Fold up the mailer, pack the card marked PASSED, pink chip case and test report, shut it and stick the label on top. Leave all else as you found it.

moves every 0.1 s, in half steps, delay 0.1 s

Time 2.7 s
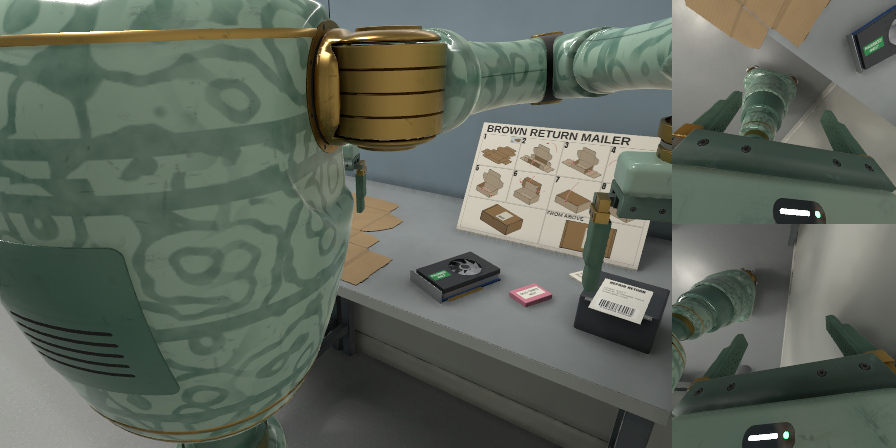C525 R576566340500600499595500468110e572522411 L494585446499600500595501468110e430505469

hold
B501501499
B504504497
B507507494
B511511491
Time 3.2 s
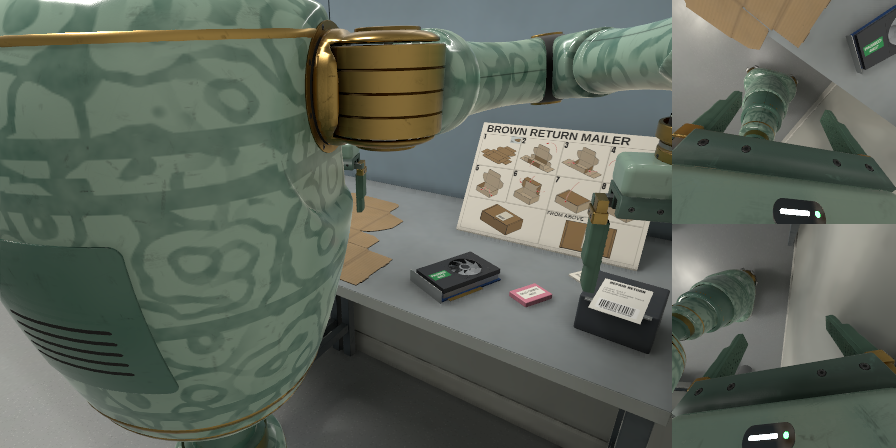C525 R575566340500600499594500467110e571522411 L493585448499600500594501467110e429505471

B515514488
B518517485
B521520483
B524523481
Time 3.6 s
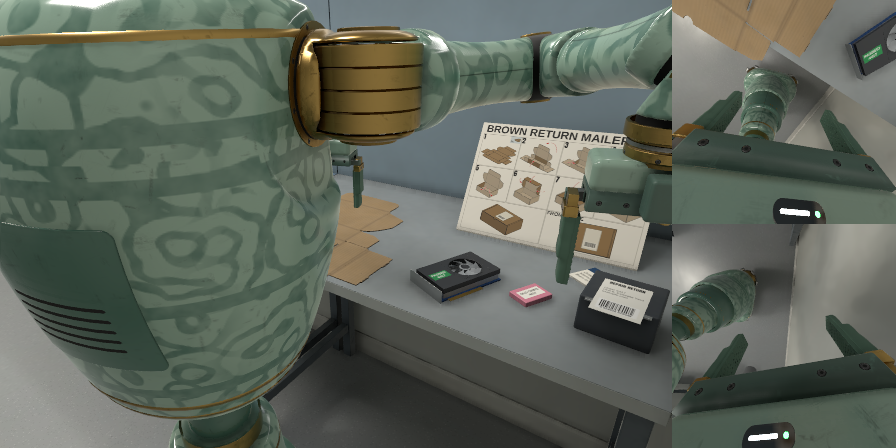C525 R569566345500600499593500463110e569522416 L492585455499600500593501463110e430505481

B526525479
B528527477
B529528476
B531530475
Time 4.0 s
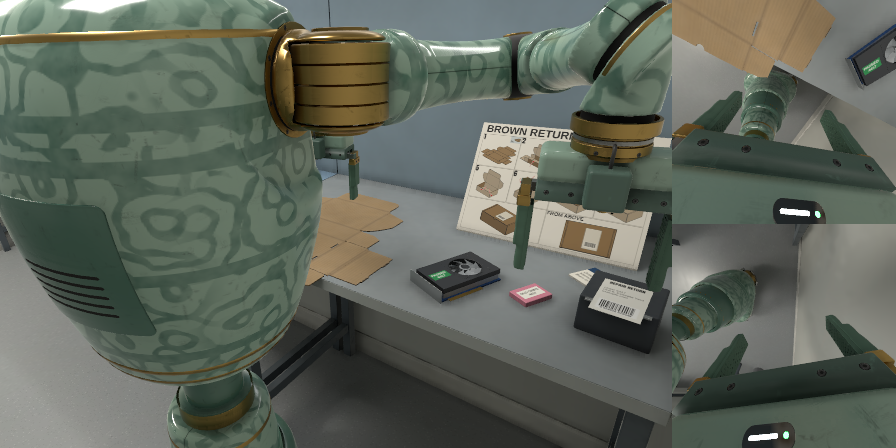C525 R562566351500600499591500458110e566522421 L491585466499600500591501458110e430505493

B532530475
L499500502 B532530475
R500500500 B531530475
B530529475
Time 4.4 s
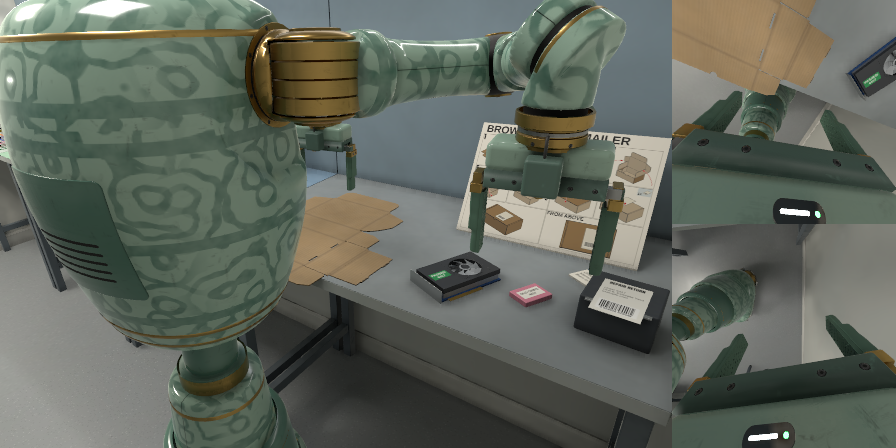C525 R552566361500600499587500450110e561522431 L491585482499600500587501451110e432505516

B530527476
B528526477
B526524480
B523522482
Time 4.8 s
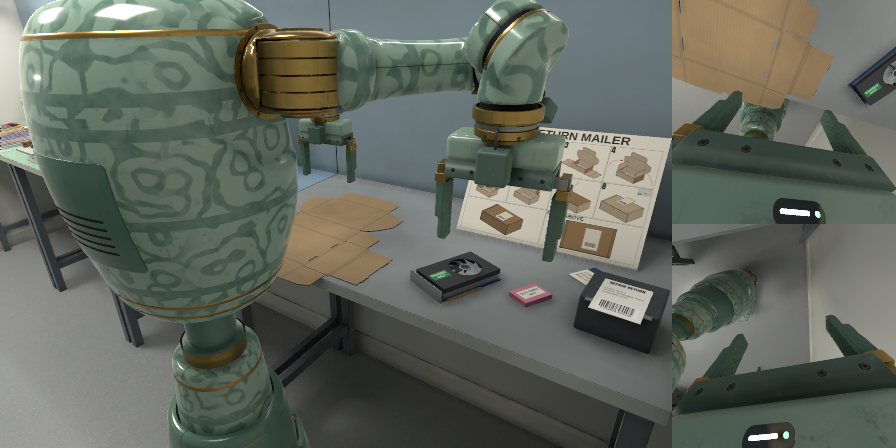C525 R544566370500600499583500445110e558522439 L492585494499600500583501445110e436505532

B520520483
B517517486
B514513489
B510510492
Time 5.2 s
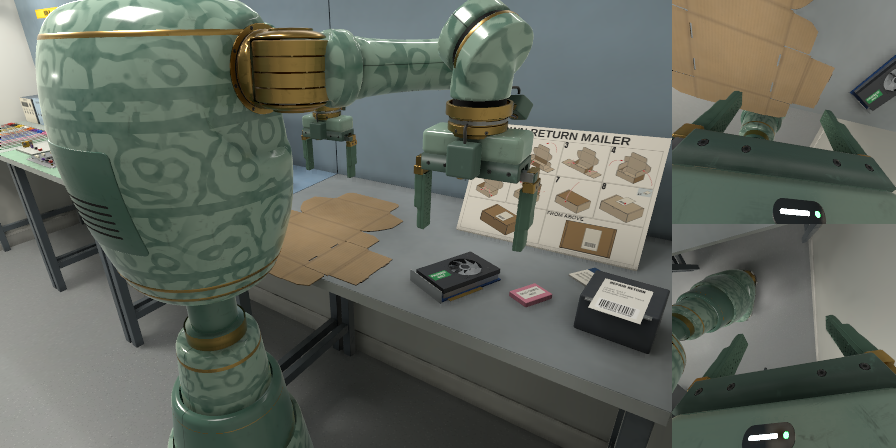C525 R539566375500600499581500441110e557522444 L493585502499600500581501441110e438505542

B506506495
hold
hold
hold
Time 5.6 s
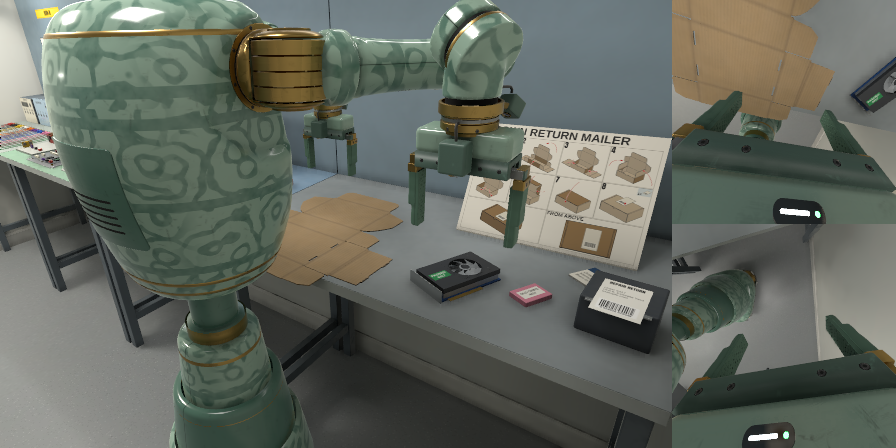C525 R539566376500600499580500440110e556522445 L493585503499600500580501440110e439505544

hold
hold
hold
L499500497498498499500
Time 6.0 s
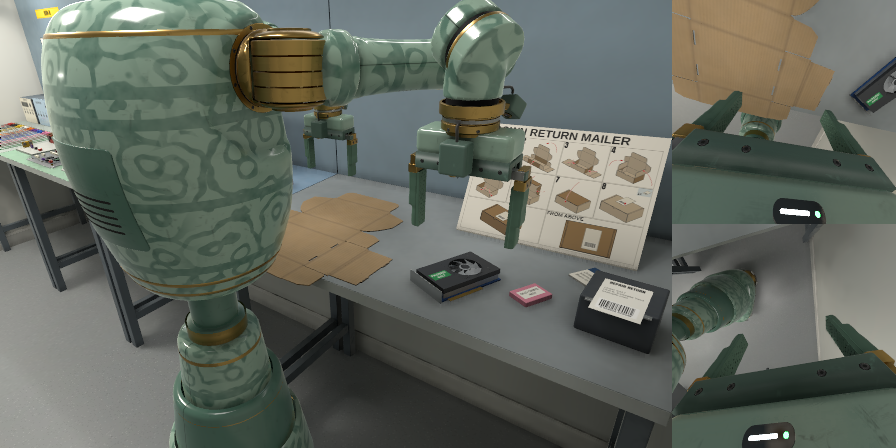C525 R539566376500600499580500440110e556522445 L493585503499600500580501440110e439505544

L498500490494494500500
L496500483487486499500e492504508
L494500474478478500500e489506511
L493500465471470501500e486508514
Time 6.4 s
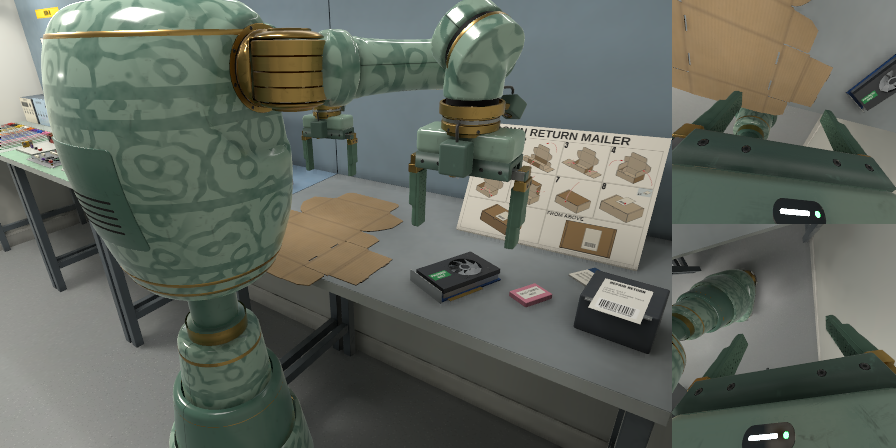C525 R539566376500600499580500440110e556522445 L492585500500600491586495449110e437507545

L492496456464462503500e479514519
L495488448455452503500e476514521
L500480444449442507500e470518525
L504468443443432513500e465520527
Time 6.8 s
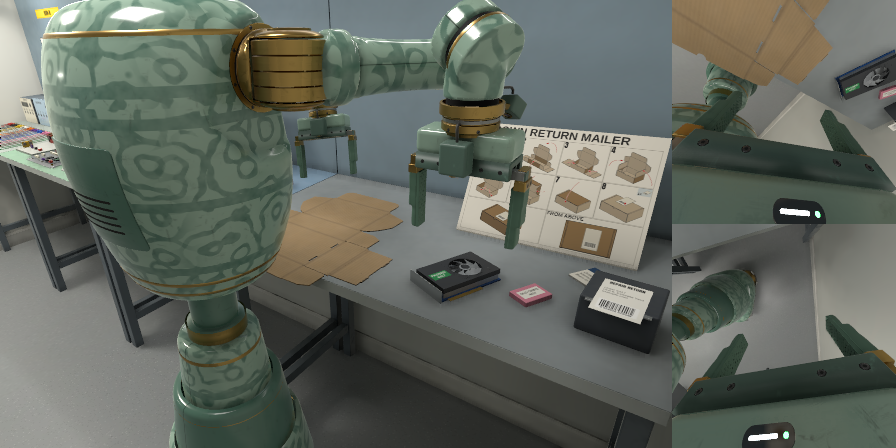C525 R539566376500600499580500440110e556522445 L492584491504594467597488478110e434509548

L512458444434424518500e460526529
L524444453427416524500e455526529
L533434468422410531500e451532530
L541426491415404538500e447534528
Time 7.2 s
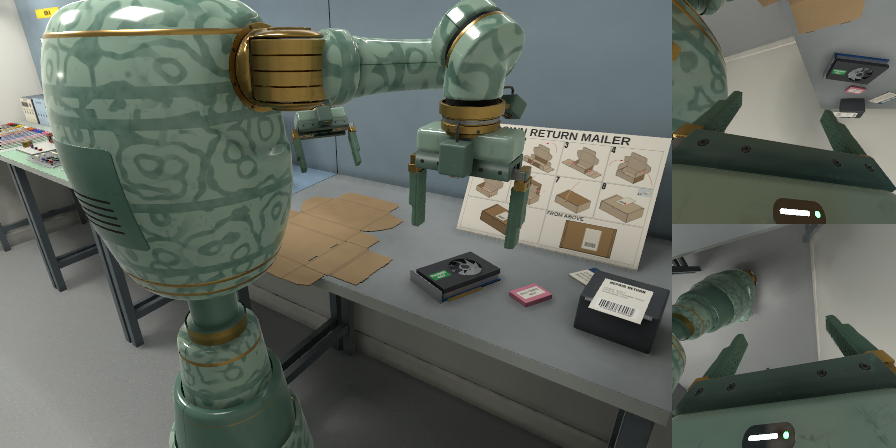C525 R539566376500600499580500440110e556522445 L496572479526567430588513545110e424514555

L549426518410402545500e444534526
L554430546403398551500e437536526
L553442576400398554500
L547460606394396558500
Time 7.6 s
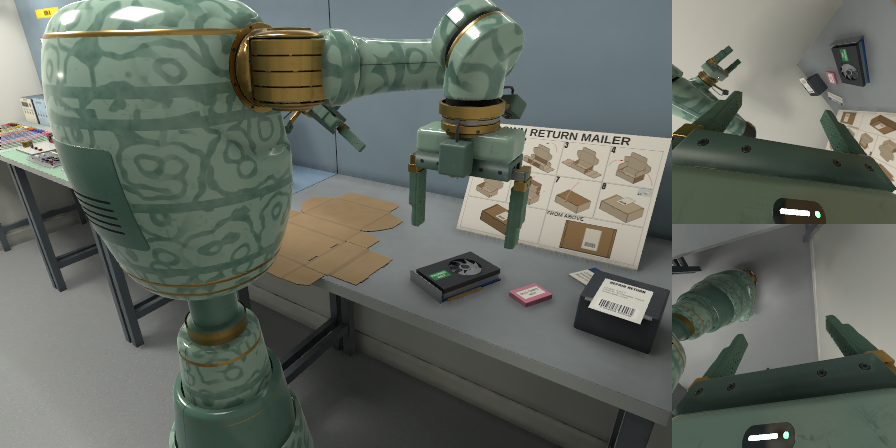C525 R539566376500600499580500440110e556522445 L507558488564533430527576560110e411521561

L535484631391396559500
L515512647389396560500
L492540655389396558500
L465566652394396553500e431528504
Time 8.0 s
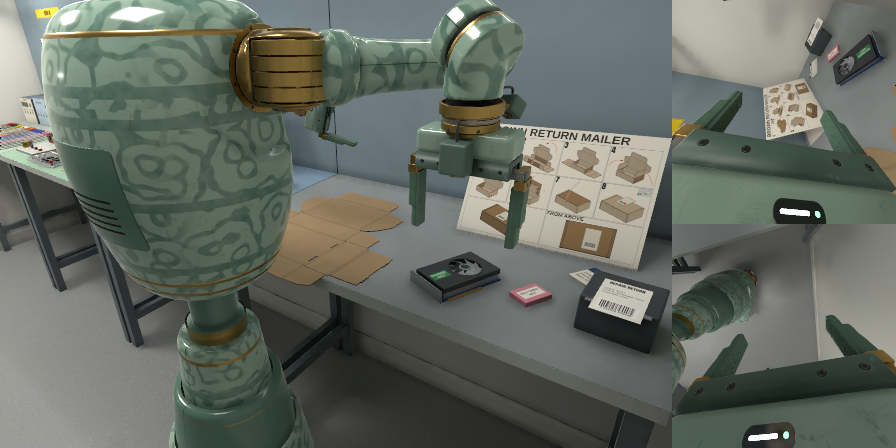C525 R539566376500600499580500440110e556522445 L512558513590525465471595492110e401525563

L439584642400398549500e435522501
L416596625407400548500
L394602604416402545500
L377604583425406545500e442514493
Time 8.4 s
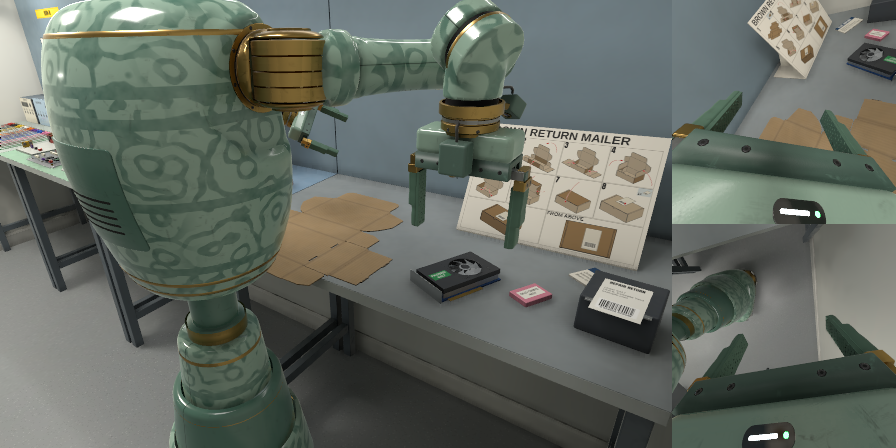C525 R539566376500600499580500440110e556522445 L494579544584553512487541410110e383532563

L369598561433410542500
L369586539443418539500
L370574522452424537500
L375562509461434536500
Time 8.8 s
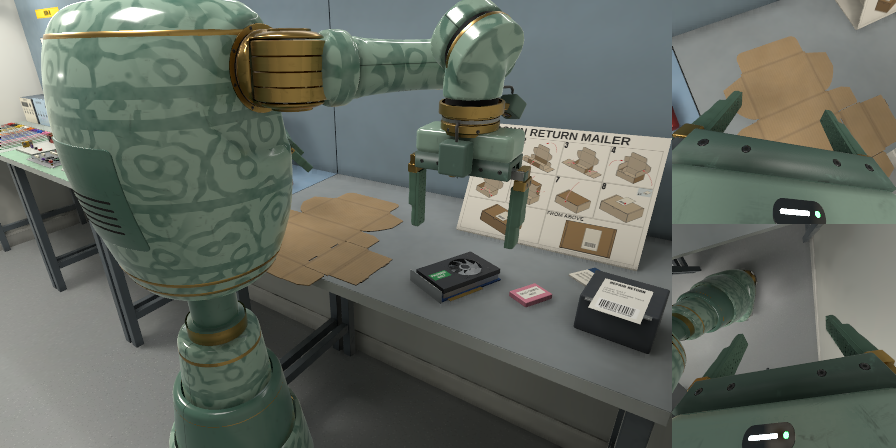C525 R539566376500600499580500440110e556522445 L467597553553581525539503408110e371534561

L387548501469442533500
L401536494475450529500e471502492
L420526491482460523500e475506492
L437518491485470520500e481504494
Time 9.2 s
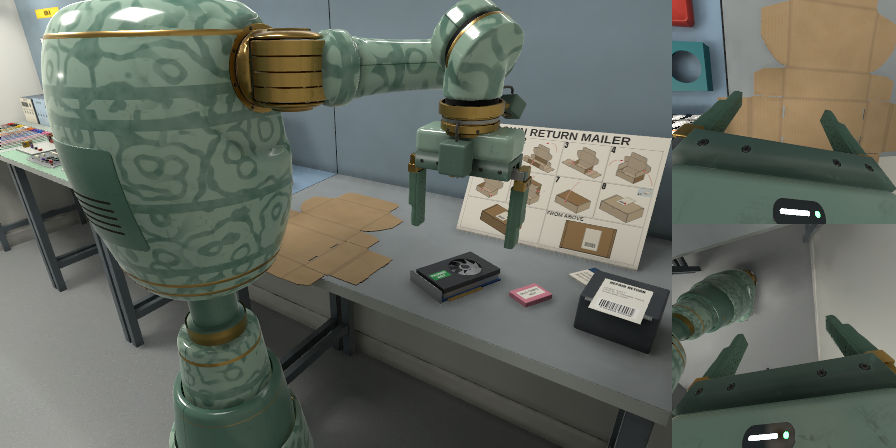C525 R539566376500600499580500440110e556522445 L446606552526594523570498428110e365534559

L455512494490480513500
L474506496494488508500
hold
hold
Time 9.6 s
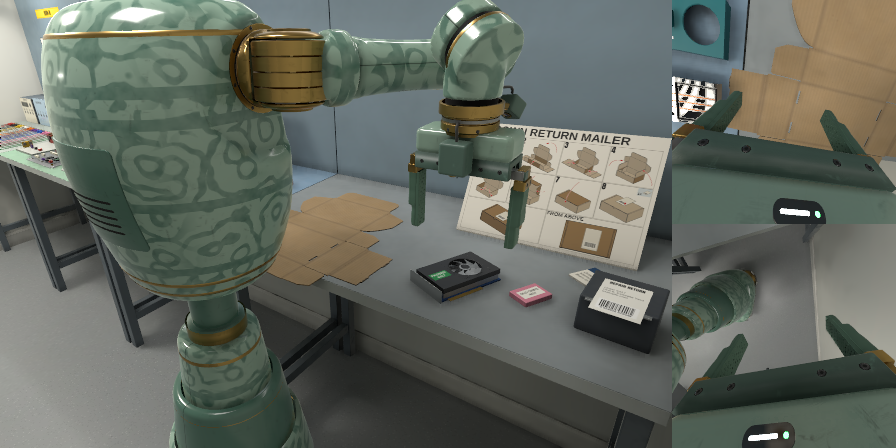C525 R539566376500600499580500440110e556522445 L439607551517596520577500436110e363534558

hold
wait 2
R501498498
R502496496497500501500
R500494494494502500500
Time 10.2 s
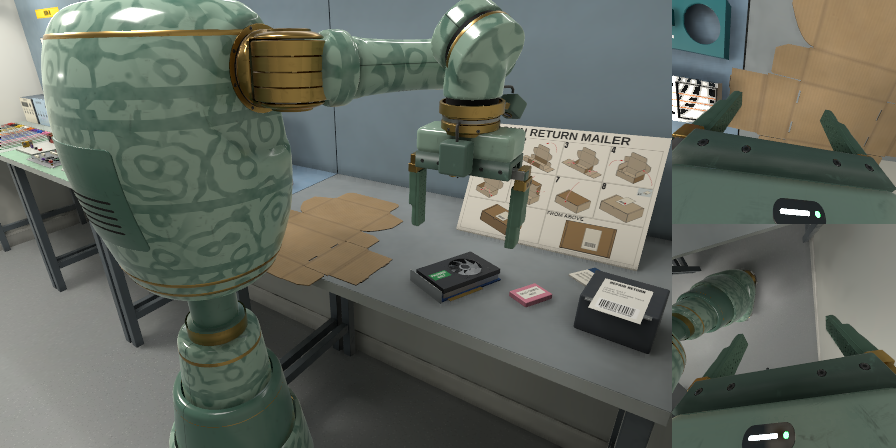C525 R539566376499600499580500440110e556522445 L439607551517596520577500436110e363534559

R501492492491502501500
R503488488489502500500
R503486486488502502500e496528505
R506484485484504502500e491536505
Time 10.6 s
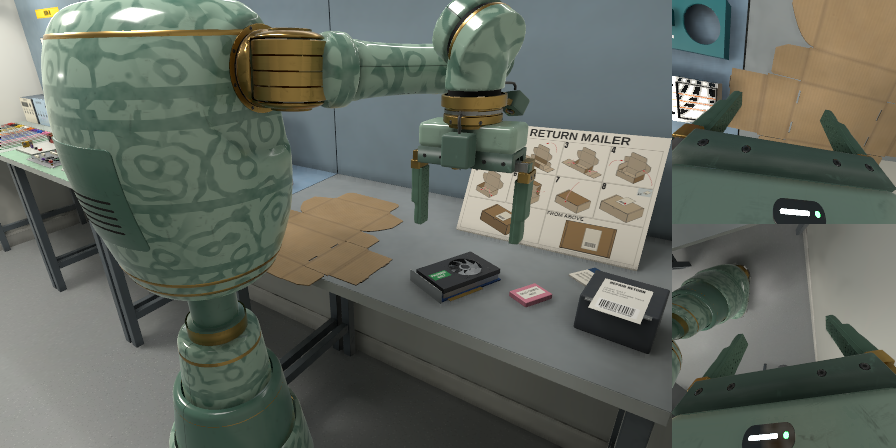C525 R539564374499600491579495439110e556526446 L439607551517596520577500436110e363534559

R508482486482504501500e490538509
R508478486480504501500e490538504
R509476484478502500500e489544506
R512474486477502499500e485548505
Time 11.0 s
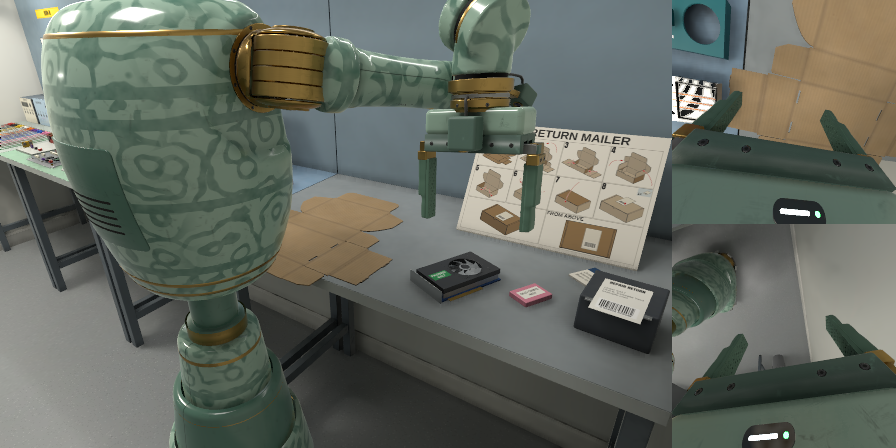C525 R541560371498598479578488438110e554532448 L439607551517596520577500436110e363534558

R514474488476502501500e483552504
R515472491474502500500e480558502
R519472495472502499500e476562501
R520472498470500499500e470564499
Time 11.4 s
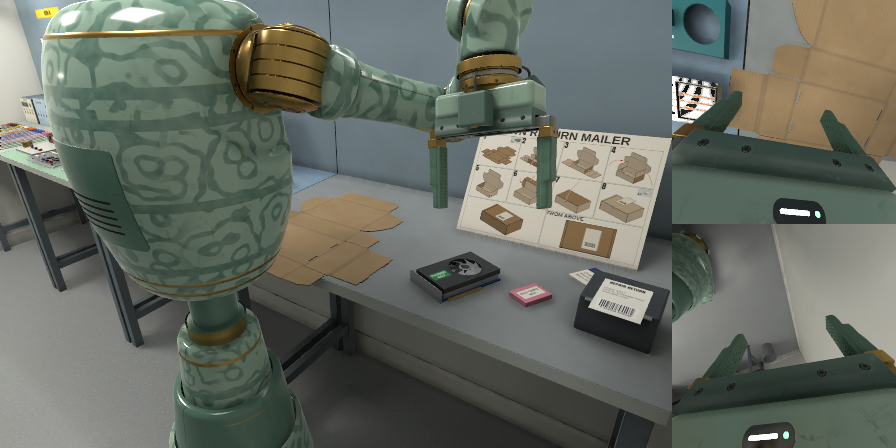C525 R545554369498591458577475441110e549546449 L439607551517596520577500436110e363534559

R523476501470498499500e467568495
R526478506468496498500e461570490
R527480513468494498500e455574488
R527486520468492498500e451574482
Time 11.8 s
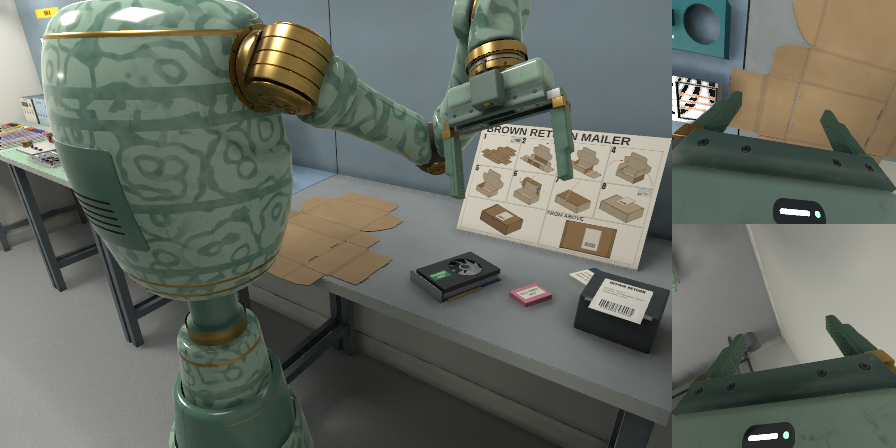C525 R550549370500579439578461451110e541562447 L439607551517596520577500436110e363534558

R527494524470490499500e446574478
R527500529470490499500e439574470
R525510534470488499500e432572465
R523520540471484501500e425570461
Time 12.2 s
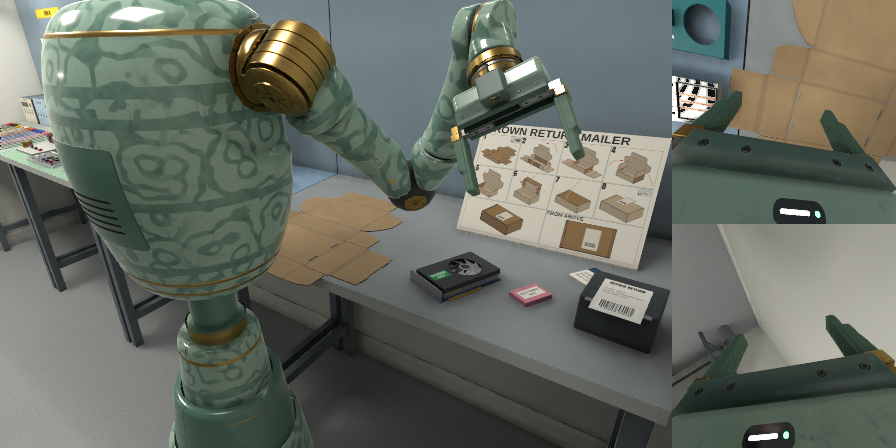C525 R555549377506563423581451467110e528577441 L439607551517596520577500436110e363534558

R519532543473482502500e420566454
R514542545477480503500e414558447
R510550545477474508500e412552440
R513554547476462516500e414544430
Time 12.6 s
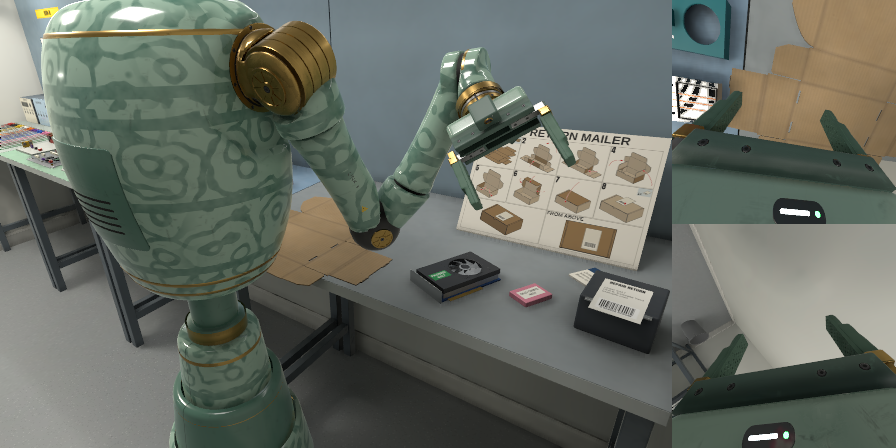C525 R558558386517548414586450489110e510590429 L439607551517596520577500436110e363534558

R526558556472440532500e423534414
R548558578464412556500e442520398
R563556600449388576500
R560556616436378586500
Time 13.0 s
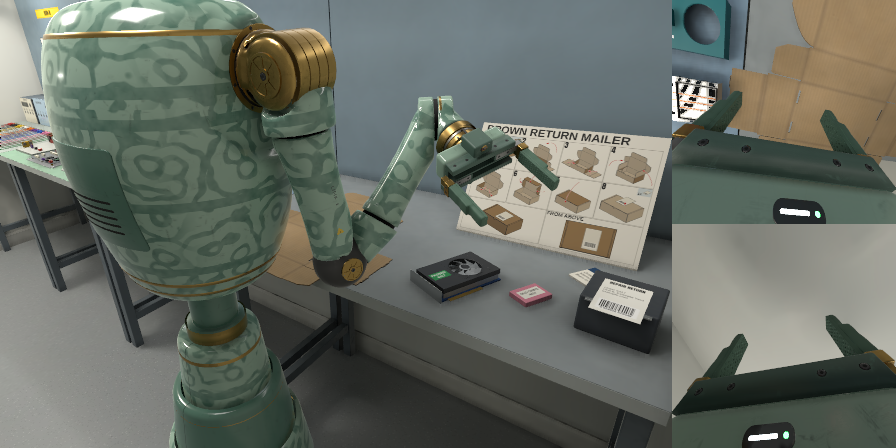C525 R567570402552539424585490552110e497595409 L439607551517596520577500436110e363534558

R543560622426376584500
R523570627419376581500
R497582627411374574500
R476590622410374560500
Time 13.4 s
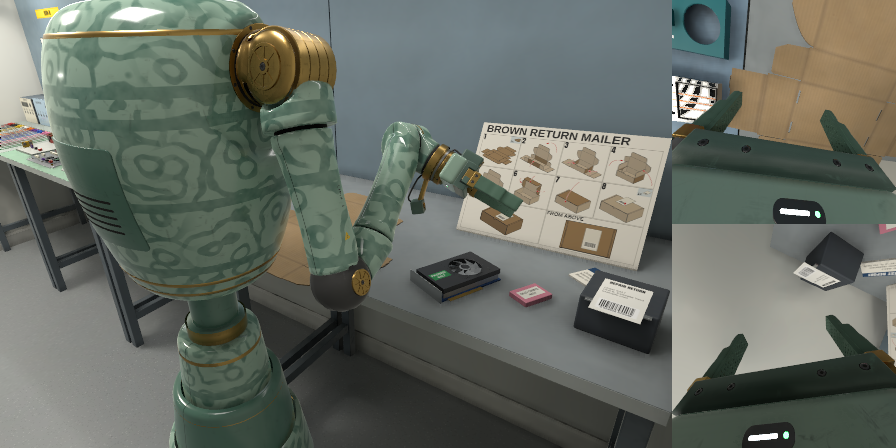C525 R571586428580547463500562578110e500591390 L439607551517596520577500436110e363534558

R465588611422380537500
R476564600456402508500e583426413
R496526583502436486500e586428438
R511496572533458479500e575436460
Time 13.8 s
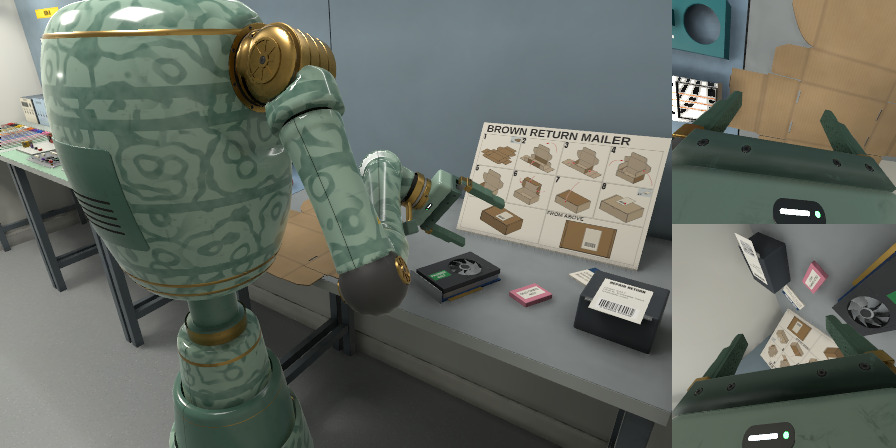C525 R566599448588548505454581536110e515578374 L439607551517596520577500436110e363534558

R516478565546470482500e563446474
R513472562553472487500e557448482
R505472561554472494500e553448487
R496478561553468502500e551448491
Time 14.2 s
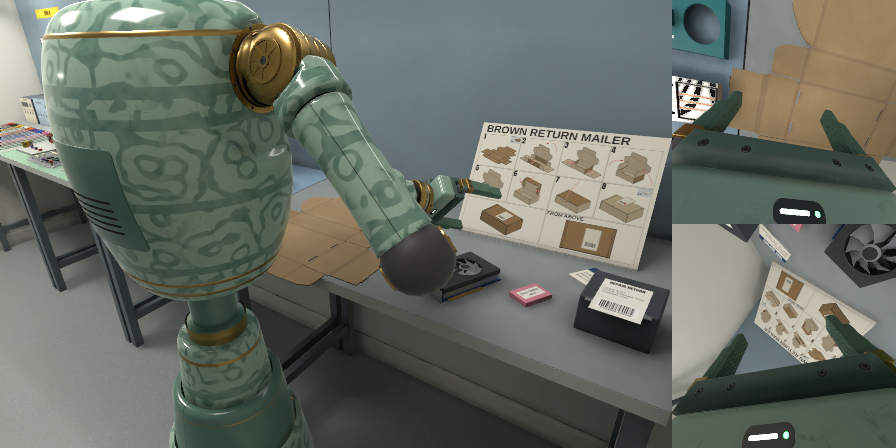C525 R569596459588534533453571553110e524570370 L439607551517596520577500436110e363534559

R487482564550464510500e547450496
R474488569547458517500e546452499
R453490576543452522500e543458507
R427488587537442526500e538468513
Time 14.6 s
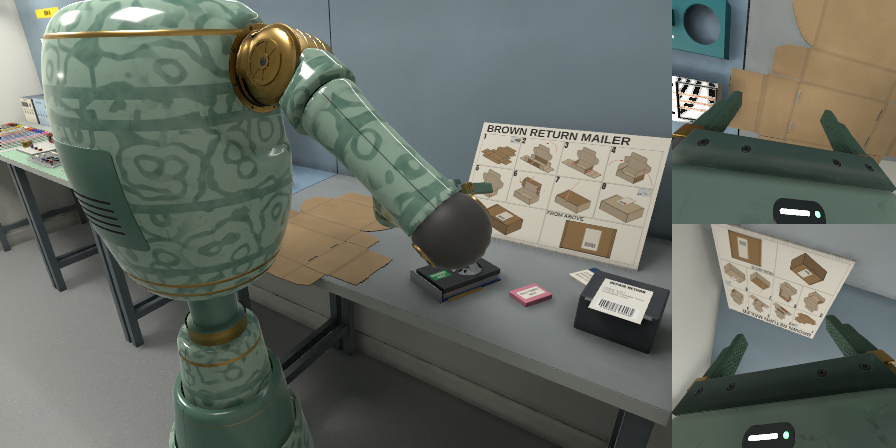C525 R562594475570523568430541558110e535559370 L439607551517596520577500436110e363534558

R398486596531432526500e532482522
R368478604524424521500e525500534
R346468601520420510500e518516544
R330462592515418500500e516526554
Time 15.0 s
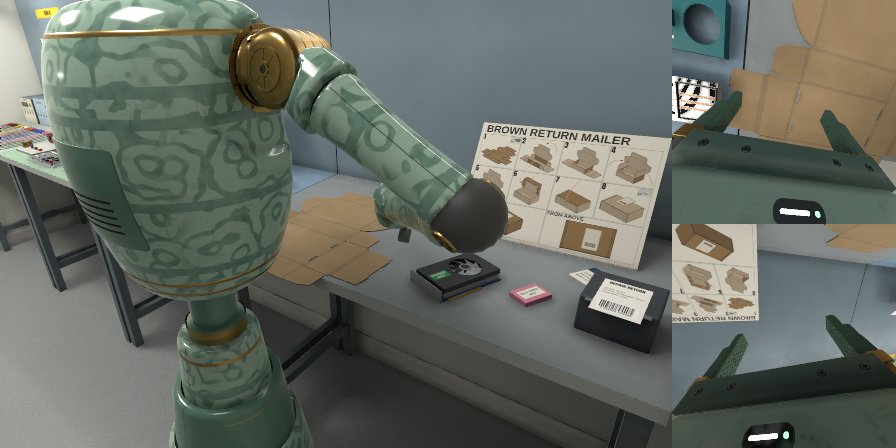C525 R536590497524514596404519521110e539560377 L439607551517596520577500436110e363534558

R319460577512414492500e517528563
R317462556511414485500e519524570
R325472531507418479500e519520575
R331484510503420471500e519516579
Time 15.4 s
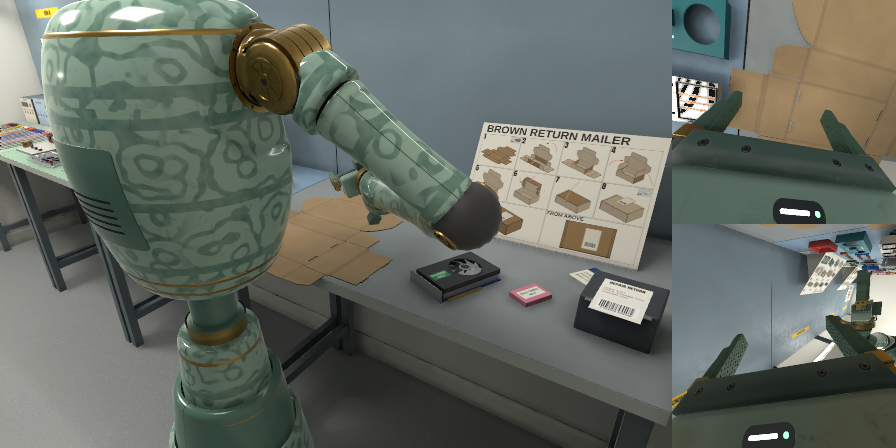C525 R498583509466507594410527465110e543565391 L439607551517596520577500436110e363534558

R349498494499422465500e519508579
R368512478496426462500e518500581
R392526468494432456500
R418538462494436452500
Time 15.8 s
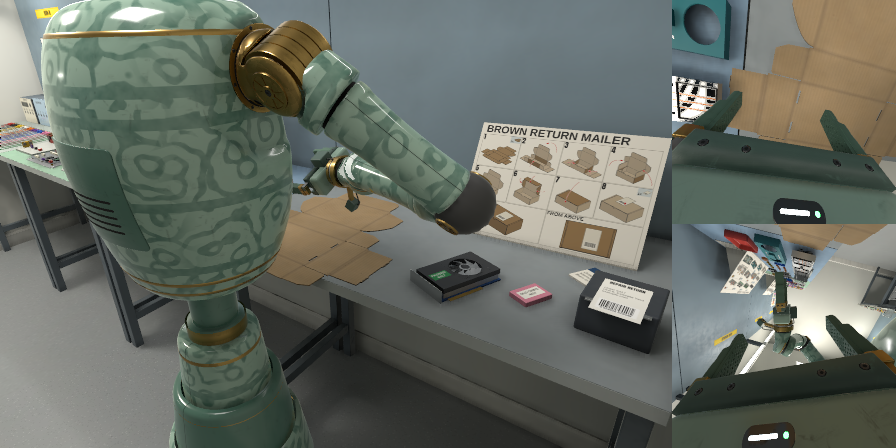C525 R469585505426522564449545426110e546566407 L439607551517596520577500436110e363534559

R445548460494442448500
R469554459495448444500
R493554465496454442500
R512554470496458442500e515464569
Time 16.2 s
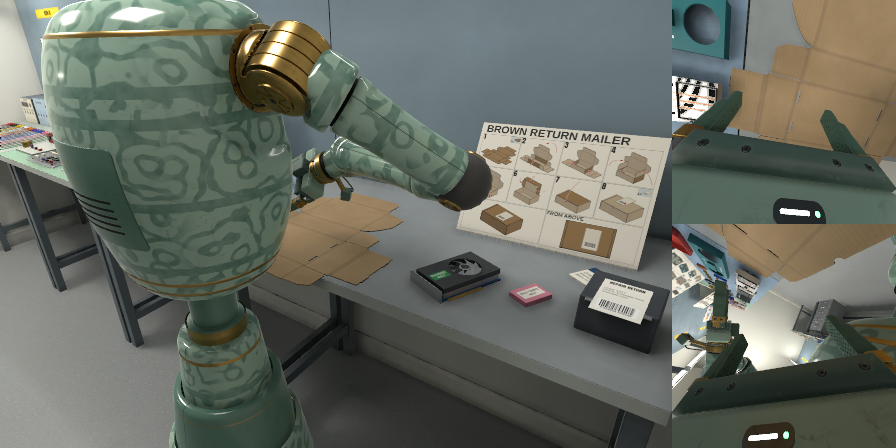C525 R460596496422554532501552415110e549562422 L439607551517596520577500436110e363534559

R531552478496464442500e514460566
R543546485498470441500e512460561
R555538492500474442500e507460557
R561530499501478444500e505460550
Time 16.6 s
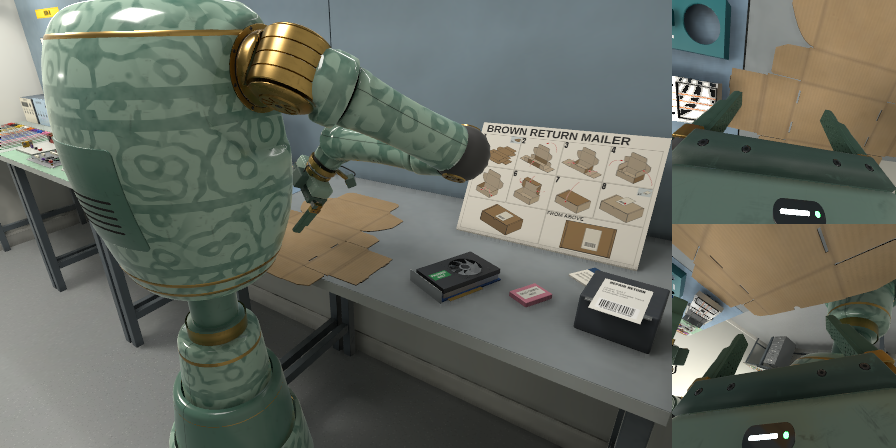C525 R468607492446583516541542419110e551554435 L439607551517596520577500436110e363534559

R565522505502480449500
R568514509503484451500
R568508513505486452500
R565500516506488455500
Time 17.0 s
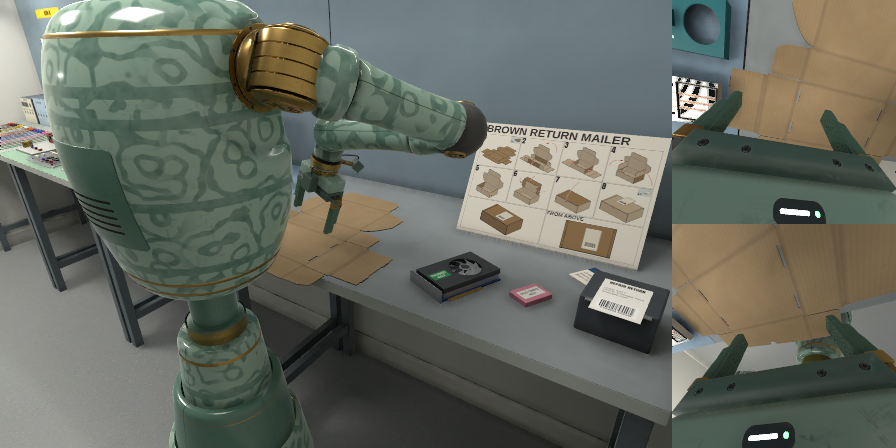C525 R480611494473596513562527426110e552548441 L439607551517596520577500436110e363534558

R560496516506490459500e499464534
R554492516506492466500
R548488515504494469500
R541488515505494472500
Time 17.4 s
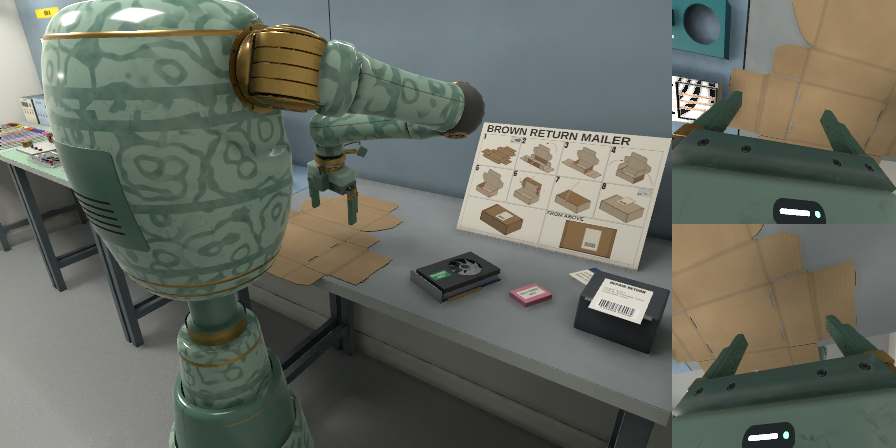C525 R494610498503599517573509433110e552540448 L439607551517596520577500436110e363534559

R535488515505494476500
R528488511503496482500
R521490507502498486500
R515494506502498490500
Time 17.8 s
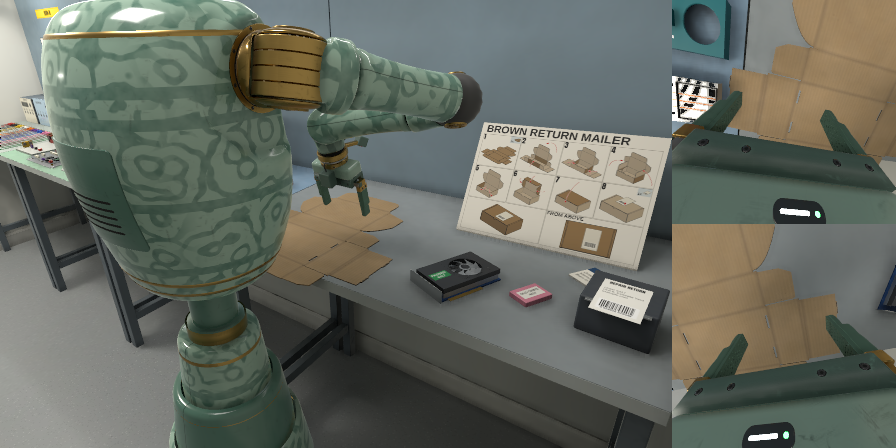C525 R499608500515597520576501435110e551538450 L439607551517596520577500436110e363534559

hold
R503498499
hold
hold
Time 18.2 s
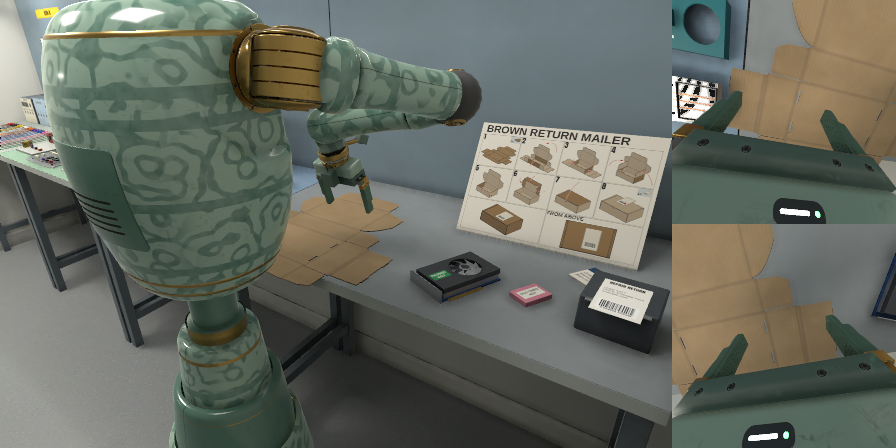C525 R501607501518596520577499436110e551537451 L439607551517596520577500436110e363534559

R498500499
hold
hold
hold
R498500499
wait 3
R501508498e501504503 L500508500e495522496
R501522498e502520505 L500524500e491554490
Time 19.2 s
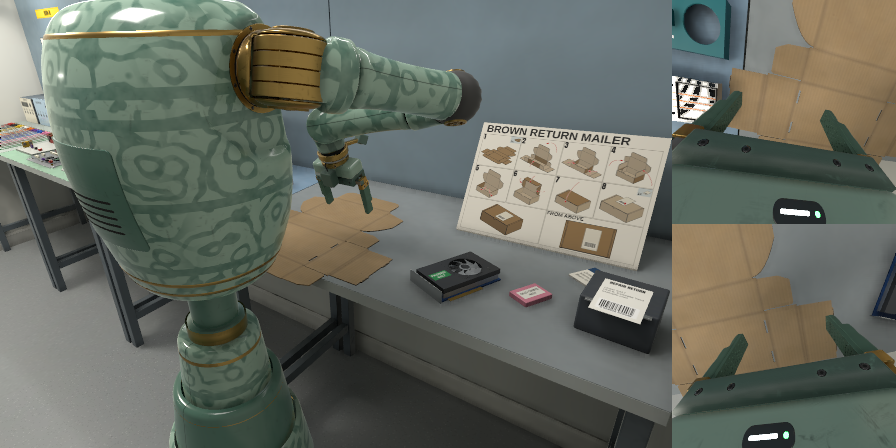C525 R501608501518596520577499436110e551537451 L439608551517596520577500436110e363536558

R498536499e504536506 L498538499e488574488
R499536502e504540506 L498538499e489574489
R500526500e504530506 L500526500e491562490
Le494542489
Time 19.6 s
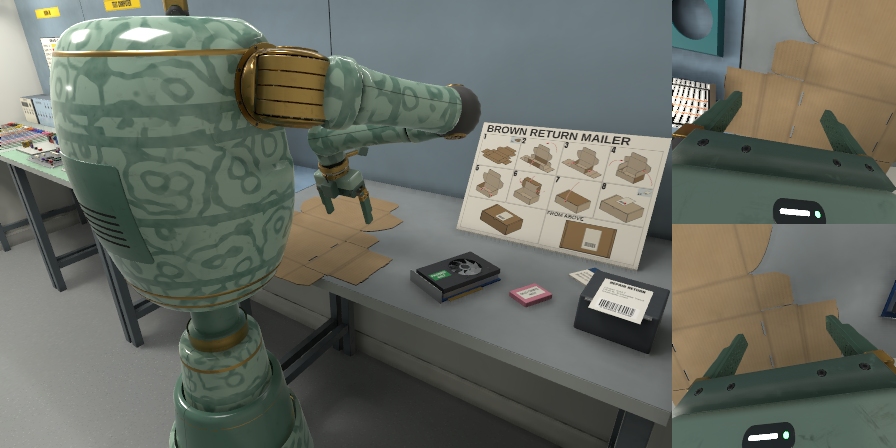C525 R501615501518596520577499436110e552543452 L439615551517597520577500436110e361547556

hold
hold
R500502500
L500502500
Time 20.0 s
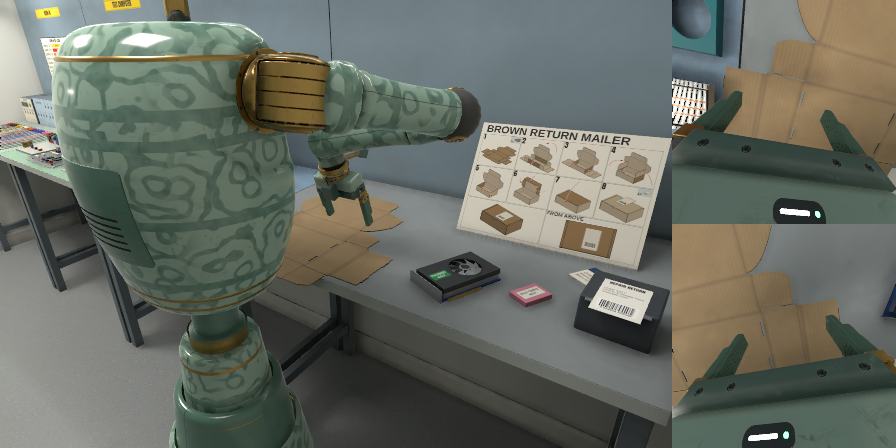C525 R501616500518596520577499436110e552544452 L439615551517596520577500436110e360553555

R498506499500500500460 L500508500500500500460
R494538498500500500460 L498538499500500500460
R490574498501500503460 L498572499500500500460
R488592497501500503466 L498590499500502500466
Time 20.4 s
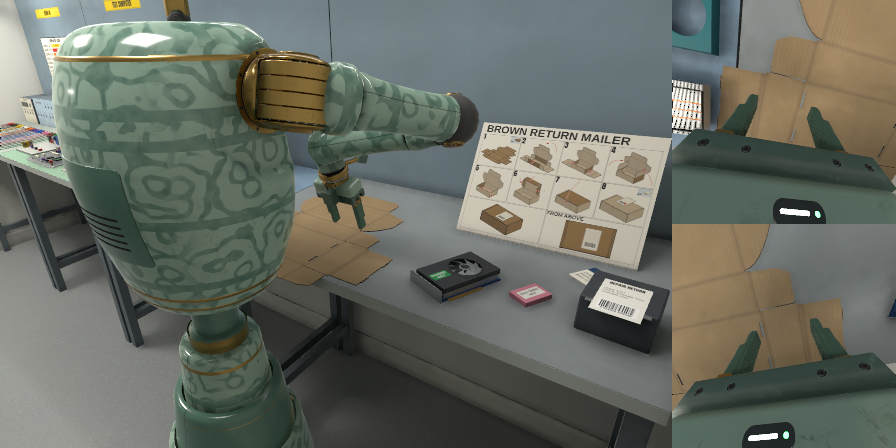C525 R500621501518596520577499436070e551547453 L439621551517596520577500436057e360554554

R488588497501500503500 L500586500
R490570498 L498570499
R498546499 L500546500
R510522502 L508522501
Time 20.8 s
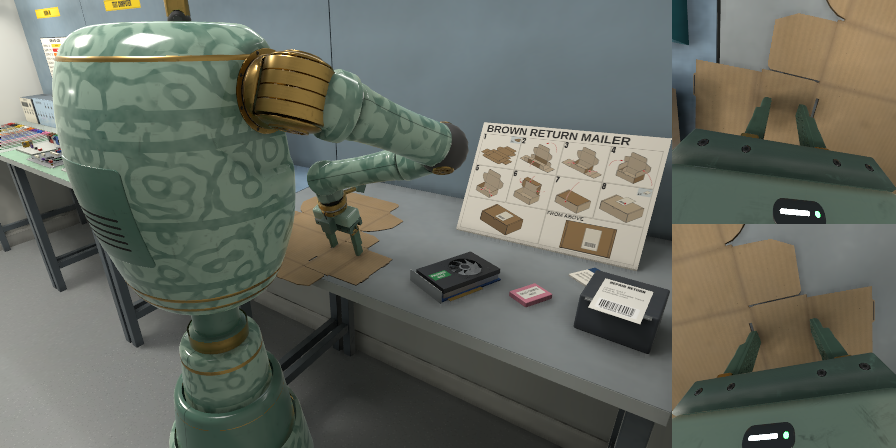C525 R498637501516596521576502435054e547559451 L439637551517597520576500435036e362562551

R498500499 L501506503500500500500
hold
hold
hold
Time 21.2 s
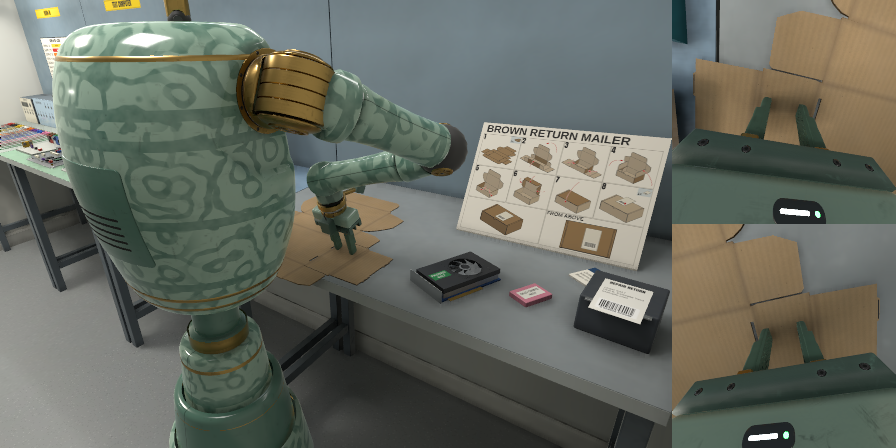C525 R497637501516597521576501435036e547560451 L439638551517597520576500435036e362562551

hold
R504504495 L501502498
R510510498 L506508500500500500500
R510512498 L504508500
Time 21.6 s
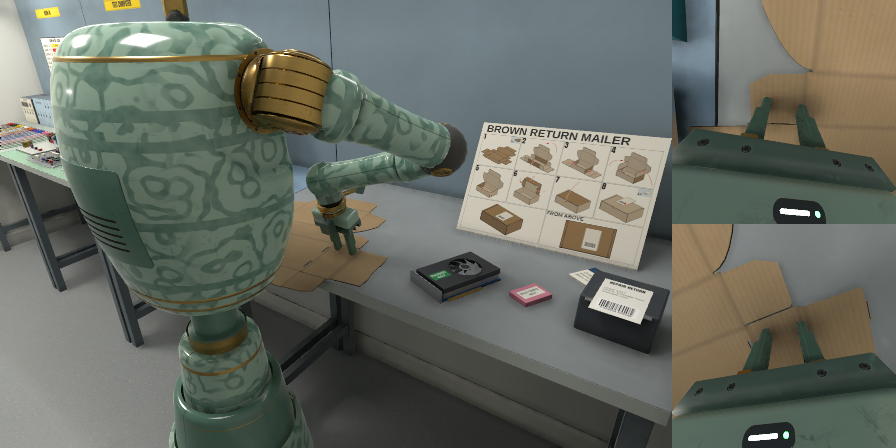C525 R497637500516596521576502435036e547560450 L439638551517596520576500435036e362563551

R506514496498498499500 L503512499
hold
hold
R512512498498500499500 L507510503
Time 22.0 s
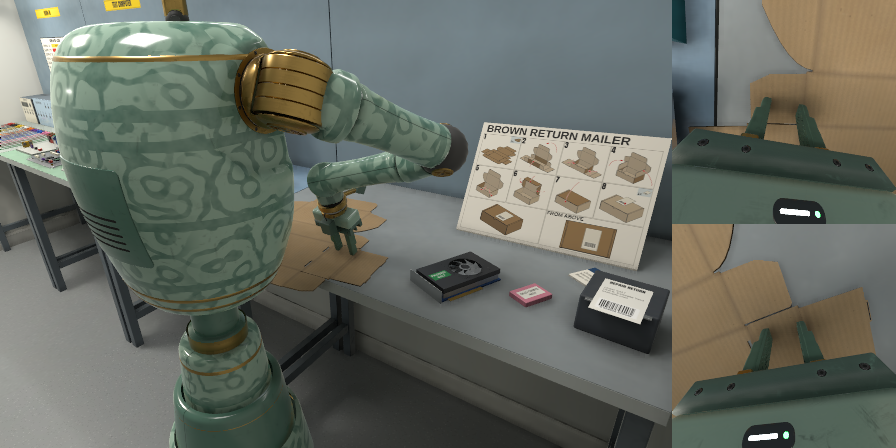C525 R497637500515596521577502436036e547560450 L439638551517596521576500435036e362563551

R519510501498502499500 L515510506
R530510506 L530510512
R540510512498502499500 L542510519500502500500
R550512516498504499500 L552510526500504500500
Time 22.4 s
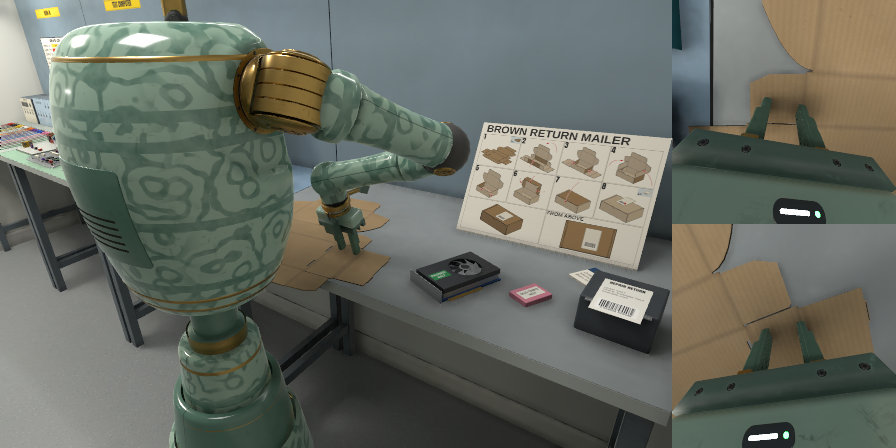C525 R501637501515597520576502435036e549559449 L443638553517596520576500434036e366564552

R557510519 L561510530500504500500
R564510524501504498500 L569510533500504500500
R569510526501506498500 L574510535500504500500
R570510525499506497500 L576510536501504498500
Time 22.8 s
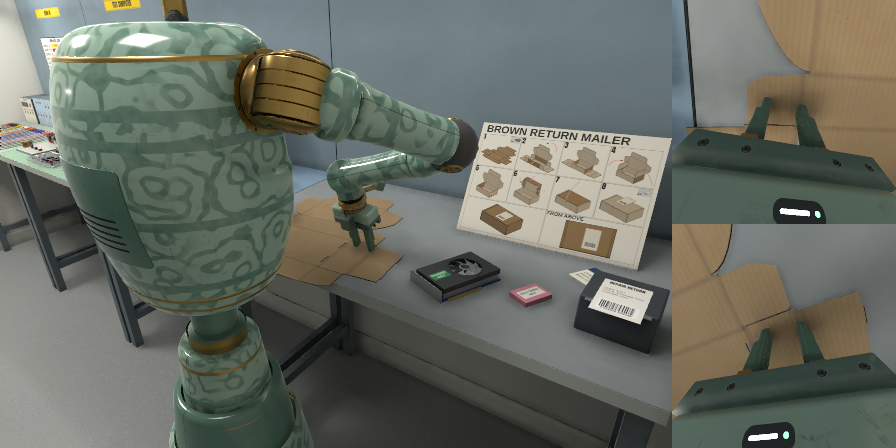C525 R512638505516597520574502433036e551556446 L457638559517597520573500432036e378566554

R570510525499506497500 L574510535501506498500
R570510525501506498500 L574510535
R568510524499506497500 L572512534500504500500
R563510522498506499500e504490502 L568512530500506500500
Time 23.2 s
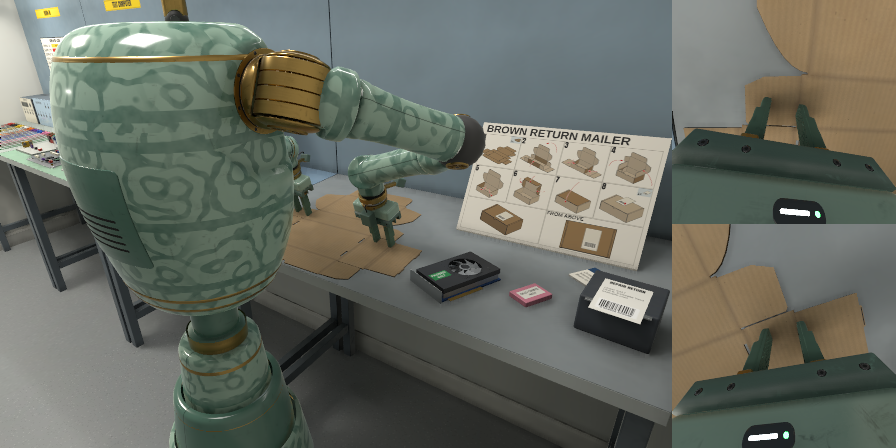C525 R525638510517597520571502430036e553554444 L471638566518596519571501430036e392567554

R561510521 L563512530
R553510518499504497500 L556512527501504498500
R546510515499504497500 L548512524
R534510512501504498500 L534512516500502500500
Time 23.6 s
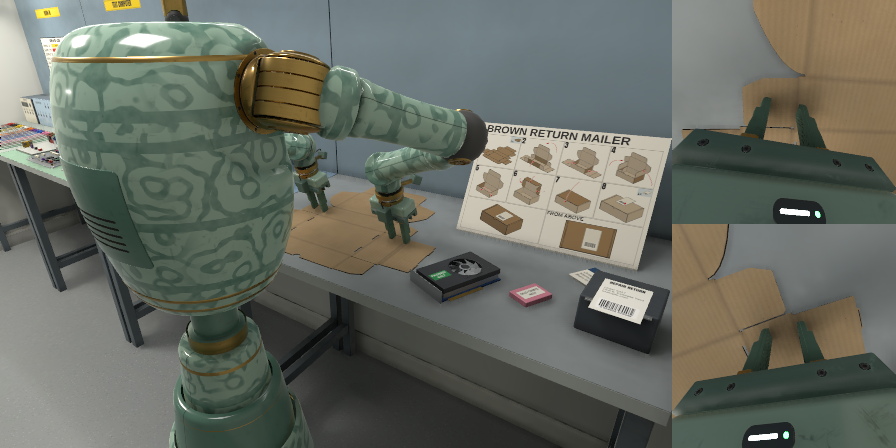C525 R533638513517597519570502428036e554553444 L481638571519596519569500428036e400567553

R525510508 L523512512500502500500
R516510504 L513512505
hold
hold
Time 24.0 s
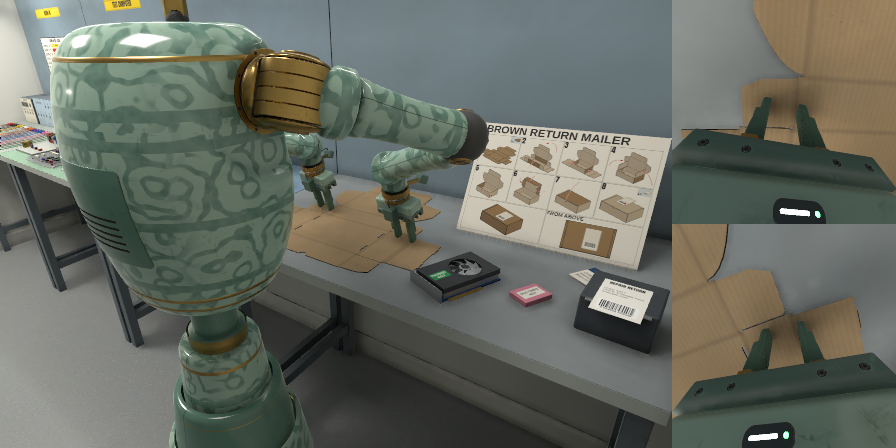C525 R537638515518597519569502427036e554552444 L485638573519596519568500427036e406567552

hold
R504490500 L502490501
R499474502498496499500 L499474502497498501528
R482472512503474499500 L487468516486490507500
R462484519504450500500 L471482527470482516500
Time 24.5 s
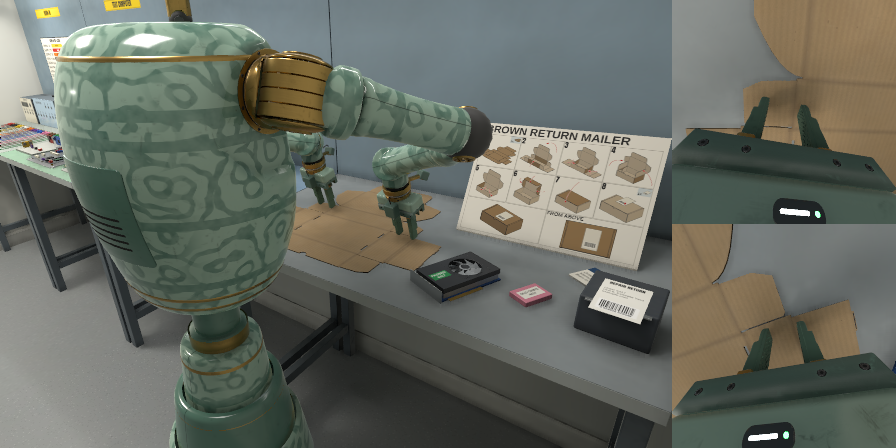C525 R537635515517597520571502430036e555551443 L485635573518597517569500428057e405566553

R453494524506438500500 L473500530465482518500
R453498526506436500500 L482518523470484516500
R456498523506436500500 L493528512483490510500
R455496520506438500500e498494510 L497528501
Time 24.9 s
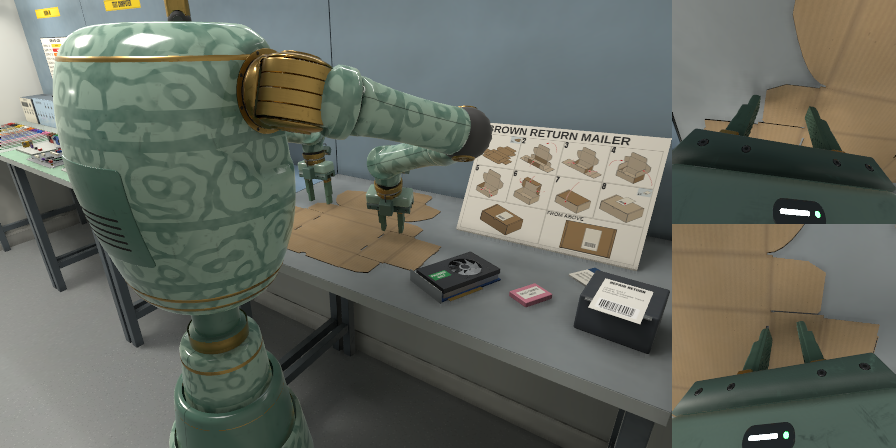C525 R527634520506595530594505468036e555551443 L480636579506600496579493438064e412563552

R452494521506436500500 L499518497
R452494521506436500500
R454496522506436500500
R455498520506436500500 L498506499
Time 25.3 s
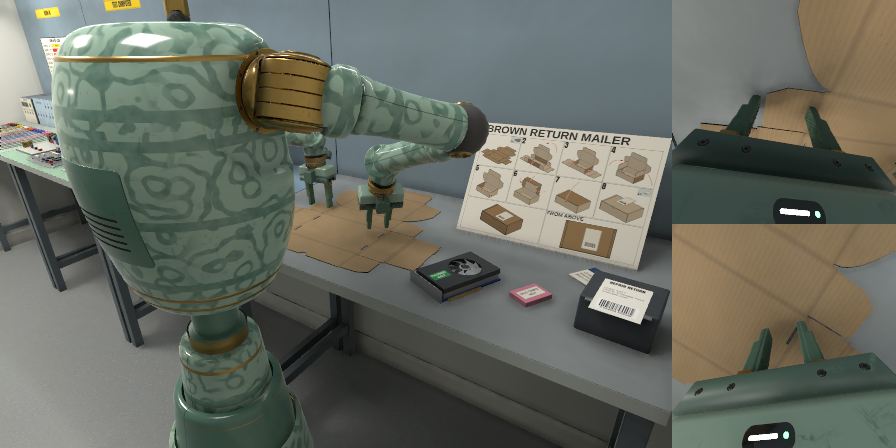C525 R516632525487593535598506520036e553550447 L480638579504600496579494439064e415563551

R454498522506436500500
R453498524506436500500
R448504531506436500500
R445512538507440499500
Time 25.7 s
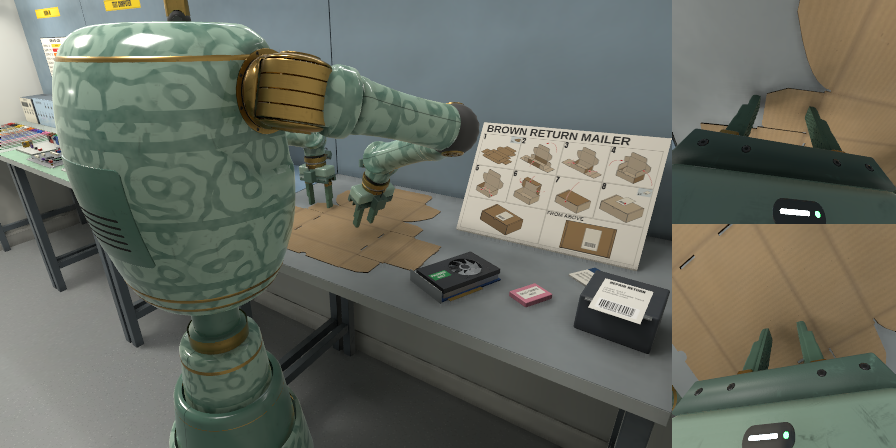C525 R506632530471591530578504562036e550551453 L480638579504600496579494439064e415563551

R453524539505454498500
R467532532503470499500
R482534518
R492530508
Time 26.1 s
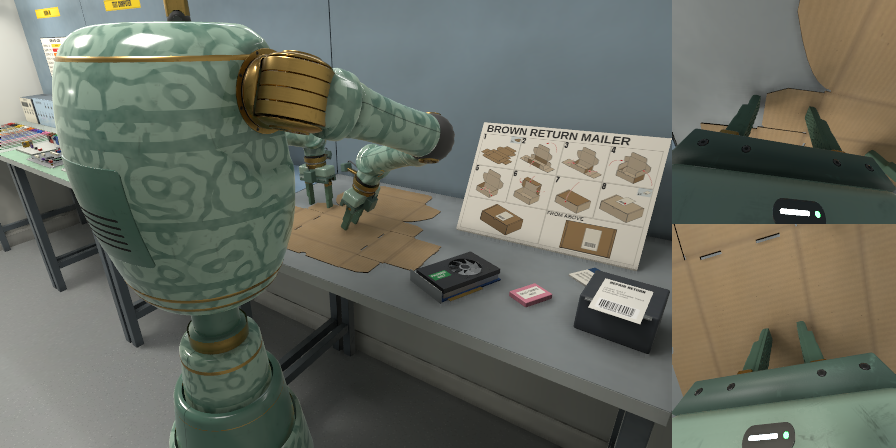C525 R498637537464590525561502579036e543556460 L480638579504600496579494439064e415563551

R497528501
R497528501501500498500
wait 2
R497526501 L504504500498498499500
R499526502 L510502498
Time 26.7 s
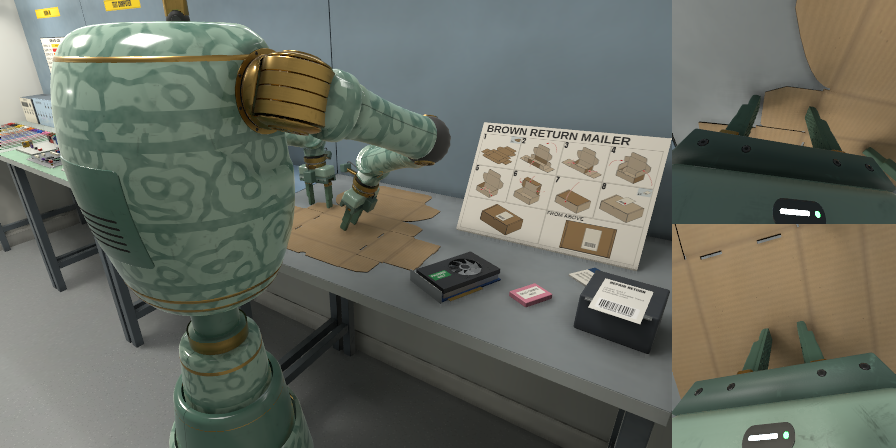C525 R498637537463590525561503579036e541557461 L480638579504600496579494439064e416564551

L514500493
L515500491
L511500494
L511500494
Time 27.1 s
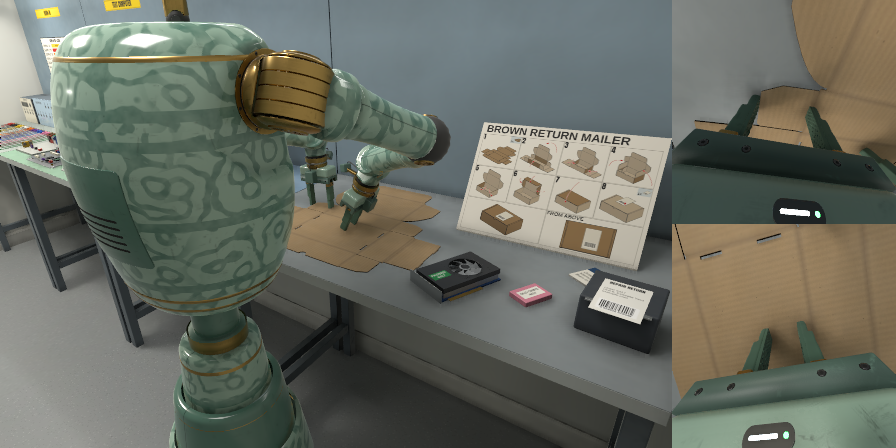C525 R498637537464590525561503579036e541557461 L481638578504600496579495439065e417564550

hold
hold
L510496496
L510492496
L510486496
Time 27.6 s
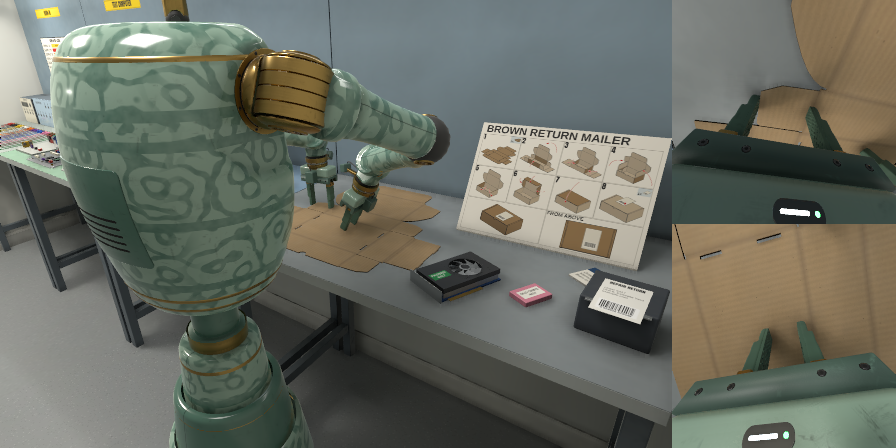C525 R498637537464590525561503579036e541557461 L481638578504600497579495439066e417563550

L511484494
L511482494
L514480493e497488507
L515478491e497486507
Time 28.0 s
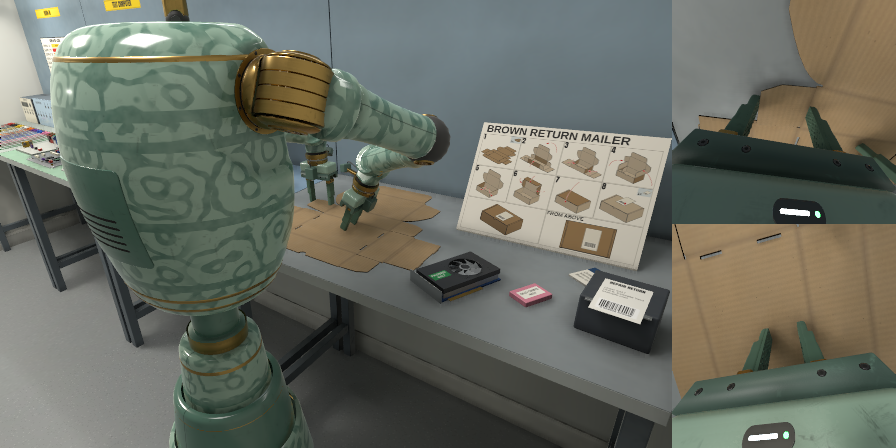C525 R498637537464590525561503579036e541557461 L481635578504600497579495439065e416562551

L517476490
L521474487
L524472484
L527474481
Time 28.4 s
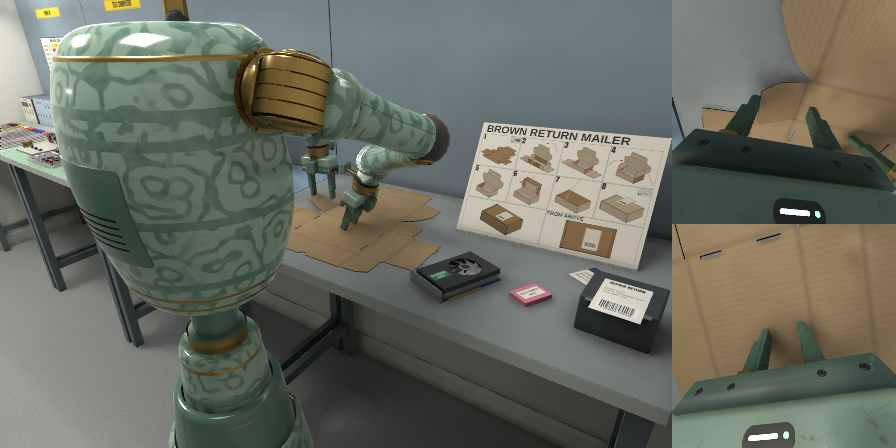C525 R498637537464590525561503579036e541557461 L483628576504600497580495440065e416559553

L530478480
L530482480
L531486478
L533492477496502494500
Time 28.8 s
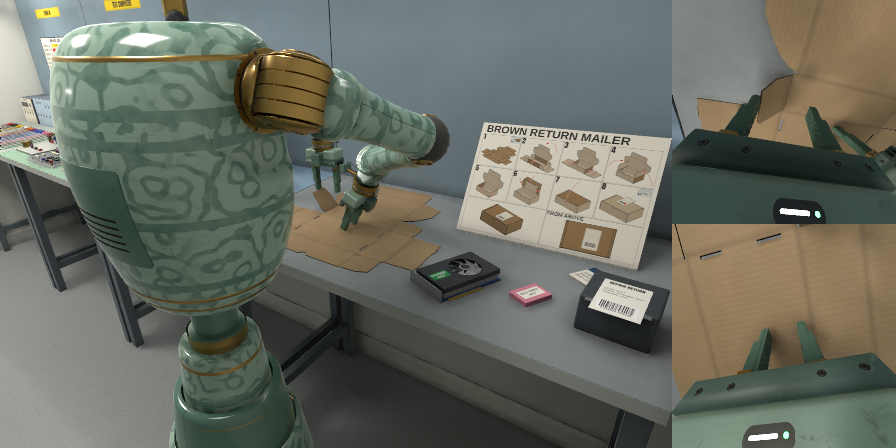C525 R498637537464590525561503579036e541557461 L488623573503600497580495440065e419556553

L537494474493502491500
L539498473490500487500
L539504473487500484500
L536512476485500483500
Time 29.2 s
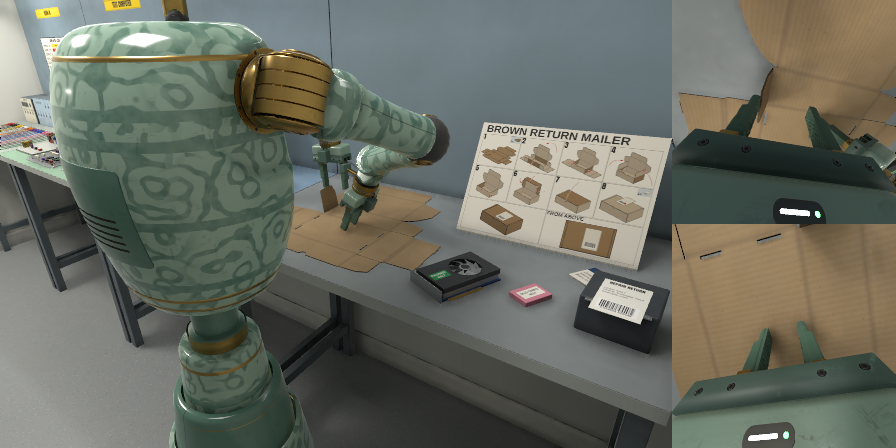C525 R498637537464590525561503579036e541557461 L496619567509599493579488440064e422556551

L533520477487500484500
L533530479491500490500
L527540483
L520546489500500500500
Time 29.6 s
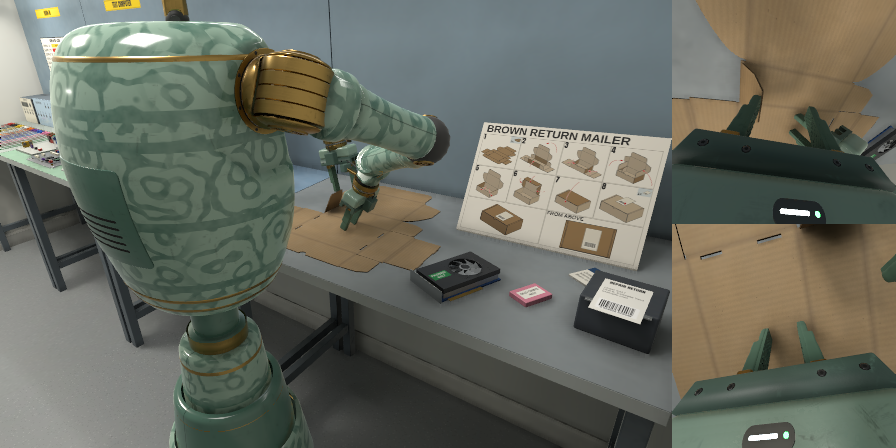C525 R498637537463590525561503579036e541557461 L503623562517598486578478441064e426559548

L517540490505500504500
L510540496506500507500
L506538500506500507500
L504532502504500506500
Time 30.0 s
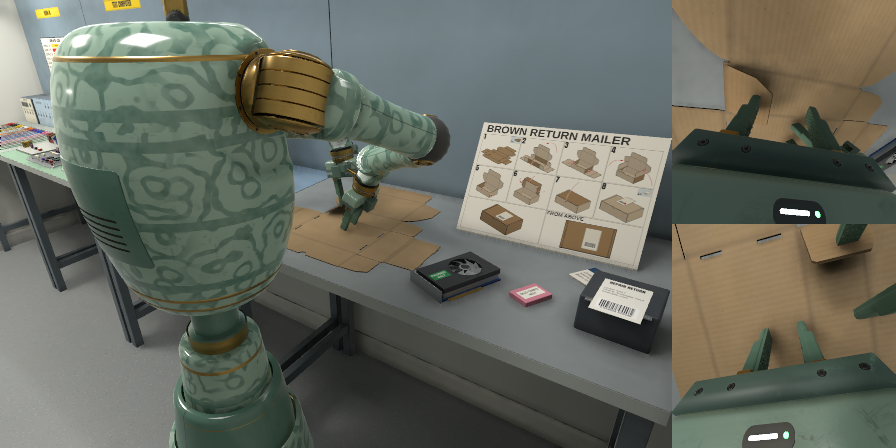C525 R498637537463590525561503579036e541557461 L505630559515598488578481440064e431561544

L501524503503500503500
L500516504
L498504504
L495476507
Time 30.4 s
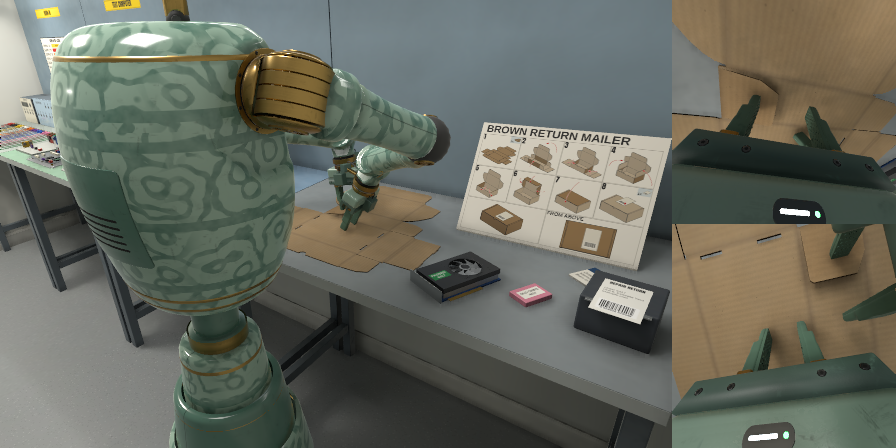C525 R498637537463590525561503579036e541557461 L506635559512599491579485440064e434562540

L491448511
L481436520
L472438525499500502500e462474540
L470440525500500504500e468468536
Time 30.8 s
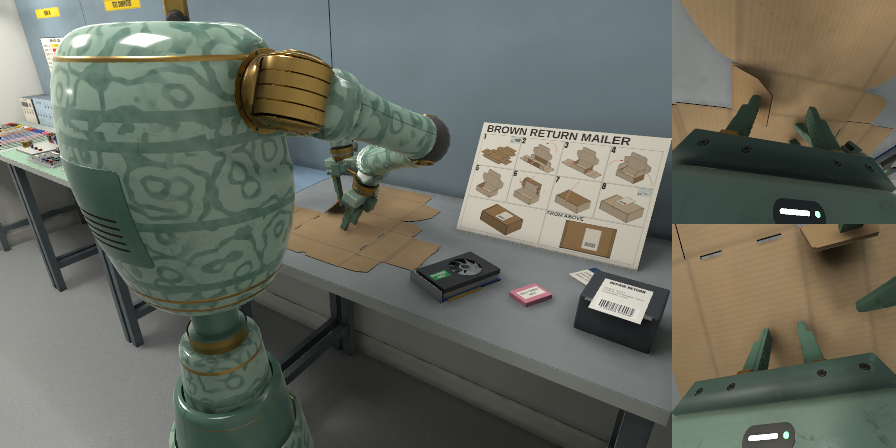C525 R498637537463590525561503579036e541557461 L502624562512599491579485440064e426558548

L476444522504500506500
L488466514
hold
hold
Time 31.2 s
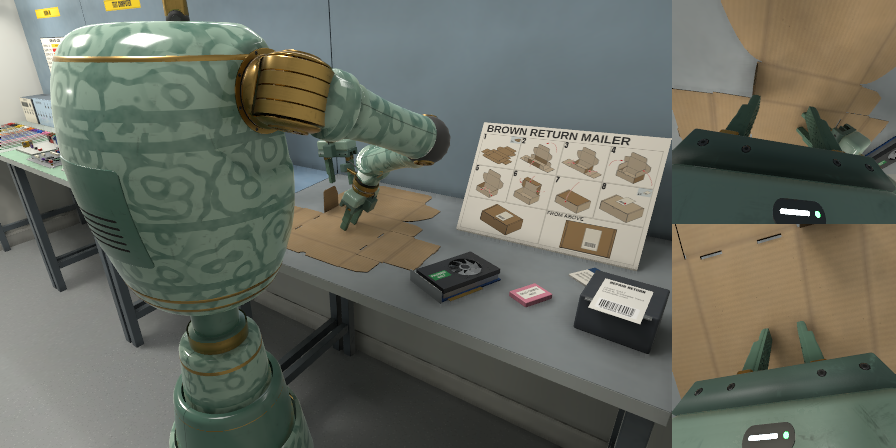C525 R498637537463590525561503579036e541557461 L498615565509599493579488440064e423554552

L501502503
hold
hold
L473506491502516501500
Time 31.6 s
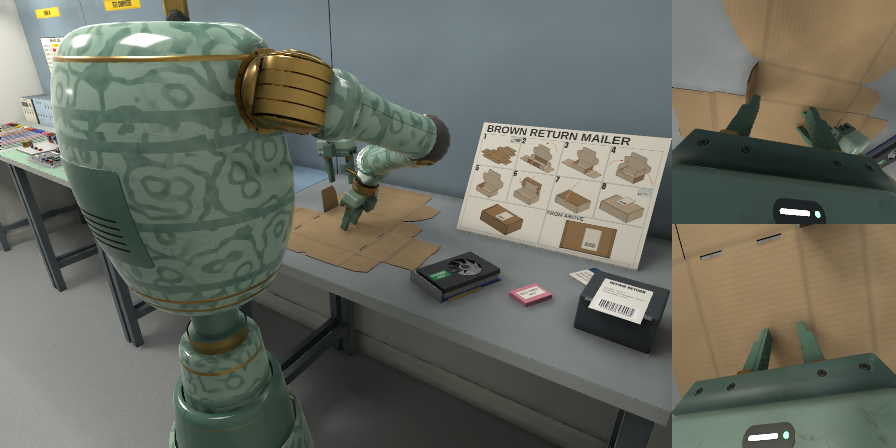C525 R498637537463590525561503579036e541557461 L498615565509599493579488440064e423554552

L448508479504532502500
L433510474504538502500
L435510473504538502500
L436510471504538502500
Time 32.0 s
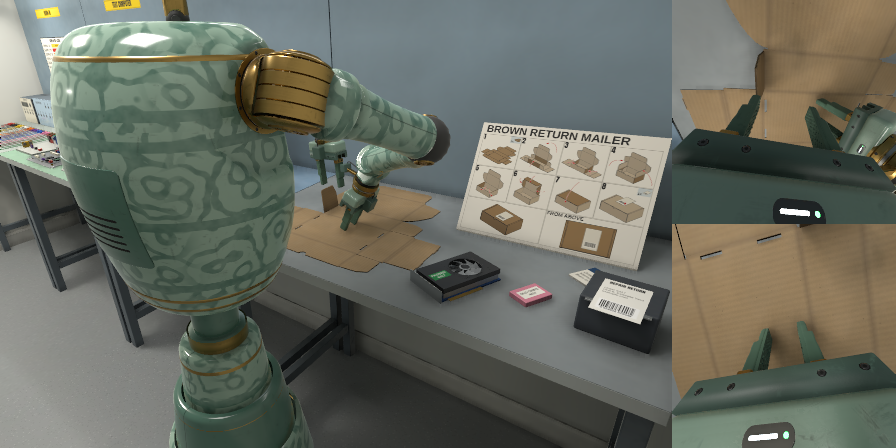C525 R498637537463590525561503579036e541557461 L487616560508600494564491424064e410557556

L441512469504538502500
L447512465503538503500
L453514461503538503500
L461514458504538502500
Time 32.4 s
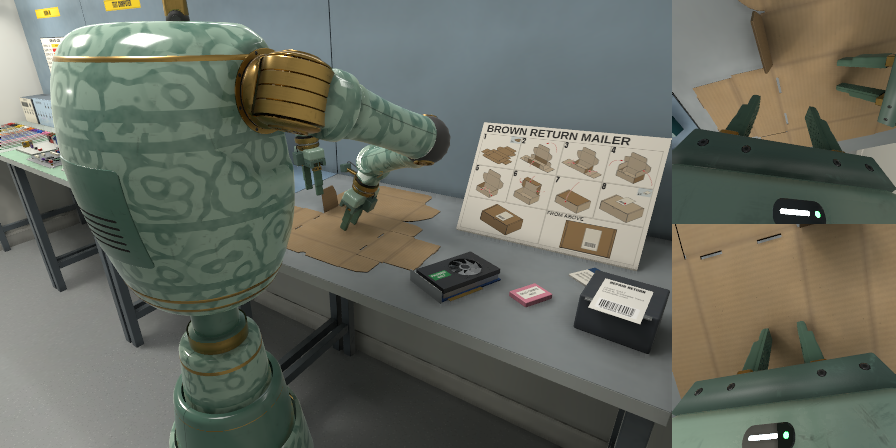C525 R498637537463590525561503579036e541557461 L476618552505600496541494409064e400559558

L465516453504538502500
L471516449504538502500
L476516449504538502500
L479518446504538502500
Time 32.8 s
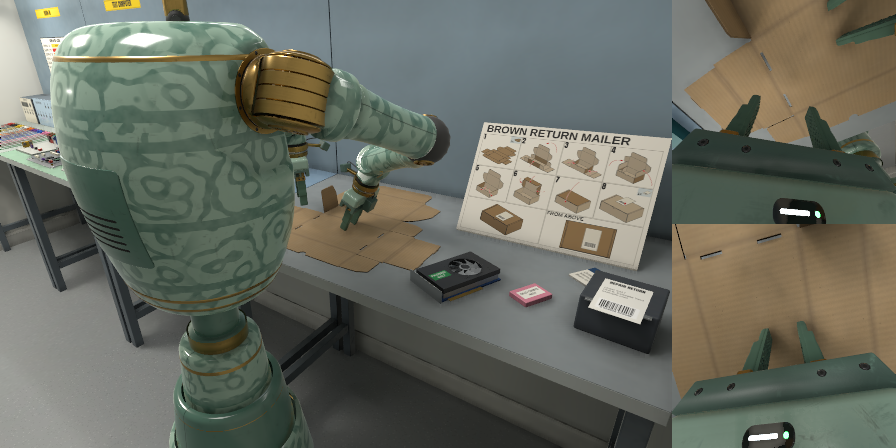C525 R498637537463590525561503579036e541557461 L469620543504600498517497401064e396561557

L481516447506538502500
L482518445506538502500
L485520446504536502500
L492522447504538502500
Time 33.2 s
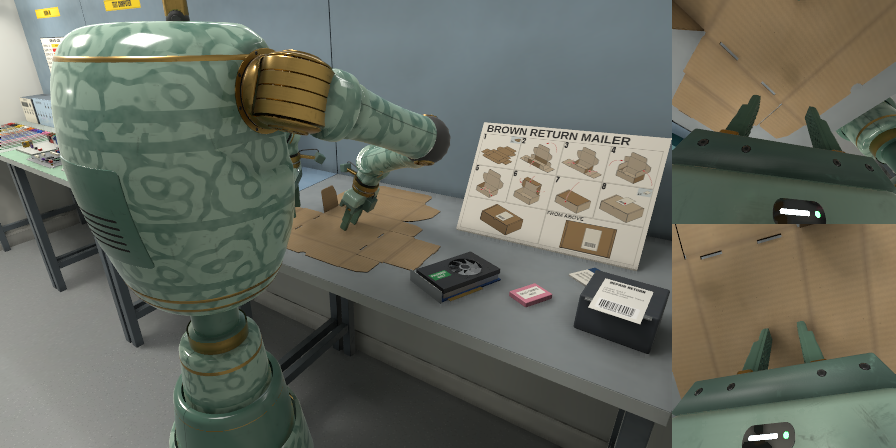C525 R498637537463590525561503579036e541557461 L464624529503600501485502401064e396565555

L500526448504538502500
L510530450504536502500
L519536449504538502500
L525538450504538502500
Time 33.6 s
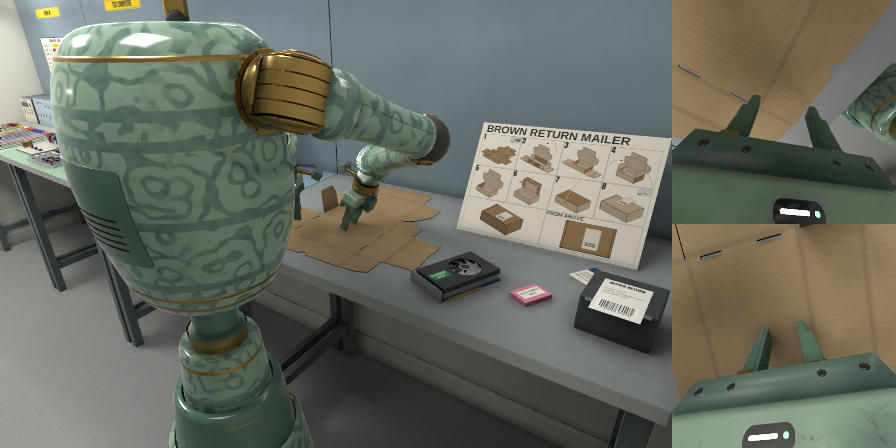C525 R498637537463590525561503579036e541557461 L465630517502600504458505409064e402570551

L528538453504536500500e539534464
L521536470503524499500
L512532488
L504520500500502500500
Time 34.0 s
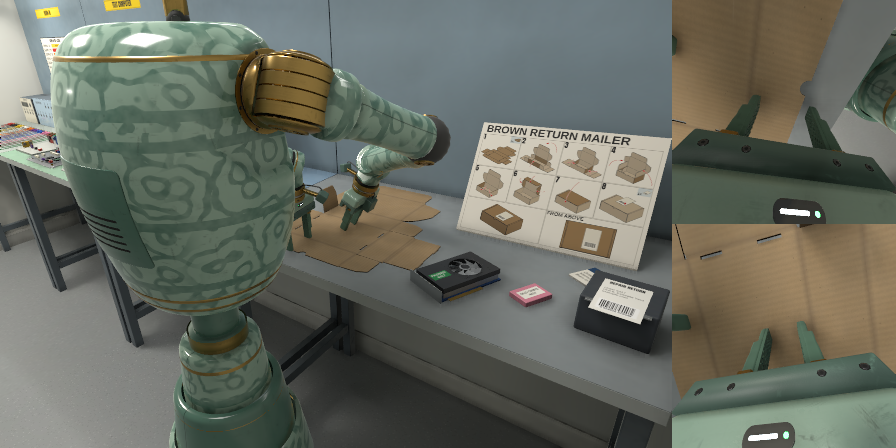C525 R498637537463590525561503579036e541557461 L469637509503600506440507421064e407576545

hold
hold
R498524499 L505504509
R498524495 L510502513
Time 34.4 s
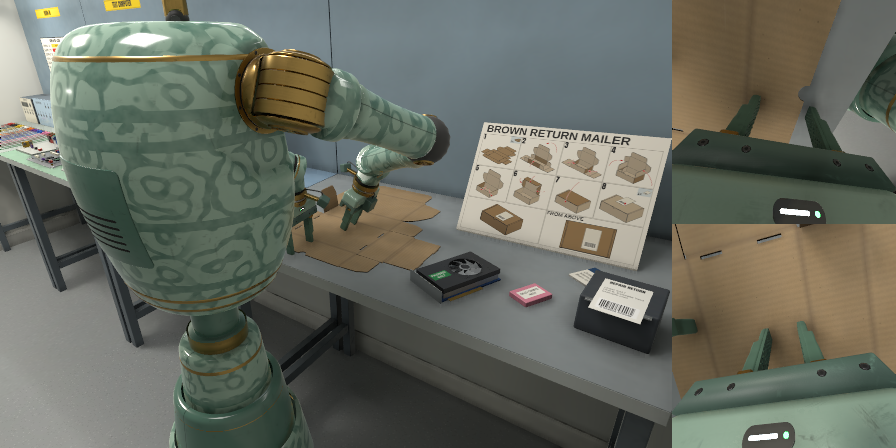C525 R498637537464590525561503579036e541557461 L470638508503600505439506421064e408575545

L515502521
L518502525
hold
L511500515
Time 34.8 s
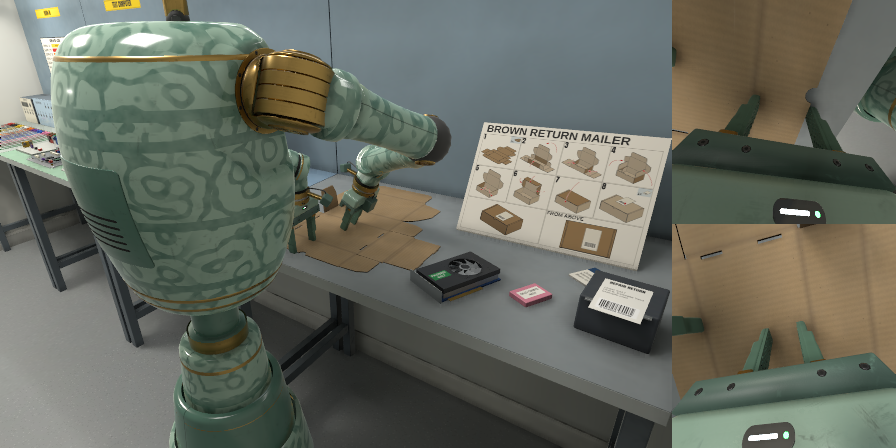C525 R498637537464590526561502579035e541557460 L471638510502600504438505421066e409575545

hold
hold
hold
hold
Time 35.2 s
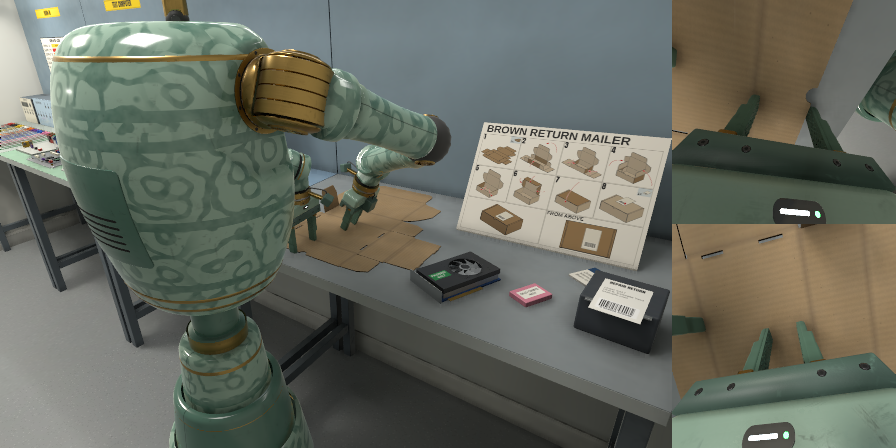C525 R498637537464590526561502579035e541557460 L471638511502600504438505421066e409575545

hold
L510496513
L510492513
L509486515
L511482515
L511480515
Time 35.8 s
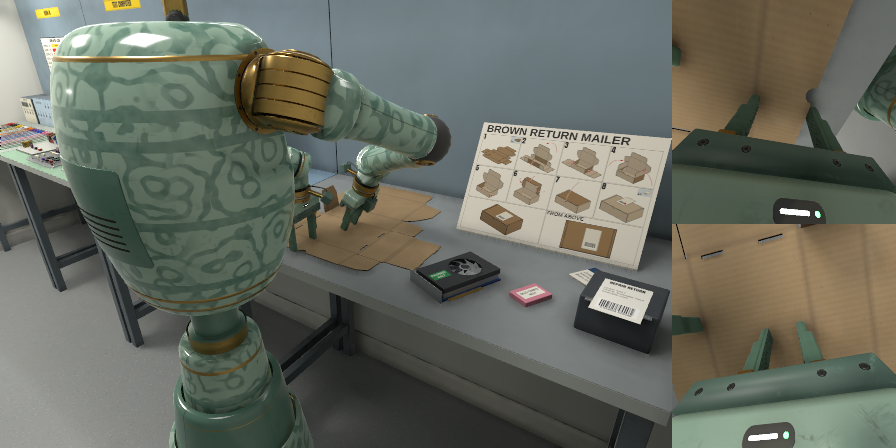C525 R498637537464590526561502579035e541557460 L472636511502600505439505421066e409574546

L511476515
L513474516
L514472519
L517468522
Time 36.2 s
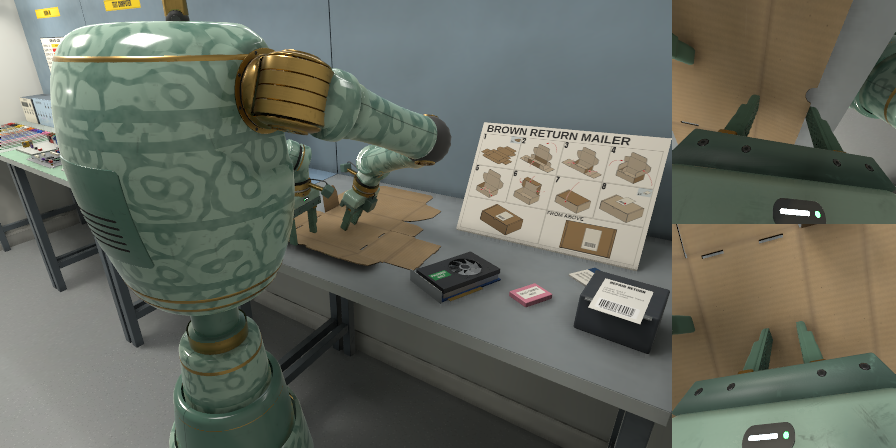C525 R498637537464590526561502579035e541557460 L472632512502600505438505421066e410571548

L520466525502498494500
L523466529498500490500
L524468531493500484500
L523476533492498482500
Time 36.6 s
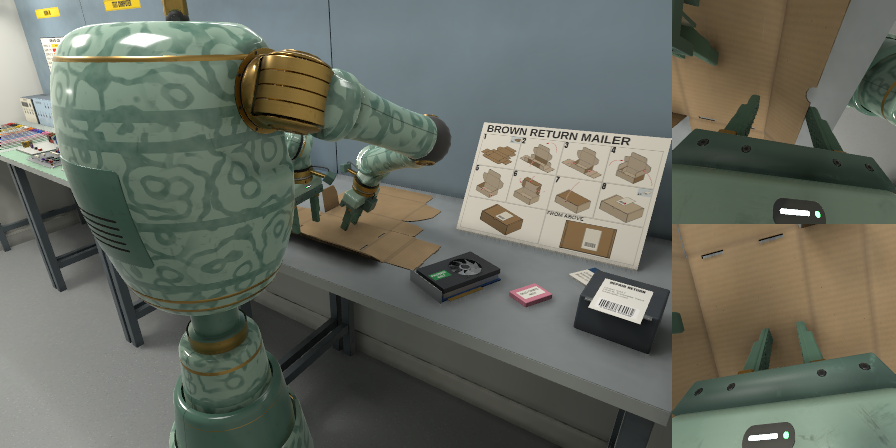C525 R498637537464590526561502579035e541557460 L475625515506600501438505422066e409568550

L525482534491498481500
L528486537492500477500
L531492541493502471500
L532498543497502466500
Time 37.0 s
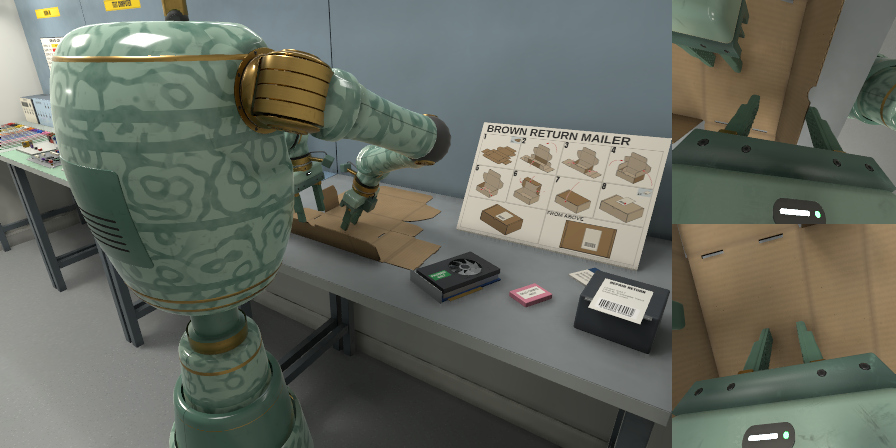C525 R498637537464590526561502579035e541557460 L479620520518598493438506421066e404567552

L532506543499502465500
L531514541503502467500
L530522538505502467500
L526532532507500477500
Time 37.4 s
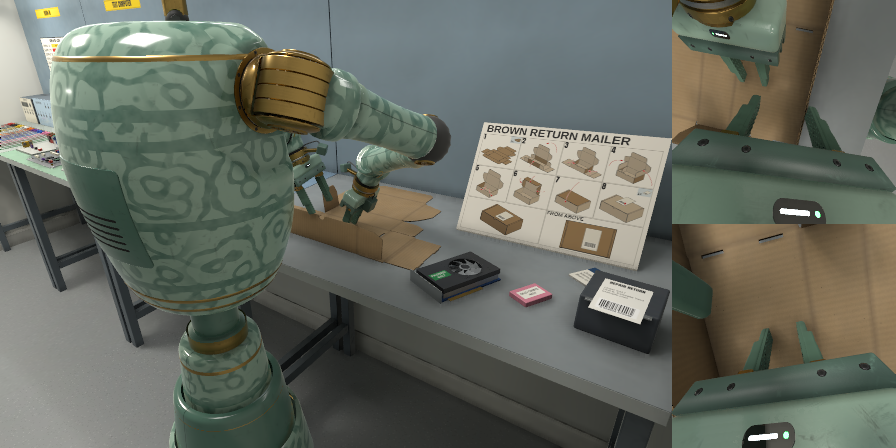C525 R498637537464590526561502579035e541557460 L486618529543590490440520423063e392571552

L520538525
L516546519502500501500
L512548514496500505500
L515532521497498503500
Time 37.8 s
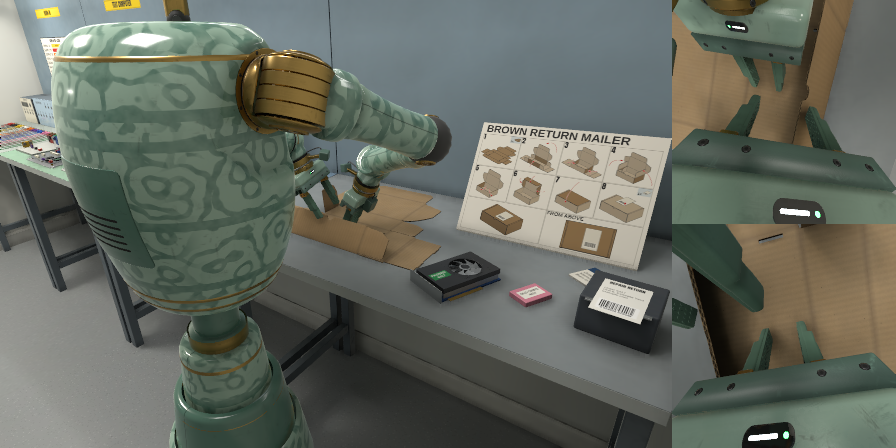C525 R499637537464589526561502579035e542557460 L489625533545589490440521423064e393573550

L512528518494500504500
L509530515
L509534515499498502500
L507532514
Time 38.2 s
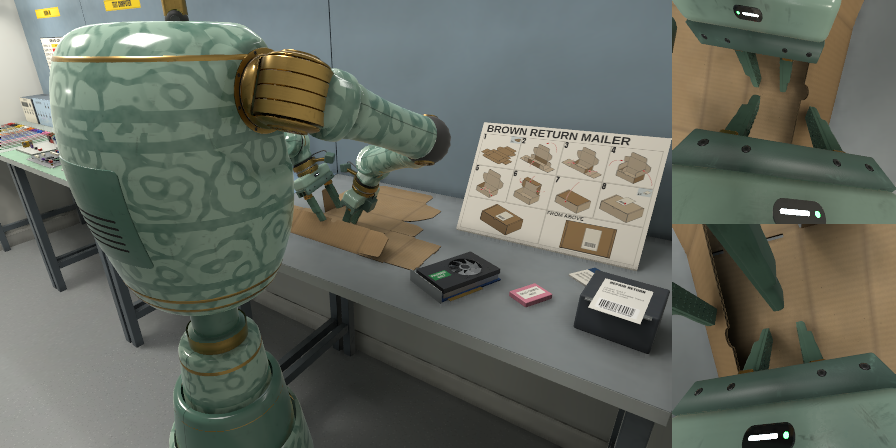C525 R498637537464590526561501579035e541557460 L491627535542589485439516422065e396573550

L504526510504498502500
L494508498507498505500
L483484482511496511500
L474462470514496514500
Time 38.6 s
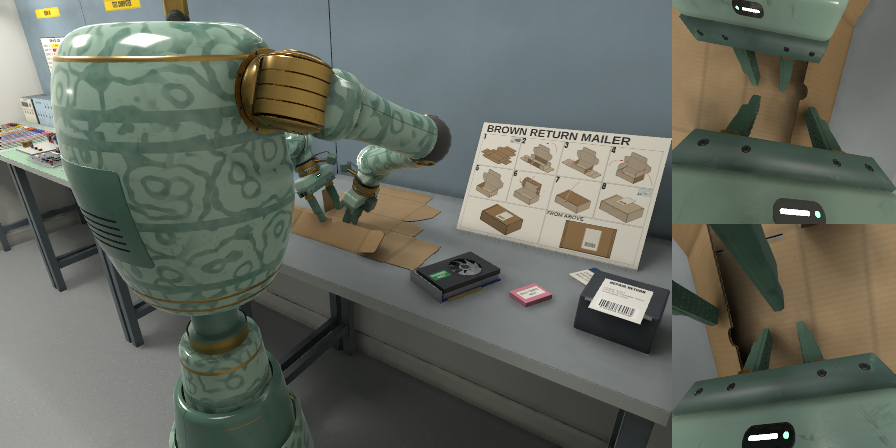C525 R499637537464589526561502579035e541557460 L490628534538591486439514422064e397573550

L469446461515496515500
L470442462521496513500
L474446468522496509500e523476512
L483466482515496506500e517488505
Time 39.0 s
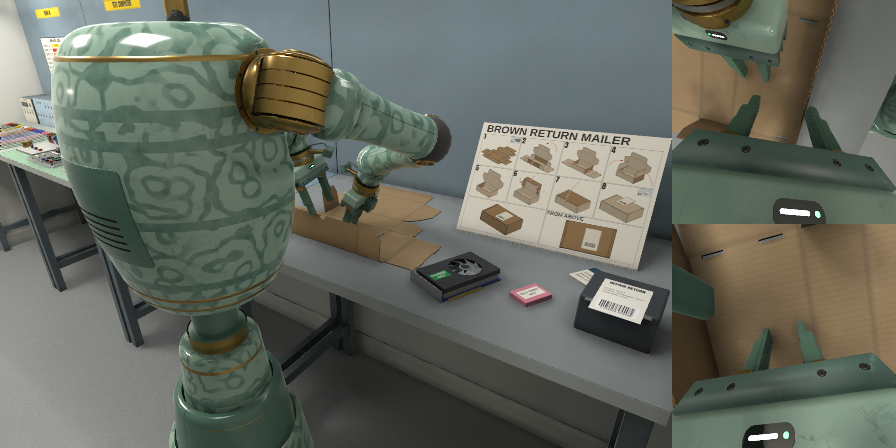C525 R499637537464589526561502579035e542557460 L483616526529596501440519422064e401567553

hold
hold
hold
hold
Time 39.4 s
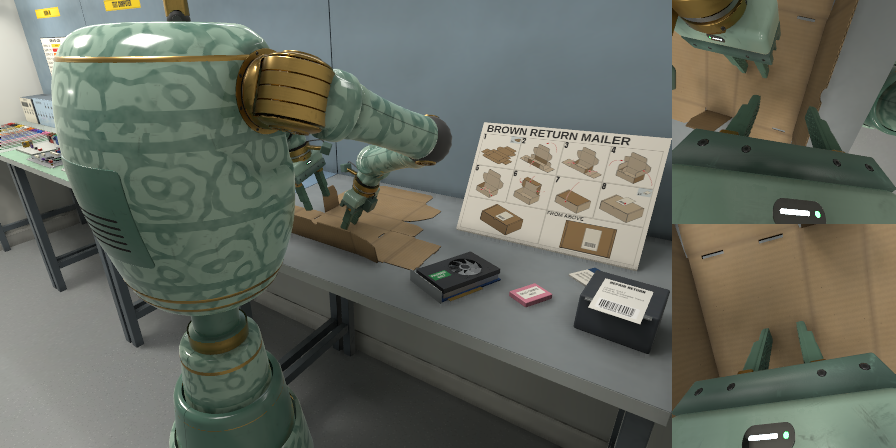C525 R499637537464590526561502579035e542557460 L482614525528596503440520422064e402566553

hold
L459500509506500496471
R498526495 L420500517514500493460
L399502519513500495460
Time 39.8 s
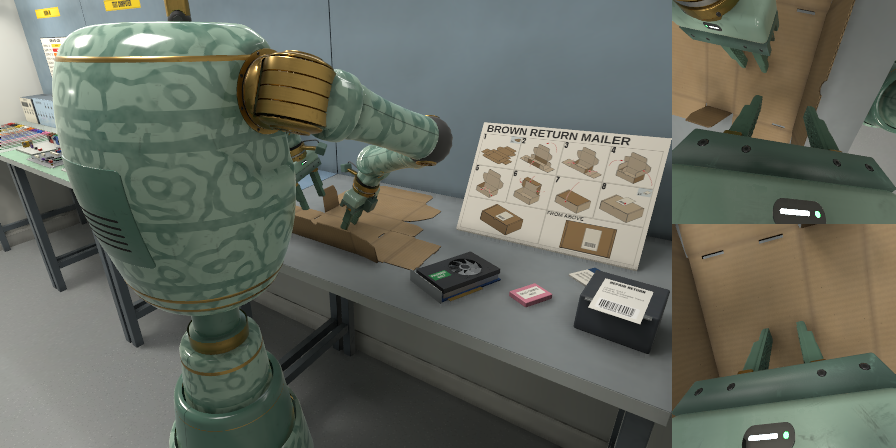C525 R499637537463589526561502579035e542557460 L474614526530595508441525423028e393566555

L401508513511500500479
L402518507505498509500
L402528501502496516495
L413546501499496519500
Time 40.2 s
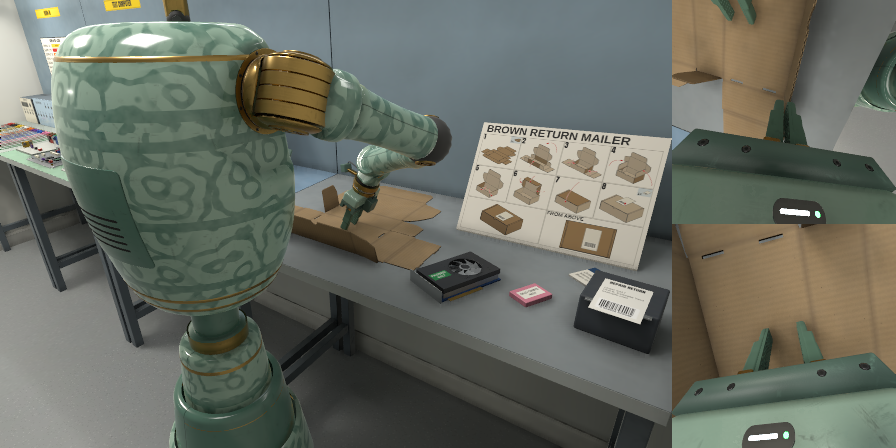C525 R499637537463589526561502579035e542557460 L453617527526596513441526424000e375564554

L435564506499496517500
L473582513499498513500
L506584518
L512556514
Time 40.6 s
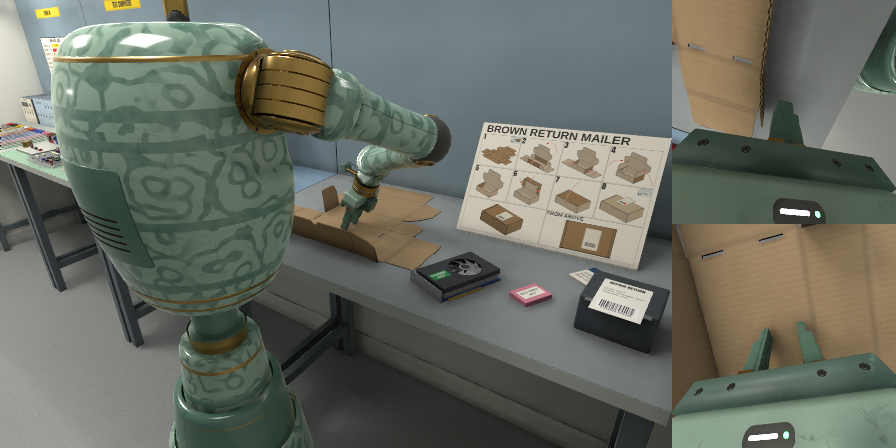C525 R499637537463589526561502579035e542557460 L445630529518598513440521423000e370566552

L506520511500500496500
L506502533501502483500
L512500559500504474500
L518494561496506479500
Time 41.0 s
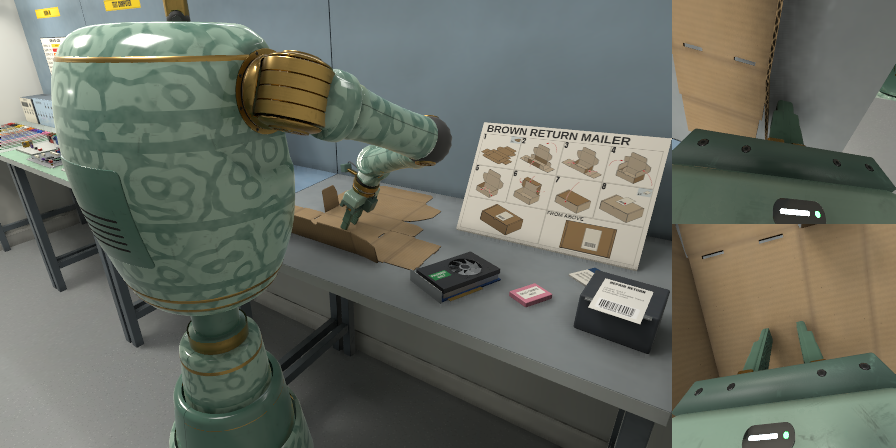C525 R499637537463589526561502579035e542557460 L447635534525596512441525424000e368568550

L530488549489504489500
L548484535484502496500
L565480527485502500500
L573484506488502508500
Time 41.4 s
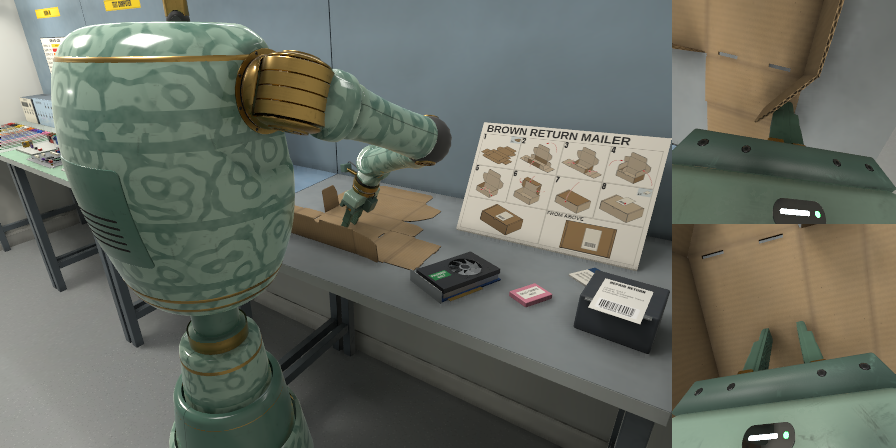C525 R499637537463589526561502579035e542557460 L456632544532595503440522423000e369564553

L573488487492500514500
L561496467496498520500
L547502459498496525500
L530506458499496523500
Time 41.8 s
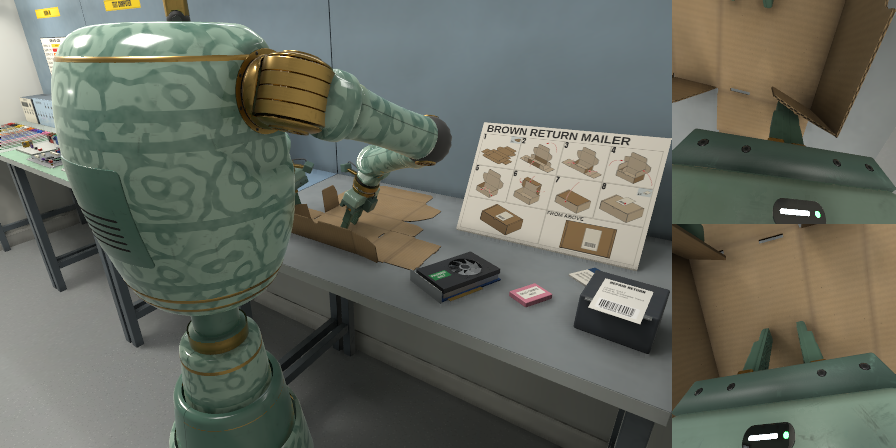C525 R499637537463589526561502579035e542557460 L469631538518598499439510422000e390565555

L516508461499498517500
L506508466502500512500
L501508470504500506500
L499506480
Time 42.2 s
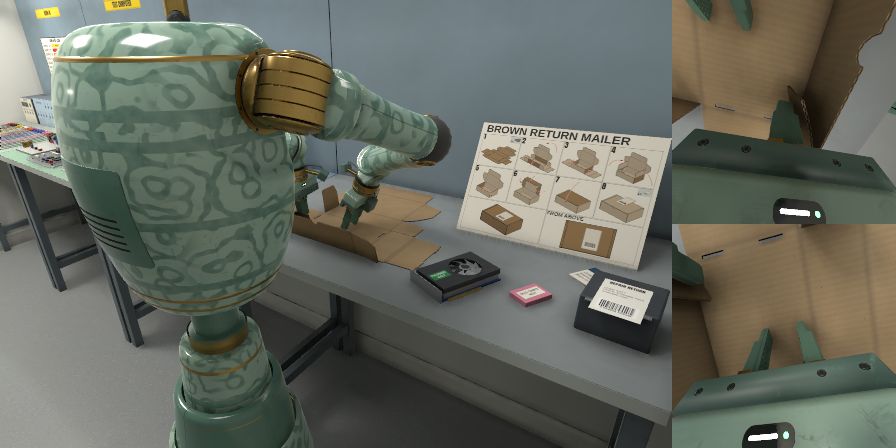C525 R499637537463589526561502579035e542557460 L472632532509600500439506421000e398566554

L500502496
L499488530498500490500
L496474561495502481500
L486464570497502477500
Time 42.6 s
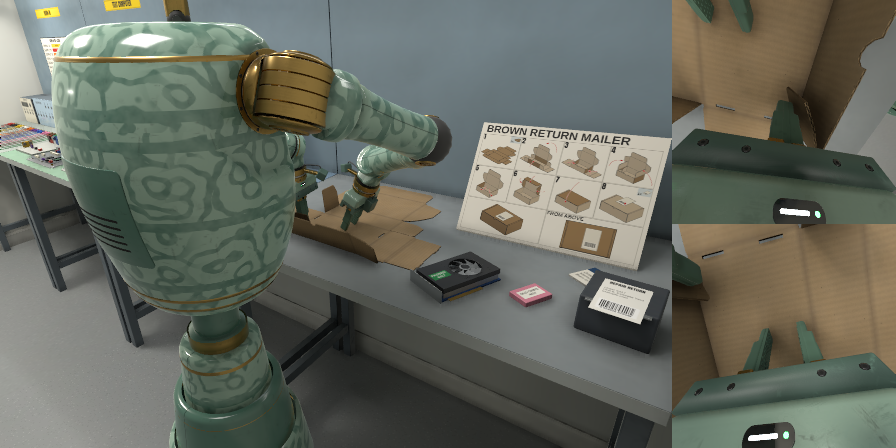C525 R499637537463589526561502579035e542557460 L471630536515599499439509421000e393565555

R498522495 L485462563500502478500
R497504497 L506470548502502486500
R499486497 L531478535500500496500
R500484500 L530488517
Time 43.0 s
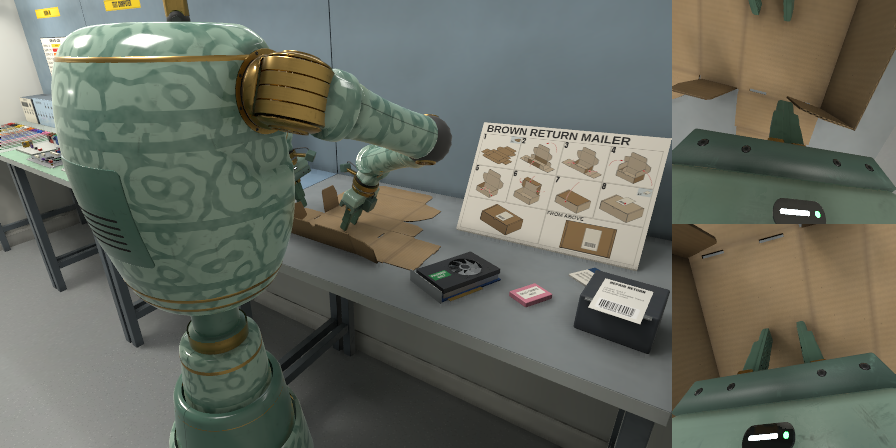C525 R498636537464590525561502579036e542557460 L472624547526597499439515422000e387562557

R504490500
hold
R498498499
L500500500
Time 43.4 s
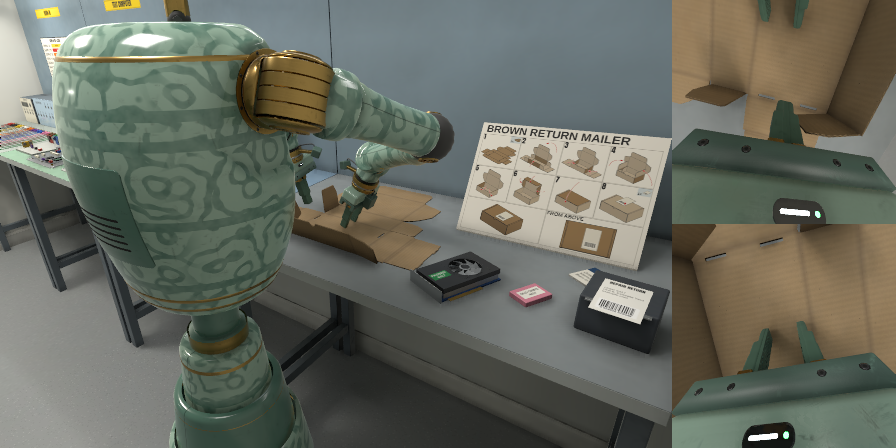C525 R498635537464590526561502579036e543556460 L473623547525597499440515422000e388561557

hold
R507490488499500497490
R525466461500502489500 L498500499
R538446435499502482482 L509506493496502498526
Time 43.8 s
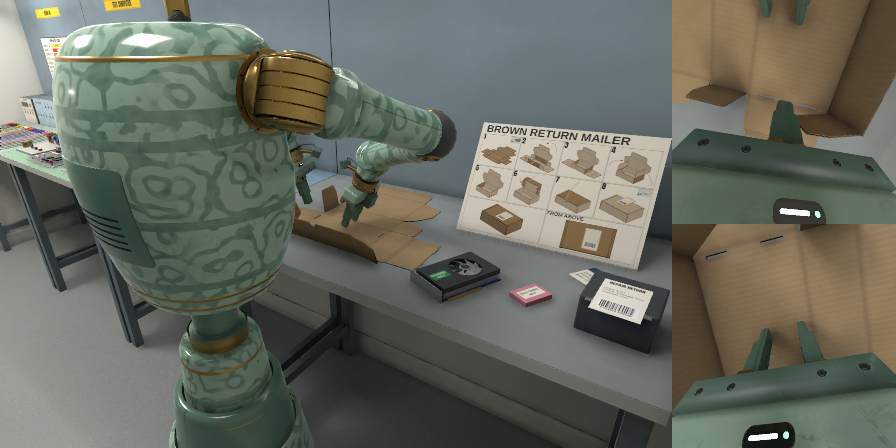C525 R500633535466591525561501579026e544555459 L474623547525597499440515422000e389561557

R537438420497502481500e554432449 L537520474486502497500
R528446412497502481493 L559532457478502495540
R515454407497502481500 L566536450474502494528
R506460401497502481496 L566534445477502493540
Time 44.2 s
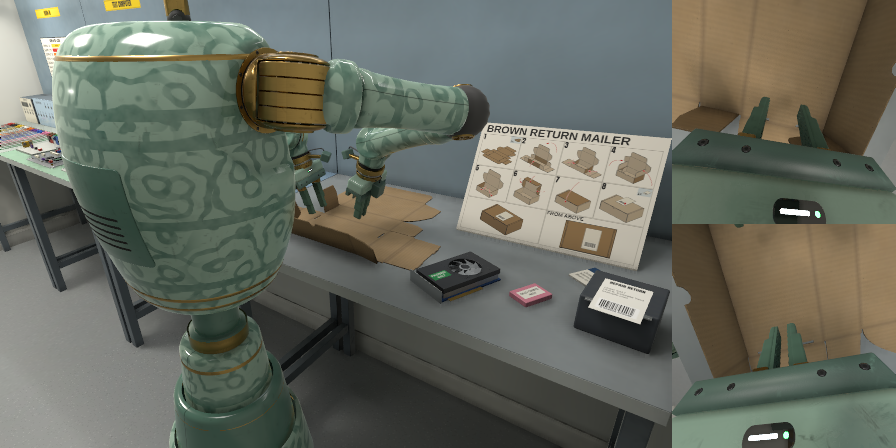C525 R507620516482595525562491578011e556540446 L484629540528595485439506421054e397566554

R501462399497502481500 L562530444480500492530
R497470397497502481495 L554530449482500492500
R492488399495502481500 L529528471
R487508401495502481500 L510530491
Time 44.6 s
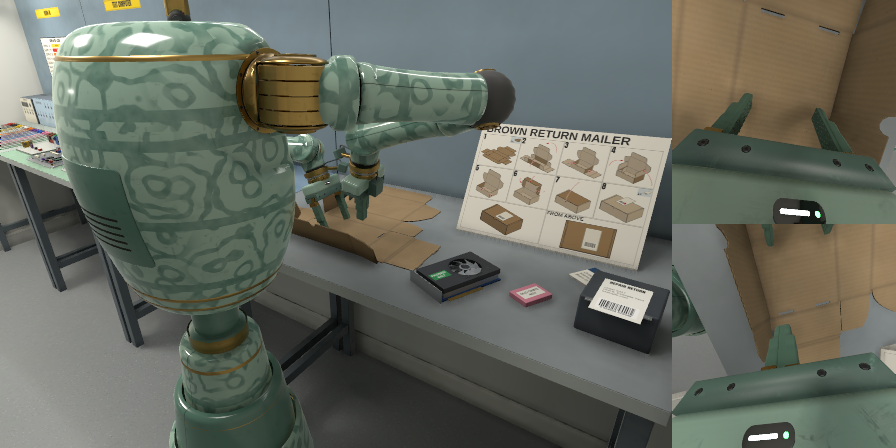C525 R508614494496597523561484577000e561535435 L495635530532591474438499421084e406572548

R479530405496502483500 L501530498
R478538422498502488500 L501526498
R489524459
hold
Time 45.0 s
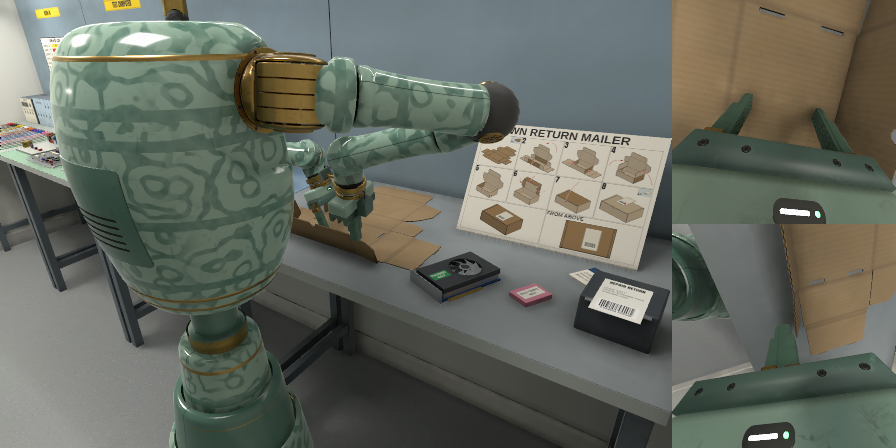C525 R504620478505597523561479577000e561541431 L495637531533591474439500421084e407573547

R502502501498500499500
hold
hold
L499524497
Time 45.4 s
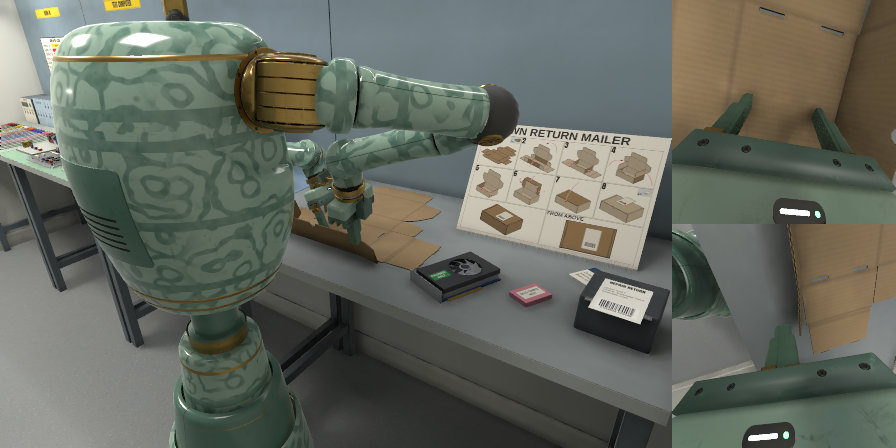C525 R504620478505597522560479577000e561541431 L495637531533591474439500421084e407573547

hold
R505500504
R507500505
hold
hold
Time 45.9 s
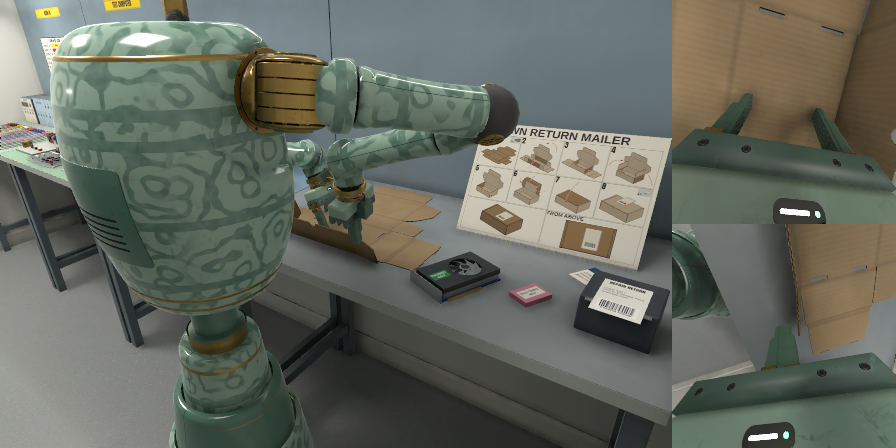C525 R505620479505597522560479577000e561541431 L495637531533591474439500421084e407573547

R504506502e500496504
R509530510
R513556521502498501500
R516570524
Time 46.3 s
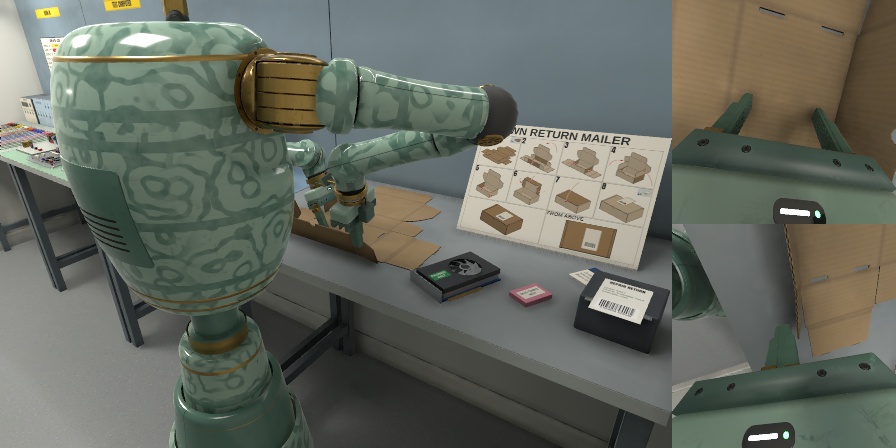C525 R506626481505597522560479577000e560543432 L495637531533591474439500421084e407573547

R521564524506498500500
R532540526514498503500
R547518532518496508500 L499524497
R543496531513496510500
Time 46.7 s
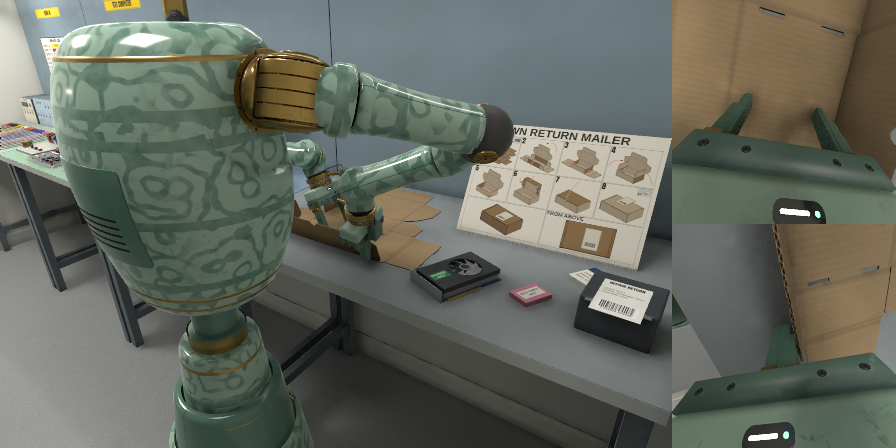C525 R511635486503596529560475576000e559548430 L495637531533591474439500421084e407573547

R531488535505496513500
R518480551498498514500
R507476566494498515500
R488478571490500509500
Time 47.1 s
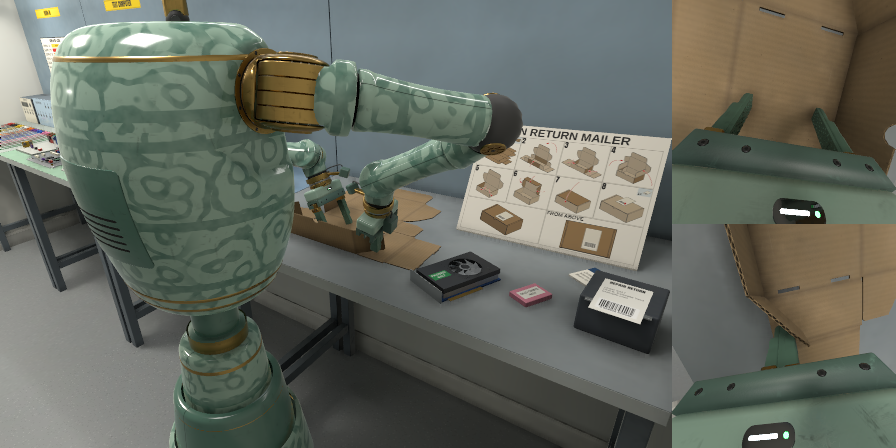C525 R516632496492595531560480577000e561542431 L495637531533591474439500421084e407573547

R470486568485502505500
R455496551478502500500e467484601
R448502537476502496500e459486600
R451508519478502495500e461492579
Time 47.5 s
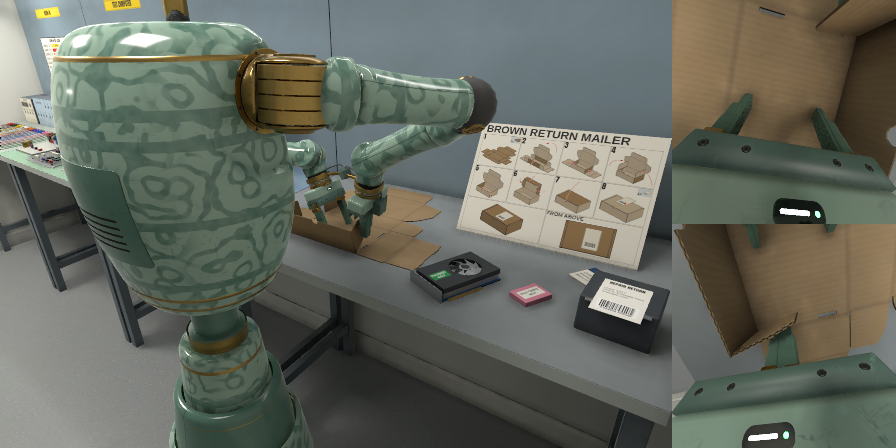C525 R507630507492598517561492579000e554539451 L495637531533591474439500421084e407573547

R460510507484502496500
R468510498489502495500
R472510495493500495500
R481508494
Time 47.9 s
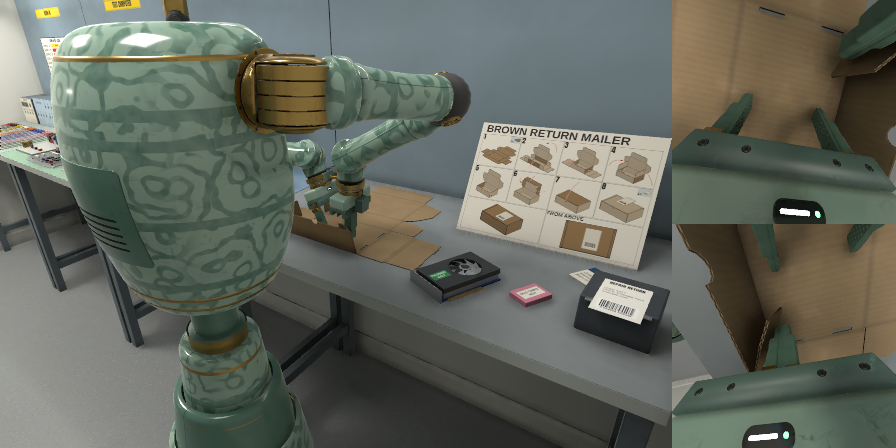C525 R499632507496600508562496579000e548539461 L495637531533591474439500421084e407573547

R496504498502500501500
R530486506508500506500
R559470509518498509500
R568460502523498507500
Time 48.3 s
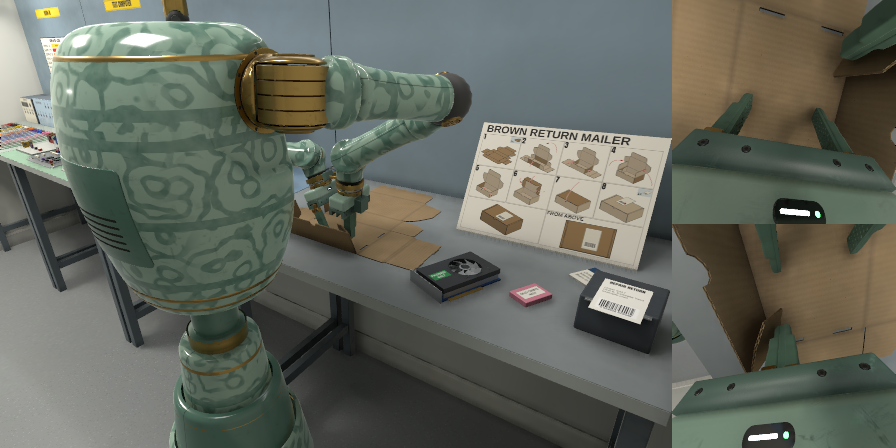C525 R504629508493599514561493579000e552538454 L495637531533591474439500421084e407573547

R567462495522502505510
R572482504510522506509
R575508518497546507508
R571518527490558509500
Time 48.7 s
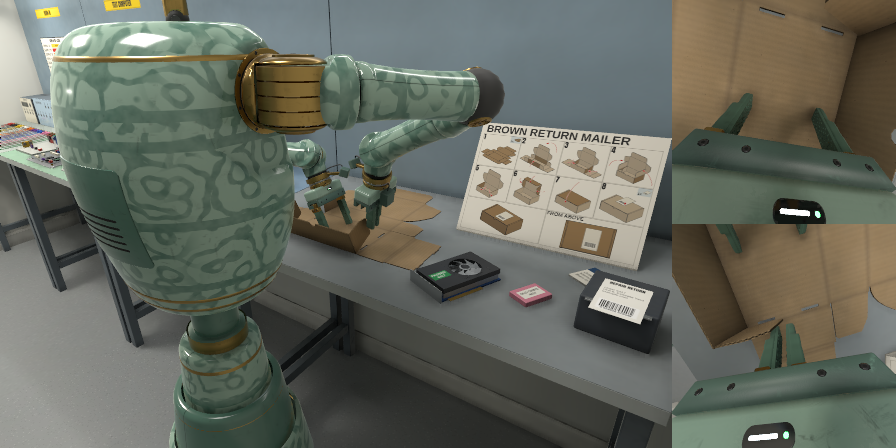C525 R519625509492597523574490567018e558536443 L495637531533591474439500421084e407573547

R564516529488560508511
R556512527490560509500
R546510530490560509512
R540508529490560509500
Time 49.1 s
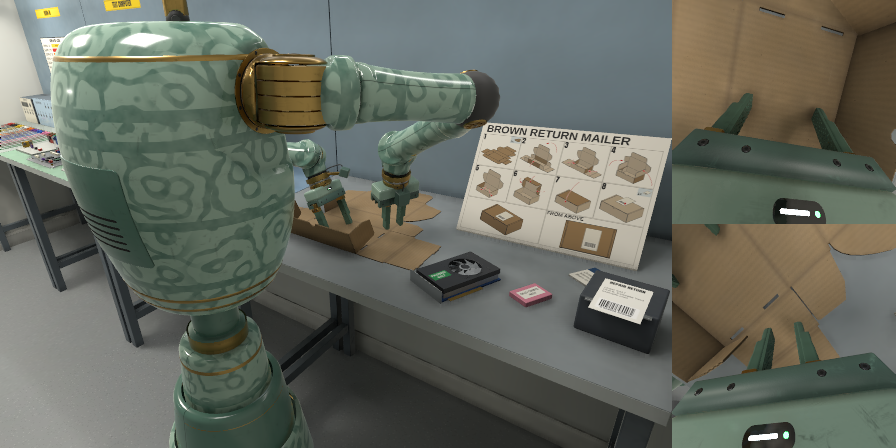C525 R530628515494598517596500529041e557537447 L495637531533591474439500421084e407573547

R535506532490560509511e484498534
R535506532490560509500
R535508532490558509510
R533512529490560509500
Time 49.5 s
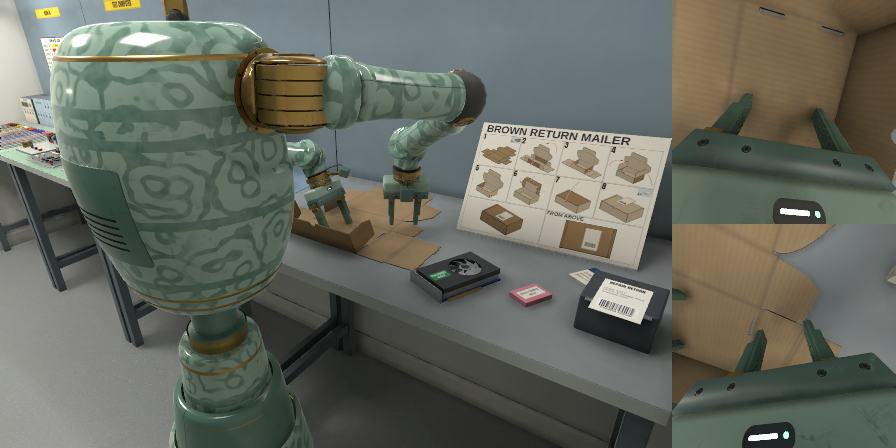C525 R537630522494599511598508484062e553538454 L495637531533591474439500421084e407573547

R533516531490560509500
R531528535490558509500
R527538533491554507500
R517540522494536504500
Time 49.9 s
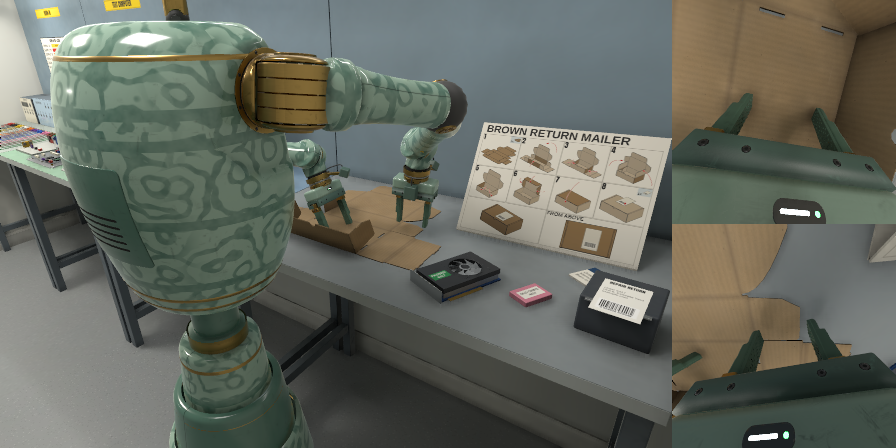C525 R542634528491599506585511448062e548542460 L495637531533591474439500421084e407573547

R507532509497514501503
R503520503
hold
R502508501
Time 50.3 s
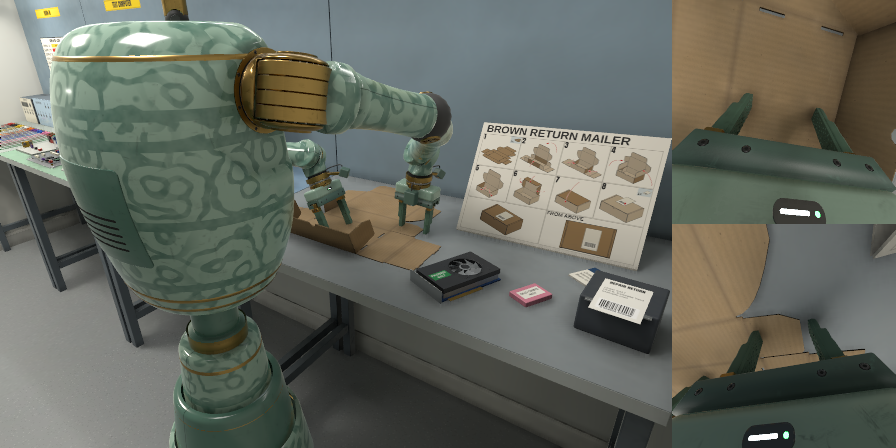C525 R543639530491599504578510438065e542548465 L495637531533591474439500421084e407573547

hold
hold
hold
R495506507 L501524498
R489504511 L503524497
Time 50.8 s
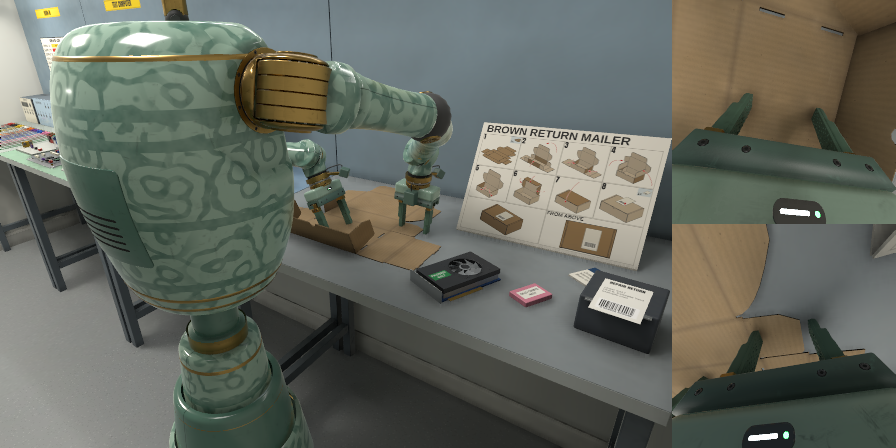C525 R543639530491600504578509438065e542548465 L495637531533591474439500421084e407573547

R483502515
R486502514502500501500
hold
hold
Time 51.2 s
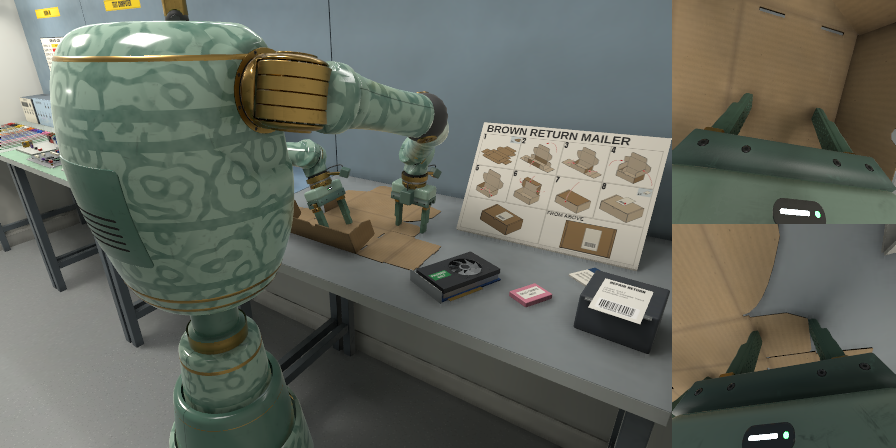C525 R541639531492600504578509438066e541548466 L495637531532591474439500421084e407573547

R493498506
R495494507
R493488506
R493484506
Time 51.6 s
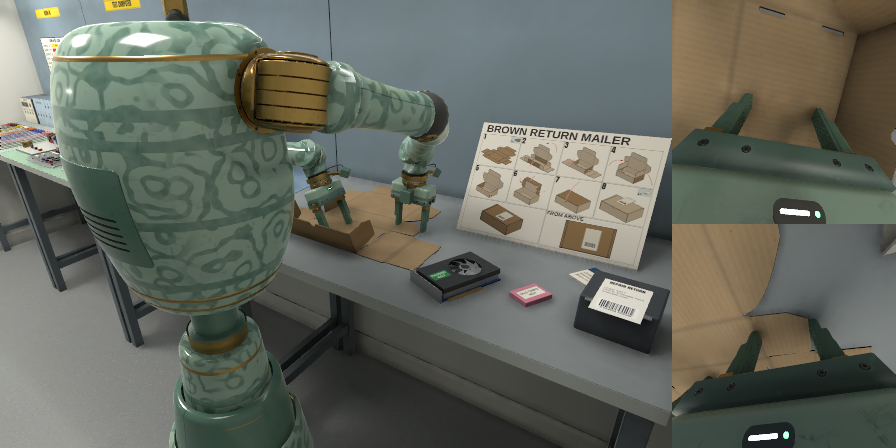C525 R541638531492600504578509438066e541547466 L495637531532591474439500421084e407573547

R492484508
R491482507e506482502
R490478509e506478502
R486476512 L503524497
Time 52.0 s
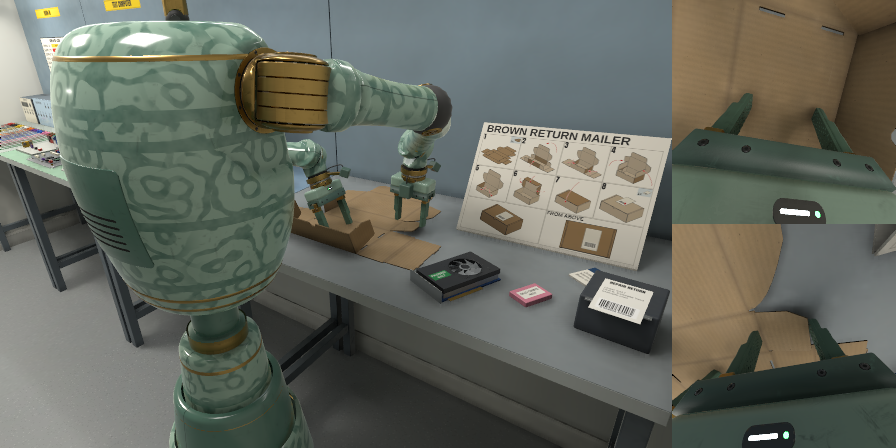C525 R541634532492600504578508438066e542544466 L495637531532591474439500421084e407573547

R484474513
R481472516
R477474519
R474478522
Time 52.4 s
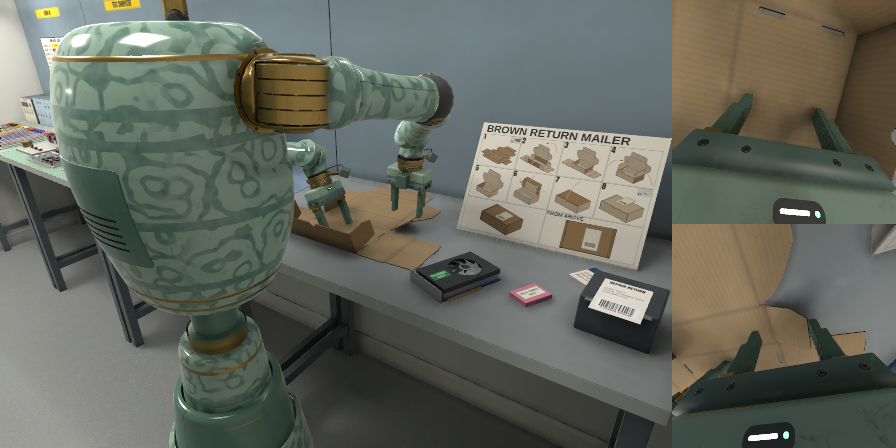C525 R538627534492600504578508438066e543539467 L495637531532591474439500421084e407573547

R474482522
R473488523
R470492526504498506500
R466494529507498509500
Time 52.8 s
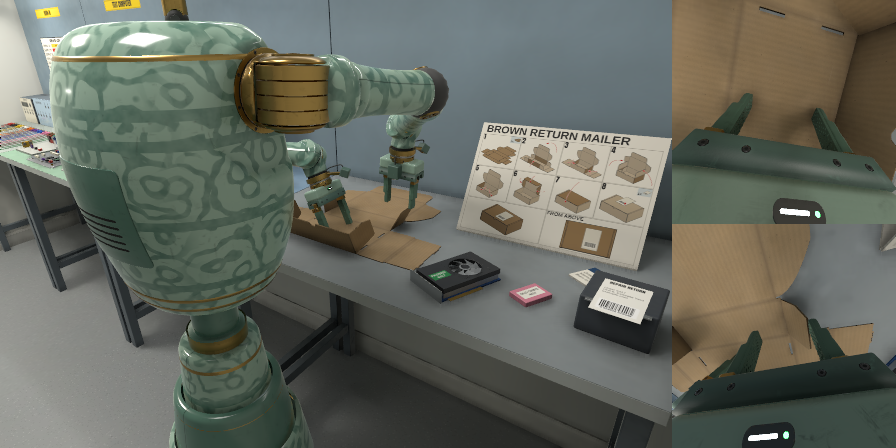C525 R532622538492600504578509438066e541537470 L495637531532591474439500421084e407573547

R464500529509498515500
R464506529513498516500
R464514529514498519500
R467522527512500518500
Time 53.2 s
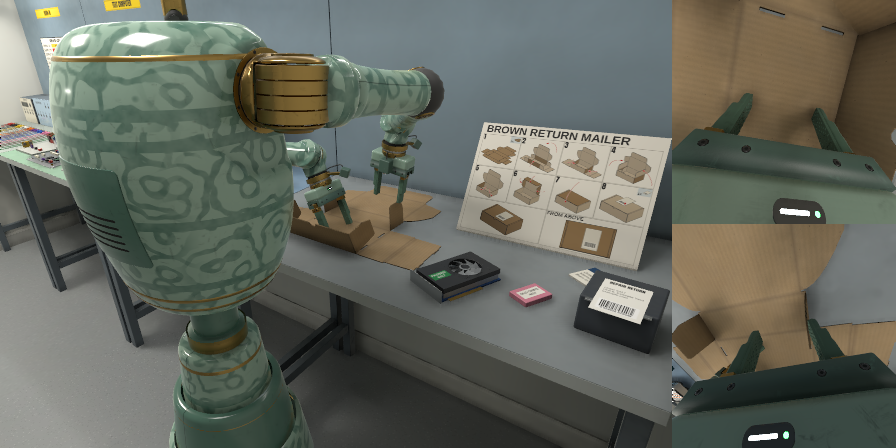C525 R525620544482598511577521439064e539538471 L495637531533591474439500421084e407573547

R470532525
R476542521
R483552515498498499500
R487542516498498495500
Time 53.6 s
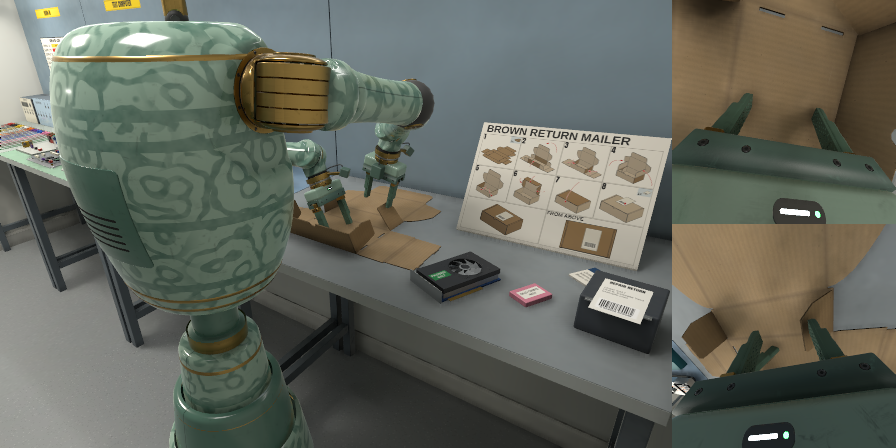C525 R519626548478597513576525439065e534544474 L495637531533591474439500421084e407573547

R492540510497500492500
R498538504496500494500
R503532503496500494500
R504524502
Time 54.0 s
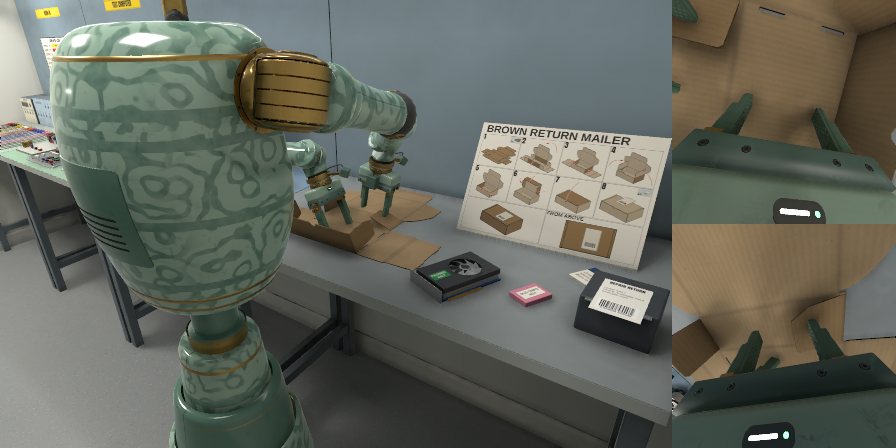C525 R517634549483598510577519439065e526549478 L495637531533591474439500421084e407573547

R504514502499500497500
R504504500
R511480494498500499500e520476498
R522458488497500497500e536456491
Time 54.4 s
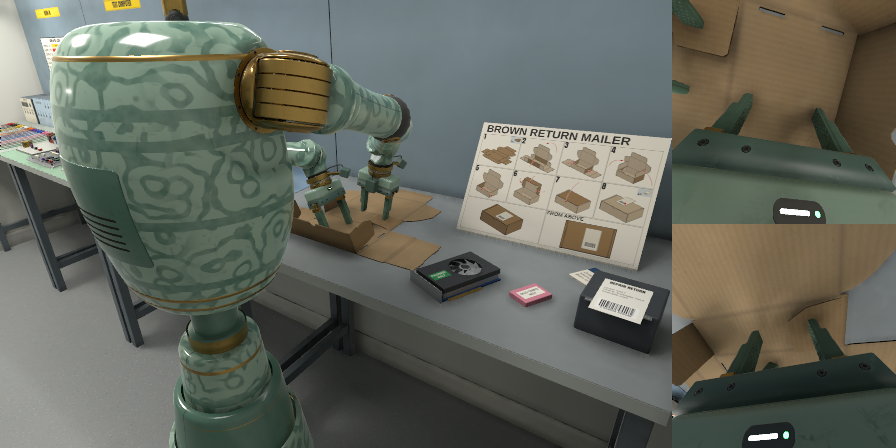C525 R517635549484598509577518439065e525550478 L495637531533591474439500421084e407573547

R533454479494500493500
R543466470493500491471
R565486453498502480500
R579502444503502473500
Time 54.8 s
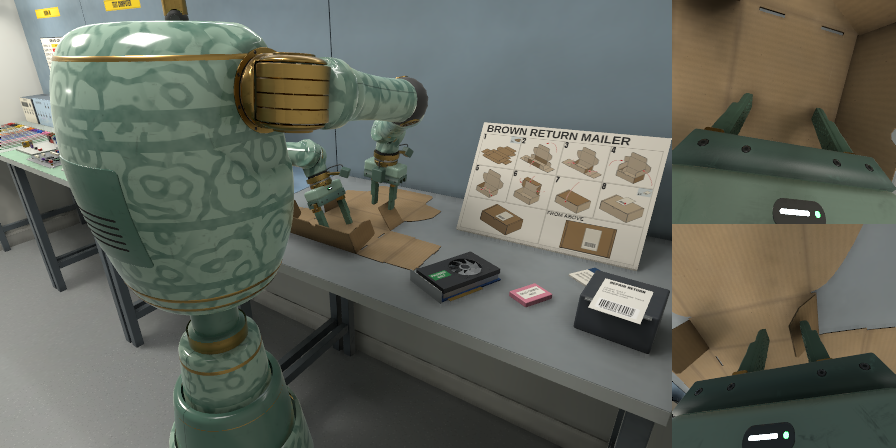C525 R527627542495600506578508438036e536539473 L495637531533591474439500421084e407573547

R555508460503500482500
R523504486
R504502500
hold
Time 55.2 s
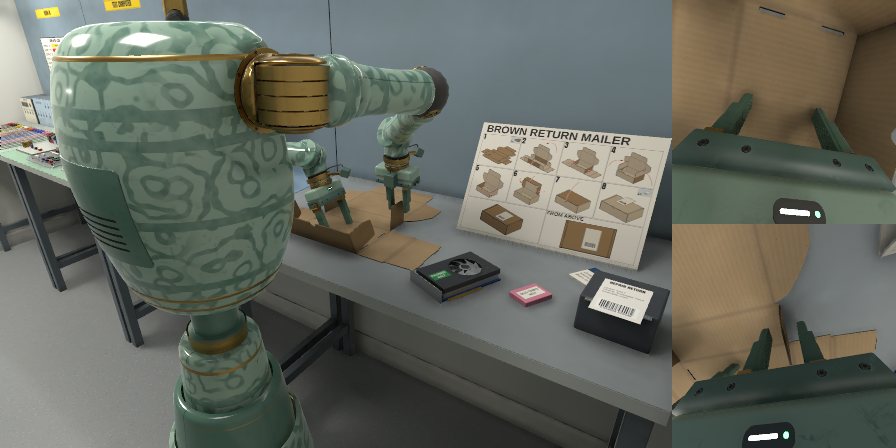C525 R534627537503600508579503438036e541537469 L495637531533591474439500421084e407573547

hold
hold
R502502505500500500464
R503502508
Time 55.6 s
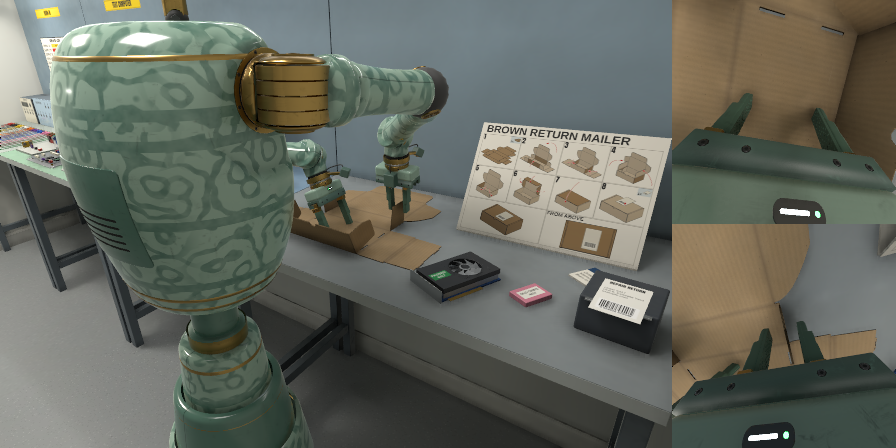C525 R534627537503600508579502438028e541537469 L495637531533591474439500421084e407573547

hold
hold
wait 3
R501500498 L503524497
R499498493 L504524500
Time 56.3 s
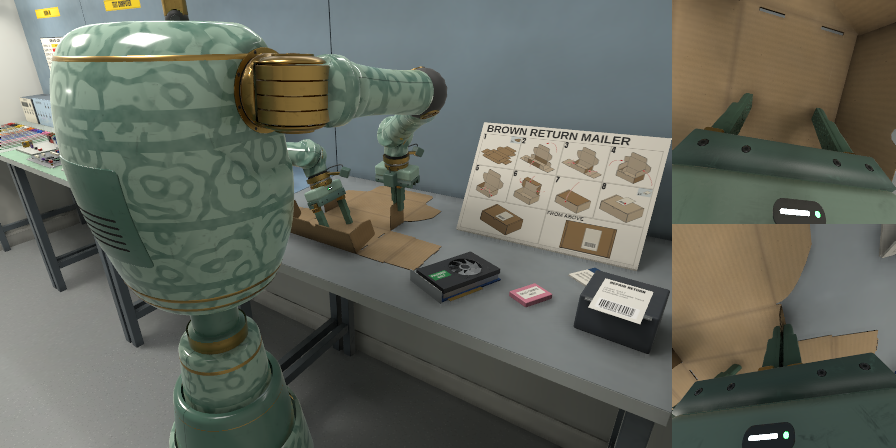C525 R534627537503600508578503438002e541537469 L496637531533591474439500421084e407573547

R494494489500498500500e508480497
R489492485 L504524502
R482488480497498501500
R478488476497498501500
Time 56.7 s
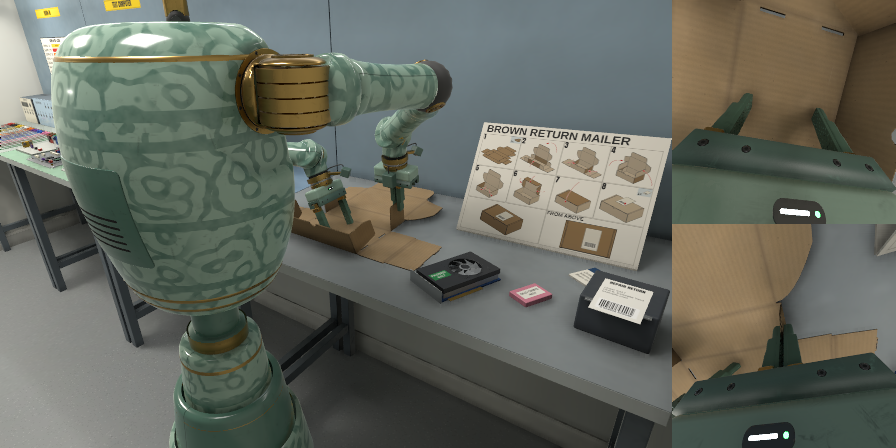C525 R533626536506599511578502438003e543534468 L496637530532591474438499422084e407573547

R475488470
R471492466497498503500 L503524503
R465496464497496503500
R462502461497496503500e514496482
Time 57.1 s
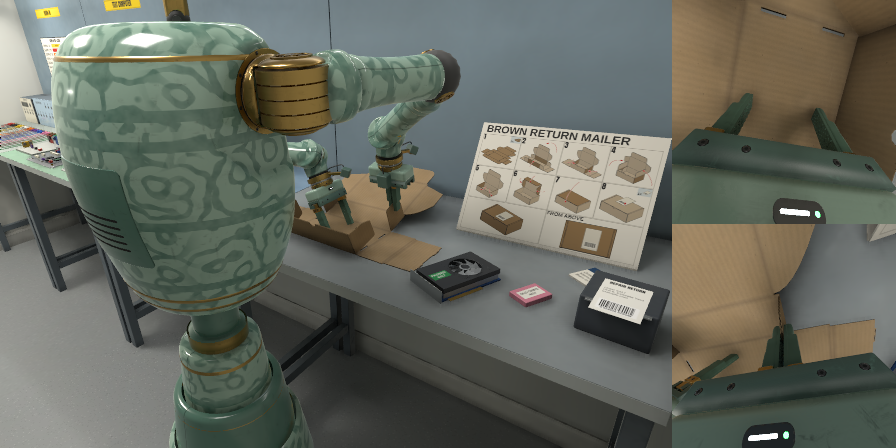C525 R529624530509599514578502437003e546528465 L496637530532591473437499422083e408573547

R463512459496496505500e514508482
R465520459496494505500e510514487
R466528462494494504500e505516493
R467536465495496502500e505520493
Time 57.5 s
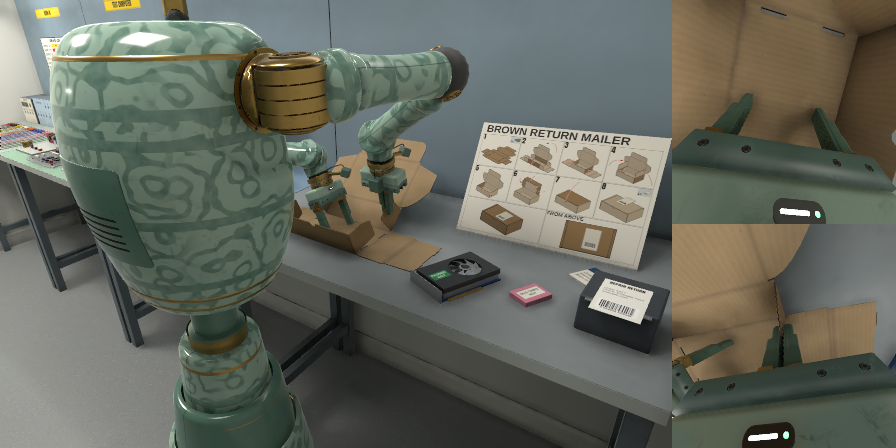C525 R525624523511598517578502437003e548528462 L496637530533591473437500422083e408573547

R469544465495496502500e502534494 L501524503
R473548471e505544489
R482548480496496505500
R488546486 L499524502
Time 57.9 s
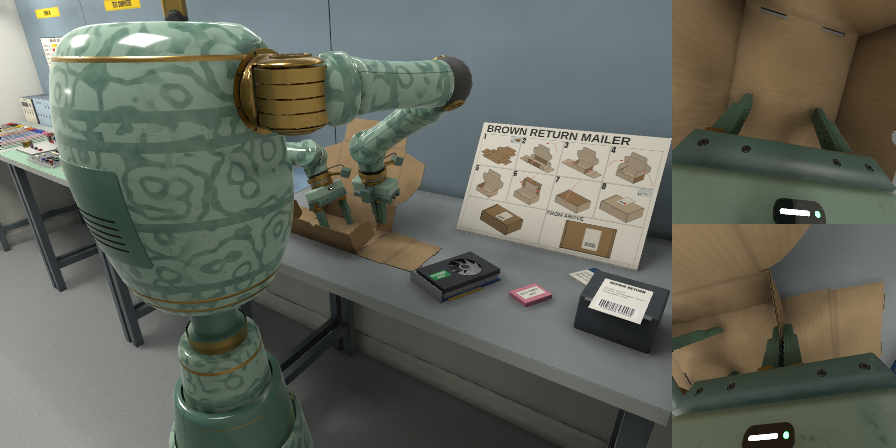C525 R520628518512598517578501437003e549532460 L496637530533591474437500422083e408573547

R494538498
R497536501
hold
R504528506
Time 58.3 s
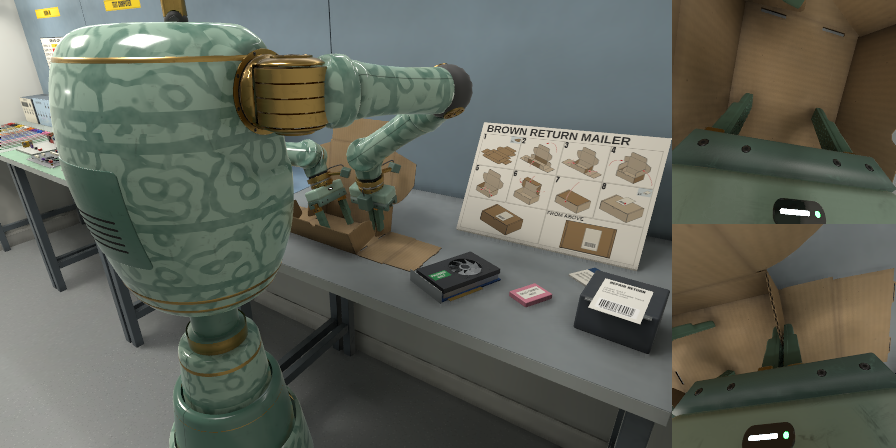C525 R519631516512598517578502437003e550535459 L496637530533591474438500422083e408573547

hold
hold
R502524505
R501528503
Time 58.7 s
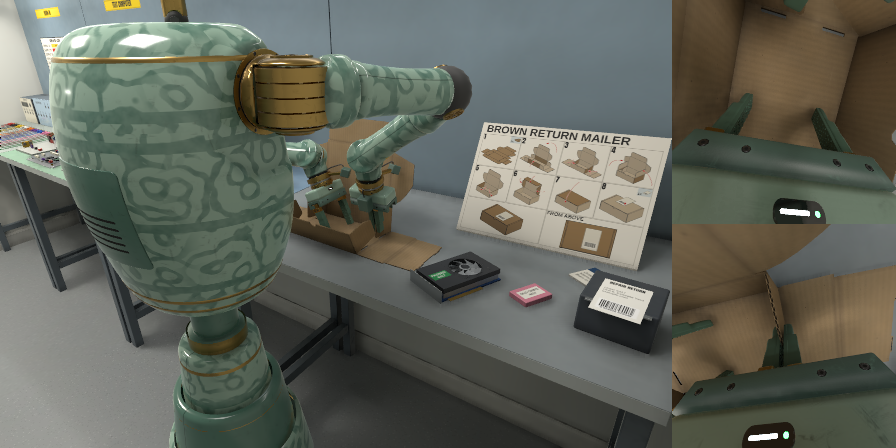C525 R519632516512598517578502437002e550536459 L496637530533591474438500421084e408573547

R500532500
R500532500
R501528503
hold
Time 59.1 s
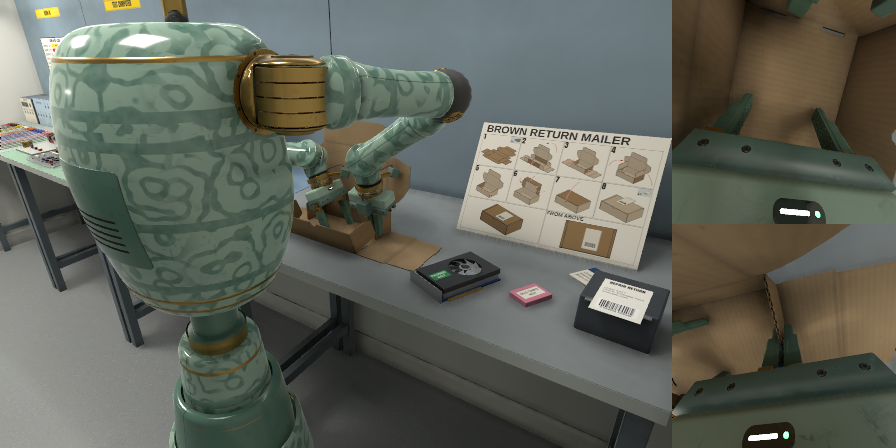C525 R518634515512598518578502437003e549537459 L496637530533591474438500421084e408573547

hold
L500490500500500500493
L497454503501500503507
L476428521511500511500
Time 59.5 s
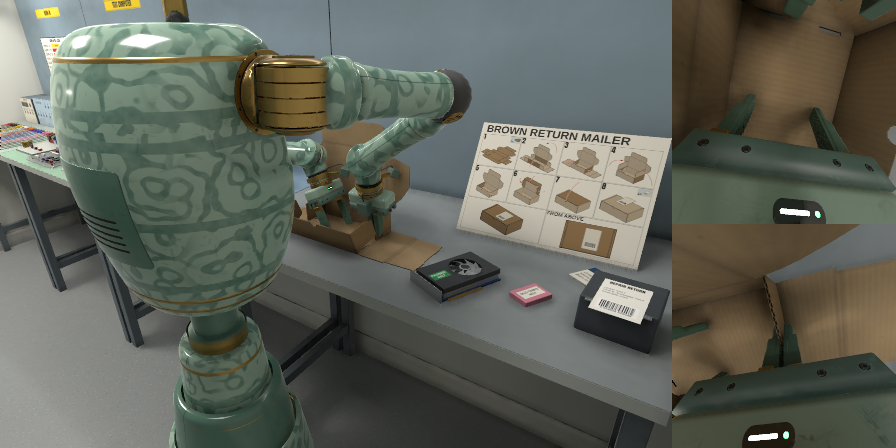C525 R518634516511598517578502438002e549537460 L496633530533591474438500421091e407572549

L446426536519502523512
L428432544523502529500
L424440549522502531500
L415460549520504530500
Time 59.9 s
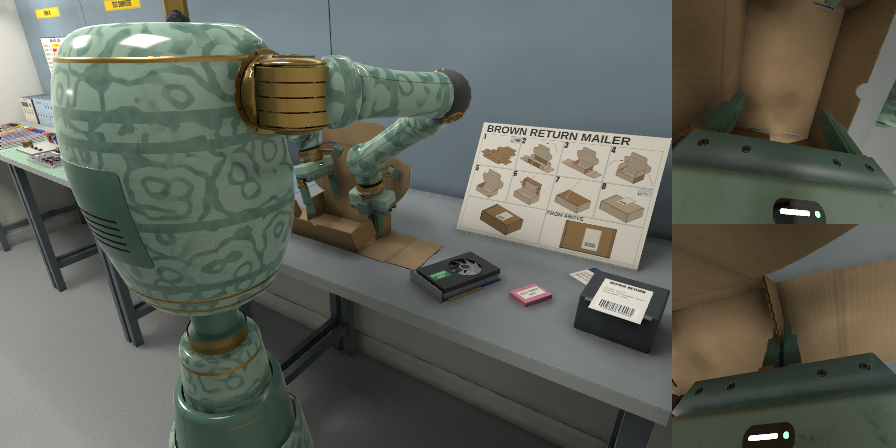C525 R518634516511598517578502438002e549537460 L482619539516598488437501422103e403559557

L409480547519504527500
L439492531
L478498512503500508500
hold
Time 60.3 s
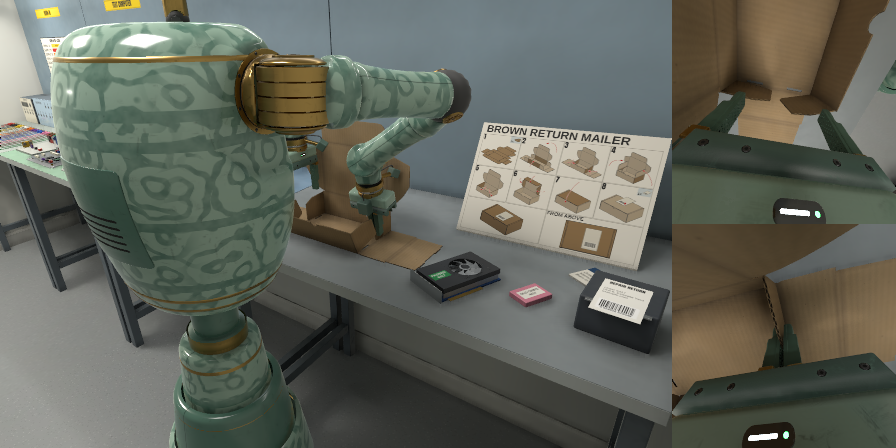C525 R518634516511598517578502438002e549537460 L470615545504600496436500423103e397553560

hold
L501500503500500500500
hold
L500506504
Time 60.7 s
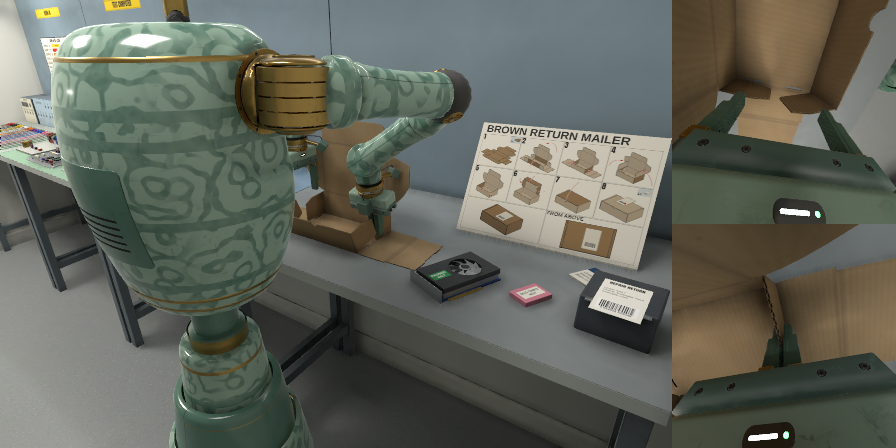C525 R518634516511598517578502438002e549537460 L469615545503600497436499423103e397553560

L500516506500496500500
L500522511500496500490
L507522516
L513520516500500500476
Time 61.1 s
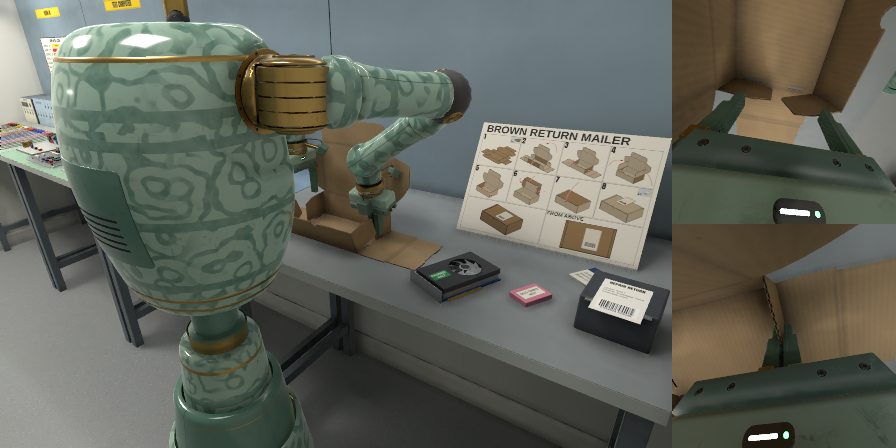C525 R518634516511598517578502438002e549537460 L470619547503600497438500422092e397554560

L514524514
L509526510
L503528503
L499528497
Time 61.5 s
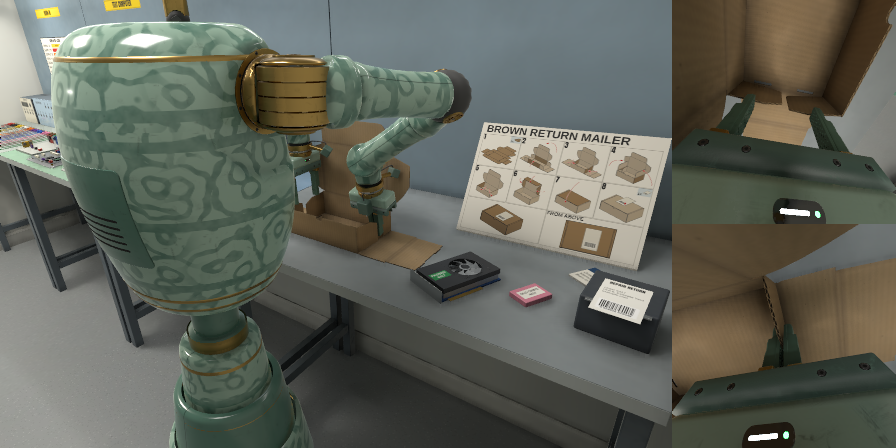C525 R518634516511598517578502438002e549537460 L472621550503600497438499422077e399556559

hold
hold
R501520498497498503516
hold
hold
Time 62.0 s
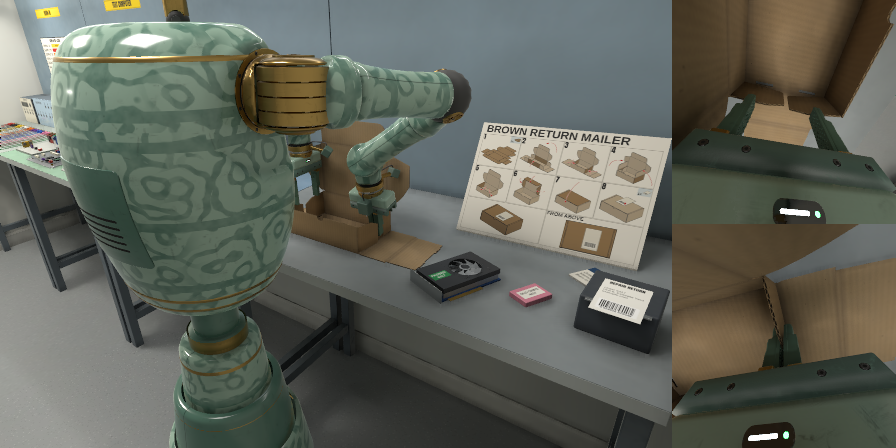C525 R518636516511598516579502438018e549538460 L472621550503600497438500422077e399556559

hold
R498486499
R499450502
R506416500500500500505
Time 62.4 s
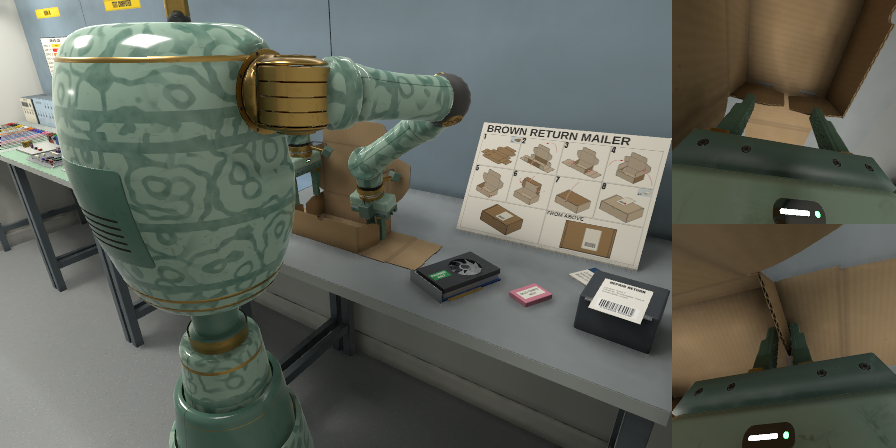C525 R518636516510598516579502439018e549538460 L472621550504600497438500422077e399556559

R514410493498500506500
R525426480495500513514
R545458460492498520500
R562488444490496524516
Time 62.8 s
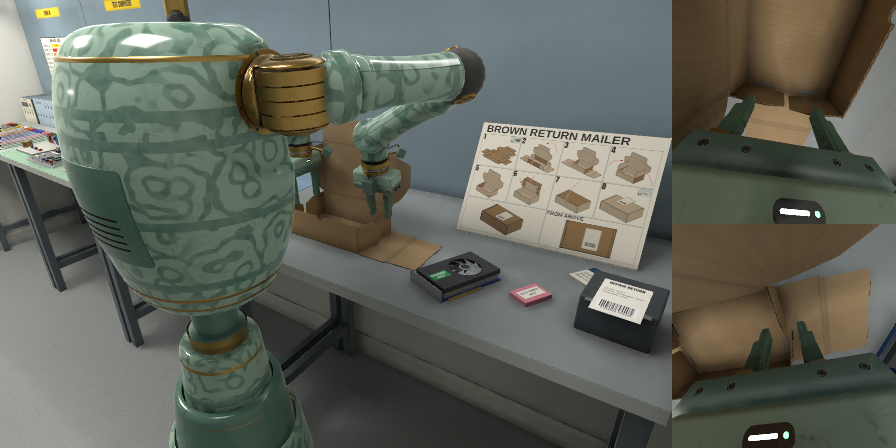C525 R523618513504599514579506439037e556526449 L472621550504600498438501422077e399556559

R571510438490498520500
R572526441489500511510
R567544448490500504500
R557564456490500502500
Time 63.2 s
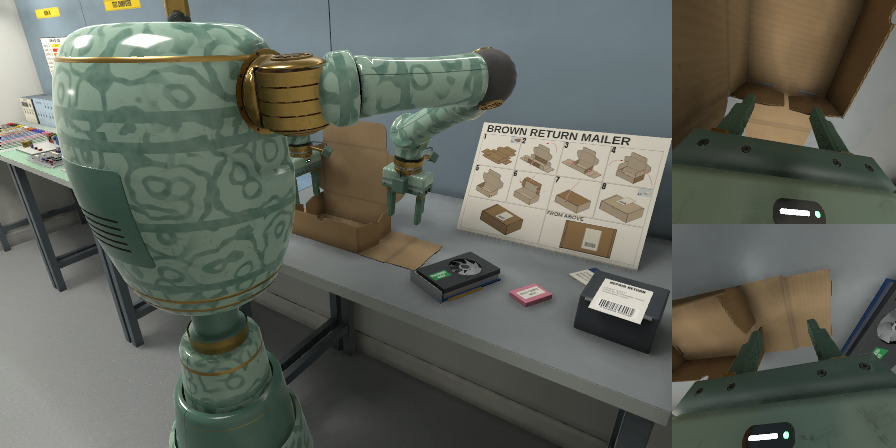C525 R536619502492599508579511440063e561528437 L472621550504600498438501422077e399556559

R540580471
R522582483
R508562492
R500534500
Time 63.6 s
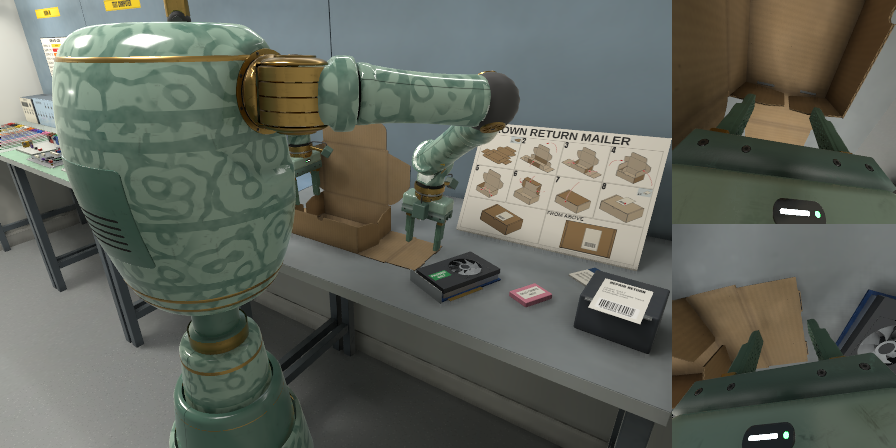C525 R545637495491599504579510439063e560539435 L472621550504600498438501422077e399556559

hold
hold
hold
R494506504
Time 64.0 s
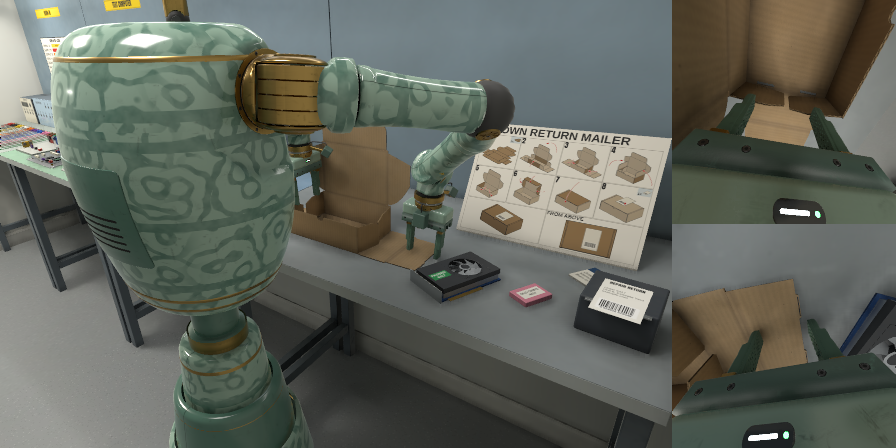C525 R545638495492600504579509439063e560539435 L472621550504600498438500422077e399556559

R488502508e498496510
R482502512
R478502517
R482502512
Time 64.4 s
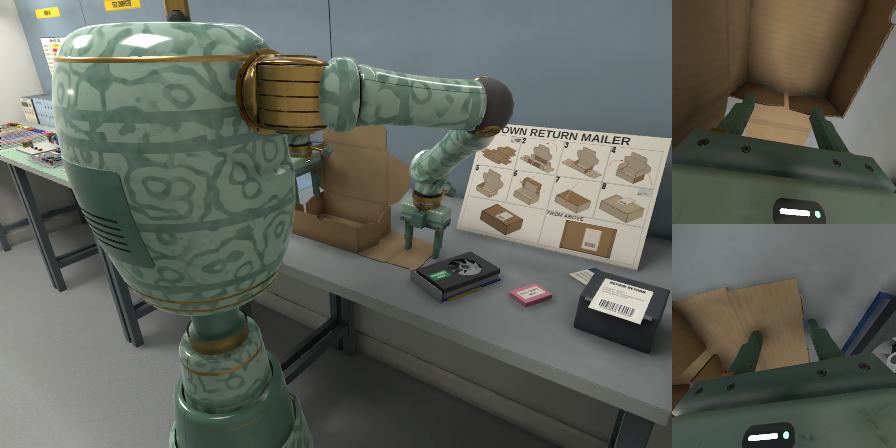C525 R544638496492600503579508439064e560538437 L472621550504600498438501422077e399556559

hold
hold
R491498507
R491492507
R489486506
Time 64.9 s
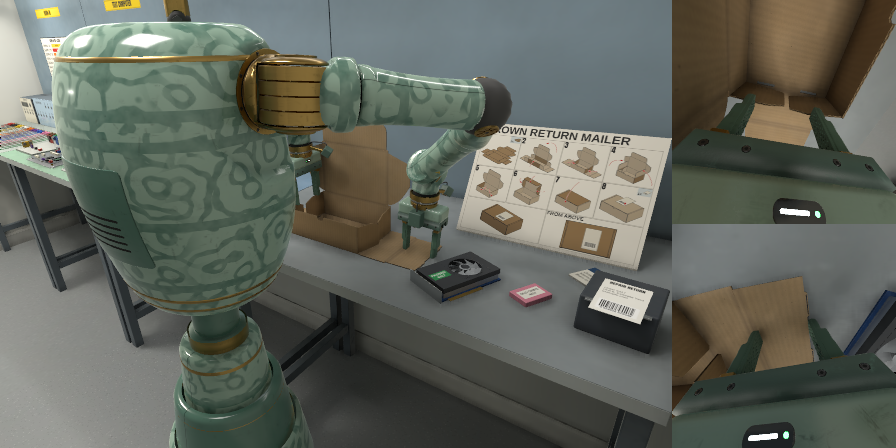C525 R543638496493600503579508439065e560538438 L472621550504600498438501422077e399556559

R488482508
R487480510
R487478510
R485476511
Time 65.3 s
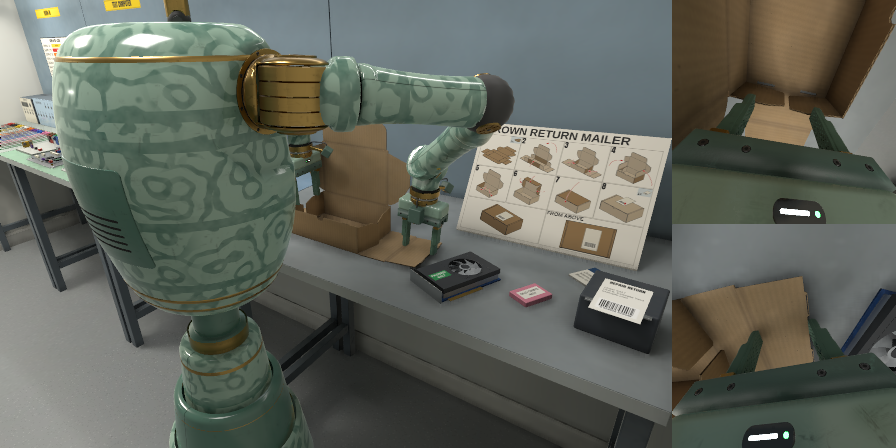C525 R543635497492600503579508439065e560536437 L472621550504600498438501422077e399556559

R482472512
R478468517
R474464522
R466464525
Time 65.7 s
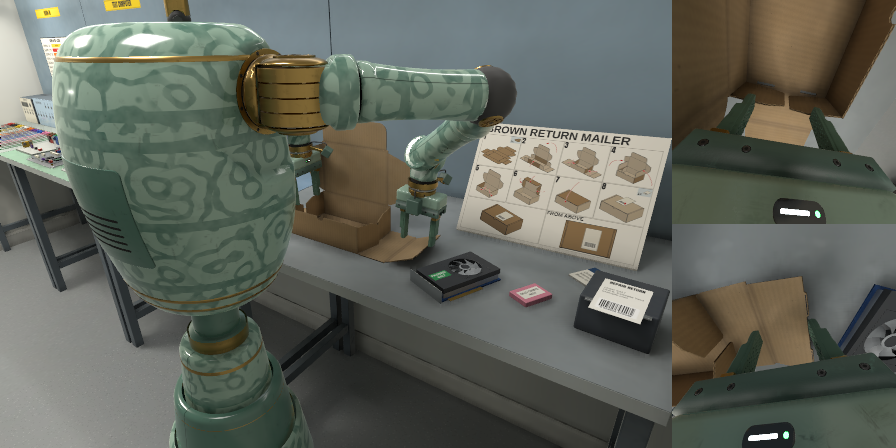C525 R541630498493600503579508439065e560534437 L472621550504600498438501422077e399556559

R462468530
R457476532
R453484535
R453494535
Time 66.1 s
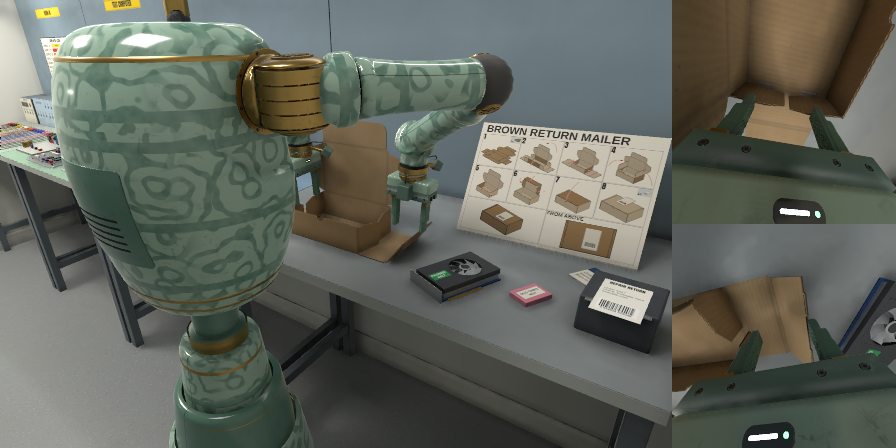C525 R535622503493600503579507439064e559529443 L472621550504600498438501422077e399556559

R453504535
R462512530
R472512521503500503481
R500492500504500506500
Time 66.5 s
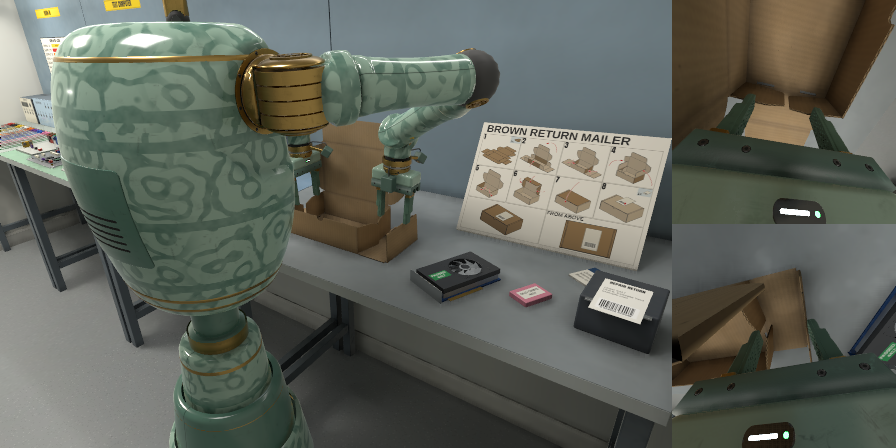C525 R527620508493600503579508439063e557529448 L472621550504600498438501422077e399556559

R526470478507500509464
R550470462514498508500
R563490452518498508481e530500402
R569506448520500508500
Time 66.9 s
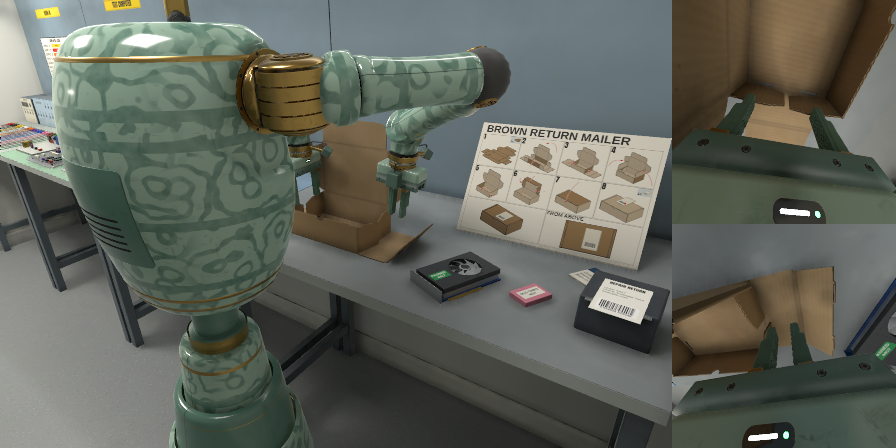C525 R532616505489599508579514440019e560527439 L472621550504600498438501422077e399556559

R566514450520500510500
R564526451516498513500
R560534455515498515500
R537524474
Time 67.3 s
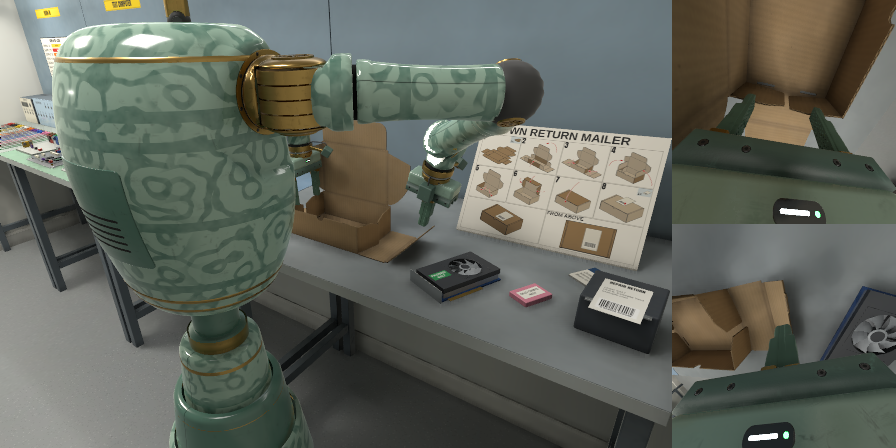C525 R548620493480595523577530443000e564533414 L472621550504600498438501422077e399556559

R515508491503500503500
R499500502
R499500502500500500500
hold
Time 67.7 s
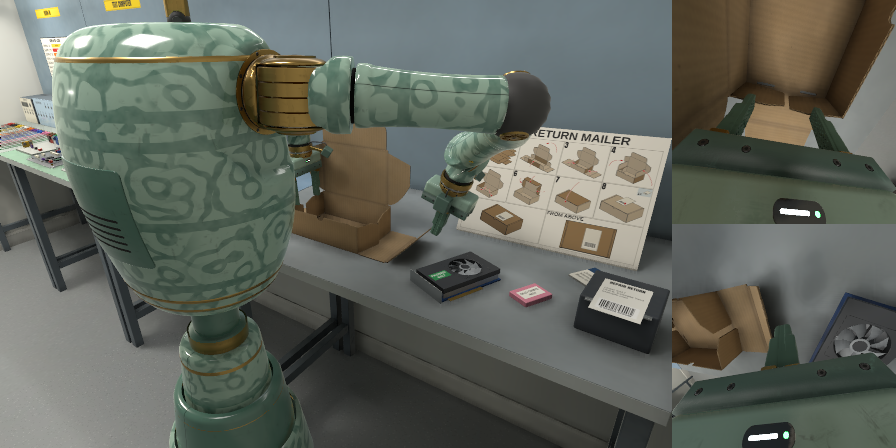C525 R551622491477594526576534444000e564534413 L472621550504600498438501422077e399556559

R497506501
R490534509501500503500
R480562518504498506500
R470570526
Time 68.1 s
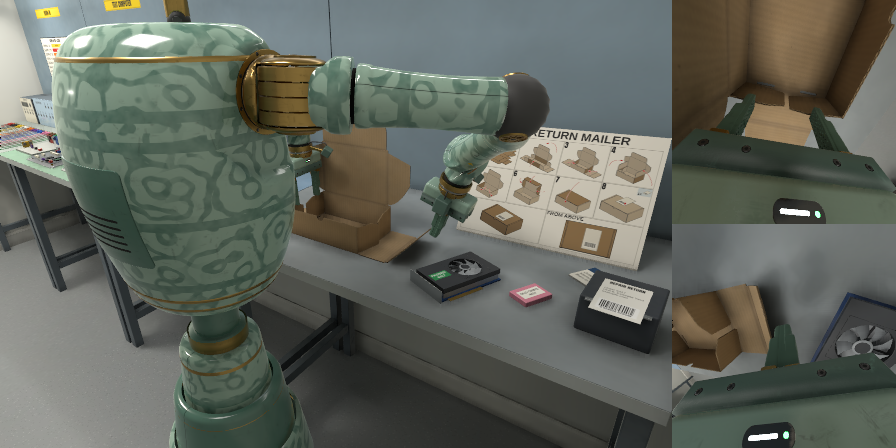C525 R550627492475593527575536445000e563538416 L472621550504600498438501422077e399556559

R461562531
R458536534
R458514534e494504541
R465502527e496496531
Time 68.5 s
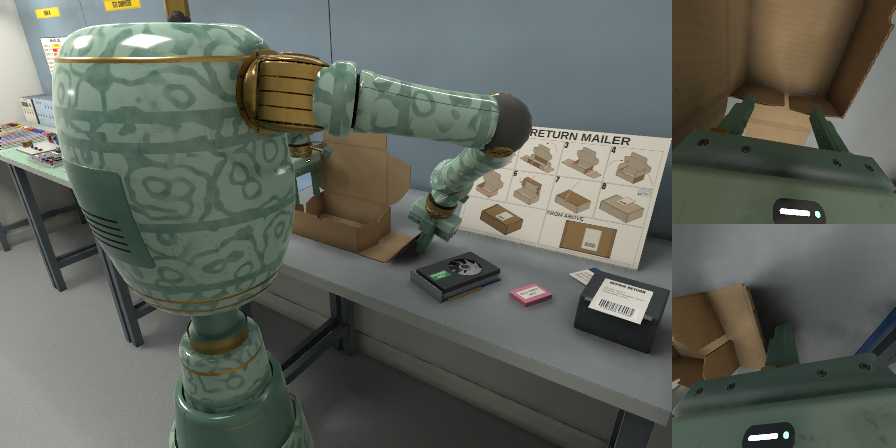C525 R543637497474592528575538445000e562543423 L472621550504600498438501422077e399556559

R475498520e497496523
R486494512501500503500
R493486506505500504500
R495478507509500510500
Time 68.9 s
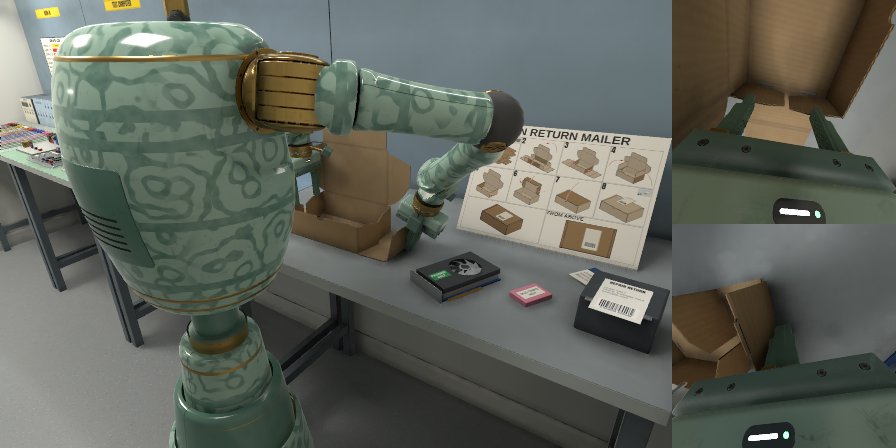C525 R537637501474592528575538445000e561542428 L472621550504600498438501422077e399556559

R492472510513498516500
R486466512518496525500
R481460516523496529500
R476460521524498531500
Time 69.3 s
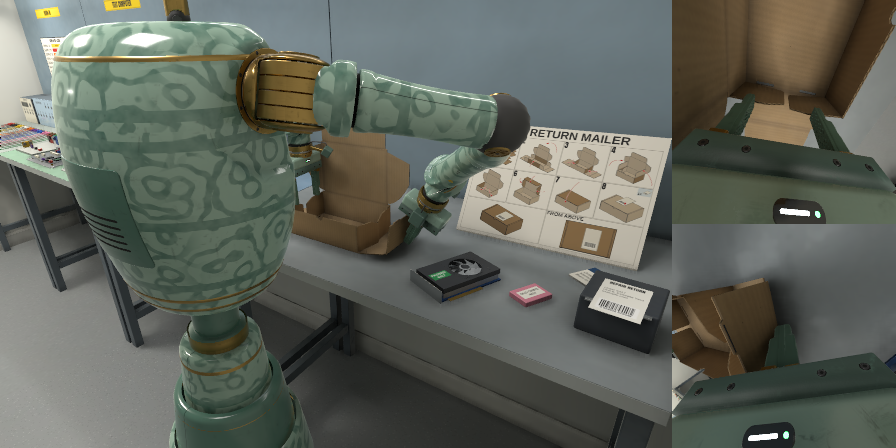C525 R536630502461584537569553451000e562544420 L472621549503600497438500422079e399555559

R470462525524496531514
R464466530518496529500
R463468532512498524527
R464470530509500515500
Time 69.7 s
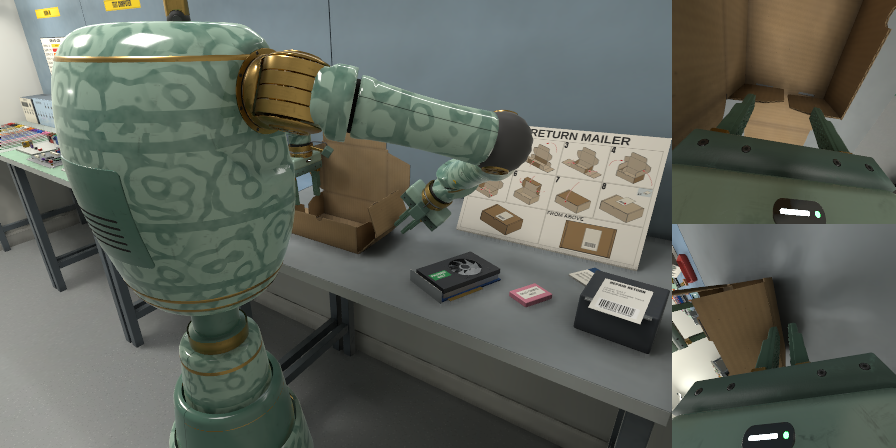C525 R530623507444569547557572461028e560549418 L472621549504600497437500422077e399556559

R465476527508500501508
R468482526506500490500
R470488525503502482504
R472494525500504474500e508456538
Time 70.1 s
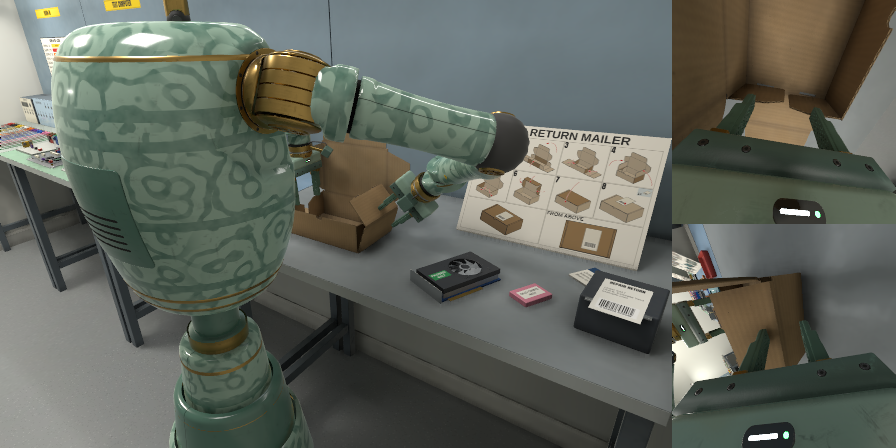C525 R523618512445567550558574464048e561547420 L473621549504600497437501422077e399556559

R472502525498504469500e508442555 L492524499
R476510522497506466500
R481518516495506465500
R488522512496508464500
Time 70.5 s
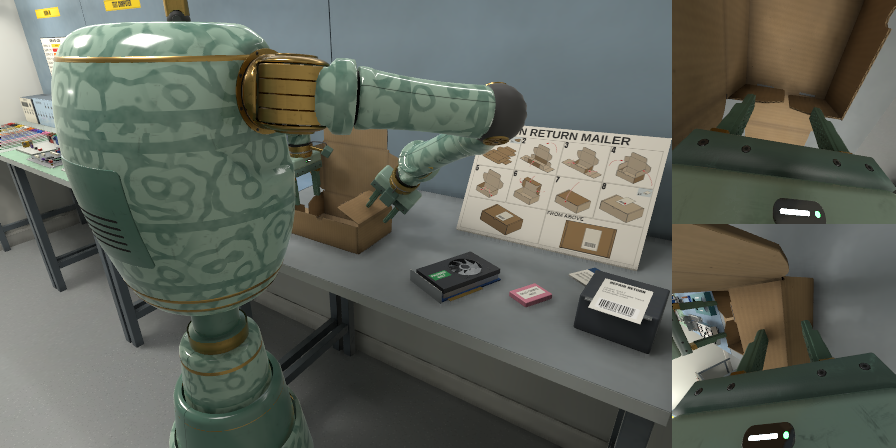C525 R518619516464578550572558461048e561536433 L473621549504600497437501422077e399556559

R495528511496510464500
R502530510496512464500
R506530507494514463490
R508532506494514463500
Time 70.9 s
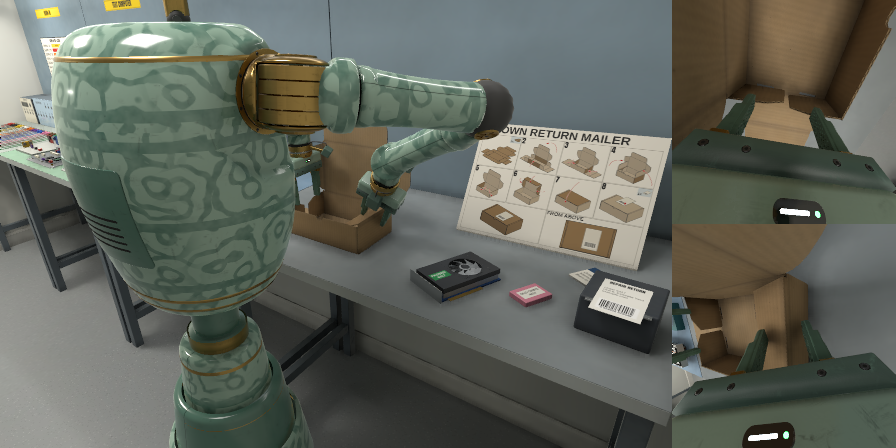C525 R516625518489586549581536454048e559542439 L473621549505600497437501422077e399556559

R509534504493516465486
R513534501490516466500e472524551
R513534499489516469490e470518552
R517530496488514476487
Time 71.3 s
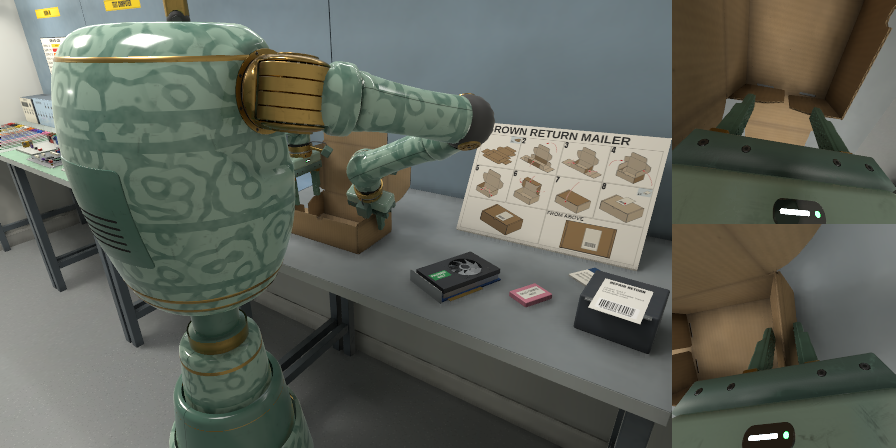C525 R518630518517588544582512444022e553547449 L472621549504600498438501422077e399556559

R515526495491508485500
R513528495494504493497
R513526495496502498494
R511526494
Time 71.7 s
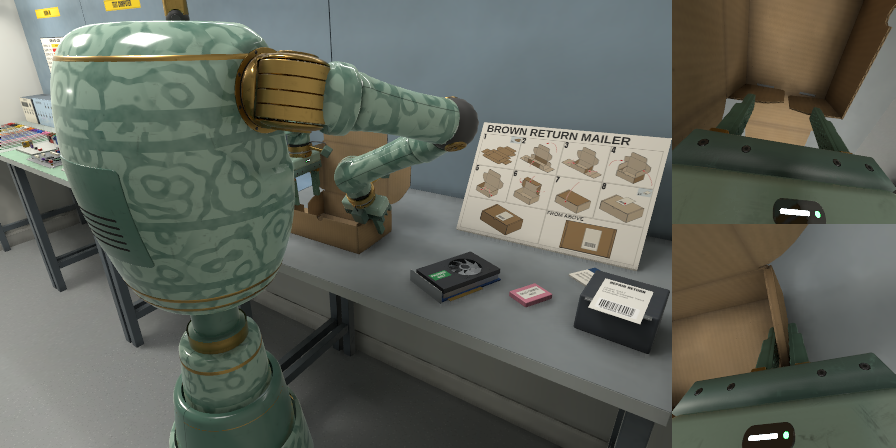C525 R519634517528587540580503439010e551549452 L472621549505600497438501422077e399556559

R509528495498502499495
R509524495496500498495
R509524495497500501500
hold
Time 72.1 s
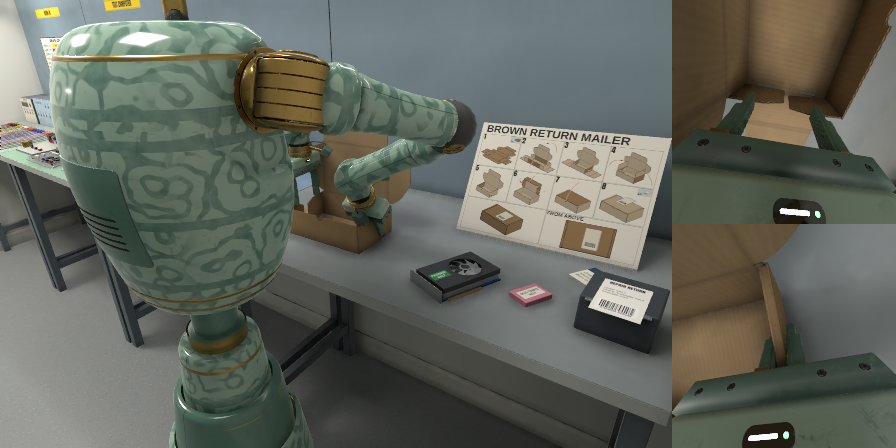C525 R519635517528587540579502439008e551550452 L472621549505600497438501422077e399556559

hold
hold
hold
R507528499497500501505
R506530502
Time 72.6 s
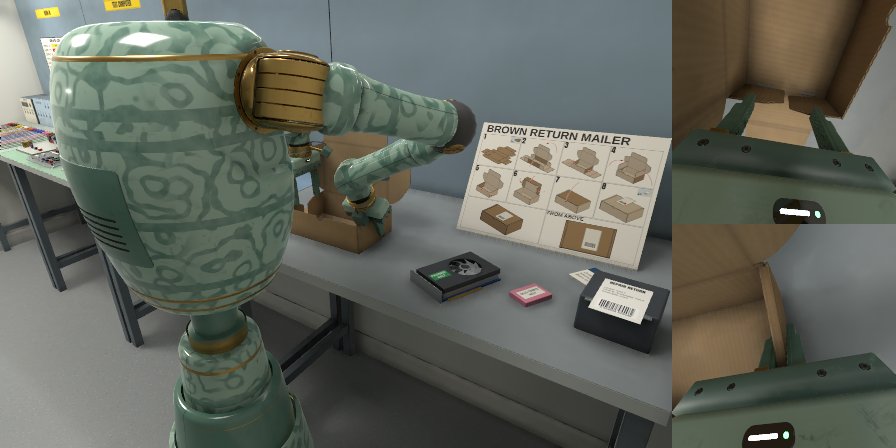C525 R519635517528587540579502439008e550550452 L472621549505600498438501422077e399556559

hold
R506530502497500501509
R506532502
R506528502
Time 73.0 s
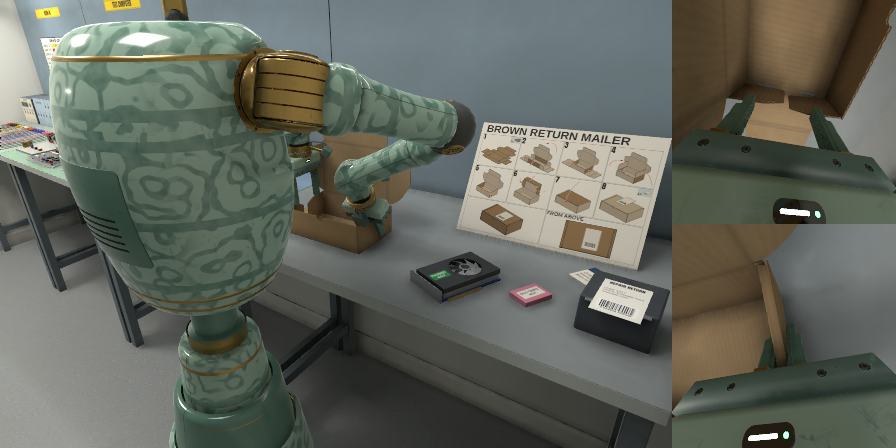C525 R519636517528588538579502439010e550550452 L472621549504600498438501422077e399556559

R506526502
R507528503
hold
hold
R508522501503500499490 L492488503498490504497
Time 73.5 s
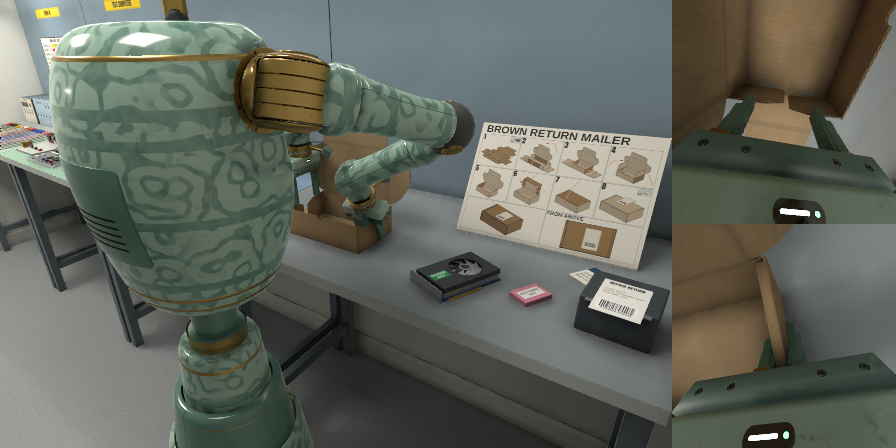C525 R519636517527589537579502439010e550550453 L472621549504600498438501422077e399556559

R510518498 L486458507497478503484
L479456519497460501500
L469480524497444503491
L463500528497436503500
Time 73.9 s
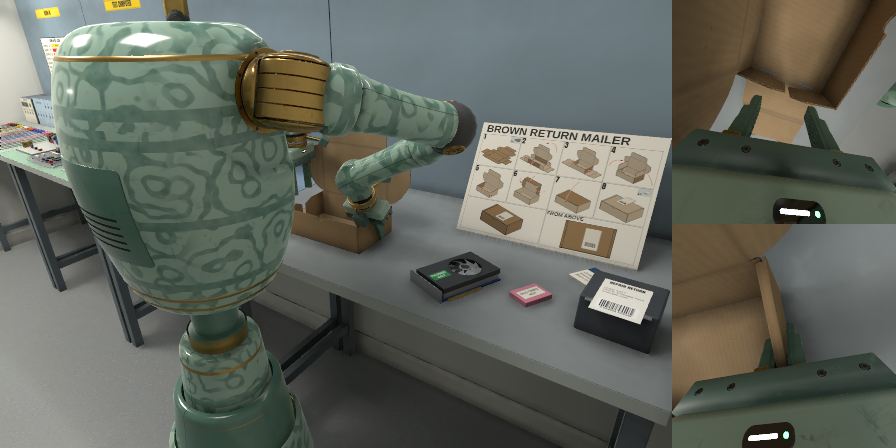C525 R519636517526589538579502439009e551550452 L468615552503600497456499410052e396551561

L464506529497434503500
L466508529497434503500
L467508527495436502500
L471512527496436500500
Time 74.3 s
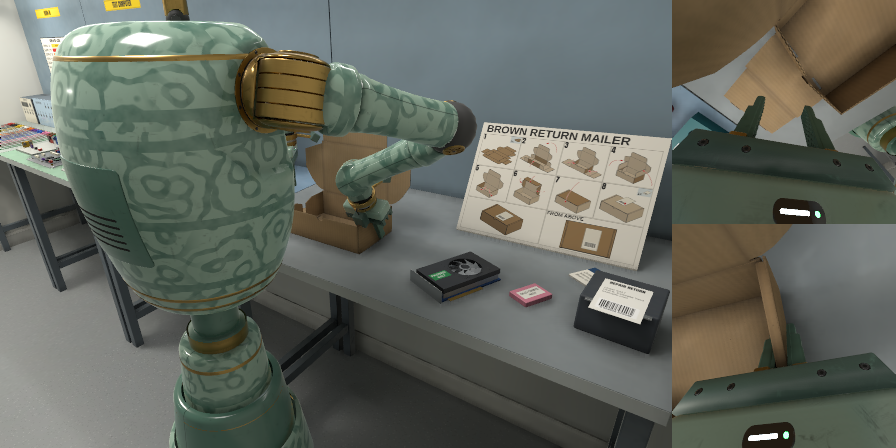C525 R519636517526589538579502439009e551550452 L459616558504600496509495401052e386549562

L474514526497436503506
L474516526497434503500
L473518528497434503505
L473530530497436503500
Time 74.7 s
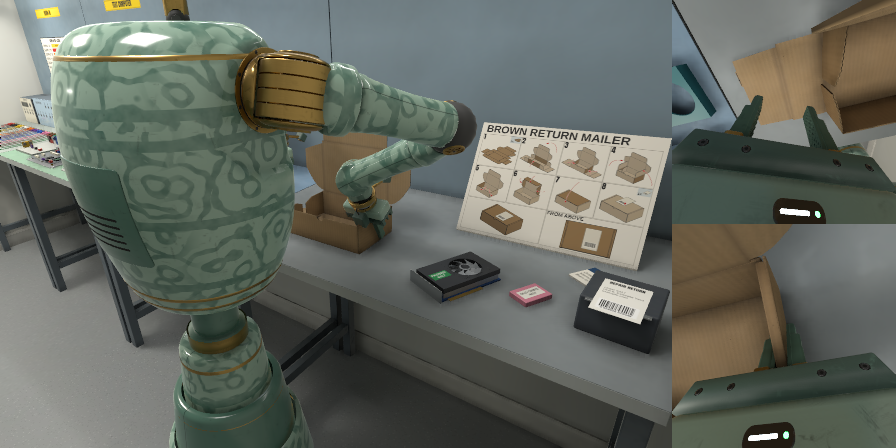C525 R519636517526589538579502439009e551550452 L453619564504600495555494417063e381548562

L473544530497440501500
L471570527497456501500
L476588521500478500500
L489574511500492500500
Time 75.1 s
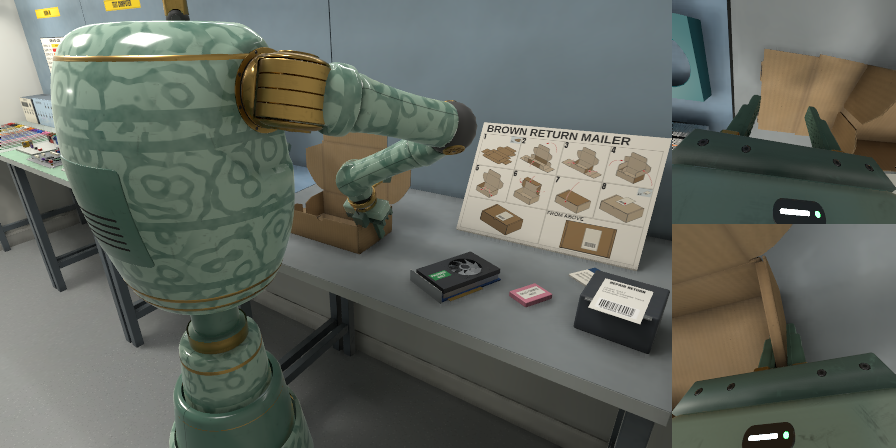C525 R519636517526589537579502439009e551550452 L448630569505600495578493438063e378551560

L498546504
L502522501
hold
hold
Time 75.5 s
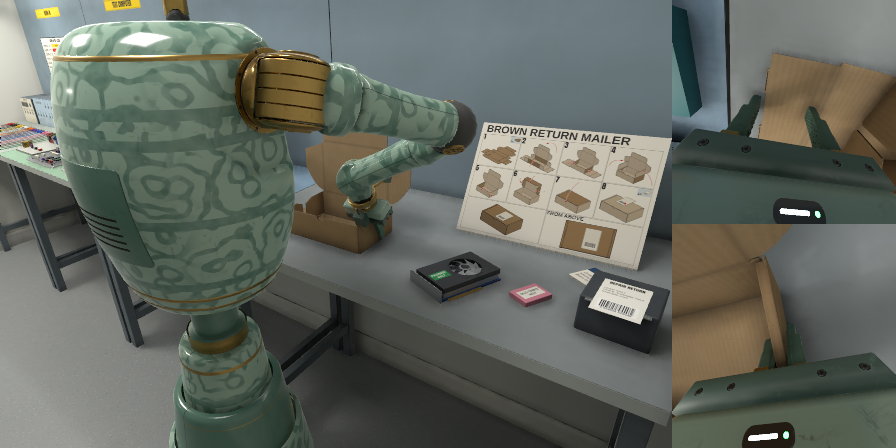C525 R519636517526589537579502439009e551550452 L447638570505600496579494440063e379557559

L504502495
R507518499504500495500 L507502488500498500500
L513500484
L515500485498500499500
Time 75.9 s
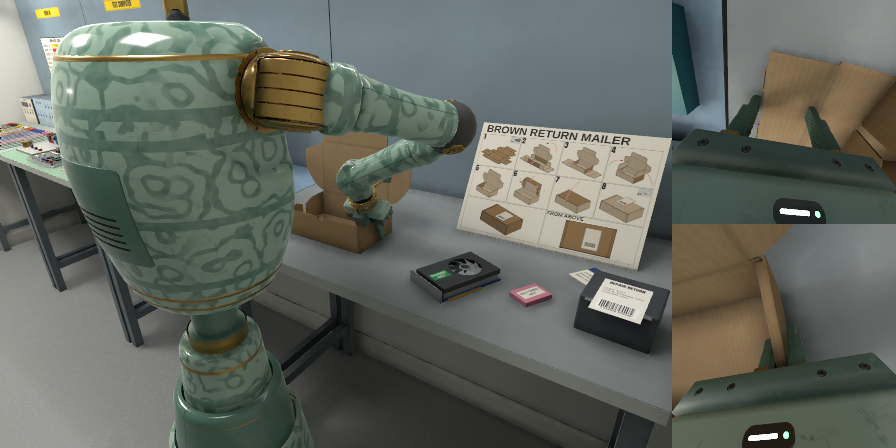C525 R519636517526589537579502439009e551550452 L447638568504600496580495440063e379557559

L513500490
L513500490
hold
hold
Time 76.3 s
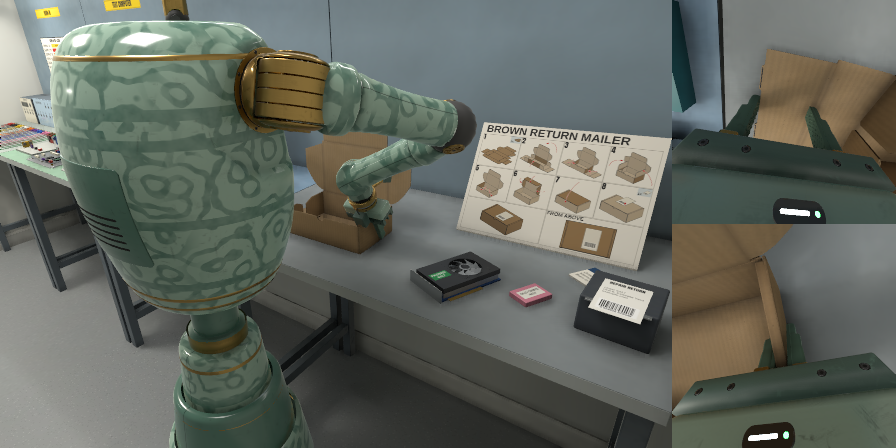C525 R520636517526589537579502439009e551550452 L448639568503600497580495440065e380557559

L512496492
L513490490
L513486490
L511482489
L513480490
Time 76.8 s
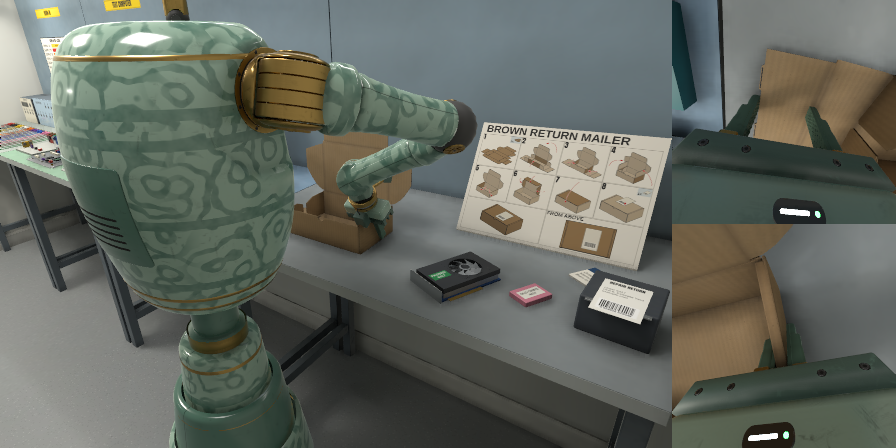C525 R520636517526589537579502439009e551550452 L448637568503600497580495440065e380556559

L515478489
L516476487
L516474487
L521470485
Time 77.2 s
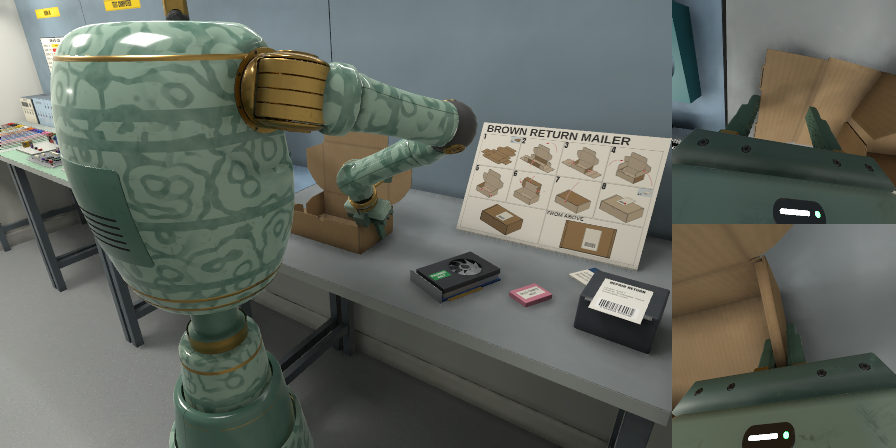C525 R520636517526589537579502439009e551550452 L449632567503600497580495440065e380554560

L525466480
L532466474
L538468470
L542476467
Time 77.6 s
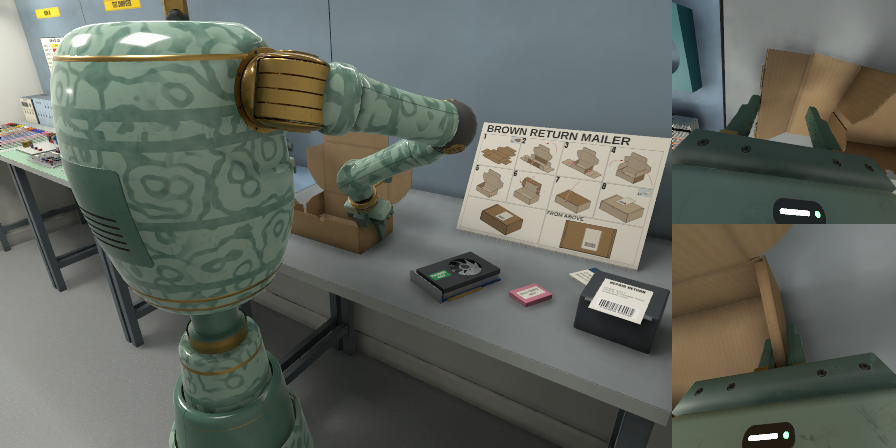C525 R520636517526589537579502439009e551550452 L452626565503600497580496441065e381551561

L544484466
L545494464
L544504466
L538512470
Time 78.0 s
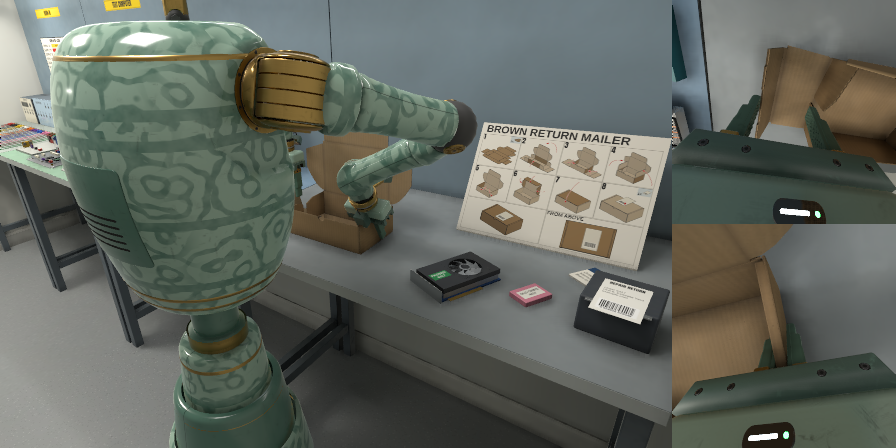C525 R520636517526589537579502439009e551550452 L460620559503600497580495441064e388550562

L528512479497502497481
L500492500496502494500
L472466521495500491474
L449468540495500485500
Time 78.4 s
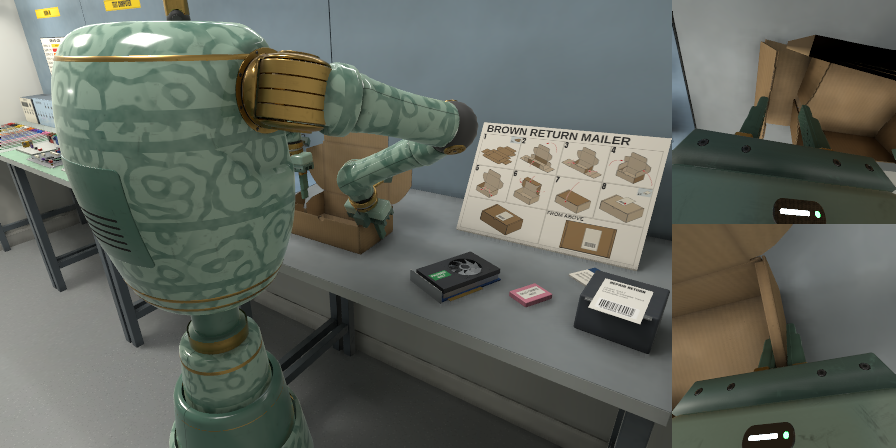C525 R520636517526589537579502439009e551550452 L464619556506600496580493440030e388549562

L437490548497502481482
L430508553498502480500
L430514553496502479500
L436526549491502479500
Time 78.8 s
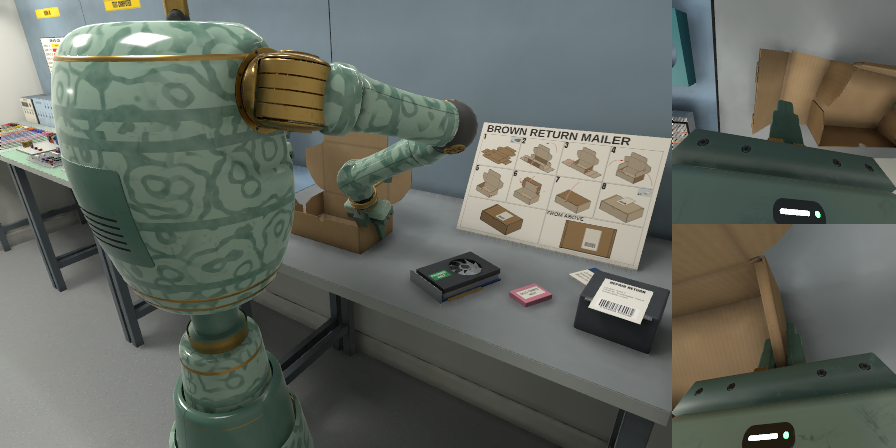C525 R520636517526589537580502439009e551549452 L450617566519598493578480440000e367548559

L442534545489502480500
L464524529492500488500
hold
hold
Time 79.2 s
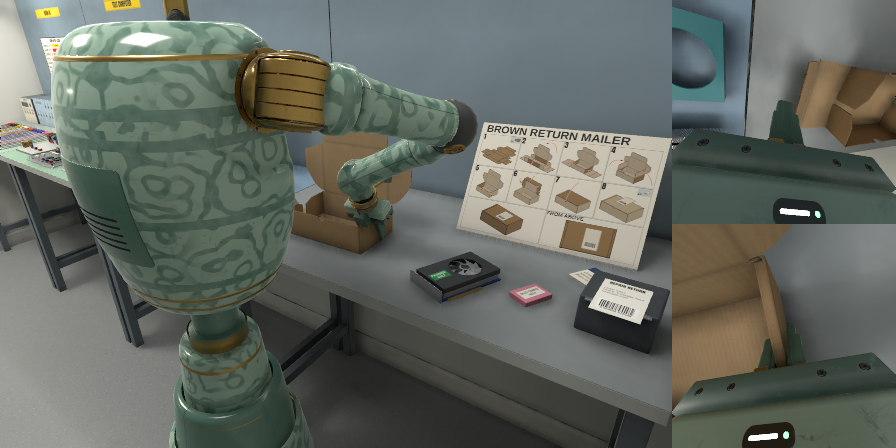C525 R520636517526589537580502440009e551549452 L440622574530594487574468441000e359549556

hold
hold
hold
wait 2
L502502501
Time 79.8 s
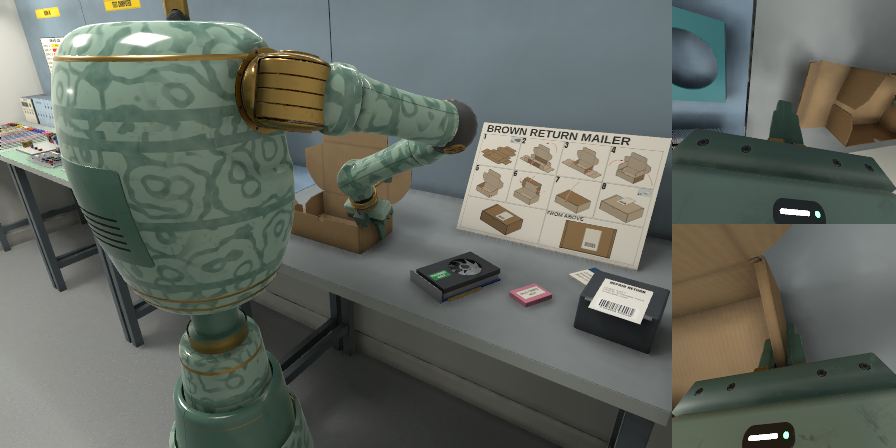C525 R520636517526589537580502439009e551549452 L440622573530595487574468441000e359549556

hold
hold
hold
L510532491497500497500
L519564480495498496500
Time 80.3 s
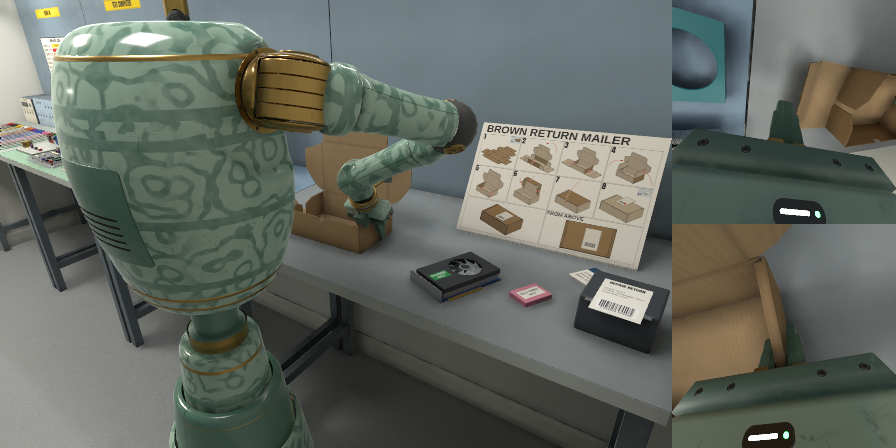C525 R520636517526589537580502439009e551550452 L441625573531594486574467441000e360550556

L531574472497498497500
L539564469e535534499
R504518500 L544538466
L545512469
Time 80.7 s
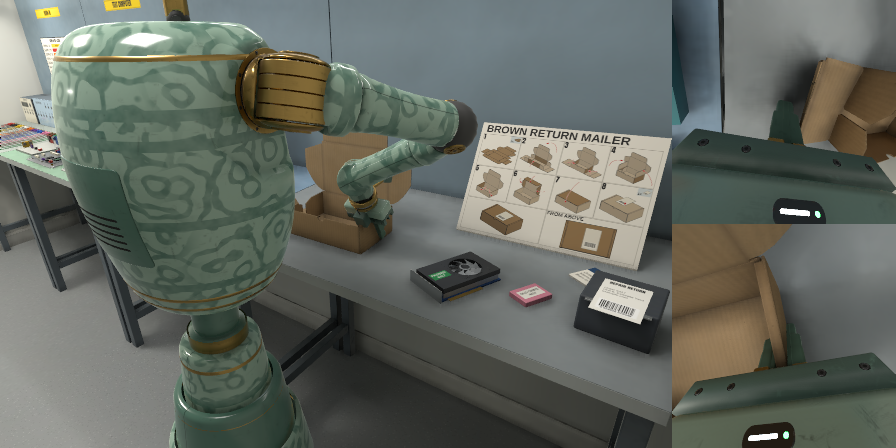C525 R520636517526589537580502439009e551550452 L449638566532593485574465443000e367558556

R502518501 L537500472
L525500482
L515494491499500497500
L509488493496502494500
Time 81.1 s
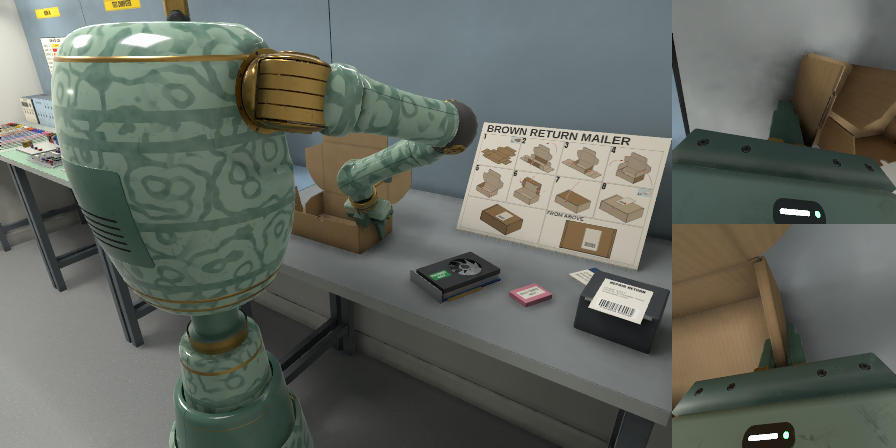C525 R520636517526589537579502439009e551550452 L454637563532594486574465443000e370559556

L509478493492502488500
L513472490486502481500
L516466487479504476500
L521462485477504471500
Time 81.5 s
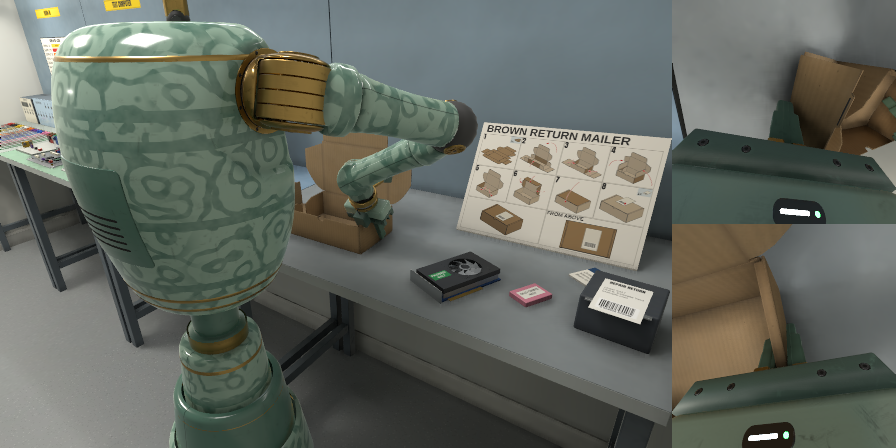C525 R520636517526589537580502439009e551550452 L455633562541589479570455444000e368558556

L527464481476504469500
L531466478476502469514
L536468476478502476500
L540470471479502483527
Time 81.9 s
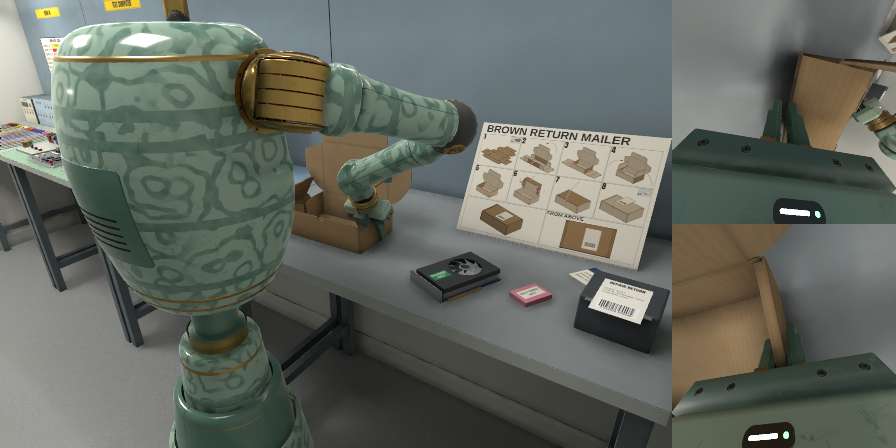C525 R520636517526589537580502439009e551550452 L461624558558572463556431453014e365560554

L539472473490502487500
L536476476501500492508
L533480477512498498500
L531488478518498503504
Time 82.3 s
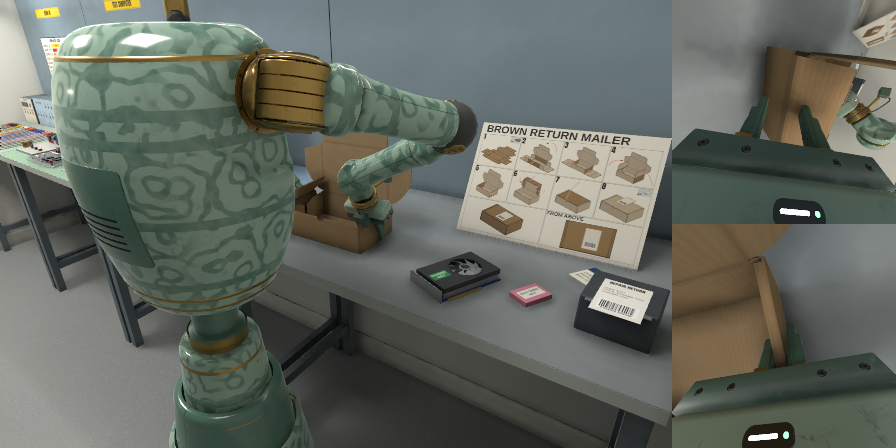C525 R520636517526589537580502440009e551550452 L468619553562568461551427455044e367562554

L530496480524498505500
L529502482528496510500
L526510485531494513500
L522516489533494514500
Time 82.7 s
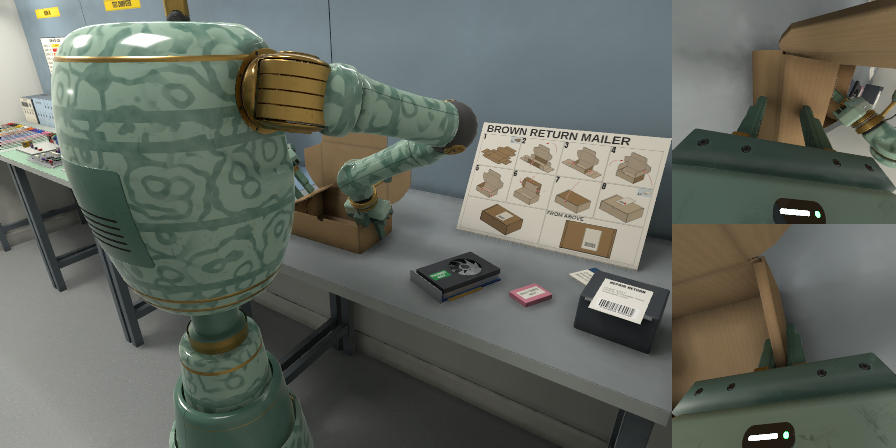C525 R520636517526589537580502440009e551550452 L474619548558579479557442442048e372559556

L516524493535492515500
L512528498535490515500
L507530503535488515500
L503530508533488514490
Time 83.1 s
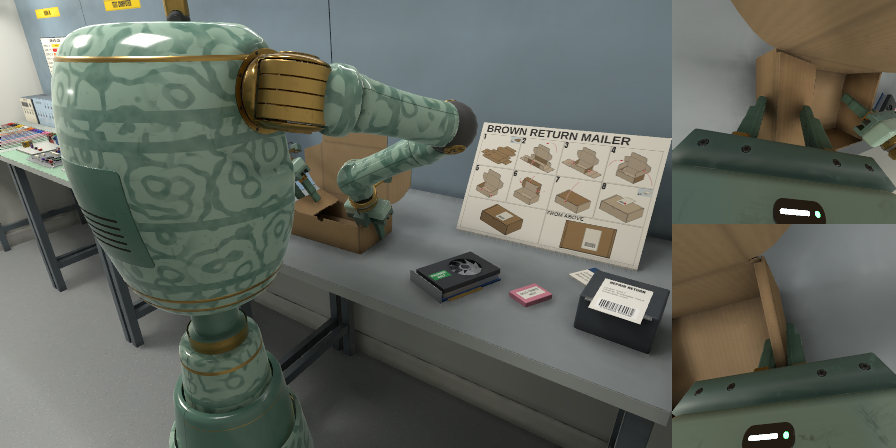C525 R520636517526589537580502440009e551550452 L477623547551586500565461435048e377561556

L499532508533486516500
L498534510532484517480
L498534510529484519500e548524488
R504516500 L500534506523486518490
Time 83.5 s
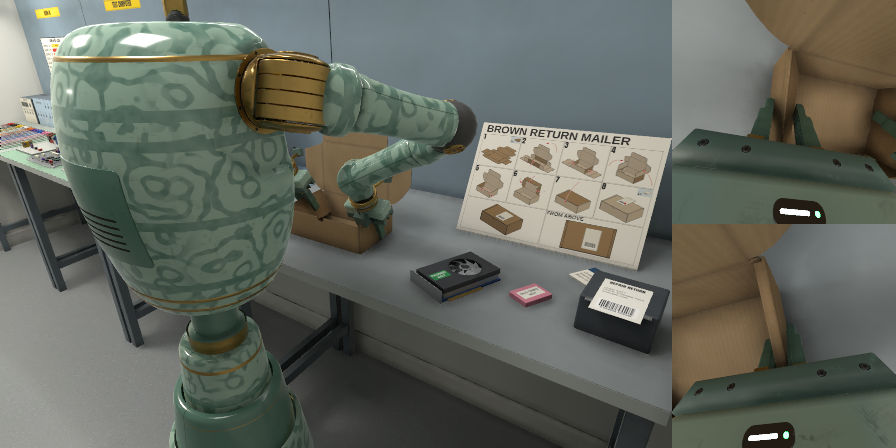C525 R520636517526589537580502439009e551550452 L476629549538588529576488436028e387568553

L495532511517488516490
L496530509511492511490
L494528508
L493526506499498502492
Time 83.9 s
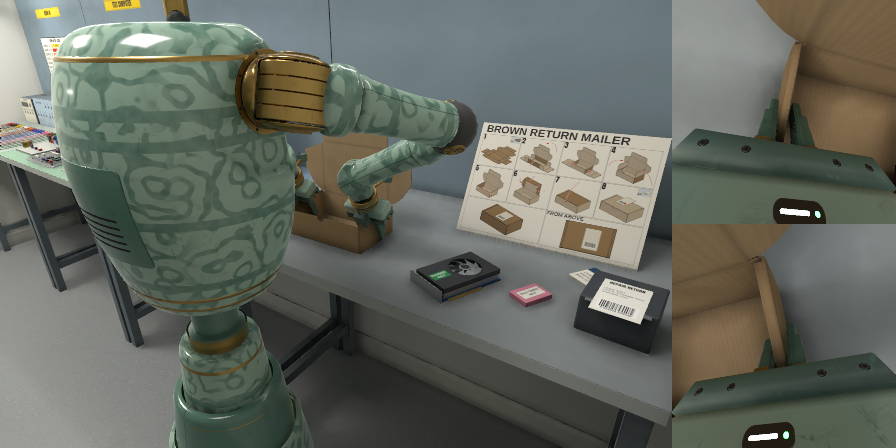C525 R520636517526589537579502439009e551550452 L475632551529586541581501441013e392571552

L496530505
L497530501497500503495
L499524502497500501490
hold
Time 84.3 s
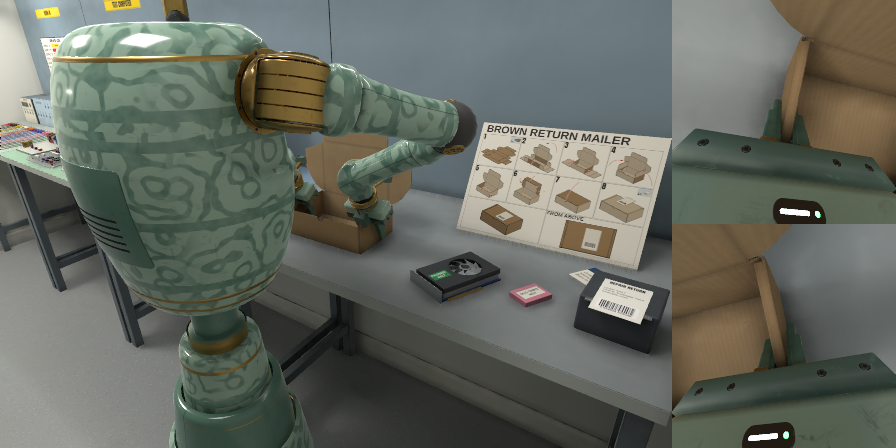C525 R520636517526589537579502439009e551550452 L475634551529586541581501441009e392571551

hold
L500526500499500502497
L500528500
L503530499
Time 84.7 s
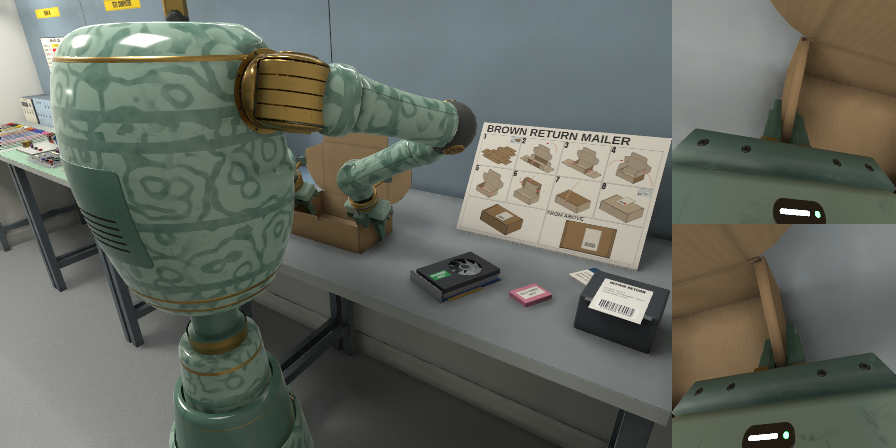C525 R520636517526589537579502439009e551550452 L475634551529586541581501441009e392572551

hold
L502532501497500501500
L502534501
L500536500
L500538500
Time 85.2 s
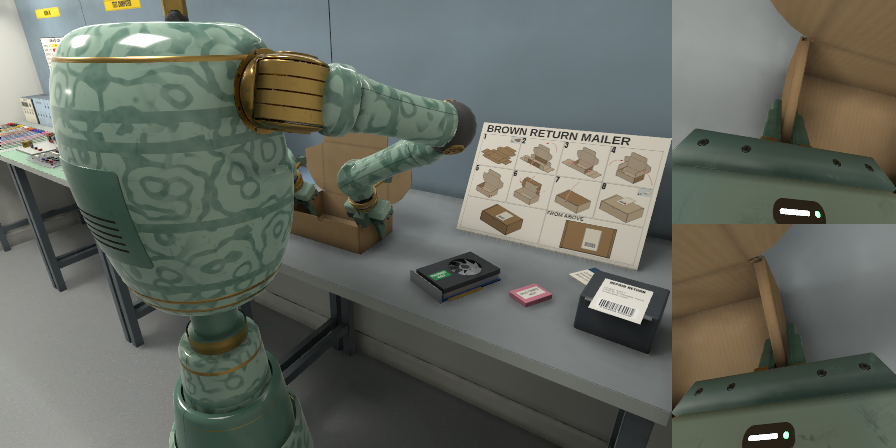C525 R520636517526589537579502439009e551550452 L475634551530586541581501441009e392572551

hold
hold
R504518500506500496513 L503538499497500503513
hold
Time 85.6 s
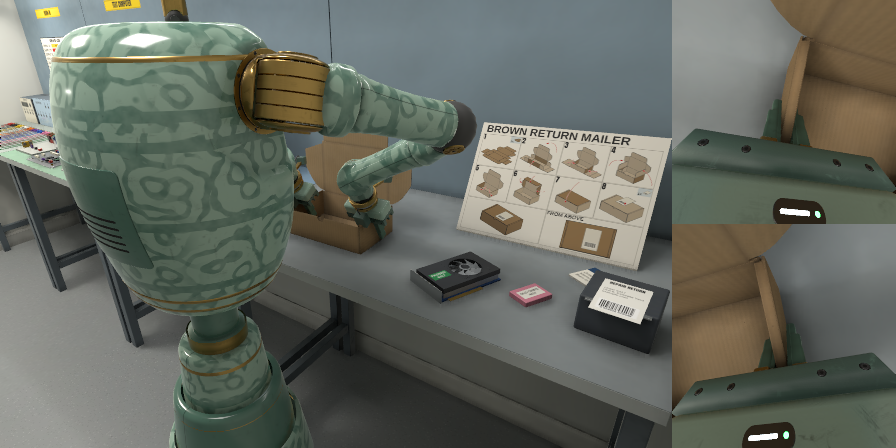C525 R520636517526589537579502439022e551550452 L475635551529587540581501441022e392572551

hold
hold
R506498500 L502502505
R506460500e510474498 L502462505
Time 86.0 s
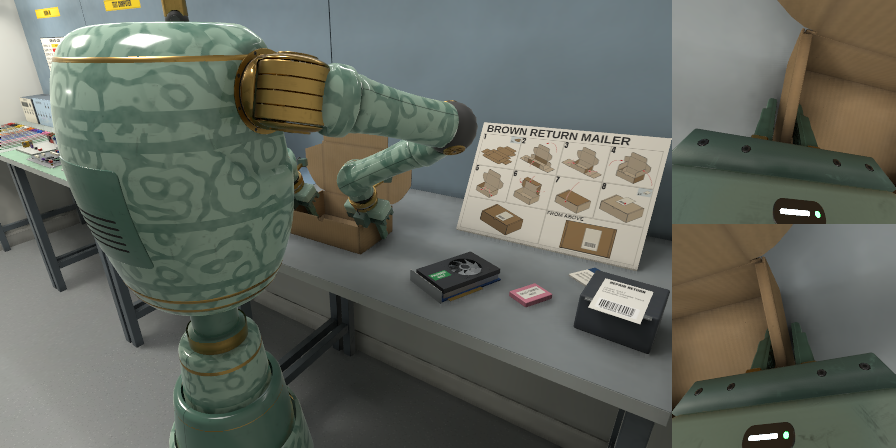C525 R520636517526589537579503439022e551550451 L475635550528588538580500440022e392572551

R506424502e517452496 L502424505
R503408499e518444492 L497406503505500498500
R505422493 L492422503
R509450493 L491452507
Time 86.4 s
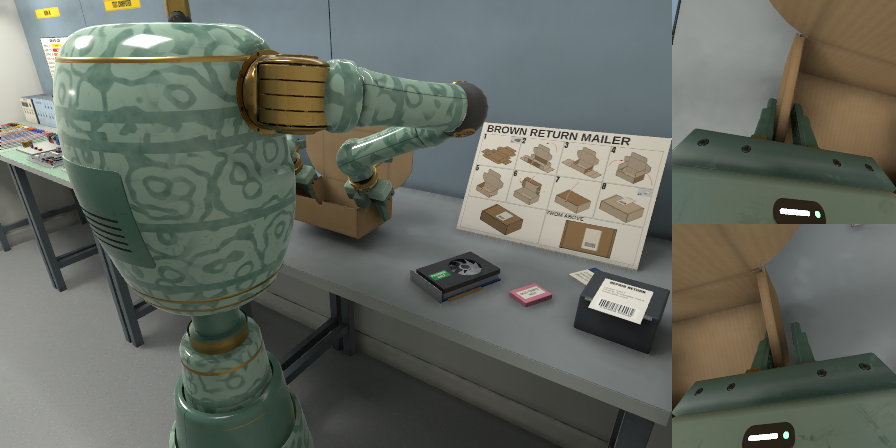C525 R521619517527588539580502439022e555539450 L475619551529587540580500441022e391566555

R511480494 L492480510
R511502494 L491500507
R509512495 L491512505
R507520494 L491518505
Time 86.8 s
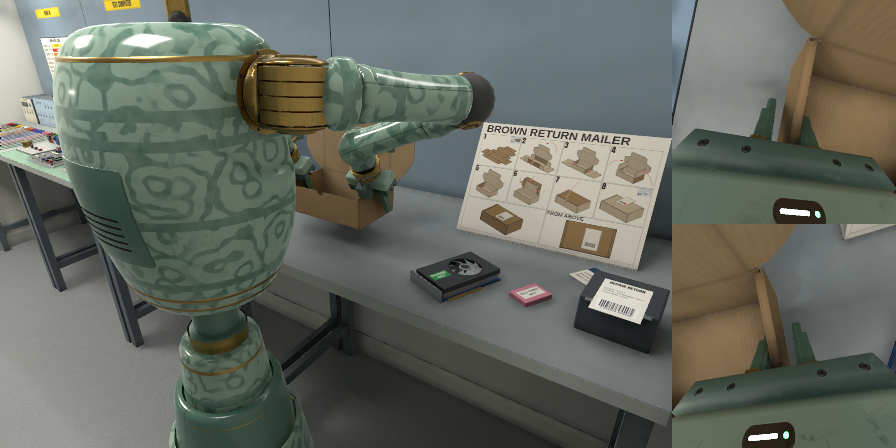C525 R522617516527588540580503440024e556538448 L474617552529587540580500441024e390565556

R507522494 L493520506e496500498
R507520494 L493518506
R509516495 L493514506
R507514494 L493512506
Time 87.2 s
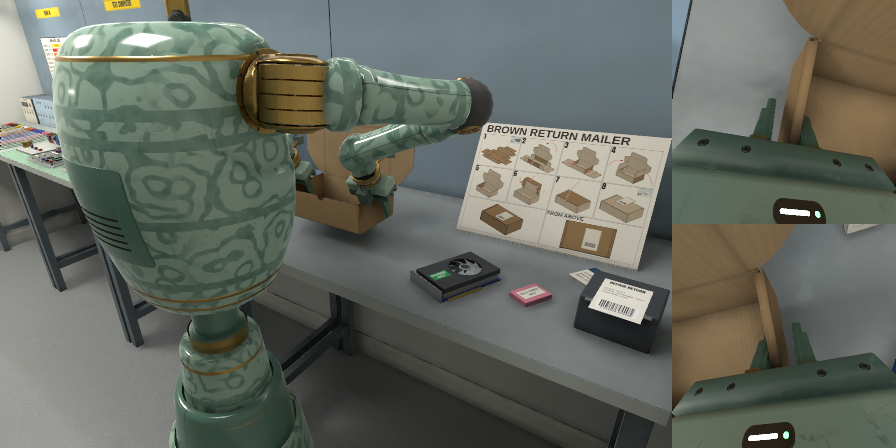C525 R522621516527588540580503440024e555540448 L474620552529587540580501441024e390566555

R507510494 L493508506
R507508494 L493506506
hold
hold
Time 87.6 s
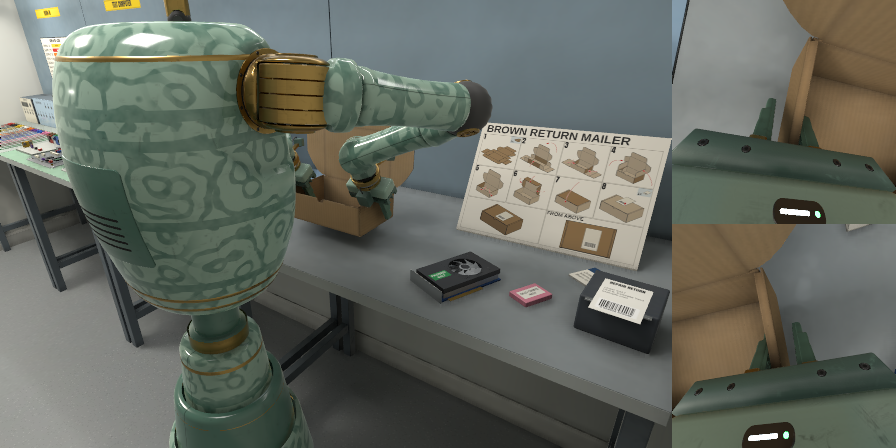C525 R522622516527588539580503440024e555541448 L474622552529587540580501440024e390566555

R509488495 L493486506
R509462495 L493460506
R509458495 L493456506
R507478494 L493476506
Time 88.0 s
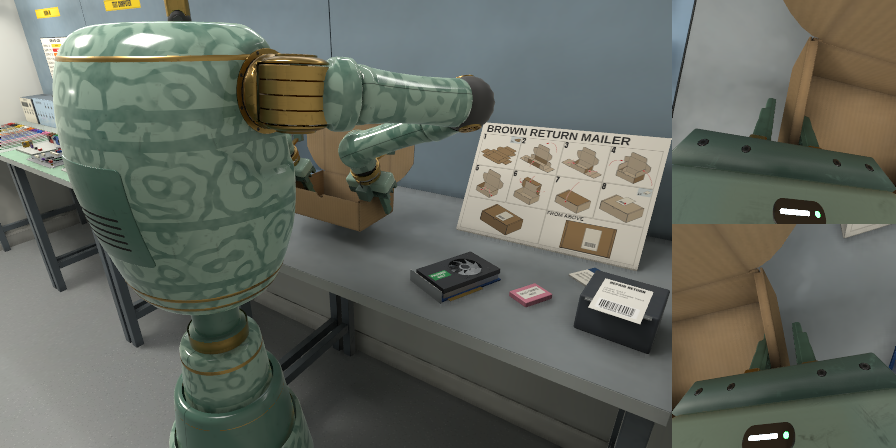C525 R522615516527588540580503440024e556537447 L474615552529587540580501441024e390564556

L493494506
R508502497
hold
R509518495 L494516504
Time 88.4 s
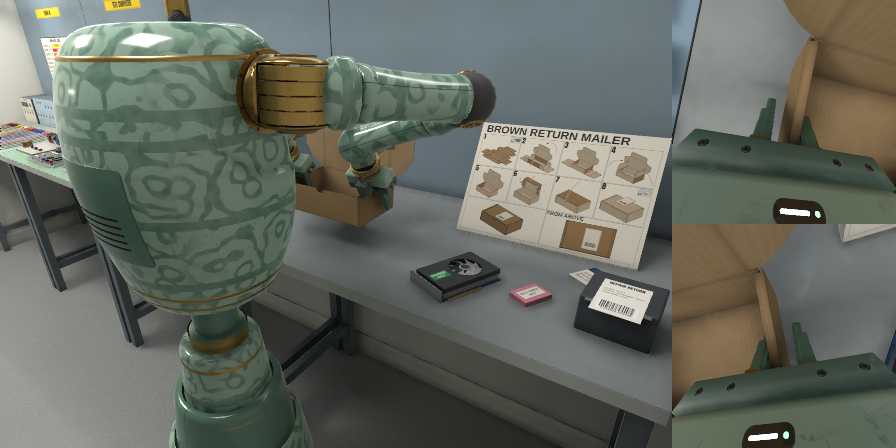C525 R522615516527588539580503440024e556537447 L474615552529587540580501441024e390564556

R509548495e494524504 L494546504
R509572495e489538506 L493568506
R509576495 L493574506
R507562494 L493560506
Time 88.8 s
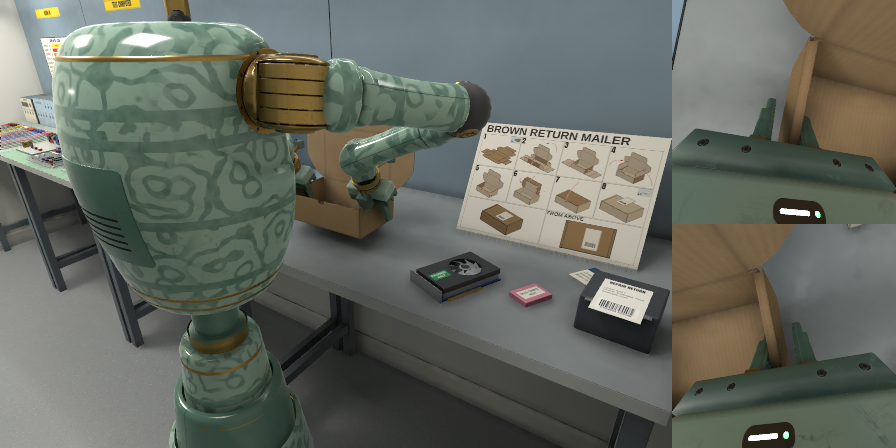C525 R522627516527588540580503440024e554544449 L474627552529587540580501441024e390568553

R508544492 L492542503
R507528494 L492526503
R509518495 L493516506
R505512498499502497494 L500510504500500500494
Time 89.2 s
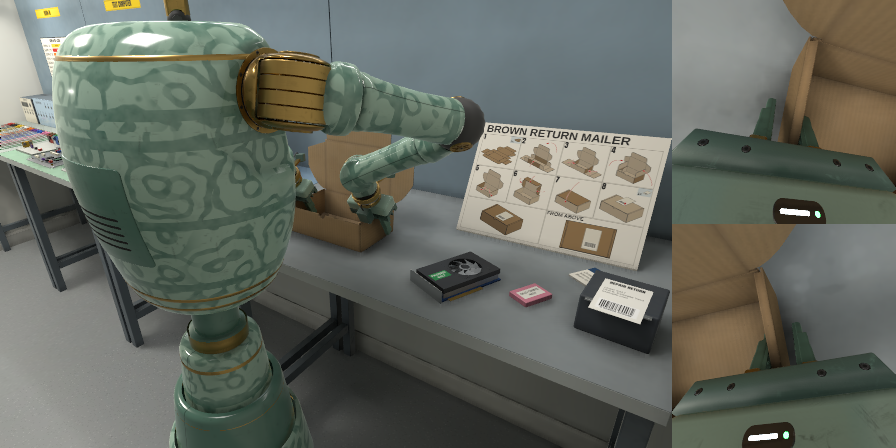C525 R522633516527588540580503440024e553548449 L474633552529587540580501441024e390571551

R498510504 L511504500
R496508505 L515502500e516496502
R497502503498500499500 L512500498498502499500
hold
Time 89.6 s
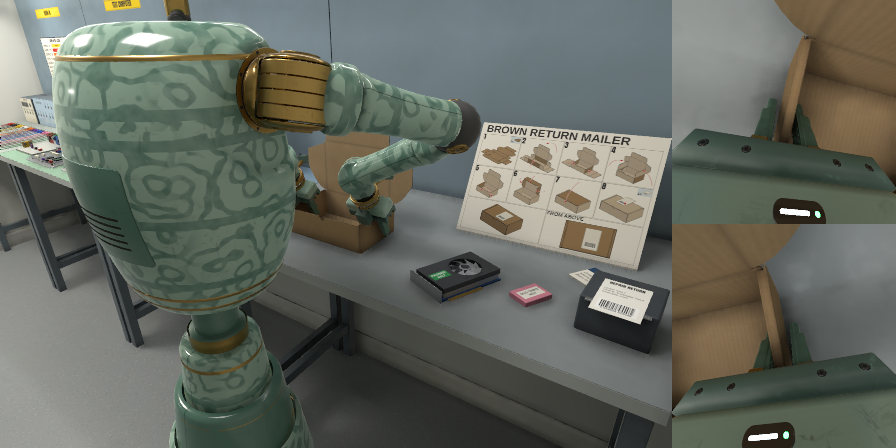C525 R522634517528588539579502439018e552549450 L476633552529587540580501441022e392571551

hold
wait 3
L498498499
hold
R497498497
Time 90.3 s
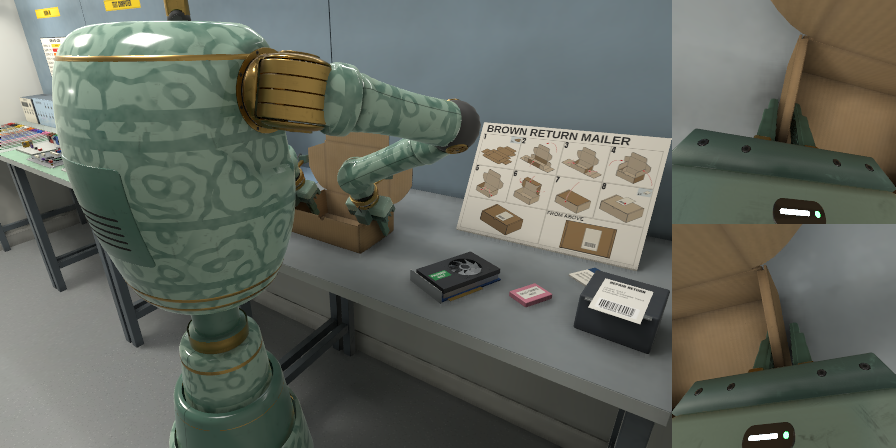C525 R521634517528588539579501439018e551549451 L476633552529587540580500440018e392571551

hold
hold
hold
R497506501500502500495 L501500503502502501491
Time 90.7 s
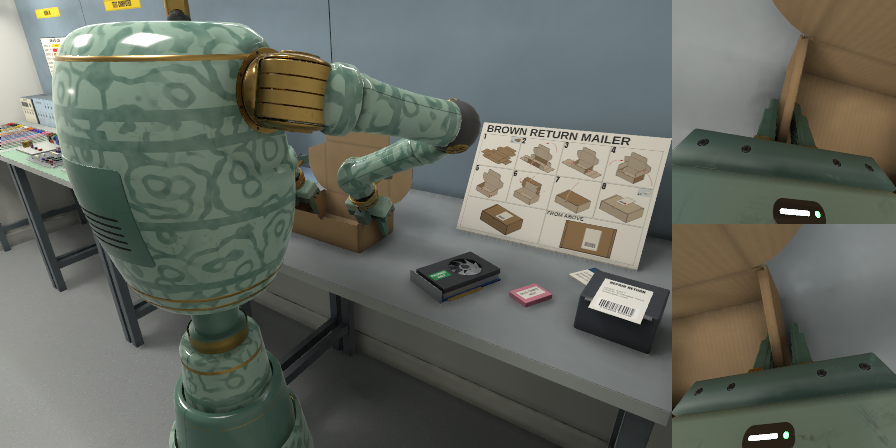C525 R521634517528588539579501439018e551549451 L476633552529587540580500440018e392571552

R495512502499502502491 L501502507502502501482
R497514501 L502502505500502500500
R498520499500500500495 L500502504
R500522500500500500495 L501506503
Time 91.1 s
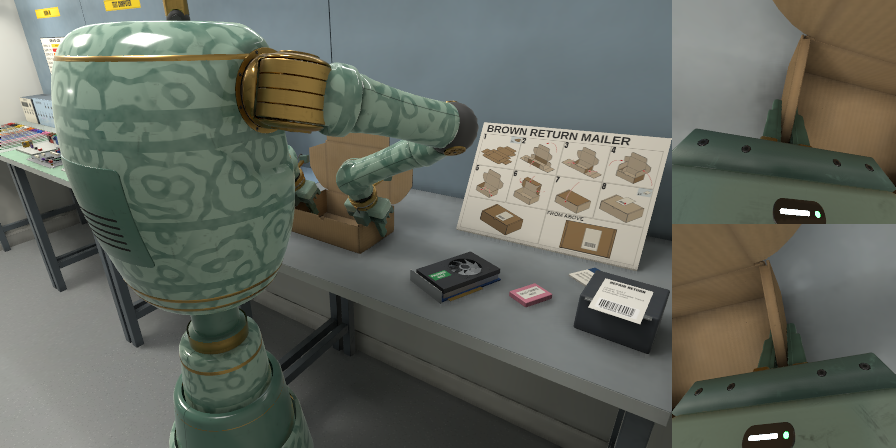C525 R521635517528588538578502438009e551550451 L476634553530587539579501438009e392570552

R500526500500498500495e496508505 L501510503
L501512503
hold
hold
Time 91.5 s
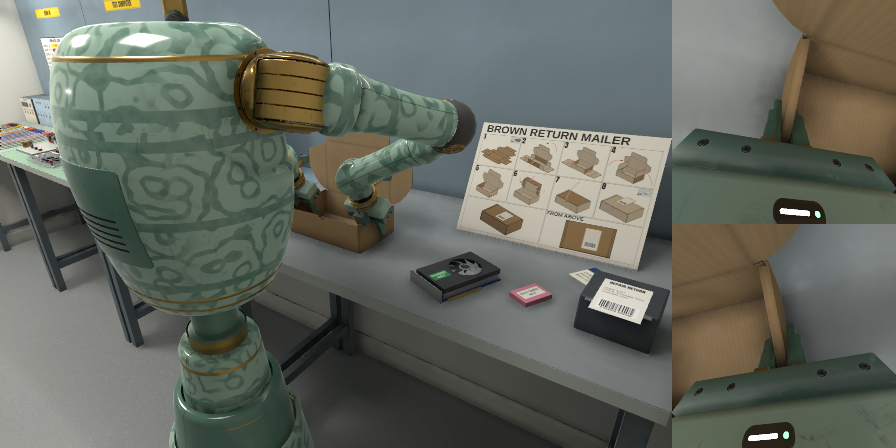C525 R521635517529588538578501437009e551550452 L476634553530587539579501438009e392570552

hold
hold
L502520501500498500506
L502526501
L500528500
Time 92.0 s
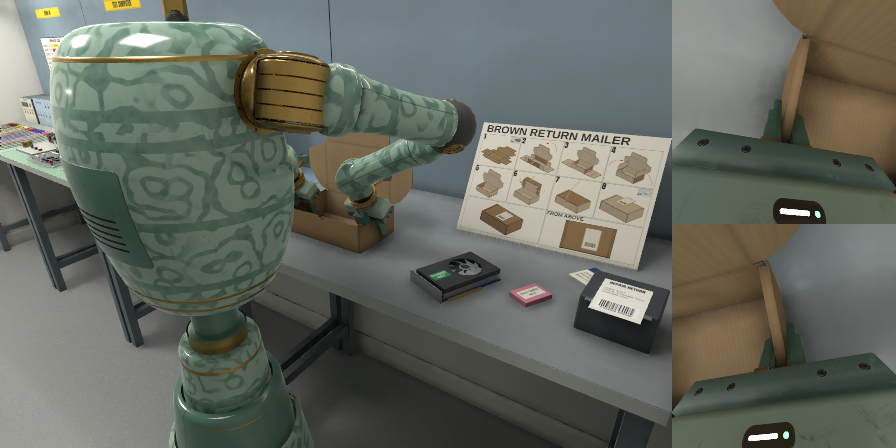C525 R520635517529588538578501437009e551550452 L476634553530587539579501438009e392571552

L500530500
L500530500
L500530500497498501509
hold
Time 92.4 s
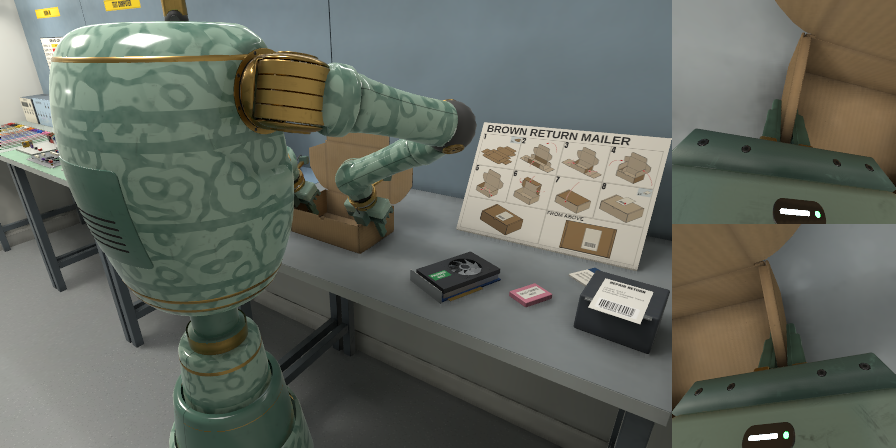C525 R520635517529588538578501437009e551550452 L476634553531586540579500438009e392571551

L501524503503500499500
L503524503
hold
L503524503
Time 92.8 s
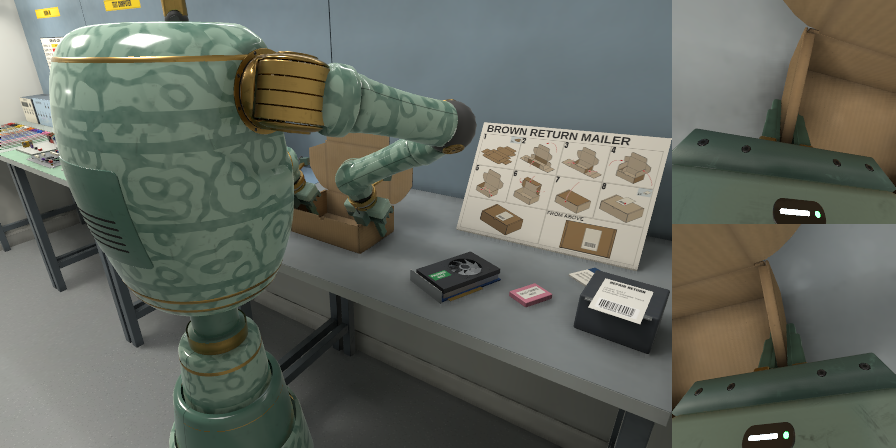C525 R520635517529588538578501437009e551550452 L476636552529588538579500439010e393571551

hold
L503526503
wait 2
R498526499500498500513 L503524503503500499512
hold
L503524503
hold
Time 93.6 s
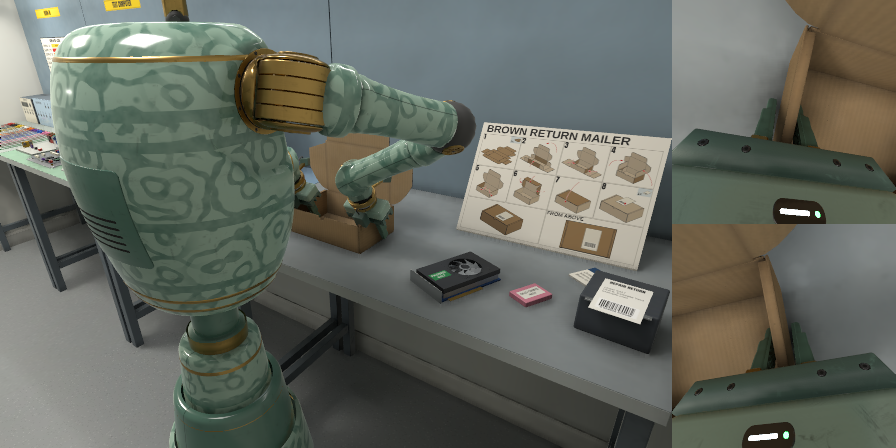C525 R520636517528589537578502438022e550550452 L476636552529588537579500439022e393571551

hold
hold
R502478501 L503480503
R503440499 L501438503
R504410502e519448491 L501408503e496466520
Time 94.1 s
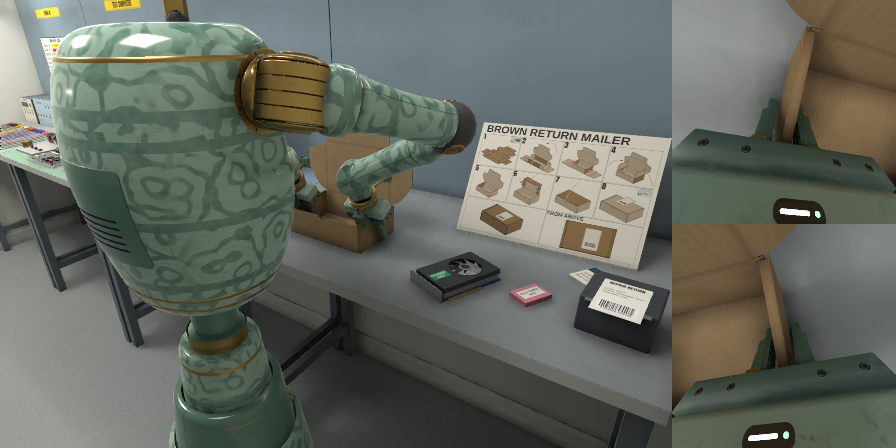C525 R520633517527589537578502438022e552547451 L476633552529588537579500439022e392570553

R502412496503500499500e516444492 L496412500e498462521
R505436493e514458488 L491436505e496472516
R509466493e511476489 L492464508e492484510
R511492494 L492492508e492494503
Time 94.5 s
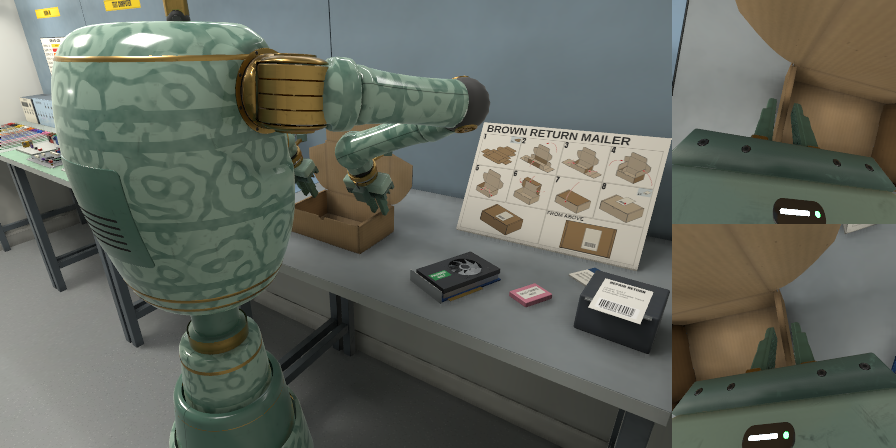C525 R521617516528588538579502438022e555538449 L475617553530587539579501439022e391564556

R507506494 L493508506
R502516494 L495516502
R501520498 L498518499
R500518500 L498518499
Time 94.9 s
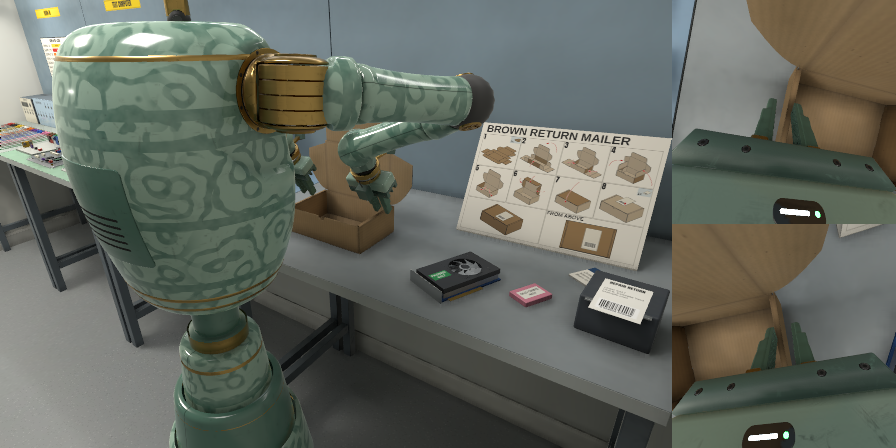C525 R523618515528588538579502438022e556539448 L474618554529587539579501439022e390564556

R500518500 L499520497
R501522498 L498522499
R503524499 L498524499
L498526499498500504500
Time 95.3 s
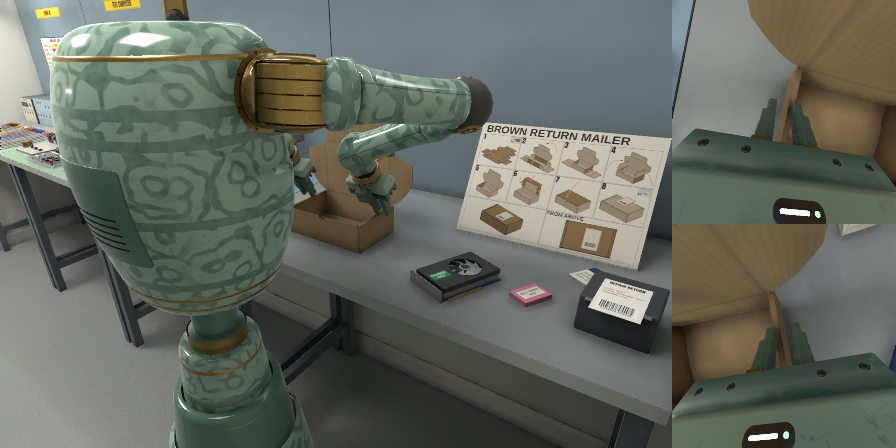C525 R522619515528587540579503438022e555540448 L474618554531586540579500439022e389565555

R503526499
hold
R503520499 L498522499
R503498499 L498498499
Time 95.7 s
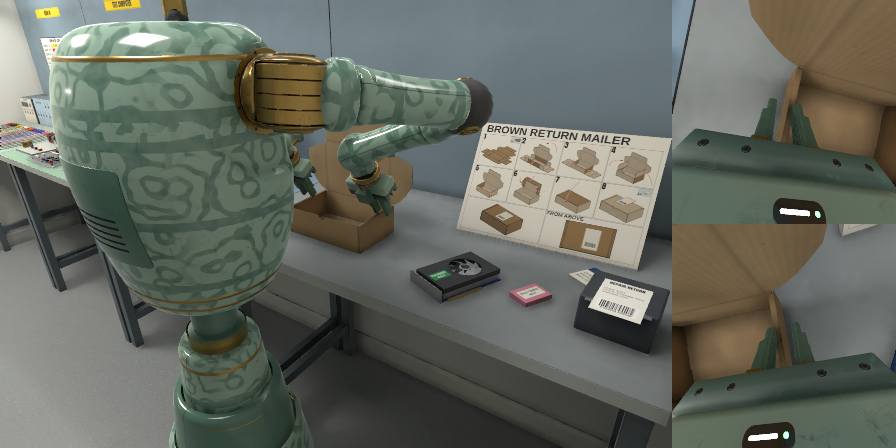C525 R522619515528587540579503438022e556540447 L474618554531586541579500439022e389565555

R503474499 L498476499
R500470500 L500472500
hold
L499496497
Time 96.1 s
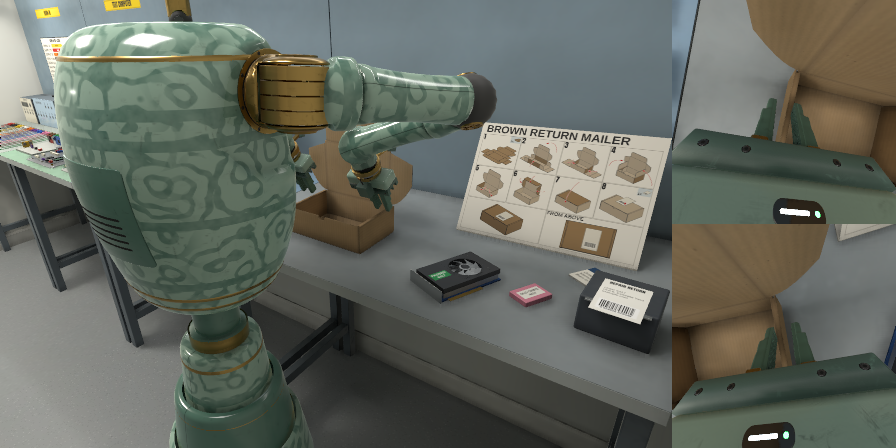C525 R523615515528588538579502438022e556537447 L474615554530587540579501439022e390563556

hold
hold
hold
hold
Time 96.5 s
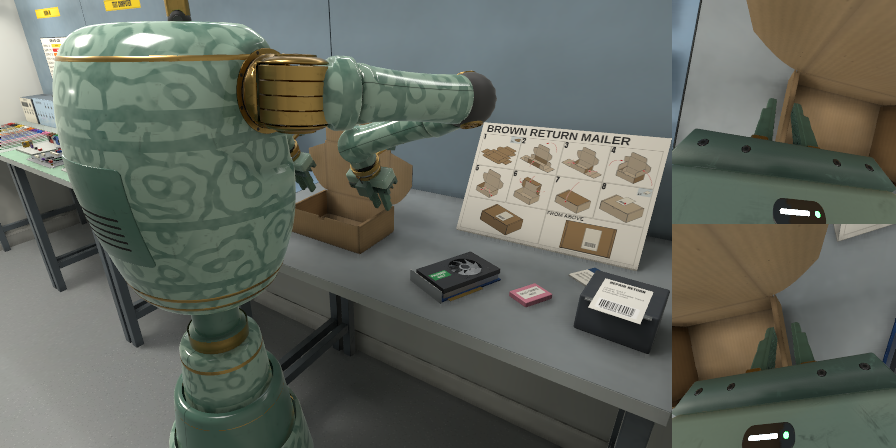C525 R523615515528588538579502438022e556537447 L474615554529587540579501439022e390563556

L498500499
R500500500 L498500499
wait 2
R511494485495474496508 L493476501500516506503
R522490468489450491516 L485454505499534513505
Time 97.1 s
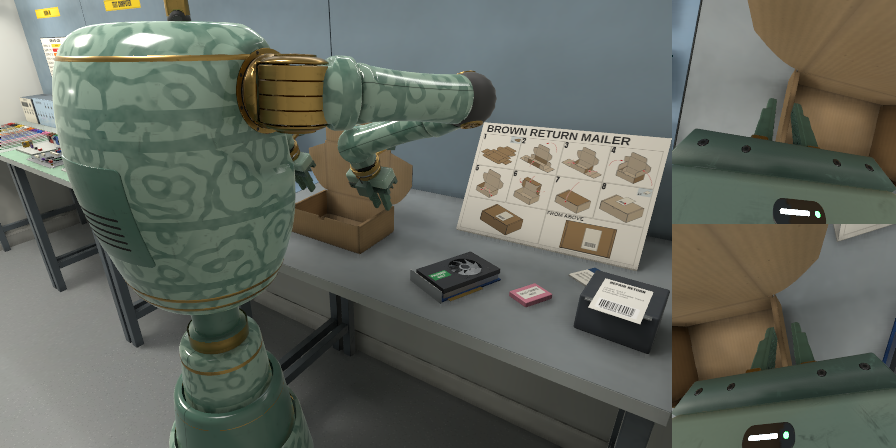C525 R523615515527588539580501440022e557536445 L474614554529587539579501438022e389562557

R528492459488438488500e527468435 L478454506497548518500
R526498457488436488507 L474470506495556522503
R526500459487436490500 L472478510497560523500
R526500459487436490508 L471480512497560523500
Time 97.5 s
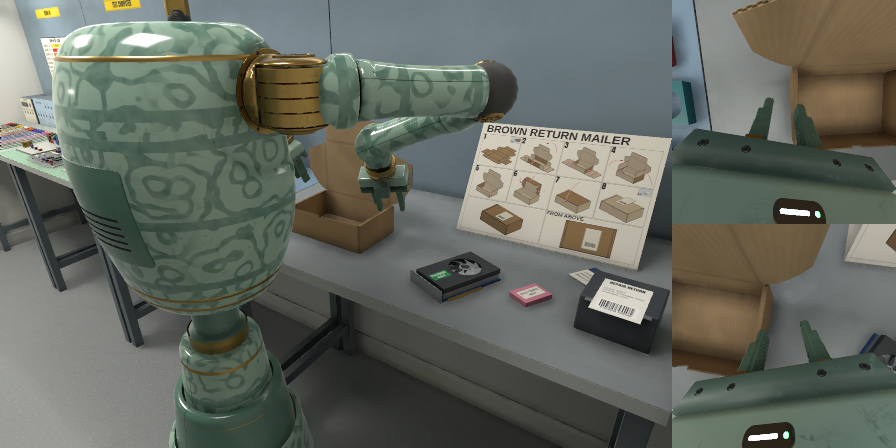C525 R528613508518589542597492476045e561532435 L470606555530591528555508417030e384555560

R528500458486434488500 L471478512497560523500
R528500458486436488508e507488442 L475480513497556523504
R528500458486436488500e505490446 L478480517498554521500
R527502455486436488508e502498447 L483480521496552520500
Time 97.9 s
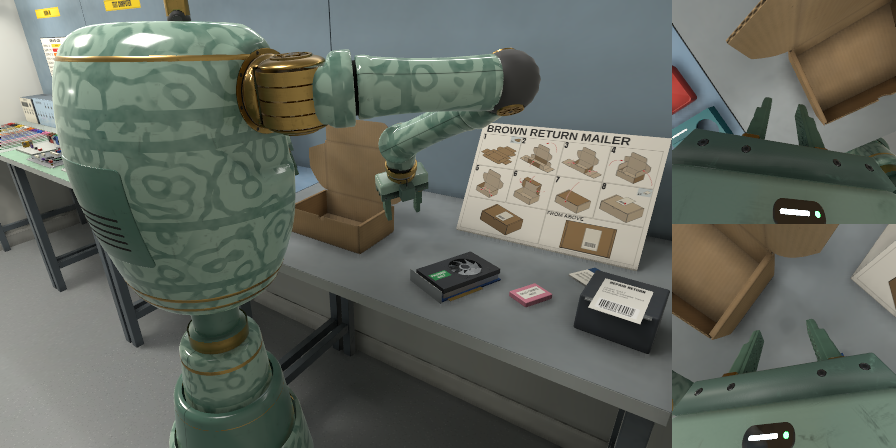C525 R535613498504592538594484529061e564527419 L463601559522597513509511401034e379547562

R529500456486436488500e501498451 L487480527497550518500
R530500454485436489508e499498454 L491480531498546516500
R530500454487434490500e498496462 L497482533498542516500
R530500454488434488508 L503480540499540517503
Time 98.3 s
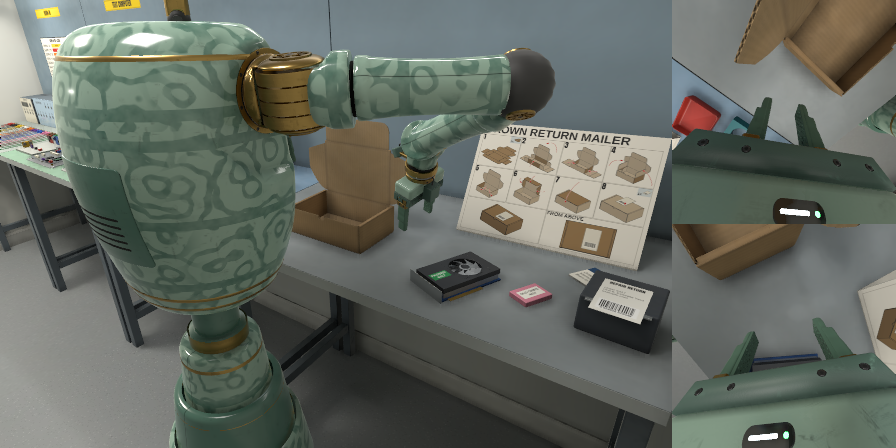C525 R542613489495595530569482570077e564526409 L461597565513599504472507404034e382543563

R532500455486434488500 L509480547500538515500
R532500455486436488508e497508477 L516482550499536513500
R532500455486436488500 L533486542499534513500
R532500453486436488508 L544492529500528511500
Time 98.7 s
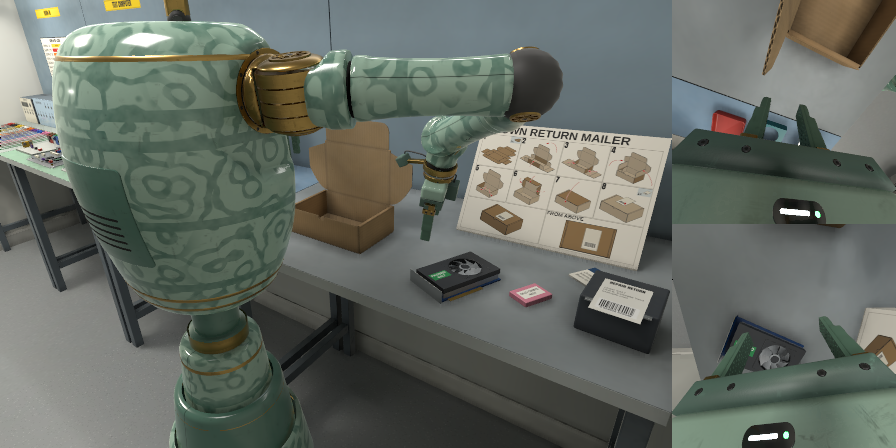C525 R548613479491598518527485595093e563527404 L464594575503600500446501416037e393540564

R532500455488436488500 L533496514500516506500
R531502457487438490506 L514498503
R528506459487444490500 L500500500
R524514462489448491503
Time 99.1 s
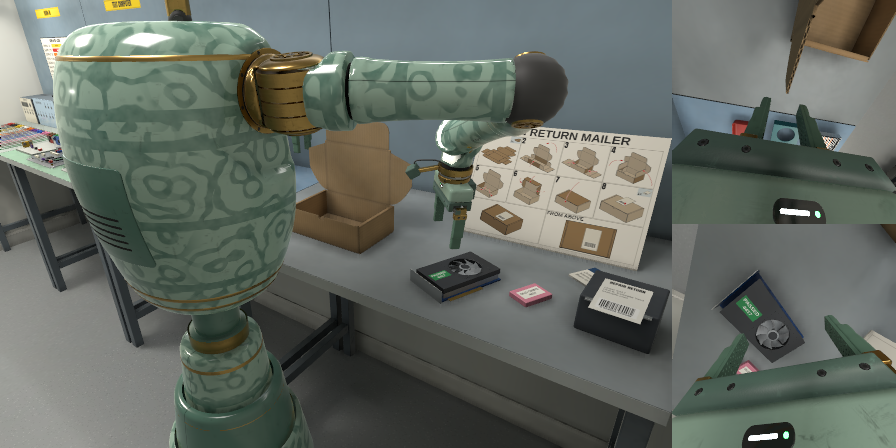C525 R555614470493600506480493598107e563527400 L469593578498600499438498422037e399540564

R521540470490460492500
R515558478494472493500
R509544489497484497500
hold
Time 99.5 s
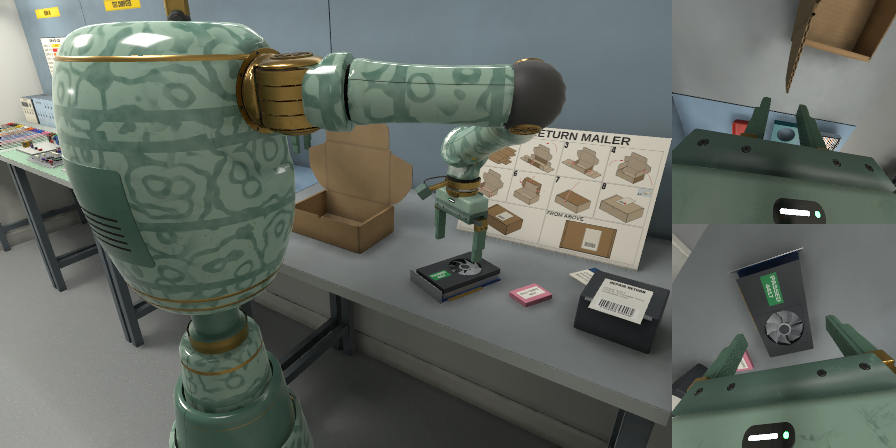C525 R559621465498600500456499590110e563530401 L469593578499600500438499422037e399540564

hold
hold
R502526501500502500500
R504552502500504500500
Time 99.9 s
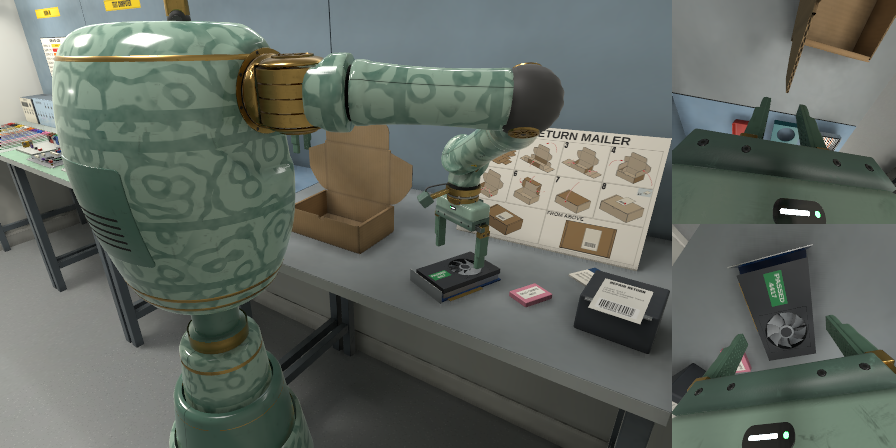C525 R560624464498600499454500589110e563531403 L469593578499600500438499421037e399540564

R503550499e502514520
R501532498
R498522499
R498522499
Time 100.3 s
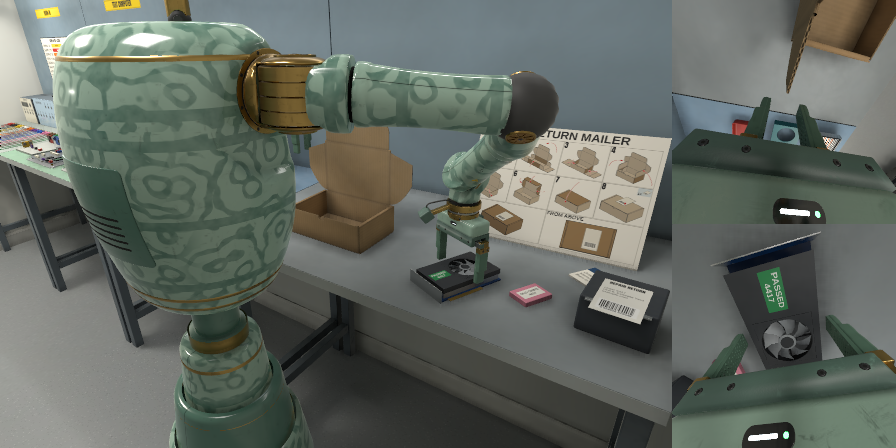C525 R560633464498600499456500590110e563534406 L469593578499600500438499421037e399540564

R500514500
hold
hold
R498498499502500501478
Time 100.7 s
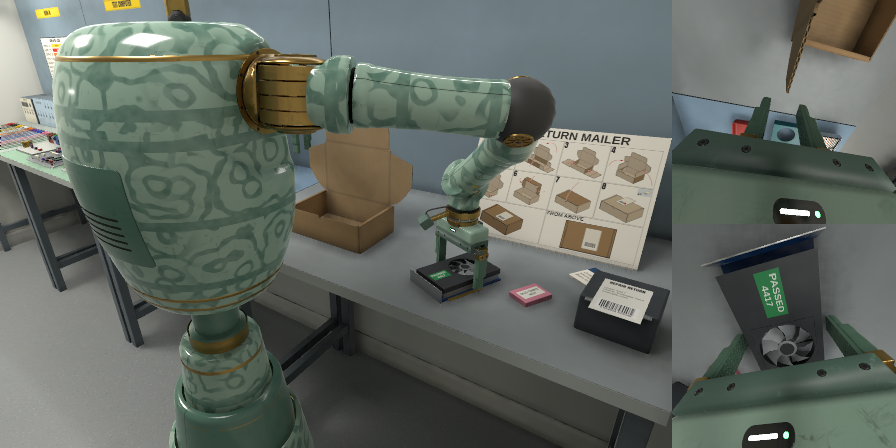C525 R560636464498600499456500590110e563535407 L469593578499600500438499421037e399540564

hold
hold
hold
hold
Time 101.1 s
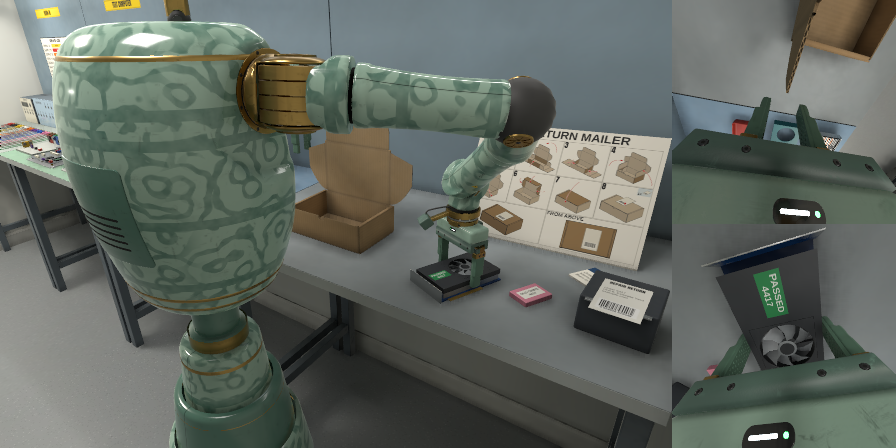C525 R560636464498600500456499590094e563535407 L469593578499600500438499421037e399540564

R500500500500500500493
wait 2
R500454500
R500408500
R496386505500502500500
R487394510500506500500
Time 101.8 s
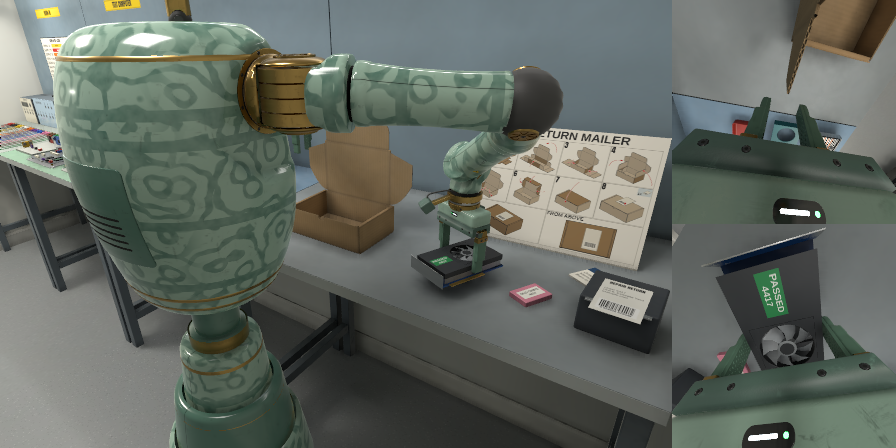C525 R560621465498600500456499590094e563529401 L469593578499600500438499421037e399540564

R465426537500524500500e504466517
R442462562500542500500
R429484579498552499500
R423492581500552500500
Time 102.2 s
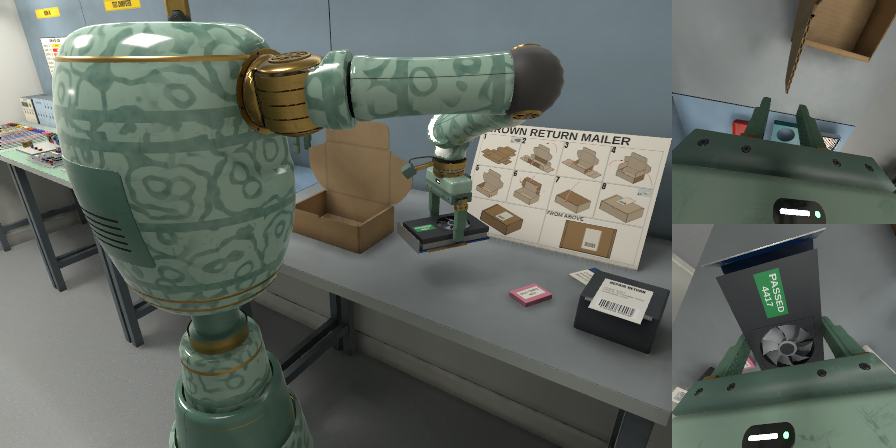C525 R549611476498600499481501598094e564524411 L469593578498600500438499421037e399540564

R421494580502554501500
R422494578502554501500e488484608
R423496581500554500500
R423496581500552500500
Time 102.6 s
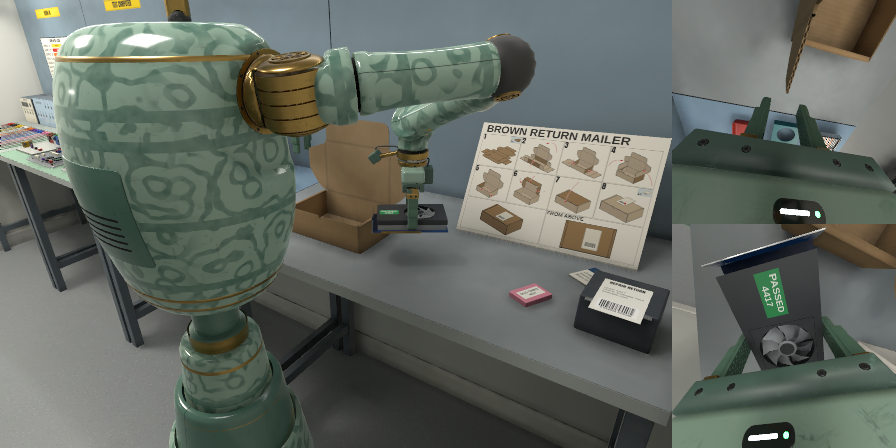C525 R533611492498600499520502598094e561522434 L469593578498600500438499421037e399540564

R423496581502548501500
R425496577502540501500
R425496577502530501500
R422496578500522500500
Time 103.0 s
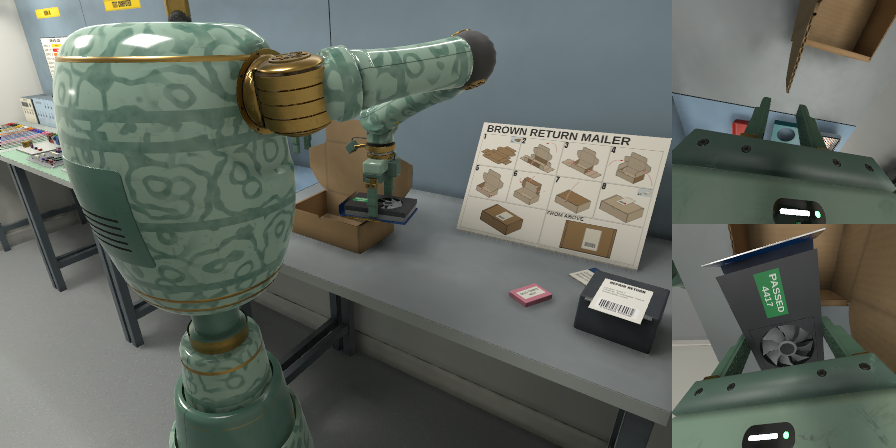C525 R516611509498600499549502587094e553521455 L469593578498600500438499421037e399540564

R422496578500518500500
R422496578502516501500e436502577
R426502575502516501500e432506571
R434510566502514501500
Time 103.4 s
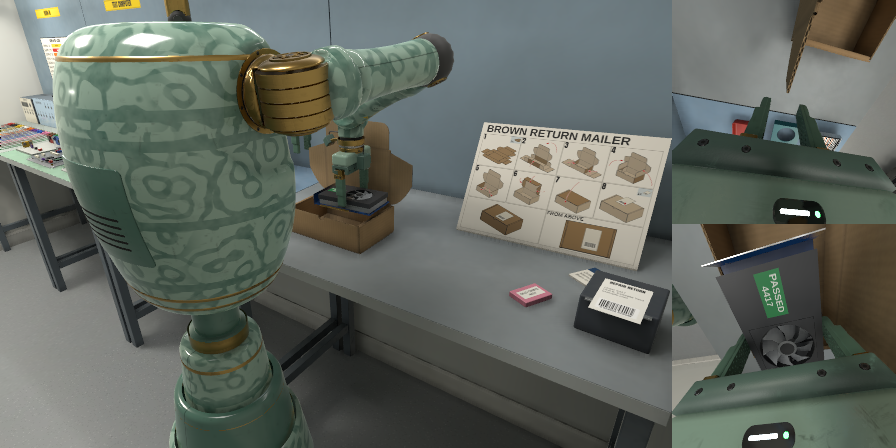C525 R501611523497600498558503581094e542522469 L469593578498600500438499421037e399540564

R459508542
hold
hold
hold
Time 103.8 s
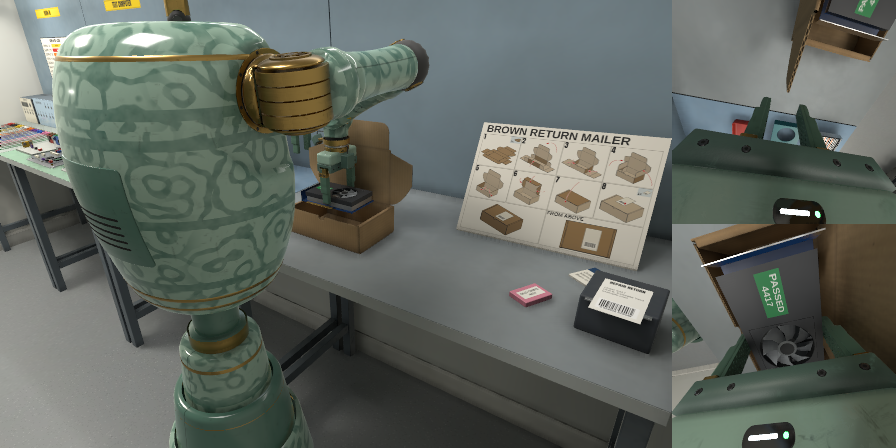C525 R493613530497600499562503578094e533525477 L469593578499600500438499421037e399540564

hold
hold
R500536500
R501576498
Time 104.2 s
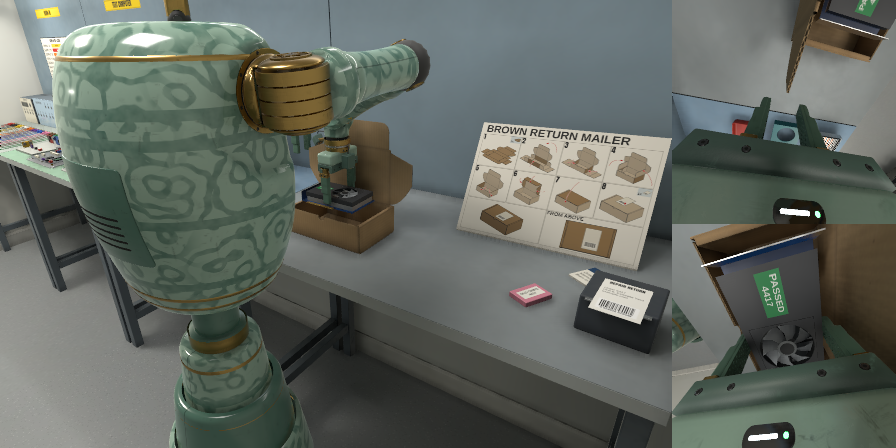C525 R493614531497600499562503578094e533525477 L469593578499600500438499421037e399540564

R501592498
R501582498
R501560498
R501536498501500498510
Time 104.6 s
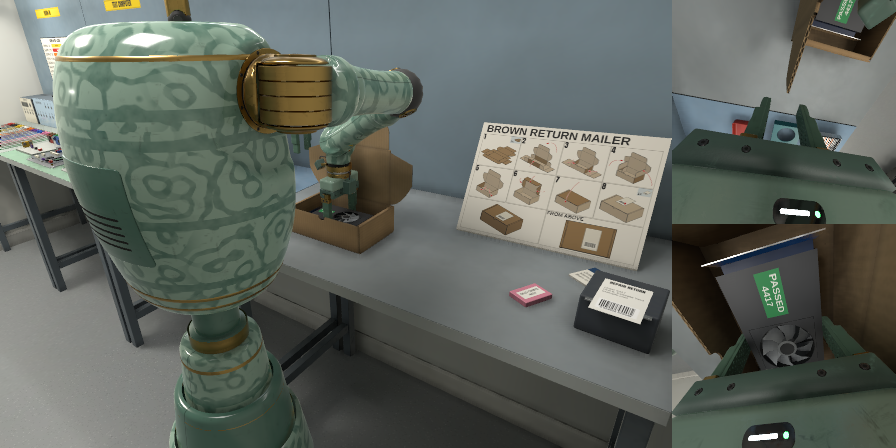C525 R493633530496600498562504578094e530540478 L469593578499600500438499421037e399540564

R501516498501500498509
hold
hold
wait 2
R500454500e507462503
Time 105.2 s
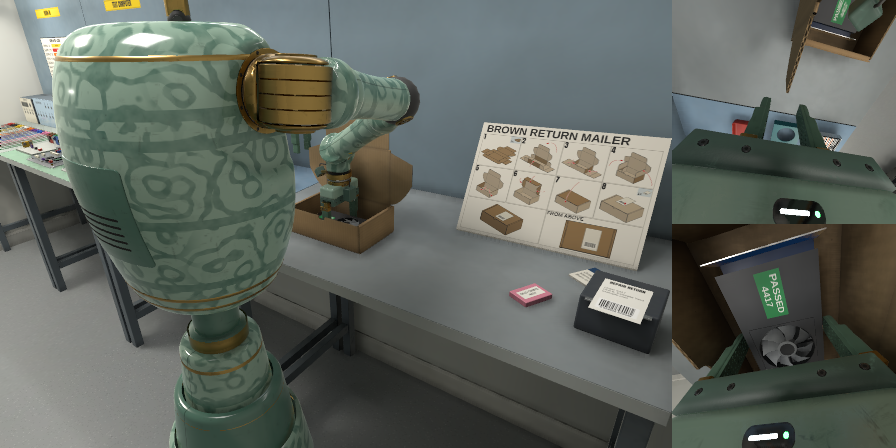C525 R493635530497600499563503578103e529541479 L469593578499600500438499421037e399540564

R500410500e521432496
R508396492500502500500e529422486
R520410478499504502500e536432476
R545440458501506503500e553446455
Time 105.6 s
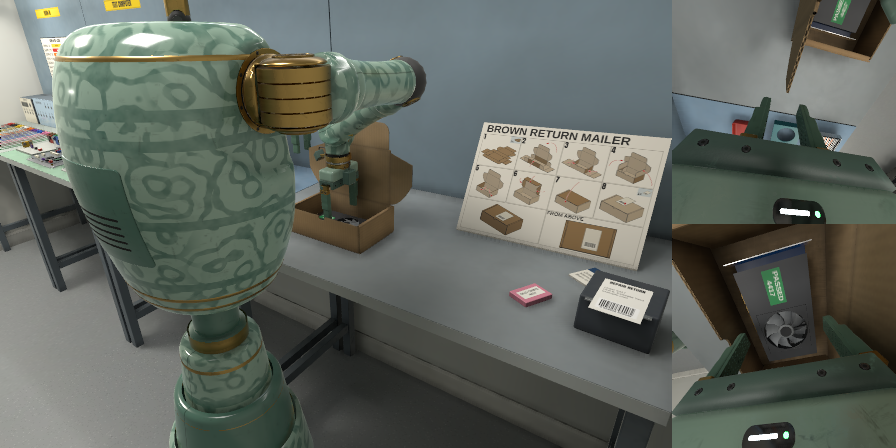C525 R494621530497600499563503578103e533530478 L469593578499600500438499421037e399540564

R567476437503510503500
R580494427503512503500
R580498427501512503500
R578500426501512503500
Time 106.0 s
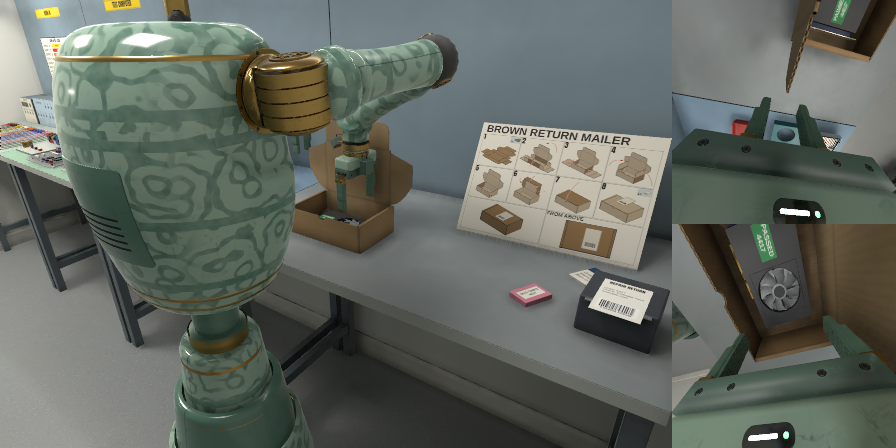C525 R507613519496600501568502574103e546522465 L469593578499600500438499421037e399540564

R578500426503510503497
R580500427504510502500
R580500427502512501500
R577498428501512503500
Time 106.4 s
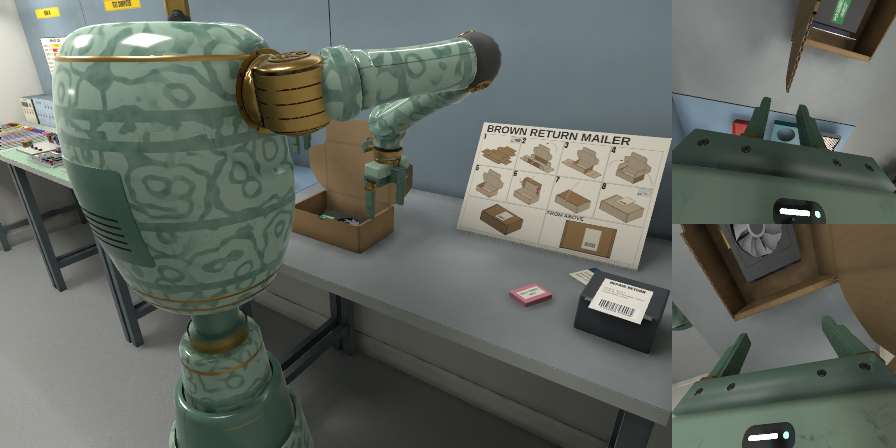C525 R525613504494600504574501568100e558522445 L469593578499600500438499421037e399540564

R577498428501512503500e525514398
R579500429504512502500e518516395
R580500427504512502500e509514395
R579498429503512503500e501510403
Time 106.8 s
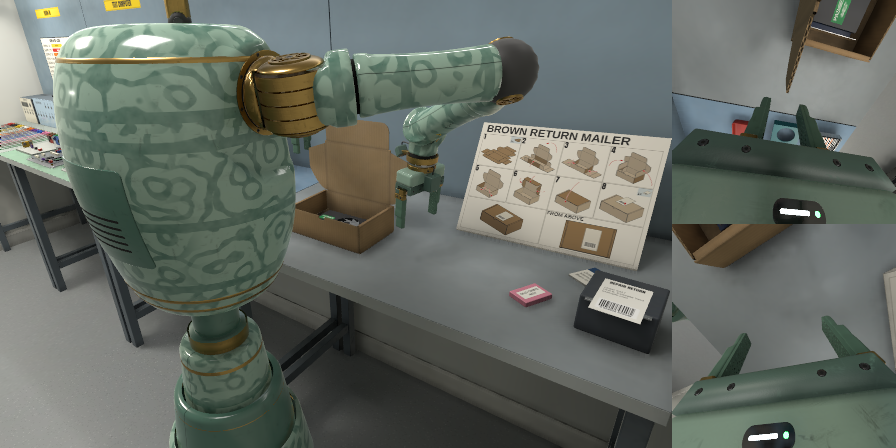C525 R545613487493599508580501560100e564524417 L469593578499600500438499421037e399540564

R577500428501512503497e496506416
R577500428502510501497
R579500429502510501500
R579500429503512503500
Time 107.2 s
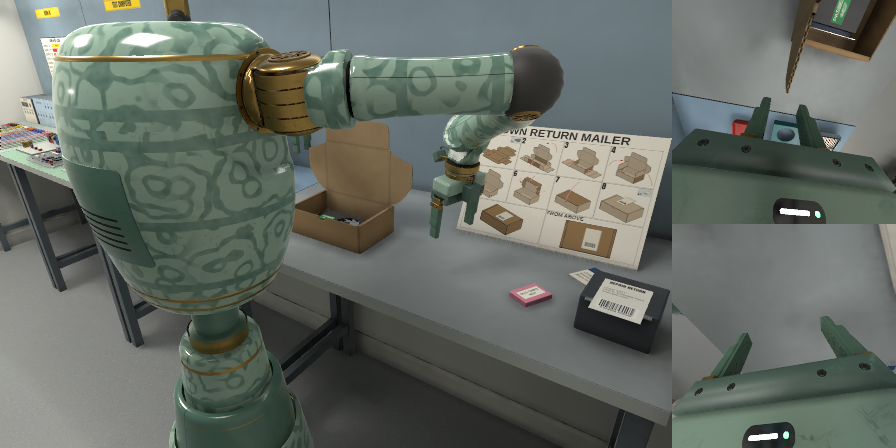C525 R560613474492599510584501554097e563525403 L469593578499600500438499421037e399540563

R580500427504512502500
R580500427504512502500
R579500429502512501500
R576510432502512501500
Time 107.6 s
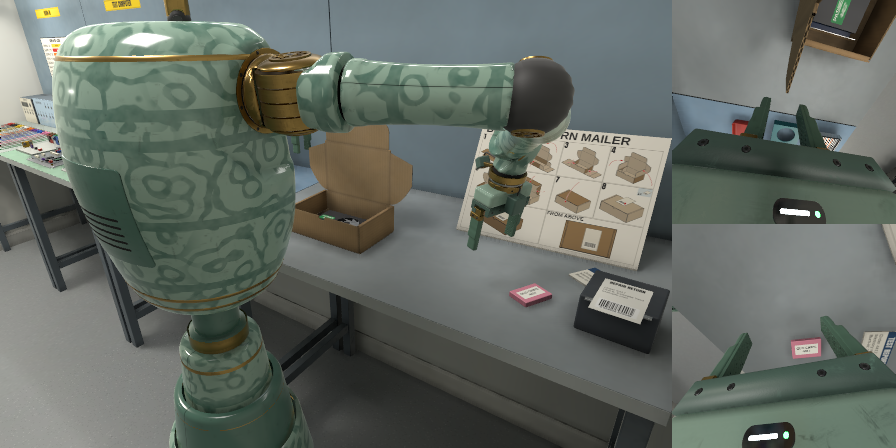C525 R580613457491599514589501546097e559528387 L469593578499600500438499421037e399540564

R570526436502510501500
R549558455502508501500
R524580478
R507558494e511510531
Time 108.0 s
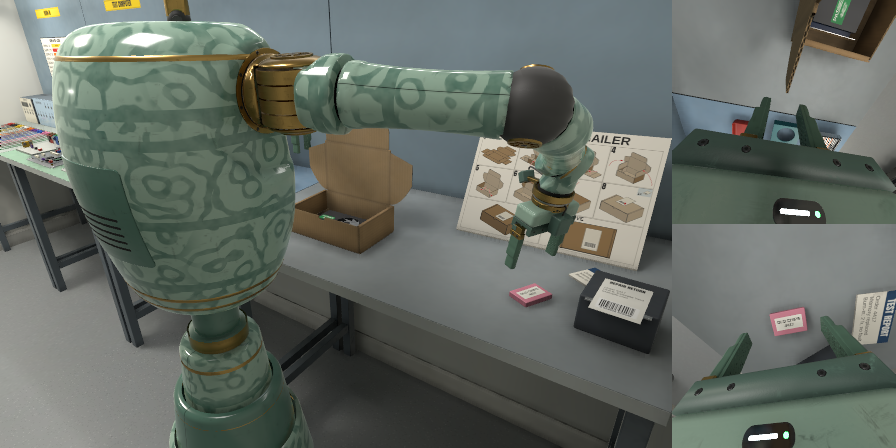C525 R593622446491598517592502539097e559531389 L469593577499600500438499421037e399540564

R500522500
hold
hold
hold
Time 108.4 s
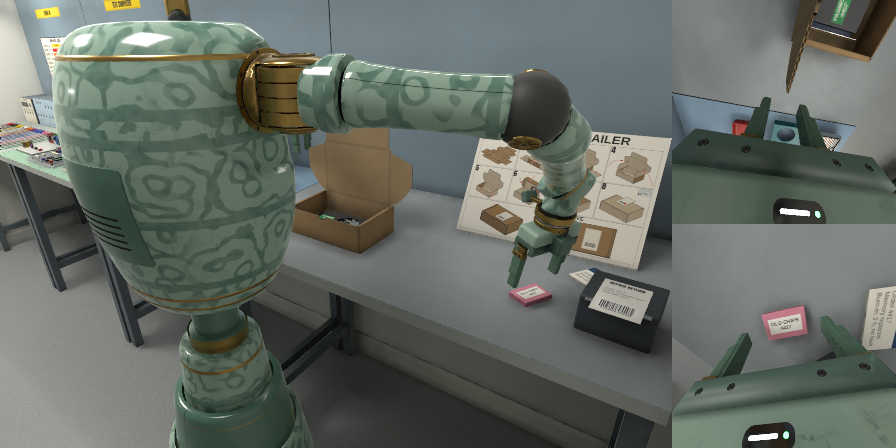C525 R593627446492598516592501539097e560531390 L469593578499600500438499421037e399540563

hold
R499500502
hold
R499498502
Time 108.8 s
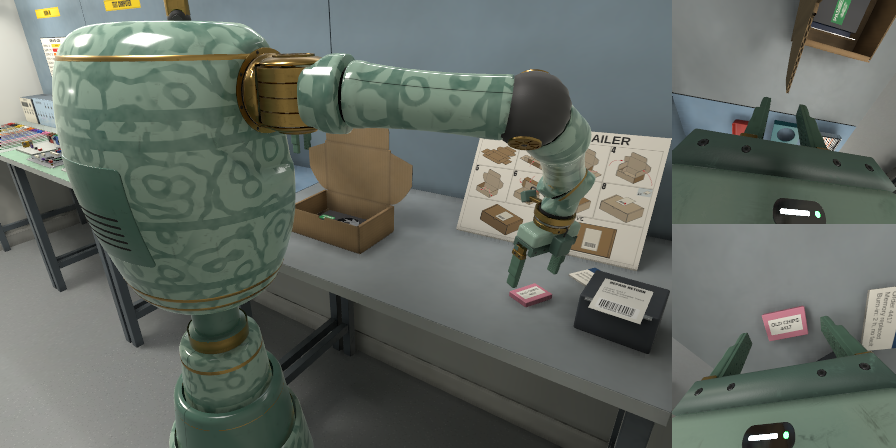C525 R593627446492598516592501539097e560531390 L469593578499600500438499421037e399540563

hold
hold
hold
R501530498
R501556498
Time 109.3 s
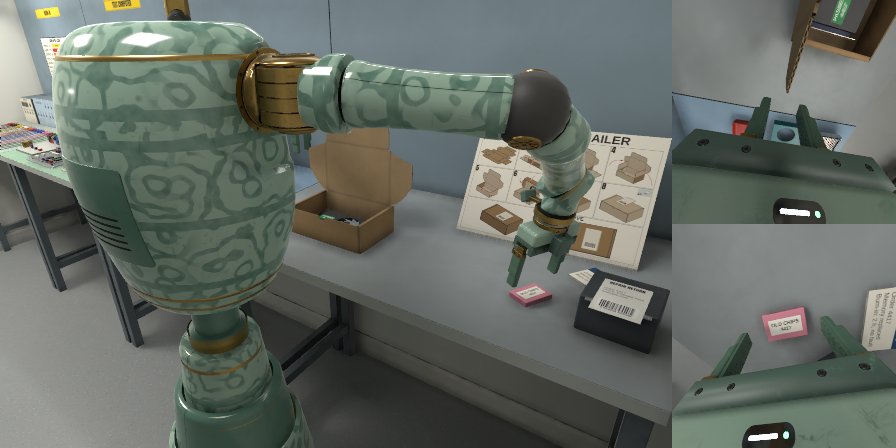C525 R593628447492598517592501539097e560532392 L469593578499600500438499421037e399540563

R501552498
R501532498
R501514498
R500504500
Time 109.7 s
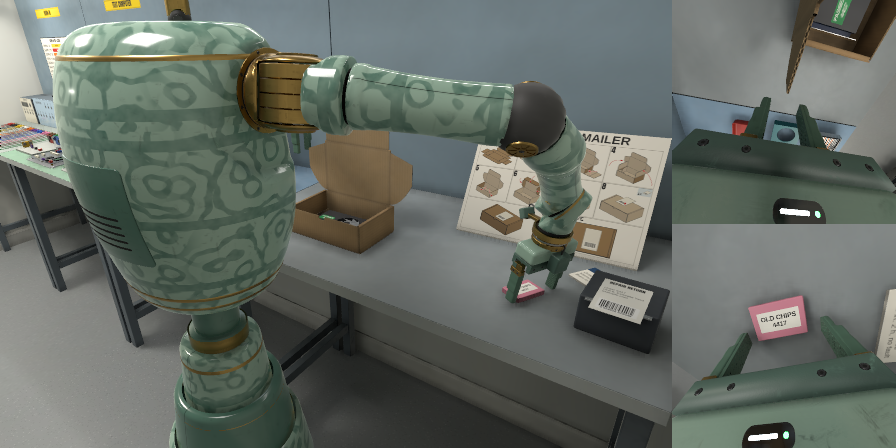C525 R593638446491598516592502539097e561535396 L469593578499600500438499421037e399540563

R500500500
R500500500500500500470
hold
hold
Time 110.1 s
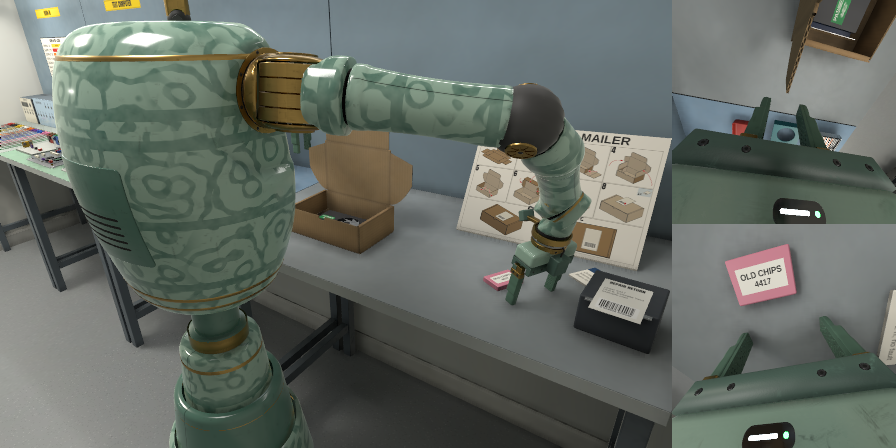C525 R593638447491598517592501539067e561536396 L469593578499600500438499421037e399540563

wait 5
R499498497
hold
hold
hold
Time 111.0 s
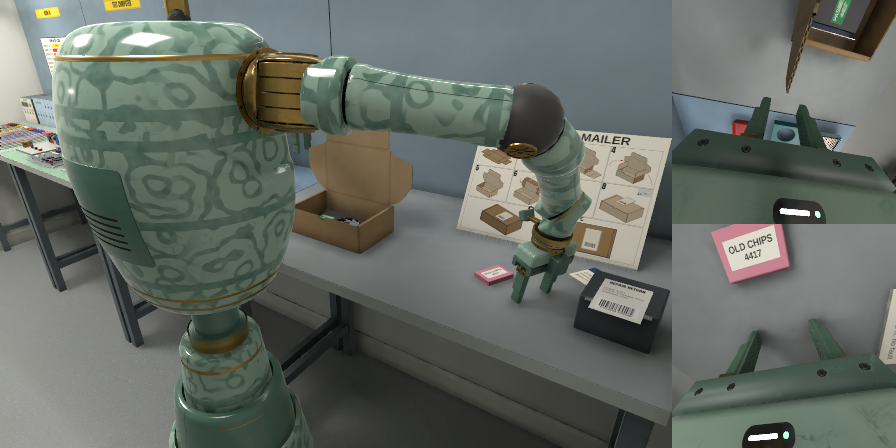C525 R593638446491598517592501539067e561536396 L469593578499600500438499421037e399540563

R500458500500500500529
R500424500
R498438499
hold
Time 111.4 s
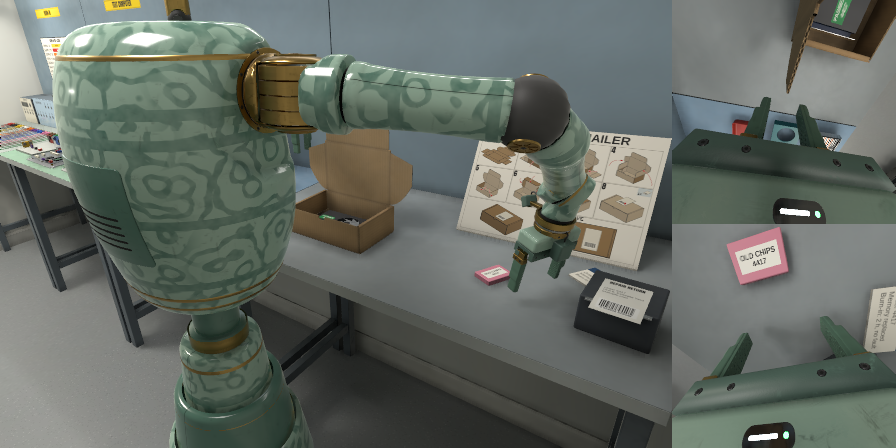C525 R594628446492598517592501539096e560532392 L469593578499600500438499421037e399540564

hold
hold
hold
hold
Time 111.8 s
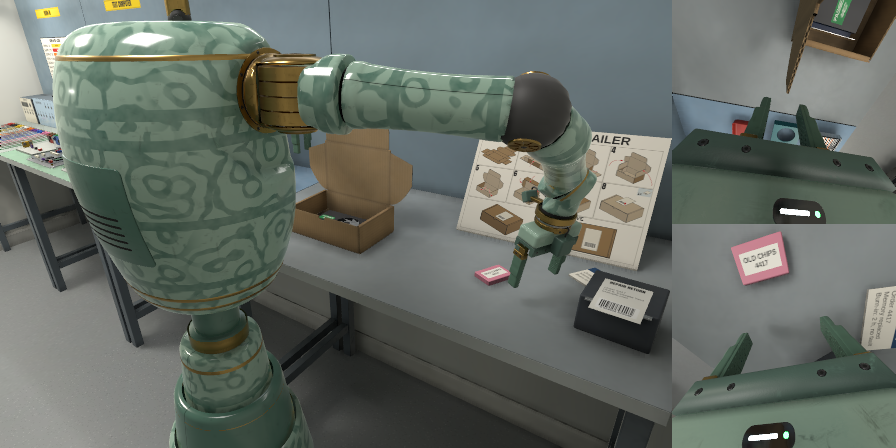C525 R593627446491598516592501539096e560532390 L469593578499600500438499421037e399540563

R477498540500498500500
R455498579
R442498597500496500500
R445500590
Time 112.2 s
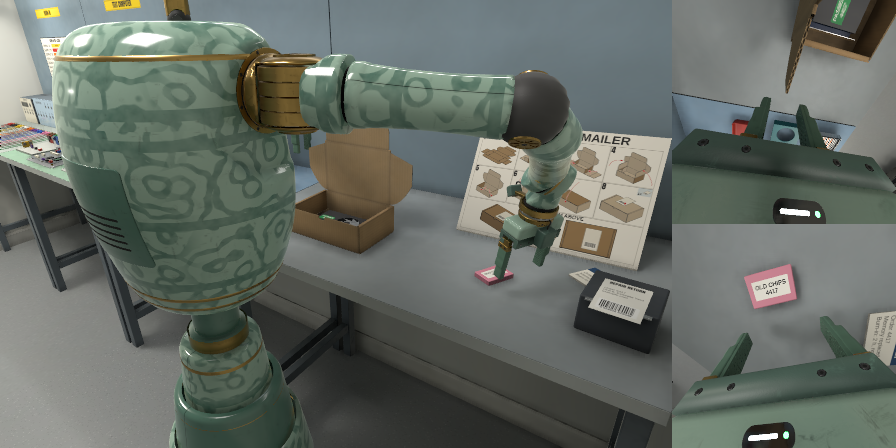C525 R587627457491598516592502540096e561532394 L469593578499600500438499421037e399540563

R464500555
R486500518
hold
R501498498
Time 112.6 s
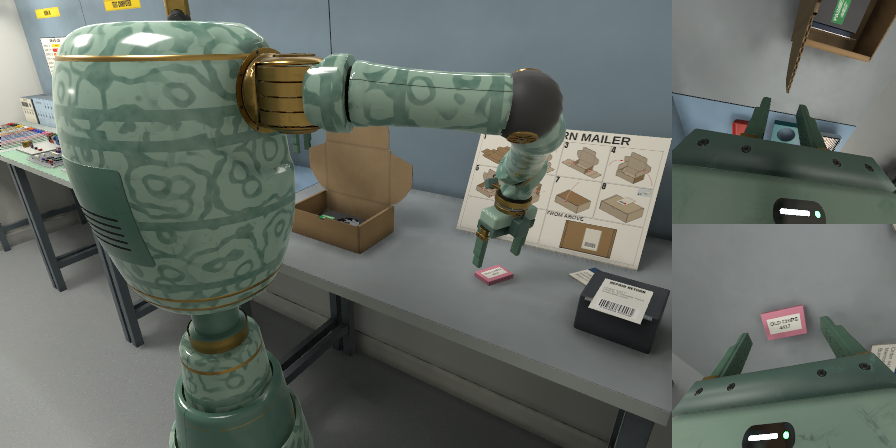C525 R581627466491598516591502541096e563532401 L469593578499600500438499421037e399540564

R500502500
R498528499
R498554499
R498550499
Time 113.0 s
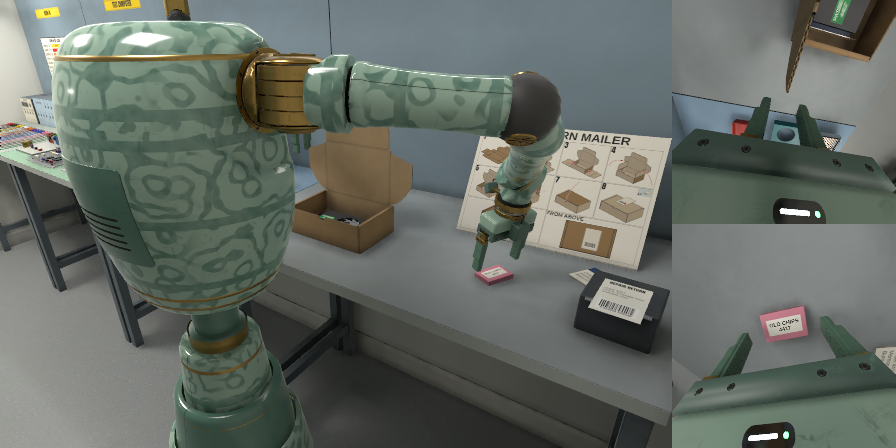C525 R580632466491598516591502541096e563533402 L469593578499600500438499421037e399540563

R498532499
R498514499
hold
R500500500
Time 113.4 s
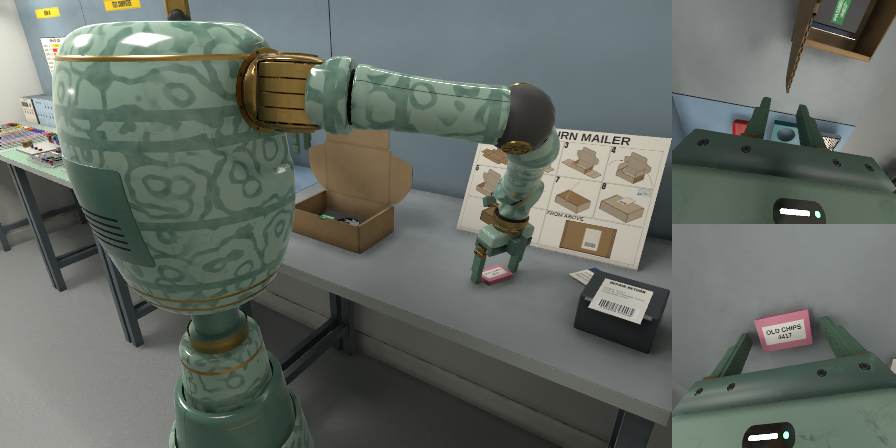C525 R580638466490598516591502541096e563537406 L469593578499600500438499421037e399540563

R500500500500500500471
hold
hold
hold
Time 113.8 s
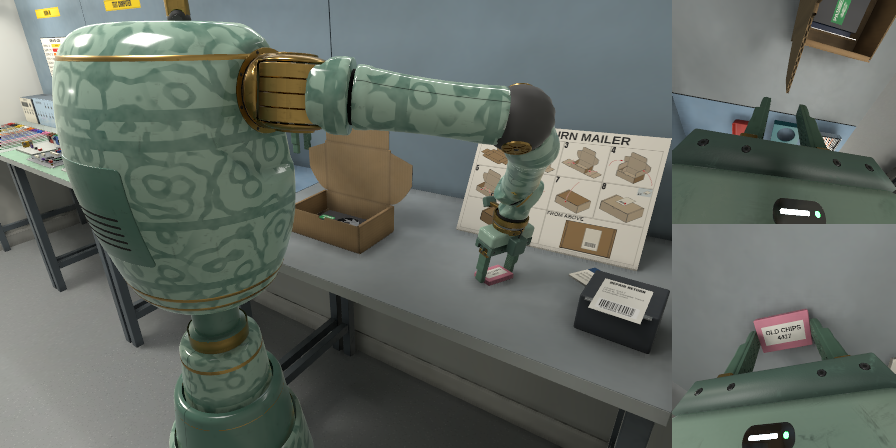C525 R580638466490598516591502541069e563537406 L469593578499600500438499421037e399540563

hold
R500498500500500500496
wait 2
R500452500
R498406499
R492388503
R483398510500498500500
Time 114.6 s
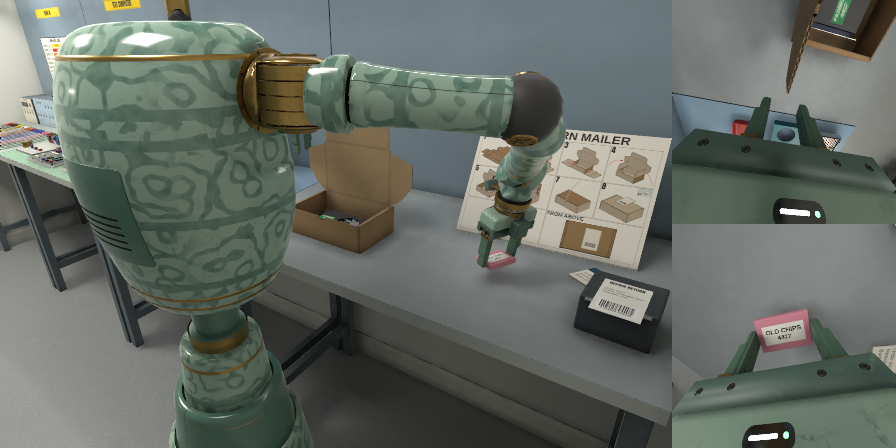C525 R580623467491598516591502541069e562531399 L469593578499600500438499421037e399540563

R456430534500492500500e502470501
R427468556499488502500
R413488570499488502500
R411498569500488500500
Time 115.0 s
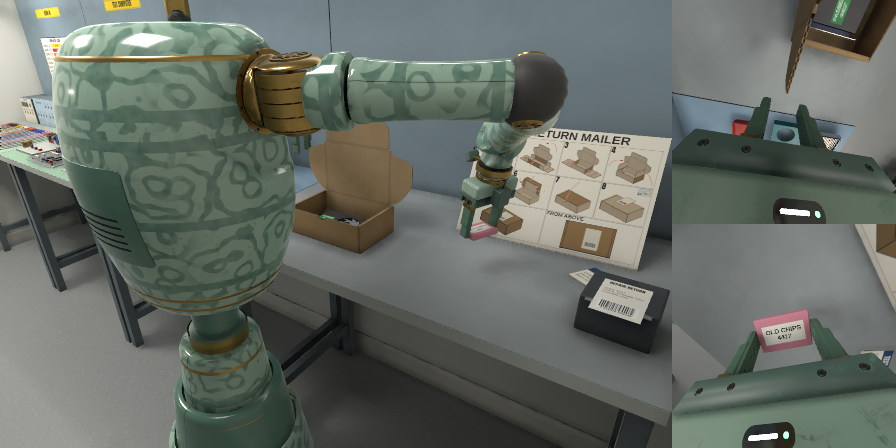C525 R567613477490598515588502548069e563527403 L469593578498600500438499421037e399540564

R410500567500488500500
R410498567502486501500
R412498567502486501500e500492578
R411498569500488500500
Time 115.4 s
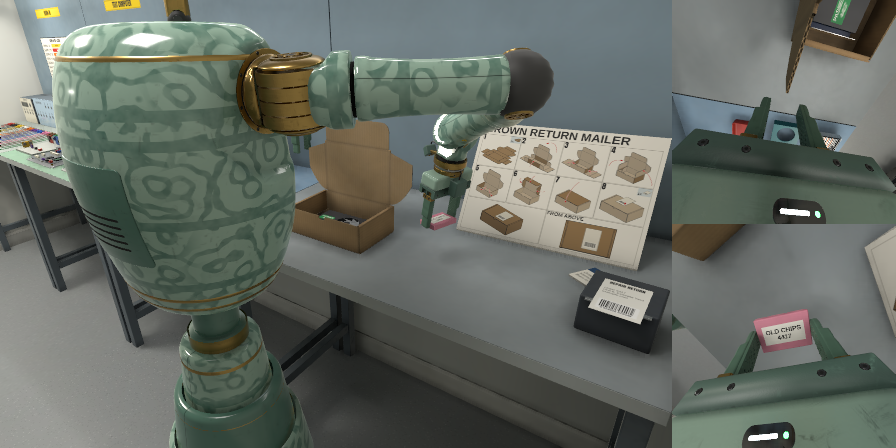C525 R550613489488598514584502555069e564527414 L469593578498600500438499421037e399540564

R412498567500488500500
R412500567500488500500
R411498569502488501500
R412498567501488503500
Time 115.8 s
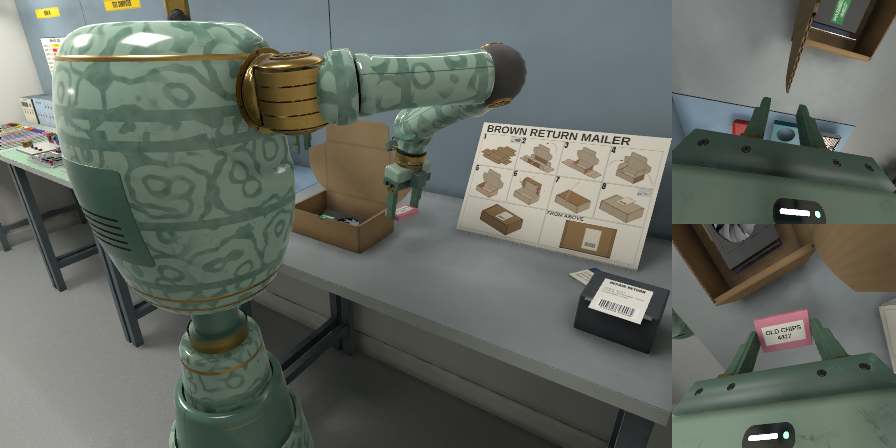C525 R530613503487598512578502562069e562526433 L469593578499600500438499421037e399540563

R410498567502486501500e464500593
R411498569500486500500
R411498569500488500500
R411500569502488501500
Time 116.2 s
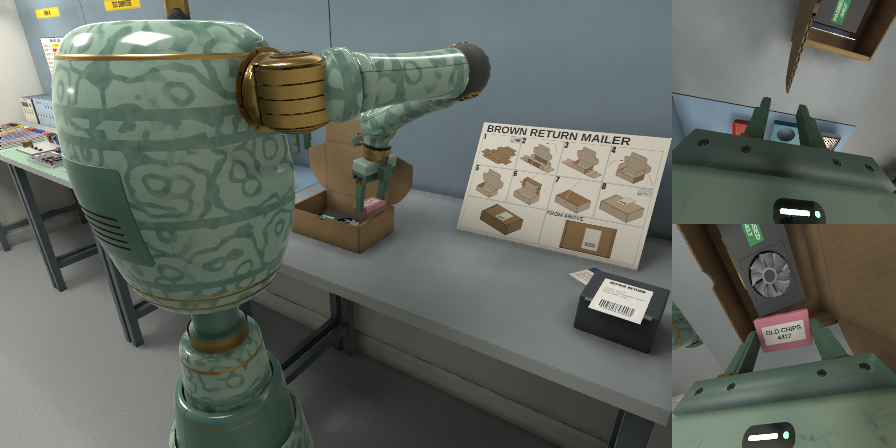C525 R508613519485598510571504570069e551527457 L469593578499600500438499421037e399540563

R412498567502488501500
R414500566502488501500
R418508563502488501500
R427518556501490498500
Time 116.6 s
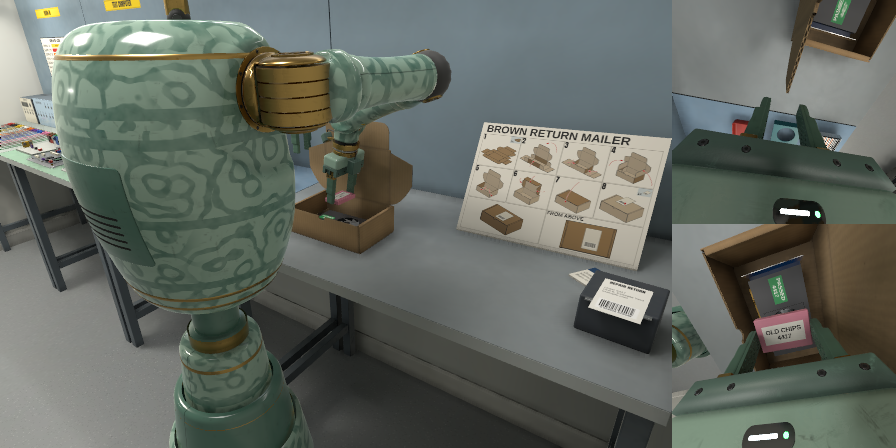C525 R491614532483598509565504576069e542529470 L469593578499600500438499421037e399540563

R456514534501494498500
R485504511
R501498498502500501500
R503498497
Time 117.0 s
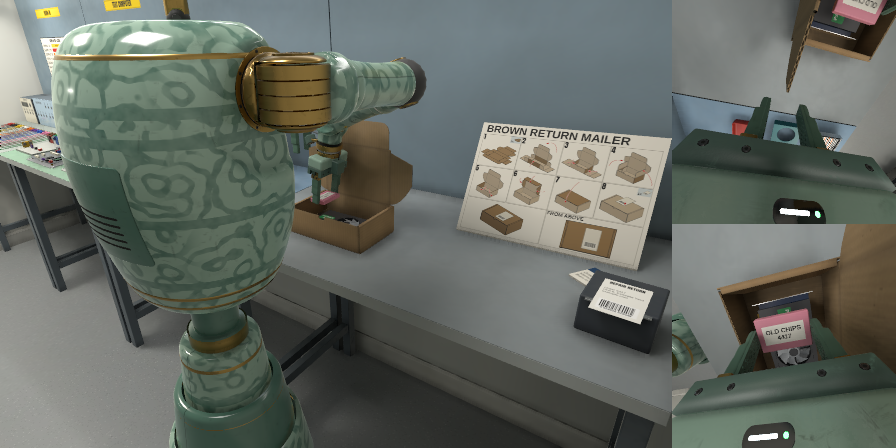C525 R483616537483598509562503578069e532533477 L469593578499600500438499421037e399540563

hold
hold
R500500500
hold
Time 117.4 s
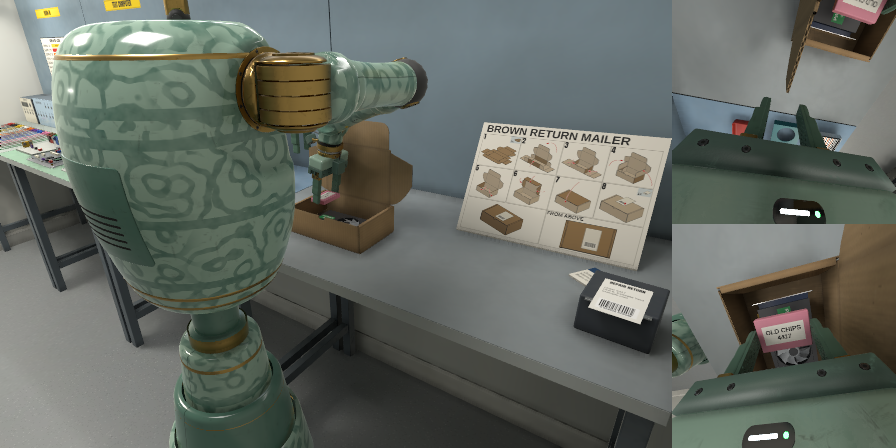C525 R483616538483598509563503578069e532533477 L469593578499600500438499421037e399540563

R500500500
R500500500
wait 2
R501540498e491520505
R501576498
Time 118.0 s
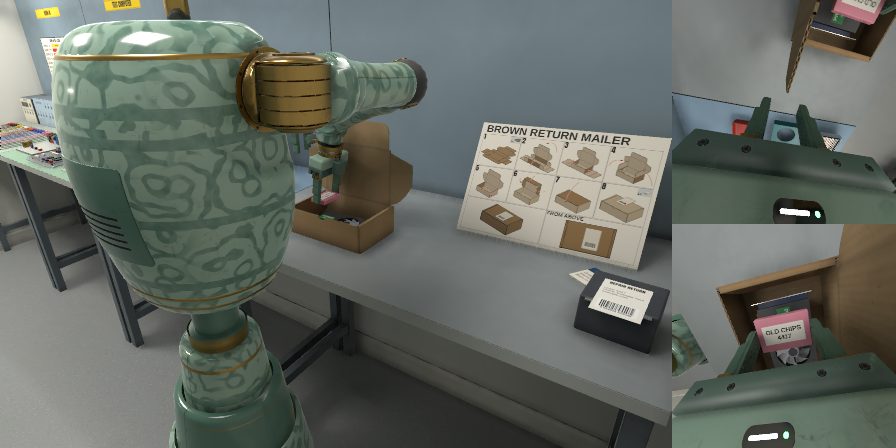C525 R484617538483598509563503578069e532535478 L469593578499600500438499421037e399540563

R498570499
R500540500502500501510
R501518498502500501509
hold
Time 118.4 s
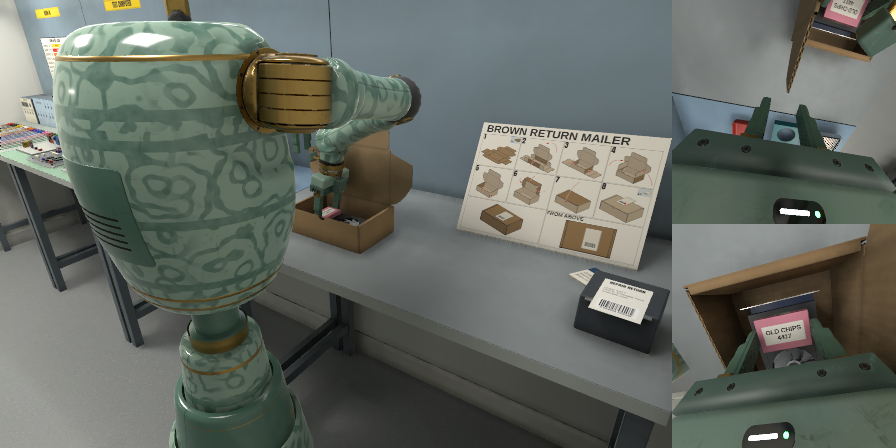C525 R483630538483598509563504578079e530542478 L469593578499600500438499421037e399540564

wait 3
R498498499
hold
R496498498
hold
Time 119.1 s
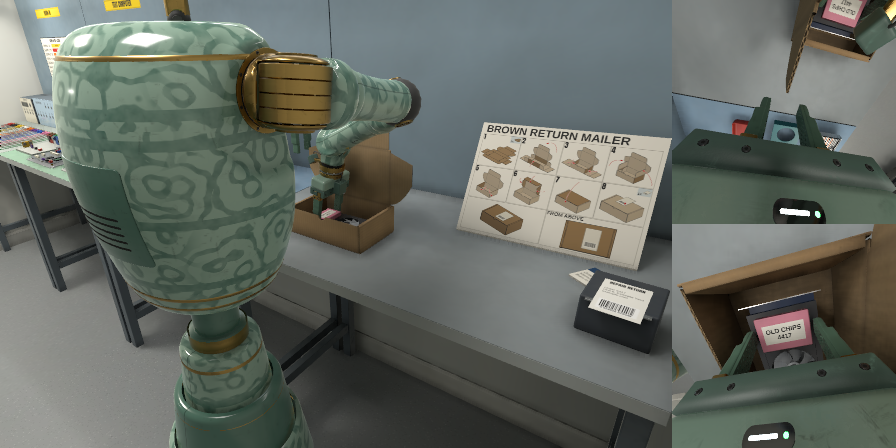C525 R483630538483598510563503578078e530542478 L469593578499600500438499421037e399540563

hold
hold
R500452500
R504412495500500500505
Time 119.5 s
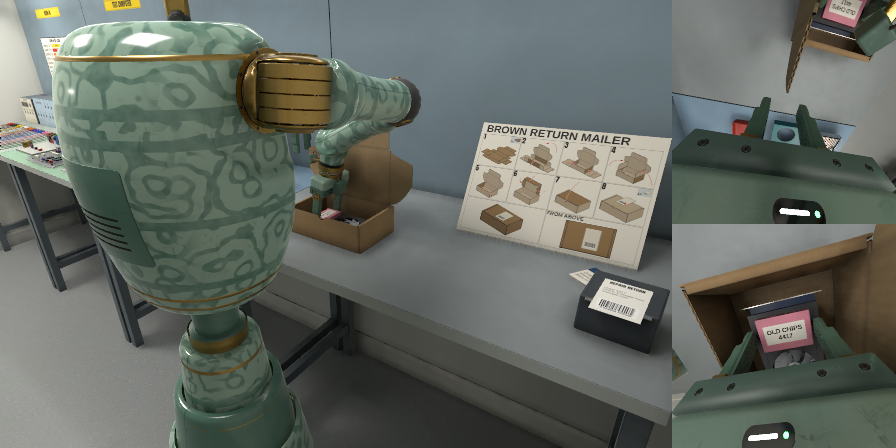C525 R483626538483598510563503578078e530540478 L469593578499600500438499421037e399540564

R529414477500504500500
R556444454498508499505
R575472438498510499500e566462441
R583490430500512500506e565474432
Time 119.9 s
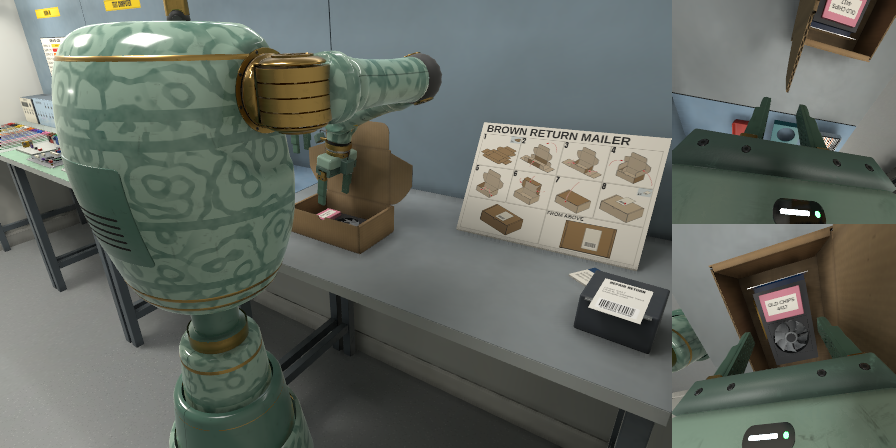C525 R494613530484598510566503575088e542529470 L469593578499600500438499421037e399540564

R586498427500514500500e565484421
R588500428498512499505e558490418
R588500428497512501500e553492414
R590498429499512502500e545492412
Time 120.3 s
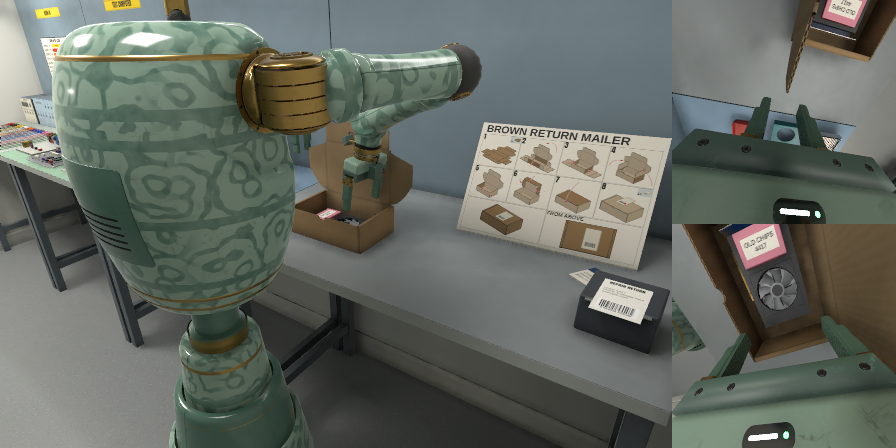C525 R513613515485598512573503569099e555526452 L469593578499600500438499421037e399540563

R591500432500514500500e539496410
R593498437500514500500
R594502439498512499500
R596500446498512499503
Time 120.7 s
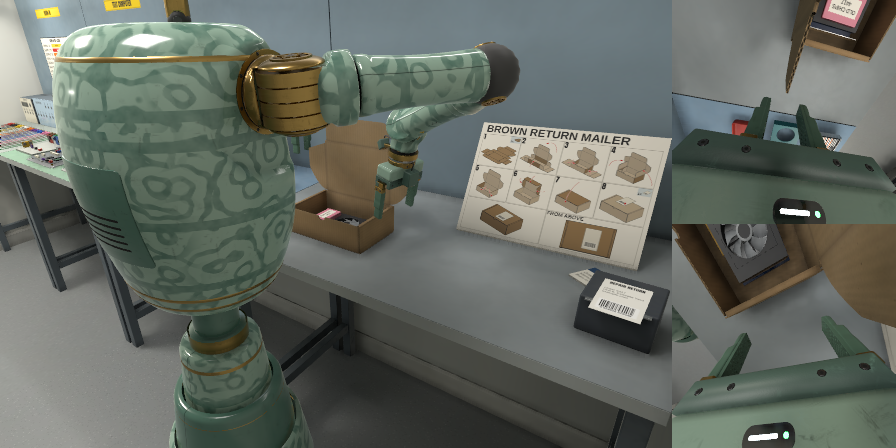C525 R533613502486598513579503561099e562526433 L469593578499600500438499421037e399540564

R598500447498512499500
R599500450500512500500
R602500451501512498500
R601500455498512499500e501500455
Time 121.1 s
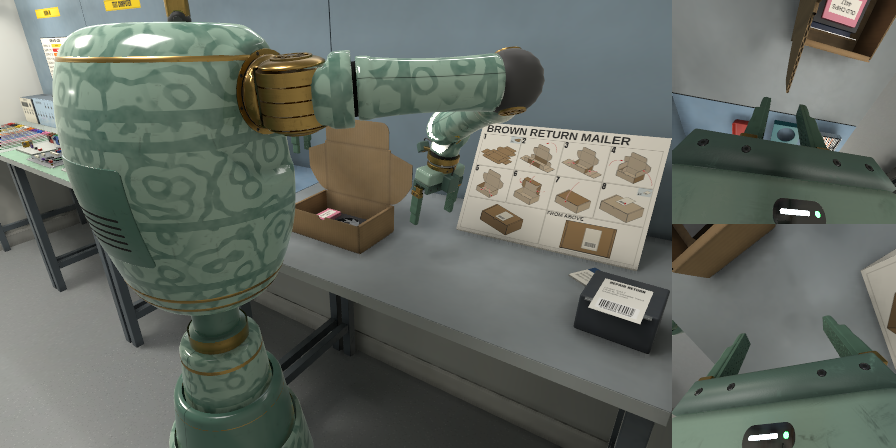C525 R555613492488598515584502554102e564527418 L469593578499600500438499421037e399540564

R602498458498512499500e499498465
R604498463501514498500e499502471
R605500461501514498500
R607500462498512499500
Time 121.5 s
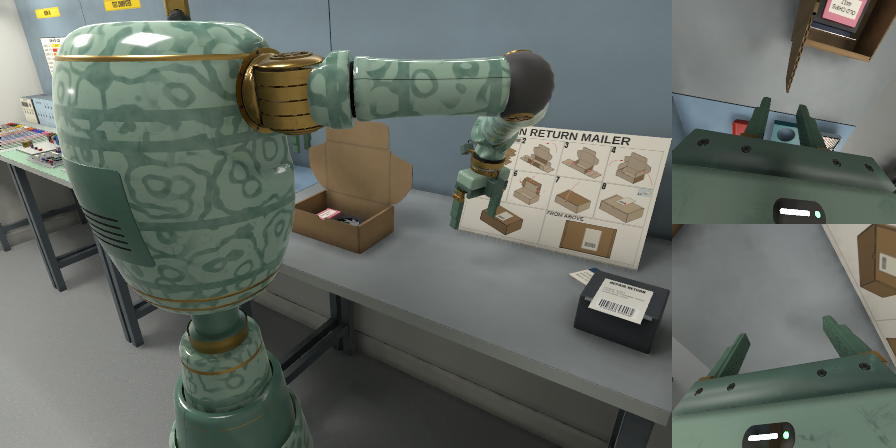C525 R575613485489598516588502547102e564527413 L469593578499600500438499421037e399540563

R606498464498512499500
R604500463501512498500
R600506463501512498500
R592510467501512498500
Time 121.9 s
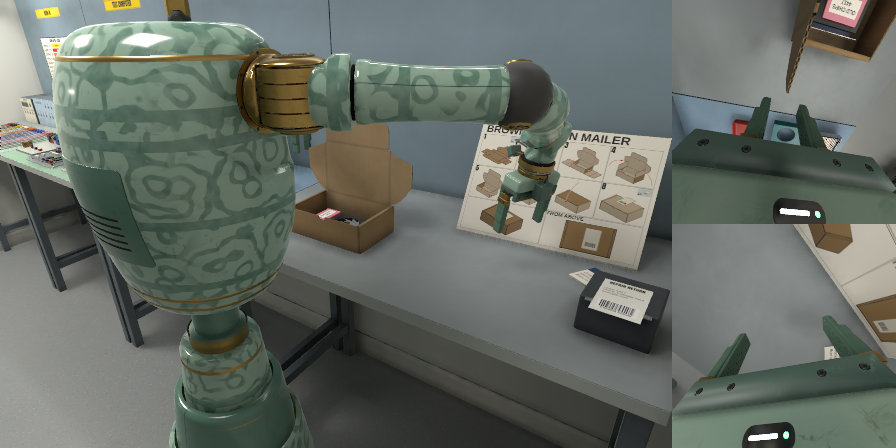C525 R600614477491598517593502538102e564532414 L469593578499600500438499421037e399540564

R556508480
R520502493
hold
hold
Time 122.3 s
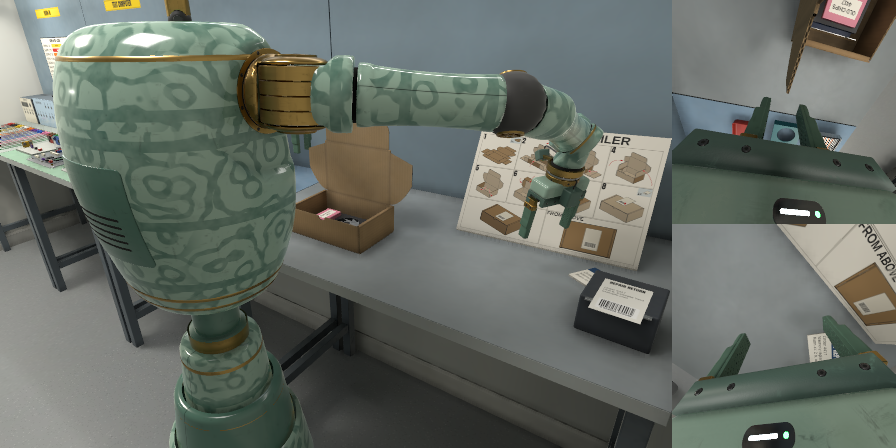C525 R607615474491598518594502535102e564534417 L469593578499600500438499421037e399540564

hold
R500500500
R502500501
R502500501
hold
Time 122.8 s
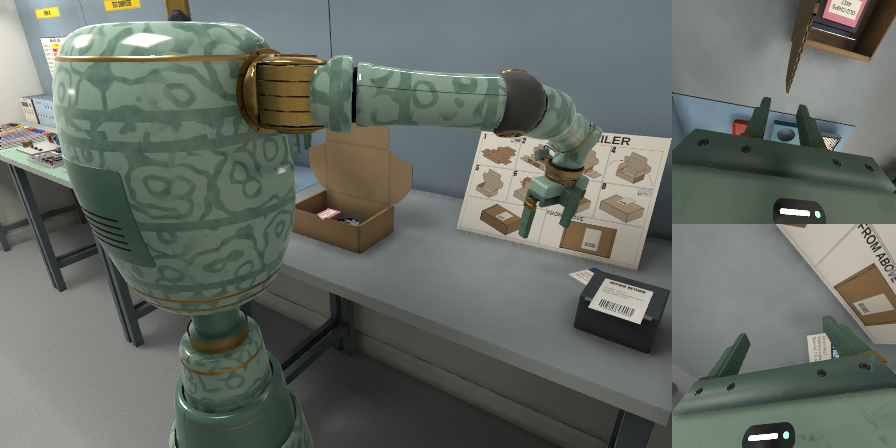C525 R608615474492598518594502535102e564534417 L469593578499600500438499421037e399540564

R500500500
hold
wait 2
L495498502 B500498500
L490498504 B501496499
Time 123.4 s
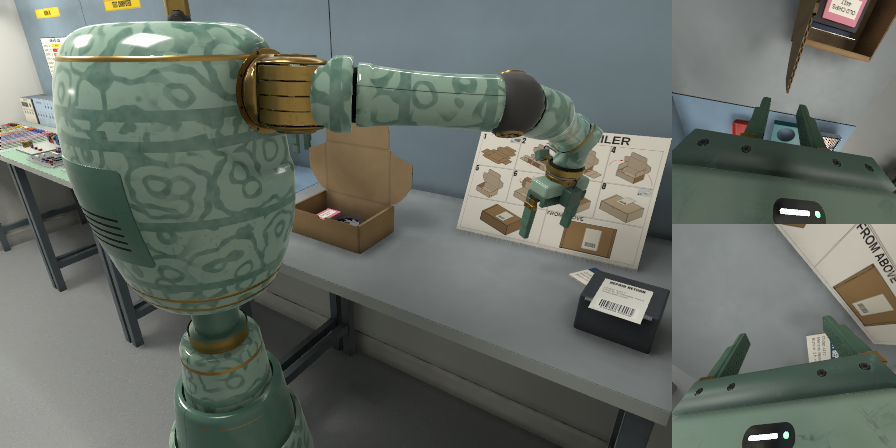C525 R608616475492598518594502535102e564534417 L469593578499600500438499421037e399540564

L488498504 B501494499
L487500505 B501493499
L482500508 B502491499
L474500511 B502489498
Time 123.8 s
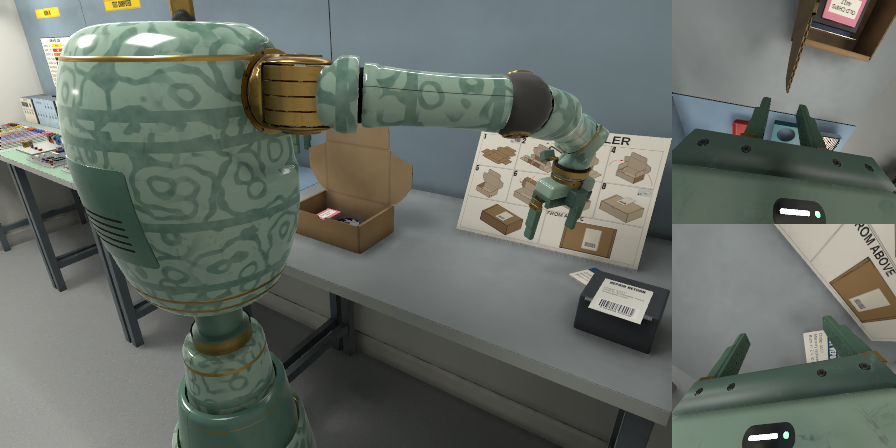C525 R611615472492598518594502535102e566534415 L469593578499600500438499422037e399540563

L473500513500498500500 B502488498
L474498511 B502487498
L469498511 B503485498
L468500515 B503484498
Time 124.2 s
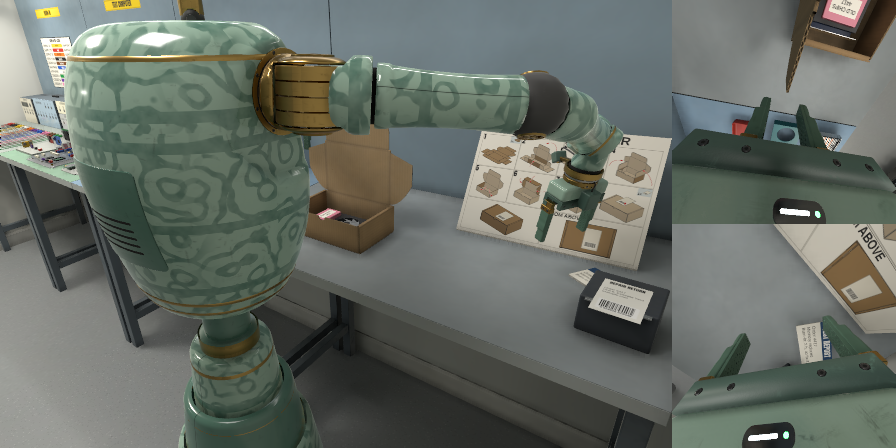C525 R615615469492598518594502534102e570534413 L469593578499600500438499421037e399540561

L468500515 B503484498
L465498516502498501500 B503484497
L463498515 B503484497
L466500514 B503484498
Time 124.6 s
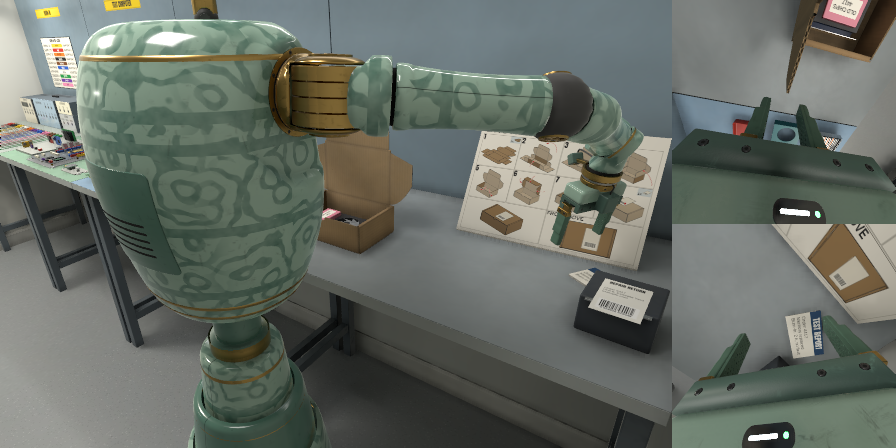C525 R622616465492598518594502533102e576534409 L469593578499600500438499421037e400540558

L468500515 B503485498
L468498515 B503485498
L471498512500498500500 B502486498
L472500510 B502487498
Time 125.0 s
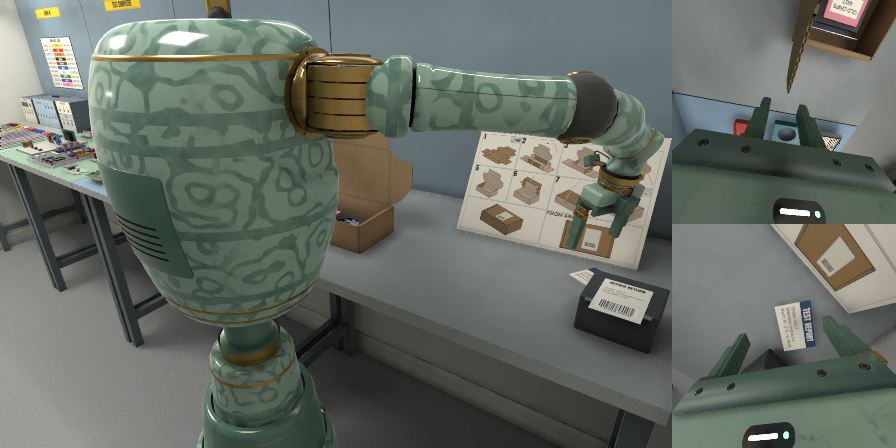C525 R629616460492598518594502533102e583534404 L469593578499600500438499421037e401540555

L476500512 B502489498
L478500511 B502490498
L481500509 B501491499
L485498505 B501493499
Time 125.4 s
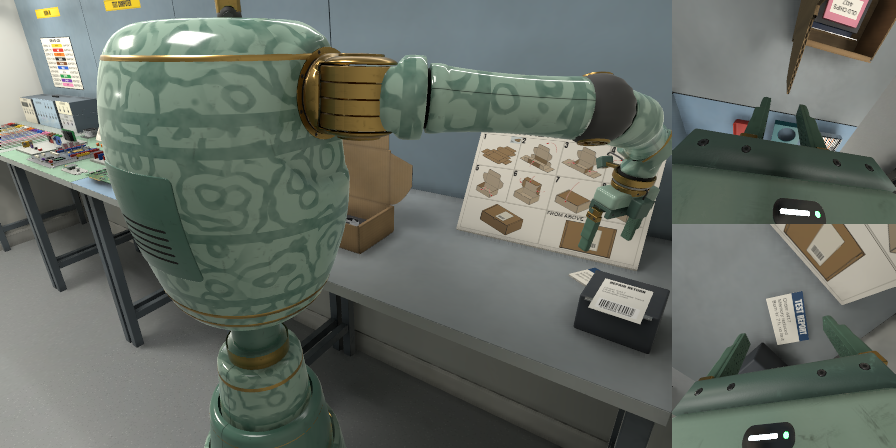C525 R633616457492598518595502532102e587534401 L470593578499600500438499421037e402539552

L490498502 B501495499
L493500501
hold
L497500501
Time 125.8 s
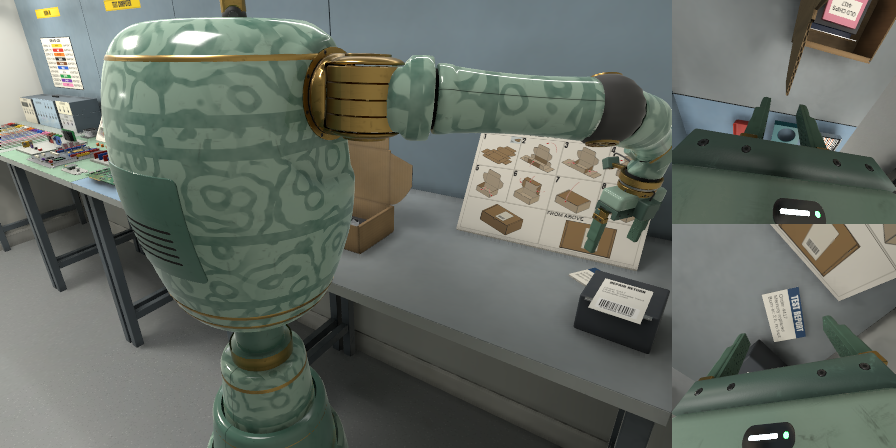C525 R634616456492598518595502532102e588534400 L470593577498600500438499422037e403539552

hold
hold
R500540500
R499580502500502500500
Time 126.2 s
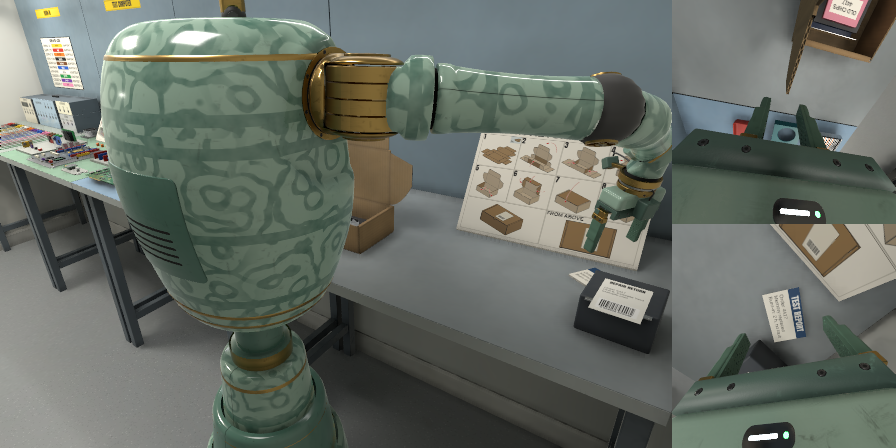C525 R634616456492598518595501532102e588534400 L470593577499600500438499422037e403539552

R497598501
R498590499
R498566499
R500540500
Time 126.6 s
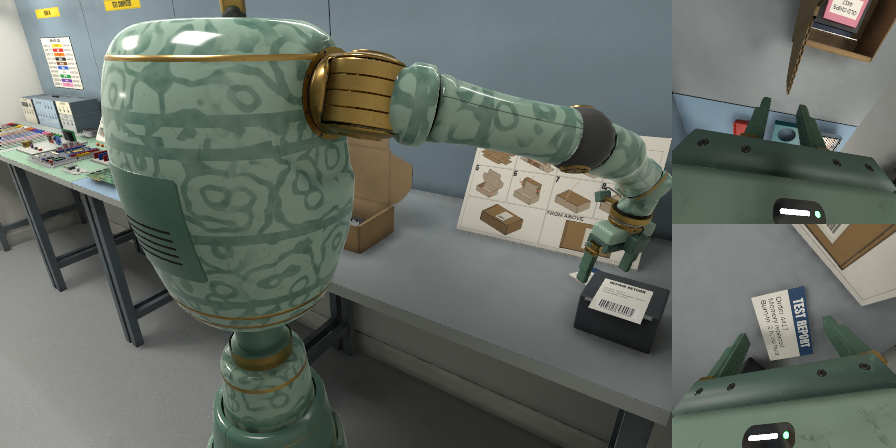C525 R633637456492598518595502531102e585548410 L470593578498600500438499422037e403539552

R501518498
hold
hold
R500502500500502500468
hold
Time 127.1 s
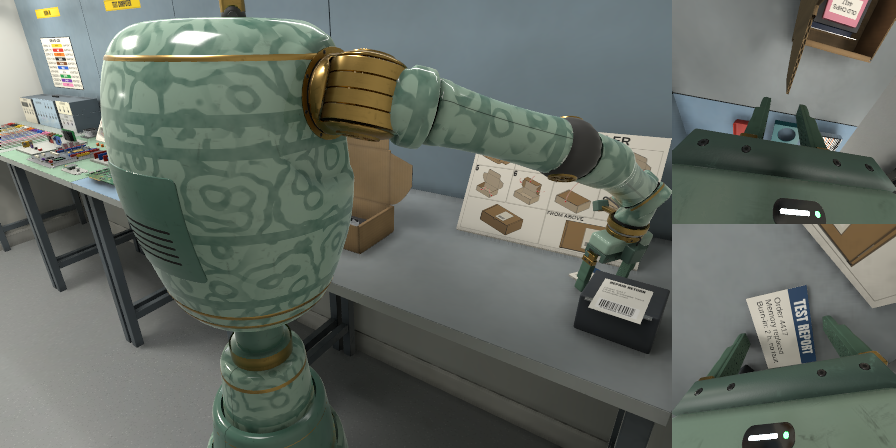C525 R633639456492598518595502531102e584550412 L470593578499600500438499422037e403539552

hold
hold
hold
R501502498500500500496
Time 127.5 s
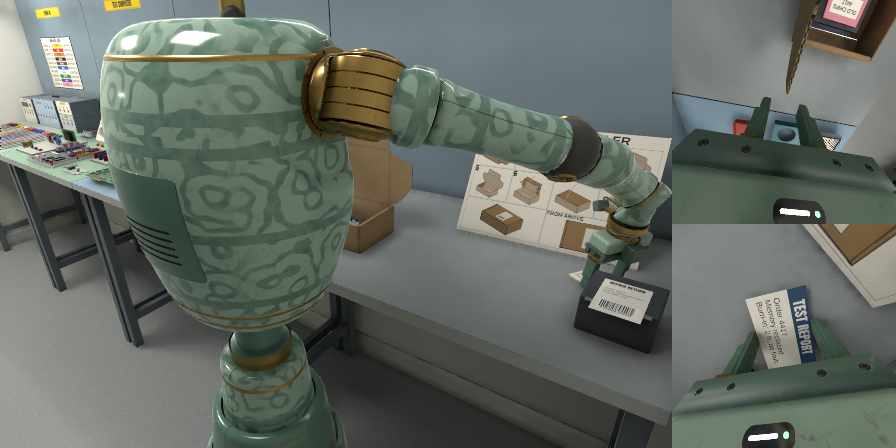C525 R633639456492598518595502530073e584551412 L469593577499600500438499422037e403539552

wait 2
R500454500
R500406500e525422445
R490384502500498500500
R475392509500496500500
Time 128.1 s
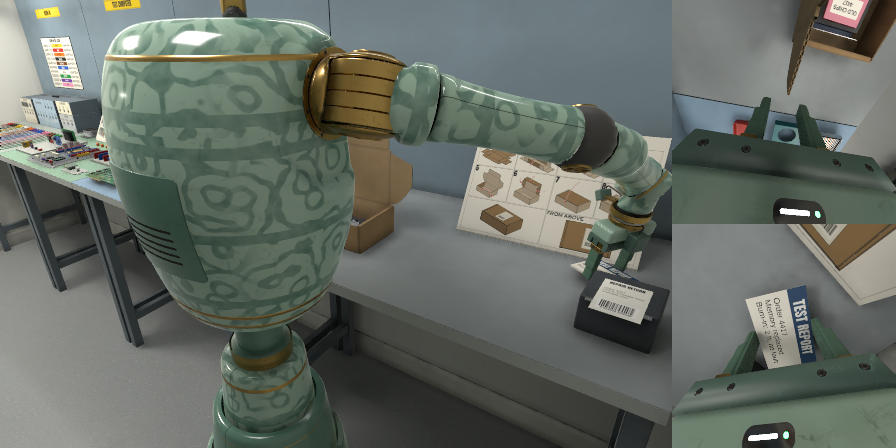C525 R634627457493598518595502530073e587538403 L470593578498600500438499422037e403539552

R442430526500490500500
R412470541499484502500
R396492548499482502500e500478489
R393496549501482503500
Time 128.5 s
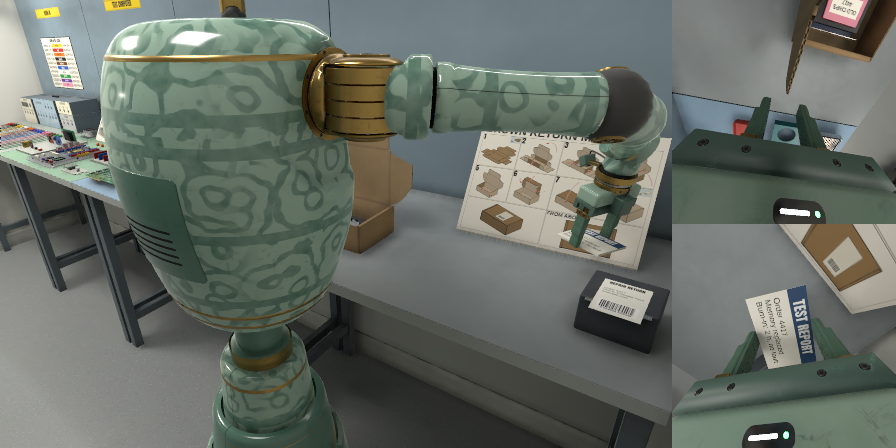C525 R623615461492598517593501537073e588532397 L470593577498600500438499422037e403539552

R391498550501480503500
R391500550500480500500
R393498549500482500500
R393498549499482502500e501490539
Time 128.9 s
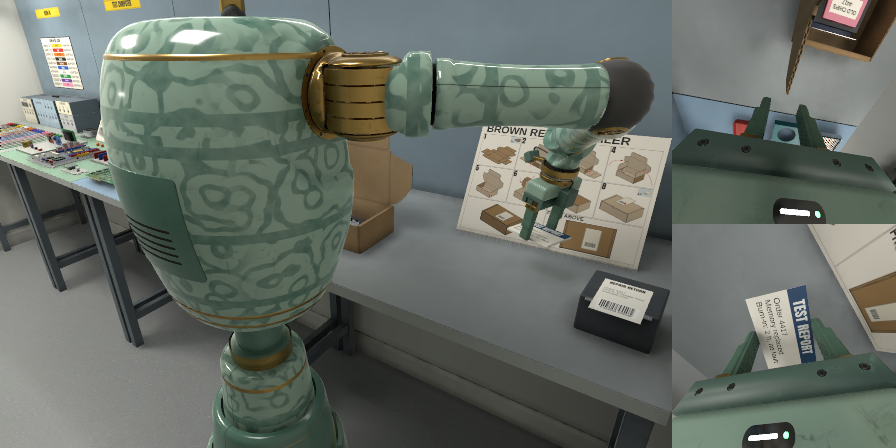C525 R597614473489598515586501551073e588529400 L470593577498600500438499422037e403539552

R393498549499482502500e500490548
R395498550502482501500e497494549
R393498549502480501500e494500556
R393500549500480500500e491498563
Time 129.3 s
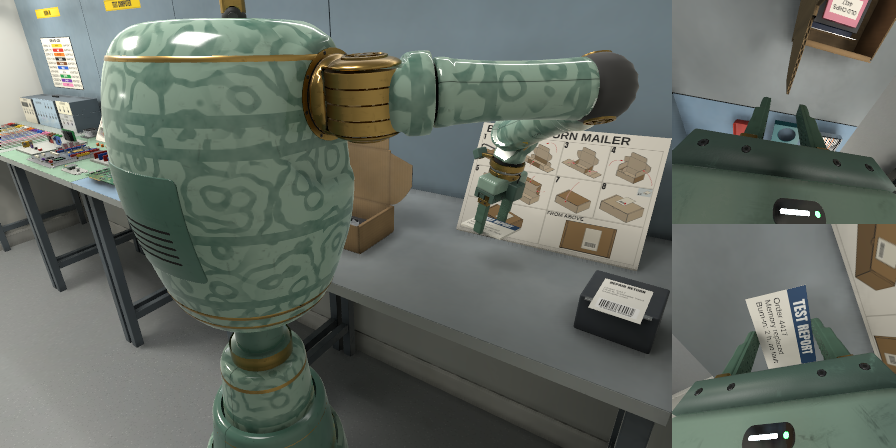C525 R574614483487598514579502562073e588528411 L470593578498600500438499422037e403539552

R395500550500484500500e486498576
R397498550499486502500
R394498552499486502500
R394498552502486501500
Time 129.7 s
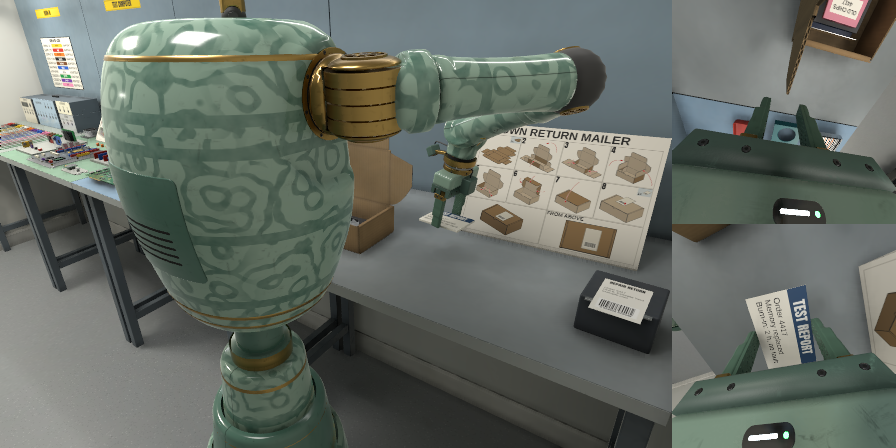C525 R551614493485598511570503571073e583528428 L470593578498600500438499422037e403539552

R398498553502488501500
R400498554502490501500
R400500558500492500500e448502584
R403500562500494500500e439502585
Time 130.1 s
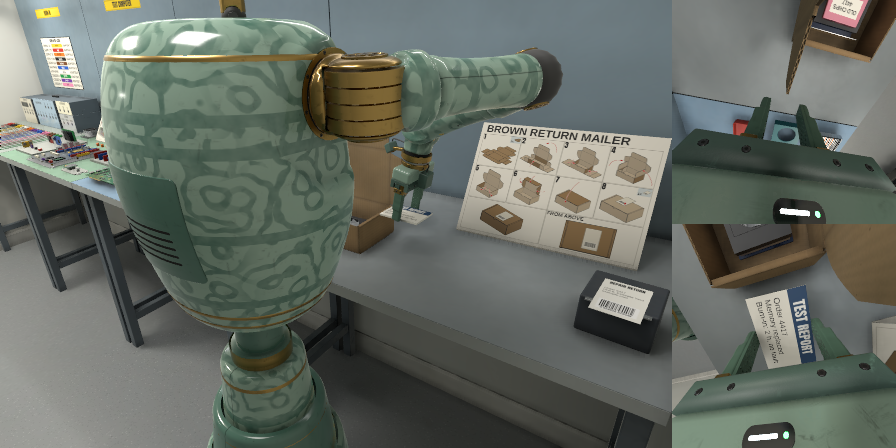C525 R532614503484598510565503576073e577529441 L470593577498600500438499422037e403539552

R405498567e431506582
R408500570502498501500e429512572
R415508569e426520565
R427516561e428524555
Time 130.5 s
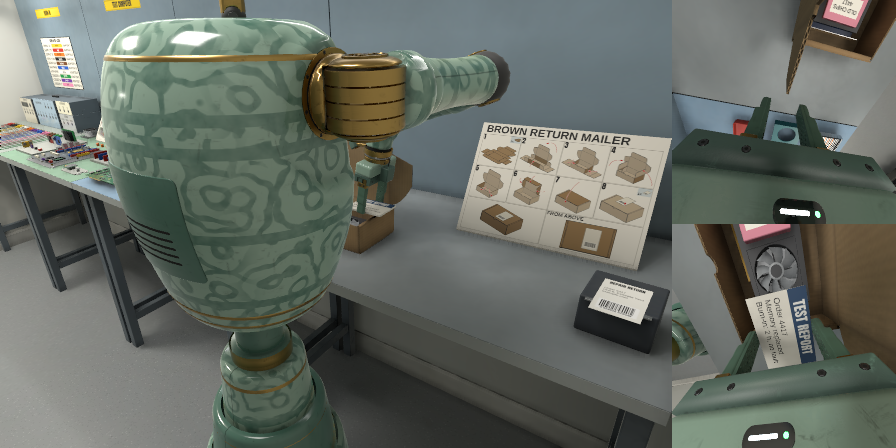C525 R511614516483598509562504578073e562530459 L470593578498600500438499422037e403539552

R457512536
R486504512
R502500501
hold
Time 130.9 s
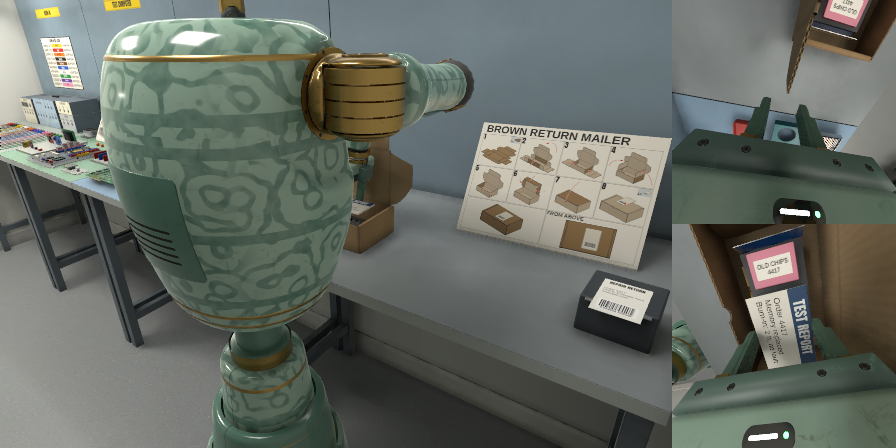C525 R500617524483598509562503578073e552534466 L469593578499600500438499422037e403539552

R501506498
R500540500
R500572500
R500568500
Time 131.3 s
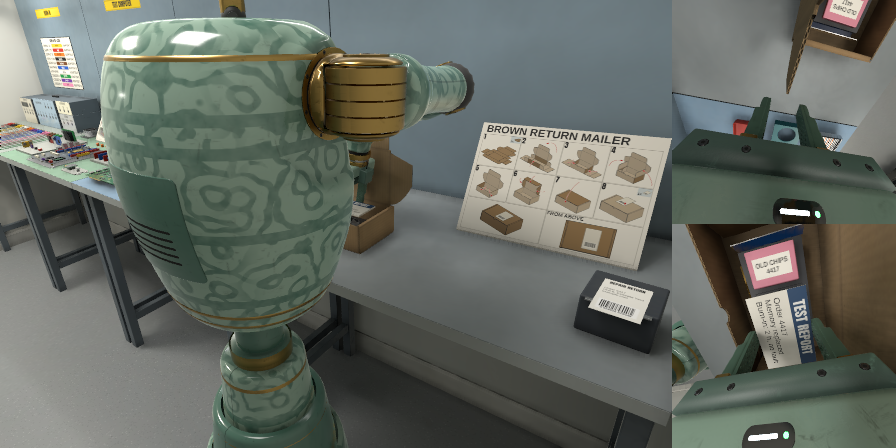C525 R500622524483598509562504578073e550540466 L469593578499600500438499422037e403539552

R498542499500500500510
R498518499500500500509
hold
hold
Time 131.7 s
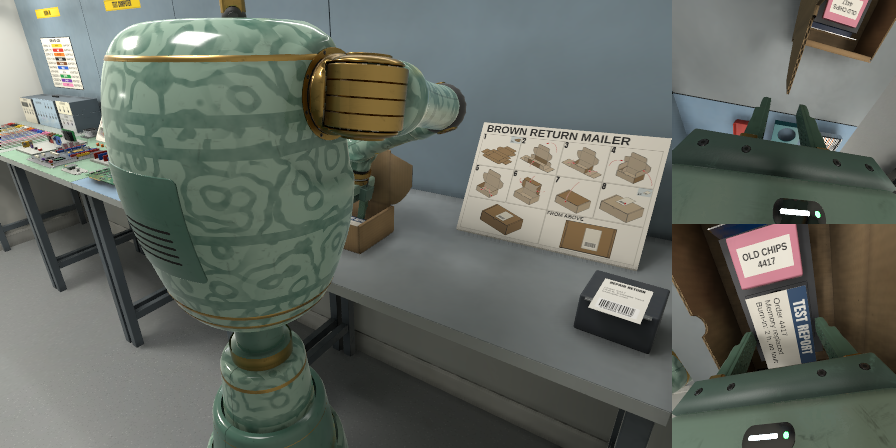C525 R500630525483598509563504578082e549544466 L470593578499600500438499422037e403539552

R501500498
hold
hold
R501456498
R502412496500500500496
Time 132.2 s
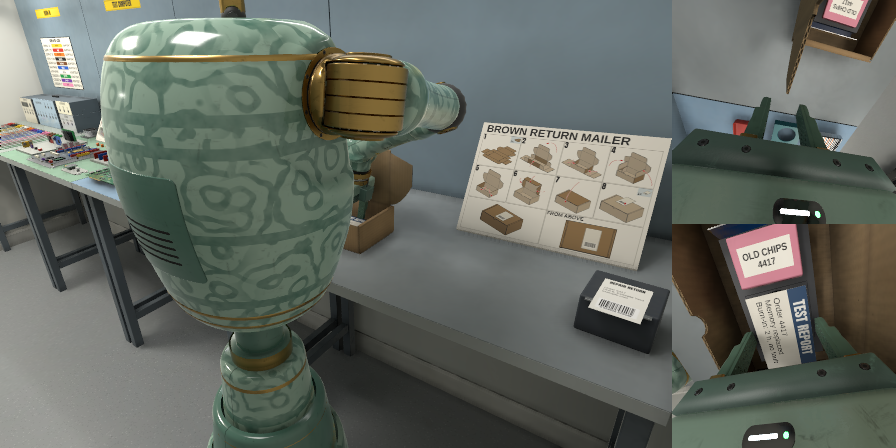C525 R500627524483598509563504578082e550542466 L470593578499600500438499422037e403539552

R510394491501500498500e528420494
R524402479499500497482
R547428459495500496500
R572452441494500493486
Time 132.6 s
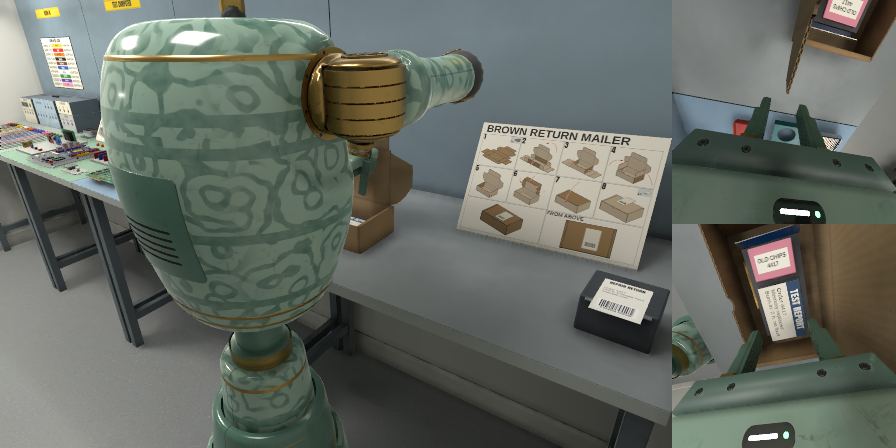C525 R504609522484598509562503578064e555530464 L469593578499600500438499422037e403539552

R582466432492498492500
R584468433492500492489
R587466441492500492500
R593464454492500492497
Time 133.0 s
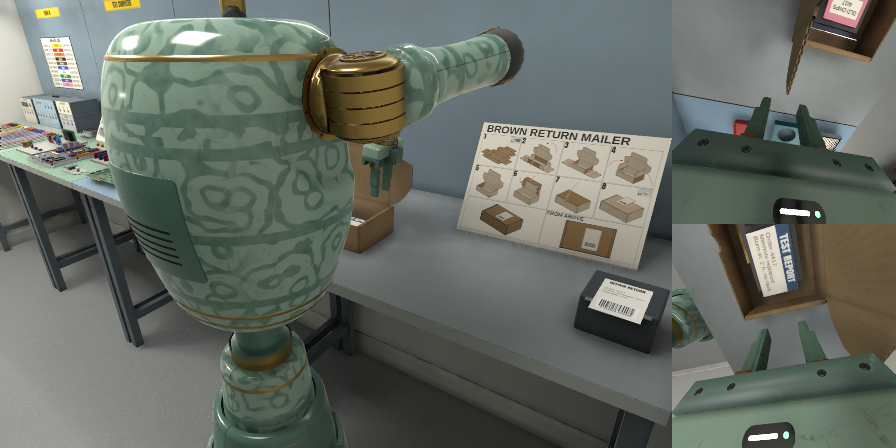C525 R524601507490599505562502578039e570519450 L470593577499600500438499422037e403539552

R597462484490500492500
R595462516493500491500
R573470548494500493500
R546480562496500494500
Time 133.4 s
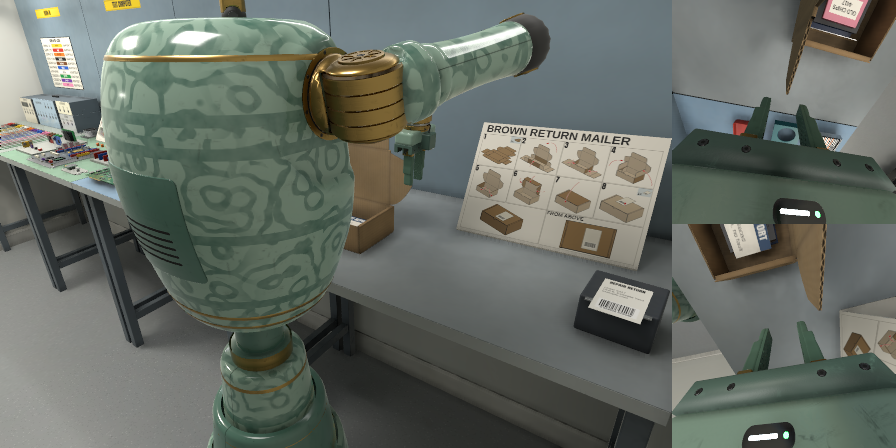C525 R543594510495600500562503578036e573516446 L470593577499600500438499422037e403539552

R521488543
R507496516
hold
hold
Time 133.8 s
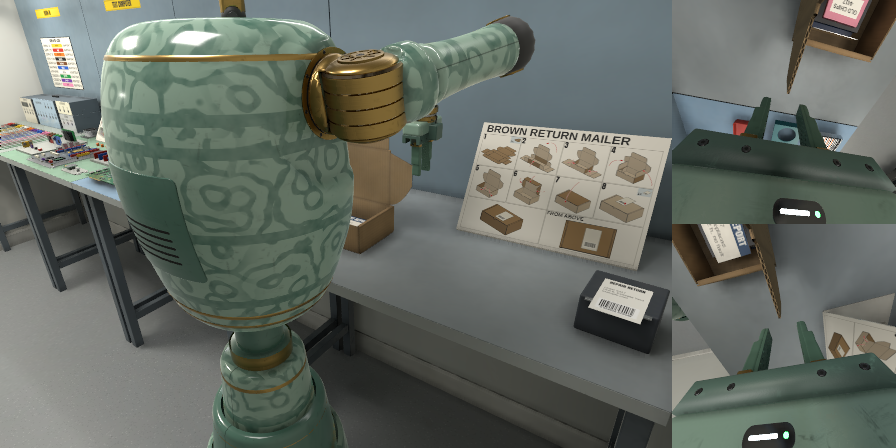C525 R545593516497600499562503578036e570517449 L470593577499600500438499422037e403539552

hold
hold
R501498498
R503498497 L503498497 B500501500
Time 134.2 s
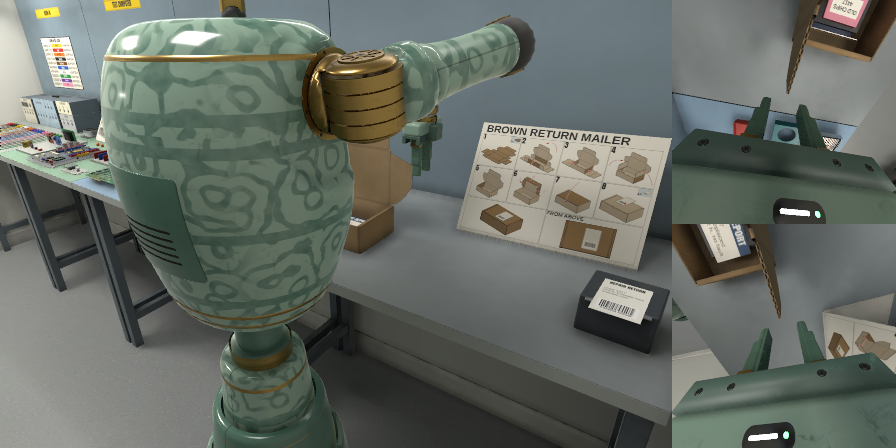C525 R545593516497600499562502578036e570517449 L470593578499600500438499422037e403539552

R506498496 L506498496 B499503500
R509500495 L509500495 B499505500
R509500493 L509500493 B499507500
R512498492 L514498493 B498508500
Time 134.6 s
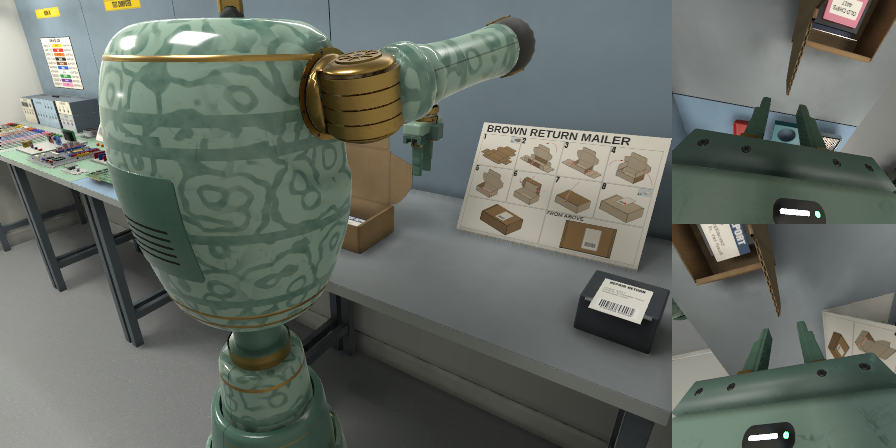C525 R546593516497600500562502578036e570517449 L470593577498600500438499422037e402539553

R516498492 L516498492 B497509500
R520498489 L520498489 B497510500
R522500488e508492486 L522500488 B498512500
R522500488e507492488 L524500488 B497513500
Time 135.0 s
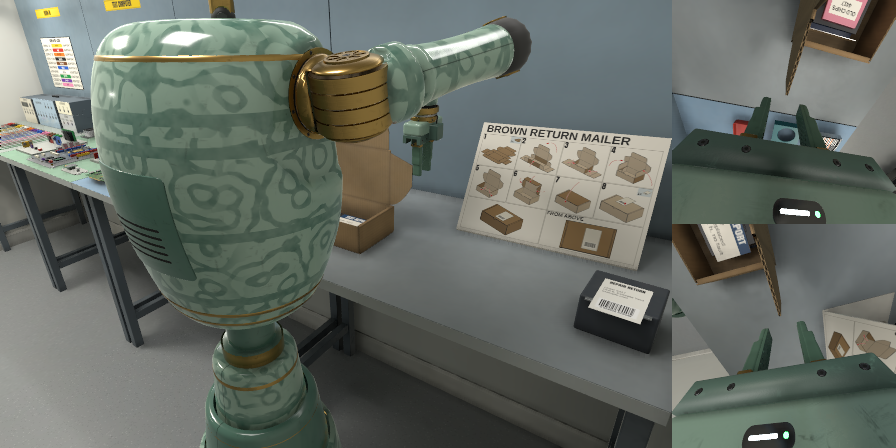C525 R546593515497600500562502578036e568517448 L470593577498600500438499422037e402540554

R524498488e511500485 L524500488 B497514500
R526498485e513506484 L526500485 B497515500
R528498484e512500481 L528498484 B496516500
R529498486e511502485 L529498486 B496516500
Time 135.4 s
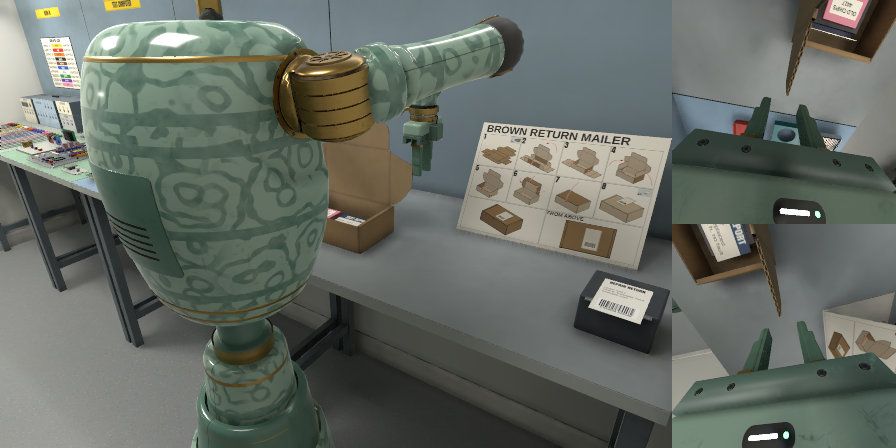C525 R546593516497600500562502578036e565517448 L470593577498600500438499422037e401540557

R528498484e511504483 L530498484 B496516500
R529502482e511504485 L530500484 B496516500
R530498484 L530498484 B496516500
R530498484 L528498484 B497516500
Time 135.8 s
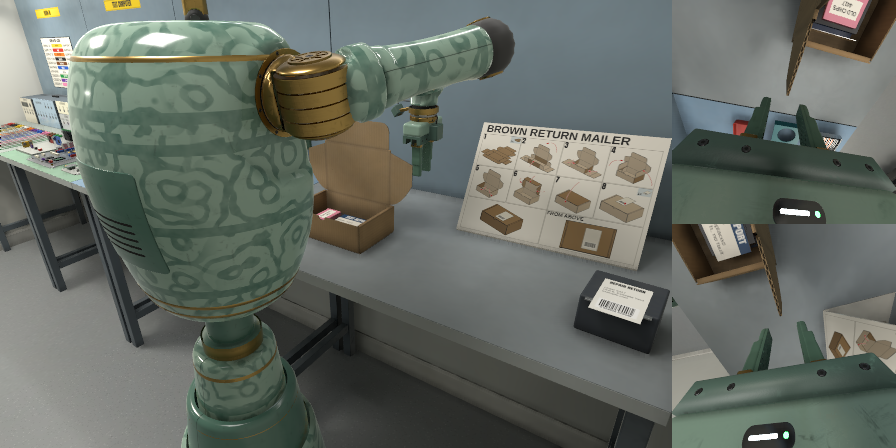C525 R546593516497600500562502578036e560517446 L470593577498600500438499422037e400540561

R528498484498500499500 L528498485 B497516499
R526500485 L529500486 B497515499
R526500485 L528500485 B496515500
R525500487 L525498487 B496514500
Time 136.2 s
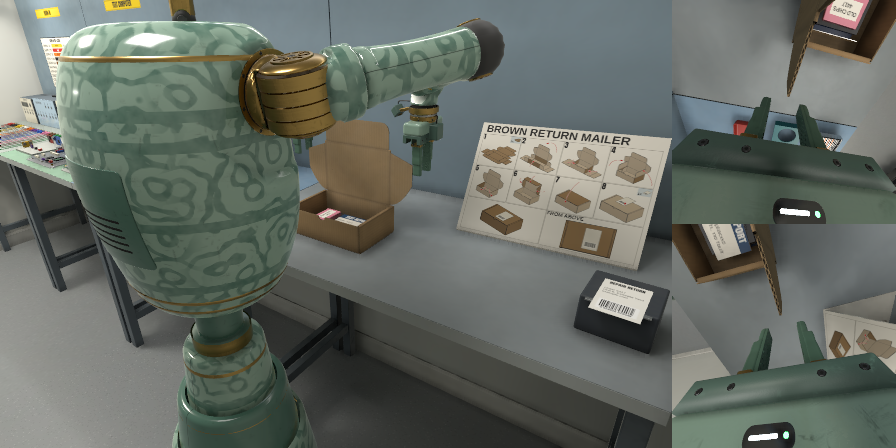C525 R546593515497600499562502578036e557517446 L470593577498600500438499422037e400540563

R522498488 L522498488 B497513500
R522498489 L520498489 B498512500
R522500489 L519500491 B498511500
R517500490 L516500492 B498509500
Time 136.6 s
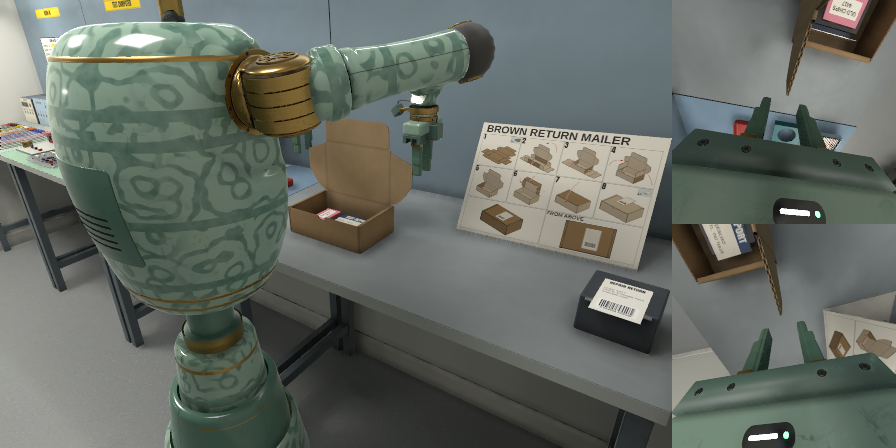C525 R546593516497600499562502578036e552518445 L470593578498600500438499422037e400540565

R513498490 L515498491 B498507500
R509498493 L512498492 B498506500
R509500495 L509500495 B499505500
L505500498
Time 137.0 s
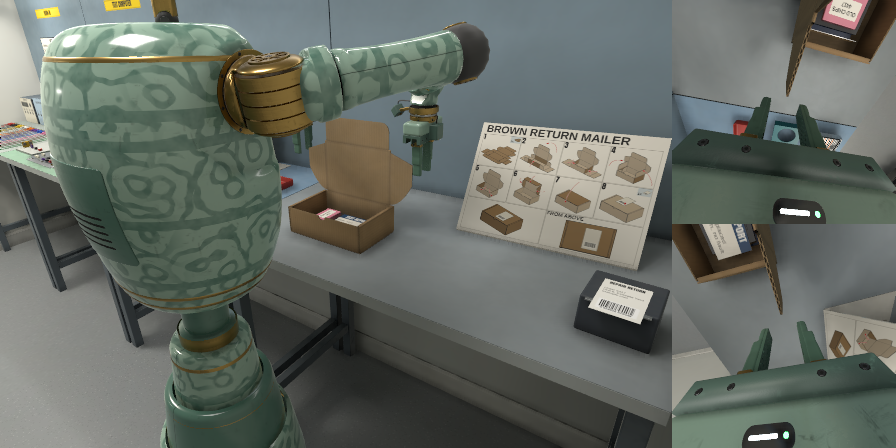C525 R546593515497600499562502578036e551518445 L470593577499600501438499422037e399540566

B500501500
R501500498
hold
hold
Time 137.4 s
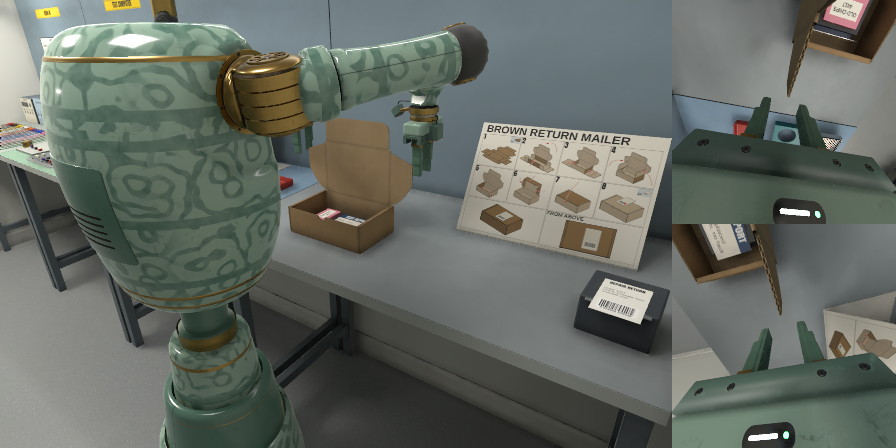C525 R546593515497600499562502578036e550518445 L470593577498600500438499422037e400540566

hold
hold
R484500513500500500497 L512500488500500500496
R468502526502500501494 L525502476500500500493
R461504531 L532504470
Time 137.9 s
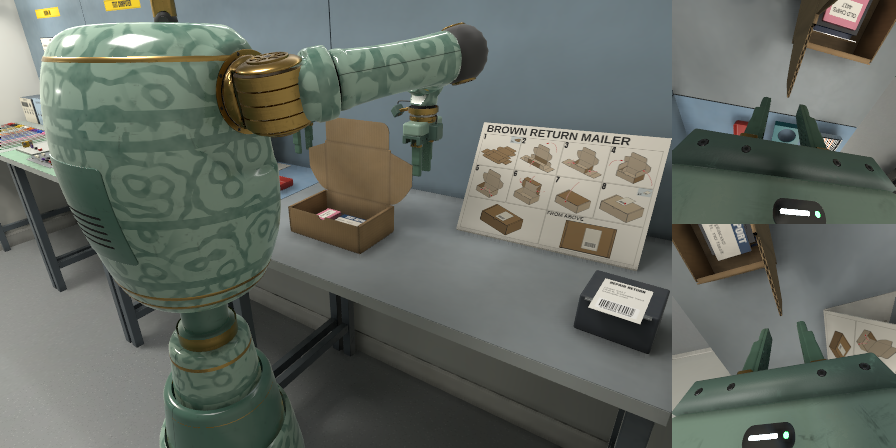C525 R544593517497600499562502578030e549519448 L472593576499600500438499422030e402540565

R466504529 L529504473
R479500519 L518502483501500498500
hold
R496498498 L499498497
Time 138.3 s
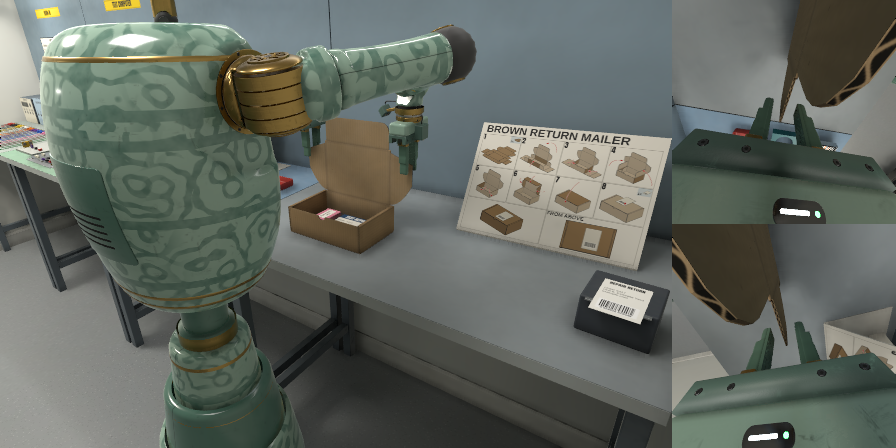C525 R538594522497600500562502578030e547519452 L477594572499600501438500422030e406540564

R499498497500500500470 L499498497500500500470
hold
R500500500
hold
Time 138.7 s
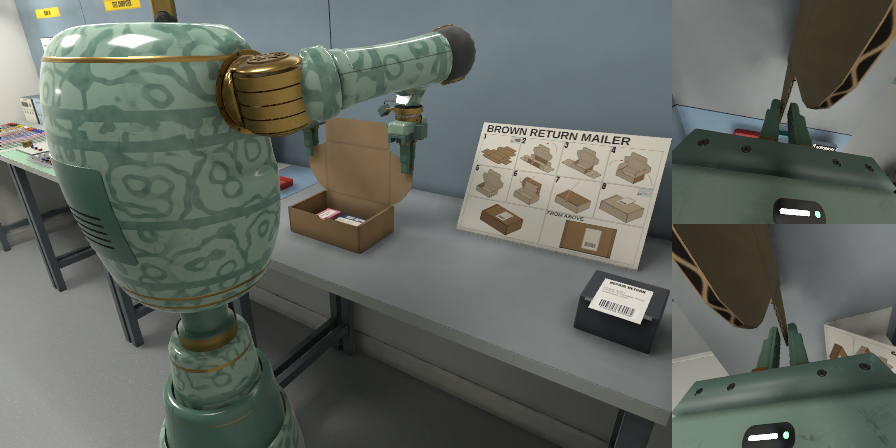C525 R538594522497600500562502578002e547519452 L477594571499600501438500422003e405540564

hold
hold
R492500492503516499500 L495500491501486498500
R486500486503534497500 L489500485502468496500
R478500480503552497500 L487500475502446496500
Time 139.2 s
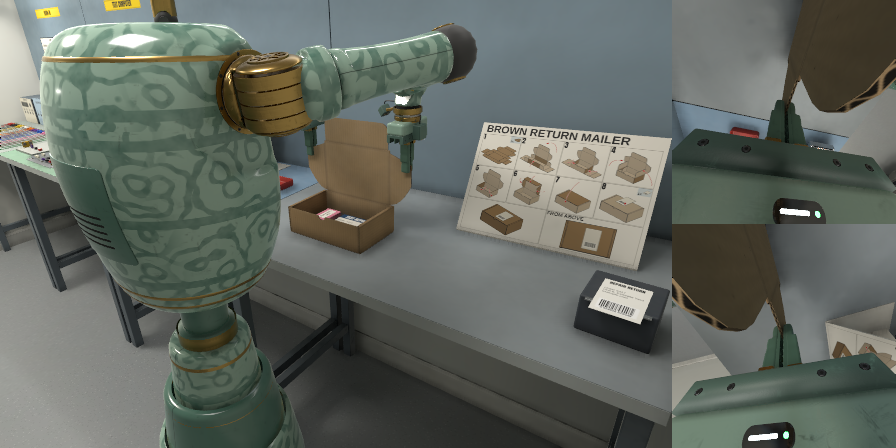C525 R537594521498600501571500570002e548518450 L476594570500600502447502415002e404540565

R472502480504568500500e501472492 L485500468502430496500
R463502480504582500500e498466495 L488502460500418496500
R457502484506592502500e492464503 L493502454500410494500e495490502
R454502492506594502500e486464514 L502502453499406493500e504480502
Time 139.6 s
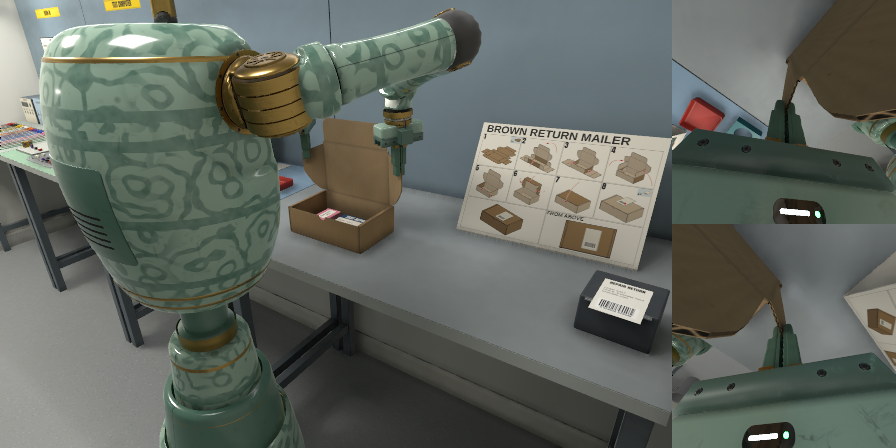C525 R530594516500600504598499520002e548511448 L474594562502600505502505400002e400537566

R453502498506594502500e481466520 L508502454499406493500e508478501
R455502503506590502500e479470526 L515502459499412493500
R459502509507584503500e484488524 L518502462499416491500
R466504510507570503500 L517504468500430489500
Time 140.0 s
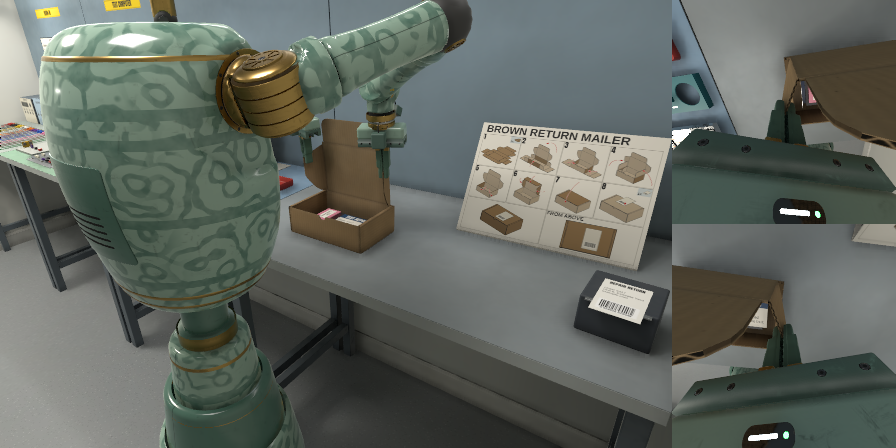C525 R521595517503600506589500455002e544506453 L476595554504600507564503423002e403533566

R472506506511556500500 L513504475503444488500
R478508500512534496500e495496507 L507506479507466488500
R484512491515518491500e506512496 L499510482512484486500
R482522480523506481500e517524485 L487520479524494479500
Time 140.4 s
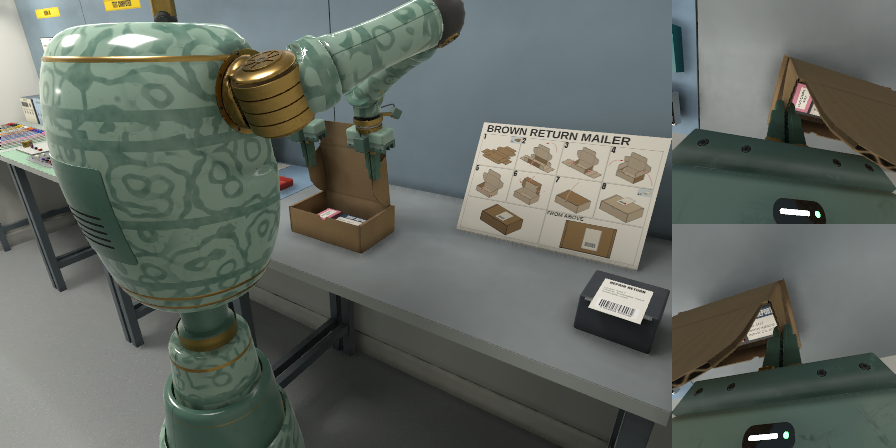C525 R516597517510599514573503432002e543505454 L477597549510598515583500444002e404532566

R479534472533502473500e517536490 L478532474535498473500
R478542469537500468500e514560502 L477540473542500467500e491518501
R477548471540500467500e512592507 L477544473542500466520e492558492
R481548477539500469500e508614508 L481546479540502467500
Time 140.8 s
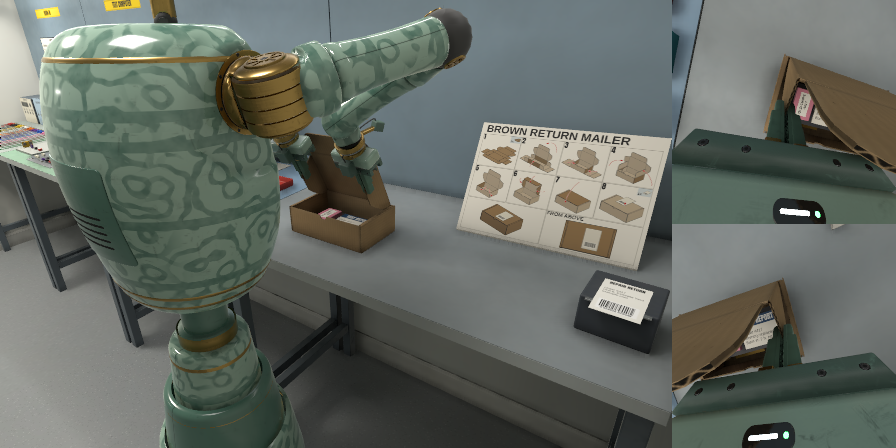C525 R513604511529588537574504432002e546512453 L473603544529587539582497443003e402536566

R485548483536498470500e499628502 L485546483538502470500
R488542486530496474500e496622490 L490540487537504474500e497580475
R494534489524496478500e492600482 L489530485530504480500e484584472
R498520495512498488500e495556487 L473504467518502488500e461588469
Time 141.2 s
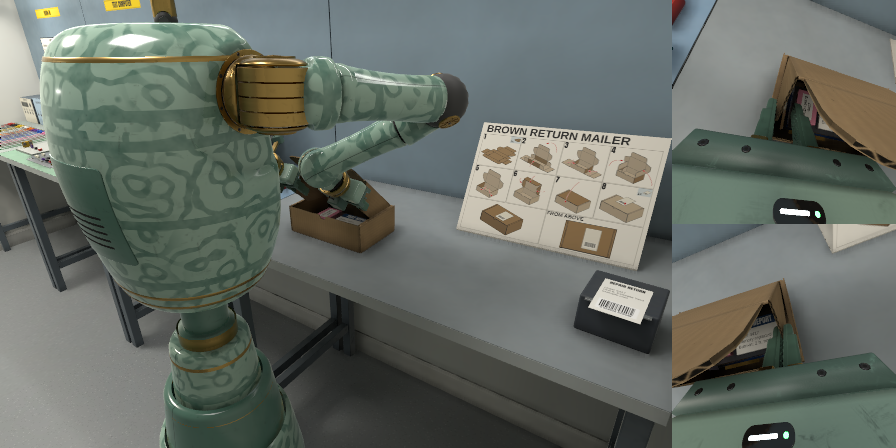C525 R510614508547565560576506435002e545543452 L470613540548565560580496440022e400557561

R499506497e498518495 L456482454e447584465
R500502500500500500500 L447480476e444544483
L448486515499502502505e440486514
L454488554494518508500e426410549
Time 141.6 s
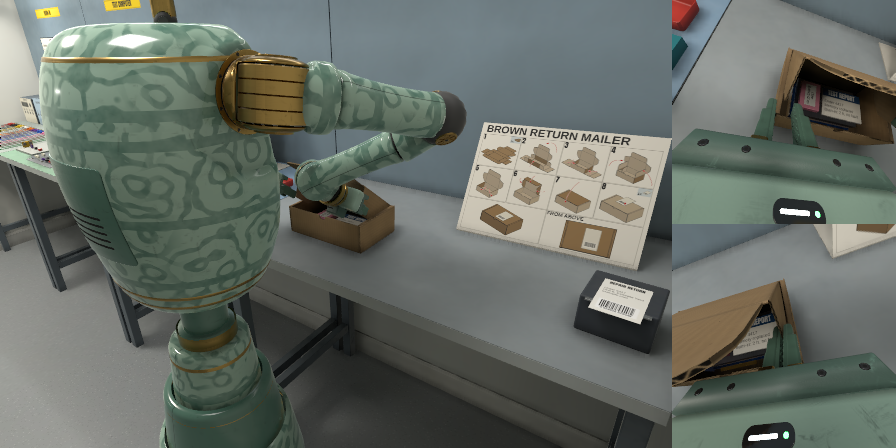C525 R510614507548563561576505435002e545545451 L461610535549562561580496440026e391568557

R500500500 L460486576487536516512e399356560
L470472572480552522500e386340541
L482454553477560525515e393352514
L499438528475564524500e425368499
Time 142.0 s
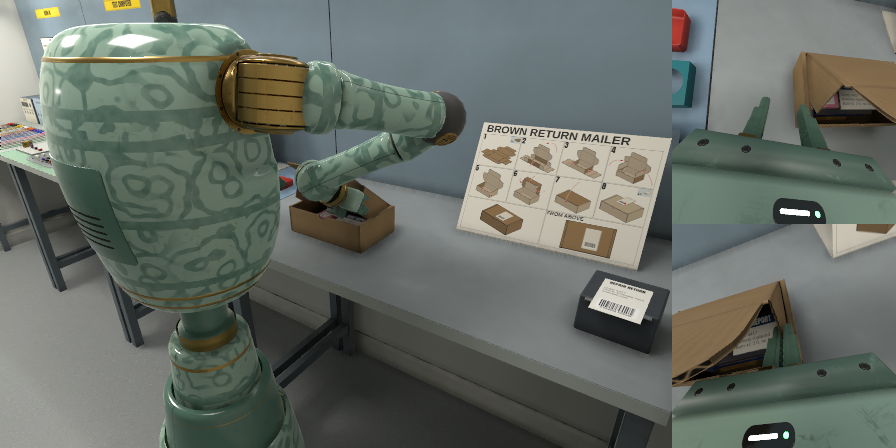C525 R510614507548563561576505435002e545545451 L453605550555576534555497417054e366536566

L512428507475564524512
L522428494476560522500e507406499
Re500502500 L529438486476556521510e528436501
L532452481478554521500e550458505
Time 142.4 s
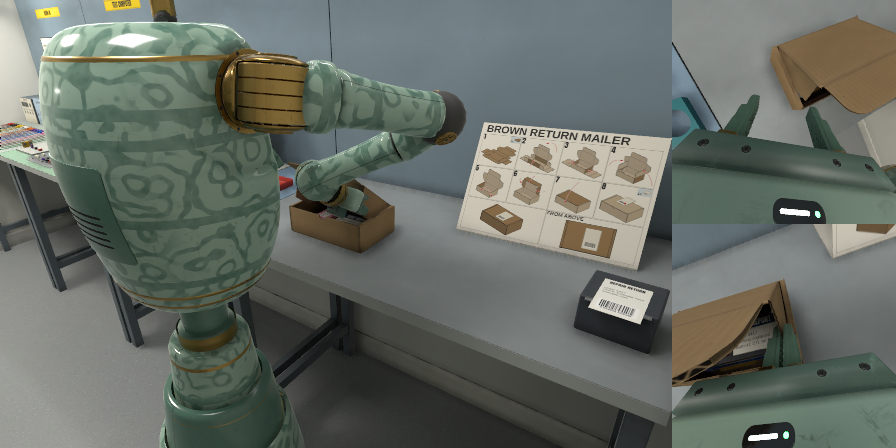C525 R510614507548563561576505435002e545545451 L457591550549587497516487402076e364516566

L536464476481552520508
L538474470482548518500
L537484468482542517507
L538490466483540515500
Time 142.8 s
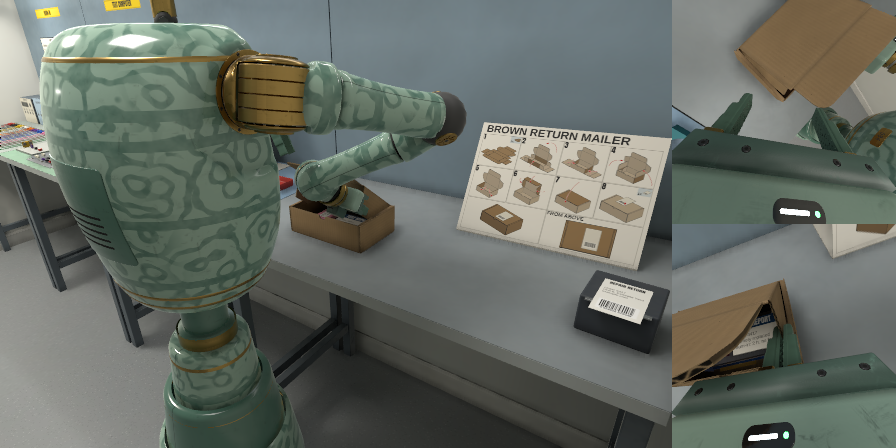C525 R510614507548563561576505435002e545545451 L465585545531590470485474405091e379513568

L538494466486536514506
L538496466486534512500
L538498466486536512507
L537500468486534512500
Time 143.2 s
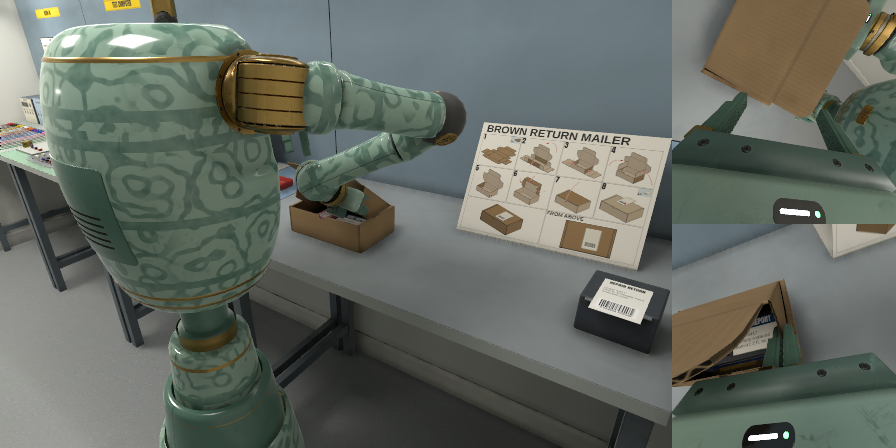C525 R510614507548563561576505435002e545545451 L473584538512588455463461415104e397515567

L539500469488534512505e588524480
L534514460488532512500e580548479
L527534451491528511500e570566477
L516550457492518508500e544570482
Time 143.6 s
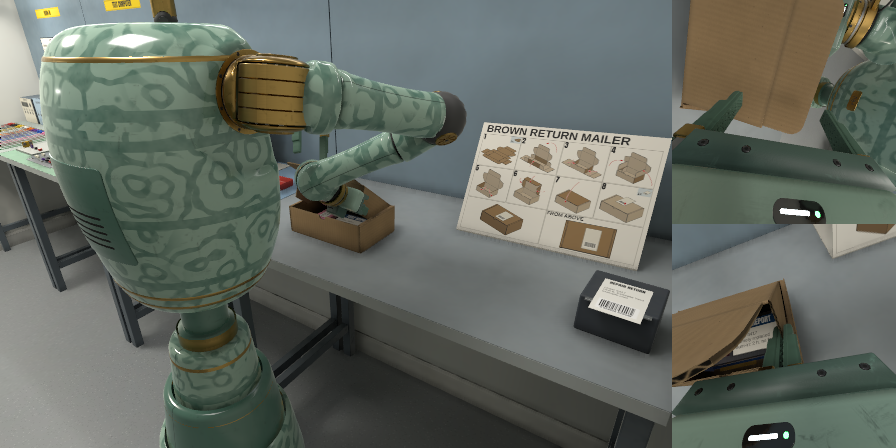C525 R510614507548563561576505435002e545545451 L480588529492584447449450430109e414525563

L508554471496508505500e525556487
L500540485
hold
hold
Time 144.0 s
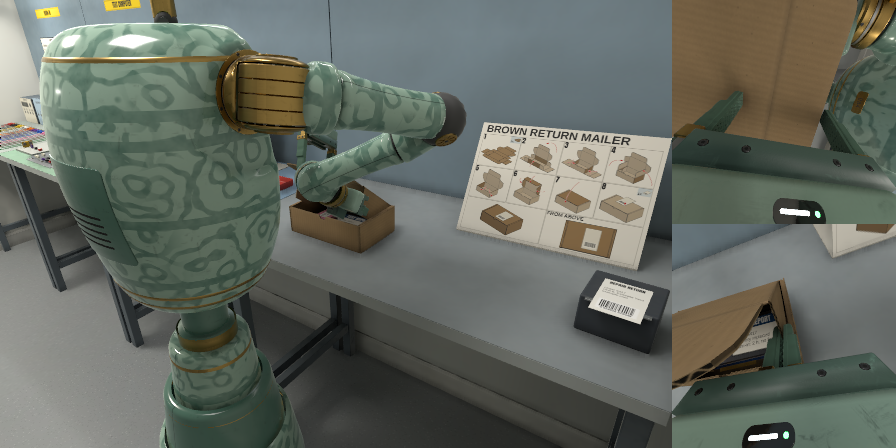C525 R510615507548563561576505435002e545546451 L481595526488583446447448433109e418532561

L499506497497500501500
hold
L497506497
R500498500499500502520
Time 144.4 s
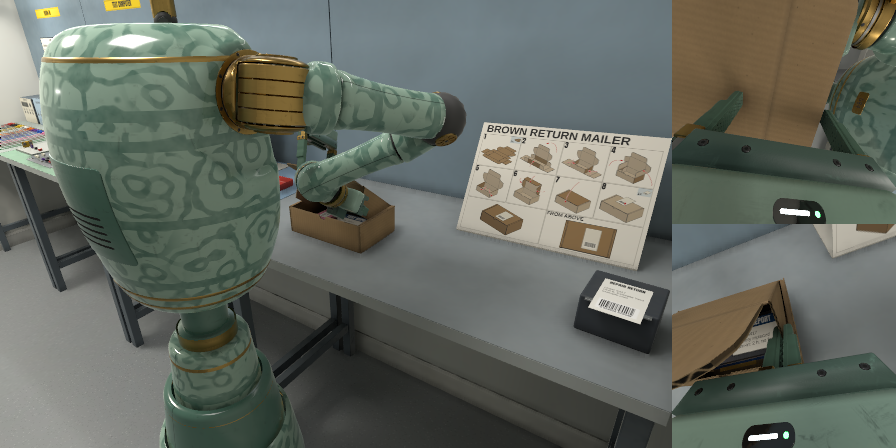C525 R510615507548563561576505435002e545546451 L482595526488583446447448433109e418532561

hold
Re501506492
hold
R499500497
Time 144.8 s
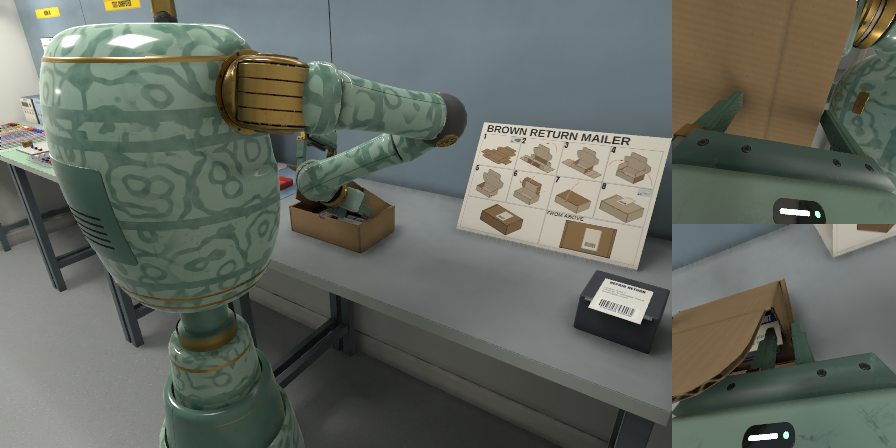C525 R510614507547563561576506435022e546546451 L481595525488583445447448433109e418533561

R482492480e502528479
R463480454e500564452
R478478443e506564429
R513484447501500498495e517532418
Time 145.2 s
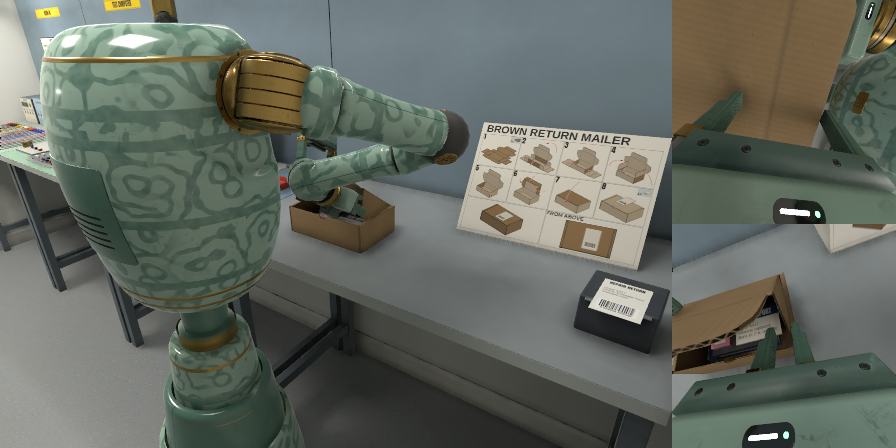C525 R506612501547564561576506435022e546552446 L481596525488583445447448433109e418533561

R551492460489490506500e538470403
R575498475473478519500e550418384
R582502495465472531495e542398388
R581506518465474542500e523406423
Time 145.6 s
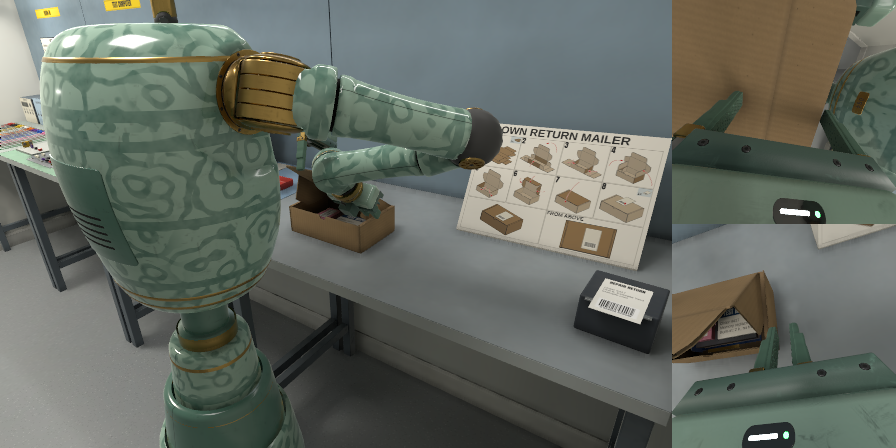C525 R520611495531578555583506444012e555543420 L481596525488583445447448433109e418533561

R573508543469480548497e513422475
R561508566476490553500
R551510580480496554500
R545510584483500551500e493504575
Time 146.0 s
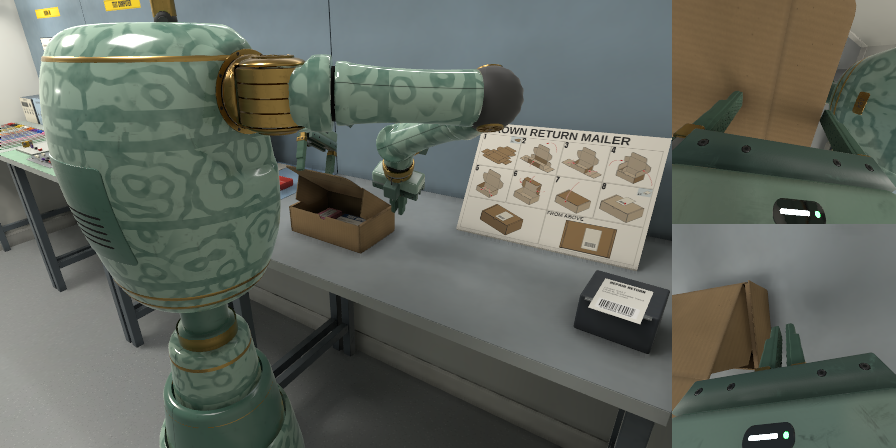C525 R533613508495592540582527449008e556531423 L481596525488583445447448433109e418533561

R538510587484500550492e483540582
R511516589485500548500
R482518596488500545500
R449520592493498532500
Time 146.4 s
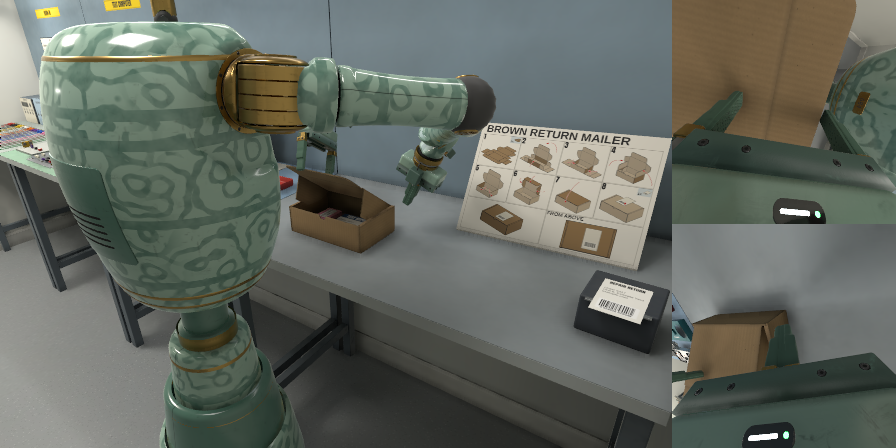C525 R537616528462587531568549445000e550540443 L481596525488583445447448433109e418533561

R425520582498500521500
R415520575500500515500
R415520569502500512500
R419522560501500509500e448522558
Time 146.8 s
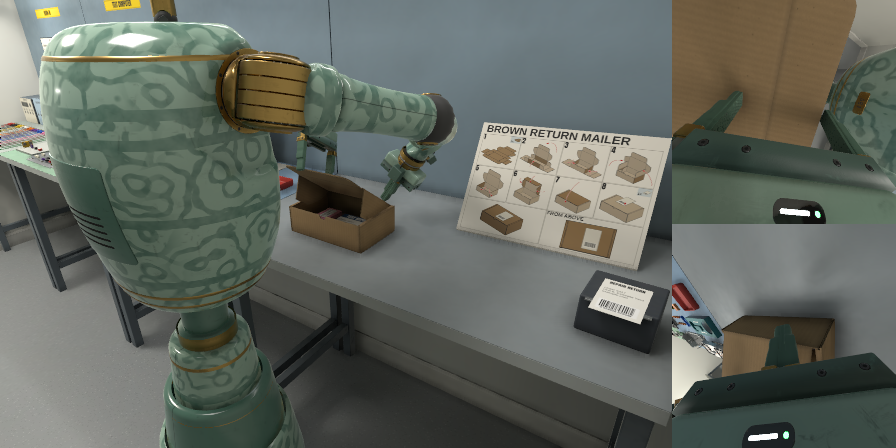C525 R520620545450581530561557445000e538549460 L481596525488583445447448433109e418533561

R427522546500500506500
R442518530
R455514514
R475508503
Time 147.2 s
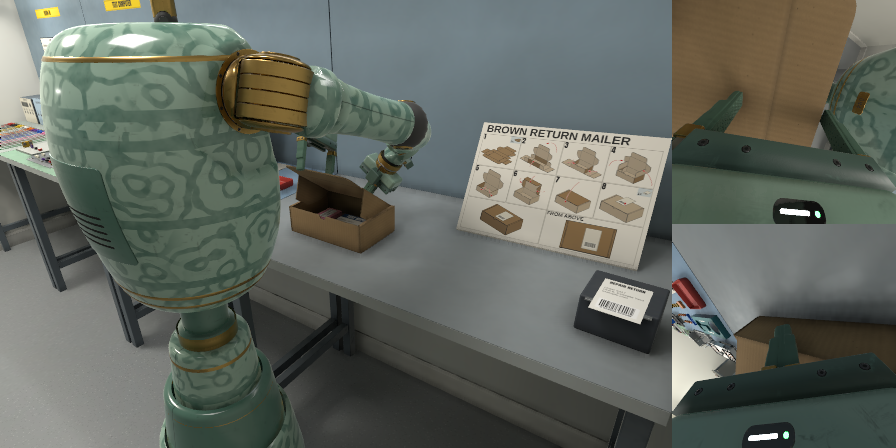C525 R507624552448580530559559445000e531552468 L481596525488583445447448433109e418533561

hold
hold
hold
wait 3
R499498497
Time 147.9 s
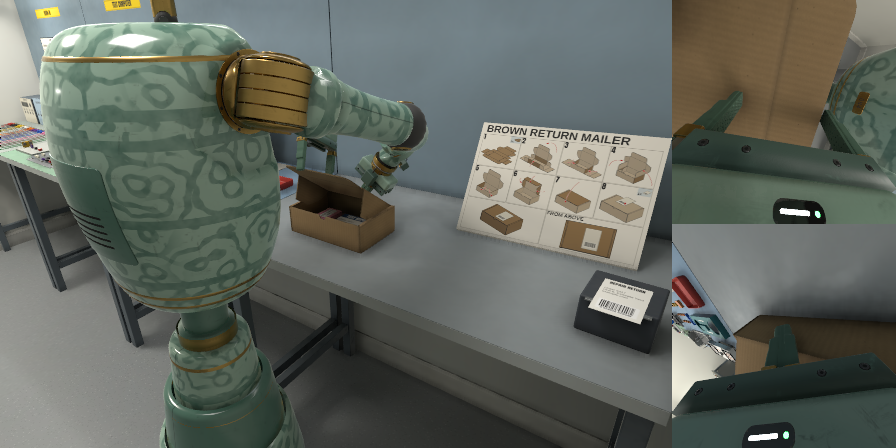C525 R506624552448580530559559445000e531552468 L481596525488583445447448433109e418533561

hold
hold
L500500500
R499498497 L502504501
R498498495 L506506502501500498500
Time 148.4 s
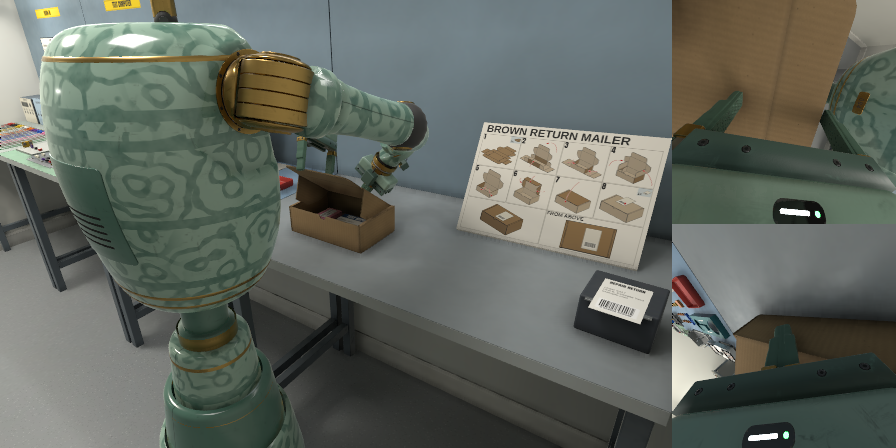C525 R506624551448580530559559445000e531552467 L481596525488583445447448433109e418533561

R498500495 L506508502504500495500
R496500494 L504510502509500493500
R494500493499500502500 L503512503513500490500
R492500492 L504516506516500487500
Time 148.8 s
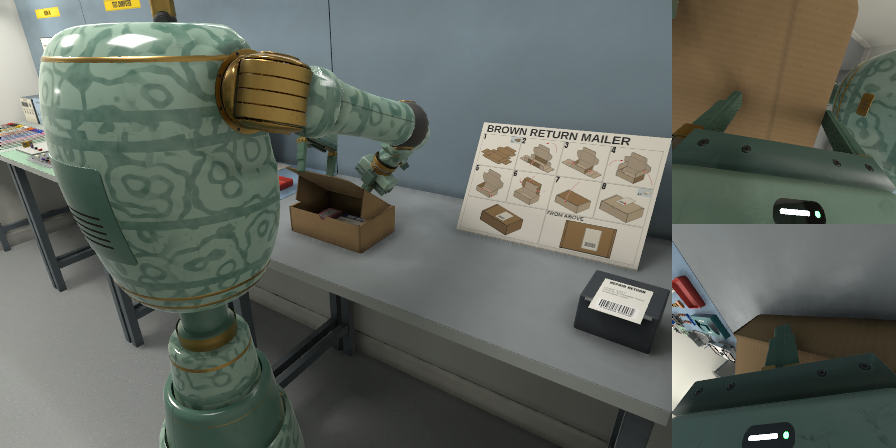C525 R506624551449580531559559444000e532551466 L482597525490585448445452432110e417533561

L504516506519498484500
L505518509522498483500
L505520509525498482500
L505522509526498478495
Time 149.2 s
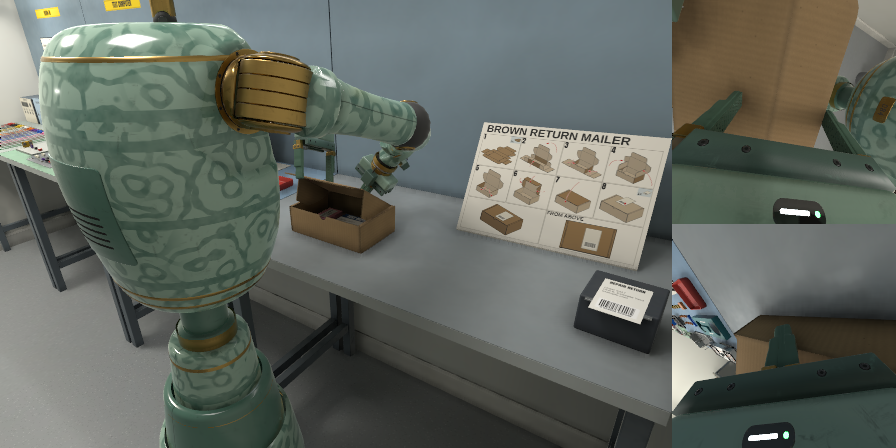C525 R506624551449580532558559444000e533551466 L481599525499591459441466427110e413532563

L507518509525498480500
R490502494 L507514509522498483492
R492502494 L505512509519498484500
L504512506519498486493
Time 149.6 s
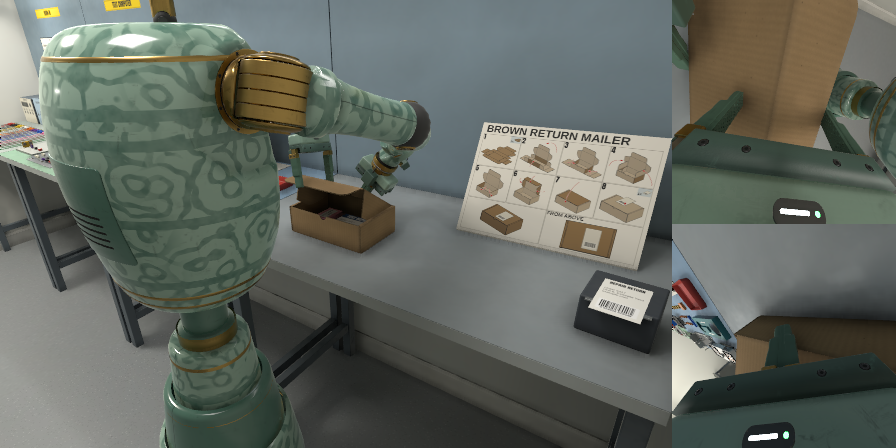C525 R507624551449580532558559444000e532551466 L482602525511596473438485423107e410531564

L504512506517498485500
R493502495 L504514506516498487494
L503514508516498487500
L503514508515498489491
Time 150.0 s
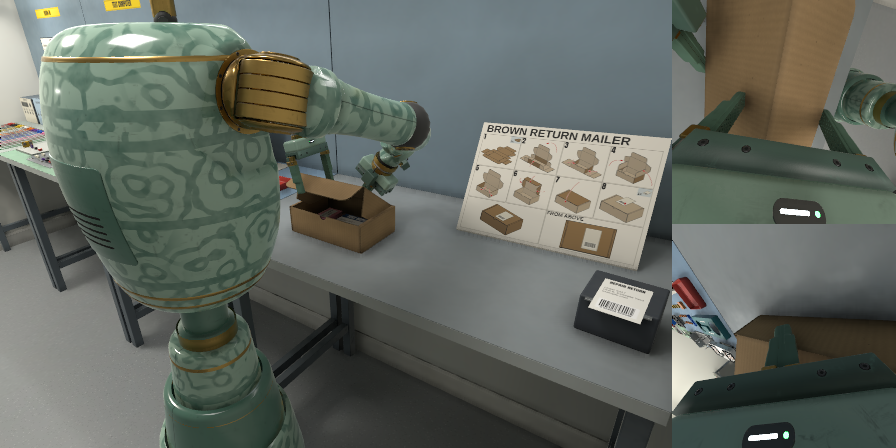C525 R506624551449580531558559444000e532551466 L482603525521597486437502422101e408531565

L506516511516498487500
L506518511516498487490
L511516515510498491490
L513518521503498499490
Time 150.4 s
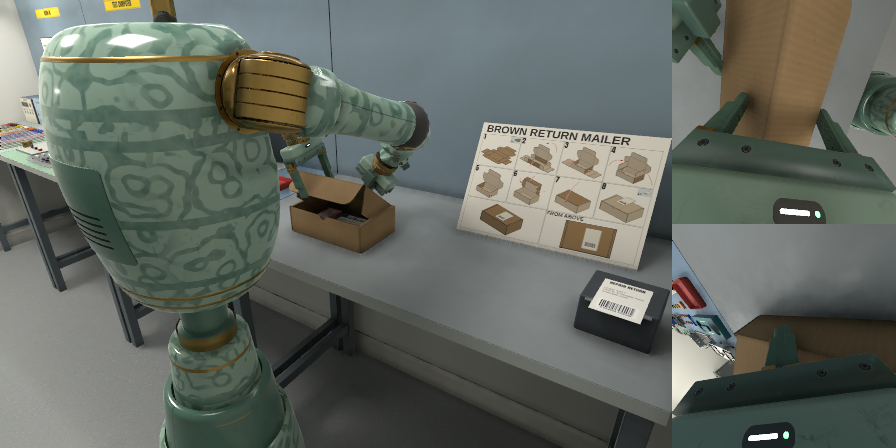C525 R506624551449580531558559444000e532551466 L483604526531595498438518424093e407531565

L515518521495498507490
L513522521488498512490e510502498
L509524515484498513490e510506496
L502528505486498512490e508512497
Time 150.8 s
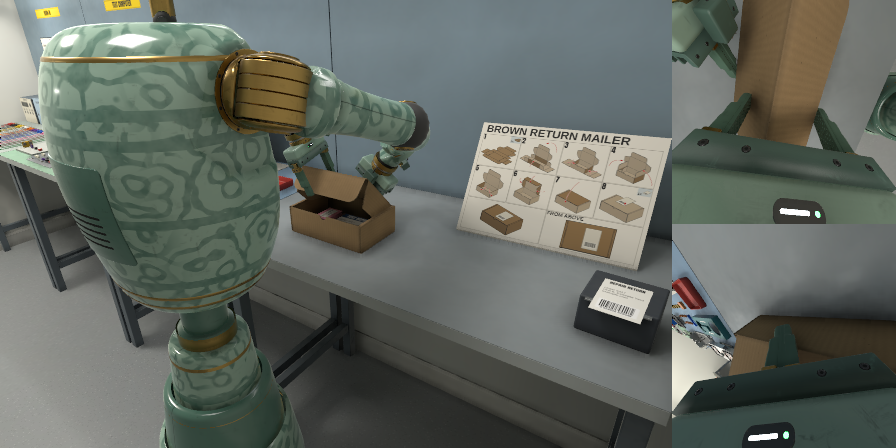C525 R506624551449580531558559444000e532551466 L487604531533594501439522424085e408531565

L493538495498500504490
L486552488509500495490
L483560482513498490490
L482560482509498493500
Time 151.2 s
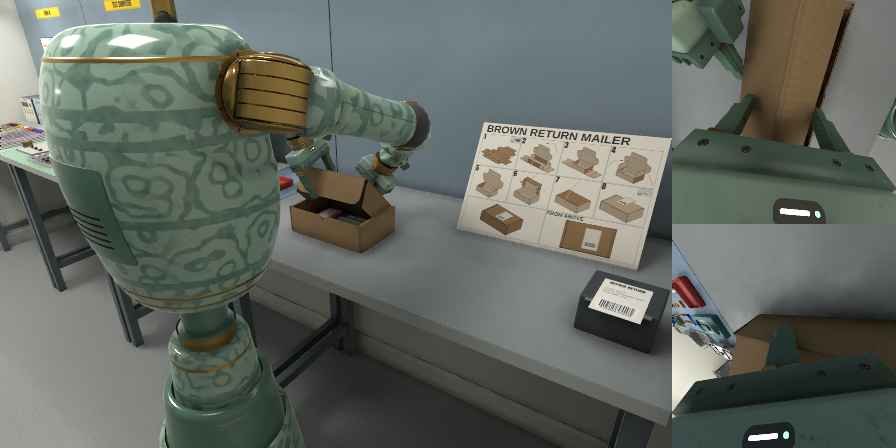C525 R506624551448580531558559444000e532552466 L487609531540591509441534427074e408537564

L485536483494500504500
L486520486483500515500
L490508492486500512500
hold
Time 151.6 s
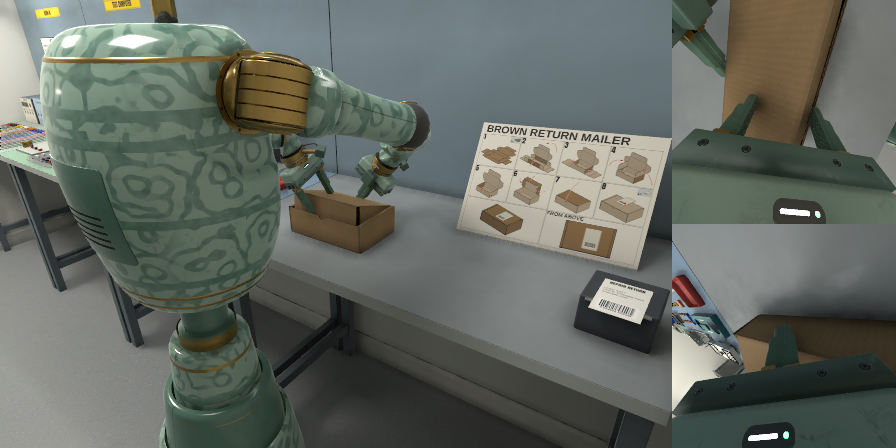C525 R506624550448580530558559444000e532552466 L484616528538592508440531426072e408539564

L497502497497500503503
hold
hold
L500500500500500500500
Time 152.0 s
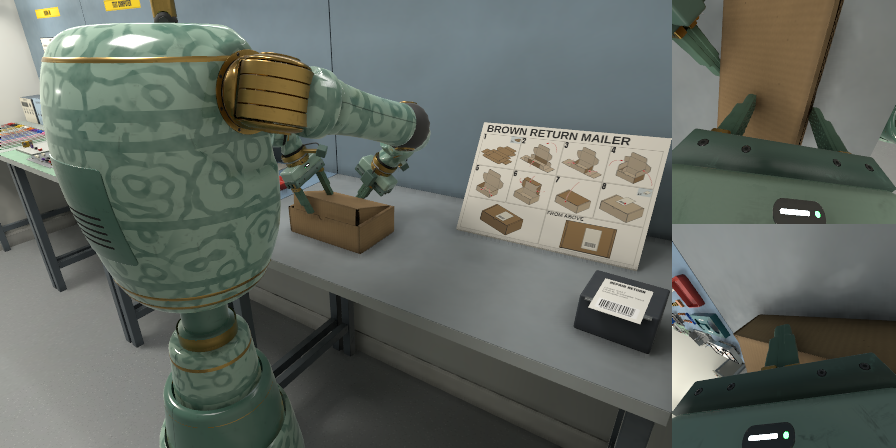C525 R506624550448580530558559444000e532552466 L484616528537593507440529426075e408539564

hold
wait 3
R500500500 L497502497495500502500
R499500502 L496504494491500507500
R499500502 L495508491487498510500
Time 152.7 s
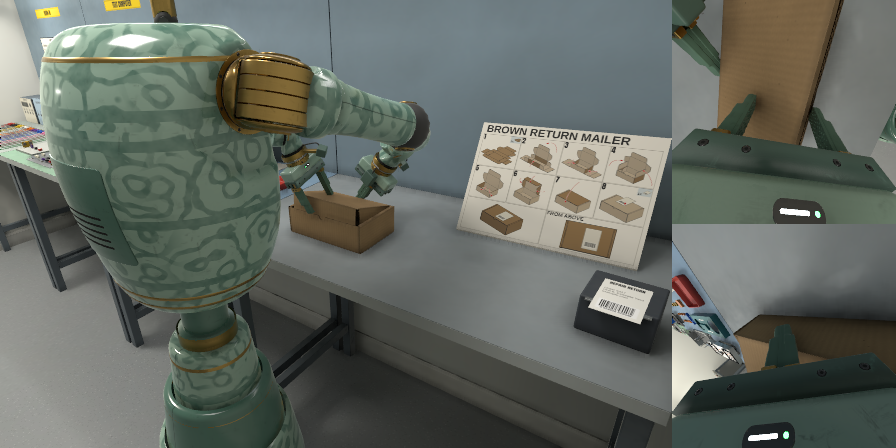C525 R506624550448580530558559444000e532552467 L484616528537593506440529426075e408539564

L493510491485498511503
L493512491484500513500
L492514492483500515500
L492516492481500516500
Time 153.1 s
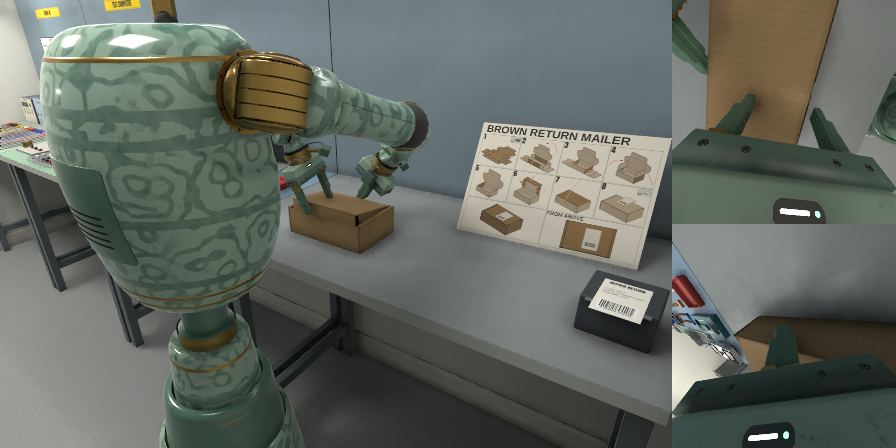C525 R506624551448580530558559444000e532552467 L483618527529596496438515423079e409539564

L492516492480500518503
L494514493482500517500
R500500500 L498512495486500512500
R505500504
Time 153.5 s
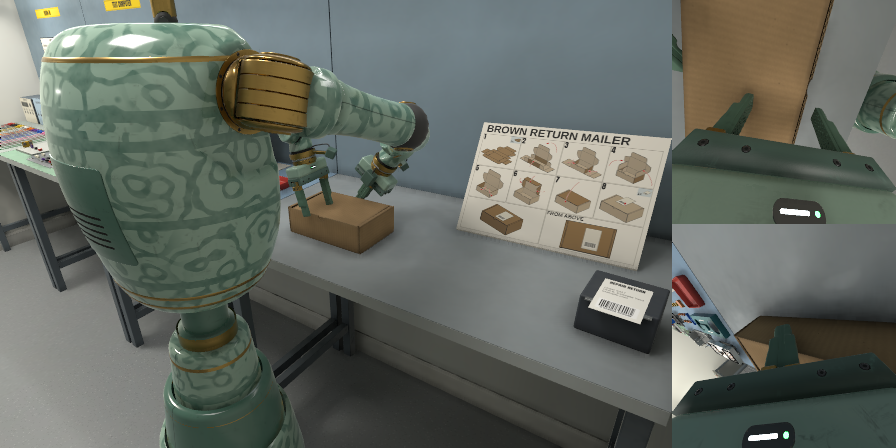C525 R506624551448580530558559444000e532552467 L482620526519597483438499422082e411539563

R510498508 L497510497
R517488507 L497500497
R522478500 L497488497
R514482497 L497486497
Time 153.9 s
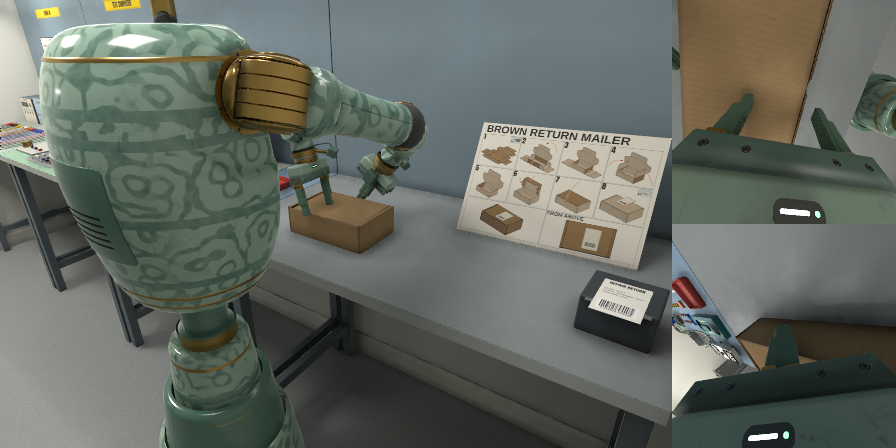C525 R507623552447580530558559444000e531552468 L482619526518597483438498422082e411539563

R504494495
hold
R500500500
R505494498502498496510 L500496500500500500485
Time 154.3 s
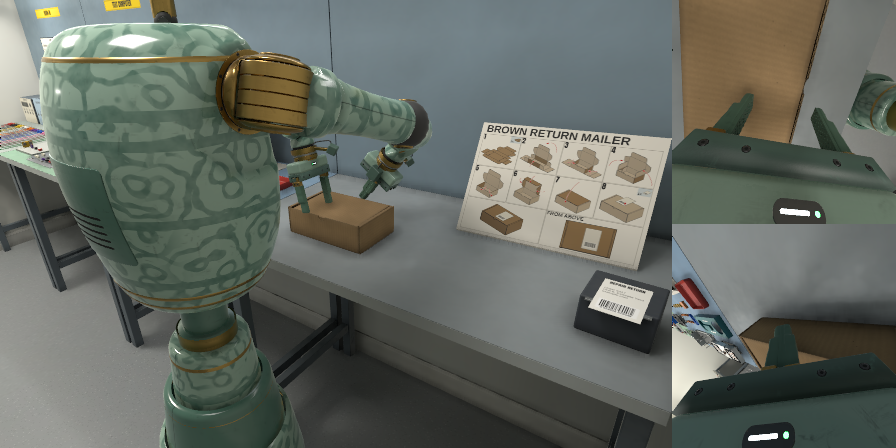C525 R510621552448580530558559444000e532551467 L482618526517597481438496422082e410538563

R529468477508494482508 L504474512501500503500
R556442454515492465504 L507454529505500504460
R571438428519490454500 L515458547510500506500
R573450411522490451513e573416396 L519472564513500510463
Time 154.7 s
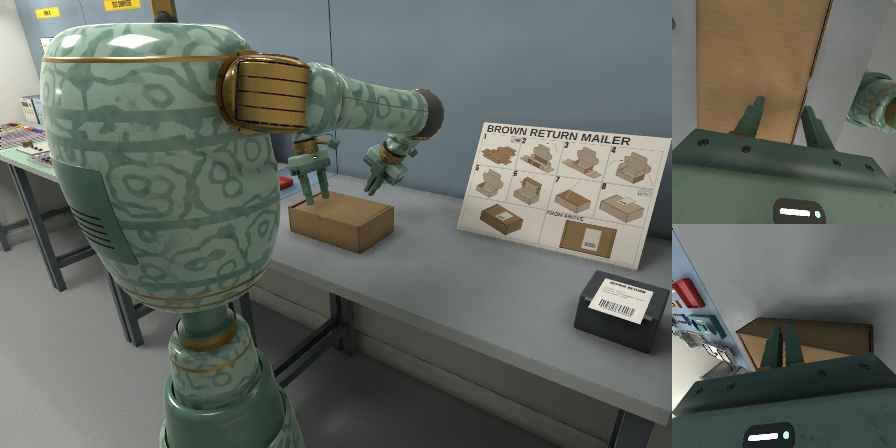C525 R516615547458584533568553450008e540544460 L483613529516597483438496422037e411535564

R571460406524492453500 L521480574512500512500
R570462403524494453506 L520482573513502510500
R568464403523498455500 L512490544510502506500
R567466400522500457503
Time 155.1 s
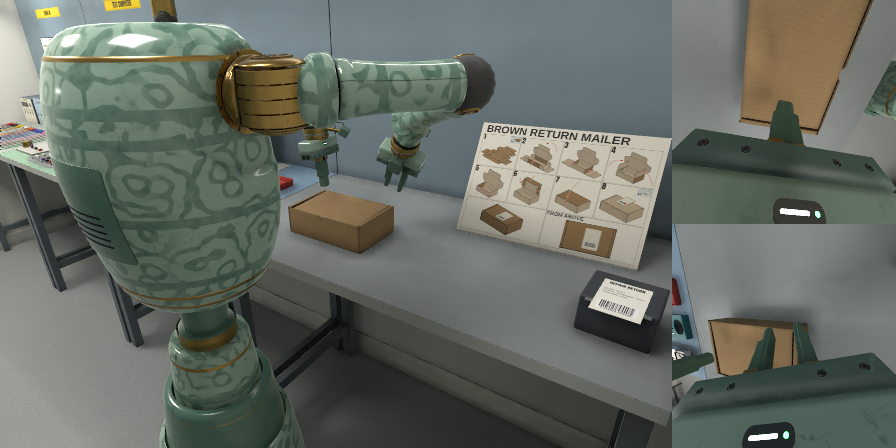C525 R534605526491587549588530462027e555527430 L487608545508599492437499422000e416530562

R567474396521502459500
R567484396519504460500 L498498499
R563496394516510466500
R561504393516516472500
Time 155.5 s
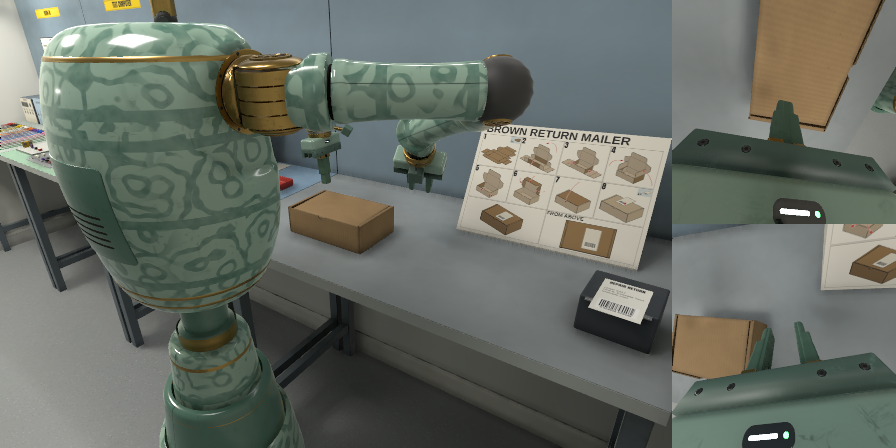C525 R549600504517577561593509463030e555530401 L487607545507600494437500422000e416530562

R560510391517518475500
R561512389514516471503
R560510386507514466500
R558510390503510462500
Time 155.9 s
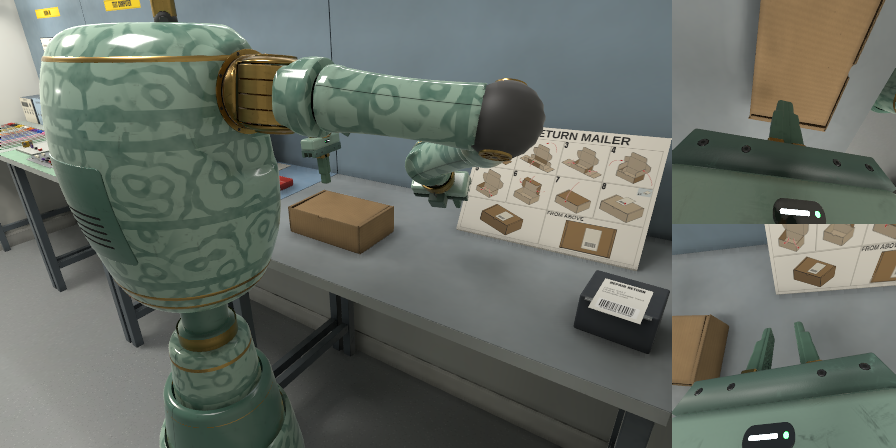C525 R563603480539565565588495452033e547532378 L487607545507600494437500422000e416530562

R560510391498506458500
R560510391492502456500
R559510388488496452500e463486452
R556508391483492452500e466490458 Le497502501
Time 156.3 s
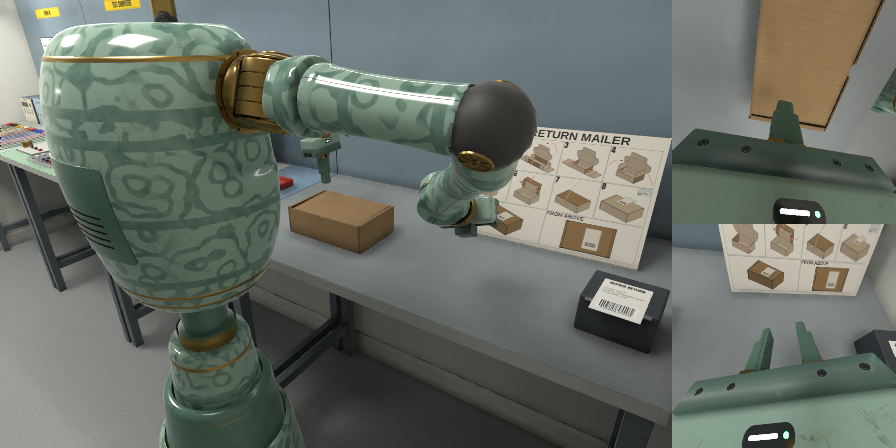C525 R576605457559551562580467450033e539529366 L487607546507600494437500422000e416530562

R558508390479486450500e470488464
R558506392476482449503e478490474
R555510393469476450500e486488488
R556508396466470451500
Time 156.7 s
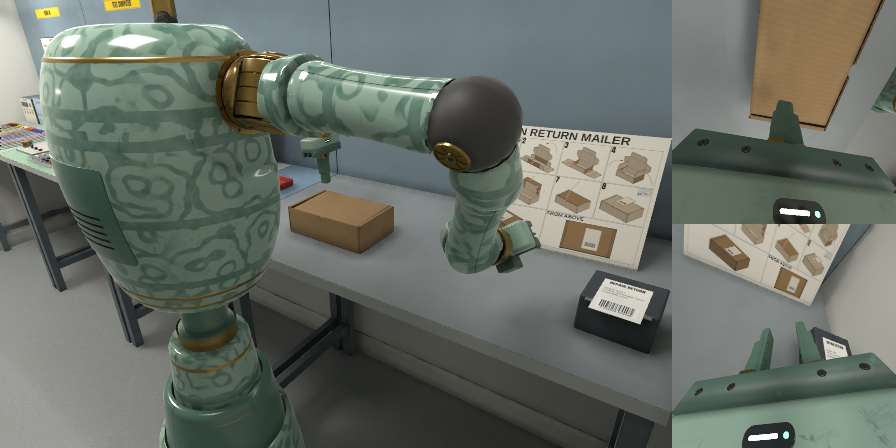C525 R589607433569537563566433467036e533527360 L487607545507600494437500422000e416530562

R554508395461464453500 L500500500
R550508400457462456500
R546508409456462465500
R540506424459466472500
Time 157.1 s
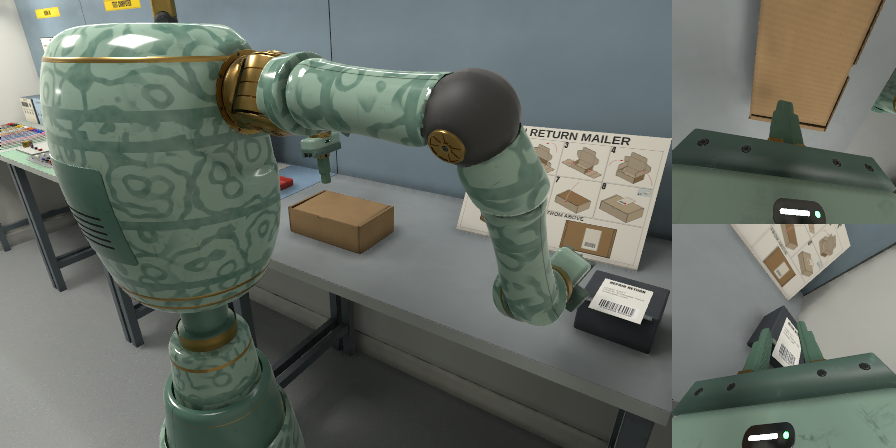C525 R601609411562533571543410505036e534526361 L487607545507600494437500422000e416530562

R530504443469474481500
R517502464479484487500
R509500482
R503500493496498498500
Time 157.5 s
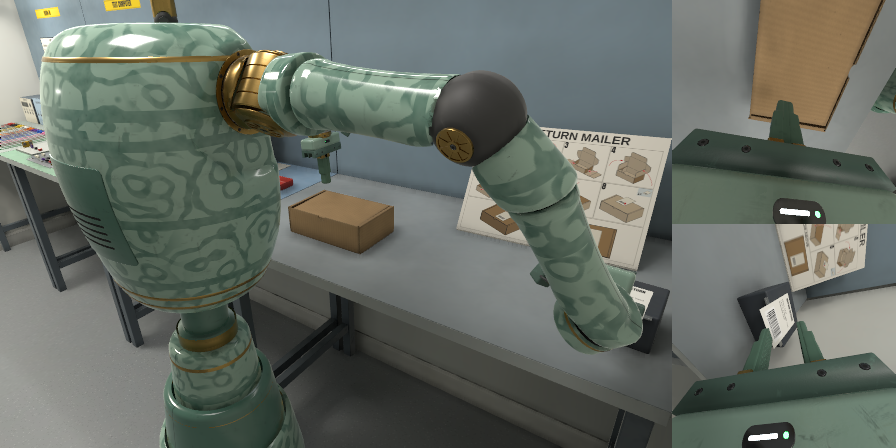C525 R607609401555540573528409529036e536527362 L487608545507600494437500422000e416530562

hold
hold
R499498502
hold
R503510503509502493500
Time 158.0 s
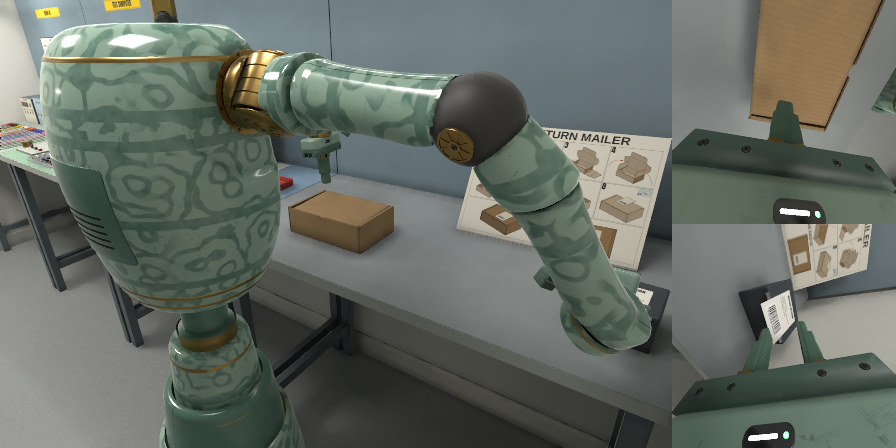C525 R607609400554541573528409530036e536527362 L487608545507600494437500422000e416530562

R510530506523502481500
R520542515530500474500e548600583
R525542523529500473500
R519538527521500481500
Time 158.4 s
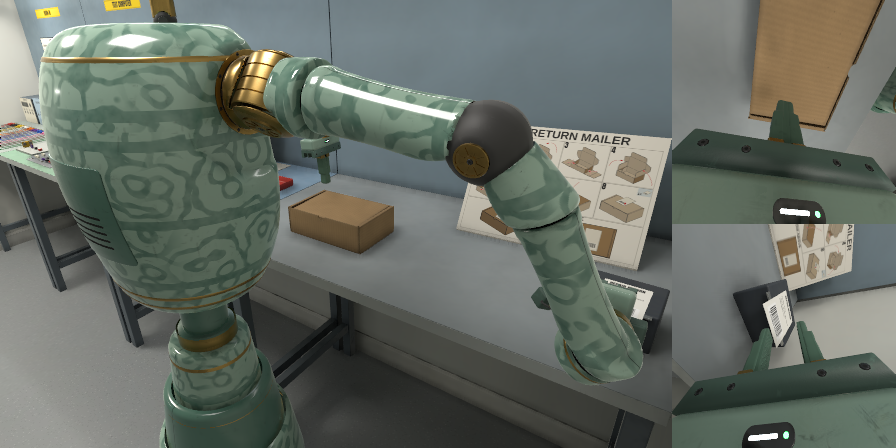C525 R610616402559521578516402514036e543545376 L487608546507600494437500422000e416530562

R519522532514500486500
R516510524508502492464
R508504512
hold
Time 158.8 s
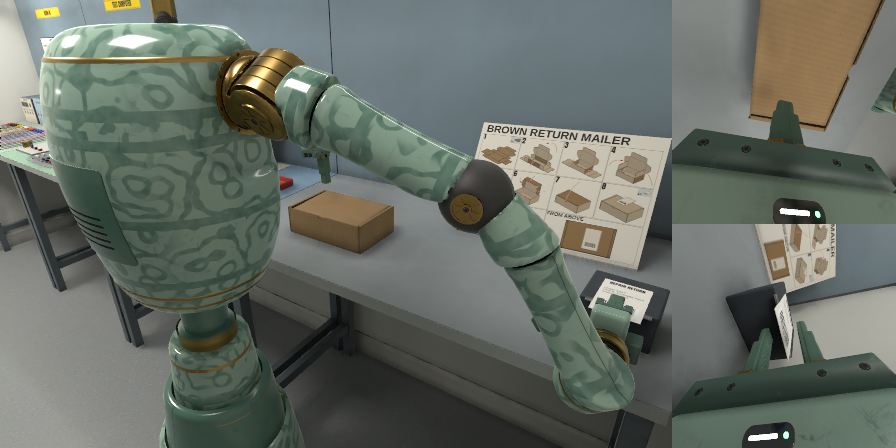C525 R613621407560509579507400505036e543556382 L487607545507600494437500422000e416530562

hold
hold
hold
R502494501492500508500
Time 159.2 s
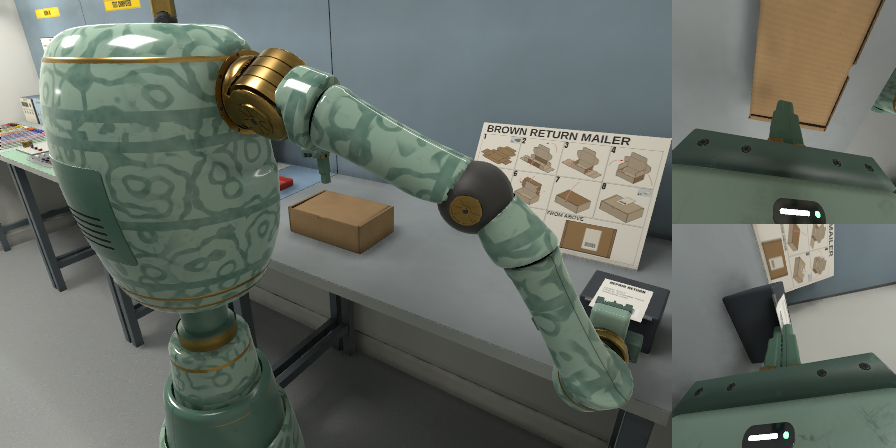C525 R613620407561508579507400504000e543556382 L487608546507600494437500422000e416530562

R504486502484500513500
R507474505481500516500e505420461
R508468508481500516500e497424455
R506464507484500513500
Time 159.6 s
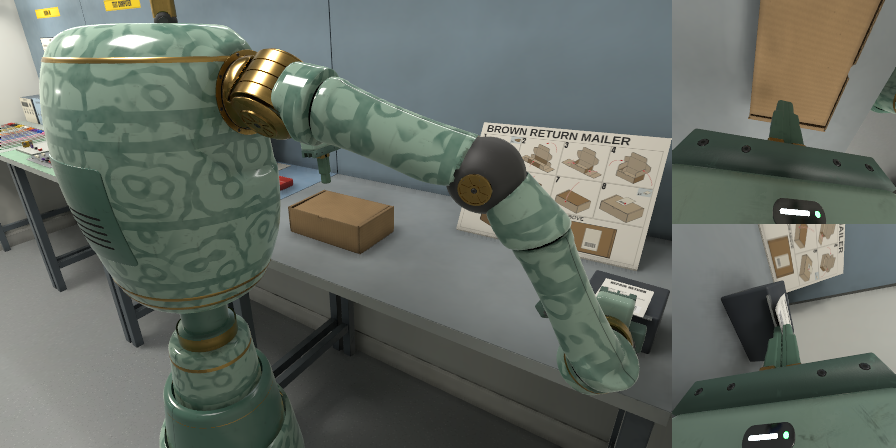C525 R615617409559522578516402515000e544541376 L487608546507600494437500422000e416530562

R504462506487500510500
R506458507491500507500
R507456509
R507456509
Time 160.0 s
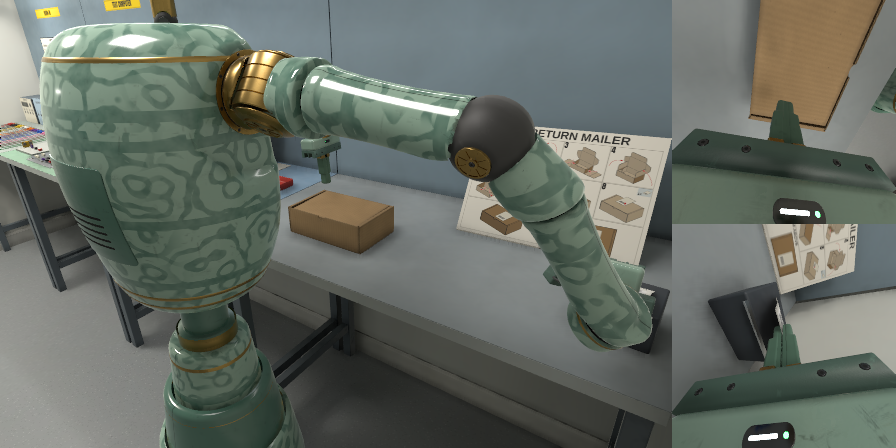C525 R616608411557532575522405523000e540531368 L487608545507600494437500422000e416530562

R500460511503498499500
R469470533505498498500
R437482558505498498500
R418488572503498497500
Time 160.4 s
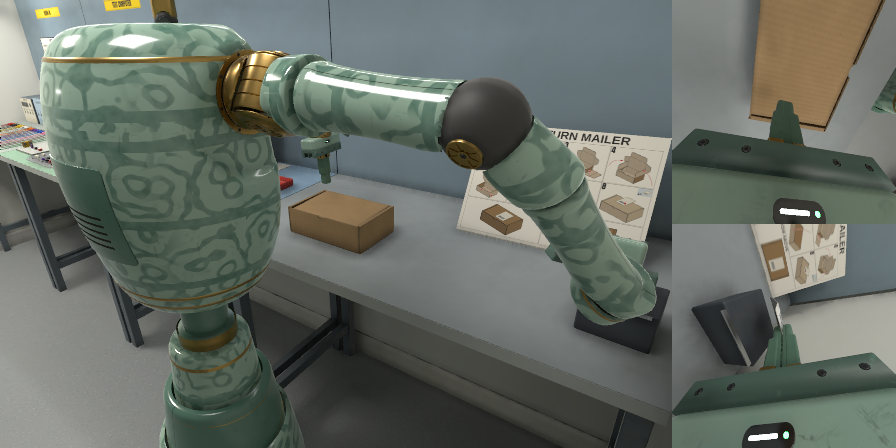C525 R613601416557530576522405521000e536527363 L488608545507600494437500422000e416530562

R417492576503498497500
R417498576
R417502574503498499500
R420504573
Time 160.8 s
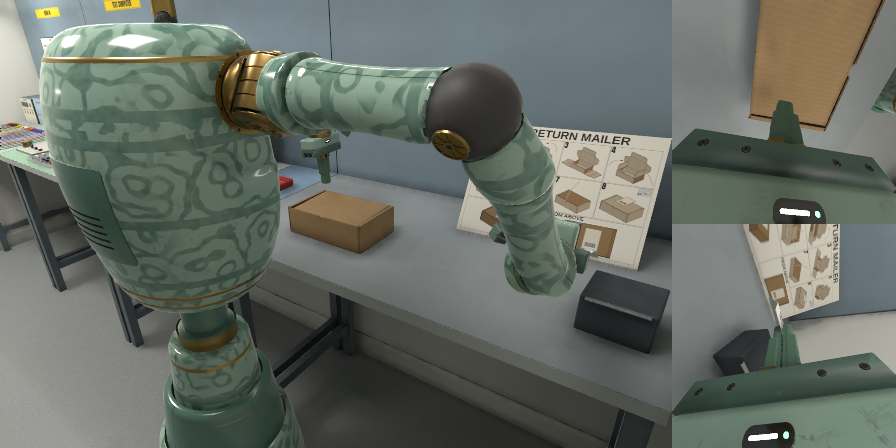C525 R595600432557529577520404520000e533525360 L487608546507600494437500422000e416530562

R419504575501498498500
R417504574501496498500
R418502572
R420502573501498498500
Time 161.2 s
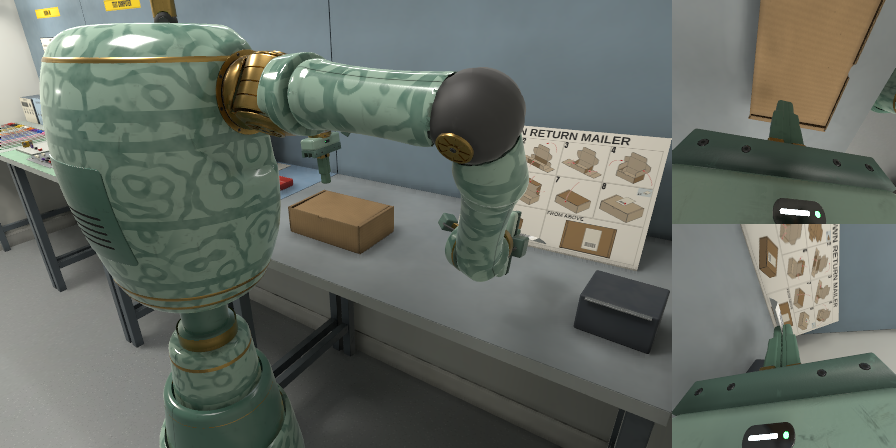C525 R577601447556528578520404520000e536527363 L487608546507600494437500422000e416530562

R420504573
R419504575503498499500
R419504575
R420502573503498499500e537548572
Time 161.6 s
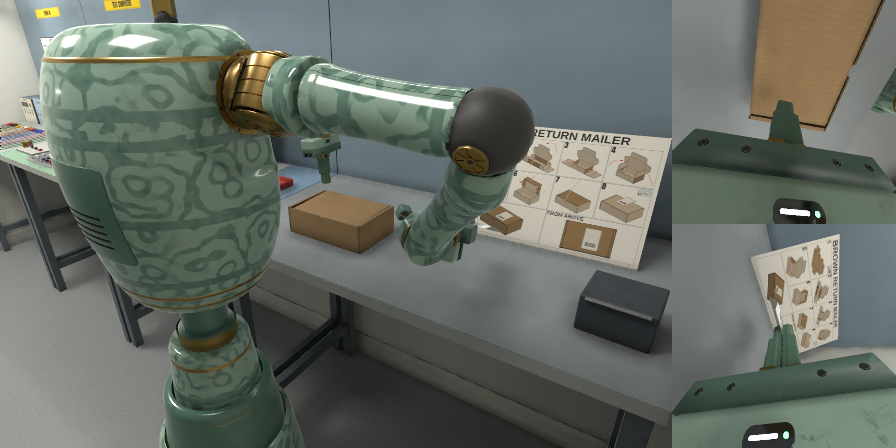C525 R560602463555527579519404520000e543535373 L487608546507600494437500422000e416530562

R420502573
R421502576
R417504574501500498500
R418502572
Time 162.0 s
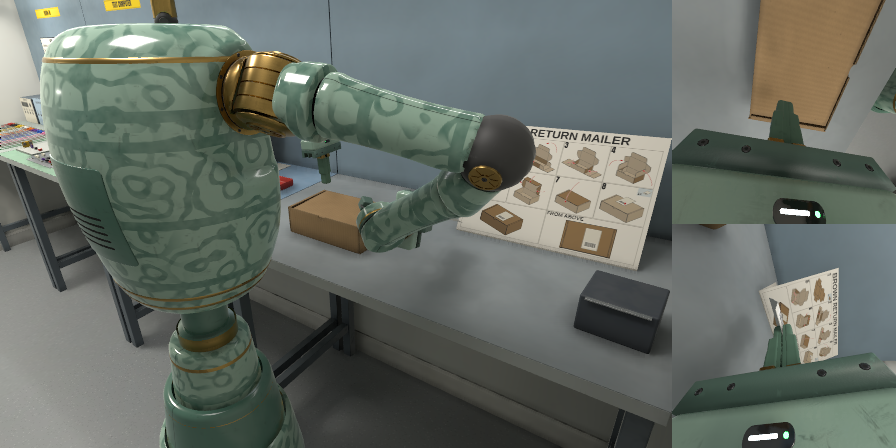C525 R542603479555526579518404520000e550548392 L487608546507600494437500422000e416530562

R418502572503498499500
R420502573503498499500e487570594
R420502573e477570597
R419502575e466570592
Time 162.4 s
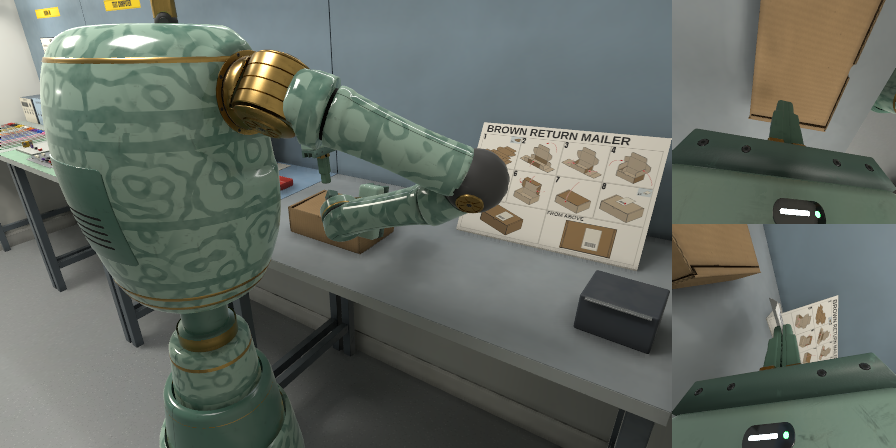C525 R527604492555525580517403519000e549560406 L487607546507600494437500422000e416530562

R417504574503498499500e456568586
R418502572e448562584
R418502572e442556582
R418502572501498498500e437548580
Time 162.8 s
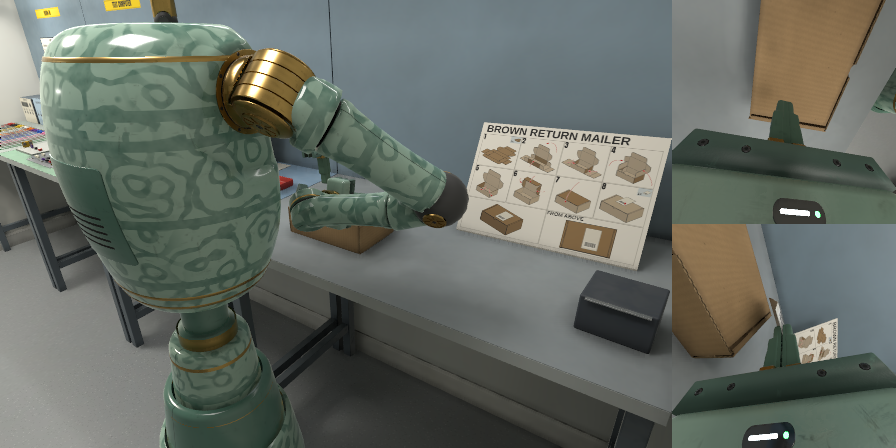C525 R507605510555524580517403518000e536577430 L487608546507600494437500422000e416530562

R425502566e438538572
R453502541e460520544
hold
hold
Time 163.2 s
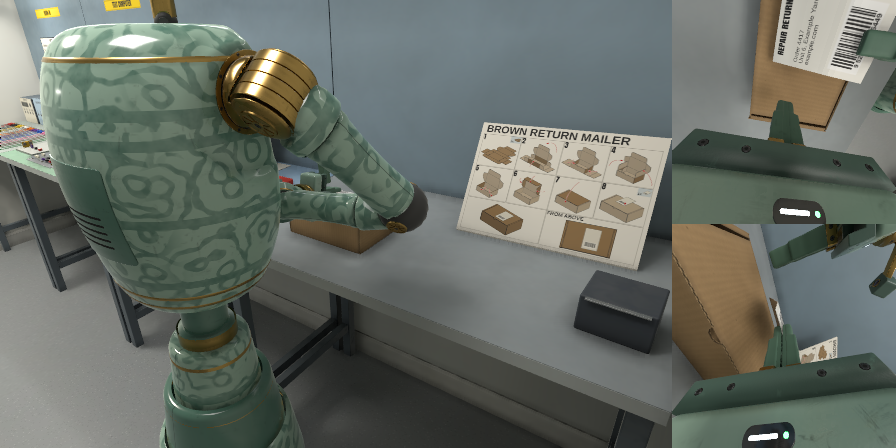C525 R494605521554524580516403518000e527583440 L487607546507600494437500422000e416530562

hold
R500498500
hold
hold
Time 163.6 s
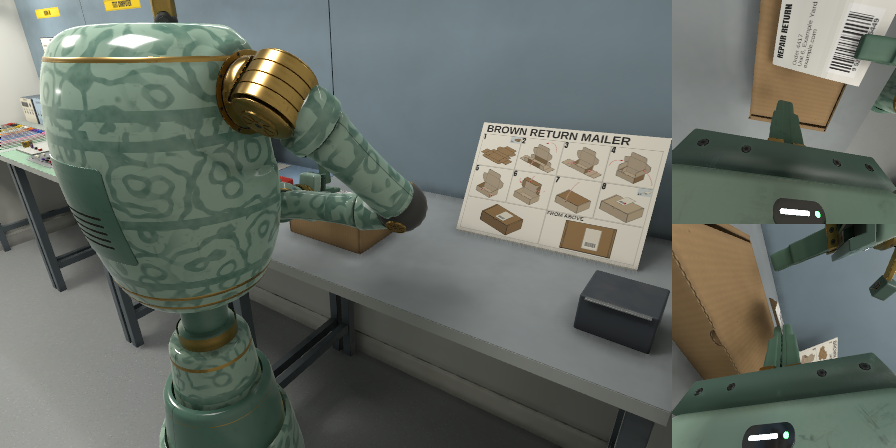C525 R494605521554524581516403518000e527582440 L487608546507600494437500422000e416530562

R500500500
hold
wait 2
R500514500
R501530498 L506502496
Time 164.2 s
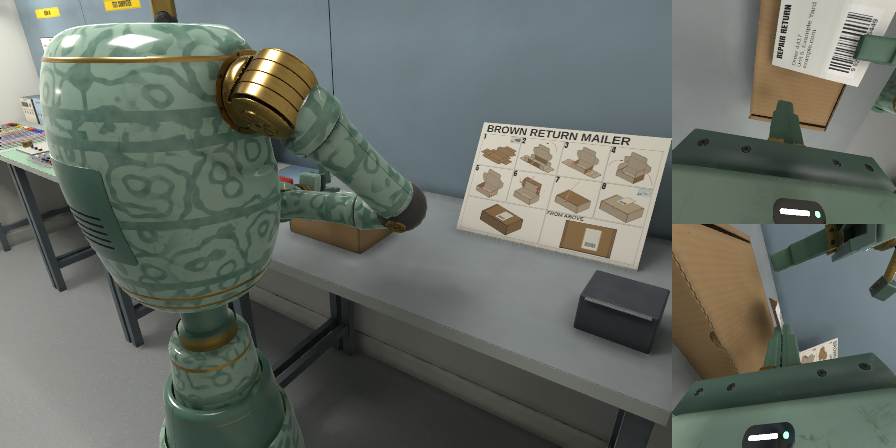C525 R494606521554524581516403518000e527582440 L487608546507600494437500422000e416530562

R499538497499502502500 L532512481
R498536495497500503500 L562520465500498500500e562514465
R497532492496500505500 L576526458e578520452
R497524492494500504500 L573528459
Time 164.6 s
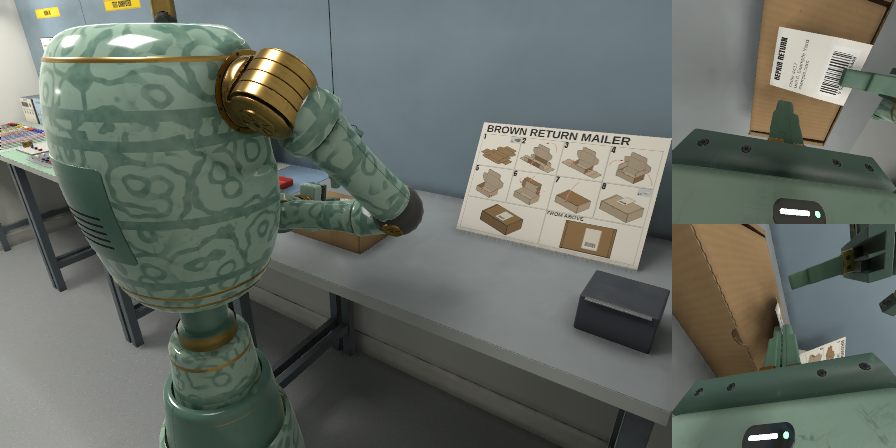C525 R494614521554526580518404519000e526584439 L498611540507600494438499422000e427533555

R495516496494500504500 L554532468
R496508498494500504500 L531536483
L512536492
L503532497
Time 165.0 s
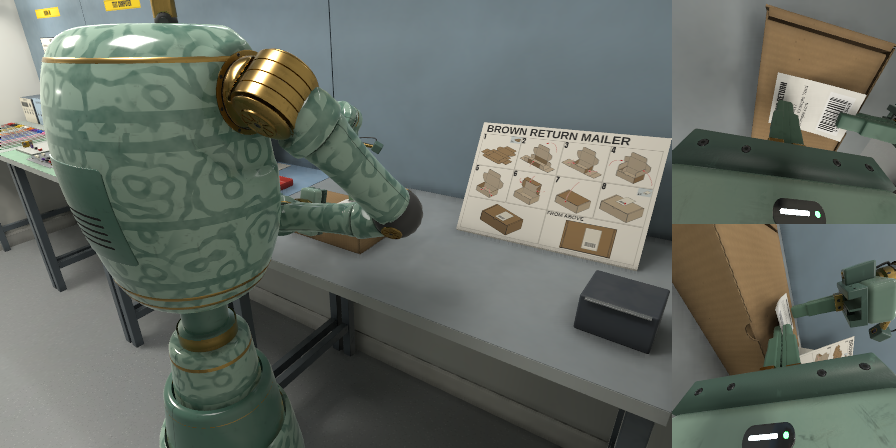C525 R493617520553530579520405523000e525585438 L506619535507600494438499422000e435539548

L501520498
hold
hold
R498494499503500499515
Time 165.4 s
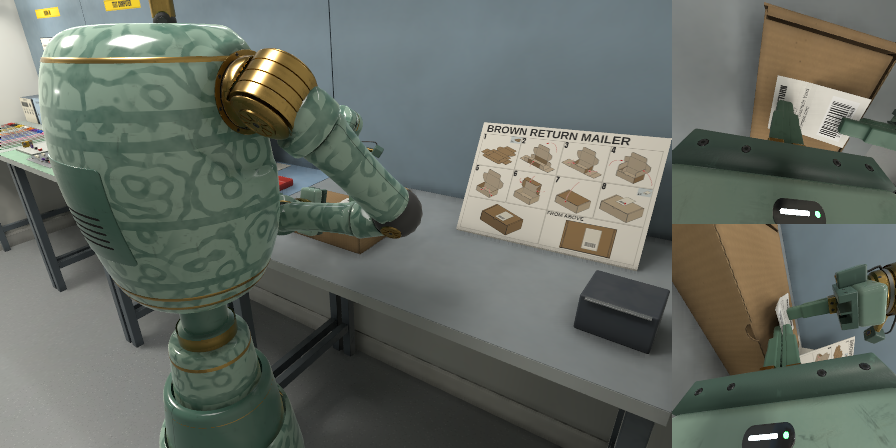C525 R493617520554530579520405523000e525585439 L506620535507600494438500422000e435540548

R498490499505500498500
R497492497505500498500
R496492494503498497503e502496501
R494488478504500495500e504500491
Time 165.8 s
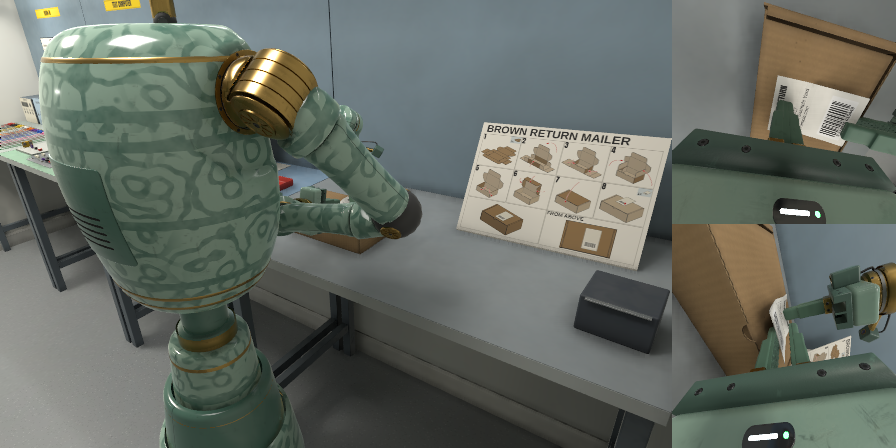C525 R493615519554527580518404520018e525585439 L506620535507600494438500422000e435540548

R503484462506500496500 L500512500
R534480449503500497500 L500498500
R570474445 L497482497498500499522
R591474447e574440437 L484472481
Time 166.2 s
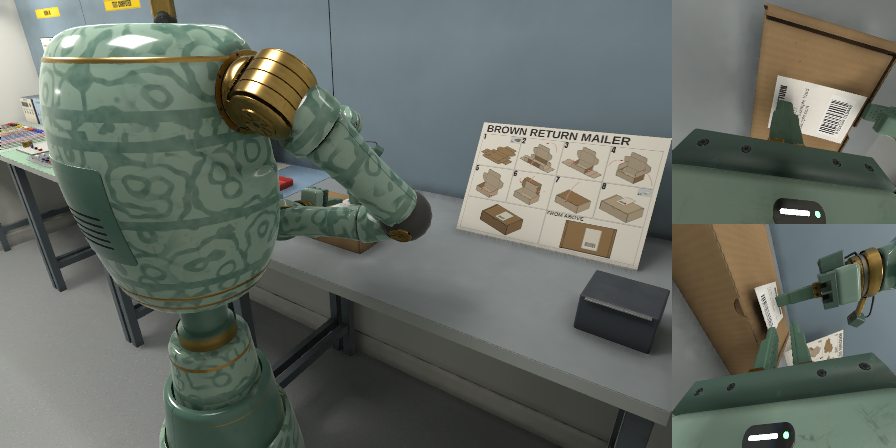C525 R500611510554524581516403518018e532581429 L506618535507600494438500422006e435539549

R595478448e571430438 L469476461500500500522
R598482452e562426435 L460492451
R602486458e554422433 L460506451
R604490458e543422433 L473518467
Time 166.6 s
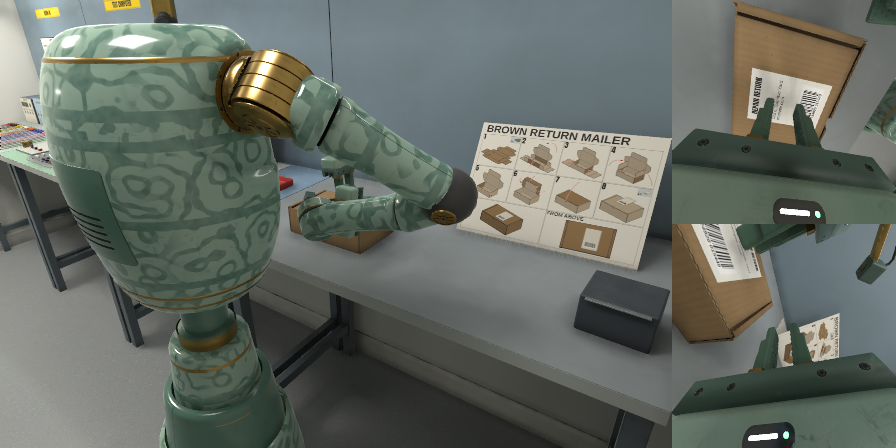C525 R518607501554523581516403517018e543570419 L500616527507600494438500422028e432535551

R596490462e531428435 L488524486
R558494474e515458459 L497524497
R521498491 L499518497
L498512499
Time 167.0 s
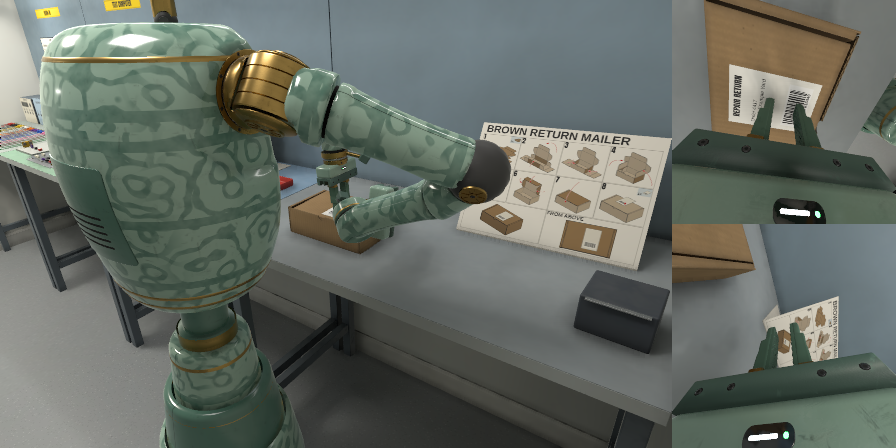C525 R535606495554523581516403517018e550556407 L498620524508600494438500421028e431537552

L498508499
L498492499
L497468503
L485436515
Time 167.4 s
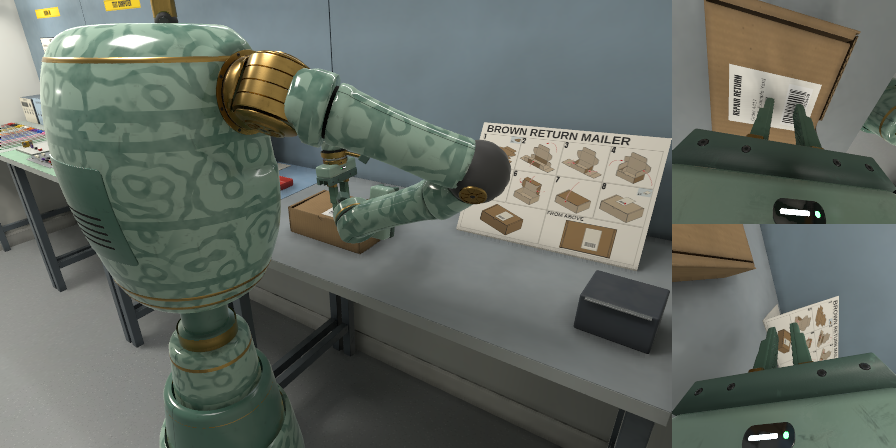C525 R535606495554523581516403517018e550556407 L498617524507600494438500422028e431535552

L468420530500500500503e461440531
R498498499 L446438551e439450542
L429464566499500502506e421470545
L421480576e413484544
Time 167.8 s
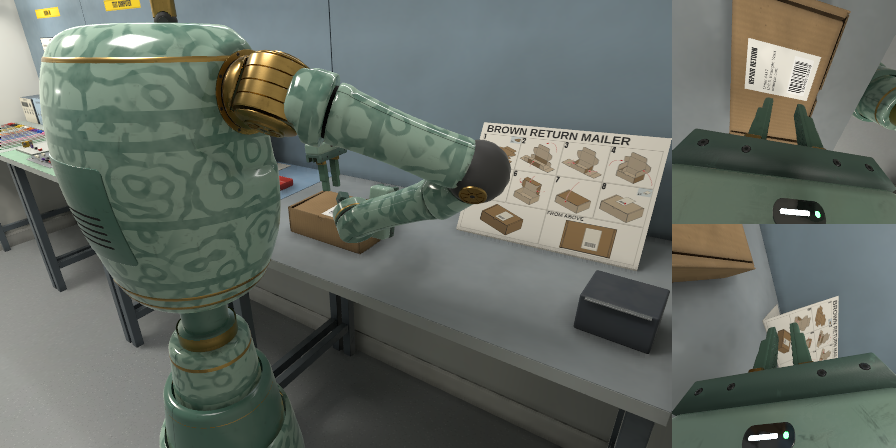C525 R535606495554523581516403517018e550556407 L489606532508600494438500421034e424527558

L421482576500500500503e411486537
L420486573e405488532
L420482573499500502503
L419484575
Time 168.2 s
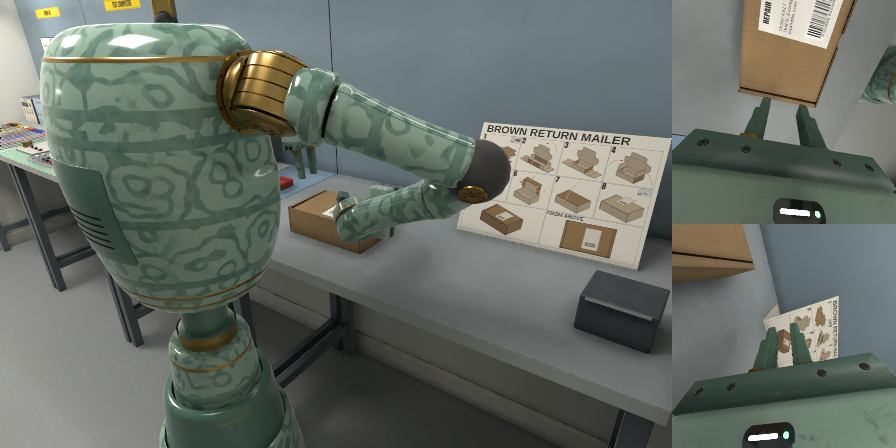C525 R535606495554523581516403517018e550556407 L470601550508599493438500421040e399523567

L427486572
L454490544
L483496515
hold
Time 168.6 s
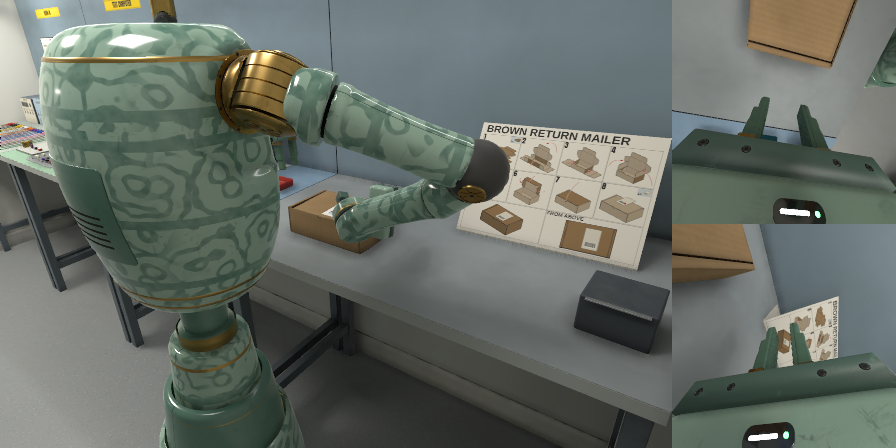C525 R534606495554523581516403517018e550556407 L460599560507599493438499421040e387523569

L501500498
hold
hold
hold
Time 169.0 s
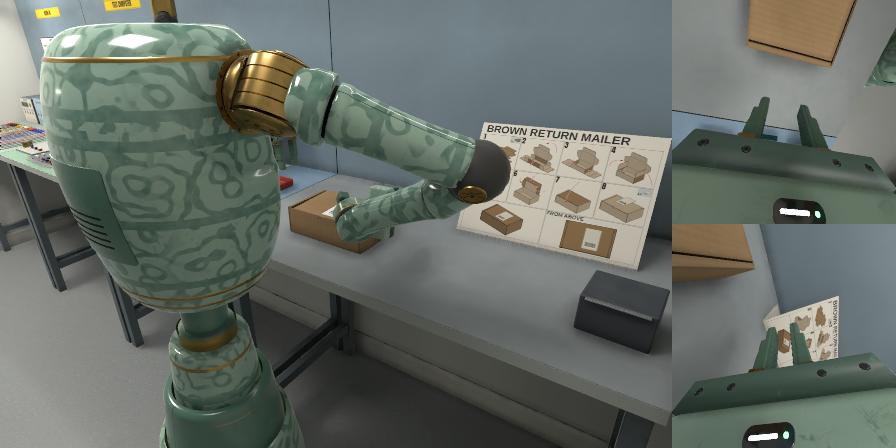C525 R535606495554523581516403517018e550556407 L460599559507600493438499421040e388523569

hold
hold
hold
hold
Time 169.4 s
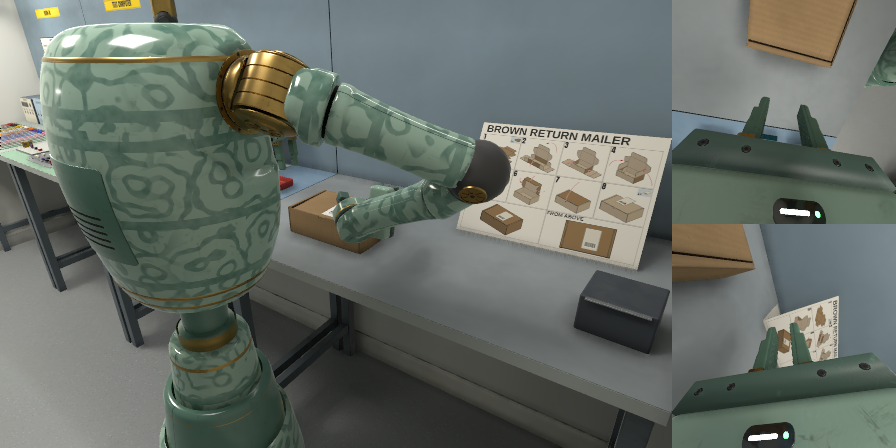C525 R535606495554523581516403517018e550556407 L460599559507600493438499421040e388523569

hold
hold
hold
hold
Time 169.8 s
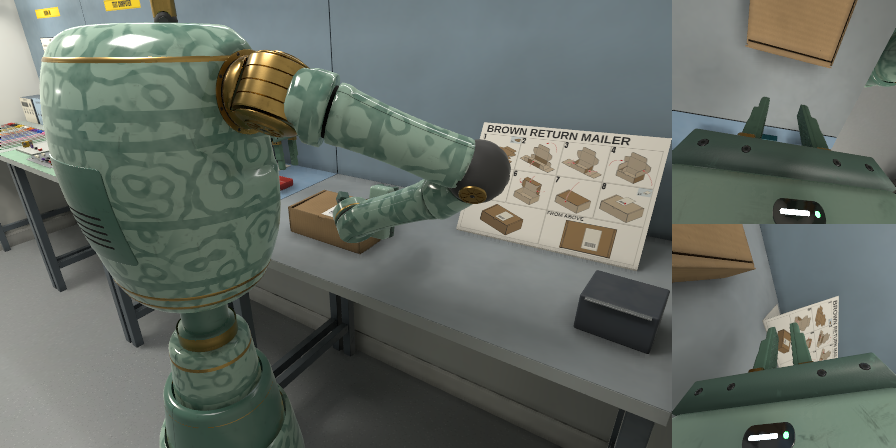C525 R535606495554523581516403517018e550556407 L460599559507600493438499421040e388523569

done
